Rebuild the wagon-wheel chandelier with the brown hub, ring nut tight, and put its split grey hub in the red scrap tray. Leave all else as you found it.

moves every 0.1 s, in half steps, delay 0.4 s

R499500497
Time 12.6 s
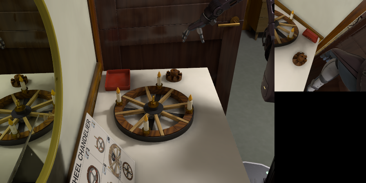C535 R567658586500600500403500524080t513490603i518589604m503590605r489590602l476588586e649583580

hold
Ri501500500r500491501l500498501
Rm501500500r500464495l502480506
Ri502500500m502500500r502446473l505455497
Rr502457456l506449473
Rl503468461
Rl502490471
Rl501500488
Rr500500496l501500495
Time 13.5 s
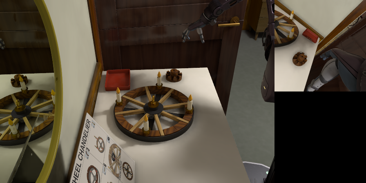C535 R567658586500600500403500524080t513490603i519589604m504590605r490553596l478565591e649583580

Rr500500498l500500498 B499505503
Rr500500498l500500498 B497517510
Rr500500499 B495532518
Rl500500499 B493545526
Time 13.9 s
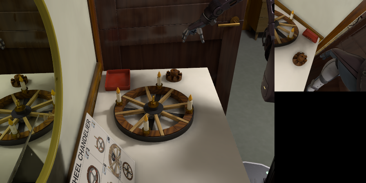C535 R567658586500600500403500524080t513489603i520589604m505590605r491533559l482533554e649583580

B491552530
Rr500501499 B490554530
B491548527
B494536521
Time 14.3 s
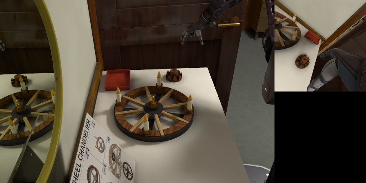C535 R563658578500600499402500522080t513489603i520589604m505590605r491533557l482533551e645583572

B497521513
R500502507
hold
hold
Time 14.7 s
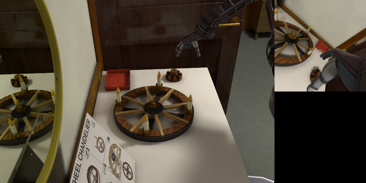C535 R554657546500600500401500513080t513489603i520589604m505590605r491534556l482533550e636583549

hold
hold
hold
hold
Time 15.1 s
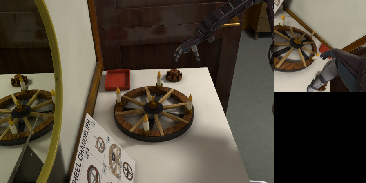C535 R552658539500600500401500511080t513489603i520589604m505590605r491534555l482533550e634583544

hold
hold
R502498501
R505496510499504502500
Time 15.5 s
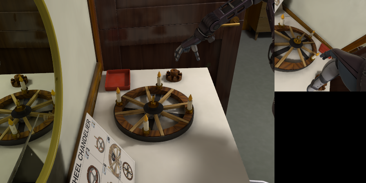C535 R552658539500600500401500511080t513489603i520589604m505590605r491534555l482533550e634583544

R512496522498506503500
R517496532497510505500
R523496538496510507500e544528524
R527500543493512507500e552540531
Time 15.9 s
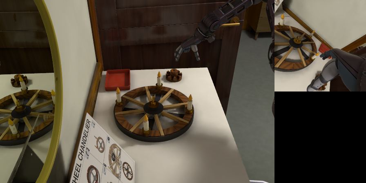C535 R552658539500600500401500511080t513489603i520589604m505590605r491534555l482533550e634583544

R530508546490512508500e555550533
R531516544488512507500e553558532
R528524537487510506500e549568534
R523534527485508505500e544578535
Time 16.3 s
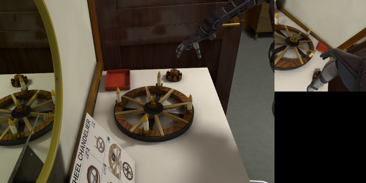C535 R554657544497600498401498516080t513489603i520589604m505590605r491534555l482533550e640586547

R515542514482504505500e532586535
R504550500482500505500e522592533
R493552486482494503500e504596531
R479552470484488502500e487594527
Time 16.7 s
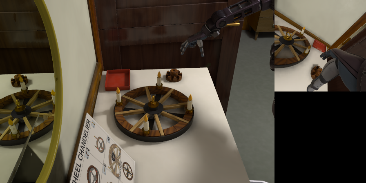C535 R561660554491599490403494525080t513489603i520589604m505590605r491534555l482533550e651598553

R467550452484482502500e468590524
R456542439489476502500e454580520
R450532430494472501500e441566517
R447524423499470502500e432554509
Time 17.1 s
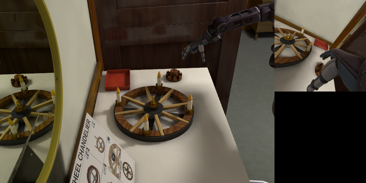C535 R562669555487597477404493526080t513489603i520589604m505590605r491534555l482533550e656616560

R445514419502466501500e425544506
R448504419506466502500
R452494424513466501500
R456490431518468502500e425512495
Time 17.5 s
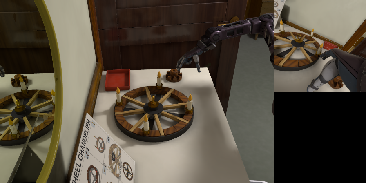C535 R554678544491594468401494511080t513489603i520589604m505590605r491534555l482533550e648632564

R461484439519470503500
R466478450522472502500
R473480457522476502500
R476478468522480502500
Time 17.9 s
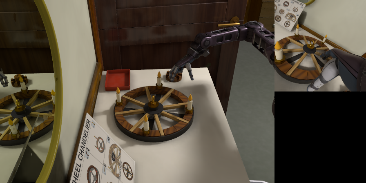C535 R545680530497595469401493490080t513489603i520589604m505590605r491534555l482533550e632640564

R481480474521482501500
R486480481518486502500
R490484486515490503500
R493488493511494502500
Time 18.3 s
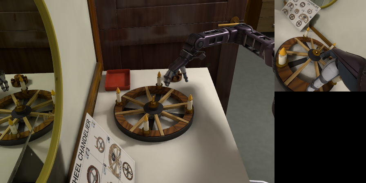C535 R537676519501599485406496467080t513489603i520589604m505590605r491534555l482533550e618641562

hold
R499498497
hold
hold
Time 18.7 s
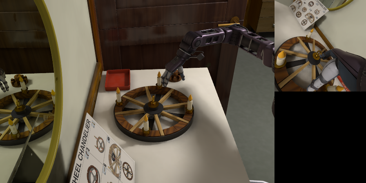C535 R533673515500600497409499458080t513489603i520589604m505590605r491534555l482533550e611640560

hold
hold
hold
R502498497
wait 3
R482502488502498501500t500506501i500492501m500493500
R459508476503498499500t500512501i500485501m500488500
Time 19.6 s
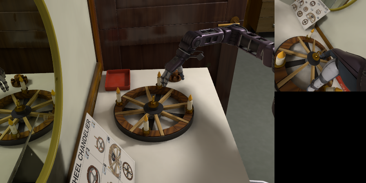C535 R533672515500600499410500457080t513489603i520589604m505590605r491534555l482533550e610640559

R431514463t500513501m500488500
R415518455t500512500i500489500m500488500
R410514451t500505500i500496500m500495500
R417512456t500506500i500496500m500495500
R444514469t500507500
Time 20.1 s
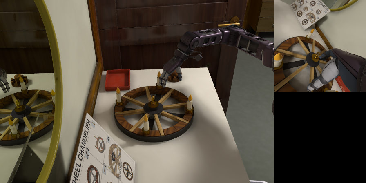C535 R529673513500600500410500456074t513495604i520580606m505583605r491534555l482533550e606640558

R471520482t501521497i499491499m500491498r500500498l500500498
R490516494t500508500i500496500m500496500r500500499l500500499
Rt500495500i500502500m500500501r500500501
Rm500503501l501500501
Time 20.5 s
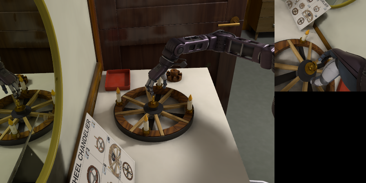C535 R512676505501600500410501456053t513506605i520571605m505573605r491534555l482533550e590643547

Rr500500501
hold
R503510499t500513500i500488500m500488500
R503530502499496502500t500513500
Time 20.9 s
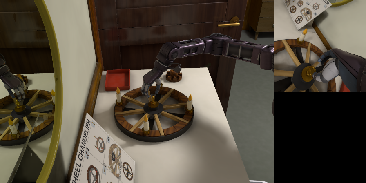C535 R508679503501600501410501456038t513517604i520566605m505568605r492534555l482533549e586644544

R502540504499494502500t500512500i500488500m500488500
R502538504500494500500t500510500i500489500m500489500
R502524501500480500500t500508500i500495500m500494500
R499510497502454501500t499497500i500495500m500495500
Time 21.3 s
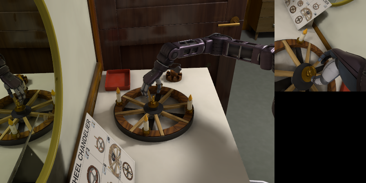C535 R508679503500600501410501456043t513511604i520567605m505567606r492534556l482533550e587644544

R498502496500434500500t500511496i499493498m500493497r500500499l500500499
R498502496500426500500t501527488i498484494m499486493r500500497l500500498
R500502496500422500500t502540478i497477490m499481489e464496463
R503502492500422500500t499538476i497476489m499485491l501500498e457480456
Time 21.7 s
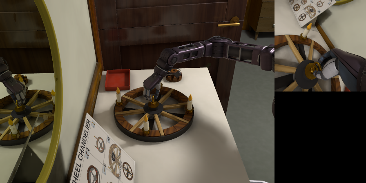C535 R508686504500600500414500450014t514525605i520553606m505552606r492534556l482533550e587648545

R500496493500430500500t499525484i498483491m500493496r500500498l501500498e458474451
R500496493502446501500t498518490i498486494m500496499r500500498
R501496491503456499500t496512494i499489495m500499500r500500498l500500498e465468458
R501498491501462498500t495506498i500492498m501502502r500500498l500500498e466448457
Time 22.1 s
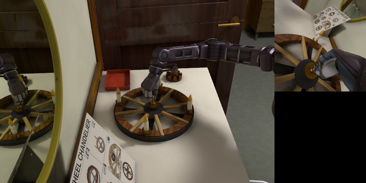C535 R508687503500600500446500416000t520539600i518546604m504538599r492534553l482533548e582649539

R499496494503468499500t495500501i501496499m501505503r500500498e470444457
Rt494498501i500499500m501505503r500500498l500501498
R501496498t495497501i501501500m500505503r500501498
Rt495496501i501501500m500504502
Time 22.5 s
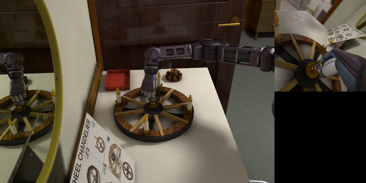C535 R508687503500600499483499401000t520540600i517546604m504537599r492534551l483533546e575644531

Rt496496501i501501500m500503501r500502500l500501500
Rt497497501r500501501l500500501
Rt499500500m500499500
R503496499t501502499r500499500l500499500
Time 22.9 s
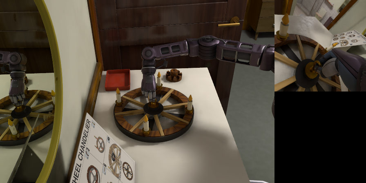C535 R508687502500600500497500400000t518536602i519546605m505543603r492534549l482534544e571637526

R506494494t501500499i500503500m500502500l500500499
R512494489t500497500i500505500m500505500r500499499
R512494482t498483502i501516501m500517501r500500502l500500501
R506494480t496471501i500527500m500524501r500499503
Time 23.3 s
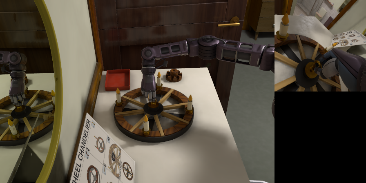C535 R508687503500600500497500400001t517532603i520547604m505545604r492535549l482534545e571637526

R490496475499506502500t496478501i499526499m500521501r500500505l501499504
R473498471499514502500t497488500i499512499
R468500468500520500500i500501500r500501503l500500502e484496473
R473498464500522500500i501497501r500500502l500500501e489492481
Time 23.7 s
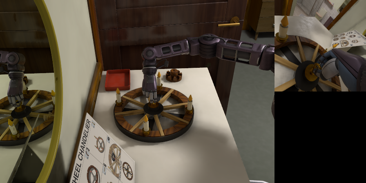C535 R509686501500600501497501400020t517524604i520557605m505555605r492534550l482534544e572636528

R487498461500522500500t495503500l500500501e502490501
R502498461500522500500t494505501e511488519
R516496468500522500500t495507500l500500502
R528496478499522502500t498509500
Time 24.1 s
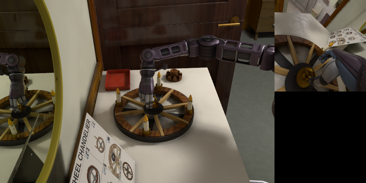C535 R505686496500600500489500401057t517503604i519575604m505572605r492534554l482533548e570636524

R535496494499524502500t501509501
R535498508500524500500t504507501
R525498523500524500500t505504501
R514498533500522500500t506502500
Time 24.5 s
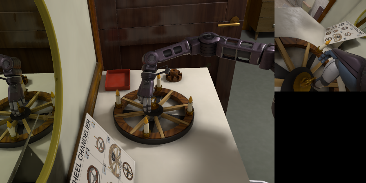C535 R505686490500600501472501404057t508502604i520573605m505572605r492534555l482533549e571634527

R498498537500522500500t506500500
R483498537500522500500t504499500
R468500527500522500500t501496500
R461500516502524501500t499496500
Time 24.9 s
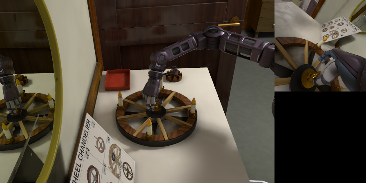C535 R510686492500600500457500410050t509510605i520573605m505572605r492534555l482533550e578631536

R461498498502522501500e479492474
R464496486502522501500
R471496474500522500500
R486498467500522500500
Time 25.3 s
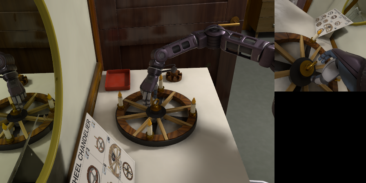C535 R506686499500600500444500417051t514508605i520573605m505572605r492534555l482533550e580631538

R502498468499524502500
R515498469501524503500
R528498482502522501500
R535498494500522500500
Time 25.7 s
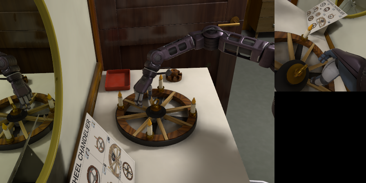C535 R499685496500600500432500427053t513506605i520573605m505572605r492534555l482533550e576629533

R534498510500522500500e525472523
R531498522498522499500e527488529
R520498532500522500500t504498500e525498528
R508498539500522500500e518508524
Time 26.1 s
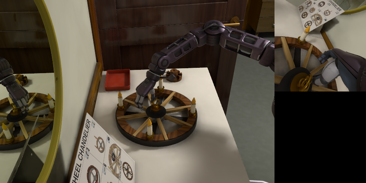C535 R501685492500600501422500437053t513506605i520573605m505572605r492534555l482533550e577623533

R491498540500524500500t503498500e509514515
R476500534500524500500t501500500e498516503
R466500523500522500500t499500500e486510489
R463498509500522500500e477502476
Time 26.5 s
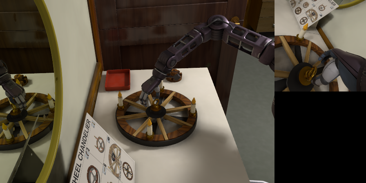C535 R506685497499600500413500451053t512506604i520573605m505572605r492534555l482533550e582620538

R466496494502522501500
R470496481502522501500
R483498470502522501500e480500475
R497498467500522500500
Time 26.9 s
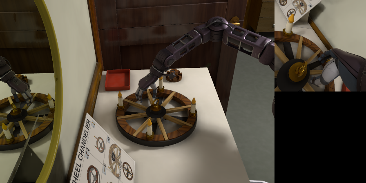C535 R501685503500600500406500465054t513506604i520573605m505572605r492534555l482533550e582622539

R514500471500522500500
R526498479500522500500e503492502
R534498491500524500500e514496516
R537498505500524500500e519494522
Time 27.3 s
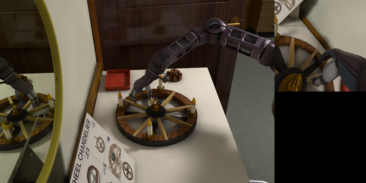C535 R496685500500600500402500480054t512506604i520573605m505572605r492534555l482533550e577621533

R536498518500522500500
R532500528500522500500t503496500
R518500535500522500500t504495500
R502498542500522500500t503496500
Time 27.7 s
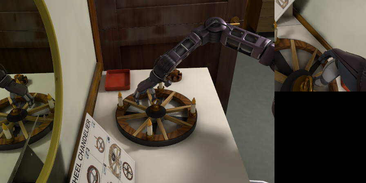C535 R501685497500600500400500496051t511508604i520573605m505572605r492534555l482533550e578620533

R485498538500524500500t501499500
R474498529501522498500t499500500
R468498513500522500500t499501500
R467498500502522501500
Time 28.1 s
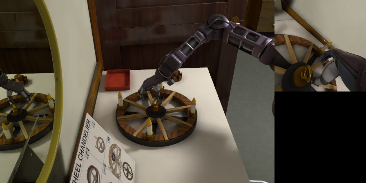C535 R505685503499600500401499511054t513506604i520573605m505572605r492534555l482533550e581619537

R474498485502522501500
R481498474502522501500
R496498469500522500500
R509498468500522500500e486490474
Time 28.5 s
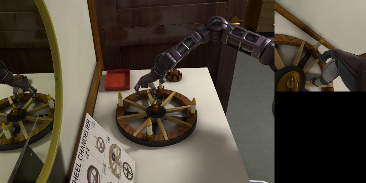C535 R501685508500600500403500525054t513505604i520573605m505572605r492534555l482533550e580620536

R525498476500522500500e494484484
R537498483502522501500
R542498498502522501500
R540498512500524500500
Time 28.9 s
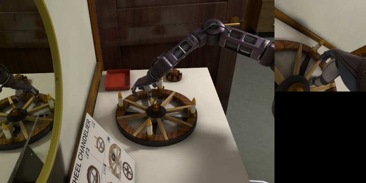C535 R497685504500600500409500541054t513506604i520573605m505572605r492534555l482533550e575621529

R537500524498522499500t500495500
R529500533500522500500t500493500
R511498538501522498500t500493500
R496500540501522498500t500497500
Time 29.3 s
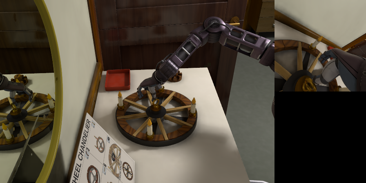C535 R503684502499600501416499555048t513512605i520573605m505572605r492534555l482533550e575618528

R481500530500522500500t500501500
R474498519500522500500t500501500
R471498500500522500500e476498460
R474498488502522501500e471498453
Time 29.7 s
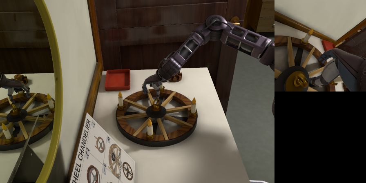C535 R507684509500600500426500567055t513505605i520573605m505572605r492534555l482533550e577617531

R483496482502522501500e477500459
R494498484502522501500
R498498496500522500500
R497498508500522500500
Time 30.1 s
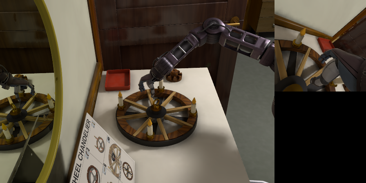C535 R502685512500600500437500578054t513505605i520573605m505572605r492534555l482533550e574619527

R492500509500522500500
R486500500500522500500e482508465
R495498471502522501500e482492450
R516498441502522501500e485476443
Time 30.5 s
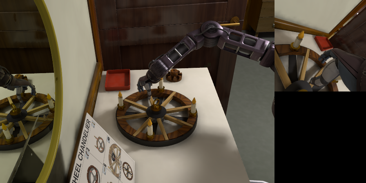C535 R500684511500600500450500587054t513505605i520573605m505572605r492534555l482533550e570619520

R548510440502522501500e496468462
R571526460500522500500e505466484
R560526484500516500500e506478499
R532514494t496499500
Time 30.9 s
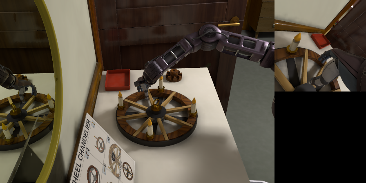C535 R498685509500600500464500593054t513505605i520573605m505572605r492534555l482533550e567620514

Rt494499500
Rt494499499
hold
R497500498500494500500t497502500i500498500m500499500
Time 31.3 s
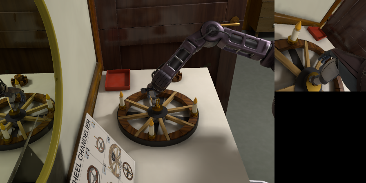C535 R509689502499600501476499597053t517507605i520573605m505572605r492534555l482533550e567614509

R483500494500480500500t499517499i499490500m500491499r500500499l500500499
R478498486500468500500t501533493i498482498m500483496r500500497l501500498
R488498474500462500500t500499500i500499500m500499500r500500501l501500500
R507498467500462500500t500488501l500500501
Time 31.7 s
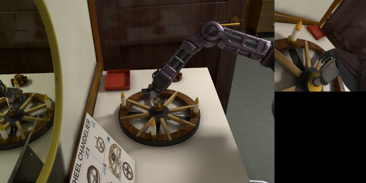C535 R509689502500600501476499597053t514506604i520573605m505572605r492534555l482533550e567614509

R523498467500462500500i501509501r500500502
R536498478500462500500
R539500492500464500500
R535498501500464500500e525496554
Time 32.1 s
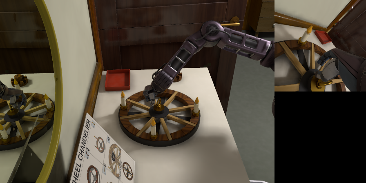C535 R506689498500600500457500590028t513522603i519563605m505563604r492534554l483533549e567614510

R526500507500462500500e527510562
R518498509500468500500e524514556
R509498504500482500500
R504498498500494500500
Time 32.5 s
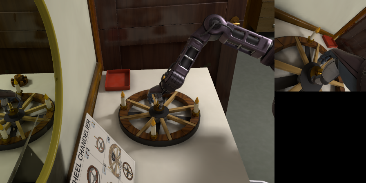C535 R512689495500600501435499576046t513510604i520569605m505569605r492534556l482533550e571610515

hold
hold
R502506501t500504500i500496500m500497500
R502514501t500513500i500488500m500488500
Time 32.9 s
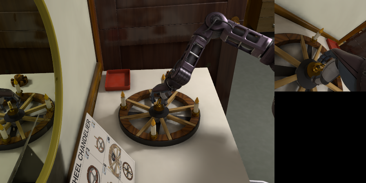C535 R515689497500600501422499563046t513510604i520569605m505569605r492534556l482533550e575611524

R500514500i500488500
R501510498t500511500i500487500m500488500
Rt500510500i500489500m500489500
Rt500509500i500494500m500495500
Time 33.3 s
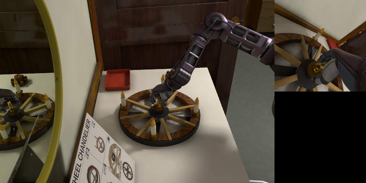C535 R515689497500600500422499563045t513510604i520568605m505568605r492534556l482533550e575612525

Rt500498500m500495500
Rt501509497i499493498m500496498r500500499l500500499
Rt502520492i498488495m499491495r500500497l500500498
R501500498500498500500t503530487i497484493m499488493l501500498
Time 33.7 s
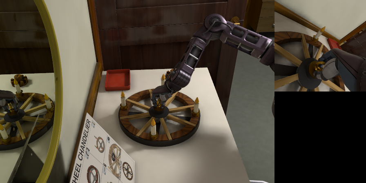C535 R515691497500600500422500563017t513523605i520553606m505553605r492534556l482533550e574613524

R501500498500490500500t503528487l501500498e505510515
R501498498500478500500t503528487i497484494m500488494r500500498l501501498e513520532
R498498503500456500500r500500498e525534554
R495498508500436500500t502528488r499500498l500500498e537544569
R491498513500422500500i496486494m500489495r499500498l500500498
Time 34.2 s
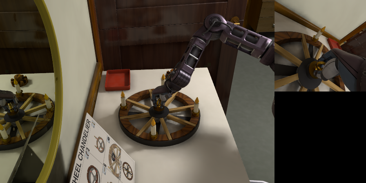C535 R515692497500600500422500562012t513525604i520550605m504549604r492534553l482533548e574613525

R486498517500414500500
R486500517500414500500t501530487m500491496r500501498l500500498e537524545
R488500518500416500500
R489500517500418500500
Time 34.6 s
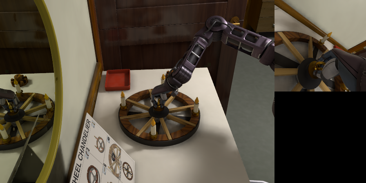C535 R515692498500600500406500533011t514525604i522549605m505548604r492534551l483533546e578619534

R489500514500424500500i496484493m499493496r500501498l500501499
R491500511500428500500e501554510
R495498504500428500500
R500498500499438502500
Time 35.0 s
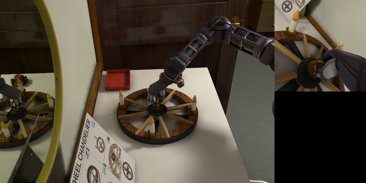C535 R512691501501600500403501475010t514526604i521551606m506547604r492534549l482533544e586624543

R502498497499462502500
Rt501527487r500501500l500501500
R502498497t500521491i497485495m500495498r500501499
hold
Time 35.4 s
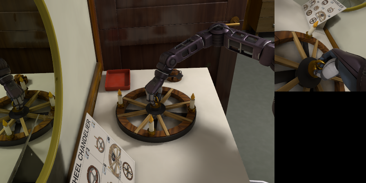C535 R511691503500600500427500432010t514527604i521552606m505547604r492535547l482534543e586632545

Rt500520492i497487495m500495498
Rt500509498i498494499m500498499r500500501
Rt501499500i500501500m500500499
R501496498t501498500i500503500m500502500
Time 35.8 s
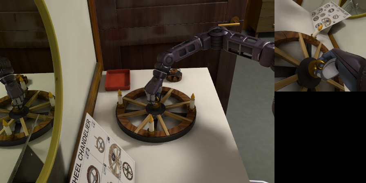C535 R511691503499600500435499424010t513527604i521552606m505547604r492536547l482535543e586635544

R501496498t500496499i500505499m500504499
Rt500487500i500513499m500516500r500500501l500500501
R502496497500502500500t499479500i499520499m500526500r500497503l501498504
R502496497500516500500t499485500i499515500m500519501r500497504l500499503
R504494498500536500500r500499502l501498504
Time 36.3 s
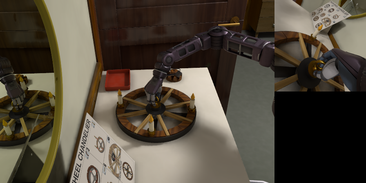C535 R511691503500600500435500424015t514524604i521554606m505549605r492536548l481535543e585635544

R504494498500558500500t500499500i500501500r500500502l500499503e508458505
R504494498500572500500r500500502
R503494495501580498500e501476498
R504492493500590500500r500500502l500500501e497504498
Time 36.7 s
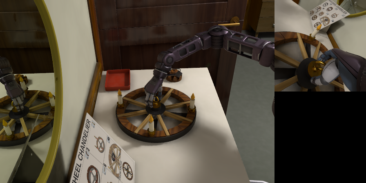C535 R511691502500600500432500427052t513507604i520572605m505571605r492534550l482534546e586634544

R500494496500598500500e486510489
R500492496501602503500r500500502l501500501
R500490496501606503500e458486454
R502492494502604501500e450468437
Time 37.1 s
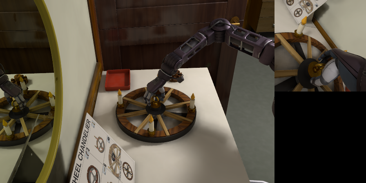C535 R512690502501600500404501471054t513506604i520573605m505573605r492533553l482533549e587627545

R502492497502596501500e449452424
R502494497502562501500e466458442
R503496499500526500500
hold
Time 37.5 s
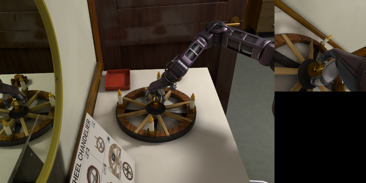C535 R512689502500600500408500539054t513506604i520573605m505573605r492533555l482533550e582627540

hold
R498498496
R483490494e492488483
R470482495e488480474
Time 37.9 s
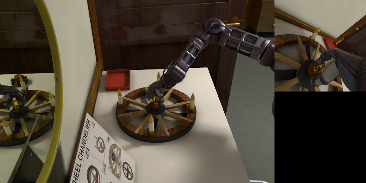C535 R512688501500600500428500569054t513506604i520573605m505573605r492533555l482533550e575620530

R471482500e493484481
R485490509
R500496514
R514498516
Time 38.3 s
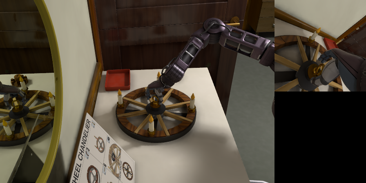C535 R510687501500600500428500569054t513506604i520573605m505573605r492533555l482533550e575619528

R521498516
R521498519
R516498527t496500500
R508498531t494500500
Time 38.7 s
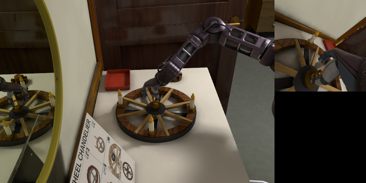C535 R507685503500600500428500569054t513506604i520573605m505573605r492533555l482533550e574617527

R497500531t493500500
R487500527t492501500
R479498522t492504499
R472498513t494507500
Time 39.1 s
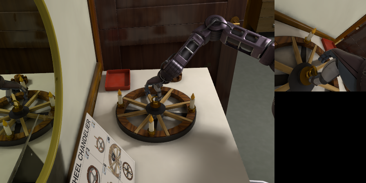C535 R510685507500600500428500569055t517505605i520573605m505573605r492533555l482533550e577617531

R469498499t499508500
R473500487t502505500
R478498479t504500500
R484498473t504498500e482498472
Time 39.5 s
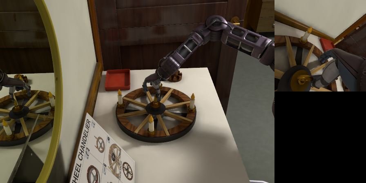C535 R507685513500600500428500569058t508502604i520573605m505573605r492533555l482533550e578618533

R495498471
R503498469
R514498471
R519498474
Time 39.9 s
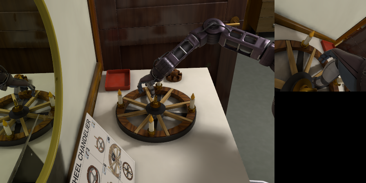C535 R501685510500600500428500569052t510508604i520573605m505573605r492533555l482533550e575620529

R525498483
R533498490t499495500
R535498501t498494500
R533498512t497493500
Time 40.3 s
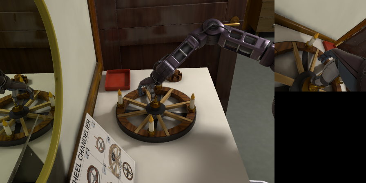C535 R502685505500600500428500569051t513509604i520573605m505573605r492533555l482533550e573619525

R525500521t495493500
R517500525t494493500
R510500525t493496500
R503498521
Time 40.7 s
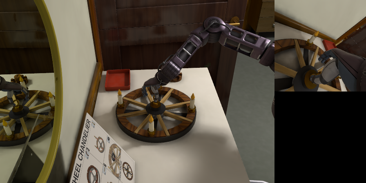C535 R507685504500600500428500569051t516509604i520573605m505573605r492533555l482533550e574617527

R501498513t495504500
Rt498505500
Rt501505500
Rt503503500
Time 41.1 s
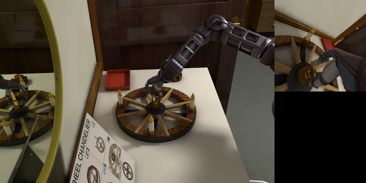C535 R510685508500600500428500569061t512499604i520573605m505573605r492533555l482533550e577617531

R501498498
R499500502t503501500
R495500508
R488500511
R482498512
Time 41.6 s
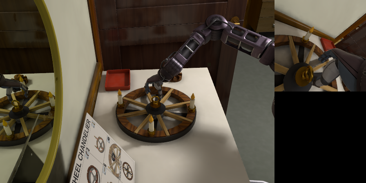C535 R510685509500600500428500569055t510505604i520573605m505573605r492533555l482533550e578617532

R477498509e490502489
R477498502e488502485
R475498494e484504480
R478500486e484504478
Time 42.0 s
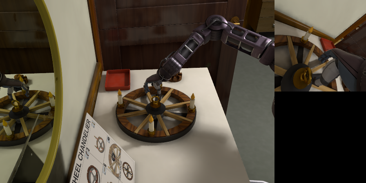C535 R509685511500600500428500569054t513506604i520573605m505573605r492533555l482533550e578618533

R482498479e485504479
R490498475
R500498471
R506498468
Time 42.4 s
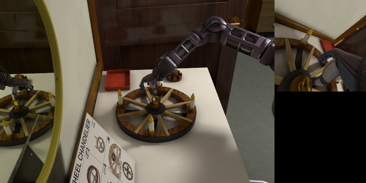C535 R504685512500600500428500569054t513506604i520573605m505573605r492533555l482533550e576618530

R513498468t504495500
R522500474
R528500482t503491500
R532498494t500491500
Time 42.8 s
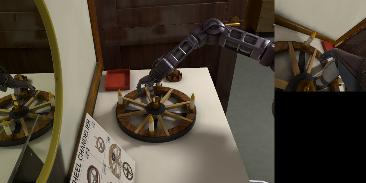C535 R501685509500600500428500569050t510510604i520573605m505573605r492533555l482533550e573619526

R531498503t498491500
R528500511t495492500
R524500518t494493500
R516498522t493495499
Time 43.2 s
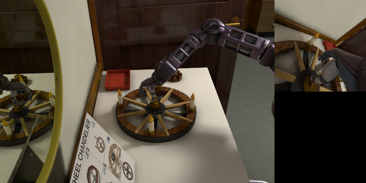C535 R504685504500600500428500569050t516510604i520573605m505573605r492533555l482533550e573618526

R509498527t492499499e512494515
R499498528t492503499
R490498527t494506500
R483500520t499506500
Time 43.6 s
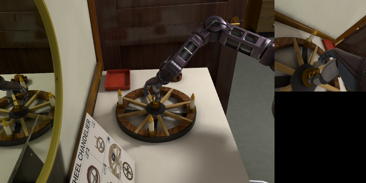C535 R509685505500600500428500569058t518502605i520573605m505573605r492533555l482533550e576617530

R477498509t503505501
R476498501
R477498492
R478498486
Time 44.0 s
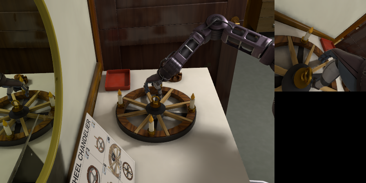C535 R509685511500600500428500569059t509501604i520573605m505573605r492533555l482533550e578617532

R482498479t501500500
R490498475
R498498473
R502498475t505498500
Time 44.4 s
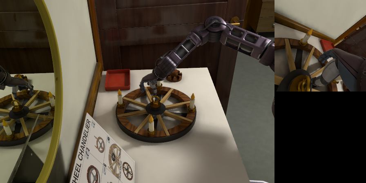C535 R504685512500600500428500569054t512506605i520573605m505573605r492533555l482533550e576618530

R505498482t505496500
R506500487t505494500
Rt504492500
R503500495t503492500
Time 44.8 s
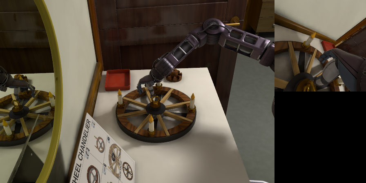C535 R501685509500600500428500569051t509509604i520573605m505573605r492533555l482533550e574619527

Rt502491500
hold
Rt500492499
Rt499492499
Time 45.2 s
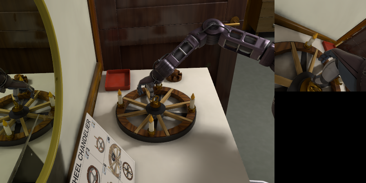C535 R501685507500600500428500569050t514510604i520573605m505573605r492533555l482533550e573619526

Rt498492499
Rt497493499
hold
Rt496494499
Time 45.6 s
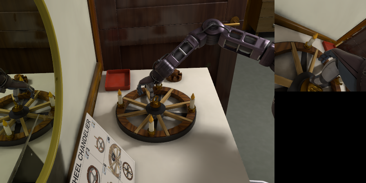C535 R501685507500600500428500569053t516507605i520573605m505573605r492533555l482533550e573619526

Rt496494500
Rt495494500
Rt495495500
Rt494496499
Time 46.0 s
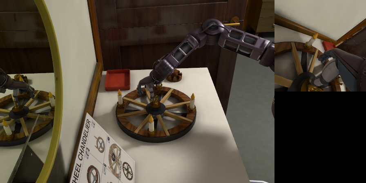C535 R501685506500600500428500569054t516505604i520573605m505573605r492533555l482533550e573619526

R509498494
R513498487
R517500485t494496499
R521500485
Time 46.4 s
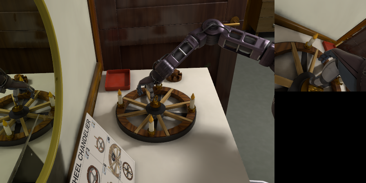C535 R501685506500600500428500569056t515504605i520573605m505573605r492533555l482533550e573619526

R523498491
R525498495e507488507
R525498502t496495499
R526500505
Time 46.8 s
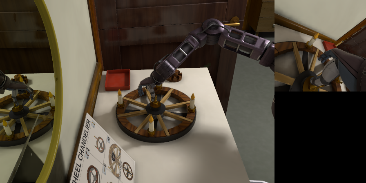C535 R502685505500600500428500569054t512506604i520573605m505573605r492533555l482533550e573619526

R522500510
R519498515
R514498519t497500500
R509500520t497503500
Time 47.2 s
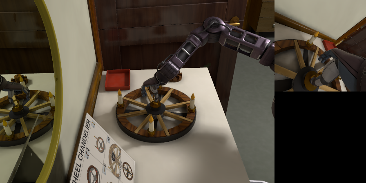C535 R506685504500600500428500569054t512506604i520573605m505573605r492533555l482533550e574617527

R503500521t500505500
R498498518t502504501
R495496516t503503501
R491498513t503502501
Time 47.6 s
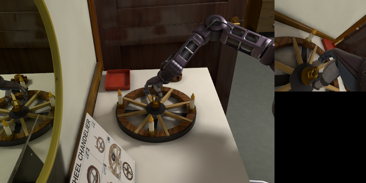C535 R510685506500600500428500569060t510500604i520573605m505573605r492533555l482533550e577616530

R486498510
R484498506
R482498503
R482498498
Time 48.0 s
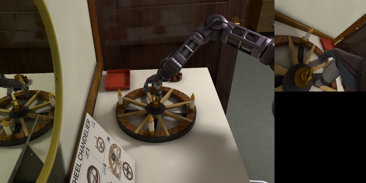C535 R509685510500600500428500569055t511505604i520573605m505573605r492533555l482533550e578617532

R483498494
R484500487
R486500484
R489498481
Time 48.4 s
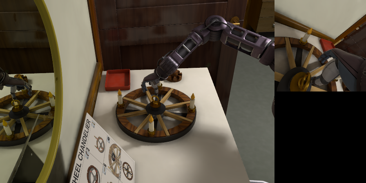C535 R506685512500600500428500569054t512506605i520573605m505573605r492533555l482533550e577618531

R492498478t504499500
R497498475t506499500
R502498475t507498500e493492486
R507498474t507496500
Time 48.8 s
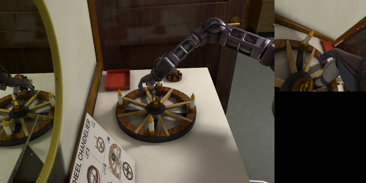C535 R502685511500600500428500569053t509507605i520573605m505573605r492533555l482533550e575619529

R513498475t506494500
R517500480t504492500
R521500485t501491500
R523498491t499491500
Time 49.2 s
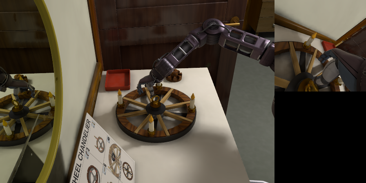C535 R501685508500600500428500569049t510511604i520573605m505573605r492533555l482533550e573619526

R524498496t496492499
R525498502t494495499
R520498506t495499500
R517498511t497503500
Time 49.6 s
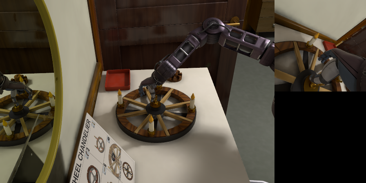C535 R503685504500600500428500569051t519509605i520573605m505573605r492533555l482533550e573617525

R512500510t499505500
R510498511
R506498506t500502500
R503498502
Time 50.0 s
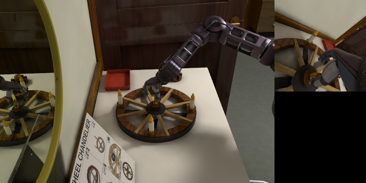C535 R507685504500600500428500569059t515501604i520573605m505573605r492533555l482533550e575617528

hold
hold
R502500508
R503500518
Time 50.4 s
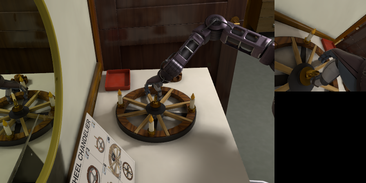C535 R510684507500600500428500569054t513506604i520573605m505573605r492533555l482533550e577616530

R498500522
R493500519
R484500514
R480498509
R476498504t500504501
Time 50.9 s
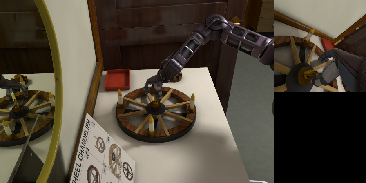C535 R510685509500600500428500569054t513506604i520573605m505573605r492533555l482533550e578617532

R475498498t501505501
R476498489t502507501e483498475
R480498483t503509501e485498476
R485498479t505509501
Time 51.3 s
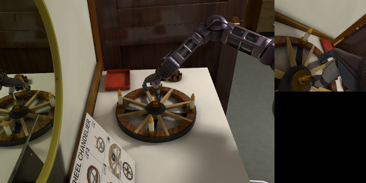C535 R507685512500600500428500569058t512502604i520573605m505573605r492533555l482533550e577618532

R493500481t507506500
R508500505t508502500
R527498529t508499500
R552498526t504497500
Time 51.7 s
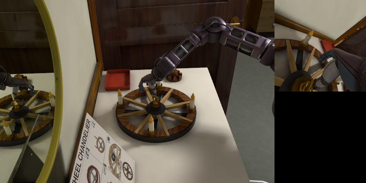C535 R503685511500600500428500569055t508505604i520573605m505573605r492533555l482533550e575618528

R571498505t498496500
R556498465t497496500e512482508
R526498438
R486498448
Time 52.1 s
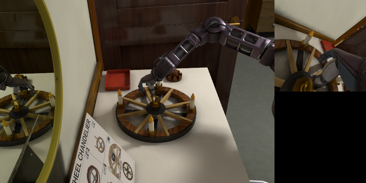C535 R504685512500600500428500569049t515511605i520573605m505573605r492533555l482533550e576618530

R466500478
R475500505
R499498513
R506498520t499505500
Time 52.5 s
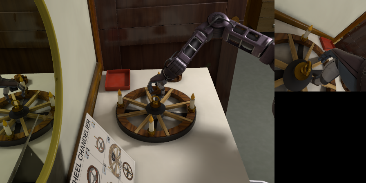C535 R514685508499600500428500569053t513507605i520573605m505573605r492533555l482533550e579615533

R502498523t498507500
R494500525t497508500
R489500521t497509500
R482498517t497510500
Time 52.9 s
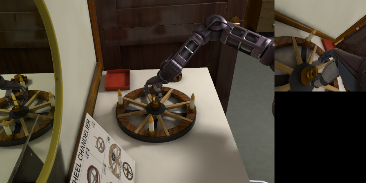C535 R509685506500600500428500569059t515501604i520573605m505573605r492533555l482533550e577616530

R479498510t498510500
R476498504t499510500
R476498496t502510501
R477498488
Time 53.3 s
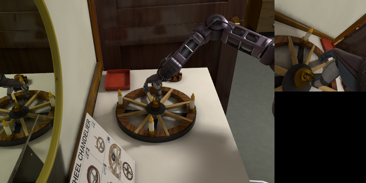C535 R509685511500600500428500569058t513502604i520573605m505573605r492533555l482533550e578617532

R482500479t505503501
R490500479t503497500
Rt501494500
R510496514t500494500e508492510
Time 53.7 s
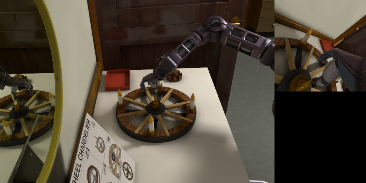C535 R504685512500600500428500569049t508511604i520573605m505573605r492533555l482533550e576618530

R525496535t500495500
R553498529
R573500504
R560498462
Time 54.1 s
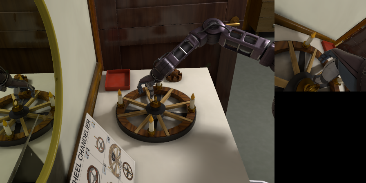C535 R502685509500600500428500569049t512511605i520573605m505573605r492533555l482533550e574619527

R526498438e486488477
R486500448
R465500477
R471500498
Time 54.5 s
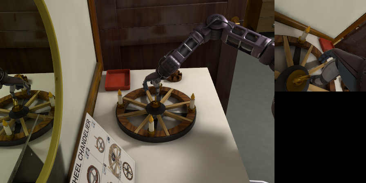C535 R510685514500600500428500569053t513507605i520573605m505573605r492533555l482533550e580617535

R487498501
hold
hold
hold
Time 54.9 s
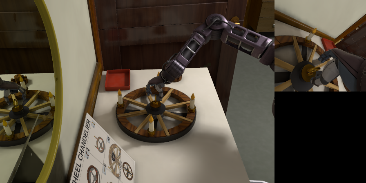C535 R510685505500600500428500569054t513506605i520573605m505573605r492533555l482533550e577616530

R507500507
R512500518
R508498524
R499498523
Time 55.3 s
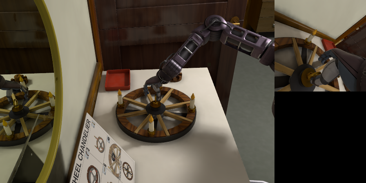C535 R508685506500600500428500569054t513506605i520573605m505573605r492533555l482533550e576616529

R491498518
R488498511
R486498507
R485498505t500501500
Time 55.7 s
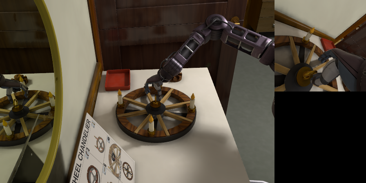C535 R510685509500600500428500569054t513506605i520573605m505573605r492533555l482533550e578617531

R483498501
R483498496t502506500
R483498494t503507500
R483498489t504508500
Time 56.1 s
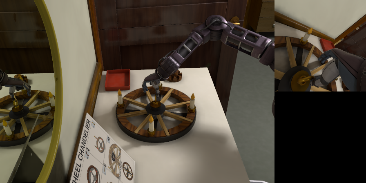C535 R507685512500600500428500569058t511502604i520573605m505573605r492533555l482533550e578617532

R485498486
R489498481t506507501
R492500478
R496500483502502501500t507500501
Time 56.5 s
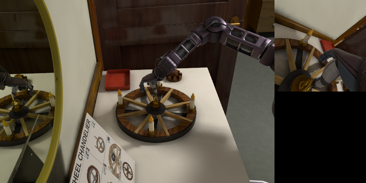C535 R504685512500600500428500569057t509503604i520573605m505573605r492533555l482533550e576618530

R500500512502508501500t507498500e499496497
R507498538500516500500t507496500
R533498548500520500500t501495500
R561498539500522500500t497496500
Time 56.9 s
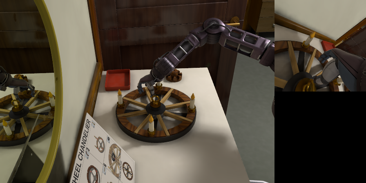C535 R502685510500600500428500569049t510511604i520573605m505573605r492533555l482533550e574619528

R575498501500520500500
R568496461500520500500t497499500e507472497
R540498431501520498500e480462454
R508500424501520498500e463464424
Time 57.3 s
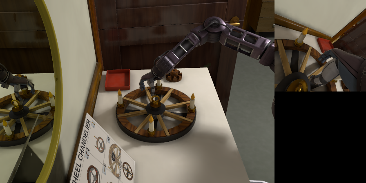C535 R505685516500600500435500576052t516508605i520573605m505573605r492533555l482533550e576618530

R482512439501520498500e459490426
R473520464500520500500e465514444
R480518483
hold
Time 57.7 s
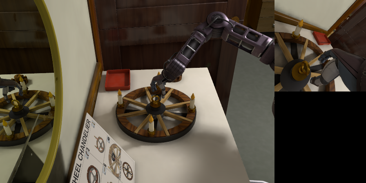C535 R516685509500600500447500585054t513506605i520573605m505573605r492533555l482533550e578613530

hold
hold
hold
R500508500500524500500t500506500i500494500m500494500e490496472
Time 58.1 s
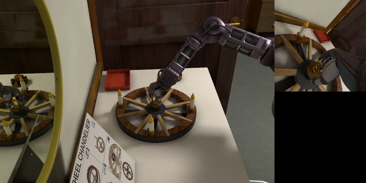C535 R512688502500600500456500590054t513506605i520573605m505573605r492533555l482533550e571613518

R502514501500544500500t500512500i500488500m500488500e479500451
R501512498502538501500i500488500m500488500e483504460
R501508498t500511500i500488500m500488500e492506483
Rt500510500i500487500m500488500
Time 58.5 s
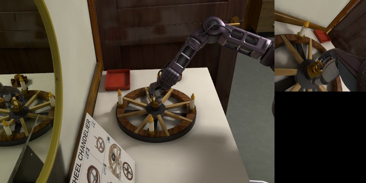C535 R512688502500600500457500590054t513506605i520572605m505573605r492533555l482533550e571614518

R503500499500500500500t500510500i499489500m500488500
Rt500508500i499494500m500495500
Rt500502499m500500499
R501500498t500507497i499496498m500499498l500500499
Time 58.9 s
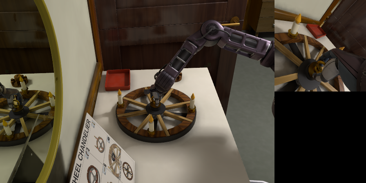C535 R512691503500600500476500597026t513519605i520558606m505558605r492533555l482533550e568614511

R501500498500494500500t501512495i499493497m500495497r500500498l500500498
R501498498500460500500t501516495i499492497m500494498
R501498498500422500500t501515496r500500497l501500498
R503498499500400500500l501500498e539502587
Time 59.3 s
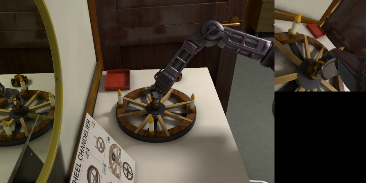C535 R512690502500600500476500597016t513523605i520551606m505551605r492533555l482533550e568614511

R504498498498396499500r500500498e547538609
R501498498498396499500r500500498l500500498e555560614
R503498499500396500500
R503498499499394502500t498513496r500500498l500500498
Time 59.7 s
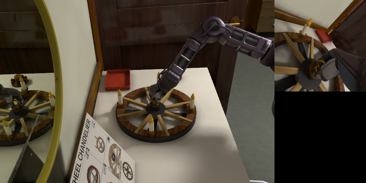C535 R512691502500600500445500583013t514524604i520550605m505550604r492533553l483533548e570612516

R503498499500396500500e545526555
R503498499500404500500
R503498499500414500500t497512496i498491497m499494497r500501498l500501499
R503498499500422500500
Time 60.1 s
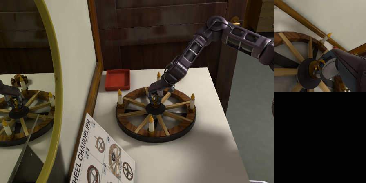C535 R511691502501600501404500527013t515525604i520551605m505550605r492533550l482533545e580620536

R503498499500424500500
R502498501498424499500
R502498501498416499500t496511497r499501499l500501499
R502496501498404499500e471546472
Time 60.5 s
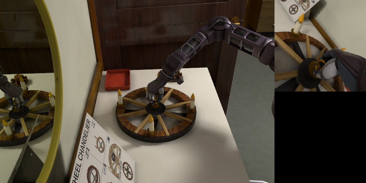C535 R511691502500600501407501464013t515525604i520551606m505550605r492534548l482534544e587624544

R503494499498398499500
R503492499498394499500
R503492495497420501500t497511496r500501500
R505492496497458501500
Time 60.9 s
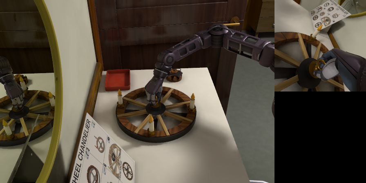C535 R511691502500600501439501421012t514526604i520552606m504550604r492534547l482535543e586632544

R504492498
hold
hold
R502494497t499508498i499493498m500495498
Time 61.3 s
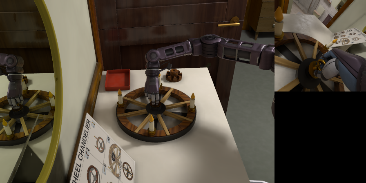C535 R511690503500600500495500400013t513525604i520552606m504550604r492535547l482535543e576639533

R502496497t500502499i500498499m500499499
R502498497t500499500i500501500m500501500
R503500499502504501500t500497500i500504500m500504500
R503500499502518501500t500495500i500507500m500506500
R504500498500538500500t501484500i499518499m500519500r500498502l500498502e524488537
R504498498500564500500t501488500i500514499m501516500r500499505l500498504
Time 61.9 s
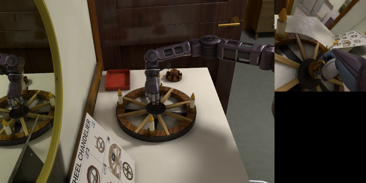C535 R511690502500600500498500400015t512524604i520552606m504551604r492536547l482535543e574639531

R504496498500582500500m501510500r500499504l500499503
R504494498500592500500i500502500r500500503l500500502
R503494495500590500500r500500502l500500501e534452532
R502494494499560502500l500500501
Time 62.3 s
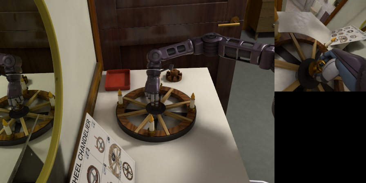C535 R512690503500600500480500402037t512514604i520564606m504563605r492534548l482534544e577638535

Rr500500502l501500501
R501500498l501500501
Rr500500502l500500501
Rl500500501
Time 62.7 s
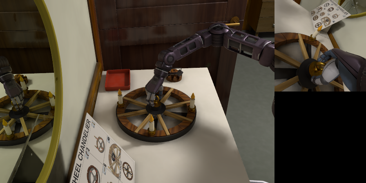C535 R512690503500600501433501426047t512510604i520569605m505569605r492534552l482533547e586631544

R502500497500504500500t500512500i500488500m500489500l500500502
R502502497500512500500r500500501
R502504497500514500500t500511500i500488500m500489500
Rt500510500i500487500m500489500
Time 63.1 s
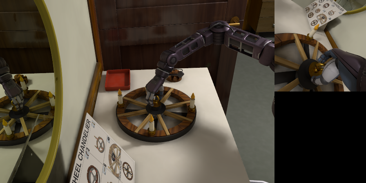C535 R512690502500600500425500433047t512510604i520569605m505569605r492534554l482533548e587629545

R502502497t500509500i500495500m500490500
Rt500508500i500494499m500496500
Rt500501499m500499499
Rt501507497i499495499m500497498r500500499l500500499
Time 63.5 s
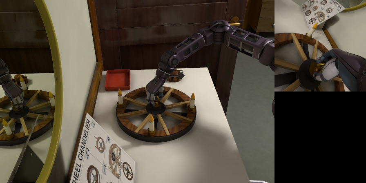C535 R512690502500600500421500438025t513520604i520558605m505558605r492534555l482533550e587628545

Rt501513495i498493498m500494497r500500498l501500498
Rt501514495m500493497r500500498
R504500498500482500500t501514496i499493498m500492498r500500498l501500498
R503498499500450500500r500500498l500500498
R501498498500426500500m499493497r500500498
R502496497500414500500r500500498l500500498e463538469
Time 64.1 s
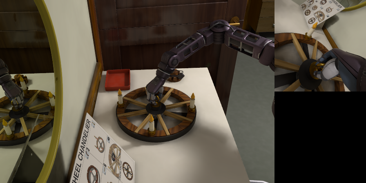C535 R512690502500600500421500439014t513525604i520550605m505553605r492534554l482533549e587628545

R502494497500414500500t498509497i499495498m500496498r500500498
R502492497500414500500t497509497r500500498l500501498
R502490497499432502500t497510497r500500498
R502492497499462502500t497512496m500495498r500501498l500501498
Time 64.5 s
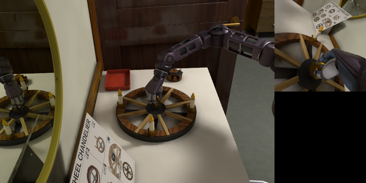C535 R512691502500600500441501419012t515526604i520549605m505552605r492534552l482533547e585634544

Rt497514496i499494498m500494498
Rt497515495l500501499
Rr499501499
Rt497511497i499497499m500495498r500501499
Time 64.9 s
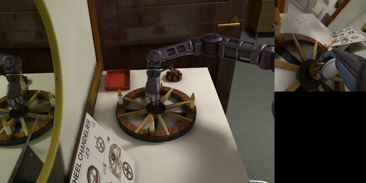C535 R512690502501600500492500400013t515525604i520549605m505552605r492534549l482534544e576639534

R499502497t499502499i500501500m500499499r501500500
R498506496t501496501i500503501m500502501r500499501l500499500
R499508497t501495501i501505501m500504501
R499508497502504501500t500494500i501507500m500506500
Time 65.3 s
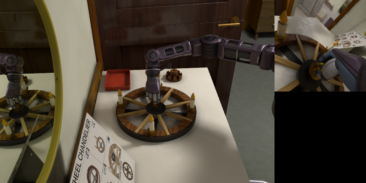C535 R512689502500600499498499400009t514527604i520547604m506551605r492535548l482535543e575639532

R500506500502520501500t498482500i500521500m500517500r500500502l501499503
R500500500500540500500t497482499i500518500r500501504e527484536
R502498501500564500500t498490500i499513500r500499505l501499505
R503498499500584500500t499499500r500499504
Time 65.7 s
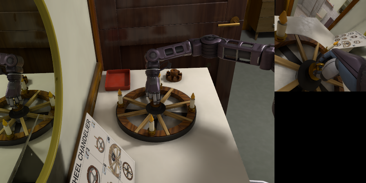C535 R512690502500600499498499400015t515523604i520549605m506552605r492535548l482534543e575639532

R503498499502598501500t500503500l500500503
R502496497502598501500r500500502e539442532
R503496495499590502500
R503496495497582501500l500500501
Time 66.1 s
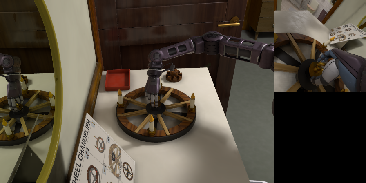C535 R512690502500600500473500404049t513506604i520568605m506568606r492535552l482533546e579637538

R502496497498580499500e502470497
R501496498498584499500e497500498
R498498499499590502500
R498496499501596503500
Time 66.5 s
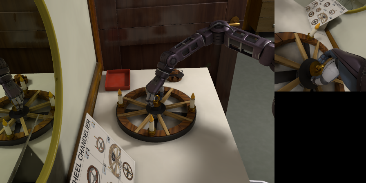C535 R512691502500600501421501439047t513509604i520569605m506569605r492534555l482533549e587627544

R498496496501596503500
R499496497502598501500e455488447
R501498498500600500500e449476431
R501496498500600500500e449460417
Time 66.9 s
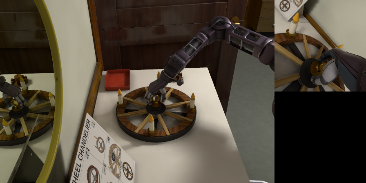C535 R513690502501600500400501492047t513509604i520569605m506569605r492534555l482533550e586624543

R501498498501598498500e450456404
R501496498503598499500e456458395
R501494498503590499500e462470400
R500494496502554501500
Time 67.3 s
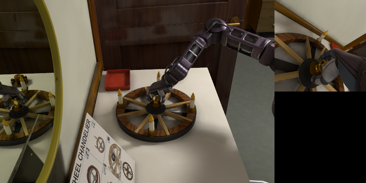C535 R512690502500600500417500555047t513509604i520569605m506569605r492534555l482533550e578622534

R502496497500520500500
R503500499
R501500498500500500500
hold
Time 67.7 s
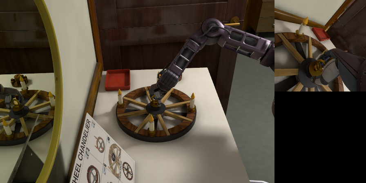C535 R512690502500600500468500595047t513509604i520569605m506569605r492534555l482533550e569614515

hold
R501498498
hold
R502498501
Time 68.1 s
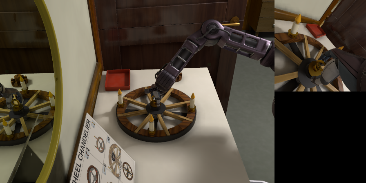C535 R512690502500600500477500597047t513509604i520569605m506569605r492534555l482533550e568614512

hold
hold
R501500498t500503500i500498500m500497499
R502502501t500512500i500488500m500488499
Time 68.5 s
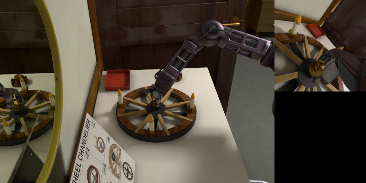C535 R512690502500600500477500597047t513509604i520569605m506569605r492534555l482533550e568614512

Rt500512500m500488500
R503502499t500511500i500488500m500488500
Rt500509500i500488500m500489500
Rt500509500i500494500m500495500
Rt500508500i500497500m500495500
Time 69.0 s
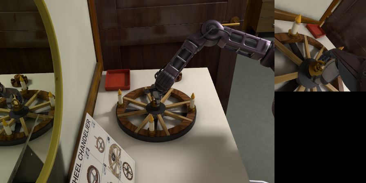C535 R512690502500600500477500597040t513513604i520566605m506565605r492534555l482533550e568614512

Rt500501499i499497499m499499499
Rt501506497i499494498m499496498r500500498l500500499
R501500498500492500500t501510496i499492497m499494497l500500498
R501498498500460500500r500500497l501500498e513482520
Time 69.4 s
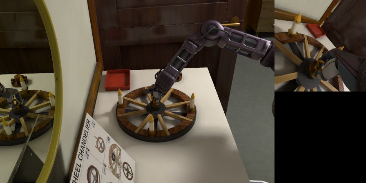C535 R512690503500600500477500597016t513524605i520553606m506552605r492534555l482533550e568614513

R501498498500424500500t501512497i499492498m500494498l501500498
R502498497500402500500r500500498l501500498e540502585
R502498497500396500500i498492498r500500498l500500498e551542613
R502498497499396502500t499511496i498491497r500500498l500500498e556554610
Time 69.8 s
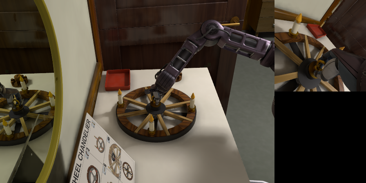C535 R512690503500600500472500596014t513525604i520552605m505551605r492534554l482533549e568614513

R502498497499396502500t498512496i498490497r500500498l500500498
R502498497500394500500r500500498e553534572
R502498497500396500500r500501498l500501498
R502498497500406500500m500493497
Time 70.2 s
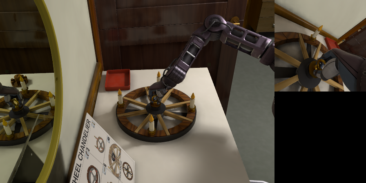C535 R512690503501600500419500559013t515526604i521552606m505550605r492534551l482533546e575615527

R502498497500416500500
R502498497498422499500
R502498497498424499500t498512496r499501499l500501499
R504498498500424500500e498540503
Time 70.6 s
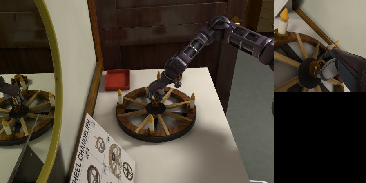C535 R512690503500600500400500500012t514526604i521552606m505551605r492534549l482533544e585622542

R504496498502418501500
R504494498502408501500
R504494498500398500500
R504492498500394500500
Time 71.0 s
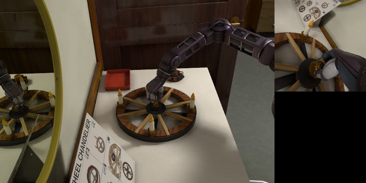C535 R512690503501600500419500442012t513526604i521552606m505551605r492535548l482535543e587627545

R505492496499414502500
R505492496499454502500
Rt500510497r500501499
hold
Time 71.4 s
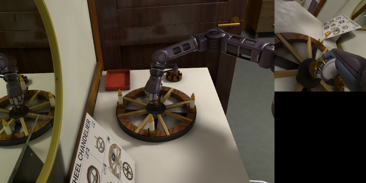C535 R512690503500600500469501405013t513526604i521552606m505551605r491535547l482535543e582636541

hold
R503500499t501505499i499496499m500497499
R503502499t500501500i500501500m500500501r500499500e497496498
R503504499t500498500i500502500m500502500e497498498
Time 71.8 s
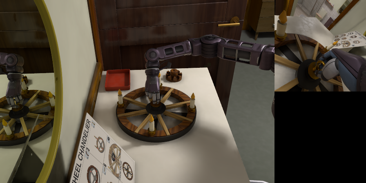C535 R512689502499600499498499400010t511527603i520550606m505550605r491536547l482535543e575639532

R503506499501504498500t500496500i500504500m500505500e502500501
R503506499501520498500t500489500i500512499m500513499r500500501l500500501e512498518
R503502499501542498500t501480500i500517499m500521499r500499505l500498504
R503496499502568501500t501484501m500516500r500499504l500499503
R504496498502588501500t501493500i500507500m501507500l501498505
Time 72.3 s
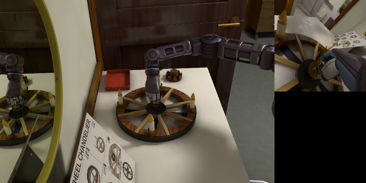C535 R512689502499600500498500400012t511526604i520552606m505551605r491535547l482535543e575638532

R502494497501596503500t501500500r500500504e550454549
R502494494499596502500l501499503
R502494494497566501500r500500504
Rr500500502l500500501
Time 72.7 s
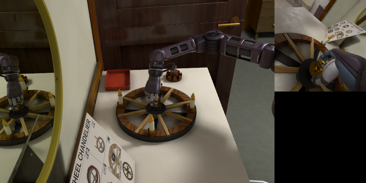C535 R512690503500600501464501407049t512508604i520569605m505570605r492534551l482534546e580637538

R501498498
hold
hold
hold
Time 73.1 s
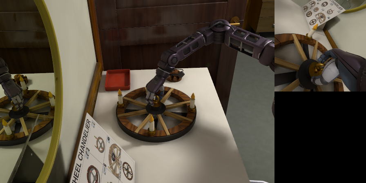C535 R512689502500600500422500438048t513509604i520569605m506570605r492534555l482533549e587628545

hold
R502500497
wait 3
R501500498t500510500i500490500m500491500
R501504498t500513500i500488500m500488500
R501504498500502500500t500512500i500488500m500488500
Rt500510500i500488500m500489500
Rt500509500i500490500m500489500
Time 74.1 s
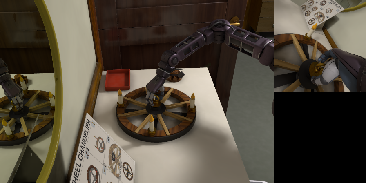C535 R512689502500600500421500439048t513509604i520569605m506570605r492534555l482533550e587627545

Rt500508500i499494500m500496500
R502500497t500500499i499499499m499499499
Rt501505498i499497499m499497498r500500499l500500499
Rt501509497i499496498m499495498r500500497l501500498
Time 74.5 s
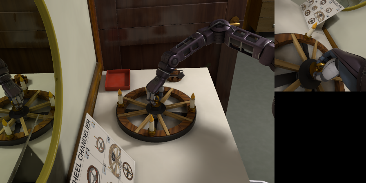C535 R512690502500600500421500439021t513522604i520555605m506556605r492534555l482533550e587628545

R501500498502494501500
R501498498502466501500t501510497i499495498m500494498l501501498
R501498498500436500500i499495499r500500498l501500498
R501496498500420500500t500509497r500500498l500500498e472542477
R501494498499414502500t498509498r500500498l500500498
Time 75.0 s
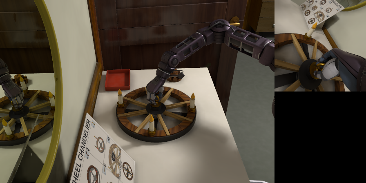C535 R512690502500600500421500439014t513525604i520551605m505553605r492534554l482533549e587628545

R502492497499414502500
R502492497500418500500t496509497m500496498r500500498l500500498
R502494497500446500500t496510497i499494498r500500498l500501498
R499498497500476500500t496505498i500498499m500499499r500501498l500501499
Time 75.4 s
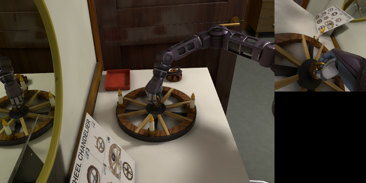C535 R512690502501600500447501415013t515526604i520551605m505552605r492534551l483533546e584634543

R499500497r500501500
Rt496505498m500499500l500500501
Rt496507498i500496499m500498500
R499502497t498504499i500498500m500499500
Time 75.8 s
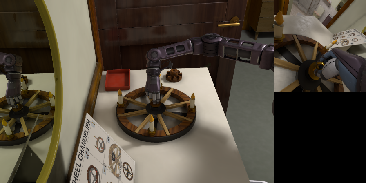C535 R512689502500600499495499400010t514527604i519549605m505550604r492534549l482533544e576639533

R499504497t501500500i500501500m500501500r500500499l500500499
R499506497t501498500i500503500m500503500
R499506497t500496500i500505500m500505500
R501506498502510501500t499489500i500513500m500511500r500500502l500500501e507492512
R501504498502528501500t498482500i500517500m500515501r500498503l500499503
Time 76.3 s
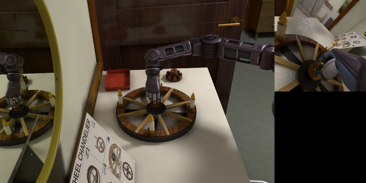C535 R512689502500600499498499400010t513526604i520549605m505550604r492535549l482534545e575639532

R502502501502554501500t498483500m500513501r500499505
R502498501502578501500t499493500l501499504
R503496499502592501500t500500501i500503500r500501503
R502496497500596500500r500500502l500500503e540450538
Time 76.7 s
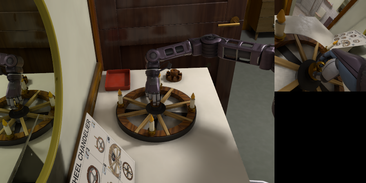C535 R512690502500600499493499400027t514518604i520558605m505558604r492534549l482534544e575639532

R502496497500594500500t500502500l500500501
R502496497499586502500r500500501l500500501
R502498497497578501500e505454496
R502498497498578499500e499482494
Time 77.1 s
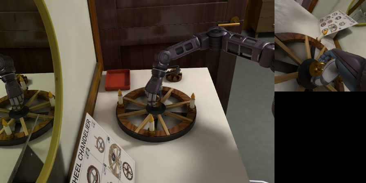C535 R512690502500600501443501418048t513508604i520569605m505568605r492534554l482532548e584635542

R501498498500584500500
R498496499501590503500
R497494498501596503500
R499496497499598502500
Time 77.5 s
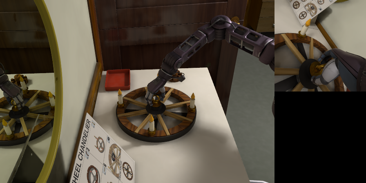C535 R512690502501600500408501462047t513509604i520569605m505568605r492534555l482532550e587623544

R499498497500598500500e455494447
R501498498500600500500e451482433
R502498497503600499500e449462413
R502498497503600499500e452458400
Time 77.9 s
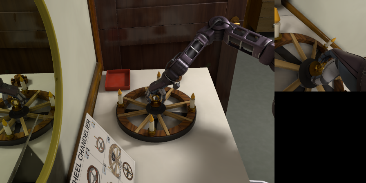C535 R512689502500600500403500523047t513509604i520569605m505568605r492534555l482533550e584622541

R501496498501598498500e458460395
R501496498500574500500e471476419
R502496497502538501500
hold
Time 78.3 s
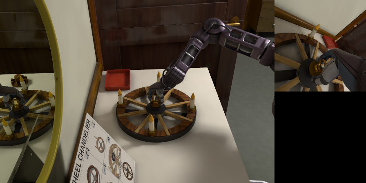C535 R512690502500600500432500573047t513509604i520569605m505568605r492534555l482533550e574619528

R503498499500502500500
hold
R499500497500488500500t500508500i500493500m500493500
R499502497500448500500t500512500i500488500m500488500
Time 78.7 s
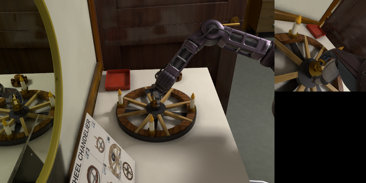C535 R512689502500600500476500597047t513509604i520569605m505568605r492534555l482533550e568614512

R500504500500406500500t500512500i500488500m500488500
R504504500498384499500t500510500i500488500m500488500e550512604
R504502498498378499500t500510500i500489500m500490500e560552624
R501500498499378502500t500509500i500499500m500498500
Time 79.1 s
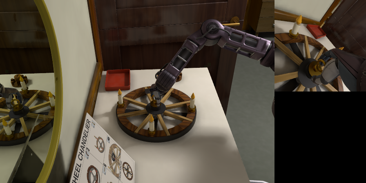C535 R512689502500600500471500596040t513513604i520565605m505565605r492534555l482533550e568614513

R501498498499382502500t500500499i499498499m500500499
R502498497499394502500t500507497i499497498m500498498r500500498l500501498
R501498498499408502500t501511496i498493498m500493497l501500498
R503498499499416502500r500500497l501500498
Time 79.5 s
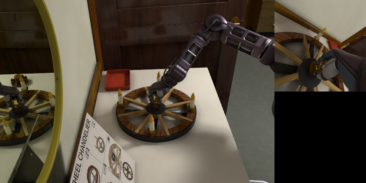C535 R512690502501600500412501548016t513524605i521554606m505553606r492534555l482533550e577616530

R500498500500422500500t500511497i499493499m500491497l501500498
R500498500500426500500r500500498
R501498498500426500500i500494498r500500498l500500498
R501498498499438502500t500512496i499496498m500493497r500500498l500500498e498540503
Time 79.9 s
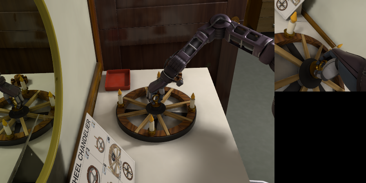C535 R512690502501600500402501479014t513526604i520553605m505553605r492534554l482533548e586621542

R503498499499454502500
R502498497499474502500i499496499r500500498l500501498
R502498497500488500500
R501498498503468499500
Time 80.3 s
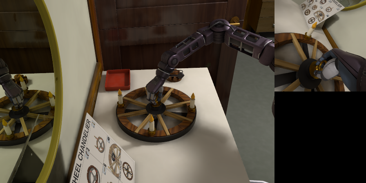C535 R512690503501600500424501435013t513526604i520551605m505552605r492534551l483533546e587627545

R501496498502434501500r499501499l500501499
R501494498500408500500
R502492497500404500500
R503494495499432502500
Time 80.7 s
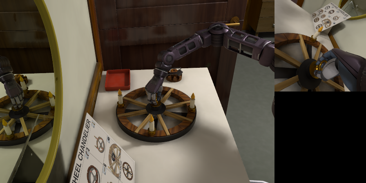C535 R512690503500600500437500423013t513526604i520552605m505552605r492534549l482534544e586631544

R503496495499466502500r500501499
hold
hold
hold
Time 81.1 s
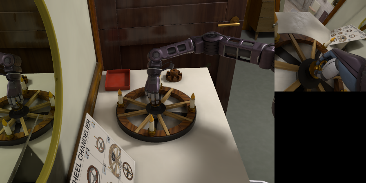C535 R512689503500600500483500401013t513526604i520551605m505552605r491534548l482535543e578638536

R502478489503504499500e502480504
R505460477503510499500e506466509
R511450443502522501500
R517454411502536501500
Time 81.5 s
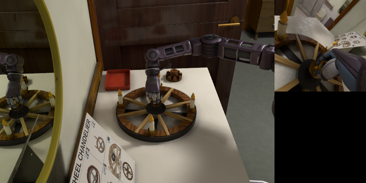C535 R512689503500600499498499400013t513526604i520551605m505552605r492535547l482535543e575639532

R523460386502546501500
R525470380502548501500t499512496r500501499e507450500
R525482373499550502500e496440481
R523492372499552502500e483430456
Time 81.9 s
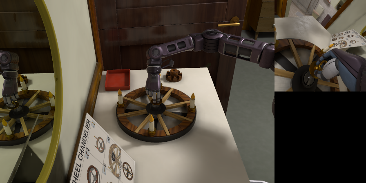C535 R513682495500600501487501401013t513526604i520551605m505552605r492535547l482535543e576633534

R512510374499554502500e473424428
R498530382501556503500e461430394
R474548396499556502500e454472387
R453562410499556502500e451530399
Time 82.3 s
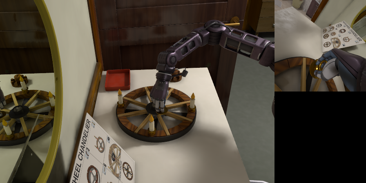C535 R517678472499600502456501410013t512526604i520551605m505552605r492536547l482535543e578624534

R439574428498552503500e450582418
R435580442500546504500e460602429
R453574462500534504500e474588445
R474562481501520503500e487564465
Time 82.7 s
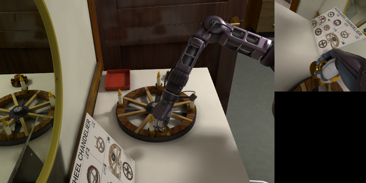C535 R515685450499600503426501433013t512526604i520551605m505552605r492536547l482535543e570612516

R492544495
R497530501
R500516500
hold
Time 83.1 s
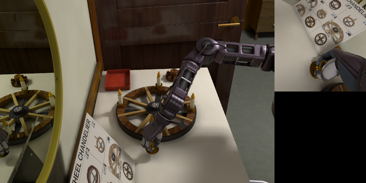C535 R505700439499600502411500455013t512526604i520551605m505552605r492536547l482535543e562628501

hold
hold
hold
hold
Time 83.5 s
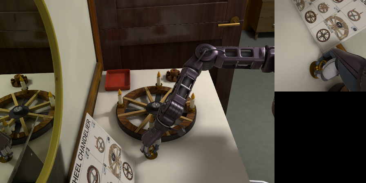C535 R504705439498600502410499457013t512526604i520551605m505552605r492536547l482535543e562634499

R500500500
hold
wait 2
R503498499t500509498i499498500m500494498
Rt500503499i500499500m500498499
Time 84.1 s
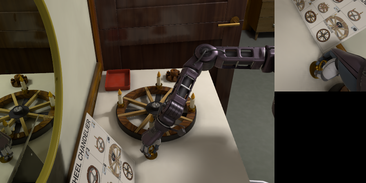C535 R504705439498600503410499457013t512526604i520551605m505552605r492536547l482535543e562634499

Rt500499500i500501500m500501500
R500496500t500497500i500503500m500503500
R501494498t500496500i500505500m500505500
R501488498t500483500i501519500m500518500r500499503l500500502
R504472498t500472500i500528500m500527500l500499503
R502450501t500473500i499527500m500527500r500498506l500498505
R501420513r500499503l500499503
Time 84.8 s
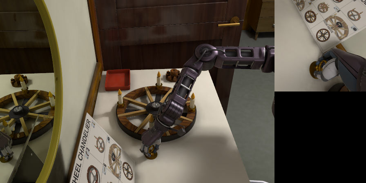C535 R504705440498600503410499457017t512524604i520553605m505554605r492536547l482535543e562634499

R500402529501498498500l500500503e514436533
R502406560i500501500r500500502e522440555
R503420588499496497500m501500500r500500503e529452573
R508442610500496496500r500500502l500500501
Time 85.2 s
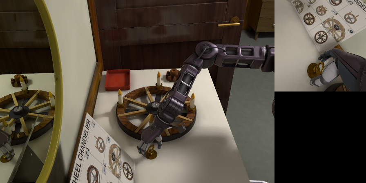C535 R504700440498600502410499457068t512499605i521580606m505580606r492535550l482534546e562631500

R511460619500496496500r500500502
R517484621499496497500
R522504621l501499501e552510593
R526522619498498499500e553516584
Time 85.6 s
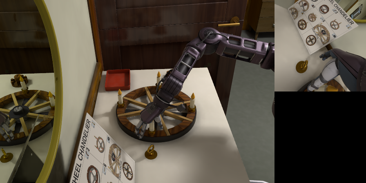C535 R504682450499600503410500456080t512492604i520586605m505587605r492534554l482534549e566620510

R527532617498498499500
R525542609497498501500
R522546600
R515544569
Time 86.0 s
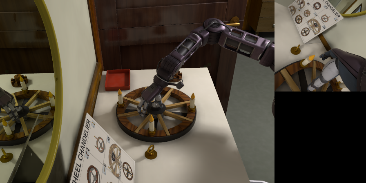C535 R507678475500600502412501453080t512492604i520586605m506587605r492534556l482533550e575619529

R508538539500500500500
R504522512
hold
R501500498
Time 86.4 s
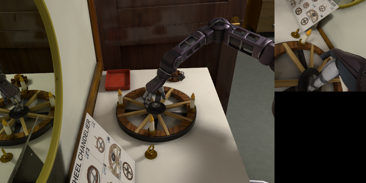C535 R511686497500600500412500452080t512492604i520586605m506587605r492534556l482533550e586626544

hold
hold
hold
hold
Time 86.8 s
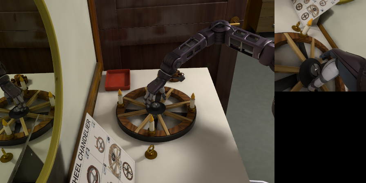C535 R512691502500600500412500452080t512492604i520586605m506587605r492534556l482533550e588629546

R502496497
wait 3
R499514497t500507501i500496500m500494500
R499530497t500513501i500489500m500488500e493510496
R499530497t500512500i500490500m500488500e493510496
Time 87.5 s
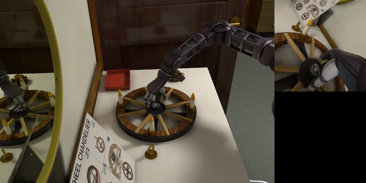C535 R512691502500600500412500452080t512492604i520586605m506587605r492534556l482533550e588629546

R501520498t500509500i500490500m500488500e495508497
Rt500509500i500489500m500488500e498504499
R502502497t500511500i500490500m500489500
Rt500505500m500499500
Rt501506500i500501500m500497499r500500499l500500499
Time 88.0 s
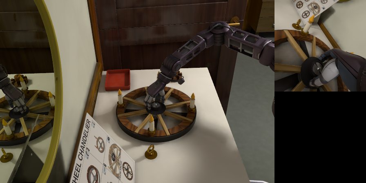C535 R512695502500600500412500452060t512503605i520576606m506576605r492534556l482533550e587630545

Rt502515498i499497500m499493498r500500497l500500498
R501494498t502522496i499493499m499489497
R501476498l501500498
R503454495t501523495i499488498m500484496r500500498l501501498
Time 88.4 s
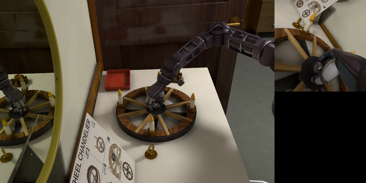C535 R512696502500600500412500452046t512509605i520567606m506568606r492534556l482533550e587631545

R517432478499502502500r500500498
R534422455500504500500r500500498l500500498
R553436425500504500500t500523495r500500498l500500498e508454498
R566460405500506500500e499460490
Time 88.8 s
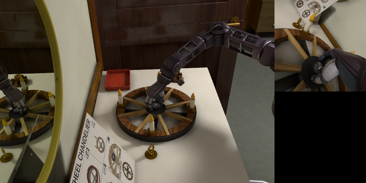C535 R512695502500600500412500452044t513512605i520568606m505568605r492534553l482533548e587630545

R574484393500506500500t500524495m500486496r500500498l500500498e485472479
R575496394500506500500
R575512394500506500500
R574528396500506500500r500501499l500501499
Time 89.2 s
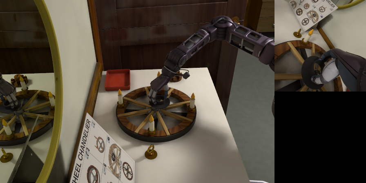C535 R517682495500600500411500454043t513511605i519567605m505567606r492534551l482533546e589623546

R572542399498506499500
R568548401498506499500
R569554404498506499500e439542421
R563558410498506499500r499501499l500501499e443548418
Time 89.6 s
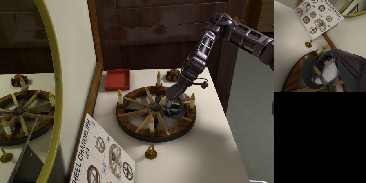C535 R532682474499600500409499458043t512511605i519567605m505567605r492534549l482533544e585619541

R547560435e460552434
R528556463e473548457
R512544489
R505530496500500500500
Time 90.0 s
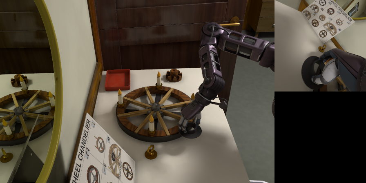C535 R546691454499600500408499461043t512511605i519567605m505567605r492535548l482534543e573626528

R501514498
hold
hold
Rt500518497i500492499m500489497r500501500
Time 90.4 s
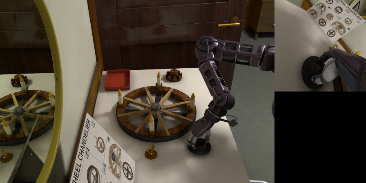C535 R552703445500600499407500463043t512511605i519566605m505567605r491535547l482535542e567635518

Rt500506500i500497500m500496500r500501500
Rt500499500i500501500m500501500r500499500
R501496498t500497500i499503500m500503500r500499500
R501496498t500496500i500505500m500505500
R501490498t500491500i500511500m500510500r500499503l501498502
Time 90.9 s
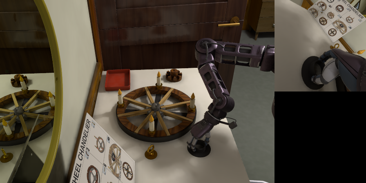C535 R552705445500600499407500463044t512510605i520567605m505567606r491536547l482535542e567637518

R500472500t500493500i500508500m500508500l500498504
R494452506502502501500r500499506l500499503
R470438528502504501500t500499500l500499505
R445436552500508500500
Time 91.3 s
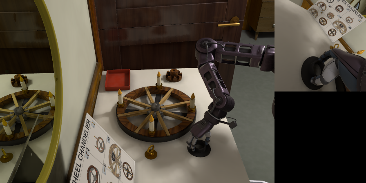C535 R552704445500600499407500463052t512506605i520571606m505571606r491535547l482535542e567637518

R426444571500510500500t500501500r500500502e539448561
R417456580500510500500m500499500e539460554
R414474582500510500500r500500501l500500501e537478550
R413494584500510500500r500500501e528496537
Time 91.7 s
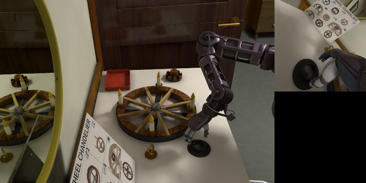C535 R548694449499600500406499465065t512500605i519577605m505578606r492534553l482533548e569631521

R416514582502510501500
R425530576502510501500
R448538552
R473536528500504500500
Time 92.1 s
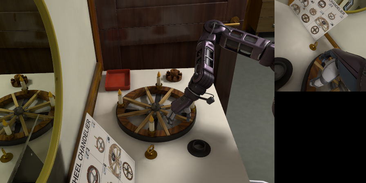C535 R532687465500600499404500471063t512501605i519577605m505577606r492534555l482532550e576623532

R490522508
hold
hold
R504500498
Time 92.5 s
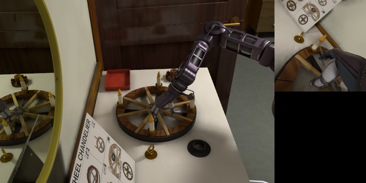C535 R518693479500600500403500476063t512501605i519577605m505577606r492534555l482532550e579626536

hold
R501506498t500510500i500489500m500488500
R500516496502498501500
R500524496t500509500i500489500m500488500
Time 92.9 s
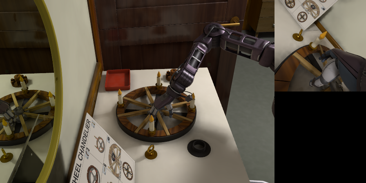C535 R518695479500600500403500477063t512501605i519577605m505577606r492534555l482532550e579628536

R502522497t500509500i500489500m500487500
R501516498t500509500i500488500m500487500
R501510498t500510499i500487499m500486499
R501504498t500511499i500489499m500493499
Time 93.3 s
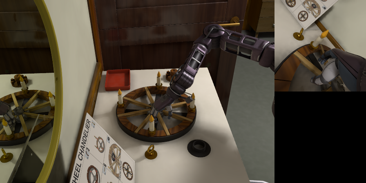C535 R518697479500600500403500476045t512510605i519568606m505567606r492534555l482532550e578629536

Rt500511500i500495500m500495500
Rt500509500i500496500m500500499
Rt501500499i500499499m500497498
Rt501506497i499496498m500493497r500500498l501501498
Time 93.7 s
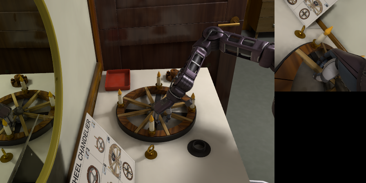C535 R518700479500600500403500476020t512520605i520553605m505552606r492534555l482532550e578632536

Rt502512495i499493497m499490496
Rt501513495r500500497
Rt501515495i499492498m499490497l501500498
R503496499m500490496r500500498
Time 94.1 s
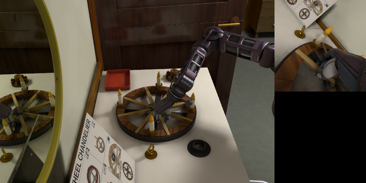C535 R518700479500600500403500476013t512526604i520551605m505551605r492534555l482532550e578632536

R502492501r500500498l500500498
R502484501r500500498l500500498
R503474499
R504470498r500500498l500500498
R502476497e501480498
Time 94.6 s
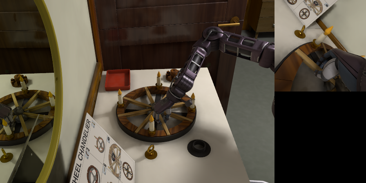C535 R517700479500600500403500476010t512526604i520549605m505549606r492534552l483533547e578632536

R502484497
Rr500501499l500501499
R501496498
hold
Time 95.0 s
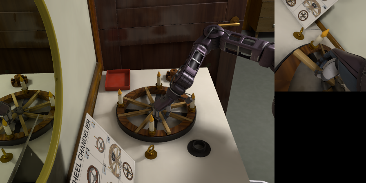C535 R518697480500600500403500476010t512526604i520549605m506549605r492533550l482533545e578630536

hold
R500502488500502500500r500501499l500501499
R500506478502504501500
R502510471500504500500
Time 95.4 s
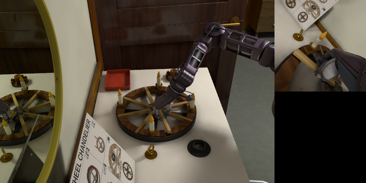C535 R518695479500600500403500476010t512526604i520549605m506549605r492534548l482534543e579628536

R507510467494502498500
R509512468486500496500r499501499
R508512477481500497500
R506516487479500496500
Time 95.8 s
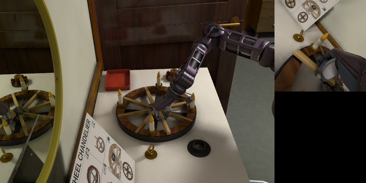C535 R517695477499600501403500478010t512526604i520549605m506549605r492535548l482535543e577628535

R502516497482500495500
R500512500486500496500
R499508502489500498500
R502504501493500500500
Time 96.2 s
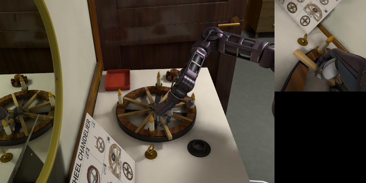C535 R519698471502600491402500478010t512526604i520549605m506549605r491536547l482535542e576631533

hold
R501500498
hold
hold
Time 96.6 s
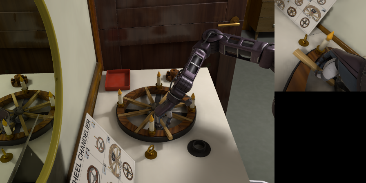C535 R519700471504598482402500478010t512526604i520549605m506549605r491536547l482535542e578635536

Rt501508498i499497499m499495498
R501498498t501500500i500499500m500499500
Rt500498500i500502500m500502500
R502498497t500496500i500504500m500504500
R502496497t500492500i500511500m500512500r500500501l500500501
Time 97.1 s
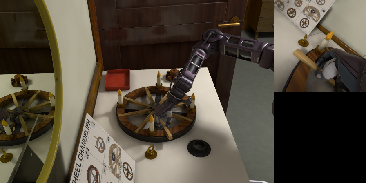C535 R519700472504598481402500478010t512526604i520549605m506548605r491536547l482535542e578635536

R502490497m500511500r501497503l501498504
R501474498t500497500m500507500r500498505l500499503
R497454501500506500500r500499503l501498505e503468502
R481438511500526500500m499500500r500500502e499460494
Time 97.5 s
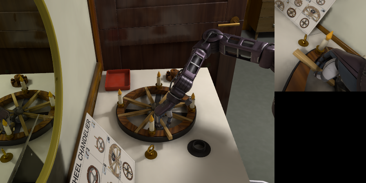C535 R519700472504598481402500478015t513523604i520550605m506551605r491536547l482535542e578635536

R462434523500550500500r500501503l501499503
R444450531500568500500
R440476535500574500500r500500503l500500501
R441514533500572500500l500500501
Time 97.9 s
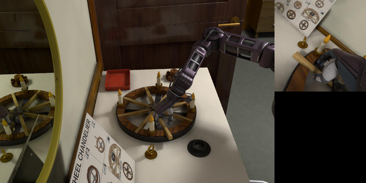C535 R518696472504598481402500479030t513517604i520560605m506561606r491534551l482534546e578632537

R446538529499568502500e465526451
R464546519501546503500e474524462
R482540510502526501500
R495524504
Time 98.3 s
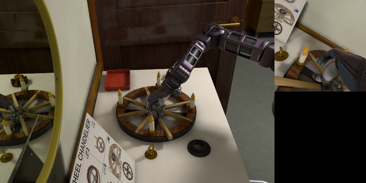C535 R508686477496598480402500520030t513518604i520560605m505561606r492534554l482533549e576628533

hold
hold
hold
R504512498t500504500i500496500m500494500
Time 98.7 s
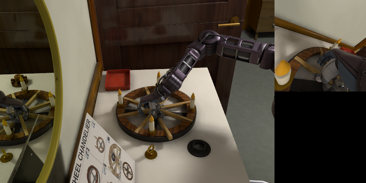C535 R500694482489598482414500552030t513518604i520560605m505561606r492534555l482532550e571632525

R504522498500502500500
R503526499t500504500i500495500m500494499
R501520498t500504500i500495500m500494499
R501512498i500495500m500495500
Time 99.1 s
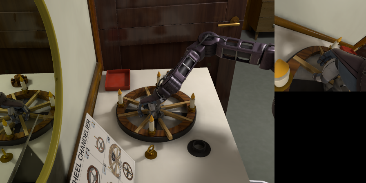C535 R500695482489598483415500553030t513518604i520560605m505561606r492534555l482533550e570633525

R501508498t500503500i500495500m500496500
Rt500503500i500495500m500501500
Rt500504500i500495500
Rt500504500i500500499
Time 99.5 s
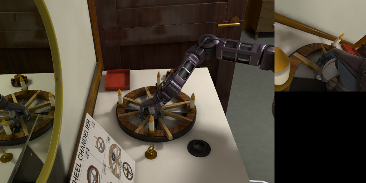C535 R500700483489598483415500553018t513523604i520554605m505553605r492534555l482533550e570636524

R502498497t500503499i499497499m500497499
R502494497t501509497i499493498m500493498r500500498l500501498
R502488497t501515495i498490497m500491497l501500498
R504478498t501516495i498489496r500500497l501500498
R504470498t502516494i498489496m499492497l501500498
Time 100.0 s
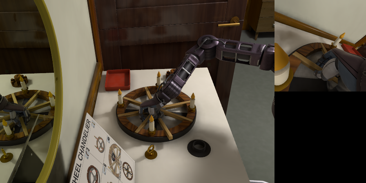C535 R500701483489598483415500553013t513526605i520551606m505553605r492534555l482533550e570636524

R503472499r500500498
R501480498r500500498l500500498
R501490498r500500498l500500498
hold
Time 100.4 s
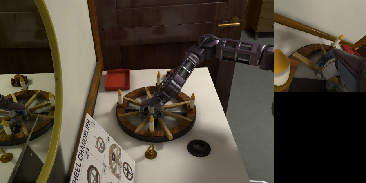C535 R500698483489598483415500553010t513527604i520550606m506550605r492534553l483533548e570635524

Rr500500498l500501498
hold
hold
R494502494499500502500r500501499l500501499
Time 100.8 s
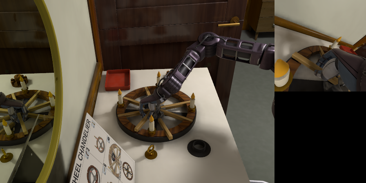C535 R500695482489598483415500553010t513527604i520549605m505550605r492534550l482533545e571633525

R488506490497502501500
R482508479496502502500
R482508469492500505500e488510478
R483510470487500509500t501516494r500501499e493510488
R490514479484500511500
R497518491484500511500
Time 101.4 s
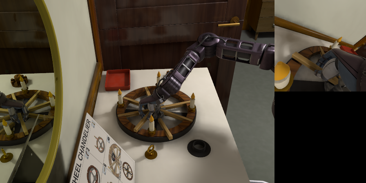C535 R499695482489598482416500554010t513527604i520549605m505550605r492534548l482535543e570634524

R500516496484500511500
R503512499487500509500
R503508502491500506500
R503504499495500504500
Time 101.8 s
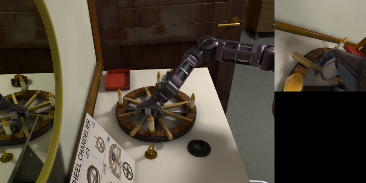C535 R495697477485596476416501554010t513527604i520549605m505550605r492535548l482535543e569637521

hold
hold
Rt502513496i499493497m500494497
R501498498t501504499i500498499m500498499
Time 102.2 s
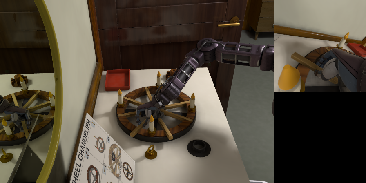C535 R495700476479592466416501554010t512527604i520549605m505550605r492535547l482535543e570640525

Rt500499500i500501500m500501500
R501496498t500497500i500503500m500503500
Rt500495500i500505500m500505500
R503490499t500491500i500511500m500510500r500500503l500500501
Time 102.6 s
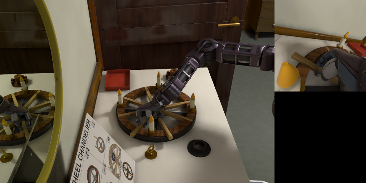C535 R495701476478591465416501554010t512527604i520549605m505550605r492535547l482535543e571641525

R503474499t500495500i500509500m500508500r500499503l500498505
R501454503500504500500i500505500r500499506l500499504
R496438521504526498500l500499502
R492432542508550495500r500499504l500500501e493458486
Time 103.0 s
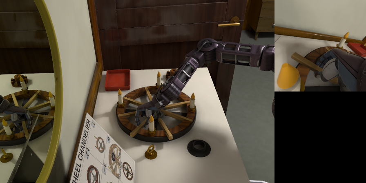C535 R495700476478591465416501554019t512522604i520553605m505554605r492535547l482535543e571641525

R488450556509568494500m501500500l501499503e484452466
R484478561507574493500e479456451
R483512563507574493500e475470436
R484532559505568492500r500500501e471486427
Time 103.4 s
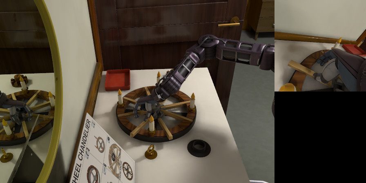C535 R494691480475592469422501563030t512518604i520560605m505561605r492534553l482533547e571637526

R491542540504548493500e479502441
R495536518502524497500e488510464
R501522506503510499500e494516484
R502508501e497510493
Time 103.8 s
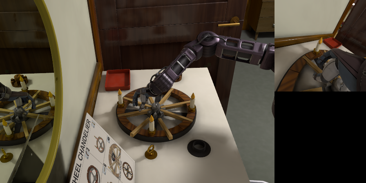C535 R491689493469594486461500592030t512518604i520560605m506561605r492533555l482532550e567629517

Re499502497
hold
hold
R501510498t501504500i500495500m500495500
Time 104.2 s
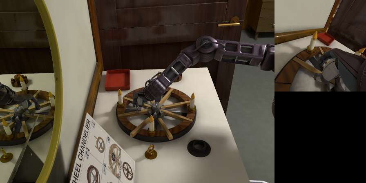C535 R490695497470595493477500597030t512518604i520560605m506561605r492533556l482532550e564630509

R501520498
R499524497500502500500i500495500m500495500
R501520498t500503501i500495500m500495500
R502514497i500495500m500495500
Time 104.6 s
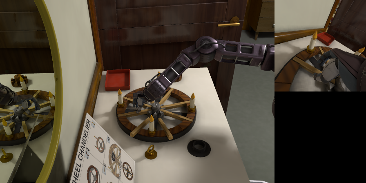C535 R490695497470595493477499597029t512518604i520560605m506561605r492533556l482532550e564630509

R501506498t500503500i500495500m500495500
R501502498t500505500i500494500m500495500
Rt500505500i500500499m500501500
Rt500501500i500499500m500499500
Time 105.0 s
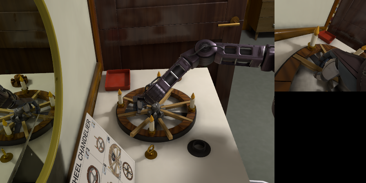C535 R490700497470595494478500598018t513523604i520553605m506554605r492533556l482532550e563633507

R502498497t500506498i499495498m499496498r499500499
R501494498t501512495i498490497m499491496r500500498l500500498
R501488498t501517494i498489496m499490496r500500497
R502478497l501500498
R504470498r500500498l501500498
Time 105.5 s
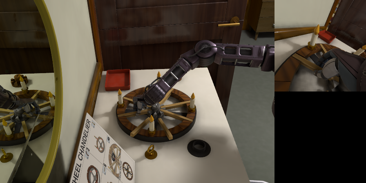C535 R490701497470595494478500598013t513526605i520551606m506552606r492533556l482532550e563634507

R504472498r500500498
R502480497r500500498l500500498
R501488498
Rt502517494r500500498l500500498
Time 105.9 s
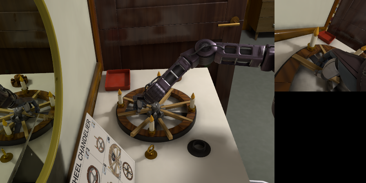C535 R490699497470595494478500598010t513527604i520549605m505550605r492533553l482532548e563633508

hold
R501498498
Rr500501498l500501499
R496502500497502501500
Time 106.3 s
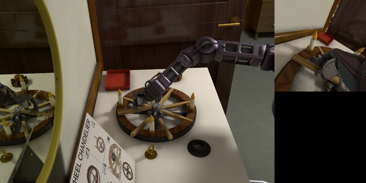C535 R490695497470595494478500598010t512527604i520549605m505550605r492533551l483532546e564631509

R486506503496504500500
R476508501496504502500
R470510495497502505500r499501499l500501499
R470510490497500512500
R473512490495500518500
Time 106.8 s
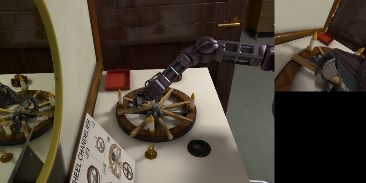C535 R489695497470595493479500598010t512527604i520549605m505550605r492534548l482533544e564631508

R483514494496500521500
R494518498496500521500
R503516499496500517500
R506512499496500514500
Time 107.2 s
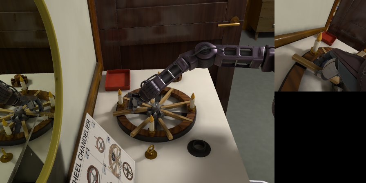C535 R484697497468594491480502598010t513527604i520549605m505549605r492535548l482534543e563635504

R506506499499500509500
R504502498500500504500
R503502499
hold
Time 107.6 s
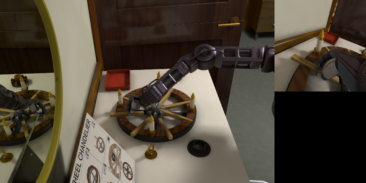C535 R481700496454588488480503598010t512527604i520549605m505550605r491535547l482534543e563638506

hold
R501500498t501509497i499495498m500496498r500501500
Rt499500500i500499500m500499500r500500499
R501498498t500498500i500502500m500502500r500499500
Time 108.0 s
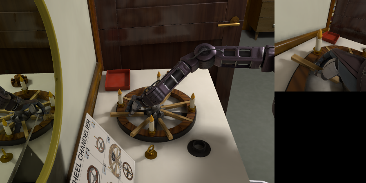C535 R481701496450586487480503598010t512527604i520549605m505550605r491535547l482534543e563638508

Rt500497500i500505500m500505500r500499500
R501496498t500492500i500511500m500511500r500500501l500500501
R501490498t500492500i500510500r500500504l500499504
R504468500t500496500m500506500
R511448505501496498500i500502500l500499502
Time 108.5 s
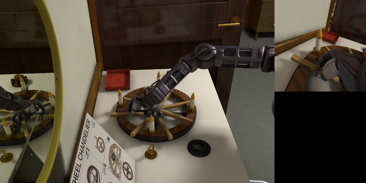C535 R481701496451586487480503598014t512524605i520550605m505551605r492534547l482534543e563638508

R540434523505480489500r500501503l501499502
R570432543507462481500r500500503l501499502
R594444561512448474500r500500503l501499502
R604460567516440472500
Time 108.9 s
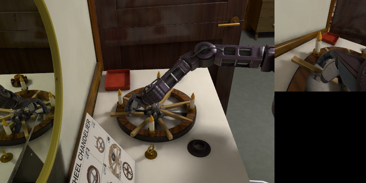C535 R481697497451586487480503598030t512517604i520560605m505561605r492534551l482533546e564636508

R610486566518438471500l500500501
R611506564522438474500r500500501
R606528561521440478500
R596542555521446482500l500501501e586534577
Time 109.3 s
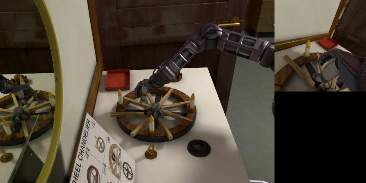C535 R496686505466592482455501589030t512518604i520560605m505561605r492534554l482532549e572624526

R568548539515462488500e562546554
R538542522509480494500e534536529
R515526507504492498500
hold
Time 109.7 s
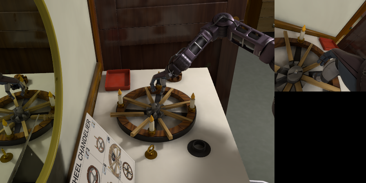C535 R517688518488598486423500564030t512518604i520560605m505561605r492534555l482532549e590621546

hold
R501498498
hold
R501506498t500505500i500495500m500495500
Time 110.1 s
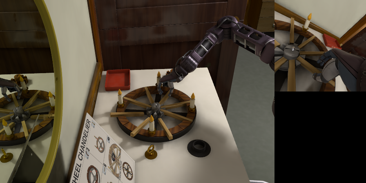C535 R525695523494599491415500552030t512518604i520560605m505561605r492534555l482533550e598627553

R500522500501498498500
R499530502t500505500i500495500m500495500
R498524499t500504500i500495500m500495500
R499512497t500504500i500495500m500495500
R501504498t500504500i500495500m500495500
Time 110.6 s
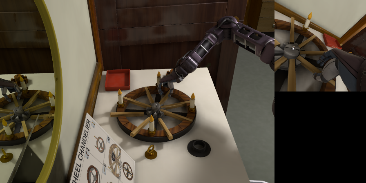C535 R525696523494599491415500552025t512520604i520558605m505558605r492534555l482533550e598628553

Rt500504500i500495500m500495500
Rt501500500i499500500m500497500
Rt501506498i499497498m500497498l500500499
Rt501514496i498494498m499495497r500500498l500500498
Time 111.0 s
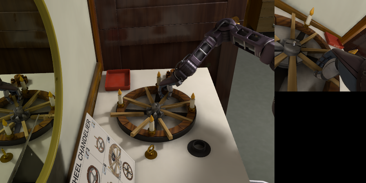C535 R524700523495599491414500552014t512525605i520552605m505552605r492534555l482533550e597630553

R502498497t501519493i499491497m499493496l501500498
R500492496t501517494r500500498l501500498
R500482496t502517494i499490497m500491496r500500498l501500498
R499472497r500500498
R501470498r500500498l500500498
R501476498
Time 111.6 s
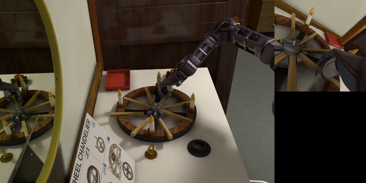C535 R525700523495599491414500552010t512527604i520551605m505550605r492534554l482533549e597630553

R501486498t501517494r500500498l500500498
R501492498
hold
Rr500501498l500501499
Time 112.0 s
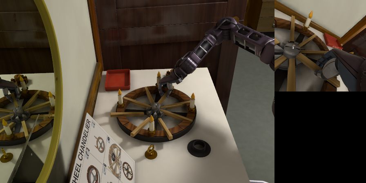C535 R524697523495599491414500552010t513528604i520550606m505550605r492534552l483533547e598628553

hold
R501500498
R502502504502506501500
R504506512503510499500t502517494r499501499l500501499
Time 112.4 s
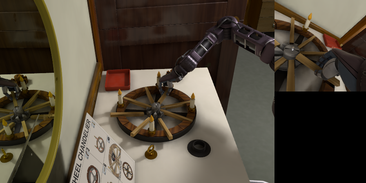C535 R524695523495599491414500552010t512527604i520550605m506550605r492534550l482533545e598628553

R510508521504508498500e507500504
R517510525508502495500e511496505
R518510524513500494500e508506505
R514512519518500490500e501516503
R506514509519500489500e485510493
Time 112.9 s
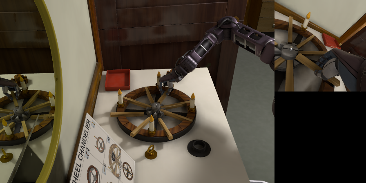C535 R525695524495600492416500554010t512527604i520550605m506550605r492535548l482534544e598628553

R503518499516500489500
R499514494513500491500
R499508494510500495500
hold
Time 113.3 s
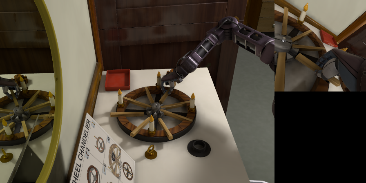C535 R528697530499600500417499555010t512527604i520550605m506550605r491536547l482535543e599629554

hold
hold
R501500498t501509497i499496498m500496498
Rt499500500i500499500m500499500
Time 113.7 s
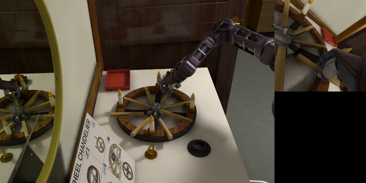C535 R528700530505599509417499555010t512527604i520549605m506550605r491536547l482535543e595630551

R501498498t500498500i500502500m500502500
Rt500496500i500504500m500504500
R501496498t500491500i500511500m500510500r500500501l500500501
R501490498t501492500r500499504l500500503
R499472497t501496500i500506500m500505500r500499503l501498504
R495452497501494498500r500499505l500499503
R474436493504470498500r500499504l501498503
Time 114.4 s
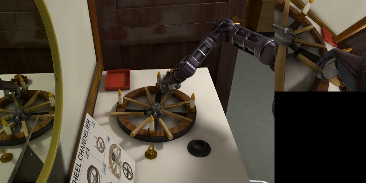C535 R528700530505599510417499555015t512525604i520552605m506552605r491536547l482535543e595630551

R452434486505446496500r500499504
R439452484507430497500r500500502l501499502e495474492
R435478482508424498500
R437510483508422498500r500500501l500500501
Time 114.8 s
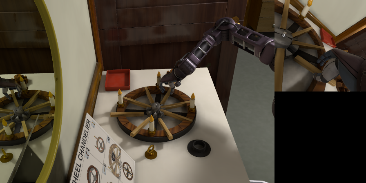C535 R527696530505599510416499554030t513518604i521561606m506560605r491535551l482534547e596628552

R441536484507430500500
R457546489506450502500
R477542492503472502500
R493526496
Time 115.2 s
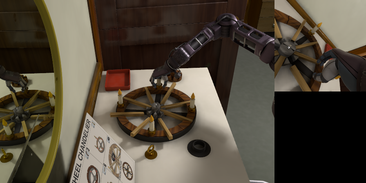C535 R516686527502599517401500514029t513518604i520561605m506560605r491534555l482532549e595623550

hold
hold
hold
R501516498500498500500t500505500i499494500m499495500
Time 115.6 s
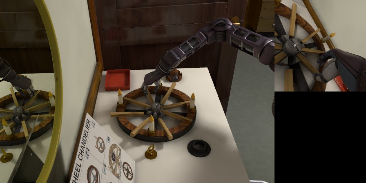C535 R507694525496598520402500478029t513518604i520561605m506560605r491534556l482532550e590628547

R500530496
R500530496t500505500i500494500m500495500
R499518497t500504500i500494500m500495500
Rt500504500i500494500m500495500
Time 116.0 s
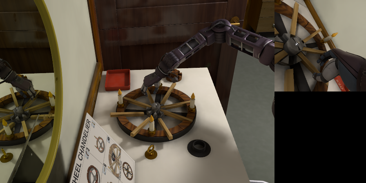C535 R507695525495598520403500477029t513518604i520561605m506560605r491534556l482532550e589628547

Rt500504500i500494500m500495500
Rt500504500i500497500m500495500
Rt500501500i500497499m500499500
Rt500508498i499494498m500497498r500500499
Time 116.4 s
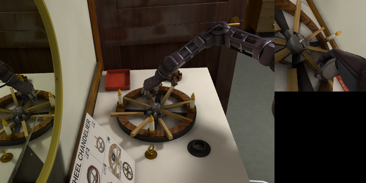C535 R506700525495598520403500476017t513524604i520553606m505554605r491534556l482532550e588631546

Rt501515495i498491497m500494497r500500497l501500498
R504494498t502519493i498490496m499492496e497492498
R502488497
R502478497i498488496m499491496r500500498l501500498
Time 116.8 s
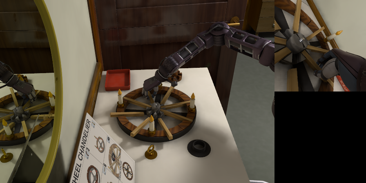C535 R506701525495598520403500476012t513525605i520550606m505551606r491534556l482532550e588631546

R502472497r500500498
R501472498r500500498l500500498
R501480498
R501488498r500500498l500500498
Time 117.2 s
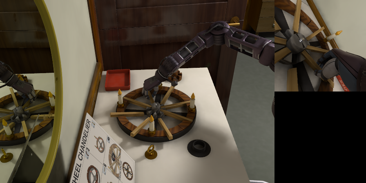C535 R506700525495598520403500476010t513527604i520550606m505550605r491534553l483532548e588630546

hold
hold
Rr500501498l500501499
hold
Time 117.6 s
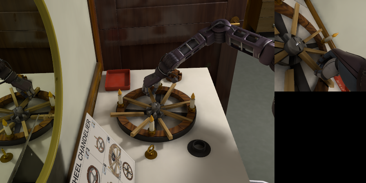C535 R506695525495598520403500476010t513527604i520549606m505549605r492533551l482532546e589628547

R500498500
R498498506499502502500
R496500517501502503500
R494504527505502503500
R493508529509500504500
R494512525516500505500
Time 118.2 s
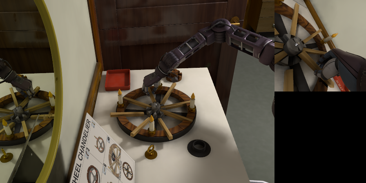C535 R506695525495598520403500476010t513527604i520549606m505549605r492534548l482533544e589628547

R496516517520500506500
R501518506521500504500
R502514497518500505500
R503510495514500504500
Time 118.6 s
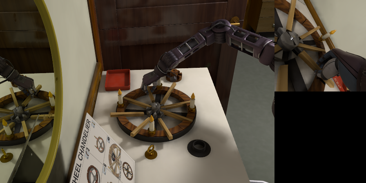C535 R505696530493597522403499477010t513527604i520549606m505549605r492534548l482533544e589629547

R502506494508500503500
hold
hold
hold
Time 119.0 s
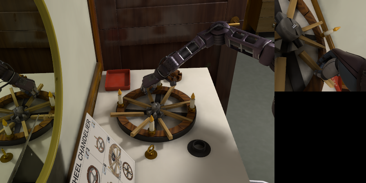C535 R504699533490593535403499477010t513527604i520549606m505549605r492534548l482533544e588631546

R504496498t501510497i499494498m500496498
Rt500501500i500499500m500499500
R501496498t500498500i500502500m500502500
R501496498t500496500i500504500m500504500
R501494498t500491499i500513499m500510499r500500502l500500501
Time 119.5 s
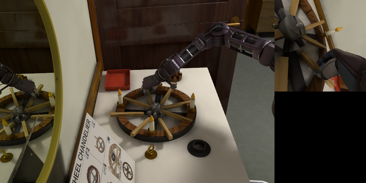C535 R504700532489592538403498477010t513527604i520549606m505549605r492534548l482533544e587631546

R501490498i499511499m500509500r500500503l500500503
R502472497t500496500i499507499e503478499
R500452493498494499500r500501504l500499504e504468500
R490436479494474494500r500500503e509474504
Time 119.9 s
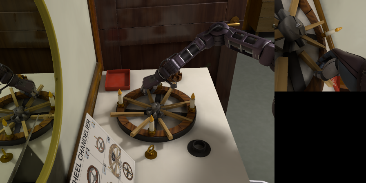C535 R504699532489592538403498477016t512523605i521552606m505553605r492534548l482533544e588631546

R477436462489450491500t500501500i500499500r500500503l501500503e501486498
R468454451488434490500
R462478445487428491500
R460512443488426490500r500499501
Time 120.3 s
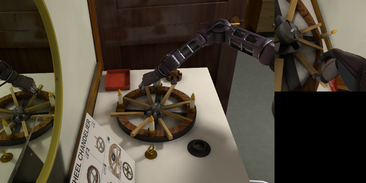C535 R504693531489592537404499474031t512517604i520561605m505560605r492535552l482533548e588628546

R464536446488428490500
R476548456489446491500
R488542474493470496500
R498526489498488499500
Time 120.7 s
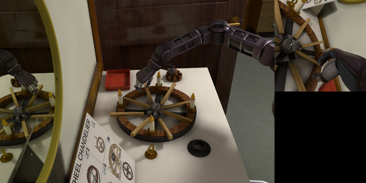C535 R497686522482596523424501436030t512518604i520560605m505560605r492534555l483533550e586628544

hold
hold
hold
R500510500t500505500i500497500m501496500
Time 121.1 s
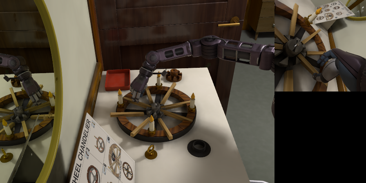C535 R492695514483598511448500415030t512518604i520560605m505560605r492533555l483533550e576641533

R500520500i500496500
R501524498500498500500t500505500m500495500
R501518498t500504500i500496500m500495500
R501512498t500504500i500496500m500495500
R501506498t500504500m500495500
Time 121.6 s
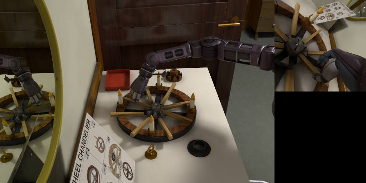C535 R492696514482598511448500415028t512519604i520560605m505560605r492533555l483533550e575642532

Rt500504500i500496500m500495500
Rt500502500i500496500m500497500
Rt500499500i500496500m500501500
Rt500504499i500499500m500498499
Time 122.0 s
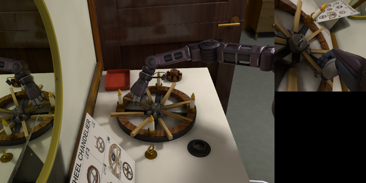C535 R492700515482598511449500414016t513525604i520554605m505553605r492533555l483533550e575645531

R504496498t501511497i499498499m499494498r500501499l500500499
R504488498t502518494i499494498m499491497r500500497l500500498
R502478497t502519493i499492497m499491496
R502470497m500490495l500500498
R501472498r500500498l500500498
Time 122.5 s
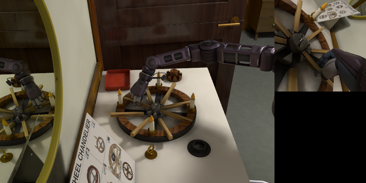C535 R492700514482598511449500414013t512525605i520551605m506551605r492533555l483533550e574645530

R501478498t502517494r500500498
Rr500500498l501501498
R502494497
Rr500500498l500500498
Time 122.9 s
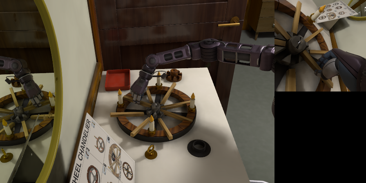C535 R492697514482598511449500414010t513528604i520551605m505550606r492533553l482533548e575643532

hold
hold
R494502501502500504500r500501499l500501499
R487504506502498508500
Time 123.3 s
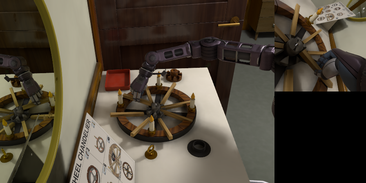C535 R492695514482598511449500414010t513528604i520551605m506550605r492533550l483534545e575642532

R479506510503498509500
R473508516505500510500r499501499l500501499
R474512514509500513500
R481514511511500516500
R492516505512500518500e514502519
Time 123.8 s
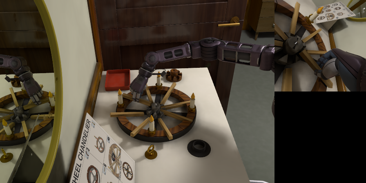C535 R491695515481597512449500414010t513528604i520551605m506550605r492534549l482534544e575643531

R500514500511500516500r500501499
R505512496507500514500
R506510494505500510500
R505504496503500507500
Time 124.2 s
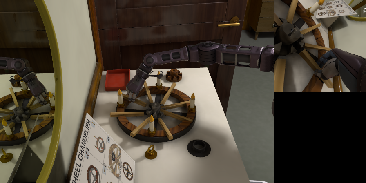C535 R485697518472595516450500414010t513528604i520551605m506550605r491535548l482535543e573645527

hold
hold
Rt501513496i499494498m499493497
R501496498t500505499i500498499m500497499
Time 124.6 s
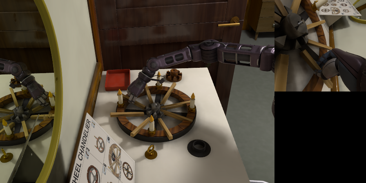C535 R485700518463590521450500414010t513528604i520551605m506550605r491536547l482535543e576645532

Rt500499500i500501500m500501500
Rt500497500i500503500m500503500
R501494498t500495500i500505500m500505500
R501490498t500491499i500509500m500510499r500500503l500499503
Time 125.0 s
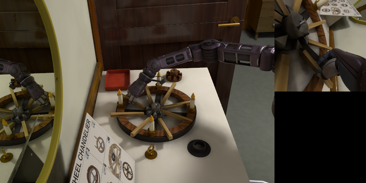C535 R485700518462590522450500414010t513527604i520551605m506550605r491536547l482535543e576645533

R504474498t500494500i500507500m500508500r500499503l500499502
R509456494499500497500r500498506l501498505
R532440480495500490500m499501500r500500503l500500503
R557438463489500481500r500500503
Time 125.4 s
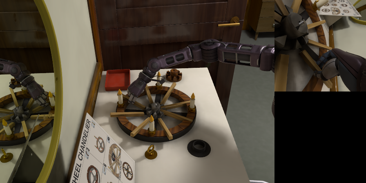C535 R485700518462590522450499414019t513523605i520555605m506554606r491536547l482535543e576645533

R579446451484502473500r500500502l500500501
R590460446481502466500l500500501e530452531
R595476442479502463500r500500502
R598490440477500462500l500500501
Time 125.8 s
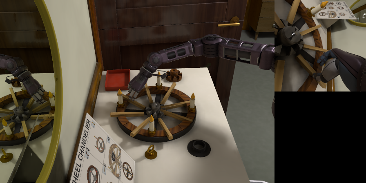C535 R489691516466592520450500414030t513518605i520560605m506561605r492535552l482534547e578640536

R598506440477500462500r500500501
R597518441479500463500
R591534444479500465500e518514516
R579542451482500472500e511518512
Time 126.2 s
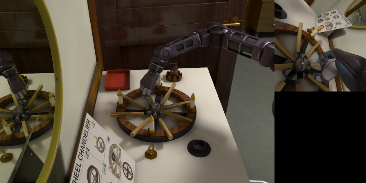C535 R507684505487599508448500414030t513518605i520560605m505561605r492534554l481534548e584631542

R556542465487500480500e507520507
R532536480493500488500
R513522491
R505508496
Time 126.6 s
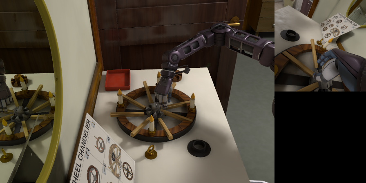C535 R526689494510599494448500414030t513518605i520560605m505561605r492534555l481534549e589632547

hold
hold
hold
R502514497500502500500t500505500i500496500m500495500l501499501
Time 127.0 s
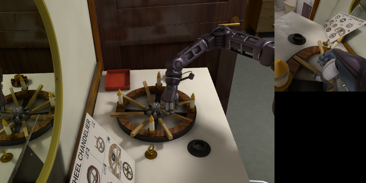C535 R532695490518598489448500414030t513518605i520560605m505561605r492534555l481534549e589635548

R503528495
R503530495500502500500t500505500i500496500m500495500
R502520497t500505500i500496500m500495500
Rt500504500i500496500m500495500
R501502498t500505500i500496500m500495500
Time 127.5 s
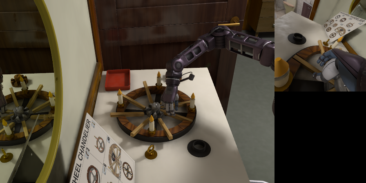C535 R532697490518598489448500415025t513520605i520559605m505558605r492534555l482533550e589636548

Rt500505500i500496500m500495500
Rt499500500i500496500m500499500
Ri500496500m500500499
Rt500506499i499499500m500497499
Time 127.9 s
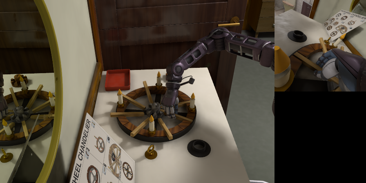C535 R532701490518598489447500415016t513525605i520554605m505553605r492534555l482533550e589638547

R500494500t501514496i499497499m500494498r500500499l500500499
R500488500t502520493i498494497m500491496r500500497l500500498
R500478500t502520492i498492496m499490495l501500498
R501472498t502519493i499491497m499489495l501500498
R501472498r500500498l501500498
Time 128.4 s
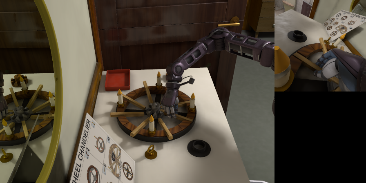C535 R532701490518598489447500415013t513525605i520550606m505551605r492534555l482533550e589638547

R501480498r500500498l500500498
Rr500500498l500500498
hold
Rr500500498l500500498
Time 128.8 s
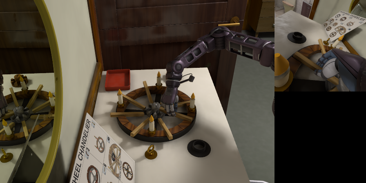C535 R532698490518598489447500415010t513528604i519551605m505551605r492534553l482533548e590637548

R502498497
hold
R506500494502500501500r500501498l500501499
R512504489504500500500
R520506484503500499500
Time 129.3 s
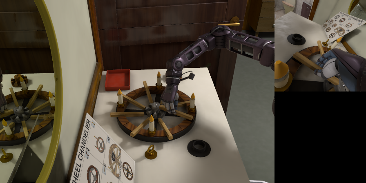C535 R532695490518598489447500415010t513528605i520551605m505550605r492534550l482533545e590636548

R527508480500500496500
R531510482495500490500e502498504
R527514484491500485500e498504499
R516514489489500484500e495514497
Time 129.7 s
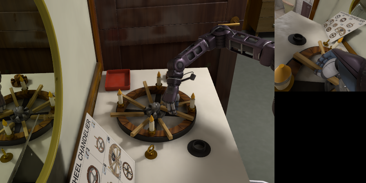C535 R533695489517598491447501415010t513528605i520551605m505550605r492535548l482534543e590635548

R506516494489500484500r499501499l500501499e494526494
R499514497491500485500
R498512499493500488500
R500510500495500492500
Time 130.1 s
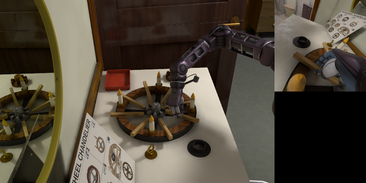C535 R539698486525596487447502415010t513528605i520551605m505550605r492535547l482534543e590635548

hold
hold
hold
Rt501510498i499496499m500494498
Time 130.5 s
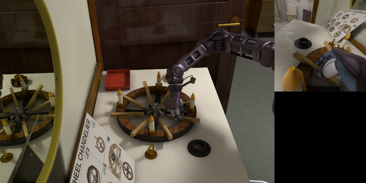C535 R539700485534592481448502415010t513528605i520550605m505550605r491536547l482535542e589640547

R501498498t500501500i500499500m500499500
Rt500498500i500502500m500502500
R501498498t500497500i500504500m500504500
R501496498t500491499i500510499m500510499r500500501l500500501
R501490498i500509500r500499505l501498504
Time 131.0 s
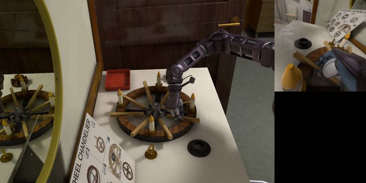C535 R539700486534592480448501415010t513528605i521551605m505550605r491536547l482535542e588640546

R501470498502498501500t500494499i500505500l500499503
R501448506504492505500t500498500m500502500r500499503l501499505
R498432525508470517500r501498503
R496428547512448529500l501499503e507466504
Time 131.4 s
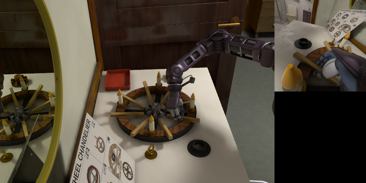C535 R539700486534592480448501415019t513523605i520555605m505555605r491536547l481535543e589640547

R495448559512434541500t500501500r500499502e507476507
R495478559508432546500l500500501e512492510
R496516562503432547500i499500500r500501501l500500501e514514511
R496542562499436542500e512524510
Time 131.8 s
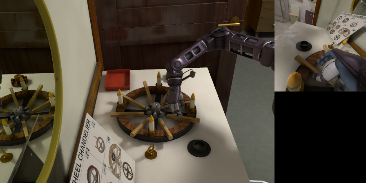C535 R539692488531594486455501411030t513517604i521560605m505561605r491534552l482533548e589636548

R497548546498452529500r500501501e508528505
R499542528498470518500
R500526512500486507500r500500501
R501510503501494503500
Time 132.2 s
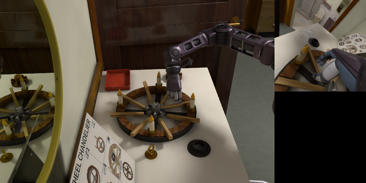C535 R536687501504600500499500400030t513518605i520560605m505561605r492533554l482533550e592634550

hold
hold
R504510498t500505500i500496500m500496500
R505522496
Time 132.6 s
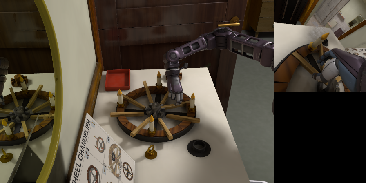C535 R535695508490599497523500403030t513518605i520560605m505561605r492534555l482533550e593639550

R505526496t500505500i500496500m500495500
R502520497t500504500i500496500m500495500
R501512498t500504500i500496500m500495500
R501506498t500504500i500496500m500495500
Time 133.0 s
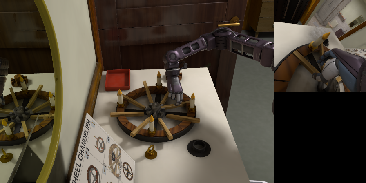C535 R535696508490599497524500403028t513519605i520559605m505560605r492533555l482533550e593639550

R502502497t500499500i500495500m500495500
Ri500495500m500495500
Ri500495500m500495500
Ri500495500m500501500
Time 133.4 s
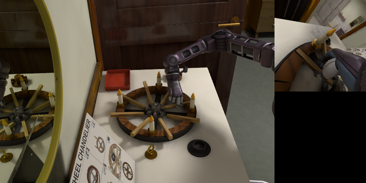C535 R536700508490599498524500403017t513524605i520554605m505554605r492533555l482533550e593641550

R500496500m500502500
R498490499t500509498i500498499m500497499
R498478499t501516495i499494497m499492497r500500498l500500498
R499470497t502521493i498492496m499490496l501500498
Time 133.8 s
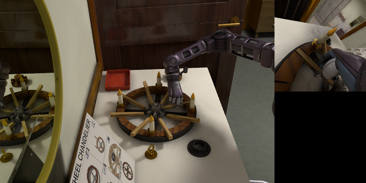C535 R536700507490599498524500403013t513523605i520549605m506549605r492533555l482533550e593642550

R501474498t502518494i498491496r500500497
R501480498t502518494i498490496l501500498
Rr500500498
Rr500500498l500500498
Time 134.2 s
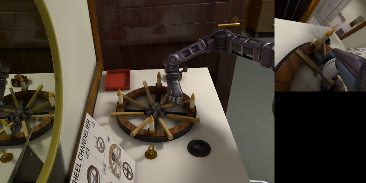C535 R535699508490599498524500403011t513525604i520548606m505548605r492533555l482533550e593641550

R502498497
Rr500500498l500500498
hold
R506500499499500502500r500500498l500501498
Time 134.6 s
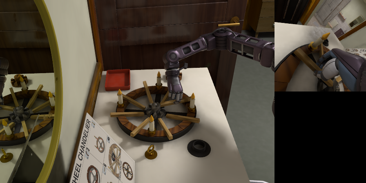C535 R535695508490599498524500403010t513525604i520548605m505548605r492533552l483533547e593639550

R512502500498504506500
R521504504
R532506506500504500500r499501499l500501499
R533508504501502491500
R528512504504500483500
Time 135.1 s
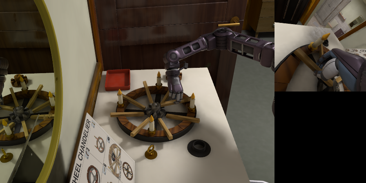C535 R536695507489599497524500403010t513525604i520548605m505548605r492533549l482533544e593639550

R518514502506498480500
R507516500506500480500r500501499e478498486
R499514497505500482500
R498512496504500486500
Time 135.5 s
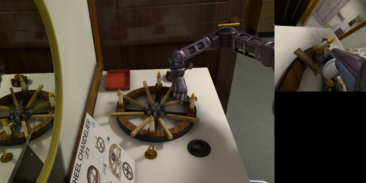C535 R542696509491600497521499402010t513525604i520548605m505548605r492534548l482534543e598640554

R499508497503500492500
hold
hold
hold
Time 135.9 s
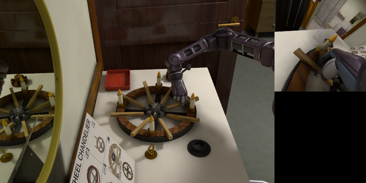C535 R543699509504600501522500402010t513525604i520547605m505548605r492535547l482535543e595640551

hold
hold
R501500498
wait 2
Rt501509498i499495499m500495498r500501500
R501498498t500501500i500499500m500499500r500500499
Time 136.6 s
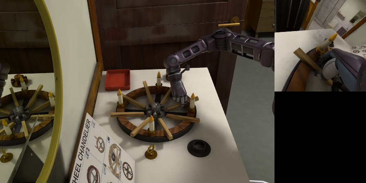C535 R543700509506600501521500402010t513525604i520547605m505548605r492535547l482535543e593640550

Rt500498500i500502500m500502500r500499500
Rt500496500i500504500m500504500r500499500
R501496498t500491499i501513499m500513499r500500501l500500501
R501490498t500479500i500524500m500524500r500499503l501498502
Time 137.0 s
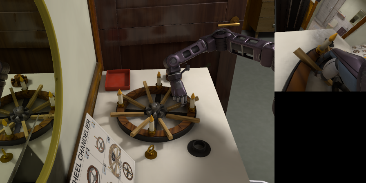C535 R543700509506600501521500402010t513525604i520547605m505548605r492535547l482535543e593641550

R501472498t500473500i500531500m500529500r500499506l500499504e499480502
R495452497500504500500t500481500i499523500m500523500l500499503e499466502
R470434490499520502500e495464497
R439426484501538503500r500500502l500500501e484466487
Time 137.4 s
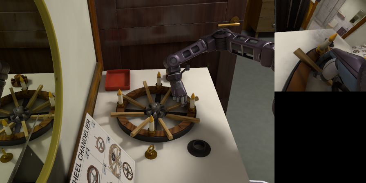C535 R543700509506600502521500402020t512520604i521553605m505553605r492534547l482535543e593640550

R411438479501552506500l500500501e472470477
R396460473500562507500l500500501e466482471
R397496472500562507500r500500501l500500501e461506468
R406526475500558507500l500500501e466516468
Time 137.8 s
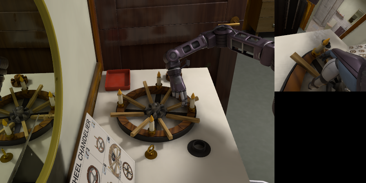C535 R541692509506600501516500401075t512496605i520583606m505583605r492533553l482533547e593635550

R437542483501540506500r500501501l500500501
R469540492502520504500l501500502
R493524496
R499510497
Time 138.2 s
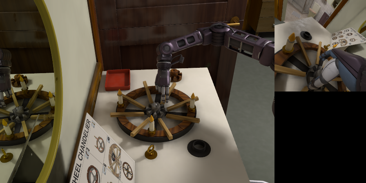C535 R521683504503600499478500403076t512495605i520583605m505584605r492533554l482533548e586632544

hold
hold
hold
R501516498t500512500i500488500m500488500
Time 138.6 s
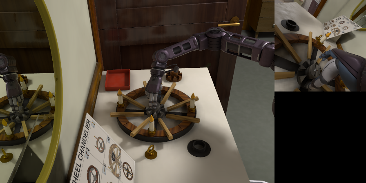C535 R513691502501600500460500408076t512495605i520583605m505584605r492534555l482533550e582635541

R501530498
R502530497t500510500i500490500m500488500
R502520497t500510500i500489500m500488500
Rt500511500i500489500m500488500
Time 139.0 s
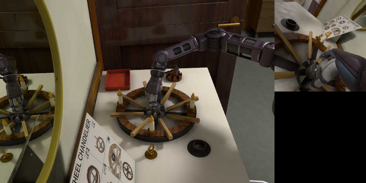C535 R512691502500600500460500408075t512495605i520583605m505584605r492534555l482533550e582635541

Rt500510500i500489500m500488500
Rt500510500m500494500
Rt500500499i500498499m500498499
Rt501509498i499496499m500495498r500500499l500500499
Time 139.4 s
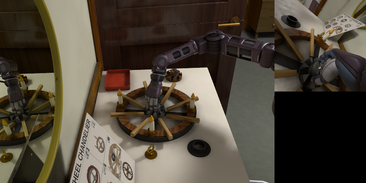C535 R512697502500600500460500408044t512510605i520567606m505567606r492534555l482533550e582638540

R501496498t502518496i499491498m500491497r500500497l500500498
R501476498t502523494i499489497m499488496
R501450498l500500498
R504416498500502500500t501523494i498488497m500486496r500500498l501500498
R507392500500508500500r500500498e517442514
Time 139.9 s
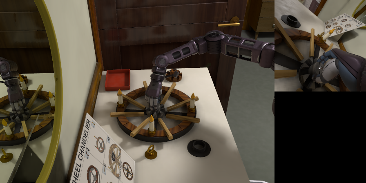C535 R512697502500600500460500408036t512514605i520561605m505563606r492534555l482533550e582638540

R521396511502534501500r500500498l500500498e542432534
R538414522503562499500e567432551
R550430530500578500500r500500498l500500498e582434553
R552434531500584500500e582438543
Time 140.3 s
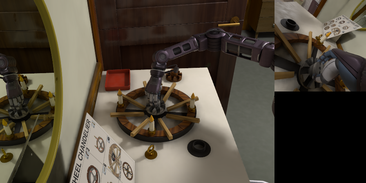C535 R512688502500600500460500408033t513515604i520560605m505562605r492534552l482533547e582634541

R551436528498584499500e575448532
R548436526498580499500r500501498l500501499e564456522
R540444523497568501500
R531456518499554502500
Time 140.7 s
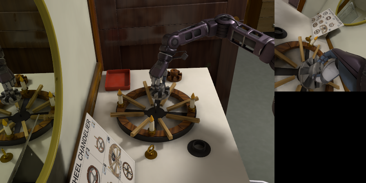C535 R518670507500600501431501428033t513515604i520560605m506562606r492534550l482533545e594621549

R518476509500532500500
Rr499501499l500501499
R501498498
hold
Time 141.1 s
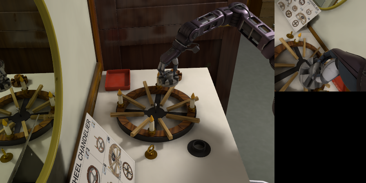C535 R528658512500600500404500473033t513515604i520560605m506562606r492535548l482534544e607612554

hold
B500498502
B498492508
B496483518
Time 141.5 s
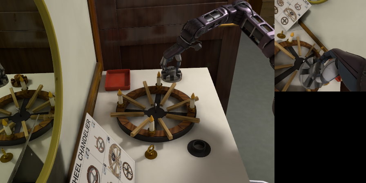C535 R530655514500600500401500487033t513515604i520560605m506562606r491535547l482535543e609610555

B495474528
B494466536
B493458544
B492452551
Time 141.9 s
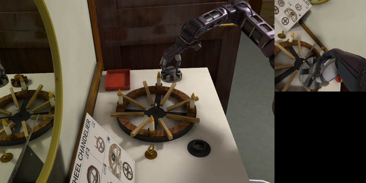C535 R529655513500600500401500485033t513515604i520560605m506562606r491535547l482535543e609610556

B491448556
B491443560
B491441563
B491439564
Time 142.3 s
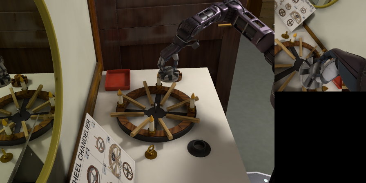C535 R527655515500600500403500474033t513515604i520560605m506562606r491535547l482535543e601611564

B490439565
B491442562
B491445559
B492448555
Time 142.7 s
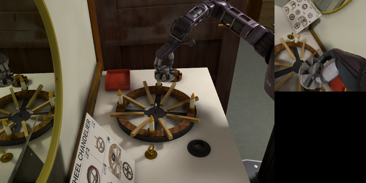C535 R522655515500600500410500457033t513515604i520560605m506562606r491535547l482535543e587610577

B492454548
B493461542
B494468535
B496476526
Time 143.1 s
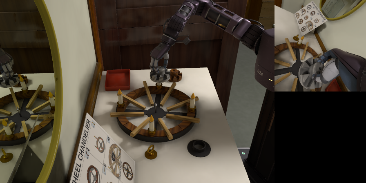C535 R517655515500600500419500441033t513515604i520560605m506562606r491535547l482535543e569610588

B497484517
hold
hold
hold
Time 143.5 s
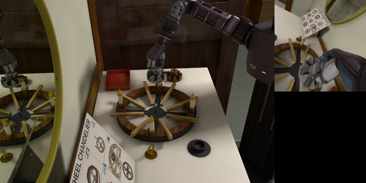C535 R514655514500600500427500432033t513515604i520560605m506562606r491535547l482535543e556610593

hold
hold
R483510522500510500500
R464520541502522501500
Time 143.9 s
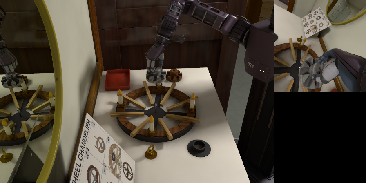C535 R513655514500600500428500431033t513515604i520560605m506562606r491535547l482535543e552610594

R443534566502532501500
R430542579502540501500
R425546587502544501500
R424546589502546501500
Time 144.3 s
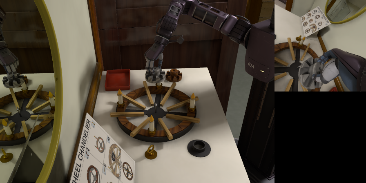C535 R511657516500600500425500434033t513515604i520560605m506562606r491535547l482535543e553611594

R422544588503546502500
R422544588503546502500
R421542589503546502500e492530497
R422542592503548502500
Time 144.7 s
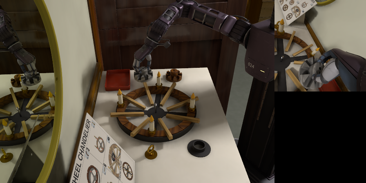C535 R497665532500600501410500457033t513515604i520560605m506562606r491535547l482535543e554617599

R422540592502548504500
R423540591502548504500
R427548584503546502500i499489498m499486495r500501500
R437558571502540501500
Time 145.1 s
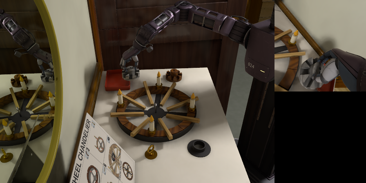C535 R483673548500600502401500483033t513515604i520560605m506562606r491535547l482535543e553622600

R463564543501524503500
R487560516e485526479
R500546500e491518487
R502530497e495510490
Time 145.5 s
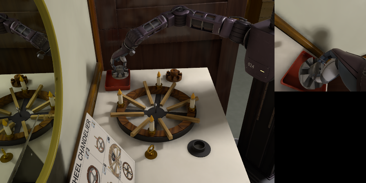C535 R466684569501600504402500519033t513515604i520560605m505562606r491536547l482535543e549627595

R502516497
hold
hold
hold
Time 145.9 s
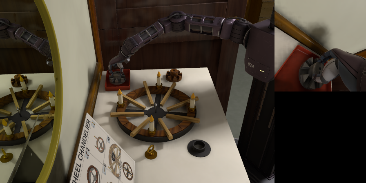C535 R462696573500600504403499526033t513515605i520560605m505562606r491536547l482535543e546632590

Rt501518496i499492498m500490496
R504498498t500506499i500497499m500496499
Rt500499500i500501500m500501500
Rt500497500i500503500m500503500
R501496498t500496500i500505500m500505500
R501490498t500485499i500519499m500516499r500498502l500499503
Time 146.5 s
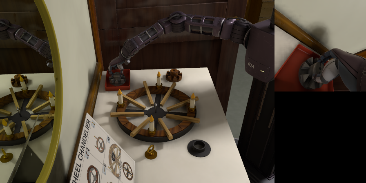C535 R462697572500600504403499526033t512515604i520560605m505562606r491536547l482535543e546632589

R501468498t500488500i499515500m500513500r500499503
R504442498500496500500t500493500r500498506l501498505
R512416496500480500500m500502500l500499503
R522406492498458499500r500500502l500500502
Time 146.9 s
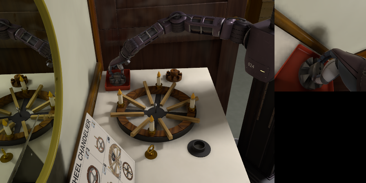C535 R463697572500600504403499526040t512512604i521563605m505565606r491536547l482535543e546632589

R530418491498436499500r500500502l500500501
R534440488497422498500l501500501
R536456488497416498500i500499500
R534462488497416498500r500500502l500500501
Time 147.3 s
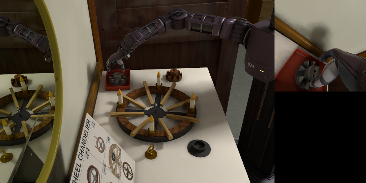C535 R463687572500600504402499521064t512501604i520578605m505578606r492534552l482533548e547629592

R530468491497428498500l500500501e506500509
R523474491497444498500r500500501e501496498
R514482493498468499500
hold
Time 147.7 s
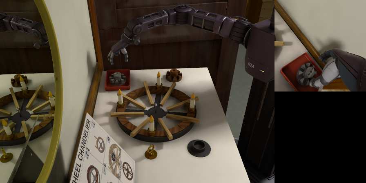C535 R468675570499600502402500480064t512501604i520578605m505578605r492534554l482533549e553627601

hold
hold
R503498499
R503488499e500490500
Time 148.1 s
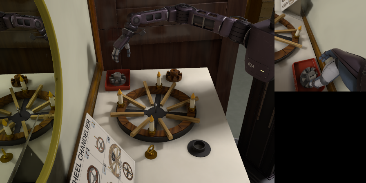C535 R473668568500600500422500438064t512501604i520577605m505578605r492534556l482533550e554627602

R503472499e500474500
R503456499e500460500
R503448499e500452500
R503450499e500452500
R503460499e500456500
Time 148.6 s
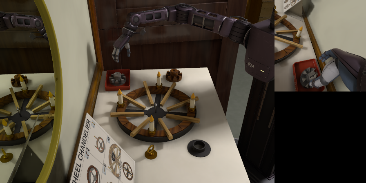C535 R473668568500600500422500437064t512501604i520577605m505578605r492534556l482533550e554626602

R503478499
hold
hold
hold
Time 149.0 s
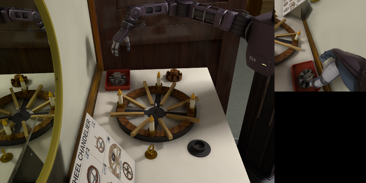C535 R473658568500600500422500437064t512501604i520577605m505578605r492534556l482533550e554617602

hold
B500501499
B501507492
B504518480
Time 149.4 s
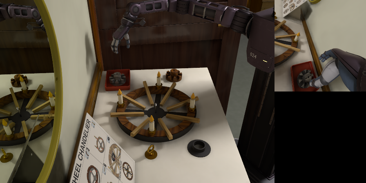C535 R473656568500600500422500437064t512501604i520577605m505578605r492534556l482533550e554614602

B506529466
B508539455
B511548445
B513555437
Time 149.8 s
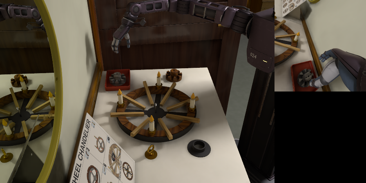C535 R474656570500600500421500438064t512501604i520577605m505578605r492534556l482533550e555614602

B515561430
B515563427
B516565424
B516565424
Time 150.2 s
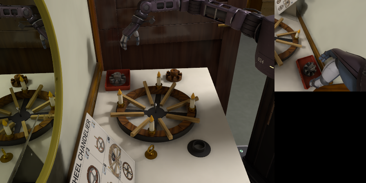C535 R485655576500600500415500448064t512501604i520577605m505578605r492534556l482533550e569614599

B516564425
B514559431
B512552439
R499502502 B510545448
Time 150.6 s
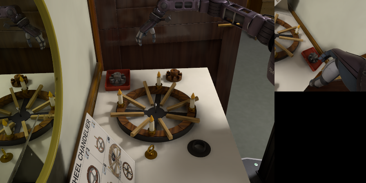C535 R508655584500600500404500470064t512501604i520577605m505578605r492534556l482533550e592614588

B508536458
B506527469
B504517481
hold
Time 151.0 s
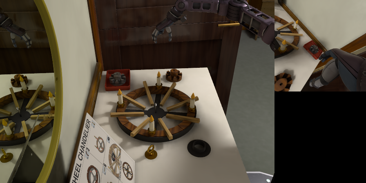C535 R528655587500600500400500490064t512501604i520577605m505578605r492534556l482533550e612614573

hold
hold
hold
hold
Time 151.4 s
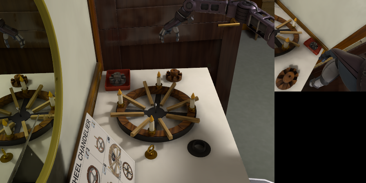C535 R536655587500600500400500498064t512501604i520577605m505578605r492534556l482533550e620614565

hold
hold
hold
R506526490t500494500i500507500m500506500
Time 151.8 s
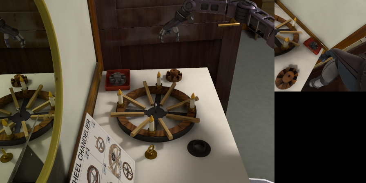C535 R536656588500600500400500498064t512501604i520577605m505578605r492534556l482533550e620614565

R510558480
R516592472
R518610469
R523618465
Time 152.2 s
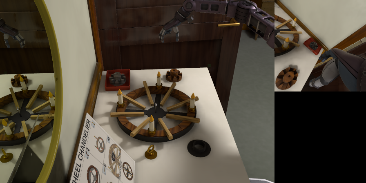C535 R536656587500600500400500498064t512501604i520577605m505578605r492534556l482533550e620614565

R524612466
R518588476
R510560485500502500500e496512500
R504530493e493500500
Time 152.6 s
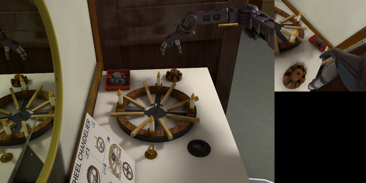C535 R538675582500600500400500498076t512495604i520584605m505583605r492534556l482533550e624619566

R500510496
hold
R501498498
hold
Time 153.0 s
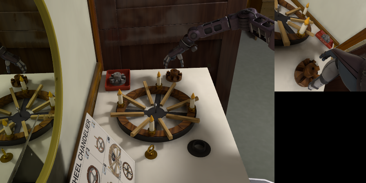C535 R541691578500600500400500499076t512495604i520584605m505583605r492534556l482533550e626624567

hold
hold
R500496496
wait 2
R501498498
hold
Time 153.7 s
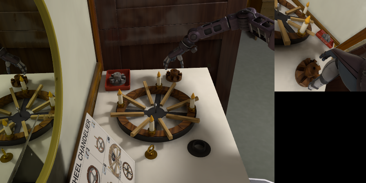C535 R541692578500600500400500499076t512495604i520584605m505583605r492534556l482533550e625624566

hold
R500518493500498500500t500512500i500488500m500489500
R500534488502496501500
R499534490t500511500i500489500m500489500
R502522494t500510500i500489500m500488500
Rt500511500i500488500m500488500
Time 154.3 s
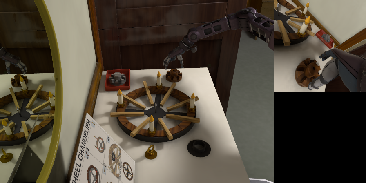C535 R541692578500600500400500499075t512495605i520584605m505583605r492534556l482533550e625624566

Rt500511500i500489500m500488500
Rt500510500i500494500m500494500
Rt501503499i500498499m500498499
R499500497t502513497i499494498m500495497r500500498l500500499
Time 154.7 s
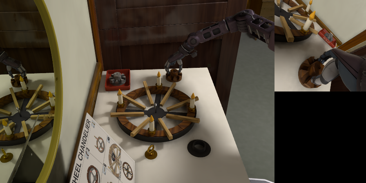C535 R541698577500600500400500497044t512510605i520567606m505567606r492534556l482533550e623626566

R499496497t502521494i499490497m500490496l501500498
R499478497t502522495i499489498r500500497
R500454493t501520495l501500498
R500432467498502499500t501515497i499490499m500492498r500500498l500500498
R499420435499504497500t501517497m499491498r500500498l500500498
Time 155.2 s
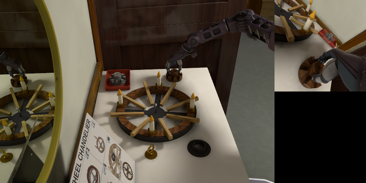C535 R541698577500600500400500497036t512514605i520562605m505562605r492534555l482533550e623626566

R496422407500506496500t502519496i499489498m499490498r500500498l500500498
R491432392500508496500t502522495i498488497m499489497r500500498
R488444383499508497500t502523494r500500498l500501498
R484452380499508497500r500500498e468474491
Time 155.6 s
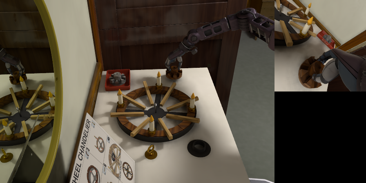C535 R541691575500600500400500498034t512515604i520562605m506562605r492534552l482533547e626623567

R477462381499510497500i499488497r500501498e446470484
R468468380499510497500e431468477
R455480381498508499500
R443492385499508502500
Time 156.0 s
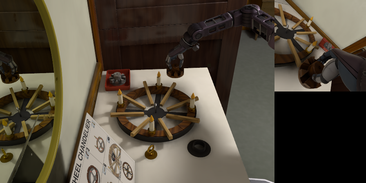C535 R539677555502600500400502502034t512515604i520561606m505561605r492534550l482533545e626619567

R434506391498508503500r500501499l500501499
R430516395500508504500
R429526404500506504500e406504432
R432534413500506504500e416514431
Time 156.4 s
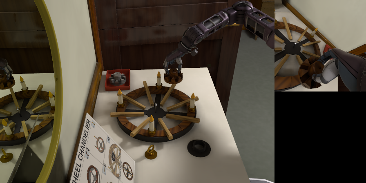C535 R533671531504600500400504508033t513515604i520562605m504561605r492534548l482534544e613613562

R454538439e443518449
R477536469501502503500
R494522491
hold
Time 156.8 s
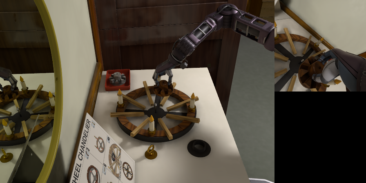C535 R519674511502600500401502513033t513515604i520562605m504561605r492535547l482535543e593613550

R501498498
hold
hold
R499502497501496503500t501523494m501489496r499501499
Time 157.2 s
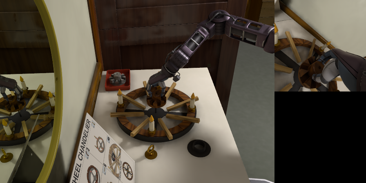C535 R512680503501600500401501515033t513515604i520562605m504561605r492535547l482535543e584616543

R499506497502492504500
R499510497
R502510497
R502510497
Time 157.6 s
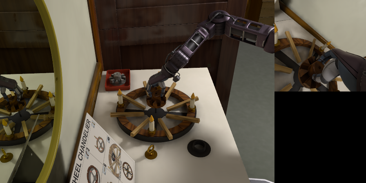C535 R512681503500600500401500515033t513515604i520562605m504561605r492535547l482535543e584616542

R502510497
R501506498
hold
hold
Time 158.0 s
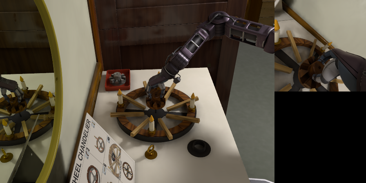C535 R512683503499600501401499512033t512515604i520561605m506561605r491536547l482535543e584618543

hold
R503510499500504500500
R503524499502506501500
R501536498502506501500
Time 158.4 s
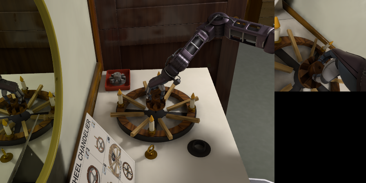C535 R512684503499600501401499512033t512515604i520561605m506561605r491536547l482535543e584619542

R501540498
R501540498
R502534497
R502526497e498508496
R501516498
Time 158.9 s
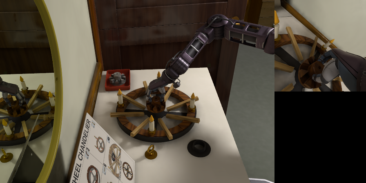C535 R512689503498600501401498515033t512515604i520561605m506561605r491536547l482535543e583621542

R501508498
hold
hold
Rt501512498i499494499m500494498
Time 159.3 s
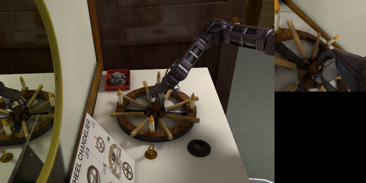C535 R512696503498600501401498515033t512515604i520561605m506561605r491536547l482535543e582625541

R503498499t501500500i500499500m500499500
Rt500498500i500502500m500502500
Rt500496500i500504500m500504500
R502496497t500491500i500510500m500511500r500500501l500500501
R502490497i500510500r500498505l501498503
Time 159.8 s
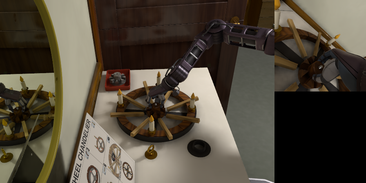C535 R512697503498600501401498515034t512515604i520561605m506561605r491536547l482535543e582626540

R501472498t501495500i500507500r500499504l500499503
R503452502500502500500t501499500i500502500r500499506l500498505
R517436525506512499500l500499504
R536436552512522496500t500501500r500499504
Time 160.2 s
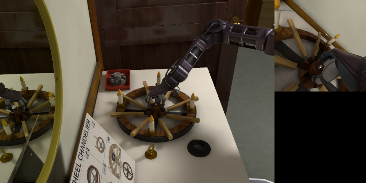C535 R512697503498600501401498515044t512510605i520566606m506566606r491536547l482535543e582625540

R550460577519534493500r500500502e531466529
R557492589520538491500m499500500r500500501l501500501e531484529
R555526588518538490500e524502522
R548548576515534491500
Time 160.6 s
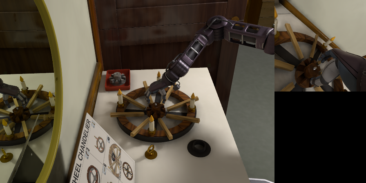C535 R513689505499600502402498518055t513505605i520573606m506573606r491534553l481533548e584621543

R531550548512522493500
R517542525508512495500
R507524507
hold
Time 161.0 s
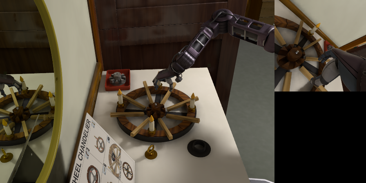C535 R524686522506599514409499541055t513506605i520573606m505573606r491534555l482533550e590617549

hold
hold
R501510498500502500500t500512500i500490500m500488500
R503520499i500489500
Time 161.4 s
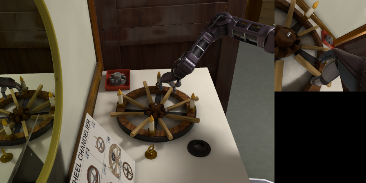C535 R528695529511598518414500551055t513506605i520573606m505573606r491534555l482533550e590621549

R503524499t500511500i500490500m500488500
R501520498t500510500i500487500m500487500
R501512498t500510500i500486500m500487500
R502508497t500511499i499492499m500494499
Rt500503500i499497499m500498499
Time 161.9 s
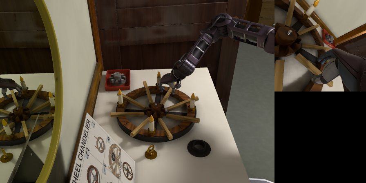C535 R528697529511598518414500551039t513514605i520565606m505565606r491534555l482533550e590623549

Rt500504498i499496498m500497498
Rt501509497i499493498m500492497r500500498l500500498
Rt502515494i499491497m500490496
Rm500492497r500500498l501500498
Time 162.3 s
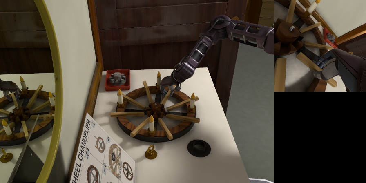C535 R528700529511598518414500551013t513525605i520551606m505551606r491534555l482533550e590624548

Rt502516495i499492498m499492497r500500498l501501498
R501492498t502515495r500500498
R501486498498500503500r500500498l500500498
R505480503489502510500r500500498l500500498
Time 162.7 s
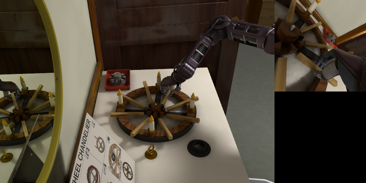C535 R528700529511598518414500551010t513526604i520549605m505550605r491534554l482533548e590625548

R507478504480502513500
R503478499476502515500i498492497r500500498l500500498e535488530
R496482488478500512500e519490515
R487488475486500507500r500501498l500501499e501496503
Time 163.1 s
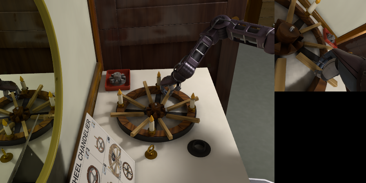C535 R528699529510598518414500551010t513527604i520549605m505550605r492534552l482533546e590624549

R483494470
R485498471499500502500
R490500479
R496500488t501515495r500501499l500501499
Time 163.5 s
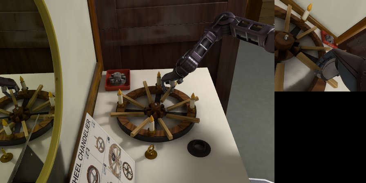C535 R528696529502600505415499552010t513527604i520549605m504549605r492534550l482533544e596622553

hold
hold
hold
R499502502499500502500
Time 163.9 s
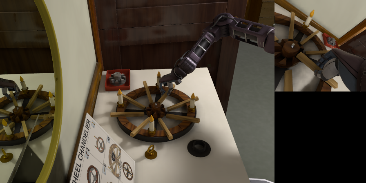C535 R525695523500600500415500552010t513527604i519549605m504549605r492535548l482534544e593623551

R496508502498498503500
R497516501
R498520499
R499520497
R501516498
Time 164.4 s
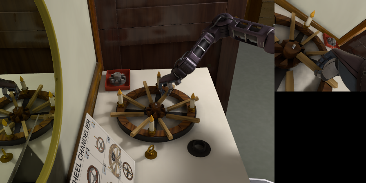C535 R524695523500600500415500552010t513527604i519549605m504549605r492536547l482535543e593623551

R501512498
R501508498
hold
hold
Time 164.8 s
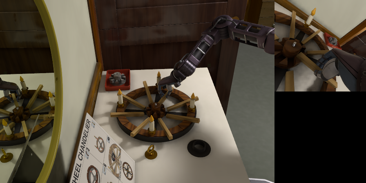C535 R524699523498600499414499551010t513526604i519549605m504549605r492536547l482535543e592626551

R501502498t500508498i500496499m500497499
R501500498t501500500i500500501m500500501
Rt500498500i500502500m500502500
R501500498t500496500i500504500m500504500
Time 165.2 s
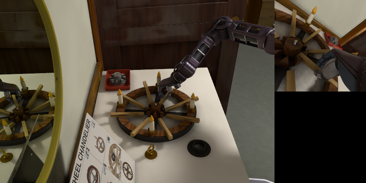C535 R524700523498600499414499551011t513526604i519549605m504549605r492536547l482535543e592627550

R501498498t500492500i500511499m500510499r500500501l500500501
R501490498t500492500r500499504l501497503
R501470498t500496500i500506500r500499503l500499503
R494448501504494498500m501502500r500499505l500499505
R476432508516472494500t500501500r500499504l500500504
R454430516529448488500r500499504e485446486
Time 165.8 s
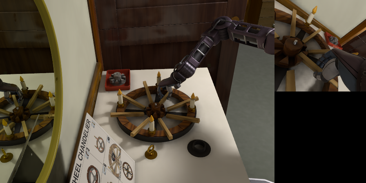C535 R524700523498600499414499551024t513520604i519557605m504556605r492536548l481535543e592627550

R445450519536434488500r500500502l501499502
R441476521540430490500
R444514521541430495500
R448538521538436501500
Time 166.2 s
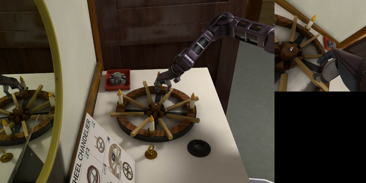C535 R522692524500600503411499545030t513517604i519560605m505560605r492534553l482533548e593622551

R464548515529454502500
R480544509518472502500
R493528500508488503500
hold
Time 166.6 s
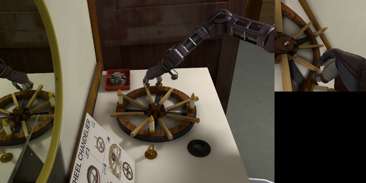C535 R509688530498595533400500494029t513518604i519560605m505560605r492534555l482532550e588617547

hold
R503498499
hold
hold
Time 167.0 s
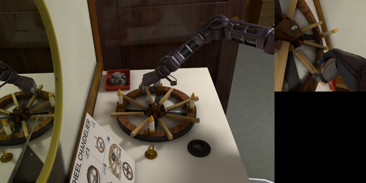C535 R504695532490590542403500477029t513518604i519560605m505560605r492534555l482532550e585622544

R503510495t500504501i500495500m500496501e495502497
R504522493e493506493
R504526493500502500500t500504500i500494500m500495500
R503522495t500506500i500494500m500494500
R502512497t500506500i500494500m500494500
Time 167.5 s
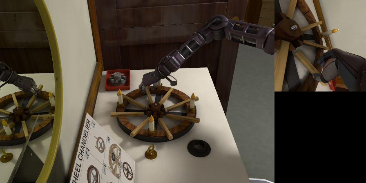C535 R504695533490590542403500477029t513518604i519560605m505560605r492534555l482532550e585622544

R502506497i500494500m500495500
Rt500506500m500494500
Rt500505499i500497499m500497499
Rt501512496i499494497m499495497r500500498l500501498
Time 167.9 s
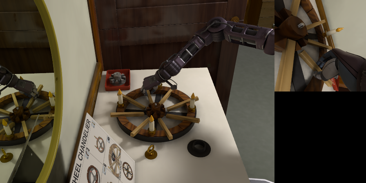C535 R505700532491590542402500478016t513524605i520553606m505553606r492534555l482532550e584624543

Rt502518493i499491496m499492495l500500498
R503494499t502519492i498490496r500500497
R503486499498500499500t502518493l501500498
R501478506486498496500r500500498e512498515
R499474509471496493500t502517494m500491496r500500498l501500498e522494521
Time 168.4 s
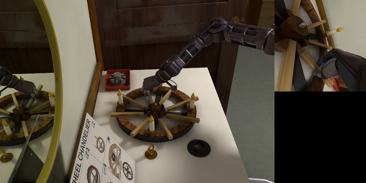C535 R505700532490590542402500478011t512527605i520550606m505551606r492534555l482533550e584625543

R501474503468496494500r500500498l500500498
R502478489474498495500
R507490474485500497500r500500498l500500498
R508492465
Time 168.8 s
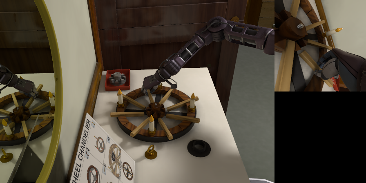C535 R505699532491591540403500478010t512528604i519550605m505551605r492534552l483533547e585624544

R509496468498500499500
R506498475t503517494r499501499l500501499
R504500486
hold
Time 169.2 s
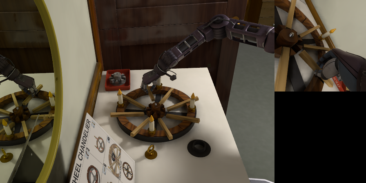C535 R505695530494598521403500476010t512528604i519550605m506550605r492534550l482533545e587623546

hold
Rr500501499l500501499
hold
hold
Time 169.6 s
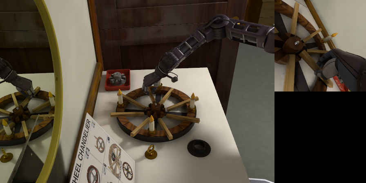C535 R506695526495598520403500476010t513528604i519550605m506550605r491534548l482534544e587622546

R503498495499496502500
R503504495
R503514495
R502520497
R501518498
R501514498
R501510498
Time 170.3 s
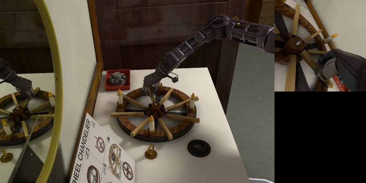C535 R507695525494598520403499474010t513528604i519550605m506550605r491535547l482535543e587623546

hold
hold
hold
Rt500509497i500495498m499496498
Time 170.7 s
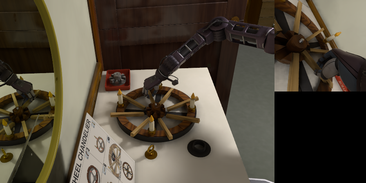C535 R507699525494598520403499474010t513528604i519550605m506550605r491535547l482535543e587625545

Rt499500500i500499500m500499500
R504496498t500498500i500502500m500502500
Rt500496500i499504500m500504500
R503494499t500491500i500510500m500510500r500500501l500500501
R501490498t500492500m500509500r500498503l500498504
R499472497502498501500t500495500i500506500m500506500r500499505l500499504
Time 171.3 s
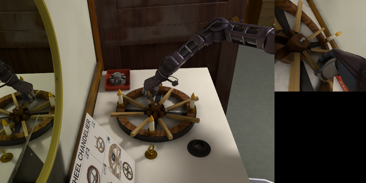C535 R507700525494598520403499474012t513526605i520551606m506551605r491535547l482535543e586626545

R496452495503494502500t500499500i500501500r500499503
R480436490511474505500r500500502l501499502
R460434481521452509500r500500502l501499503e484458480
R447454475523438512500
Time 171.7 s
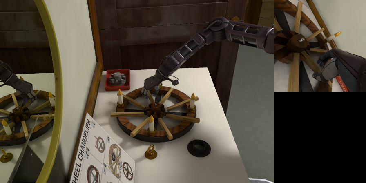C535 R507699525494598520403499474027t513519605i520559606m506559605r492535548l482534544e587625546

R442478475522434514500r500500502
R443508478521434516500r500500502l500500501
R446534480521436519500
R462546485515450517500
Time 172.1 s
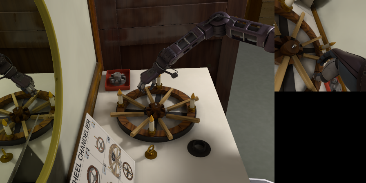C535 R501687523484595526412499453030t513518605i520560606m506561605r492534553l482532548e586619545

R479544489511468512500
R492530495
R499512497502494504500
hold
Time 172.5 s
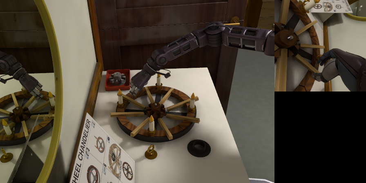C535 R489690519463589528440500420030t513518605i520560606m506561605r492534555l482532550e580627538

hold
hold
R498514496t500506500i500494500m500495500
R496528495500502500500
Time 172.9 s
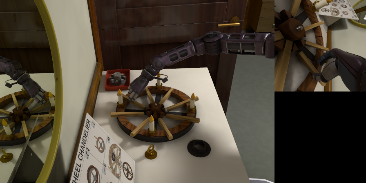C535 R487695518456586526448500414030t513518605i520560606m506561605r492534555l482532550e579636534

R498530496t500506500i500494500m500495500
R499518497t500505500i500494500m500495500
Rt500505500i500494500m500495500
R503502499t500505500i500494500m500494500
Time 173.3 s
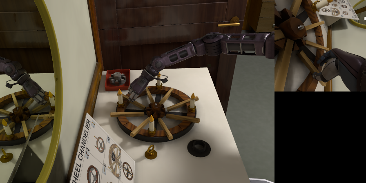C535 R486697518456586526449500414025t513521605i520557606m506559605r492534555l482532550e579637534

Rt500500499i500498500m500494500
Rt500500499i500499499m500494500
Rt500508498i499495498m500498499
R501498498t501516496i499492498m499497498r500500498l500501499
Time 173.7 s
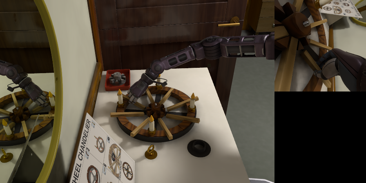C535 R486700518456586526448500415013t513526605i520551606m506552605r492534555l482532550e578641531

R501492498t502522493i499490497m499494496l501500498
R500486500499500497500i498489497m499492496r500500498
R496480502494500487500i498488495r500500498l501500498
R492476502488498478500i497487495r500500498l501500498
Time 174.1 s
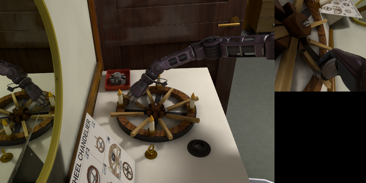C535 R486700518456586526448500415011t512525605i520549606m506549606r492534555l482532550e578641531

R500478496485498476500m500492496r500500498
R513480487485498479500t504519493r500500498l500500498
R524486485493500486500
R530492483497500493500r500500498l500500498
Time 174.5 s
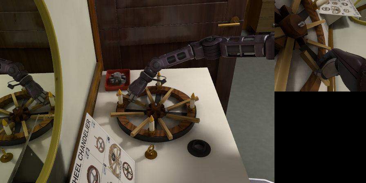C535 R486698519459588525448500415009t512528604i521550606m505549605r492534553l482533548e577640530

R530498483
R523500486
R514500490m499493497r500501498l500501499
hold
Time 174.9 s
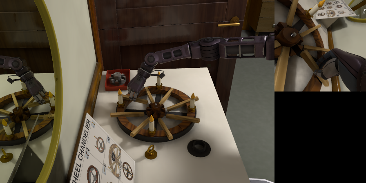C535 R487695517472595516449500414008t512528605i520549606m506549605r492534550l482533545e573638524

R502498497
hold
hold
R505500496500504507500r499501499l500501499e510492518
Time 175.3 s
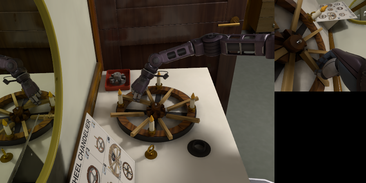C535 R492695515473595516449500414009t512528605i520549606m505549605r492534549l482533544e577637532

R510504492500506514500
R512510493500504514500
R508518495
R502520497
R499518497
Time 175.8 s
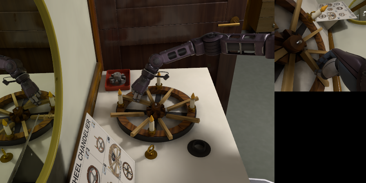C535 R492695514471594517447499415008t512528605i520550606m505549605r491535547l482534543e578637533

R501512498
hold
R501504498
R501504498
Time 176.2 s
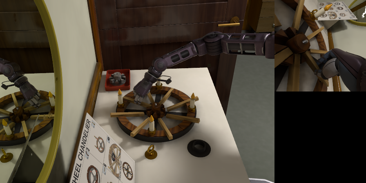C535 R493699514466593517447496416008t512528605i520550606m505549605r491535547l482535543e580638536

hold
hold
R501502498t502510497i499493498m500497499
R501500498t501500500i500499500m500499500
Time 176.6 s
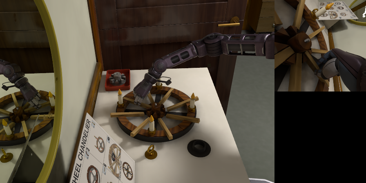C535 R493700514466593517447496416008t512528605i520549606m505549605r491535547l482535543e580639535

Rt500498500i500502500m500502500
Rt500496500i500504500m500505500
R501498498t500491499i501512499m500512500r500500501l500500501
R502490497t500491499i499511499m500511500r500499505l500499504
R504468498500498500500t500495500i499507499m500507500l500499503
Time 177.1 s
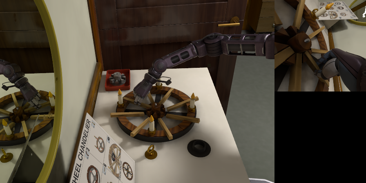C535 R493700514466593517447496416010t512526605i521550606m505549605r491535547l482535543e580639535

R513448499499496497500i499501500r500499503l501499505
R545434496496480488500r501498503
R584432492491464477500r501499503l501499503e535460549
R612444492489448469500r500500502l500500501e536468547
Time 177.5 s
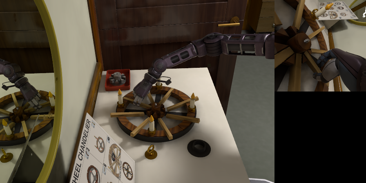C535 R493699514466593517447496415030t512518604i520561605m505560605r491534550l481534545e580639535

R622464491489442465500r500500501l500500501e532480535
R626488489494438461500r500500501l500500501e524496522
R625506487497438460500e511500512
R620530487501442462500r500501501e506506506
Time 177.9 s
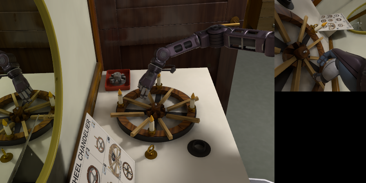C535 R504687513474596509461497408030t512517605i520561606m505561605r492533554l482533549e584632542

R607542488504450467500e503502502
R579548492504464476500e499506497
R547542494503478485500
R519526496
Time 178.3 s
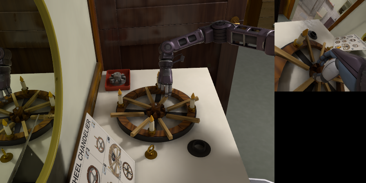C535 R529686511497600499501499400030t512518605i520560606m505561605r492533555l482533550e590629548

hold
R502500497
hold
hold
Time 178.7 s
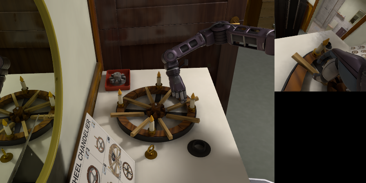C535 R542693510510599502522500402030t512518605i520560606m505561605r492534555l482533550e590631548

R501516498t501506500i500494500m500496501
R499530497
R499530497i500494500m500496500
R501520498t500505500i500494500m500494500
Ri500494500
Rt500505500i500494500m500495500
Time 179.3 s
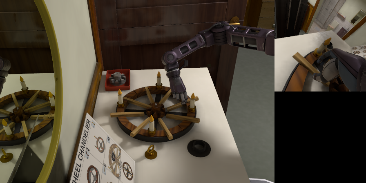C535 R543696510511599503523500403028t512519605i520559606m505560605r492534555l482533550e589632547

Rt500500499i500493500m500494500
Ri500498500m500494500
Ri499499499m500494500
Rt500506499i499495498m500499499
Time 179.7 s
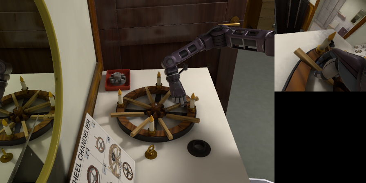C535 R543701510512599503523500403015t513525605i520551606m505554606r492534555l482533550e589635546

R501494498t501514497i499491497m500497497r500500499l500500499
R503486499501500503500t501520494i498489496m500495496r500500497l501500498
R507478500497500515500t502520493i497488496m500492496
R509476501494498527500t502519494l501500498
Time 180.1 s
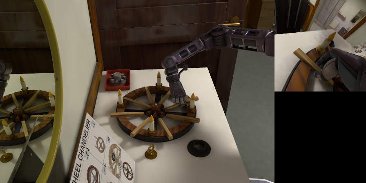C535 R543700509511599503523500403013t513523604i520549606m505548606r492534555l482533550e589635546

R503476499492498531500r500500498l500500498
R489480495493498526500r500500498l500500498
R477490492496500514500
R469496489498500506500r500500498l500500498e484496487
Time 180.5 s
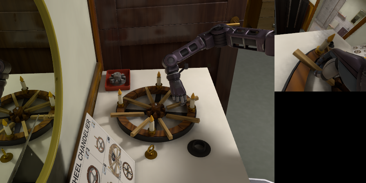C535 R543698510508600502523500403010t512525604i520548606m505548605r492534553l483533548e591633548

R472498489
R479498491r500500498l500501498
R492500495
hold
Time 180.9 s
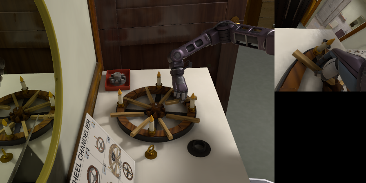C535 R541695509491600498524500403010t512525604i520547606m506548605r492534551l482533546e596632552

Rr499501499l500501499
R501498498
hold
R499500497499504497500
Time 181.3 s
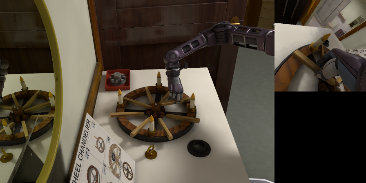C535 R536695508490599497524500403010t512525604i520547606m506548605r492534549l482534544e592632550

R495506497501510491500r500501499
R493512496500512488500
R498518496
R501520498
R503520499
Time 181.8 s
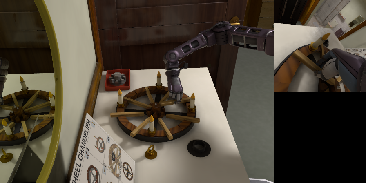C535 R536695508492600497522499403010t512525604i520547606m506548605r491535548l482535543e592632549

R501516498
R501510498
hold
hold
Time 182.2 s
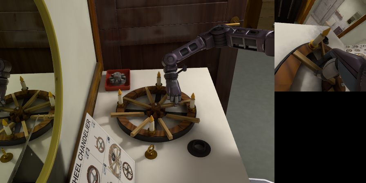C535 R535699508496600498518498402010t512525604i520547606m506548605r492535547l482535543e590634547

Rt503514495i499492497m499494497r500501500
R501500498t501505499i500497499m500498499
R501498498t500499500i500501500m500501500r500499500
Rt500497500i500503500m500503500r500499500
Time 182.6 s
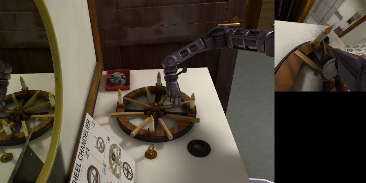C535 R535701508496600498518498402010t512525604i520547606m506548605r492535547l482535543e590636547

R501496498t500495500i499505500m500505500
R502490497t500490500i500516499m500512500r500500503l500499501
R502470497500502500500t501494500i499512499m500509500r500499503l500498504
R501450491500506496500t501499500i500507499r500499506l500499504
R503434469502526482500e497460505
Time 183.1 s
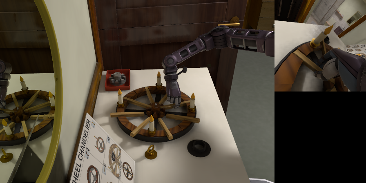C535 R535701508496600498518499402014t512523605i520549606m506550605r492535547l482535543e590636547

R509432446503548469500i500499500e496454502
R511448431500564460500r500500502l500500501e496464500
R511474428495568459500r500500502l500500501e493482496
R510514433490566460500l501499503e496506495
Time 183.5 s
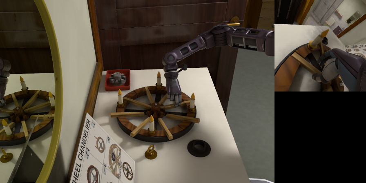C535 R535695507497600498516498401032t513516605i520562605m506560605r492534551l482533546e590633548

R508536439486562462500e494518494
R509550456488546471500l500500501e497530493
R506544475492526483500e500530496
R502524489
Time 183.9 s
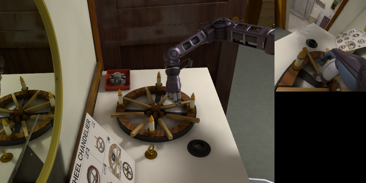C535 R537686495520598495478499403030t513518605i520561605m506560605r492534555l482533548e589626548

hold
R501500498
hold
hold
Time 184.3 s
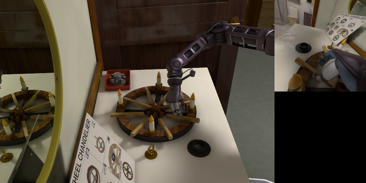C535 R539693486535591479448500415030t513518605i520561605m506561605r492534555l482533550e588631546

hold
R499516497t500505500i500495500m500495500
R497530498
R497532498500498500500t500505500i500495500m500495500
R498520499t500505500i500495500m500495500
R501508498i500495500m500495500
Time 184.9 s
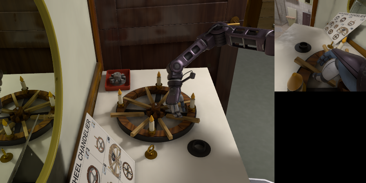C535 R539695486535591478447500415030t513518605i520561605m506560605r492534555l482533550e588632546

Rt500505500i500495500m500495500
Rt500505500i500494500m500495500
Rt499500500i500494500m500499500
Rt500507498i500497499m499497499l501500500
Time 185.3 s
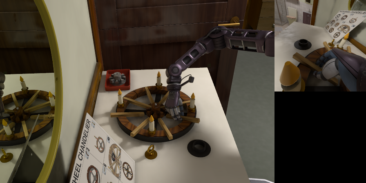C535 R538700486535591478448500415018t513524605i520555605m506554605r492534555l482533550e587635544

Rt501515495i499495497m499494497r500500498l501500498
R501494498t502521492i498493496m499492496
R502488497503500502500t502519493i498492497r500500497
R505478496509500513500t502519493i498490497m500491496l500500498
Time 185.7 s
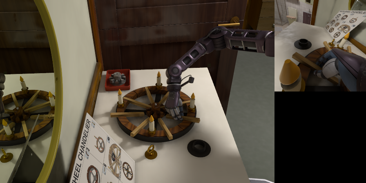C535 R538700486535591478448500415012t513525605i520550606m506551606r492534555l482533550e587636544

R509474497514500523500r500500498
R503474499514500526500r500500498l500500498e511458519
R492480505512500522500
R478488512509500513500r500500498l501501498
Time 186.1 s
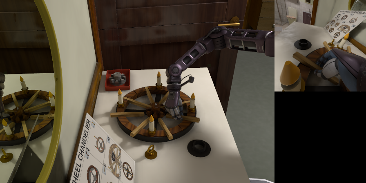C535 R538700486535591479448500415010t513528604i520550605m505550605r492534553l482533548e587635545

R473492516
R475498513r500500498l500501498
R483500508502500501500
R492500505
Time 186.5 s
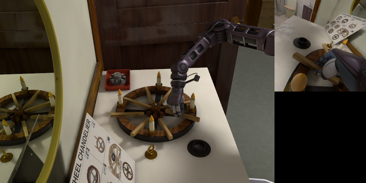C535 R538696486520597487448500415010t513528604i519550606m506550605r492533551l482533546e589628548

Rr500501499l500501499
hold
hold
R499504497501502503500
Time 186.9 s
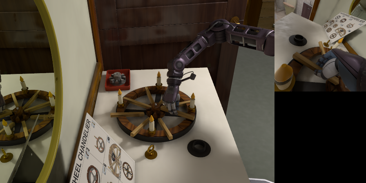C535 R533695489518598489448500415010t513528604i519550606m506550605r492533549l482534544e588628547

R498512496502506504500i499490496r499501499
R498518496
R499520497
R501520498502500501500
R502518497
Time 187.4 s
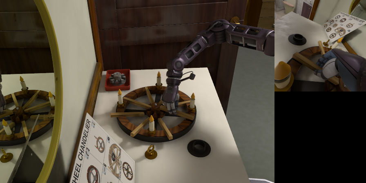C535 R532695490517598489448500415010t513528604i519550606m506550605r492534548l482535543e588628547

R502512497
R501508498
hold
hold
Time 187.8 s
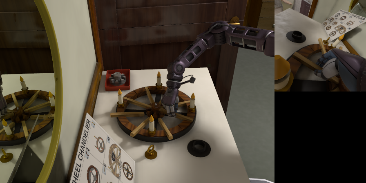C535 R532699490516598490446500416010t513528604i520550605m506550605r491535547l482535543e588630546

R501502498500500500500t501514496i498493498m499493497r500501500
Rt500505499i499498499m500498499
R501500498t500499500i500501500m500501500r500499500
Rt500497500i501503500m500503500r500499500
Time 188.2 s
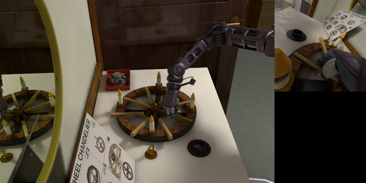C535 R532701490516598490446500416010t513528604i520549605m506550605r491535547l482535543e587631546

R501498498t500496500i501505500m500505500
R501492498t500491500i500510500m500510500r500500503l500499503
R501474498t500493500m500508500r500499503
R499454494500506500500t500496500i499505500r500499506l501498505
R486438477500526500500l500500503e496446500
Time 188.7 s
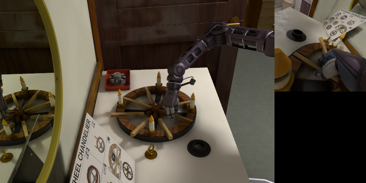C535 R532701490516598490446500416014t513525605i520551605m506552605r491535547l482535543e588631546

R477434459498548499500l500500502e487422487
R470450450498556499500r500500502l500500501e476416470
R473476454498554499500l500500501e468414451
R472490458498550499500m500499500
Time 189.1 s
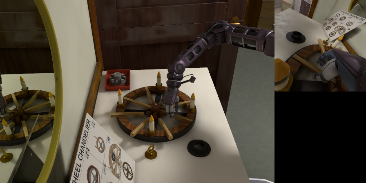C535 R532696489516598490444500417030t513518605i520560605m506561605r492534551l482534546e588629547

R478502464498544499500r500500501l500500501e461422420
R486512470498534499500
R488518474497530498500
R486520477497532501500l501499501
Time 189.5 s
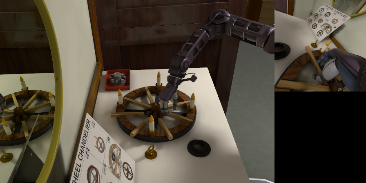C535 R526687481512598485420500440030t513518605i520561605m506561605r492534555l482534548e583613541

R484524480497528501500
R488528485499522502500
R493526488500512500500
hold
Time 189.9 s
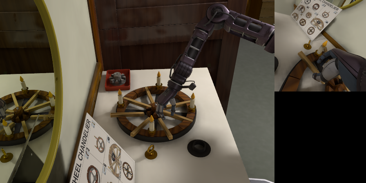C535 R522689475508598481408500462030t513518605i520561605m506560605r492534555l482534549e578606531

hold
hold
R502500497
hold
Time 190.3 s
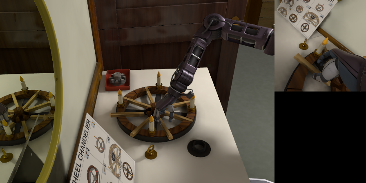C535 R520694472505598479403500476030t513518605i520561605m506560605r492533556l482533550e576616532

R501508498t500507500i500495500m500495500
R500522500
R500530500t500506500i500495500m500495500
R499526497502500501500t500506500i500495500m500495500
R499516497t500506500i500495500m500495500
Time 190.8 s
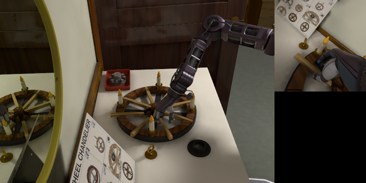C535 R520695472505598479403500477030t513518605i520561605m506560605r492533556l482533550e576617532

R501506498t500506500i500495500m500495500
Rt500501500i500494500m500499500
Rt500507498i500497499m499497499
Rt501515495i499495498m499494497r500500498l500500498
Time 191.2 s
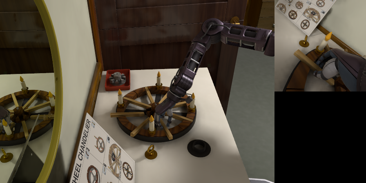C535 R519700472505598479403500476016t513525605i520555605m506554605r492533556l482533550e575621531

Rt502521492i498492497m499491496
R501496498i498492497r500500497
R501490498i498490497m500490496l501500498
R503484495506500502500i499490496r500500498e497478493
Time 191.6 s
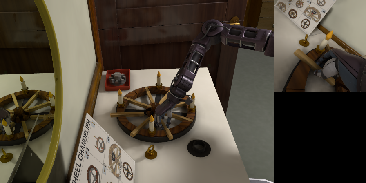C535 R519701472505598479403500477011t513527605i520551606m505552606r492533556l482533550e575622531

R504478491518500505500r500500498l501500498
R504476491529500507500
R500478500529500507500r500500498l500500498e494484487
R497484515523500505500e502494501
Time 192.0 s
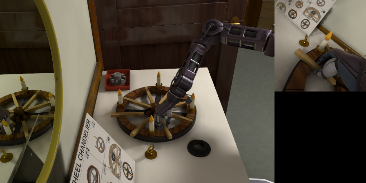C535 R519700472505598479403500477010t513529605i519552606m506551605r492533553l483533547e575622531

R496492528512500503500i498491497r500500498l500500498
R495496530
R495498526
R497498515
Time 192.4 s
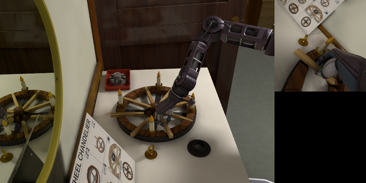C535 R519696472501600496403500477010t513529605i520551605m506551606r492533550l483533545e574617528

R498500506r500501499l500501499
hold
hold
hold
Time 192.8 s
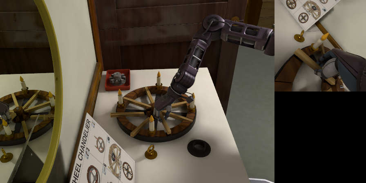C535 R518695478500600500403500477010t513529605i520551605m506551606r492533549l482533544e575616530

R501504498503502502500r500501499l500501500
R498512499506504502500
R498520499
R501522498
R502520497m498490495r499501500
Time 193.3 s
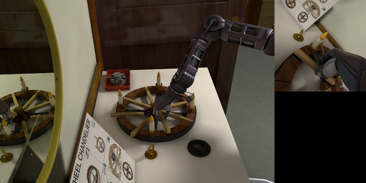C535 R518695479500600500403500477010t513529605i520551605m506551606r492534548l482534543e576616531

R502518497
R501512498
R501506498
R501504498
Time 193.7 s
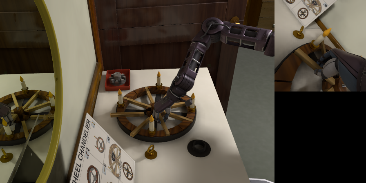C535 R517699479499600503402500478010t513529605i520551605m506551606r492535547l482535543e575619530

hold
hold
Rt502510497i499495499m500495498
R501502498t500501500i500500501m500500501
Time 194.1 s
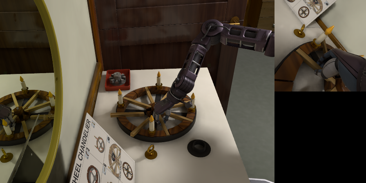C535 R517701479499600502402500478010t512529605i520551605m504551605r491536547l482535543e574621529

Rt500498500i500502500m500502500
Rt500496500i500504500m500504500
R503498499t500490499i500510499m500510499r500500501l500500501
R501490498r500499504l500499503
R501470498500502500500t500494500i500505500m501505500r500499503l500499502
R495450497497506501500r500499505l501499504e505462503
R474434495484526499500t501500500r500499504l500500503
R454430494471550498500r500499504
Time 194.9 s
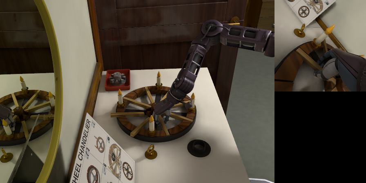C535 R517701479499600502402500478020t512523605i520556606m505556605r491536548l482535543e574621529

R438448493462566499500r500500502l500500501
R433474493462568504500l500500501e487520480
R436512492461566508500r500500501
R441536493462562514500
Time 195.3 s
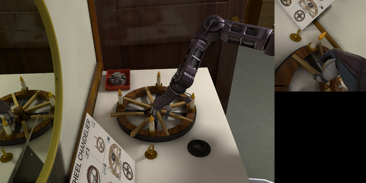C535 R515693479499600498401499485031t512517605i520561606m505561605r491534553l482534548e575616530

R459548493474544512500
R477542495485526509500
R492524497l501499501
R499510497498504503500
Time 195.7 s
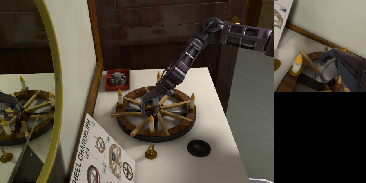C535 R502687477492596474405500530030t513518604i520561606m505561605r491534555l481534549e573620526

hold
hold
hold
R503510499t500505500i500494500m500495500
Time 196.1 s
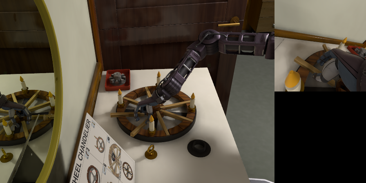C535 R496694476480591464414500550030t513518604i520561606m505561605r491533556l481534549e571630523

R503520502503500499500
R503524502i500494500m500495500
R503520499t500504500i500494500m500495500
R501512498t500504500i500494500m500495500e497504493
R502506497i500494500m500495500
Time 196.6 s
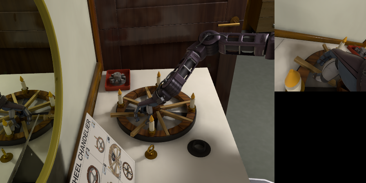C535 R496696476479591464414500551028t513519604i520560606m505560605r491533556l482533550e571631523

Rt500504500i500499499m500495500
R503502499t500499500m500495500
Rt500503499i499495499m500498499
Rt500510497i499492498m499496497r500501498l500500499
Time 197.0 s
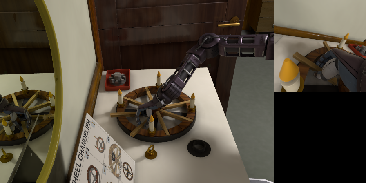C535 R496700476479591465414500551015t513524604i520552606m505553605r491533556l482533550e571633522

R502494497t501517494i498490497m499493496r500500497l500500498
R502488497501502498500t501518493i498490496m499492496l501500498
R500478493512502493500t502517494r500500498l501500498
R498472489522502488500r500500498l501500498
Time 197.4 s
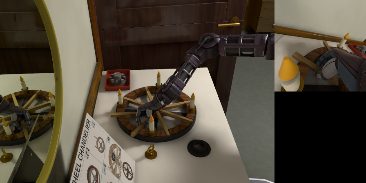C535 R496700476479591465414500551013t513525605i520550605m506550606r491533556l482533550e571633522

R503474495526502486500r500500498
R509480508523502486500r500500498l500500498
R515488521515500491500
R519494526m500493497r500500498l500500498e505486518
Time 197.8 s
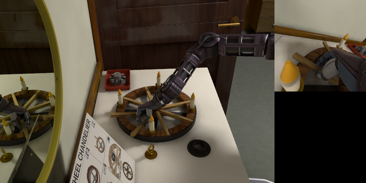C535 R496699476479592466414500552010t513527604i519549605m505550605r492533553l482533548e570631521

R518498524e508486522
R512498518e509490520
R506500509r500501498l500501499
R503500502
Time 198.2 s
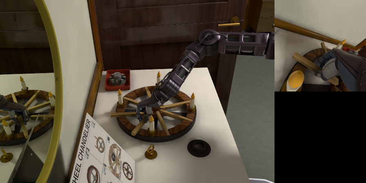C535 R497695478488598482415500552010t513527604i519549605m505549605r492533551l482533546e569626517

hold
hold
R500502500500502500500
R497508501502504501500
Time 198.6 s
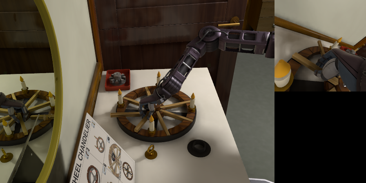C535 R500695482489598482415499552010t513527604i519549605m505549605r492534549l482533544e570625521

R497516501
R501520498
R503520499
R503518499
R501512498
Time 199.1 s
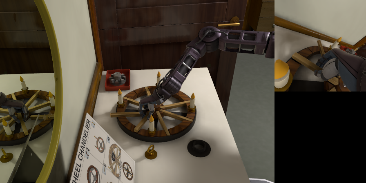C535 R499696483488598483415499553010t513527604i519549605m505549605r492534548l482534544e570625520

R501506498
R501502498
R501502498
hold
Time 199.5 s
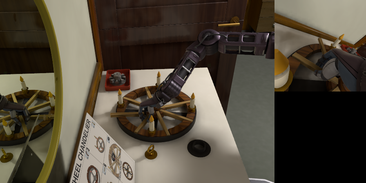C535 R499700483488598483416499554010t513527604i519549605m505550605r492534548l482534544e570628519

hold
Rt501509498i499495499m500496499
R501500498t500501500i500500501m500499500
Rt500498500i500502500m500502500
R501500498t500496500i500504500m500504500
R502498497t500492500i500511499m500510500r500500502l500500501
R502490497t500492500m500509500l500499503
R501470498t500496500r500500504l500499502
R496450502498506503500i500502500l500499504
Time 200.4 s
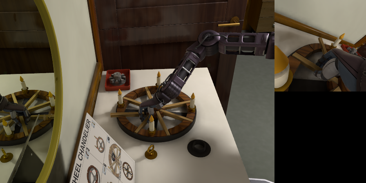C535 R499700483488598483416499554013t512525604i519550606m505550605r492534548l482534544e570629519

R481434514490526508500e500468504
R464430527484550514500r500500502l501500503e499472494
R451448535481564519500e491494480
R447478537481570521500r500500502
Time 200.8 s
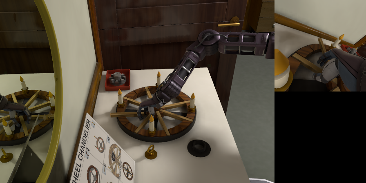C535 R499698483488598483416499554030t512517604i520560605m505560605r492534550l482533546e570627520

R450514537484570525500r500500502l500500501
R455542533487564525500
R470550521493546519500
R484542511497526512500
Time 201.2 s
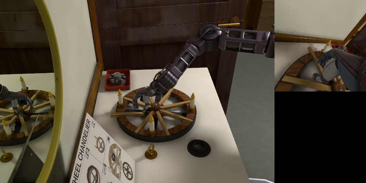C535 R492686488475595479434499575030t512518604i519560605m505560605r492534553l482533549e569623519

R496524502
hold
hold
hold
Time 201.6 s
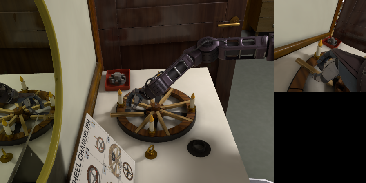C535 R482692495453587486472501596030t512518604i519560605m505561605r492534555l482533550e567633509

R503512499t500505500i500495500m500495500
R503522499
R503526499i500495500m500495500e499510487
R503520499t500504500i500495500m500495500e498508489
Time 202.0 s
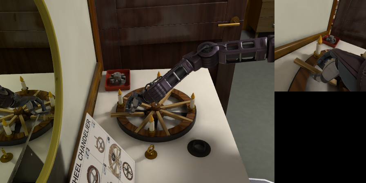C535 R482695495450586488476500597030t512518604i519560605m505561605r492534555l482533550e567636507

R503512499t500504500i500495500m500495500
R504508498t500504500i500495500m500495500
Rt500504500i500495500m500495500
R501500498t500499500i500495500m500495500
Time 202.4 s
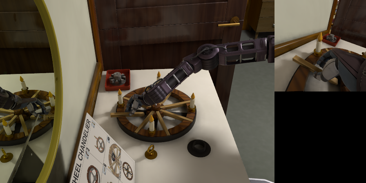C535 R482699495451586487476500597021t512522604i519556605m505556605r492534555l482533550e567638505

Rt500504499i500498499m500498499
Rt501512497i499496498m499496498r500500498l500500498
R502494497t502519494i499494497m499494497
R501486498501502498500t502519493i499492497m499493496r500500498l501500498
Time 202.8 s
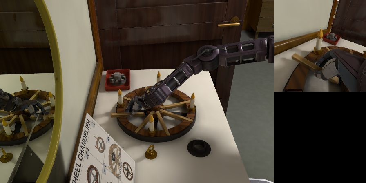C535 R482701496450586488476500597013t513525605i520551606m505551606r492534555l482533550e567639505

R497476498504502486500i499490497m500491496r500500498l501501498
R495472497507502474500r500500498
R505474496508502469500t501517494r500500498l500500498
R516480498506502475500r500500498l500500498
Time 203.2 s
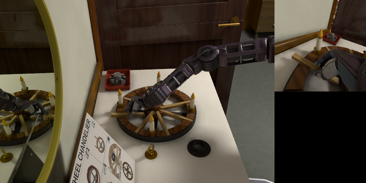C535 R482701496451586488476500597011t513526605i520550605m505549605r492534554l482533549e567639505

R527488503503500485500
R532494509502500494500t502518494r500500498l500500498
R532498509
R526498505
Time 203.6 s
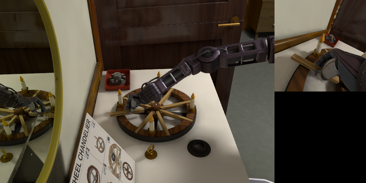C535 R482696496463593492477500597010t513527604i521549606m506550605r492534551l483534547e565637498

R514498500r499501498l500501499
hold
hold
hold
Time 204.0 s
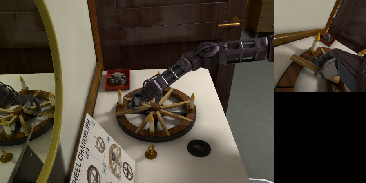C535 R488695497469595493477500597010t512527604i521549606m506550605r492534549l482533544e566634504

hold
R504504500499506502500
R506510502501510503500
R504518500501508503500
R503522499
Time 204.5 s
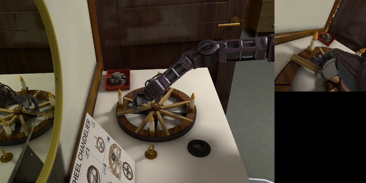C535 R489695497469595493477500597010t512527604i521549606m506550605r491535547l482534543e566633506

R503520499t503518494r500501499l500501499
R503516499
R501510498
R501508498
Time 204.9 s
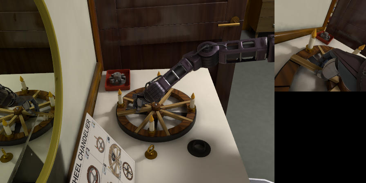C535 R490698498468595494482500598010t512527604i521549606m506550605r491535547l482534543e566635505

hold
hold
Rt502509497i499495498m499496498
R501502498t499500500i499500500m500499500
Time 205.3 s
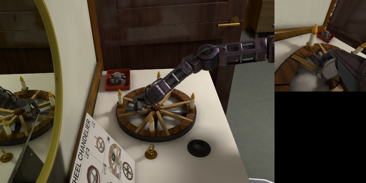C535 R490701498468594494482500598010t512526604i521549605m506549605r491536547l482535542e566637504

Rt500498500i500502500m500502500
R501500498t500496500i500504500m500504500
R502498497t500491500i501513500m500512500r500500501l500500501
R502490497t500478500i500523500m500522500r500499505l500498504
R505468496500498500500t500471500i500531500m500530500l500499503e497472512
R512450489501492498500t500477499i499524499m500525499r500499503l501498505
R538440467500470496500i499514499r500498503l500500503e504428553
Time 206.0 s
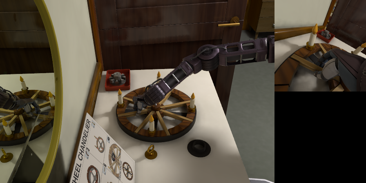C535 R490701498468595494482500598015t512524605i521551605m506551605r491536547l482535542e566638504

R568446442503448492500r500499503
R593456426506432487500l500500501
R601466417507426485500l501500501e517416537
R601478413510422485500r500500501
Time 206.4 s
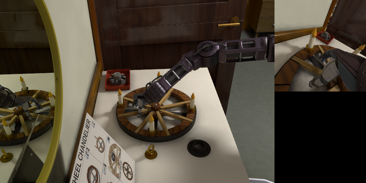C535 R490696497468595494480500598073t512496605i521582606m506581606r491534551l482534546e566633507

R603486410513420484500r500500501
R605498408514420485500
R602508411515422488500l500499501
R602520411514422493500
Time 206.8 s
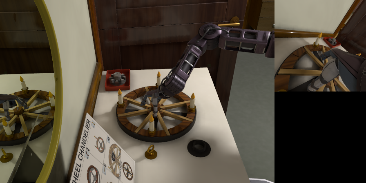C535 R506687484479597486442499582080t512492604i520587605m506587605r492533554l482533549e569618518

R603530410515420495500
R598538414514426497500
R592544419513430499500e483538463
R568542442509450501500e487544472
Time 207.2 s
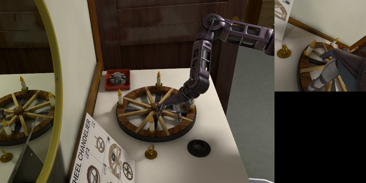C535 R527686467495599489409500541080t512492604i520587605m506587605r492533555l482533549e570611519

R543538463504470500500e491540480
R521524482503486499500
R507510493
hold
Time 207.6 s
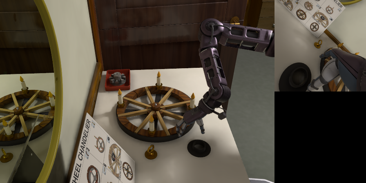C535 R544692452500600497400500495080t512492604i520587605m506587605r492533555l482533550e567615512

hold
hold
hold
R500502500
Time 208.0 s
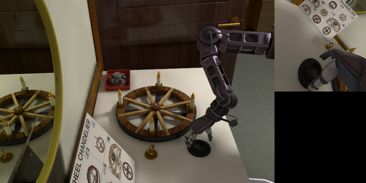C535 R552699446500600501403500476080t512492604i520587605m506587605r492533555l482533550e566620509

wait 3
R504516498t500513500i500490500m499488500
R505530496t500514500i500489500m499487500
R505530496t500512500i500490499m500487500e502546508
R502520497t500512500i500490500m500488501e503538514
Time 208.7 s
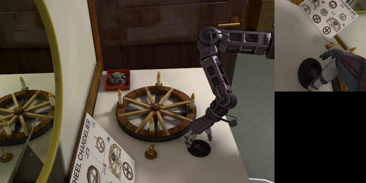C535 R552699446500600500403500476080t512492604i520587605m506587605r492533555l482533550e566620509

Rt500507500i500488500m500488500e503524509
Rt500507500i500489500m500495500
Rt501506500i500501500m500499500
Rt501516498i499499500m500496499r500501498l500501498
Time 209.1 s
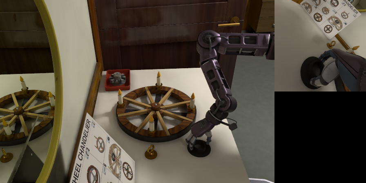C535 R552703446500600500403500476059t512504604i520576605m505576605r492533555l482533550e566625509

Rt502525495i499495499m500491497r500500497l501500498
R500498500i499491499m500489497l501500498
R500480500t501523495i499488498m500486497r500500498l501500498
R497458505r500500498
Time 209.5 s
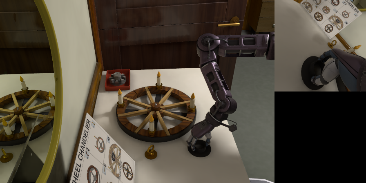C535 R552705445500600500403500476046t512509605i520567606m505568606r492533555l482533550e567628510

R480436528499498502500r500500498l500500498
R461428556500496500500r500500498l500500498e524428566
R445430579500496500500e537424576
R438436589500496500500r500501498l500501498e546430580
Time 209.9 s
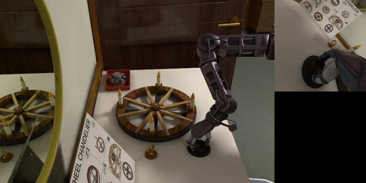C535 R552704446500600500403500476044t513513604i520569605m505569605r492533552l482533548e567628511

R433444593500494500500e549444575
R432450594500494500500e549454565
R431464596500494500500e546478561
R430476598r500501499l500501499e541500555
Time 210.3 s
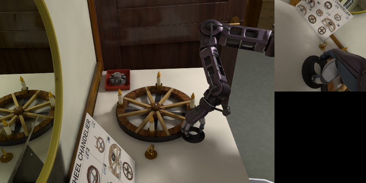C535 R547693453500600500403500474043t513512604i520568605m505568605r492533550l482533545e571615522

R428490601502494501500e533520548
R428502601502494501500e523524534
R433520597501494503500e514540526
R441532584501494503500r499501499e505544515
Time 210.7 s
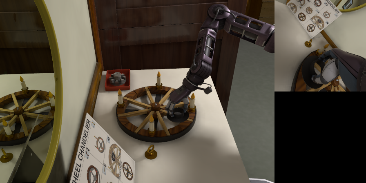C535 R532682475501600500405501470043t513512604i520568605m505568605r492534548l482534544e581606536

R464538553e496534502
R486538522e492528497
R499524502e493514496
R502508497e497506498
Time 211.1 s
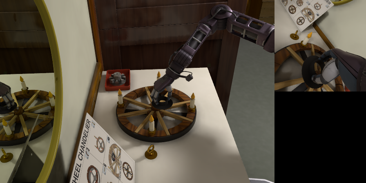C535 R519681493501600500406500467043t513512604i520568605m505568605r492535548l482535543e586611543

hold
hold
hold
hold
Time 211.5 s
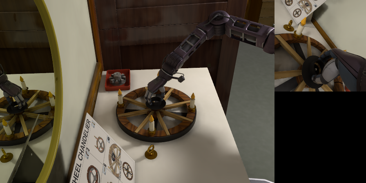C535 R512690503500600500406500465043t513512604i520568605m505569605r491536547l482535543e585617544

hold
R504496498
hold
hold
R502496497
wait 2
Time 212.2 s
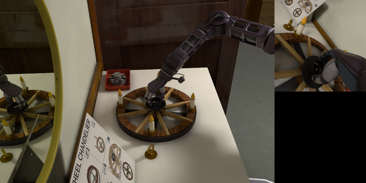C535 R512690502500600500406500465043t513512604i520568605m505568605r491536547l482535543e585617543

R502500497503500499500
R502504497504500498500
R502514497
R504522498
R503522499
R503518499
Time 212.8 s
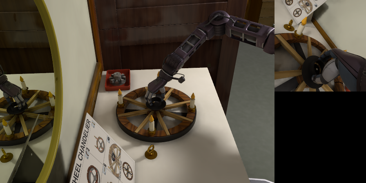C535 R512690502500600500406500465043t513512604i520568605m505568605r491536547l482535543e585617543

R502512497
R502508497
hold
hold
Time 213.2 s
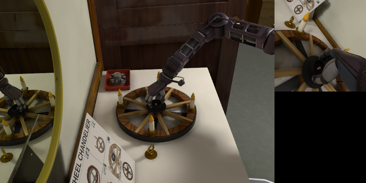C535 R512694502501600501406501465043t513512604i520568605m505569605r491536547l482535543e584619543

hold
Rt500512499i499495500m500493499
Rt501500500i500499500m500499500
R501496498t500498500i500502500m500502500
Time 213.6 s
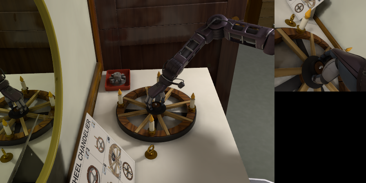C535 R512696502501600501406501465044t512512605i520569605m505569606r491536547l482535543e584621542

Rt500496500i500504500m500504500
R503494499t500489500i500510500m500510500r500500501l500500501
R502490497t500481499i500517500m500517500r501497503l500500503
R502470494t500485499i499510500m500513499r500498505l501498504
R499448483500504500500t500493499i499506499r500499503l500499503
R495434449500516500500m500501500r500500502l501498503
R490432413500528500500r500500502e468456453
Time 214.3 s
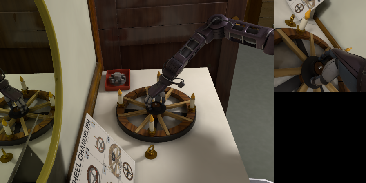C535 R513696502501600502406501465060t512503605i520576606m505576606r491536547l481535543e584621542

R485438383500536500500l501499502
R483450375500538500500r500500502
R482466369499540502500r500500502l500500501
R482482369499542502500l500500501e447494380
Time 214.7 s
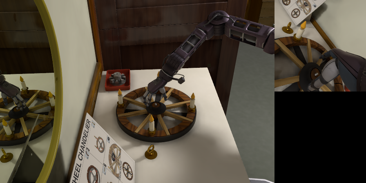C535 R512686496501600501404501472079t512493604i519583606m505586605r492534552l482533548e583616541

R483502368499542502500e450506363
R484520370499542502500r500500501e458524354
R485542379501542503500e473552361
R487556394501538503500e484582373
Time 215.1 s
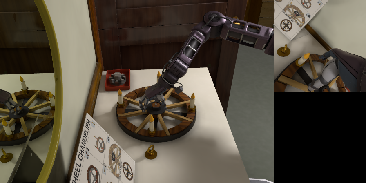C535 R508677471501600501400501498079t512493604i519583606m505586606r492533554l482532549e573611525

R493560426500526500500
R498552463500514500500e503574454
R500532488e503546485
hold
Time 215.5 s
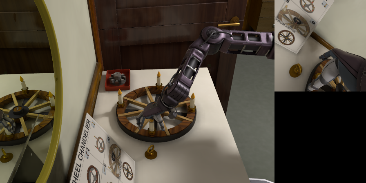C535 R504682447500600500404500527079t512493604i519583606m505586606r492533555l482532550e565615497

hold
hold
hold
hold
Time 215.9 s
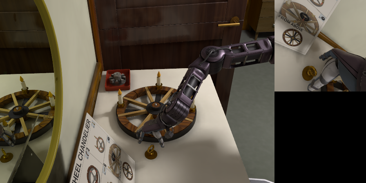C535 R503691439501600500407501536079t512493604i519583606m505586606r492533555l482532550e564629484

hold
R501500503
hold
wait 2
R504522498500498500500t500507501i501499499m500495500
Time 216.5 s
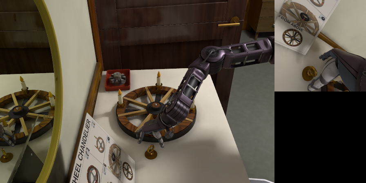C535 R503691439500600500407500536079t512493604i519583606m505586606r492533555l482532550e564629484

R506544499500496500500t500514501i501493499m500489500e505542503
R506552499500496500500t500513500m500489500e508554503
R503546499499496502500t500510499i500496498m500489499e508550503
R503536499t500510500i500493499m500488500e506536499
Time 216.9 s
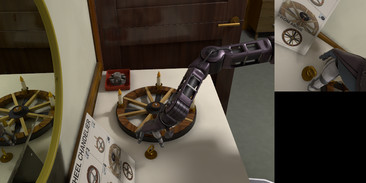C535 R503691440500600500407500536079t512493604i519583606m505586606r492533555l482532550e564629485

R503528499t500512500i500489500m500488500e505532496
R503518499500500500500t500512500i500488500m500488500e506522499
R501512498t500510500i500488500m500488500e505518496
Rt500510500i500487500m500488500e503510499
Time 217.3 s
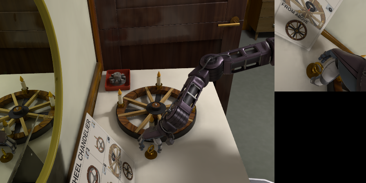C535 R503701440500600500406500533053t512508604i520575605m505572605r492533555l482532550e566638485

Rt500510500i500487500m500489500
R503500499t500504500i500494500m500494500
Rt500500499i500496499m500498499
Rt501506498i499498499m500497498
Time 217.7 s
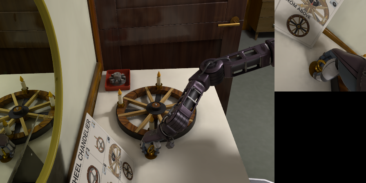C535 R503705440500600500405500533025t512521605i520560606m505557606r492533555l482532550e567643484

R503496499t501512497i499497499m500496498r500501498l500501498
R503476499t501515496i499496499m500494498r500500497l501500498
R506452502t501509497i500497499m500496498l501500498
R528428516501496503500t500508498m500495498r500500498l501500498e489446555
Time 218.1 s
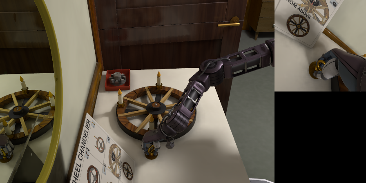C535 R503705440500600500405500533015t512523605i520551605m505551606r492533555l482532550e567644485

R553414532501490503500i499496499r500500498e487414582
R571412555502486504500t500510497i499495498r500500498l500500498e494384598
R574420574502484501500t501511496m500494497r500500498l500500498
R556436598502482501500t501512496i499495498r500500498e525406613
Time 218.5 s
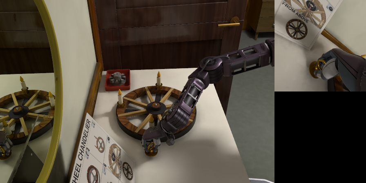C535 R504699440500600500405500533013t513526604i520552606m505552606r492533553l483533548e566641486

R532448613500482500500r500500498l500501498
R505466622501484498500r500501498
R488482626500484496500
R478498626500484496500e552496593
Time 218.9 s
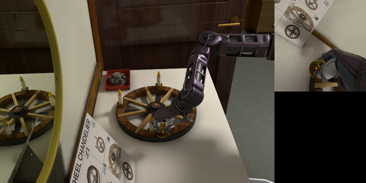C535 R515685449497600501403497525013t513526604i520552605m505552606r492533551l482533546e565623504

R476510625499484497500e552500581
R477524621501484498500
R481536607501486498500r500501499l500501499
R487542572501490498500
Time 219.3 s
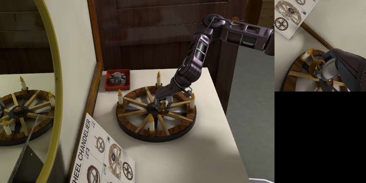C535 R518678473497600500401497513013t513526604i520552605m505551605r492534548l482534544e574614527

R494540534501494498500
R499524509
R503510499r499501500
hold
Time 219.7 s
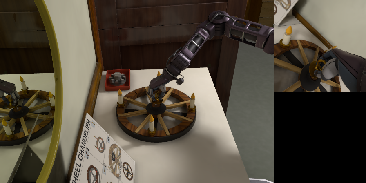C535 R513682498499600500400499502013t513526604i520552605m505551605r492534548l482534544e583616542

hold
hold
hold
hold
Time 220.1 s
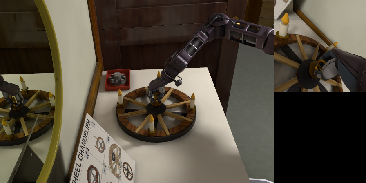C535 R512688502500600500400500499013t513526604i520552605m505551605r492535547l482535543e585620543

R500496496
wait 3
R501502498
R500506500501500503500
R500508500
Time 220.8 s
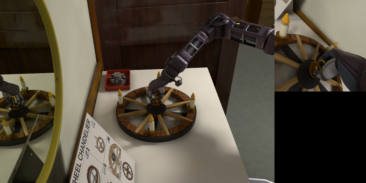C535 R512688502500600500400500499013t513526604i520552605m505551605r491536547l482535543e584620543

R503508499500502500500
R503506499500516500500
R502504497500532500500
R502502497502546501500e481502478
R502500497502554501500
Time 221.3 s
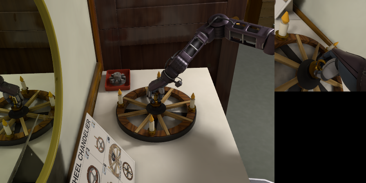C535 R512689502499600501400499499013t513526604i520552605m505551605r491536547l482535543e584621543

R502498497500556500500
R504498498500550500500
R504498498500532500500
hold
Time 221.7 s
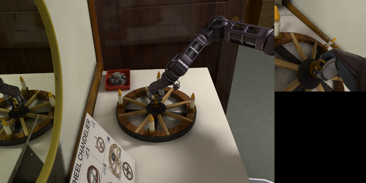C535 R512690503500600501402499518013t512526604i520552605m505552605r491536547l482535543e582622541

Rt503510497m499492497
hold
R503496499500500500500
Rt502505499i499497500m500496499
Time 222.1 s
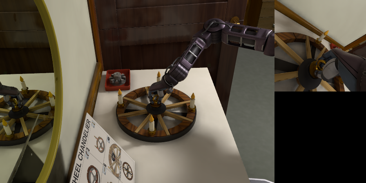C535 R512691502499600501413499548013t511527604i520552605m506552605r491536547l482535543e579623536

Rt499500500i500499500m501500500
Rt500498500i500502500m501503500
R501494498t500496500i500504500m500504500
R501490498t500489500i500511499m500511499r500500501l500500501
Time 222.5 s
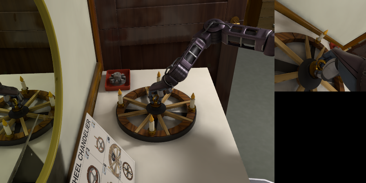C535 R512691502499600501413499550013t512526604i520552605m505552605r491536547l482535543e578623536

R499484497498500499500t501482500i499520499m500519499r500499504l501498502
R493478496i499516500m500515500r500499503l500498504
R482474495i499509500r500499505l500499503
R475476494r500499504l500500502
R470482495r500499504l501500501e487488480
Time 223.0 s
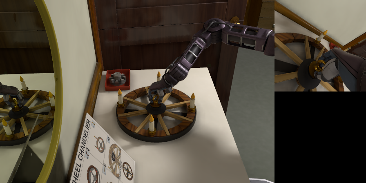C535 R512690503499600501413499549023t511521604i521557605m505558605r491536547l482535543e579623536

R472490496r500500502l501500501
R474494500l500500501
R479498503r500500501l500500501
R482500510l500500501
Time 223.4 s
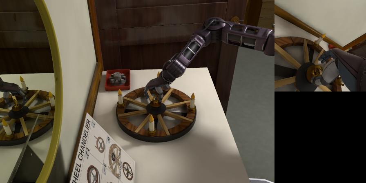C535 R509685502500600500413500550053t512507604i520573605m505572605r491534553l482533547e578621535

R483500515l500500501
R487498520l500500501
R494500525t500505501
R502500527t499506501l501500501
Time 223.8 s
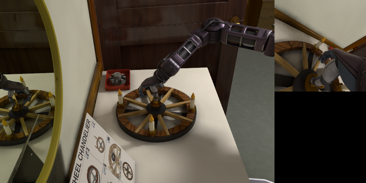C535 R503684502500600500413500549054t512506604i520573605m505572605r491534555l482533548e576620531

R508500524t497507501
R515498521t495507500
R515500524t493506500
R511500535t492505500
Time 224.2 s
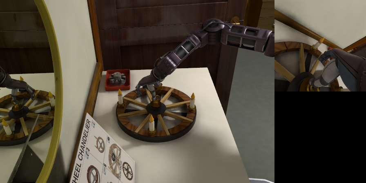C535 R501684506500600500413500549058t515502604i520573605m505572605r491534556l482533549e576621532

R518500528
R538500503t492503499
R543500473t493501499e512490515
R530498453e494488491
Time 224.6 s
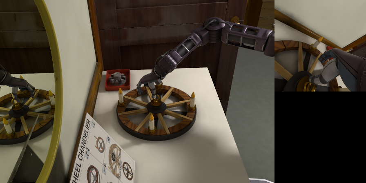C535 R502684510500600500413500550053t517507605i520573605m505572605r491534556l482533550e578621535

R509498449t497497499
R497500460t502496500
R487498472t504497500
R484498480t504498501
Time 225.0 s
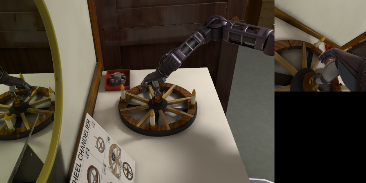C535 R507684512500600500413500550049t511511605i520573605m505572605r491534556l482533550e581620539

R480498487
R478498493
R477500502
R480498509
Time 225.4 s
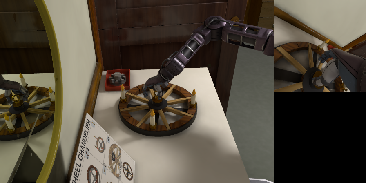C535 R508684503500600500413500550053t510507604i520573605m505572605r491534556l482533550e578620535

R483498515
R490498520
R496498521
R503498521
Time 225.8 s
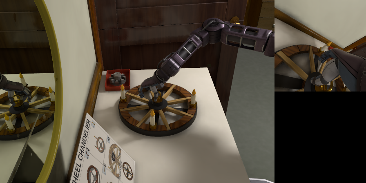C535 R504684502500600500413500549054t512506605i520573605m505572605r491534556l482533550e576621531

R509498520
R515500517
R514498519
R509498530
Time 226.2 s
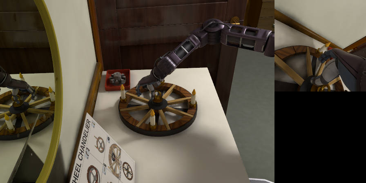C535 R501684506500600500413500549054t512506605i520573605m505572605r491534556l482533550e576621532

R516498522
R537500498e514486519
R543498470e508486510
R529498452
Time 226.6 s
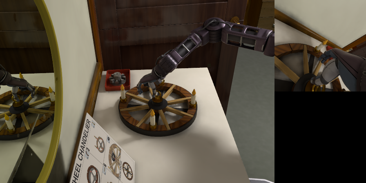C535 R503684510500600500413500549054t512506605i520573605m505572605r491534556l482533550e578621535

R509500456
R502500475
hold
hold
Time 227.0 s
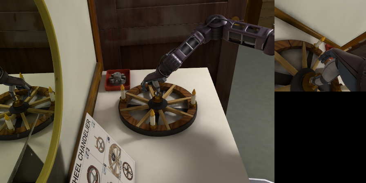C535 R508684511500600500413500549053t512507605i520573605m505572605r491534556l482533550e581619539

hold
hold
R512500496500474500500t500501500i500498501m500499500
R523500498500448500500t501506499i500496500m500496499r500500498l500500499
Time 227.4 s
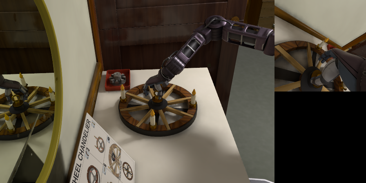C535 R509684506500600500413500550053t512507605i520573605m505572605r491534556l482533550e579620537

R528500504500434500500t500501500i500498500m500499500r500500499l500500501
R525500509500432500500t500505500i500496500m500496500l500500499e541490543
R518498512500432500500t500498500i500501500m500501500r500500501l500500501e537488535
R513498513500432500500
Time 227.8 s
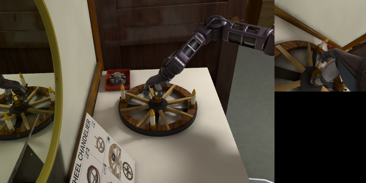C535 R510684505500600500410500544053t512507605i520573605m505572605r491534556l482533550e580620538

R507500512500432500500
R501500510500436500500
R498500506499458502500
R500500500
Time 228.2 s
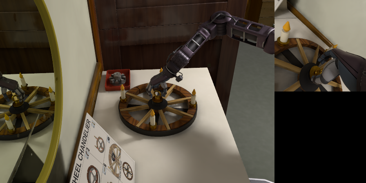C535 R515685507500600500400500499046t513511605i520569605m505569605r492534555l482533549e588618547

R502498497500496500500
hold
hold
hold
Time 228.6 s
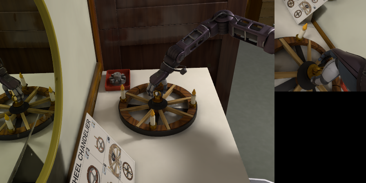C535 R515685510500600500408500460050t513508604i520571605m505571605r492534556l482533550e591619550

Rt500512500i500488500m500488500
hold
Rt500512500i500488500m500488500
R504500498502502501500t500510500i500487500m500488500
R502500497502512501500t500510500i500494500m500490500
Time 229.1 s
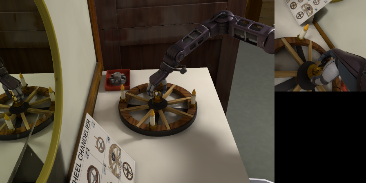C535 R515685510500600500409500459050t513508604i520571605m505571605r492534556l482533550e591619550

R501498498500526500500t500504500i500494500m500495500
R499498497501546498500t500500499
R499498497501564498500t501510496i499493498m500496498r500500499l500500499
R498500496500584500500t503522491i498489495m499490495r500500497l500500498
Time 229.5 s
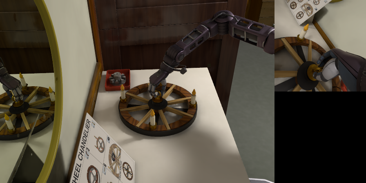C535 R515685510500600500409500459022t513521605i520556606m505556605r492534556l482533550e591619550

R497498498499600502500t504526490i498488495m499488494l501500498e467504469
R495498497501606503500t505526488i498489495m499488494l501500498
R495496497502606501500t505522487i498490495m499490494r500500498l501501498e448488440
R497496498502606501500t506522487r500500498e440462419
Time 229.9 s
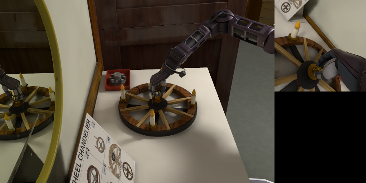C535 R515685510501600500402501480014t511524605i520550606m506551605r492534556l482533550e590618549

R497496501503608499500t506521488i500489495m499490495r500500498l500500498e437446398
R499496502501606498500t506518492i502492497m499492497r500500498l500500498e444446388
R500496504501606498500t505513494i503494498m499494498r500500498e452462386
R500494504502596501500t504506498i503496499m500497499r500500498l500500498e462484400
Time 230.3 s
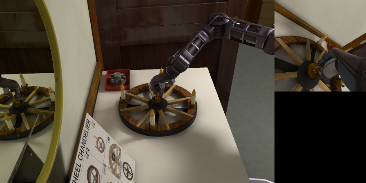C535 R515686510500600499415501553000t511538600i517542602m505543602r492534552l482533547e582619541

R501496503502578501500t503502500i501498500m500499500r500501498e472500418
R502496501500548500500t502501501i500499501l500501498
Rt502500501i500500501m500500501
Rt502499501i500501501m500500501r500501500l500501500
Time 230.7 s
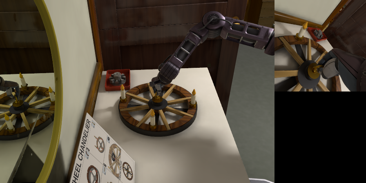C535 R514686510501600500472501596000t511537601i517542603m505543603r492534550l482534545e571609520

Rt502498500m500501500l500500501
Rt502498500i500501500m500501500r500500502l501499502
R504498498500492500500t502497501i501503501m500504501l500500501
R504496498500478500500t501489502i502513502m500512502r500500503l500500502
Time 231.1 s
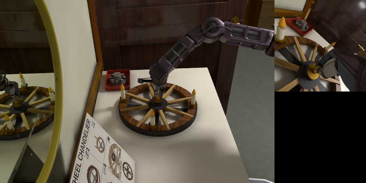C535 R514685510500600500508500600000t511535603i519542604m505544604r492534548l482535543e568609509

R503496499500464500500t501480501i501522501m500519501r500500503l500499503
R503498499500454500500t500480500i500523499m500521500l500499502e511472519
R503500499500440500500t500486500i499515499m500516500
R502500497500420500500r500500502l500500501e527484562
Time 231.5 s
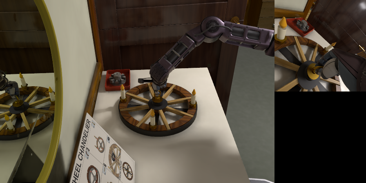C535 R514685510500600500505500600001t512531603i520545605m505545605r492535550l482534545e568609509

R504500498500406500500m500503500e539510599
R504500498499400502500l500500501e548534614
R503500499499400502500r500499502l501499502e556548612
R501500498499400502500e559552600
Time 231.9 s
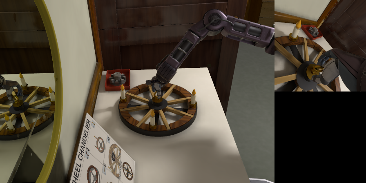C535 R514685511500600500469500595045t512511604i520568605m505568605r492535552l482533547e570604514

R501498498500400500500l500500501e557544582
R503498499500400500500l500500501
R502500501498406499500
R502500501498416499500
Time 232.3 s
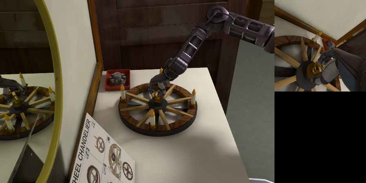C535 R514686511500600500421500561048t512509605i520569605m505570605r492534554l482533548e579608534

R500498500499424502500
R500498500499428502500
R500500500499428502500
R501500498500426500500
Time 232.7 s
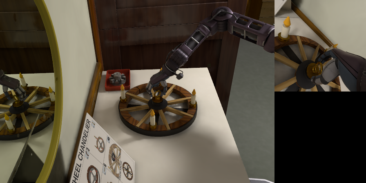C535 R514686511501600500400501491048t512509605i520569605m505570605r492534555l482532550e588614546

R502500497500418500500
R502500497500406500500
R502500497499398502500
R502500497499402502500
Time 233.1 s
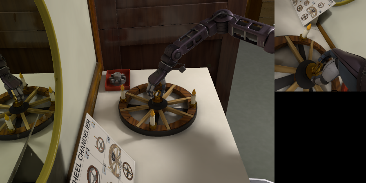C535 R514686511500600500417500444048t512509605i520569605m505570605r492534555l482532550e590618549

R505498496499434502500
R504498498500470500500
hold
hold
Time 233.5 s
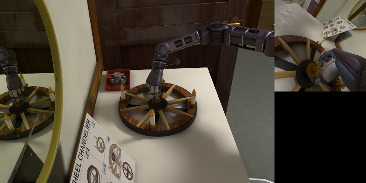C535 R514686511500600500467500406048t512509605i520569605m505570605r492534555l482532550e585629544

hold
hold
R505498496t500505500i500495500m500495500
R509496494t500512500i500488500m500488500
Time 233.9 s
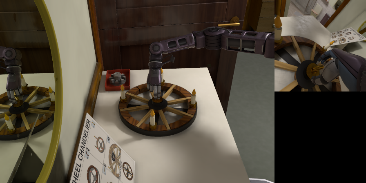C535 R514686511500600499487499401048t512509605i520569605m505570605r492534555l482532550e579632537

R509494494502500501500t500512500i500488500m500488500
R508496495502502501500t500511500i500487500m500488500
R504498498500512500500t500511500i500494500m500492500e510490514
R502498497500526500500t500504500i500494500m500494500
R500498496500546500500t501503499i500497499m500498499
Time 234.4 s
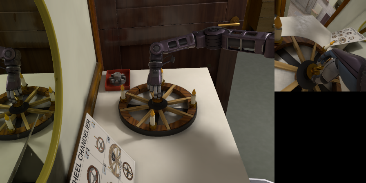C535 R515686511500600500487500401038t512513605i520564606m505565605r492534555l482532550e580632537

R500498496500562500500t503519493i499489497m499491496r500500498l500501498
R500498496500580500500t506534484i497482493m499483492l501500498
R500498496502590501500t506533484i497484493m499484492r500500497l501500498
R500496493499588502500t504518491i499493497m499493497l501500498
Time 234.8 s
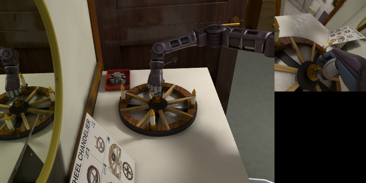C535 R515685510500600500479500402016t511524605i520553606m505552606r492534555l482532550e582630540

R499494490499578502500r500500498e506430502
R498494492499570502500i500492497m499494497r500500498l500500498e497436491
R498496492500570500500t504514494i499493498m500494498r500500498l500500498e497472493
R497496493502576501500t503510497i499495499m501496499r500500498e497508498
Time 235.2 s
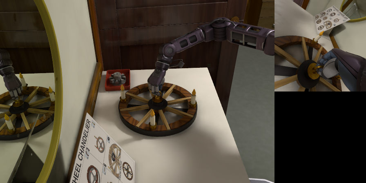C535 R515686511501600501434501425000t511537601i518542602m506543601r492534553l483533548e590625548

R496494495502584501500t503503500i499499500m501500501r500500498l500500498
R495496497502594501500t502501500i500501500m500501500r500500498
R494496498502600501500t502499500m500501500r500501498l500501499
R494496501503604502500t502498501i501501501m500501501r499501499e451496447
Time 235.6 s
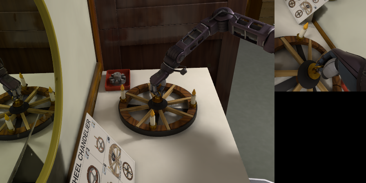C535 R515686510501600500406501467000t511537601i519542603m504542602r492533551l483533546e590615548

R494496501504604500500t502497501i501502501m500502501r499502500e443482430
R496498502503604499500t502497501r500501502l500500502e439460411
R498498503503606499500r500500503e443452399
R498496506503604499500m500501501l500500503e448454388
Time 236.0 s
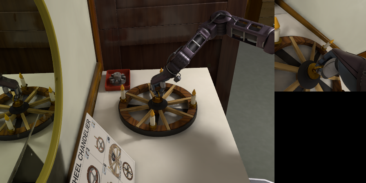C535 R515686509501600499404501527000t511535602i519543604m505544603r492534549l482533544e586618545

R501496506503600499500r500500502e457478396
R501496506502588501500m500502501r500500502l500499502e468496413
R503496502502568501500t502500500e477500428
R503496499502536501500
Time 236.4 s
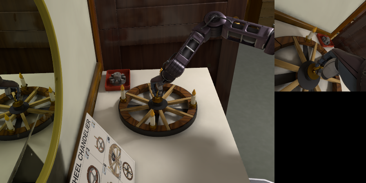C535 R514686510500600499445501584001t511531603i520545605m505545604r492535550l482534545e575612529

R503496499500512500500r500500501
Rl501500501
Rt502501500
hold
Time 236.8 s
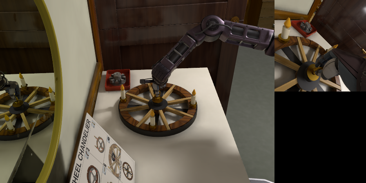C535 R513686511500600500503500600003t511529604i520545605m505545604r492534553l482533548e568609511

R503498499500494500500t502498501i500505501m500505501r500500501
R504498498500488500500t502489501i501515502m500515502l500500501
R503496499500474500500t502483501i500521501m500522501r500500501
R503498499500460500500t501483500i500519499m500521500
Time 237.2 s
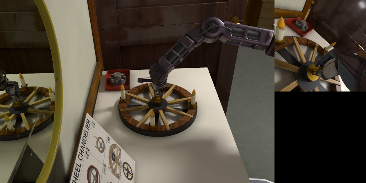C535 R513685511500600500508500600004t511528604i520545605m505545605r492534554l482533549e568609509

R501500498500436500500t500490499m500512499r500499501
R502502497501416498500e528482563
R505500496500404500500m500501500e537500590
R505500496500400500500e547526609
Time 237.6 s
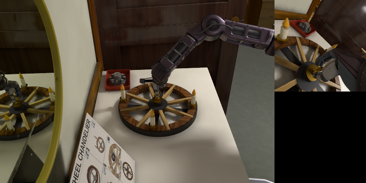C535 R514685511500600500496500600033t512516605i520561606m505562606r492534555l482533550e568608511

R502498497498398499500e554542611
R501500498500400500500e558548599
R501498498499400502500e559546586
R504500498499400502500
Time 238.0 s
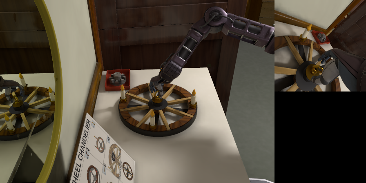C535 R514685511500600500442500582047t512510604i520569605m505570605r492533555l482533550e573605522

R503500499498406499500
R503500499498414499500
R501500498498420499500
R501498498499426502500
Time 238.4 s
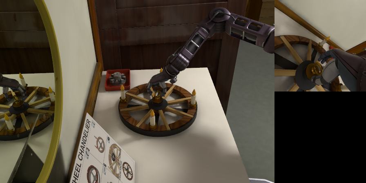C535 R514686511500600501403500526047t512509604i520569605m505570605r492533555l482533550e584613541

R500498500501428503500e507552514
R503500499502426501500
R503502499500416500500
R502500497500408500500
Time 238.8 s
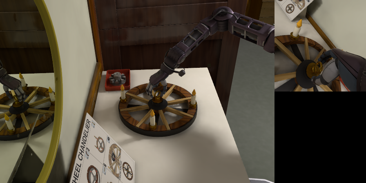C535 R514686511501600500405501468047t512509604i520569605m505570605r492533555l482533550e589614547

R503500495498404499500
R504498493499412502500
R503498495499444502500
hold
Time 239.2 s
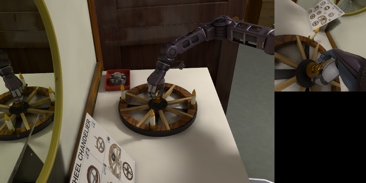C535 R514686511501600501435501424047t512509604i520569605m505570605r492533555l482533550e590625548

hold
hold
hold
R501500498500500500500
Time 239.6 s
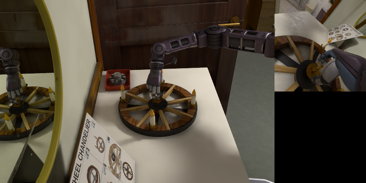C535 R514686510500600500477500403047t512509604i520569605m505570605r492533555l482533550e582632540

R502498497500496500500t500509500i500491500m500492500
R505496496500482500500t500513500i500488500m500488500
R509494494500472500500t500512500i500488500m500488500
R508496495500474500500t500510500i500488500m500488500
R505498496t500509500i500495500
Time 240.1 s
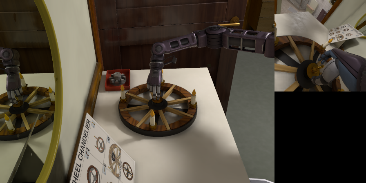C535 R515686511500600500478500402047t512509604i520569605m505570605r492533555l482533550e582632539

R502498497502508501500t501500500i500495500
R502498497502528501500t501501499m500498499e521488530
R502498497500550500500t503515495i498491498m500492497r500500499l500500499
R502498497500570500500t504529488i497486494m499486493r500500497l500500498
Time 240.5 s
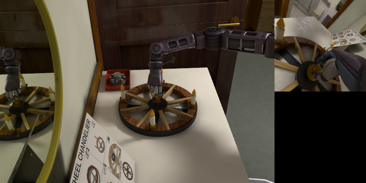C535 R515685510500600500493500400021t512522604i520555605m505556605r492533555l482533550e579632536

R502498497500588500500t507536481i497482492m499482491
R500496493500596500500t507532480i498485492m499485491l501500498e540450542
R499494490499590502500t507527482m500488493r500500498l501501498
R498494492501580503500t506522488i501488495m501491496r500500498
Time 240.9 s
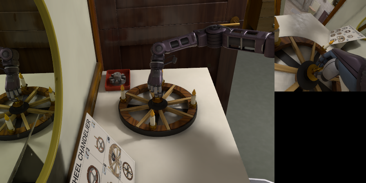C535 R515685510500600500477500403012t511525604i520549605m506551605r492533555l482533550e583630541

R500494493499574502500t503495503i503506502m501505503r500500503l500500503
R499494494500572500500t503505499i501501500m501500500r500501502l500500502e499482497
R498496496500572500500t504510496i500498499m502497499r500501499l500500499e498512499
R497496498502580501500t503506498i500499500m501499499l500500498
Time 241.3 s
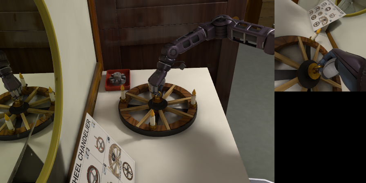C535 R516686510501600501425501434000t511539600i517542602m504542601r492533552l483533547e590622549

R495496497502592501500t502503500m500499500l500500498
R493496496502602501500t502500501i501501501m500500501r500500498l500500498
R494496498502606501500t502499501i501502501m500500501r500500498e451500450
R494498501502608501500t502498501i500503501m500501501l500501499e441476429
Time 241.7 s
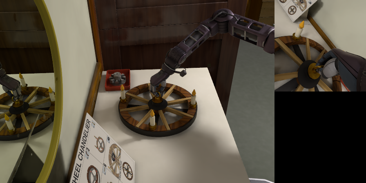C535 R515686510501600500403501478000t511537601i519544603m505544603r492534553l482533548e591618549

R496500502503608499500t502498500m500501500r499501500e437454409
R498498503503608499500t502498500i500502500l500500501e438450393
R500498504504610498500m500502500r500500502l500499502e444456383
R500496504504602500500t502498501m500502501e456472388
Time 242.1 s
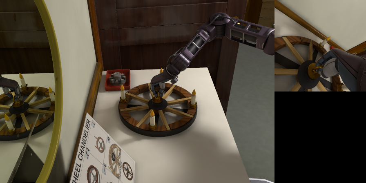C535 R515685509501600499409501542000t511535603i519545604m505545604r492534550l482533545e584619543

R502496504504590500500r500499502l501500502e466492405
R503496502502566501500r500500502e478502431
R502496501500534500500
hold
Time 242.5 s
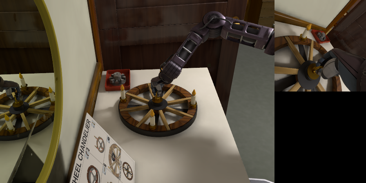C535 R514686510501600499461501592001t511532603i519548605m505545604r491535550l482534546e572610523

hold
R504498498500500500500i500501501l500499501
Rt502501500r500500501
hold
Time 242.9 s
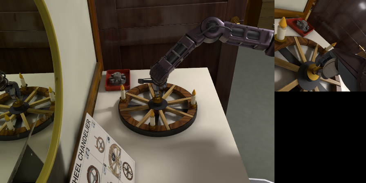C535 R513686510500600500508500600004t511530604i520548605m505546605r492534553l482534548e568609509

R503498499m500501500
R503498499500496500500t502496500i501504500m500506501
R503496499500490500500t502487500i501513500m500515501r500499501l500500501
R504496498500480500500t502481500i500519500m500522501r500500501
R504498498500466500500t501483500i500516500m500520500r500500501l500500501
R503498499500446500500t500490500
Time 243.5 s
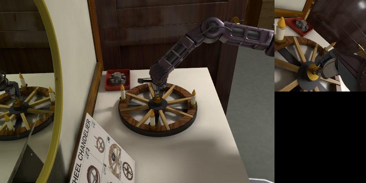C535 R513685510500600500508500600005t511529604i520549606m505546605r492534554l482533549e568609509

R504500498501426498500m500504500e522476550
R504500498501406498500e535498587
R505500496498392499500e548524617
R504498498497386501500e561548627
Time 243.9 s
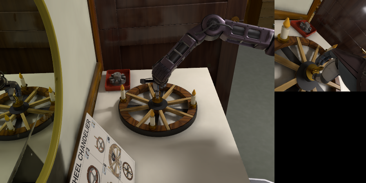C535 R514685511500600500495500600040t513513605i520566606m506566606r492534555l482533550e569607511

R503498499497386501500e564548610
R503498499499386502500e565544592
R504498498499388502500
R504498498499398502500
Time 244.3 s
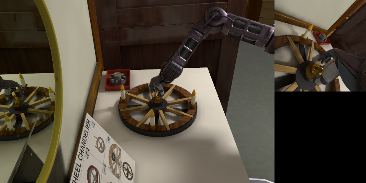C535 R514685510501600501439500579048t512509605i520569606m506570606r492534555l482533550e575606527

R503498499500416500500
R501498498500428500500
R500498500500432500500e507508507
R500498500499432502500
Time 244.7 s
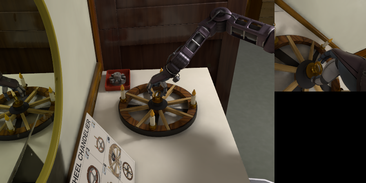C535 R515685510501600501401501513048t512509605i520569606m506570606r492534555l482533550e587614545

R501498498499432502500
R504500498500426500500
R504500498500410500500
R505500496500398500500e456548457
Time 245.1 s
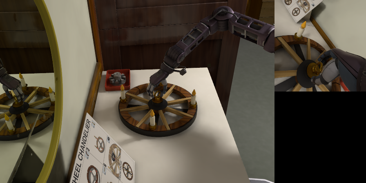C535 R515685510501600501408501460048t512509605i520569606m506570606r492534555l482533550e590614548

R503500495498398499500
R503498495499410502500
R505498496499446502500
hold
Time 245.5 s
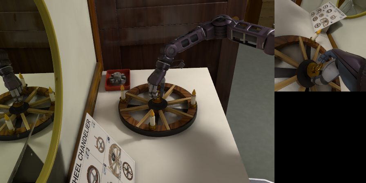C535 R515685511500600501433501426048t512509605i520569606m506570606r492534555l482533550e589625547

R503498499503496499500
hold
hold
R501500498500500500500t500502500i500499500m500498500
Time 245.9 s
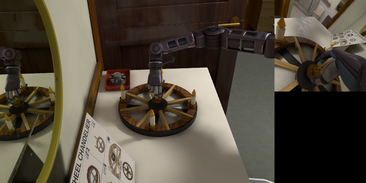C535 R515685510500600499494499400048t512509605i520569606m506570606r492534555l482533550e579631536

R502498497t500513500i500488500m500487500
hold
Rt500512500i500487500m500487500
R502500497500502500500t500511500
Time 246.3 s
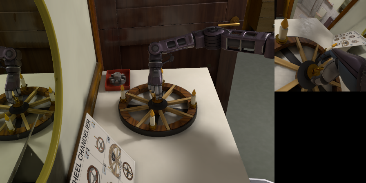C535 R515685510500600500496500400048t512509605i520569606m506570606r492534555l482533550e578631535

R502500497500512500500t500507500i500494500m500494500
R502500497500526500500t500499499i499498499m500498499
R502498497502548501500t502512496i499491498m499491497r500500499l500500499e533484545
R502498497502566501500t504526489i498485495m499485493r500500497l500500498
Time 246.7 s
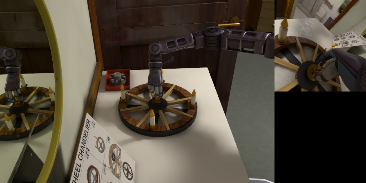C535 R515685510500600500496500400027t512519605i520559606m506559606r492534555l482533550e578631535

R502498497500584500500t507538480i497480491m498480489l501500498
R502498494499594502500t508535477i496483491m499483490l501501498
R499494490499588502500t506527483i498488494m499488494r500500498l501501498
R498494489499576502500t505522487i499490495m499490495r500500498e508428503
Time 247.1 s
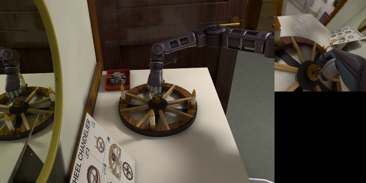C535 R515686510500600501479501402014t511525604i520551605m506552605r492534555l482533550e582630540

R498494492500570500500t504517491i498492496m500492496r500500498l500500498e495430490
R500494493502568501500t504511496i499495499m501496499r500500498l500500498e497454491
R499496494502568501500t503505499i500498500m501499500r500500498e500498500
R496496495502568501500t502502500i501500500m499500500r500500498l500500498e497522501
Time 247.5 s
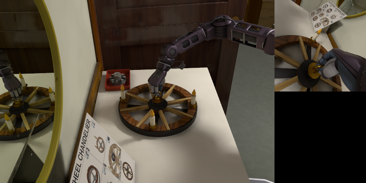C535 R515686510501600501428501431000t511539600i519541602m504542602r492534552l483533547e590623549

R495496497502580501500t502499501i501501501m499500501
R494496498502594501500t502497501i500502501m500501501r499501499l500501499
R494496501502604501500t502497501i500502501r499501500l500501501e461504461
R496498502502606501500t501497501m500501500r500501502e450496444
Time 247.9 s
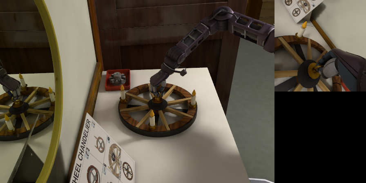C535 R515686509501600500404501471000t511537602i519542603m506543603r492534549l482534545e590614548

R496498502502606501500t501498501m500502501r500500503l500500502e444484428
R499498502502608501500t501498501l500499502e441466410
R500498504502608501500i500501500r500499502l500499502e444454395
R501498506503606499500t502500500i501500500r500499502l501499502e449460387
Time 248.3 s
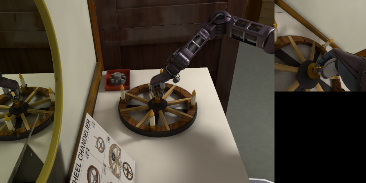C535 R514686509501600499405501531000t511533603i519544604m505543604r491535548l482534544e585618544

R501496506503598499500r500500502e461482399
R502496504502584501500l501500502e469496411
R502496501502556501500r500500501l500500501e484500440
Rr500500501l500500501
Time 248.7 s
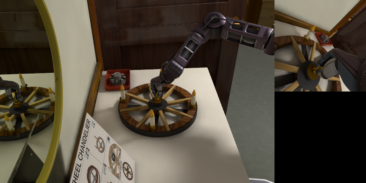C535 R514686509500600499450501587001t511530604i519545605m505544604r492534551l482534546e574612527

R503498499500506500500
hold
hold
R503496499500494500500t502501500i500501501m500501500
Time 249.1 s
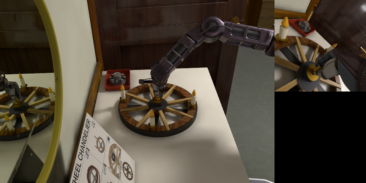C535 R513686510500600500506500600003t511529604i520545605m505544605r492534553l482533548e568609509

R503496499500488500500t502495500i500508501m500508501r500500501l500500501
R504496498500478500500t502486500i501518501m500519501
R504498498500466500500t502482500i500520500m500523500r500500501l500500501
R502498497498446499500t501485500i499517499m500518499e517480540
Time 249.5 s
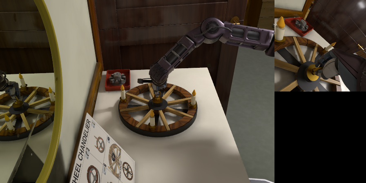C535 R513686510500600501509500600004t511528604i520545605m505545605r492534554l482533549e567610509

R502500497498426499500t500492500i499509499m500509499
R504500498500410500500e534496584
R505500496500398500500e547524611
R504500498498392499500e559550623
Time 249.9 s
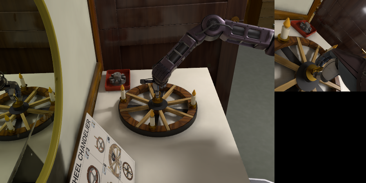C535 R514685511500600501498499600024t512520605i521557606m506557606r492534555l482533549e569607511

R503498499499390502500e560544606
R504498498499390502500e563538591
R505498496499392502500
R504500498500402500500
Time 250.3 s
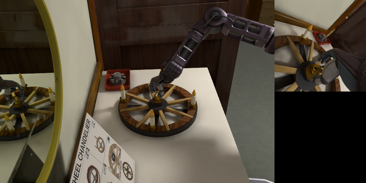C535 R514686510501600500440500580048t513509605i520569605m506570605r492534555l482533550e575607527

R503500499500412500500
R503500499498422499500
R500498500498426499500
R500498500499428502500
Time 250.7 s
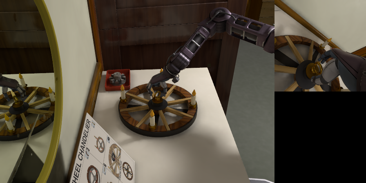C535 R515685510500600500401500517048t513509605i520569605m506570605r492534555l482533550e586614544

R501498498499426502500
R504500498500416500500
R505498496500408500500
R506500494499406502500
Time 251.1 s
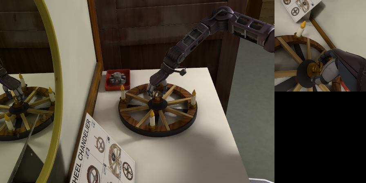C535 R515686510501600500408501461048t513509605i520569605m506570605r492534555l482533550e590615548

R503500495499410502500
R503498495499438502500
R502498497500472500500
hold
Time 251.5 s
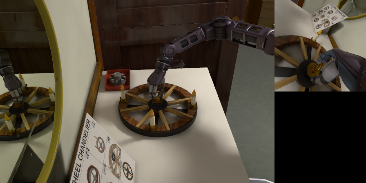C535 R515686510501600501442501419048t513509605i520569605m506570605r492534555l482533550e588626547

hold
hold
hold
R502498497502488501500t500504500i500496500m500497500
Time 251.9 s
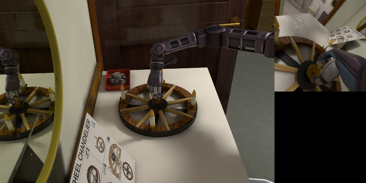C535 R515686510500600499482499402048t513509605i520569605m506570605r492534555l482533550e581631539

R503498495502478501500t500513500i500488500m500488500
R503498495500480500500i500488500
R502498497500488500500t500511500i500488500m500488500
R504498498500504500500t500511500i500490500m500489500
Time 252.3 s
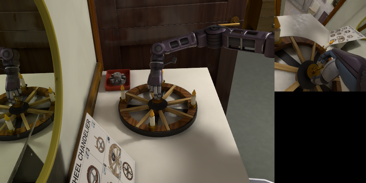C535 R515686510500600500483500401048t513509605i520569605m506570605r492534555l482533550e581631539

R504500498502524501500t501510497i499496499m499496499e514488526
R502500497500546500500t503524490i498491496m499491495r500500498l500500498
R500498496500566500500t507541477i497480491m499481490l501500498
R502496494500586500500t508539475i497479491m499480490r500500498
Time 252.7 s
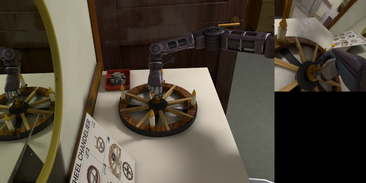C535 R515685509500600500494500400024t513521605i520557605m506558605r492534555l482533550e579632536

R501494491502596501500t507528481i499485493m500487493r500500498l501501498e542454546
R499494490501590503500m500488494r500500498e527440525
R499494490499578502500t501489505i501507503m501507504r500500503l500500503
R498492492499570502500t502502501i500501501m500501502r500500502l500499502e502446497
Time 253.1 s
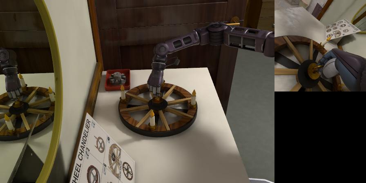C535 R515686510501600501460501408000t511540599i516545602m504544601r492534553l482533548e584629543

R499494494500570500500t503512495i499496498m499496498r500500499l500500499e501476498
R498498496500572500500t503510496i499496498m500496498l500500498e501512503
R497498498499576502500t502505499i500498500m500498500l501500498
R496496500501588503500t502502500i500500501m500499501r500500498l500500498
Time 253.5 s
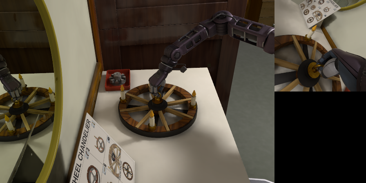C535 R515686509501600501419501441000t512540600i519544603m505544602r492534552l483534547e590619549

R494496498502600501500t501500501i500501501m500500501r500500498
R494498501502606501500t501500500r500500498l500500498e457508456
R495498504502608501500t501499500m500501500r500501499l500501499e446488437
R497500505502608501500t501499500i500501500l500501500e440464419
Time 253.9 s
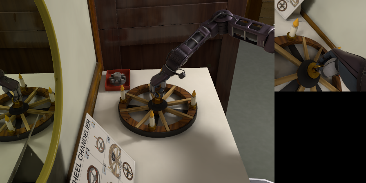C535 R515686509501600500400501492000t512538602i519545604m505545604r492534552l482533547e590618548

R497498505503610499500t501499501r500500501l500500501e437448398
R498498506503610499500i501501501m500502501r500500502l500499502e442450387
R500496507503606499500t502500500m500503501r500500503l500499502e452464386
R503496507503596499500i500501500l500500502e464484401
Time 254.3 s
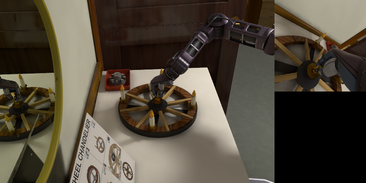C535 R514686508500600499419500559000t511535603i519546604m505545604r492534549l482534545e582619540

R503496507500580500500e470498417
R503498502500548500500t502502500r500499501l501500501
R502496501500520500500r500499501
Rl500500501
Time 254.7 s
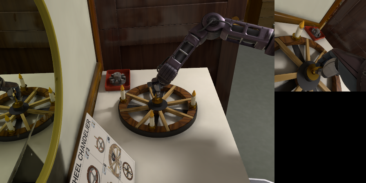C535 R513686509500600500479500598002t511531604i520547605m505545604r492535552l482533547e571610520

Rl500500501
Rr500500501
R503498499498498499500t503501500i501502501m500503501
R503498499498494499500t503493500i501510501m500511501l500500501
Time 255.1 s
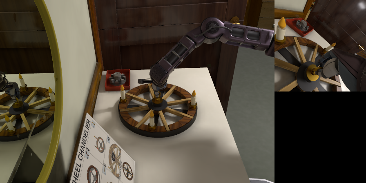C535 R513686510499600501508499600005t510529605i519548605m505546604r492534553l482533548e567610509

R503498499498484499500t503483500i501518501m500520501r500500501e504486505
R504498498500474500500t502481499i500519500m500520500
R505498496501456498500t501485499e512482529
R504498498501436498500t500493499
R504500498498418499500t500498500e531488574
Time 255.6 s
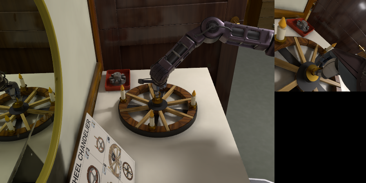C535 R513686510500600500505500600015t511526605i520554606m506553605r492534554l482533549e568610509

R505500496498402499500e540510600
R505500496498394499500e552538619
R504500498499392502500e560548614
R503498499499390502500e561540597
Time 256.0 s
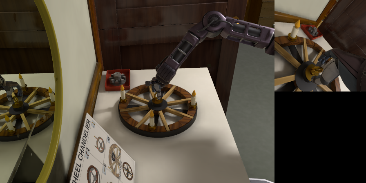C535 R514685510500600501471499596048t513509604i520570606m506570605r492534555l482533550e570606514

R504498498500390500500e559532578
R504498498500396500500
R503500499500408500500
R503502499498416499500
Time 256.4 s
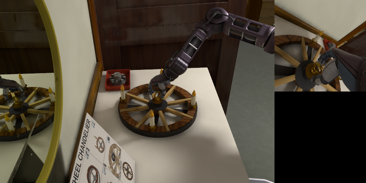C535 R514686510500600500415500552048t513509605i520570606m506570605r492534555l482533550e579610535

R501500498498422499500
R501498498499428502500e510534514
R501498498499430502500
R503500499500424500500
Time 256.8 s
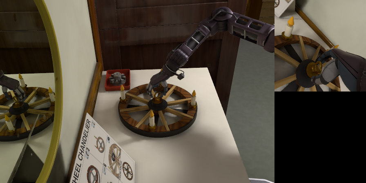C535 R515686510501600501401501486048t513509605i520570606m506570605r492534555l482533550e588614547

R504498498500414500500
R505500496500408500500
R504498493499406502500
R503500495499418502500
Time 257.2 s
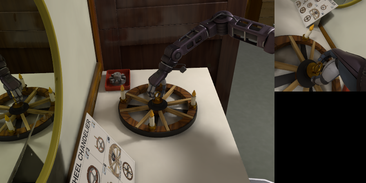C535 R515686510501600500420501441048t513509605i520570606m506570605r492534555l482533550e590619549

R503498495499450502500
hold
hold
hold
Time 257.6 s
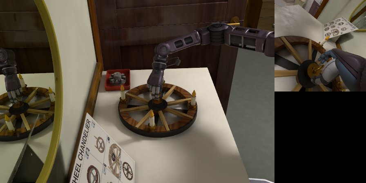C535 R515686509500600500469500405048t513509605i520570606m506570605r492534555l482533550e585630544

hold
hold
R501500498
hold
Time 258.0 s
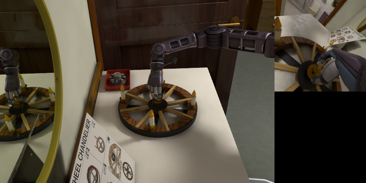C535 R515686509500600499483499401048t513509605i520570606m506570605r492534555l482533550e581631539

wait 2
R501498498501492498500t500509500i500492500m500492500
R502498497501486498500t500513500i500488500m500488500
R503498495500486500500t500512500i500488500m500488500
Rt500511500i500487500m500488500
R502498497502506501500t500510500i500494500
R502500497502524501500t500499500i500493500
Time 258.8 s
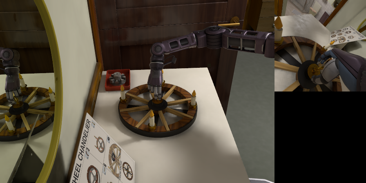C535 R515686510500600500484500401045t513511605i520568606m506568605r492534555l482533550e581632538

R500500496500546500500t501504498i499497499m500498499e530486538
R500498496500564500500t503517494i498491497m499493497r500500499l500500499
R500498496500582500500t504525490i498489495m499490495r500500497l500500498
R500498496502594501500t503520493i499491497m499491496l501500498e540454542
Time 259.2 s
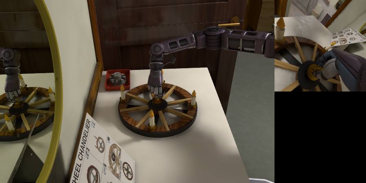C535 R515686509500600501487501401016t512524605i520553606m506552605r492534555l482533550e580632537

R500496493499590502500t504517492i499493497m500492496l501500498
R500494493499580502500t504518492i499492497m500493497r500500498l501500498e507434504
R500496493499572502500t505520490i498491496m499492496r500500498e501454498
R500496493500572500500i498491496m499492497r500500498l500500498e499484497
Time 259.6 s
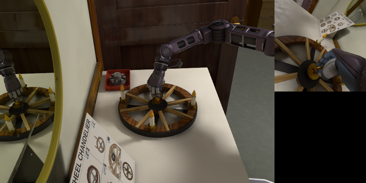C535 R515686509501600501443502418000t512536601i519543602m505545602r492534553l482533548e587628546

R497496493500576500500t504516492i498492497m499493497r500500498l500500498e497510498
R495496497502584501500t503509497i500495499m500497500r499500498
R495496497503592502500t503504499i500497500m500499500r499501498l500500498
R494496498503602502500t502501500i500499500m501500500l500501499
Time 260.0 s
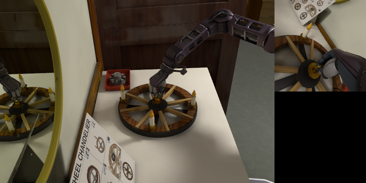C535 R515686509501600500409501459000t511538601i519542603m504543602r492534551l483533546e590617548

R493498500502606501500t502500500i500501500m501501500l500501499e453498448
R494498501502608501500t502499501m500501501r500501500e441476426
R496498502503606499500t502498501m500502501l500500501e438452408
R498498503503606499500t502498501i500501501r500501502l500500502e441448396
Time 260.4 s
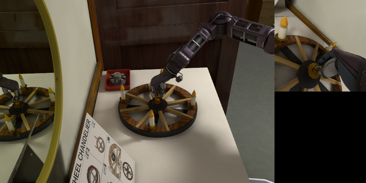C535 R515686508501600500401501516000t511536602i519542604m505543603r492534548l482533544e588619547

R498496506503608499500t502498501m500502501r500500503e447458387
R500496504503604499500t502498501l501499502e458476392
R501496506503590499500r500499502l501499502e469494408
R503496502502568501500i501500500r500499502e476502427
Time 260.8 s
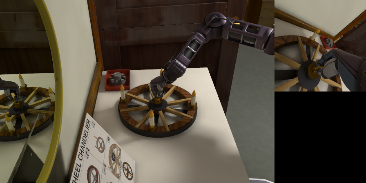C535 R514686508500600499436501577000t511533603i519543604m505544604r492535548l482534544e577615533

R503496499502538501500l500500502
Rr500500502
R503498499t502501500i500501500
hold
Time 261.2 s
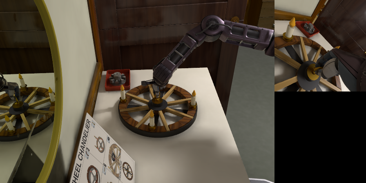C535 R513686509500600500498500600002t511530604i519544605m505545604r492534551l482533547e569610513

Rl500500501
R503498499500496500500t502497500i500504501m500505501r500500501
R503496499500492500500t502489501i501515502m500515502
R504496498500480500500t502482500i500521501m500522501r500500502l500500501
R504498498500468500500t501483500i500520499m500520500
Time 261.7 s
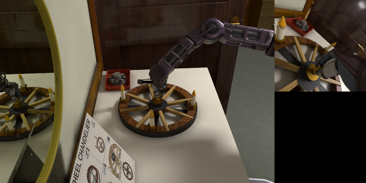C535 R513686510500600500508500600003t511529604i520545605m505545605r492534554l482533548e567610508

R504500498500450500500m500512499
R503498499500432500500e519478548
R504500498498414499500m500501500e530484572
R504500498498402499500e540510600
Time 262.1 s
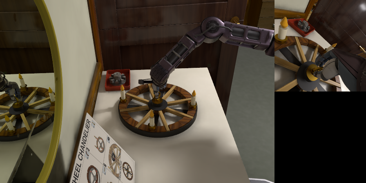C535 R513686510500600501502499600025t512520605i521558607m505558606r492534555l482533549e568609509

R505500496498394499500e553538620
R504498498500392500500e562554618
R503498499499392502500e564552601
R503498499499392502500
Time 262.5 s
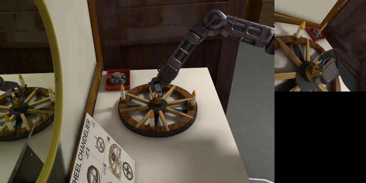C535 R514686510500600500459500591048t512509605i520570605m506570605r492534556l482533550e572605518

R503498499499400502500
R504500498500410500500
R503500499498418499500
R501498498498426499500e511514512
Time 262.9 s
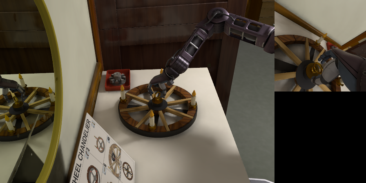C535 R514686509501600500408501539048t512509605i520570605m505569605r492534556l482533550e583613540

R498496499499430502500e509546515
R501500498502428501500
R504500500500418500500
R504500498500410500500
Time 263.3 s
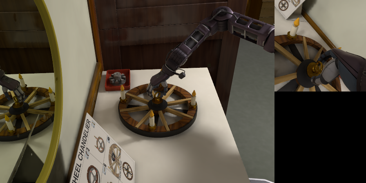C535 R515686509501600501403501476048t512509605i520570605m505569605r492534556l482533550e589614547

R505498496499406502500
R503498495499408502500
R503498495499436502500
R503500495500468500500
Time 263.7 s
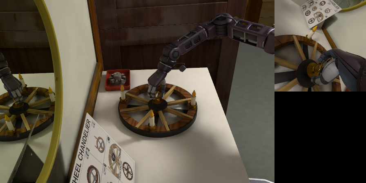C535 R515686510501600501426501432048t512509605i520570605m505569605r492534556l482533550e590623548

hold
hold
hold
R501498498500486500500t500508500i500491500m500492500
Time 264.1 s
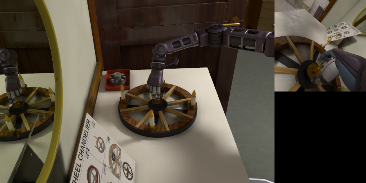C535 R515686509500600500475500403048t512509605i520570605m505569605r492534556l482533550e583631541

R502498497500474500500t500512500i500488500m500488500
R503498495500474500500t500512500i500488500m500488500
R502498497502484501500t500511500i500488500m500488500
R502498497502502501500t500511500i500490500m500495500
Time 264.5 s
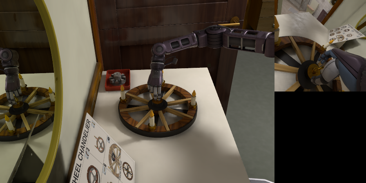C535 R515686509500600500479500402048t512509605i520570605m505569605r492534556l482533550e582631540

R501498498500522500500t500505500i500495500m500494500e515490521
R502498497500546500500t501504498i499499499m500498499
R502498497500566500500t503519493i498491497m499488496r500500498l501500499
R502500497502586501500t504521492i498490497m499488495l501500498
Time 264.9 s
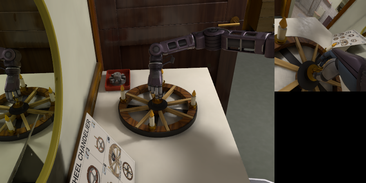C535 R515686509500600500494500400022t512521605i520556605m506556605r492534556l482533550e579632536

R500498496500596500500t505526489i498488496m499487494r500500497e540456545
R500496493499590502500t505522488i498490495m499490494l500500498
R498494492499582502500t504520489i499491496m499491495r500500498l500500498
R498494492499576502500t504517491i499492496m500492496r500500498e503454499
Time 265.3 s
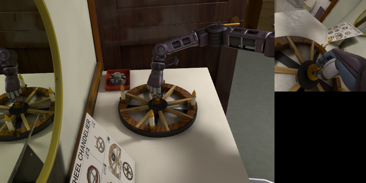C535 R515686509500600501467501406009t511527604i519549604m505550605r492534555l482533550e584630543

R498494496500574500500t503509497i500495499m502498500r500500498l500500498e503488502
R499494497500576500500t502503500i499498500m503502502r500500498e502518504
R497496498502582501500t502501500i500500501m502502501r500500498l500501498
R495496497501594503500t502500500i500501500r500500498
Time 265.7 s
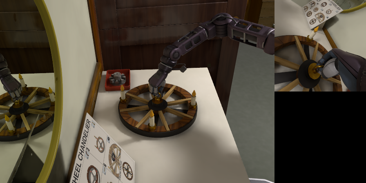C535 R515687509501600501419501441000t511539600i518543603m502541601r492534552l482533547e590620549

R494498498502604501500t502501500i500499500m500499500r500501498l500501498e463510465
R496498500502608501500t502500501i501500500m500500501e453502451
R496498500502608501500t502499501r500501500l500500501e443476430
R497498501502606501500t502499501i501501501m500501501r500500502e438454412
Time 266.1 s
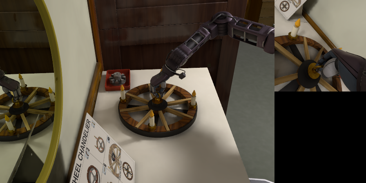C535 R515686509501600500401501489000t512536602i519543604m505544604r492534550l482534545e590621548

R498498503501608498500t502499501i500502501l500499503e438444396
R500498504501610498500t502499500r500500503e443450385
R501498506503606499500m500501500l501499502e454466387
R502496504503594499500t502500500r500500502l501500502e465484399
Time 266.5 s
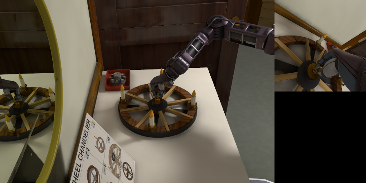C535 R514686508500600500417500556000t511533603i520544604m505544604r492535548l482535544e581620539

R502496504501570498500e475494417
R502496501500538500500t502500500r500499502l500500501
R503496499
hold
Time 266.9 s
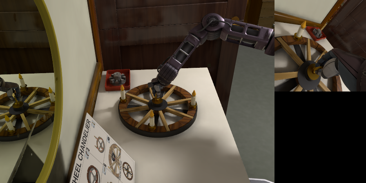C535 R513686509500600500476500597001t511531604i520545605m505544604r492535551l482533546e570611518

Rl500500501
hold
R503496499500496500500t502498500i501505500m500505501
R503496499500492500500t502489501i501514501m500515502r500500501l500500501
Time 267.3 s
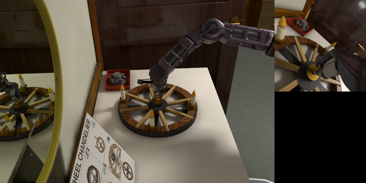C535 R513686510500600500508500600003t510529604i520545605m505544605r492534554l482533548e567610508

R504496498500482500500t502482501i500522501m500519501
R504498498500470500500t502482500i500519500m500522500r500500501
R504498498500450500500t501489499e512482534
R503498499500432500500m500507499
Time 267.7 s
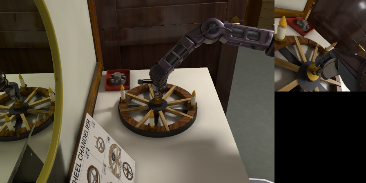C535 R513686510500600500507500600004t510529604i520546605m505545605r492534554l482533549e567610508

R504500498500414500500e531488574
R504500498500402500500t500499500e540512600
R503500495498394499500e551538616
R504498498500392500500e561548616
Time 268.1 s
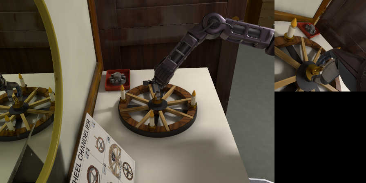C535 R514686510500600500481500598046t513510604i520569606m505569605r492534555l482533550e569607512

R504498498499392502500e564550601
R503498499499392502500
R503500499500400500500
R503500499500410500500
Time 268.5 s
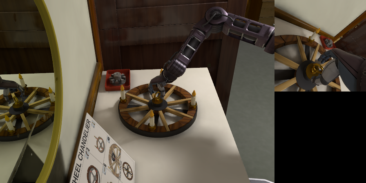C535 R514686509501600500423501564048t513509604i520570605m505570605r492534555l482533550e576608530

R504500498498420499500
R503498499498426499500
R500496500499430502500e509544515
R500498500499430502500
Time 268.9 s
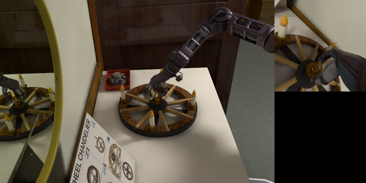C535 R515686509501600501400501505048t513509604i520570605m505570605r492534555l482533550e587614545

R504502500500422500500
R505500496500412500500
R506498494500408500500
R503498495499408502500
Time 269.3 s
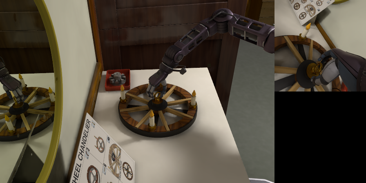C535 R515686509501600500414501449048t513509604i520570605m505570605r492534555l482533550e590617548

R502498497499430502500
R502500497500464500500
R504498498
hold
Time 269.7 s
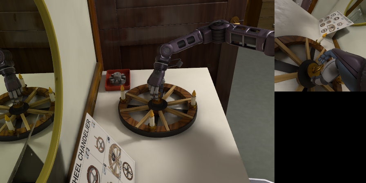C535 R515686510501600500456501410048t513509604i520570605m505570605r492534555l482533550e587628546

hold
R501498498502486501500t500508500i500493500m500493500
R502498497500472500500t500513500i500488500m500488500
R503498495500472500500t500512500i500488500m500488500
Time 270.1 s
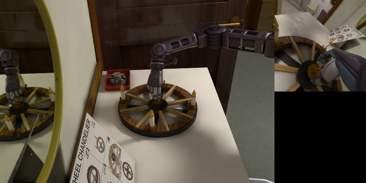C535 R515686509500600500479500402048t513509604i520570605m505570605r492534555l482533550e582631540

R502500497500484500500t500510500i500487500m500489500
R502500497502504501500t500509500i500494500m500490500
R501500498502524501500t500499500i499494499m500496500e520490525
R502498497500546500500t500496500i499496500m500496500
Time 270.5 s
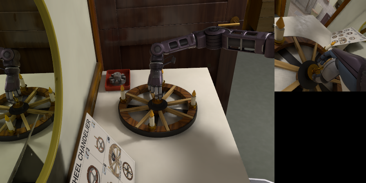C535 R516686509500600500487500401036t513515604i520564606m505564605r492534555l482533550e580632538

R502498497500564500500t502511497i499493498m500496498
R500498496500584500500t503525492i498489496m499491496r500500498l500500498e546474554
R499498497501596503500t503524492i499492496
R500496493499594502500t503519493i499494498m499493497r500500497l501500498
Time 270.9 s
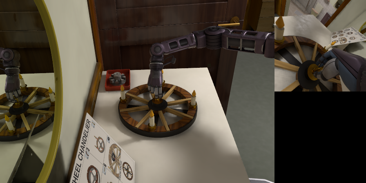C535 R515686509500600501484501401017t512522605i520552605m505552605r492534555l482533550e580632538

R500496493499582502500t503514494i499494498m500493497l501501498e509442508
R500496493497576501500t504517492i499492497m500492496r500500498e501450498
R500496493499574502500t505518490i499491496m499492496r500500498l500500498e502484501
R497496493500576500500t505519490i498490496m499491496r500500498l500500498e500514500
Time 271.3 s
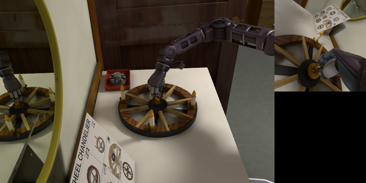C535 R515687509500600502432501427000t512537600i519543602m505546602r492534553l482533548e589626547

R496496495502582501500t504513495i498493498m499494498r500500498
R495494497502592501500t503507498i498495499m500497500r500500498l500500498
R494496498502602501500t503503499i499498499m500499500
R494496501502608501500t502501500i499499500m501500500r499501498l500501498e451504450
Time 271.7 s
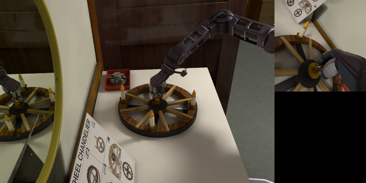C535 R515687509501600500405501470000t511538600i520542603m504543602r492534551l482534546e590618549

R494498501502610501500t502499501i500501501m500501501l500501499e443482433
R496498502502610501500t502498501m500502501r499502500l500501500e436456411
R498498503503610499500t502498501i501502500r500501501l500500502e438446396
R498496506503610499500t502498501m500502501r500500502l500499502e445448386
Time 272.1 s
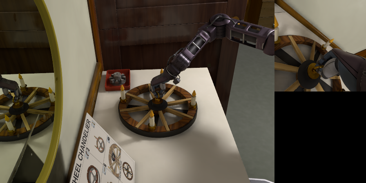C535 R515686508500600500405500531000t511535602i519541604m505543603r492533549l482534544e586621545

R500496507503604499500i500500501m500501501r500500503l501499503e455472393
R501496506502592501500i500500501e465482399
R502496501502570501500m500501501r500500503l501499502e477492418
R503496499500538500500t502501500l500499502
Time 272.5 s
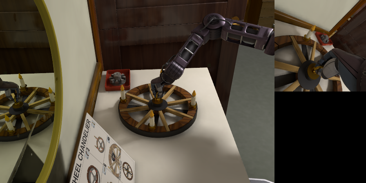C535 R514687508500600500451500587000t511532603i519543604m505544604r491535548l482535544e575615529

Rt502501500r500499502
Rm500501500
R503498499l500500501
Ri500501500r500500501
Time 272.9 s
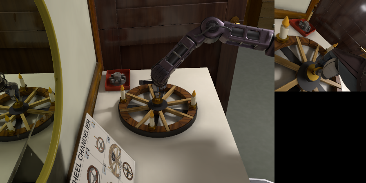C535 R513686509500600501506499600002t511529604i519543605m506545605r492535552l482534547e568610510

R503496499500496500500t502498500i501505501m500506501
R503496499500492500500t502489501i501516502m500515502r500500501l500500501
R504496498500480500500t502482500i501521500m501519500r500500502
R504498498500470500500t501483500i500519499m500520500
R504500498500452500500i499513498l501500501
R502500497500434500500
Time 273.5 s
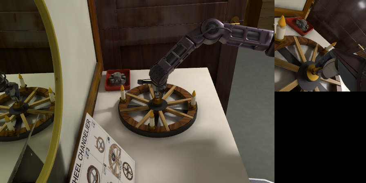C535 R513686510500600500508500600004t511528604i520544605m506545605r492534554l482533549e567610508

R504500498500416500500i500503500e526486567
R504498498500404500500e539510599
R504500498498398499500e550540618
R503500499500396500500e558550613
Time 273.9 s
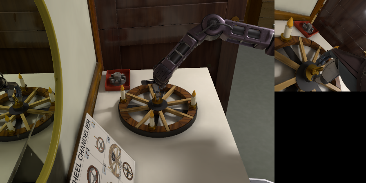C535 R514686510500600500488500599044t512511605i520567605m506568606r492534556l482533550e569607512

R503498499500394500500e558542595
R504496498499396502500e557532577
R504498498499398502500
R506500499498402499500
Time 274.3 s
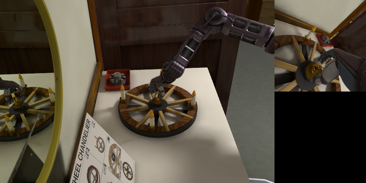C535 R514686509501600500432500573048t512509605i520570605m506570605r492534556l482533550e576608529

R503500499498410499500
R500498500500422500500
R498498499499432502500e506512506
R501498498500430500500
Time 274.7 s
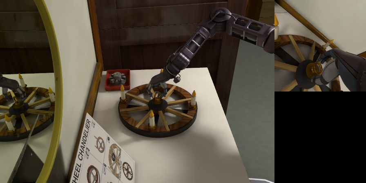C535 R515686509500600501401500510048t512509605i520570605m506570605r492534556l482533550e587614545

R501498498500426500500
R504500498500418500500
R504500498499410502500
R505500496500400500500e458542451
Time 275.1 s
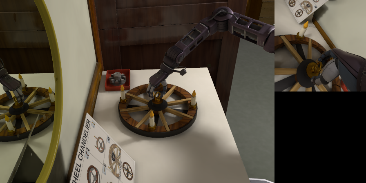C535 R515686510501600501410501456048t512509605i520570605m506570605r492534556l482533550e589615547

R505500496500402500500
R503498495500412500500
R505500496500444500500
R504498498500476500500
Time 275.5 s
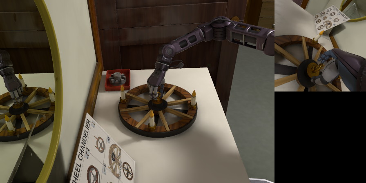C535 R515686510500600501446501416048t512509605i520570605m506570605r492534556l482533550e587627546

hold
hold
hold
R499498497502504501500t500511500i500489500m500489500
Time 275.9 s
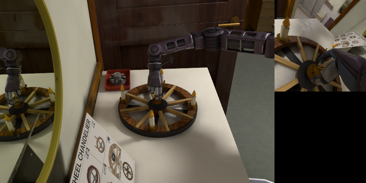C535 R515686509500600500500500400048t512509605i520570605m506570605r492534556l482533550e577631533

R501498498502510501500t500512500i500488500m500488500
R501498498502510501500t500512500i500488500m500487500
R504500498500512500500t500512500i500488500m500488500
R502500497500532500500t500510500i500495500m500494500
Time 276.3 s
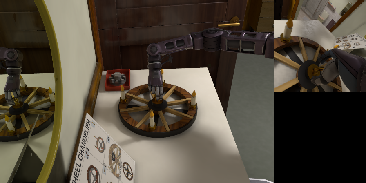C535 R515686509500600500502500400048t512509605i520570605m506570605r492534556l482533550e577631532

R500500496500556500500t500504500i500494500m500495500e540482552
R502498497500568500500t501506498i499496499m499496498
R502498497500572500500t503518493i498489497m499489495r500500498l500500498
R500498496499572502500t503520493i498490497m499488495
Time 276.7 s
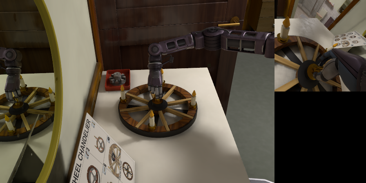C535 R515686509500600500496500400020t512522605i520555606m506555606r492534556l482533550e578631535

R499496494499572502500t503513495i499494498m499493497r500500497
R500496493499570502500t502506498i500499499m499497499l501500498e516444513
R499496494500570500500t502503499i500501500m500499500r500500498e504440500
R499496494500568500500t502501500r500500498l501500498e501462498
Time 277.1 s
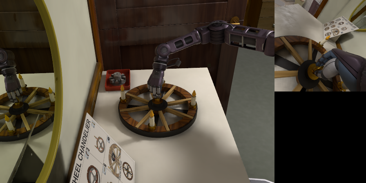C535 R515686509500600501455501411006t511530604i519547605m505549604r492534555l482533550e586627545

R498496496500570500500t502500501i500501501m500500501r500500498l500500498
R498496496499570502500t502500501r500500498l500500498e496490495
R497498498499568502500t502500500i501501501r500501498
R496498500501568503500i501501501l500501499
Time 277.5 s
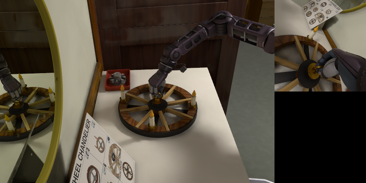C535 R515687509500600501419501441000t511536602i519544603m505545603r492534553l483533547e589618548

R496498500502566501500t504500500m500500499l500501500
R497498501500566500500t504501500r500501501
R497498501500566500500i500502500m500502500l500500502e476504475
R497498501502564501500t504501501r500500502
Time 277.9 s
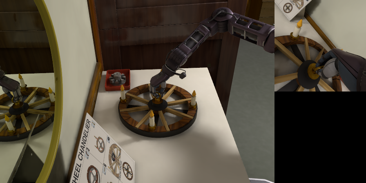C535 R515686508500600500401500484001t509532603i519545604m505546605r492534550l482533545e589615547

R499498502502562501500i500502500m499502501l500499502e471494464
R499498502500562500500t506501500r500499502
R501498503500562500500i500501500l500500501e471492460
R501498503500560500500l500500501e470486454
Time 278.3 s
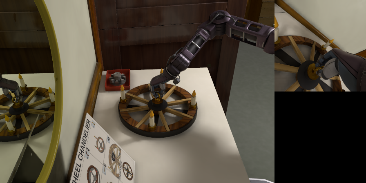C535 R514686508500600500404500528003t508531603i520546605m506546604r492535550l482534545e585617543

R501498503500558500500t506500500r500500501e468476446
R502498501500556500500l501500501e470472443
R503498499500554500500t508501501m499501500e473474442
R504500500501554498500i500498500m499498500r500500501e473478438
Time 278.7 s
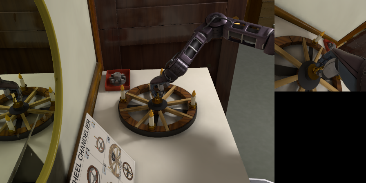C535 R514686508500600500423500564005t507530604i520548605m506547605r492534552l482533547e579617536

R503500499501552498500t511502501m499497500e477486440
R503500499500552500500e479490441
R503500499500550500500
R503500499500546500500i500502500m498500499e485506457
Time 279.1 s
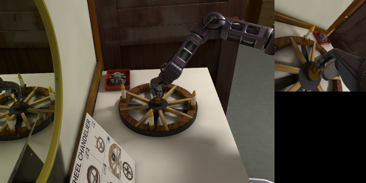C535 R513686509500600500449500586007t502529603i520548605m506548605r492534553l482533548e573611525

R503500499500544500500i500500501m498497499e488506459
R503500499502540501500e489504457
R503500499500534500500i500499500e490504460
R504500498500522500500
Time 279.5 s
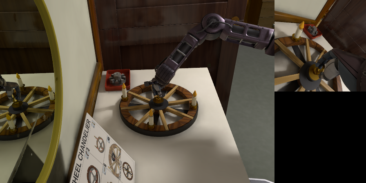C535 R513686509500600500485500599008t497527602i520547605m507549606r492534554l483533549e569609515

Ri500499499
hold
Rt502501500i500503500m499500499r500500501l500500501
hold
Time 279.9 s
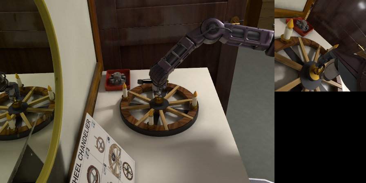C535 R513686510500600501508499600009t496527602i520547606m508550606r492534554l483533549e567610507

Rt500488500i500514500m499514499
R500498500t500476500i500524500m499524498
R499498502m499529497
R500498504i500513500m498526497
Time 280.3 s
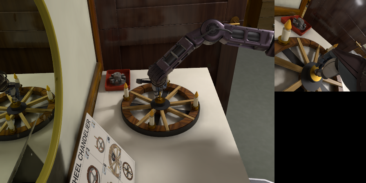C535 R513686510500600500515500599004t513530604i520546605m506548606r492534554l483533549e567610505

Rt500495500m500509500
R499496502m501496502
R502496501500496500500m501491503
R506496499500492500500
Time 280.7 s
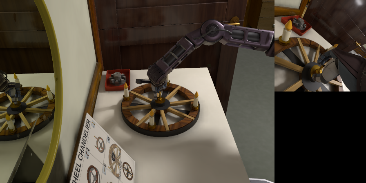C535 R513686510500600500515499599045t513511605i520568605m505570604r492534555l482533549e566610505

R511498498500476500500
R516498498500456500500e515470536
R519498500500432500500e525462557
R520500499500412500500e535474582
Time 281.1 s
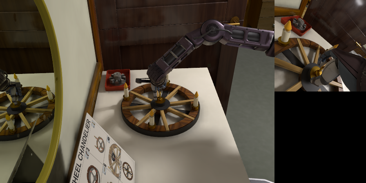C535 R513686511500600500514500599055t513506605i520572605m505576604r492534555l482533549e567610506

R517500496500402500500e541492598
R512500496500406500500e544520605
R507498497500432500500e538526582
R504498498500466500500
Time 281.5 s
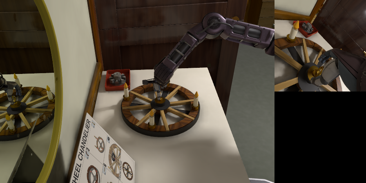C535 R515686511500600501486499599054t513506605i520572605m505573605r492534555l482533549e570605512

hold
hold
hold
R499500497t500505500i500494500m500494500
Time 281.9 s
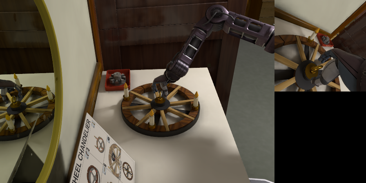C535 R518686511500600501432500574054t513506605i520572605m505573605r492534555l482533549e578606531

R498500496t500511500i500488500m500488500
Rt500511500i500488500m500488500
R499500494t500511500i500488500m500488500
Rt500510500i500487500m500488500
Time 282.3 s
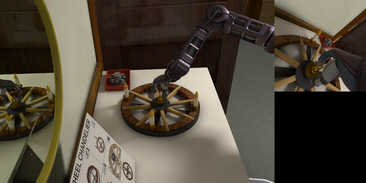C535 R518686510500600501429500570054t513506605i520572605m505573605r492534555l482533549e578607532

R499500497499504502500t500510500i500494500m500492500
R499500497499526502500i500494500m500497500
R501500498500548500500t501508497i499496498m500496497
R501500498500560500500t503521490i498489495m499489494r500500498l500500498
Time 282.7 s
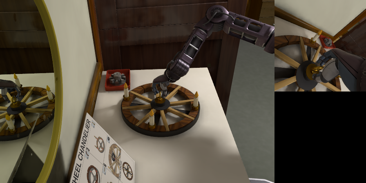C535 R517686510500600501429500570029t513517605i520559606m505560605r492534555l482533549e578607532

R501500498500560500500t505531484i497484493m499481491e474506455
R503498499500554500500t508534481i497483493m498477489r500500498e477488447
R503496499500544500500t511533480i498488494m497474487r500500498l500500498e480484449
R502496501501528498500i499493496r500500498
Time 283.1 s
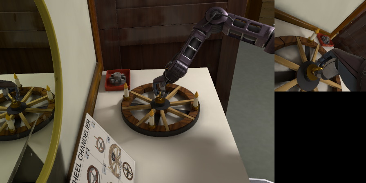C535 R517686510500600500441500581014t511526605i520550605m505555606r492534555l482533549e576608529

R503496499501512498500t514524486i499495498m494474487r499500498l501500498
Rt515519491i500498500m495476489r499500498l501501498
Rt515514495i500501502m495479491r500500498
Rt515509498i501503502m495481492r500501498l500500498
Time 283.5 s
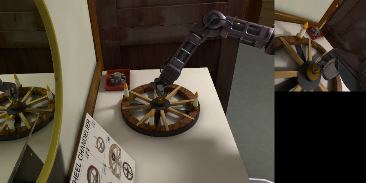C535 R516687510499600500473500596000t503540598i517534599m510555606r492534553l482533547e571607520

Rt514505500i501504503m495484494r500501498l500500498
R502498501499488497500t507502501i500501501m498496499r500500499l500500499
R504498500499462497500t501501499i500498498m502503501r500499501l500500501
R503498499499442497500t501500499i500499498m502507501
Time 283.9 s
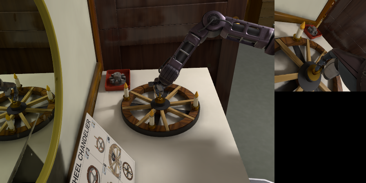C535 R516686510498600501478498598000t500540598i518533599m510554607r492534550l482534545e571607518

R501498498499432497500t500498499i501502499m502508500e527496553
R501498498501430498500t503488502i503514502m501512499r500500502l500500501e534516569
R501498498500428500500t508470504i504531504m499519499r500500503l500500501e538530577
R501486498500444500500t511459504i502539505m499527499r500500503l500500501e538528567
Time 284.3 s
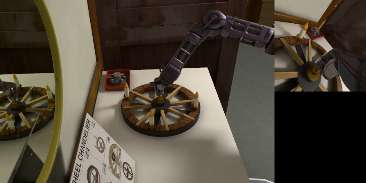C535 R516686510499600501467499594000t500538599i518535601m508550606r492534549l482534544e572606520

R502464497500470500500t508470503i501531503m497520500r500500503l500500501e528508542
R506440494500482500500t505484501i498518501r500500503l500500501
R514420490500470500500i498508499m497502499r500500502l500500501
R525414487498452499500t502499500l500500501
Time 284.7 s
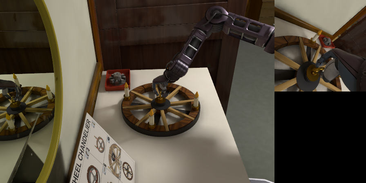C535 R516686510500600501427500569018t503526601i521549603m509564606r492534551l482534545e578608533

R533418486498436499500m499500500r500500501l500500501
R539420484498428499500l500500501
R540418483500424500500i500501500l500500501e567470543
R536422485500432500500l501499503e558474532
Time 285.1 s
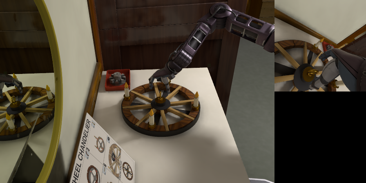C535 R517676509500600501414500552074t511495604i521581606m506583605r492534555l482534546e584606540

R530436486500444500500
R521458490500464500500
hold
R502496497500496500500
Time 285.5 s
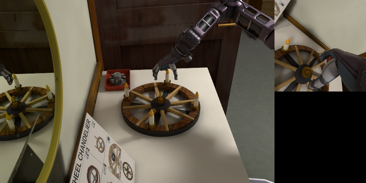C535 R524660507500600500400500507075t512495604i520583605m505584605r492534556l482534548e597600549

hold
hold
hold
hold
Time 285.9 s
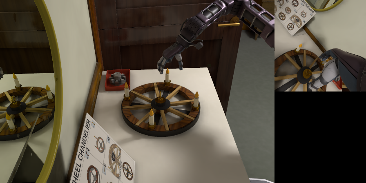C535 R529650505500600500402500479075t512495604i520583605m505584605r492534556l482533550e603598553

hold
hold
hold
hold
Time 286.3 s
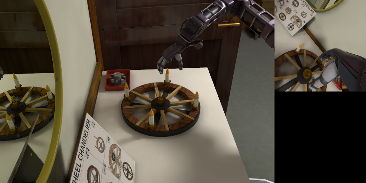C535 R529650505500600500402500479075t512495604i520583605m505584605r492534556l482533550e603598553

hold
hold
hold
hold
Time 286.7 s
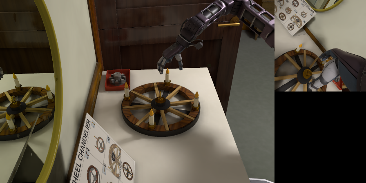C535 R529650505500600500402500479075t512495604i520583605m505584605r492534556l482533550e603598553

done
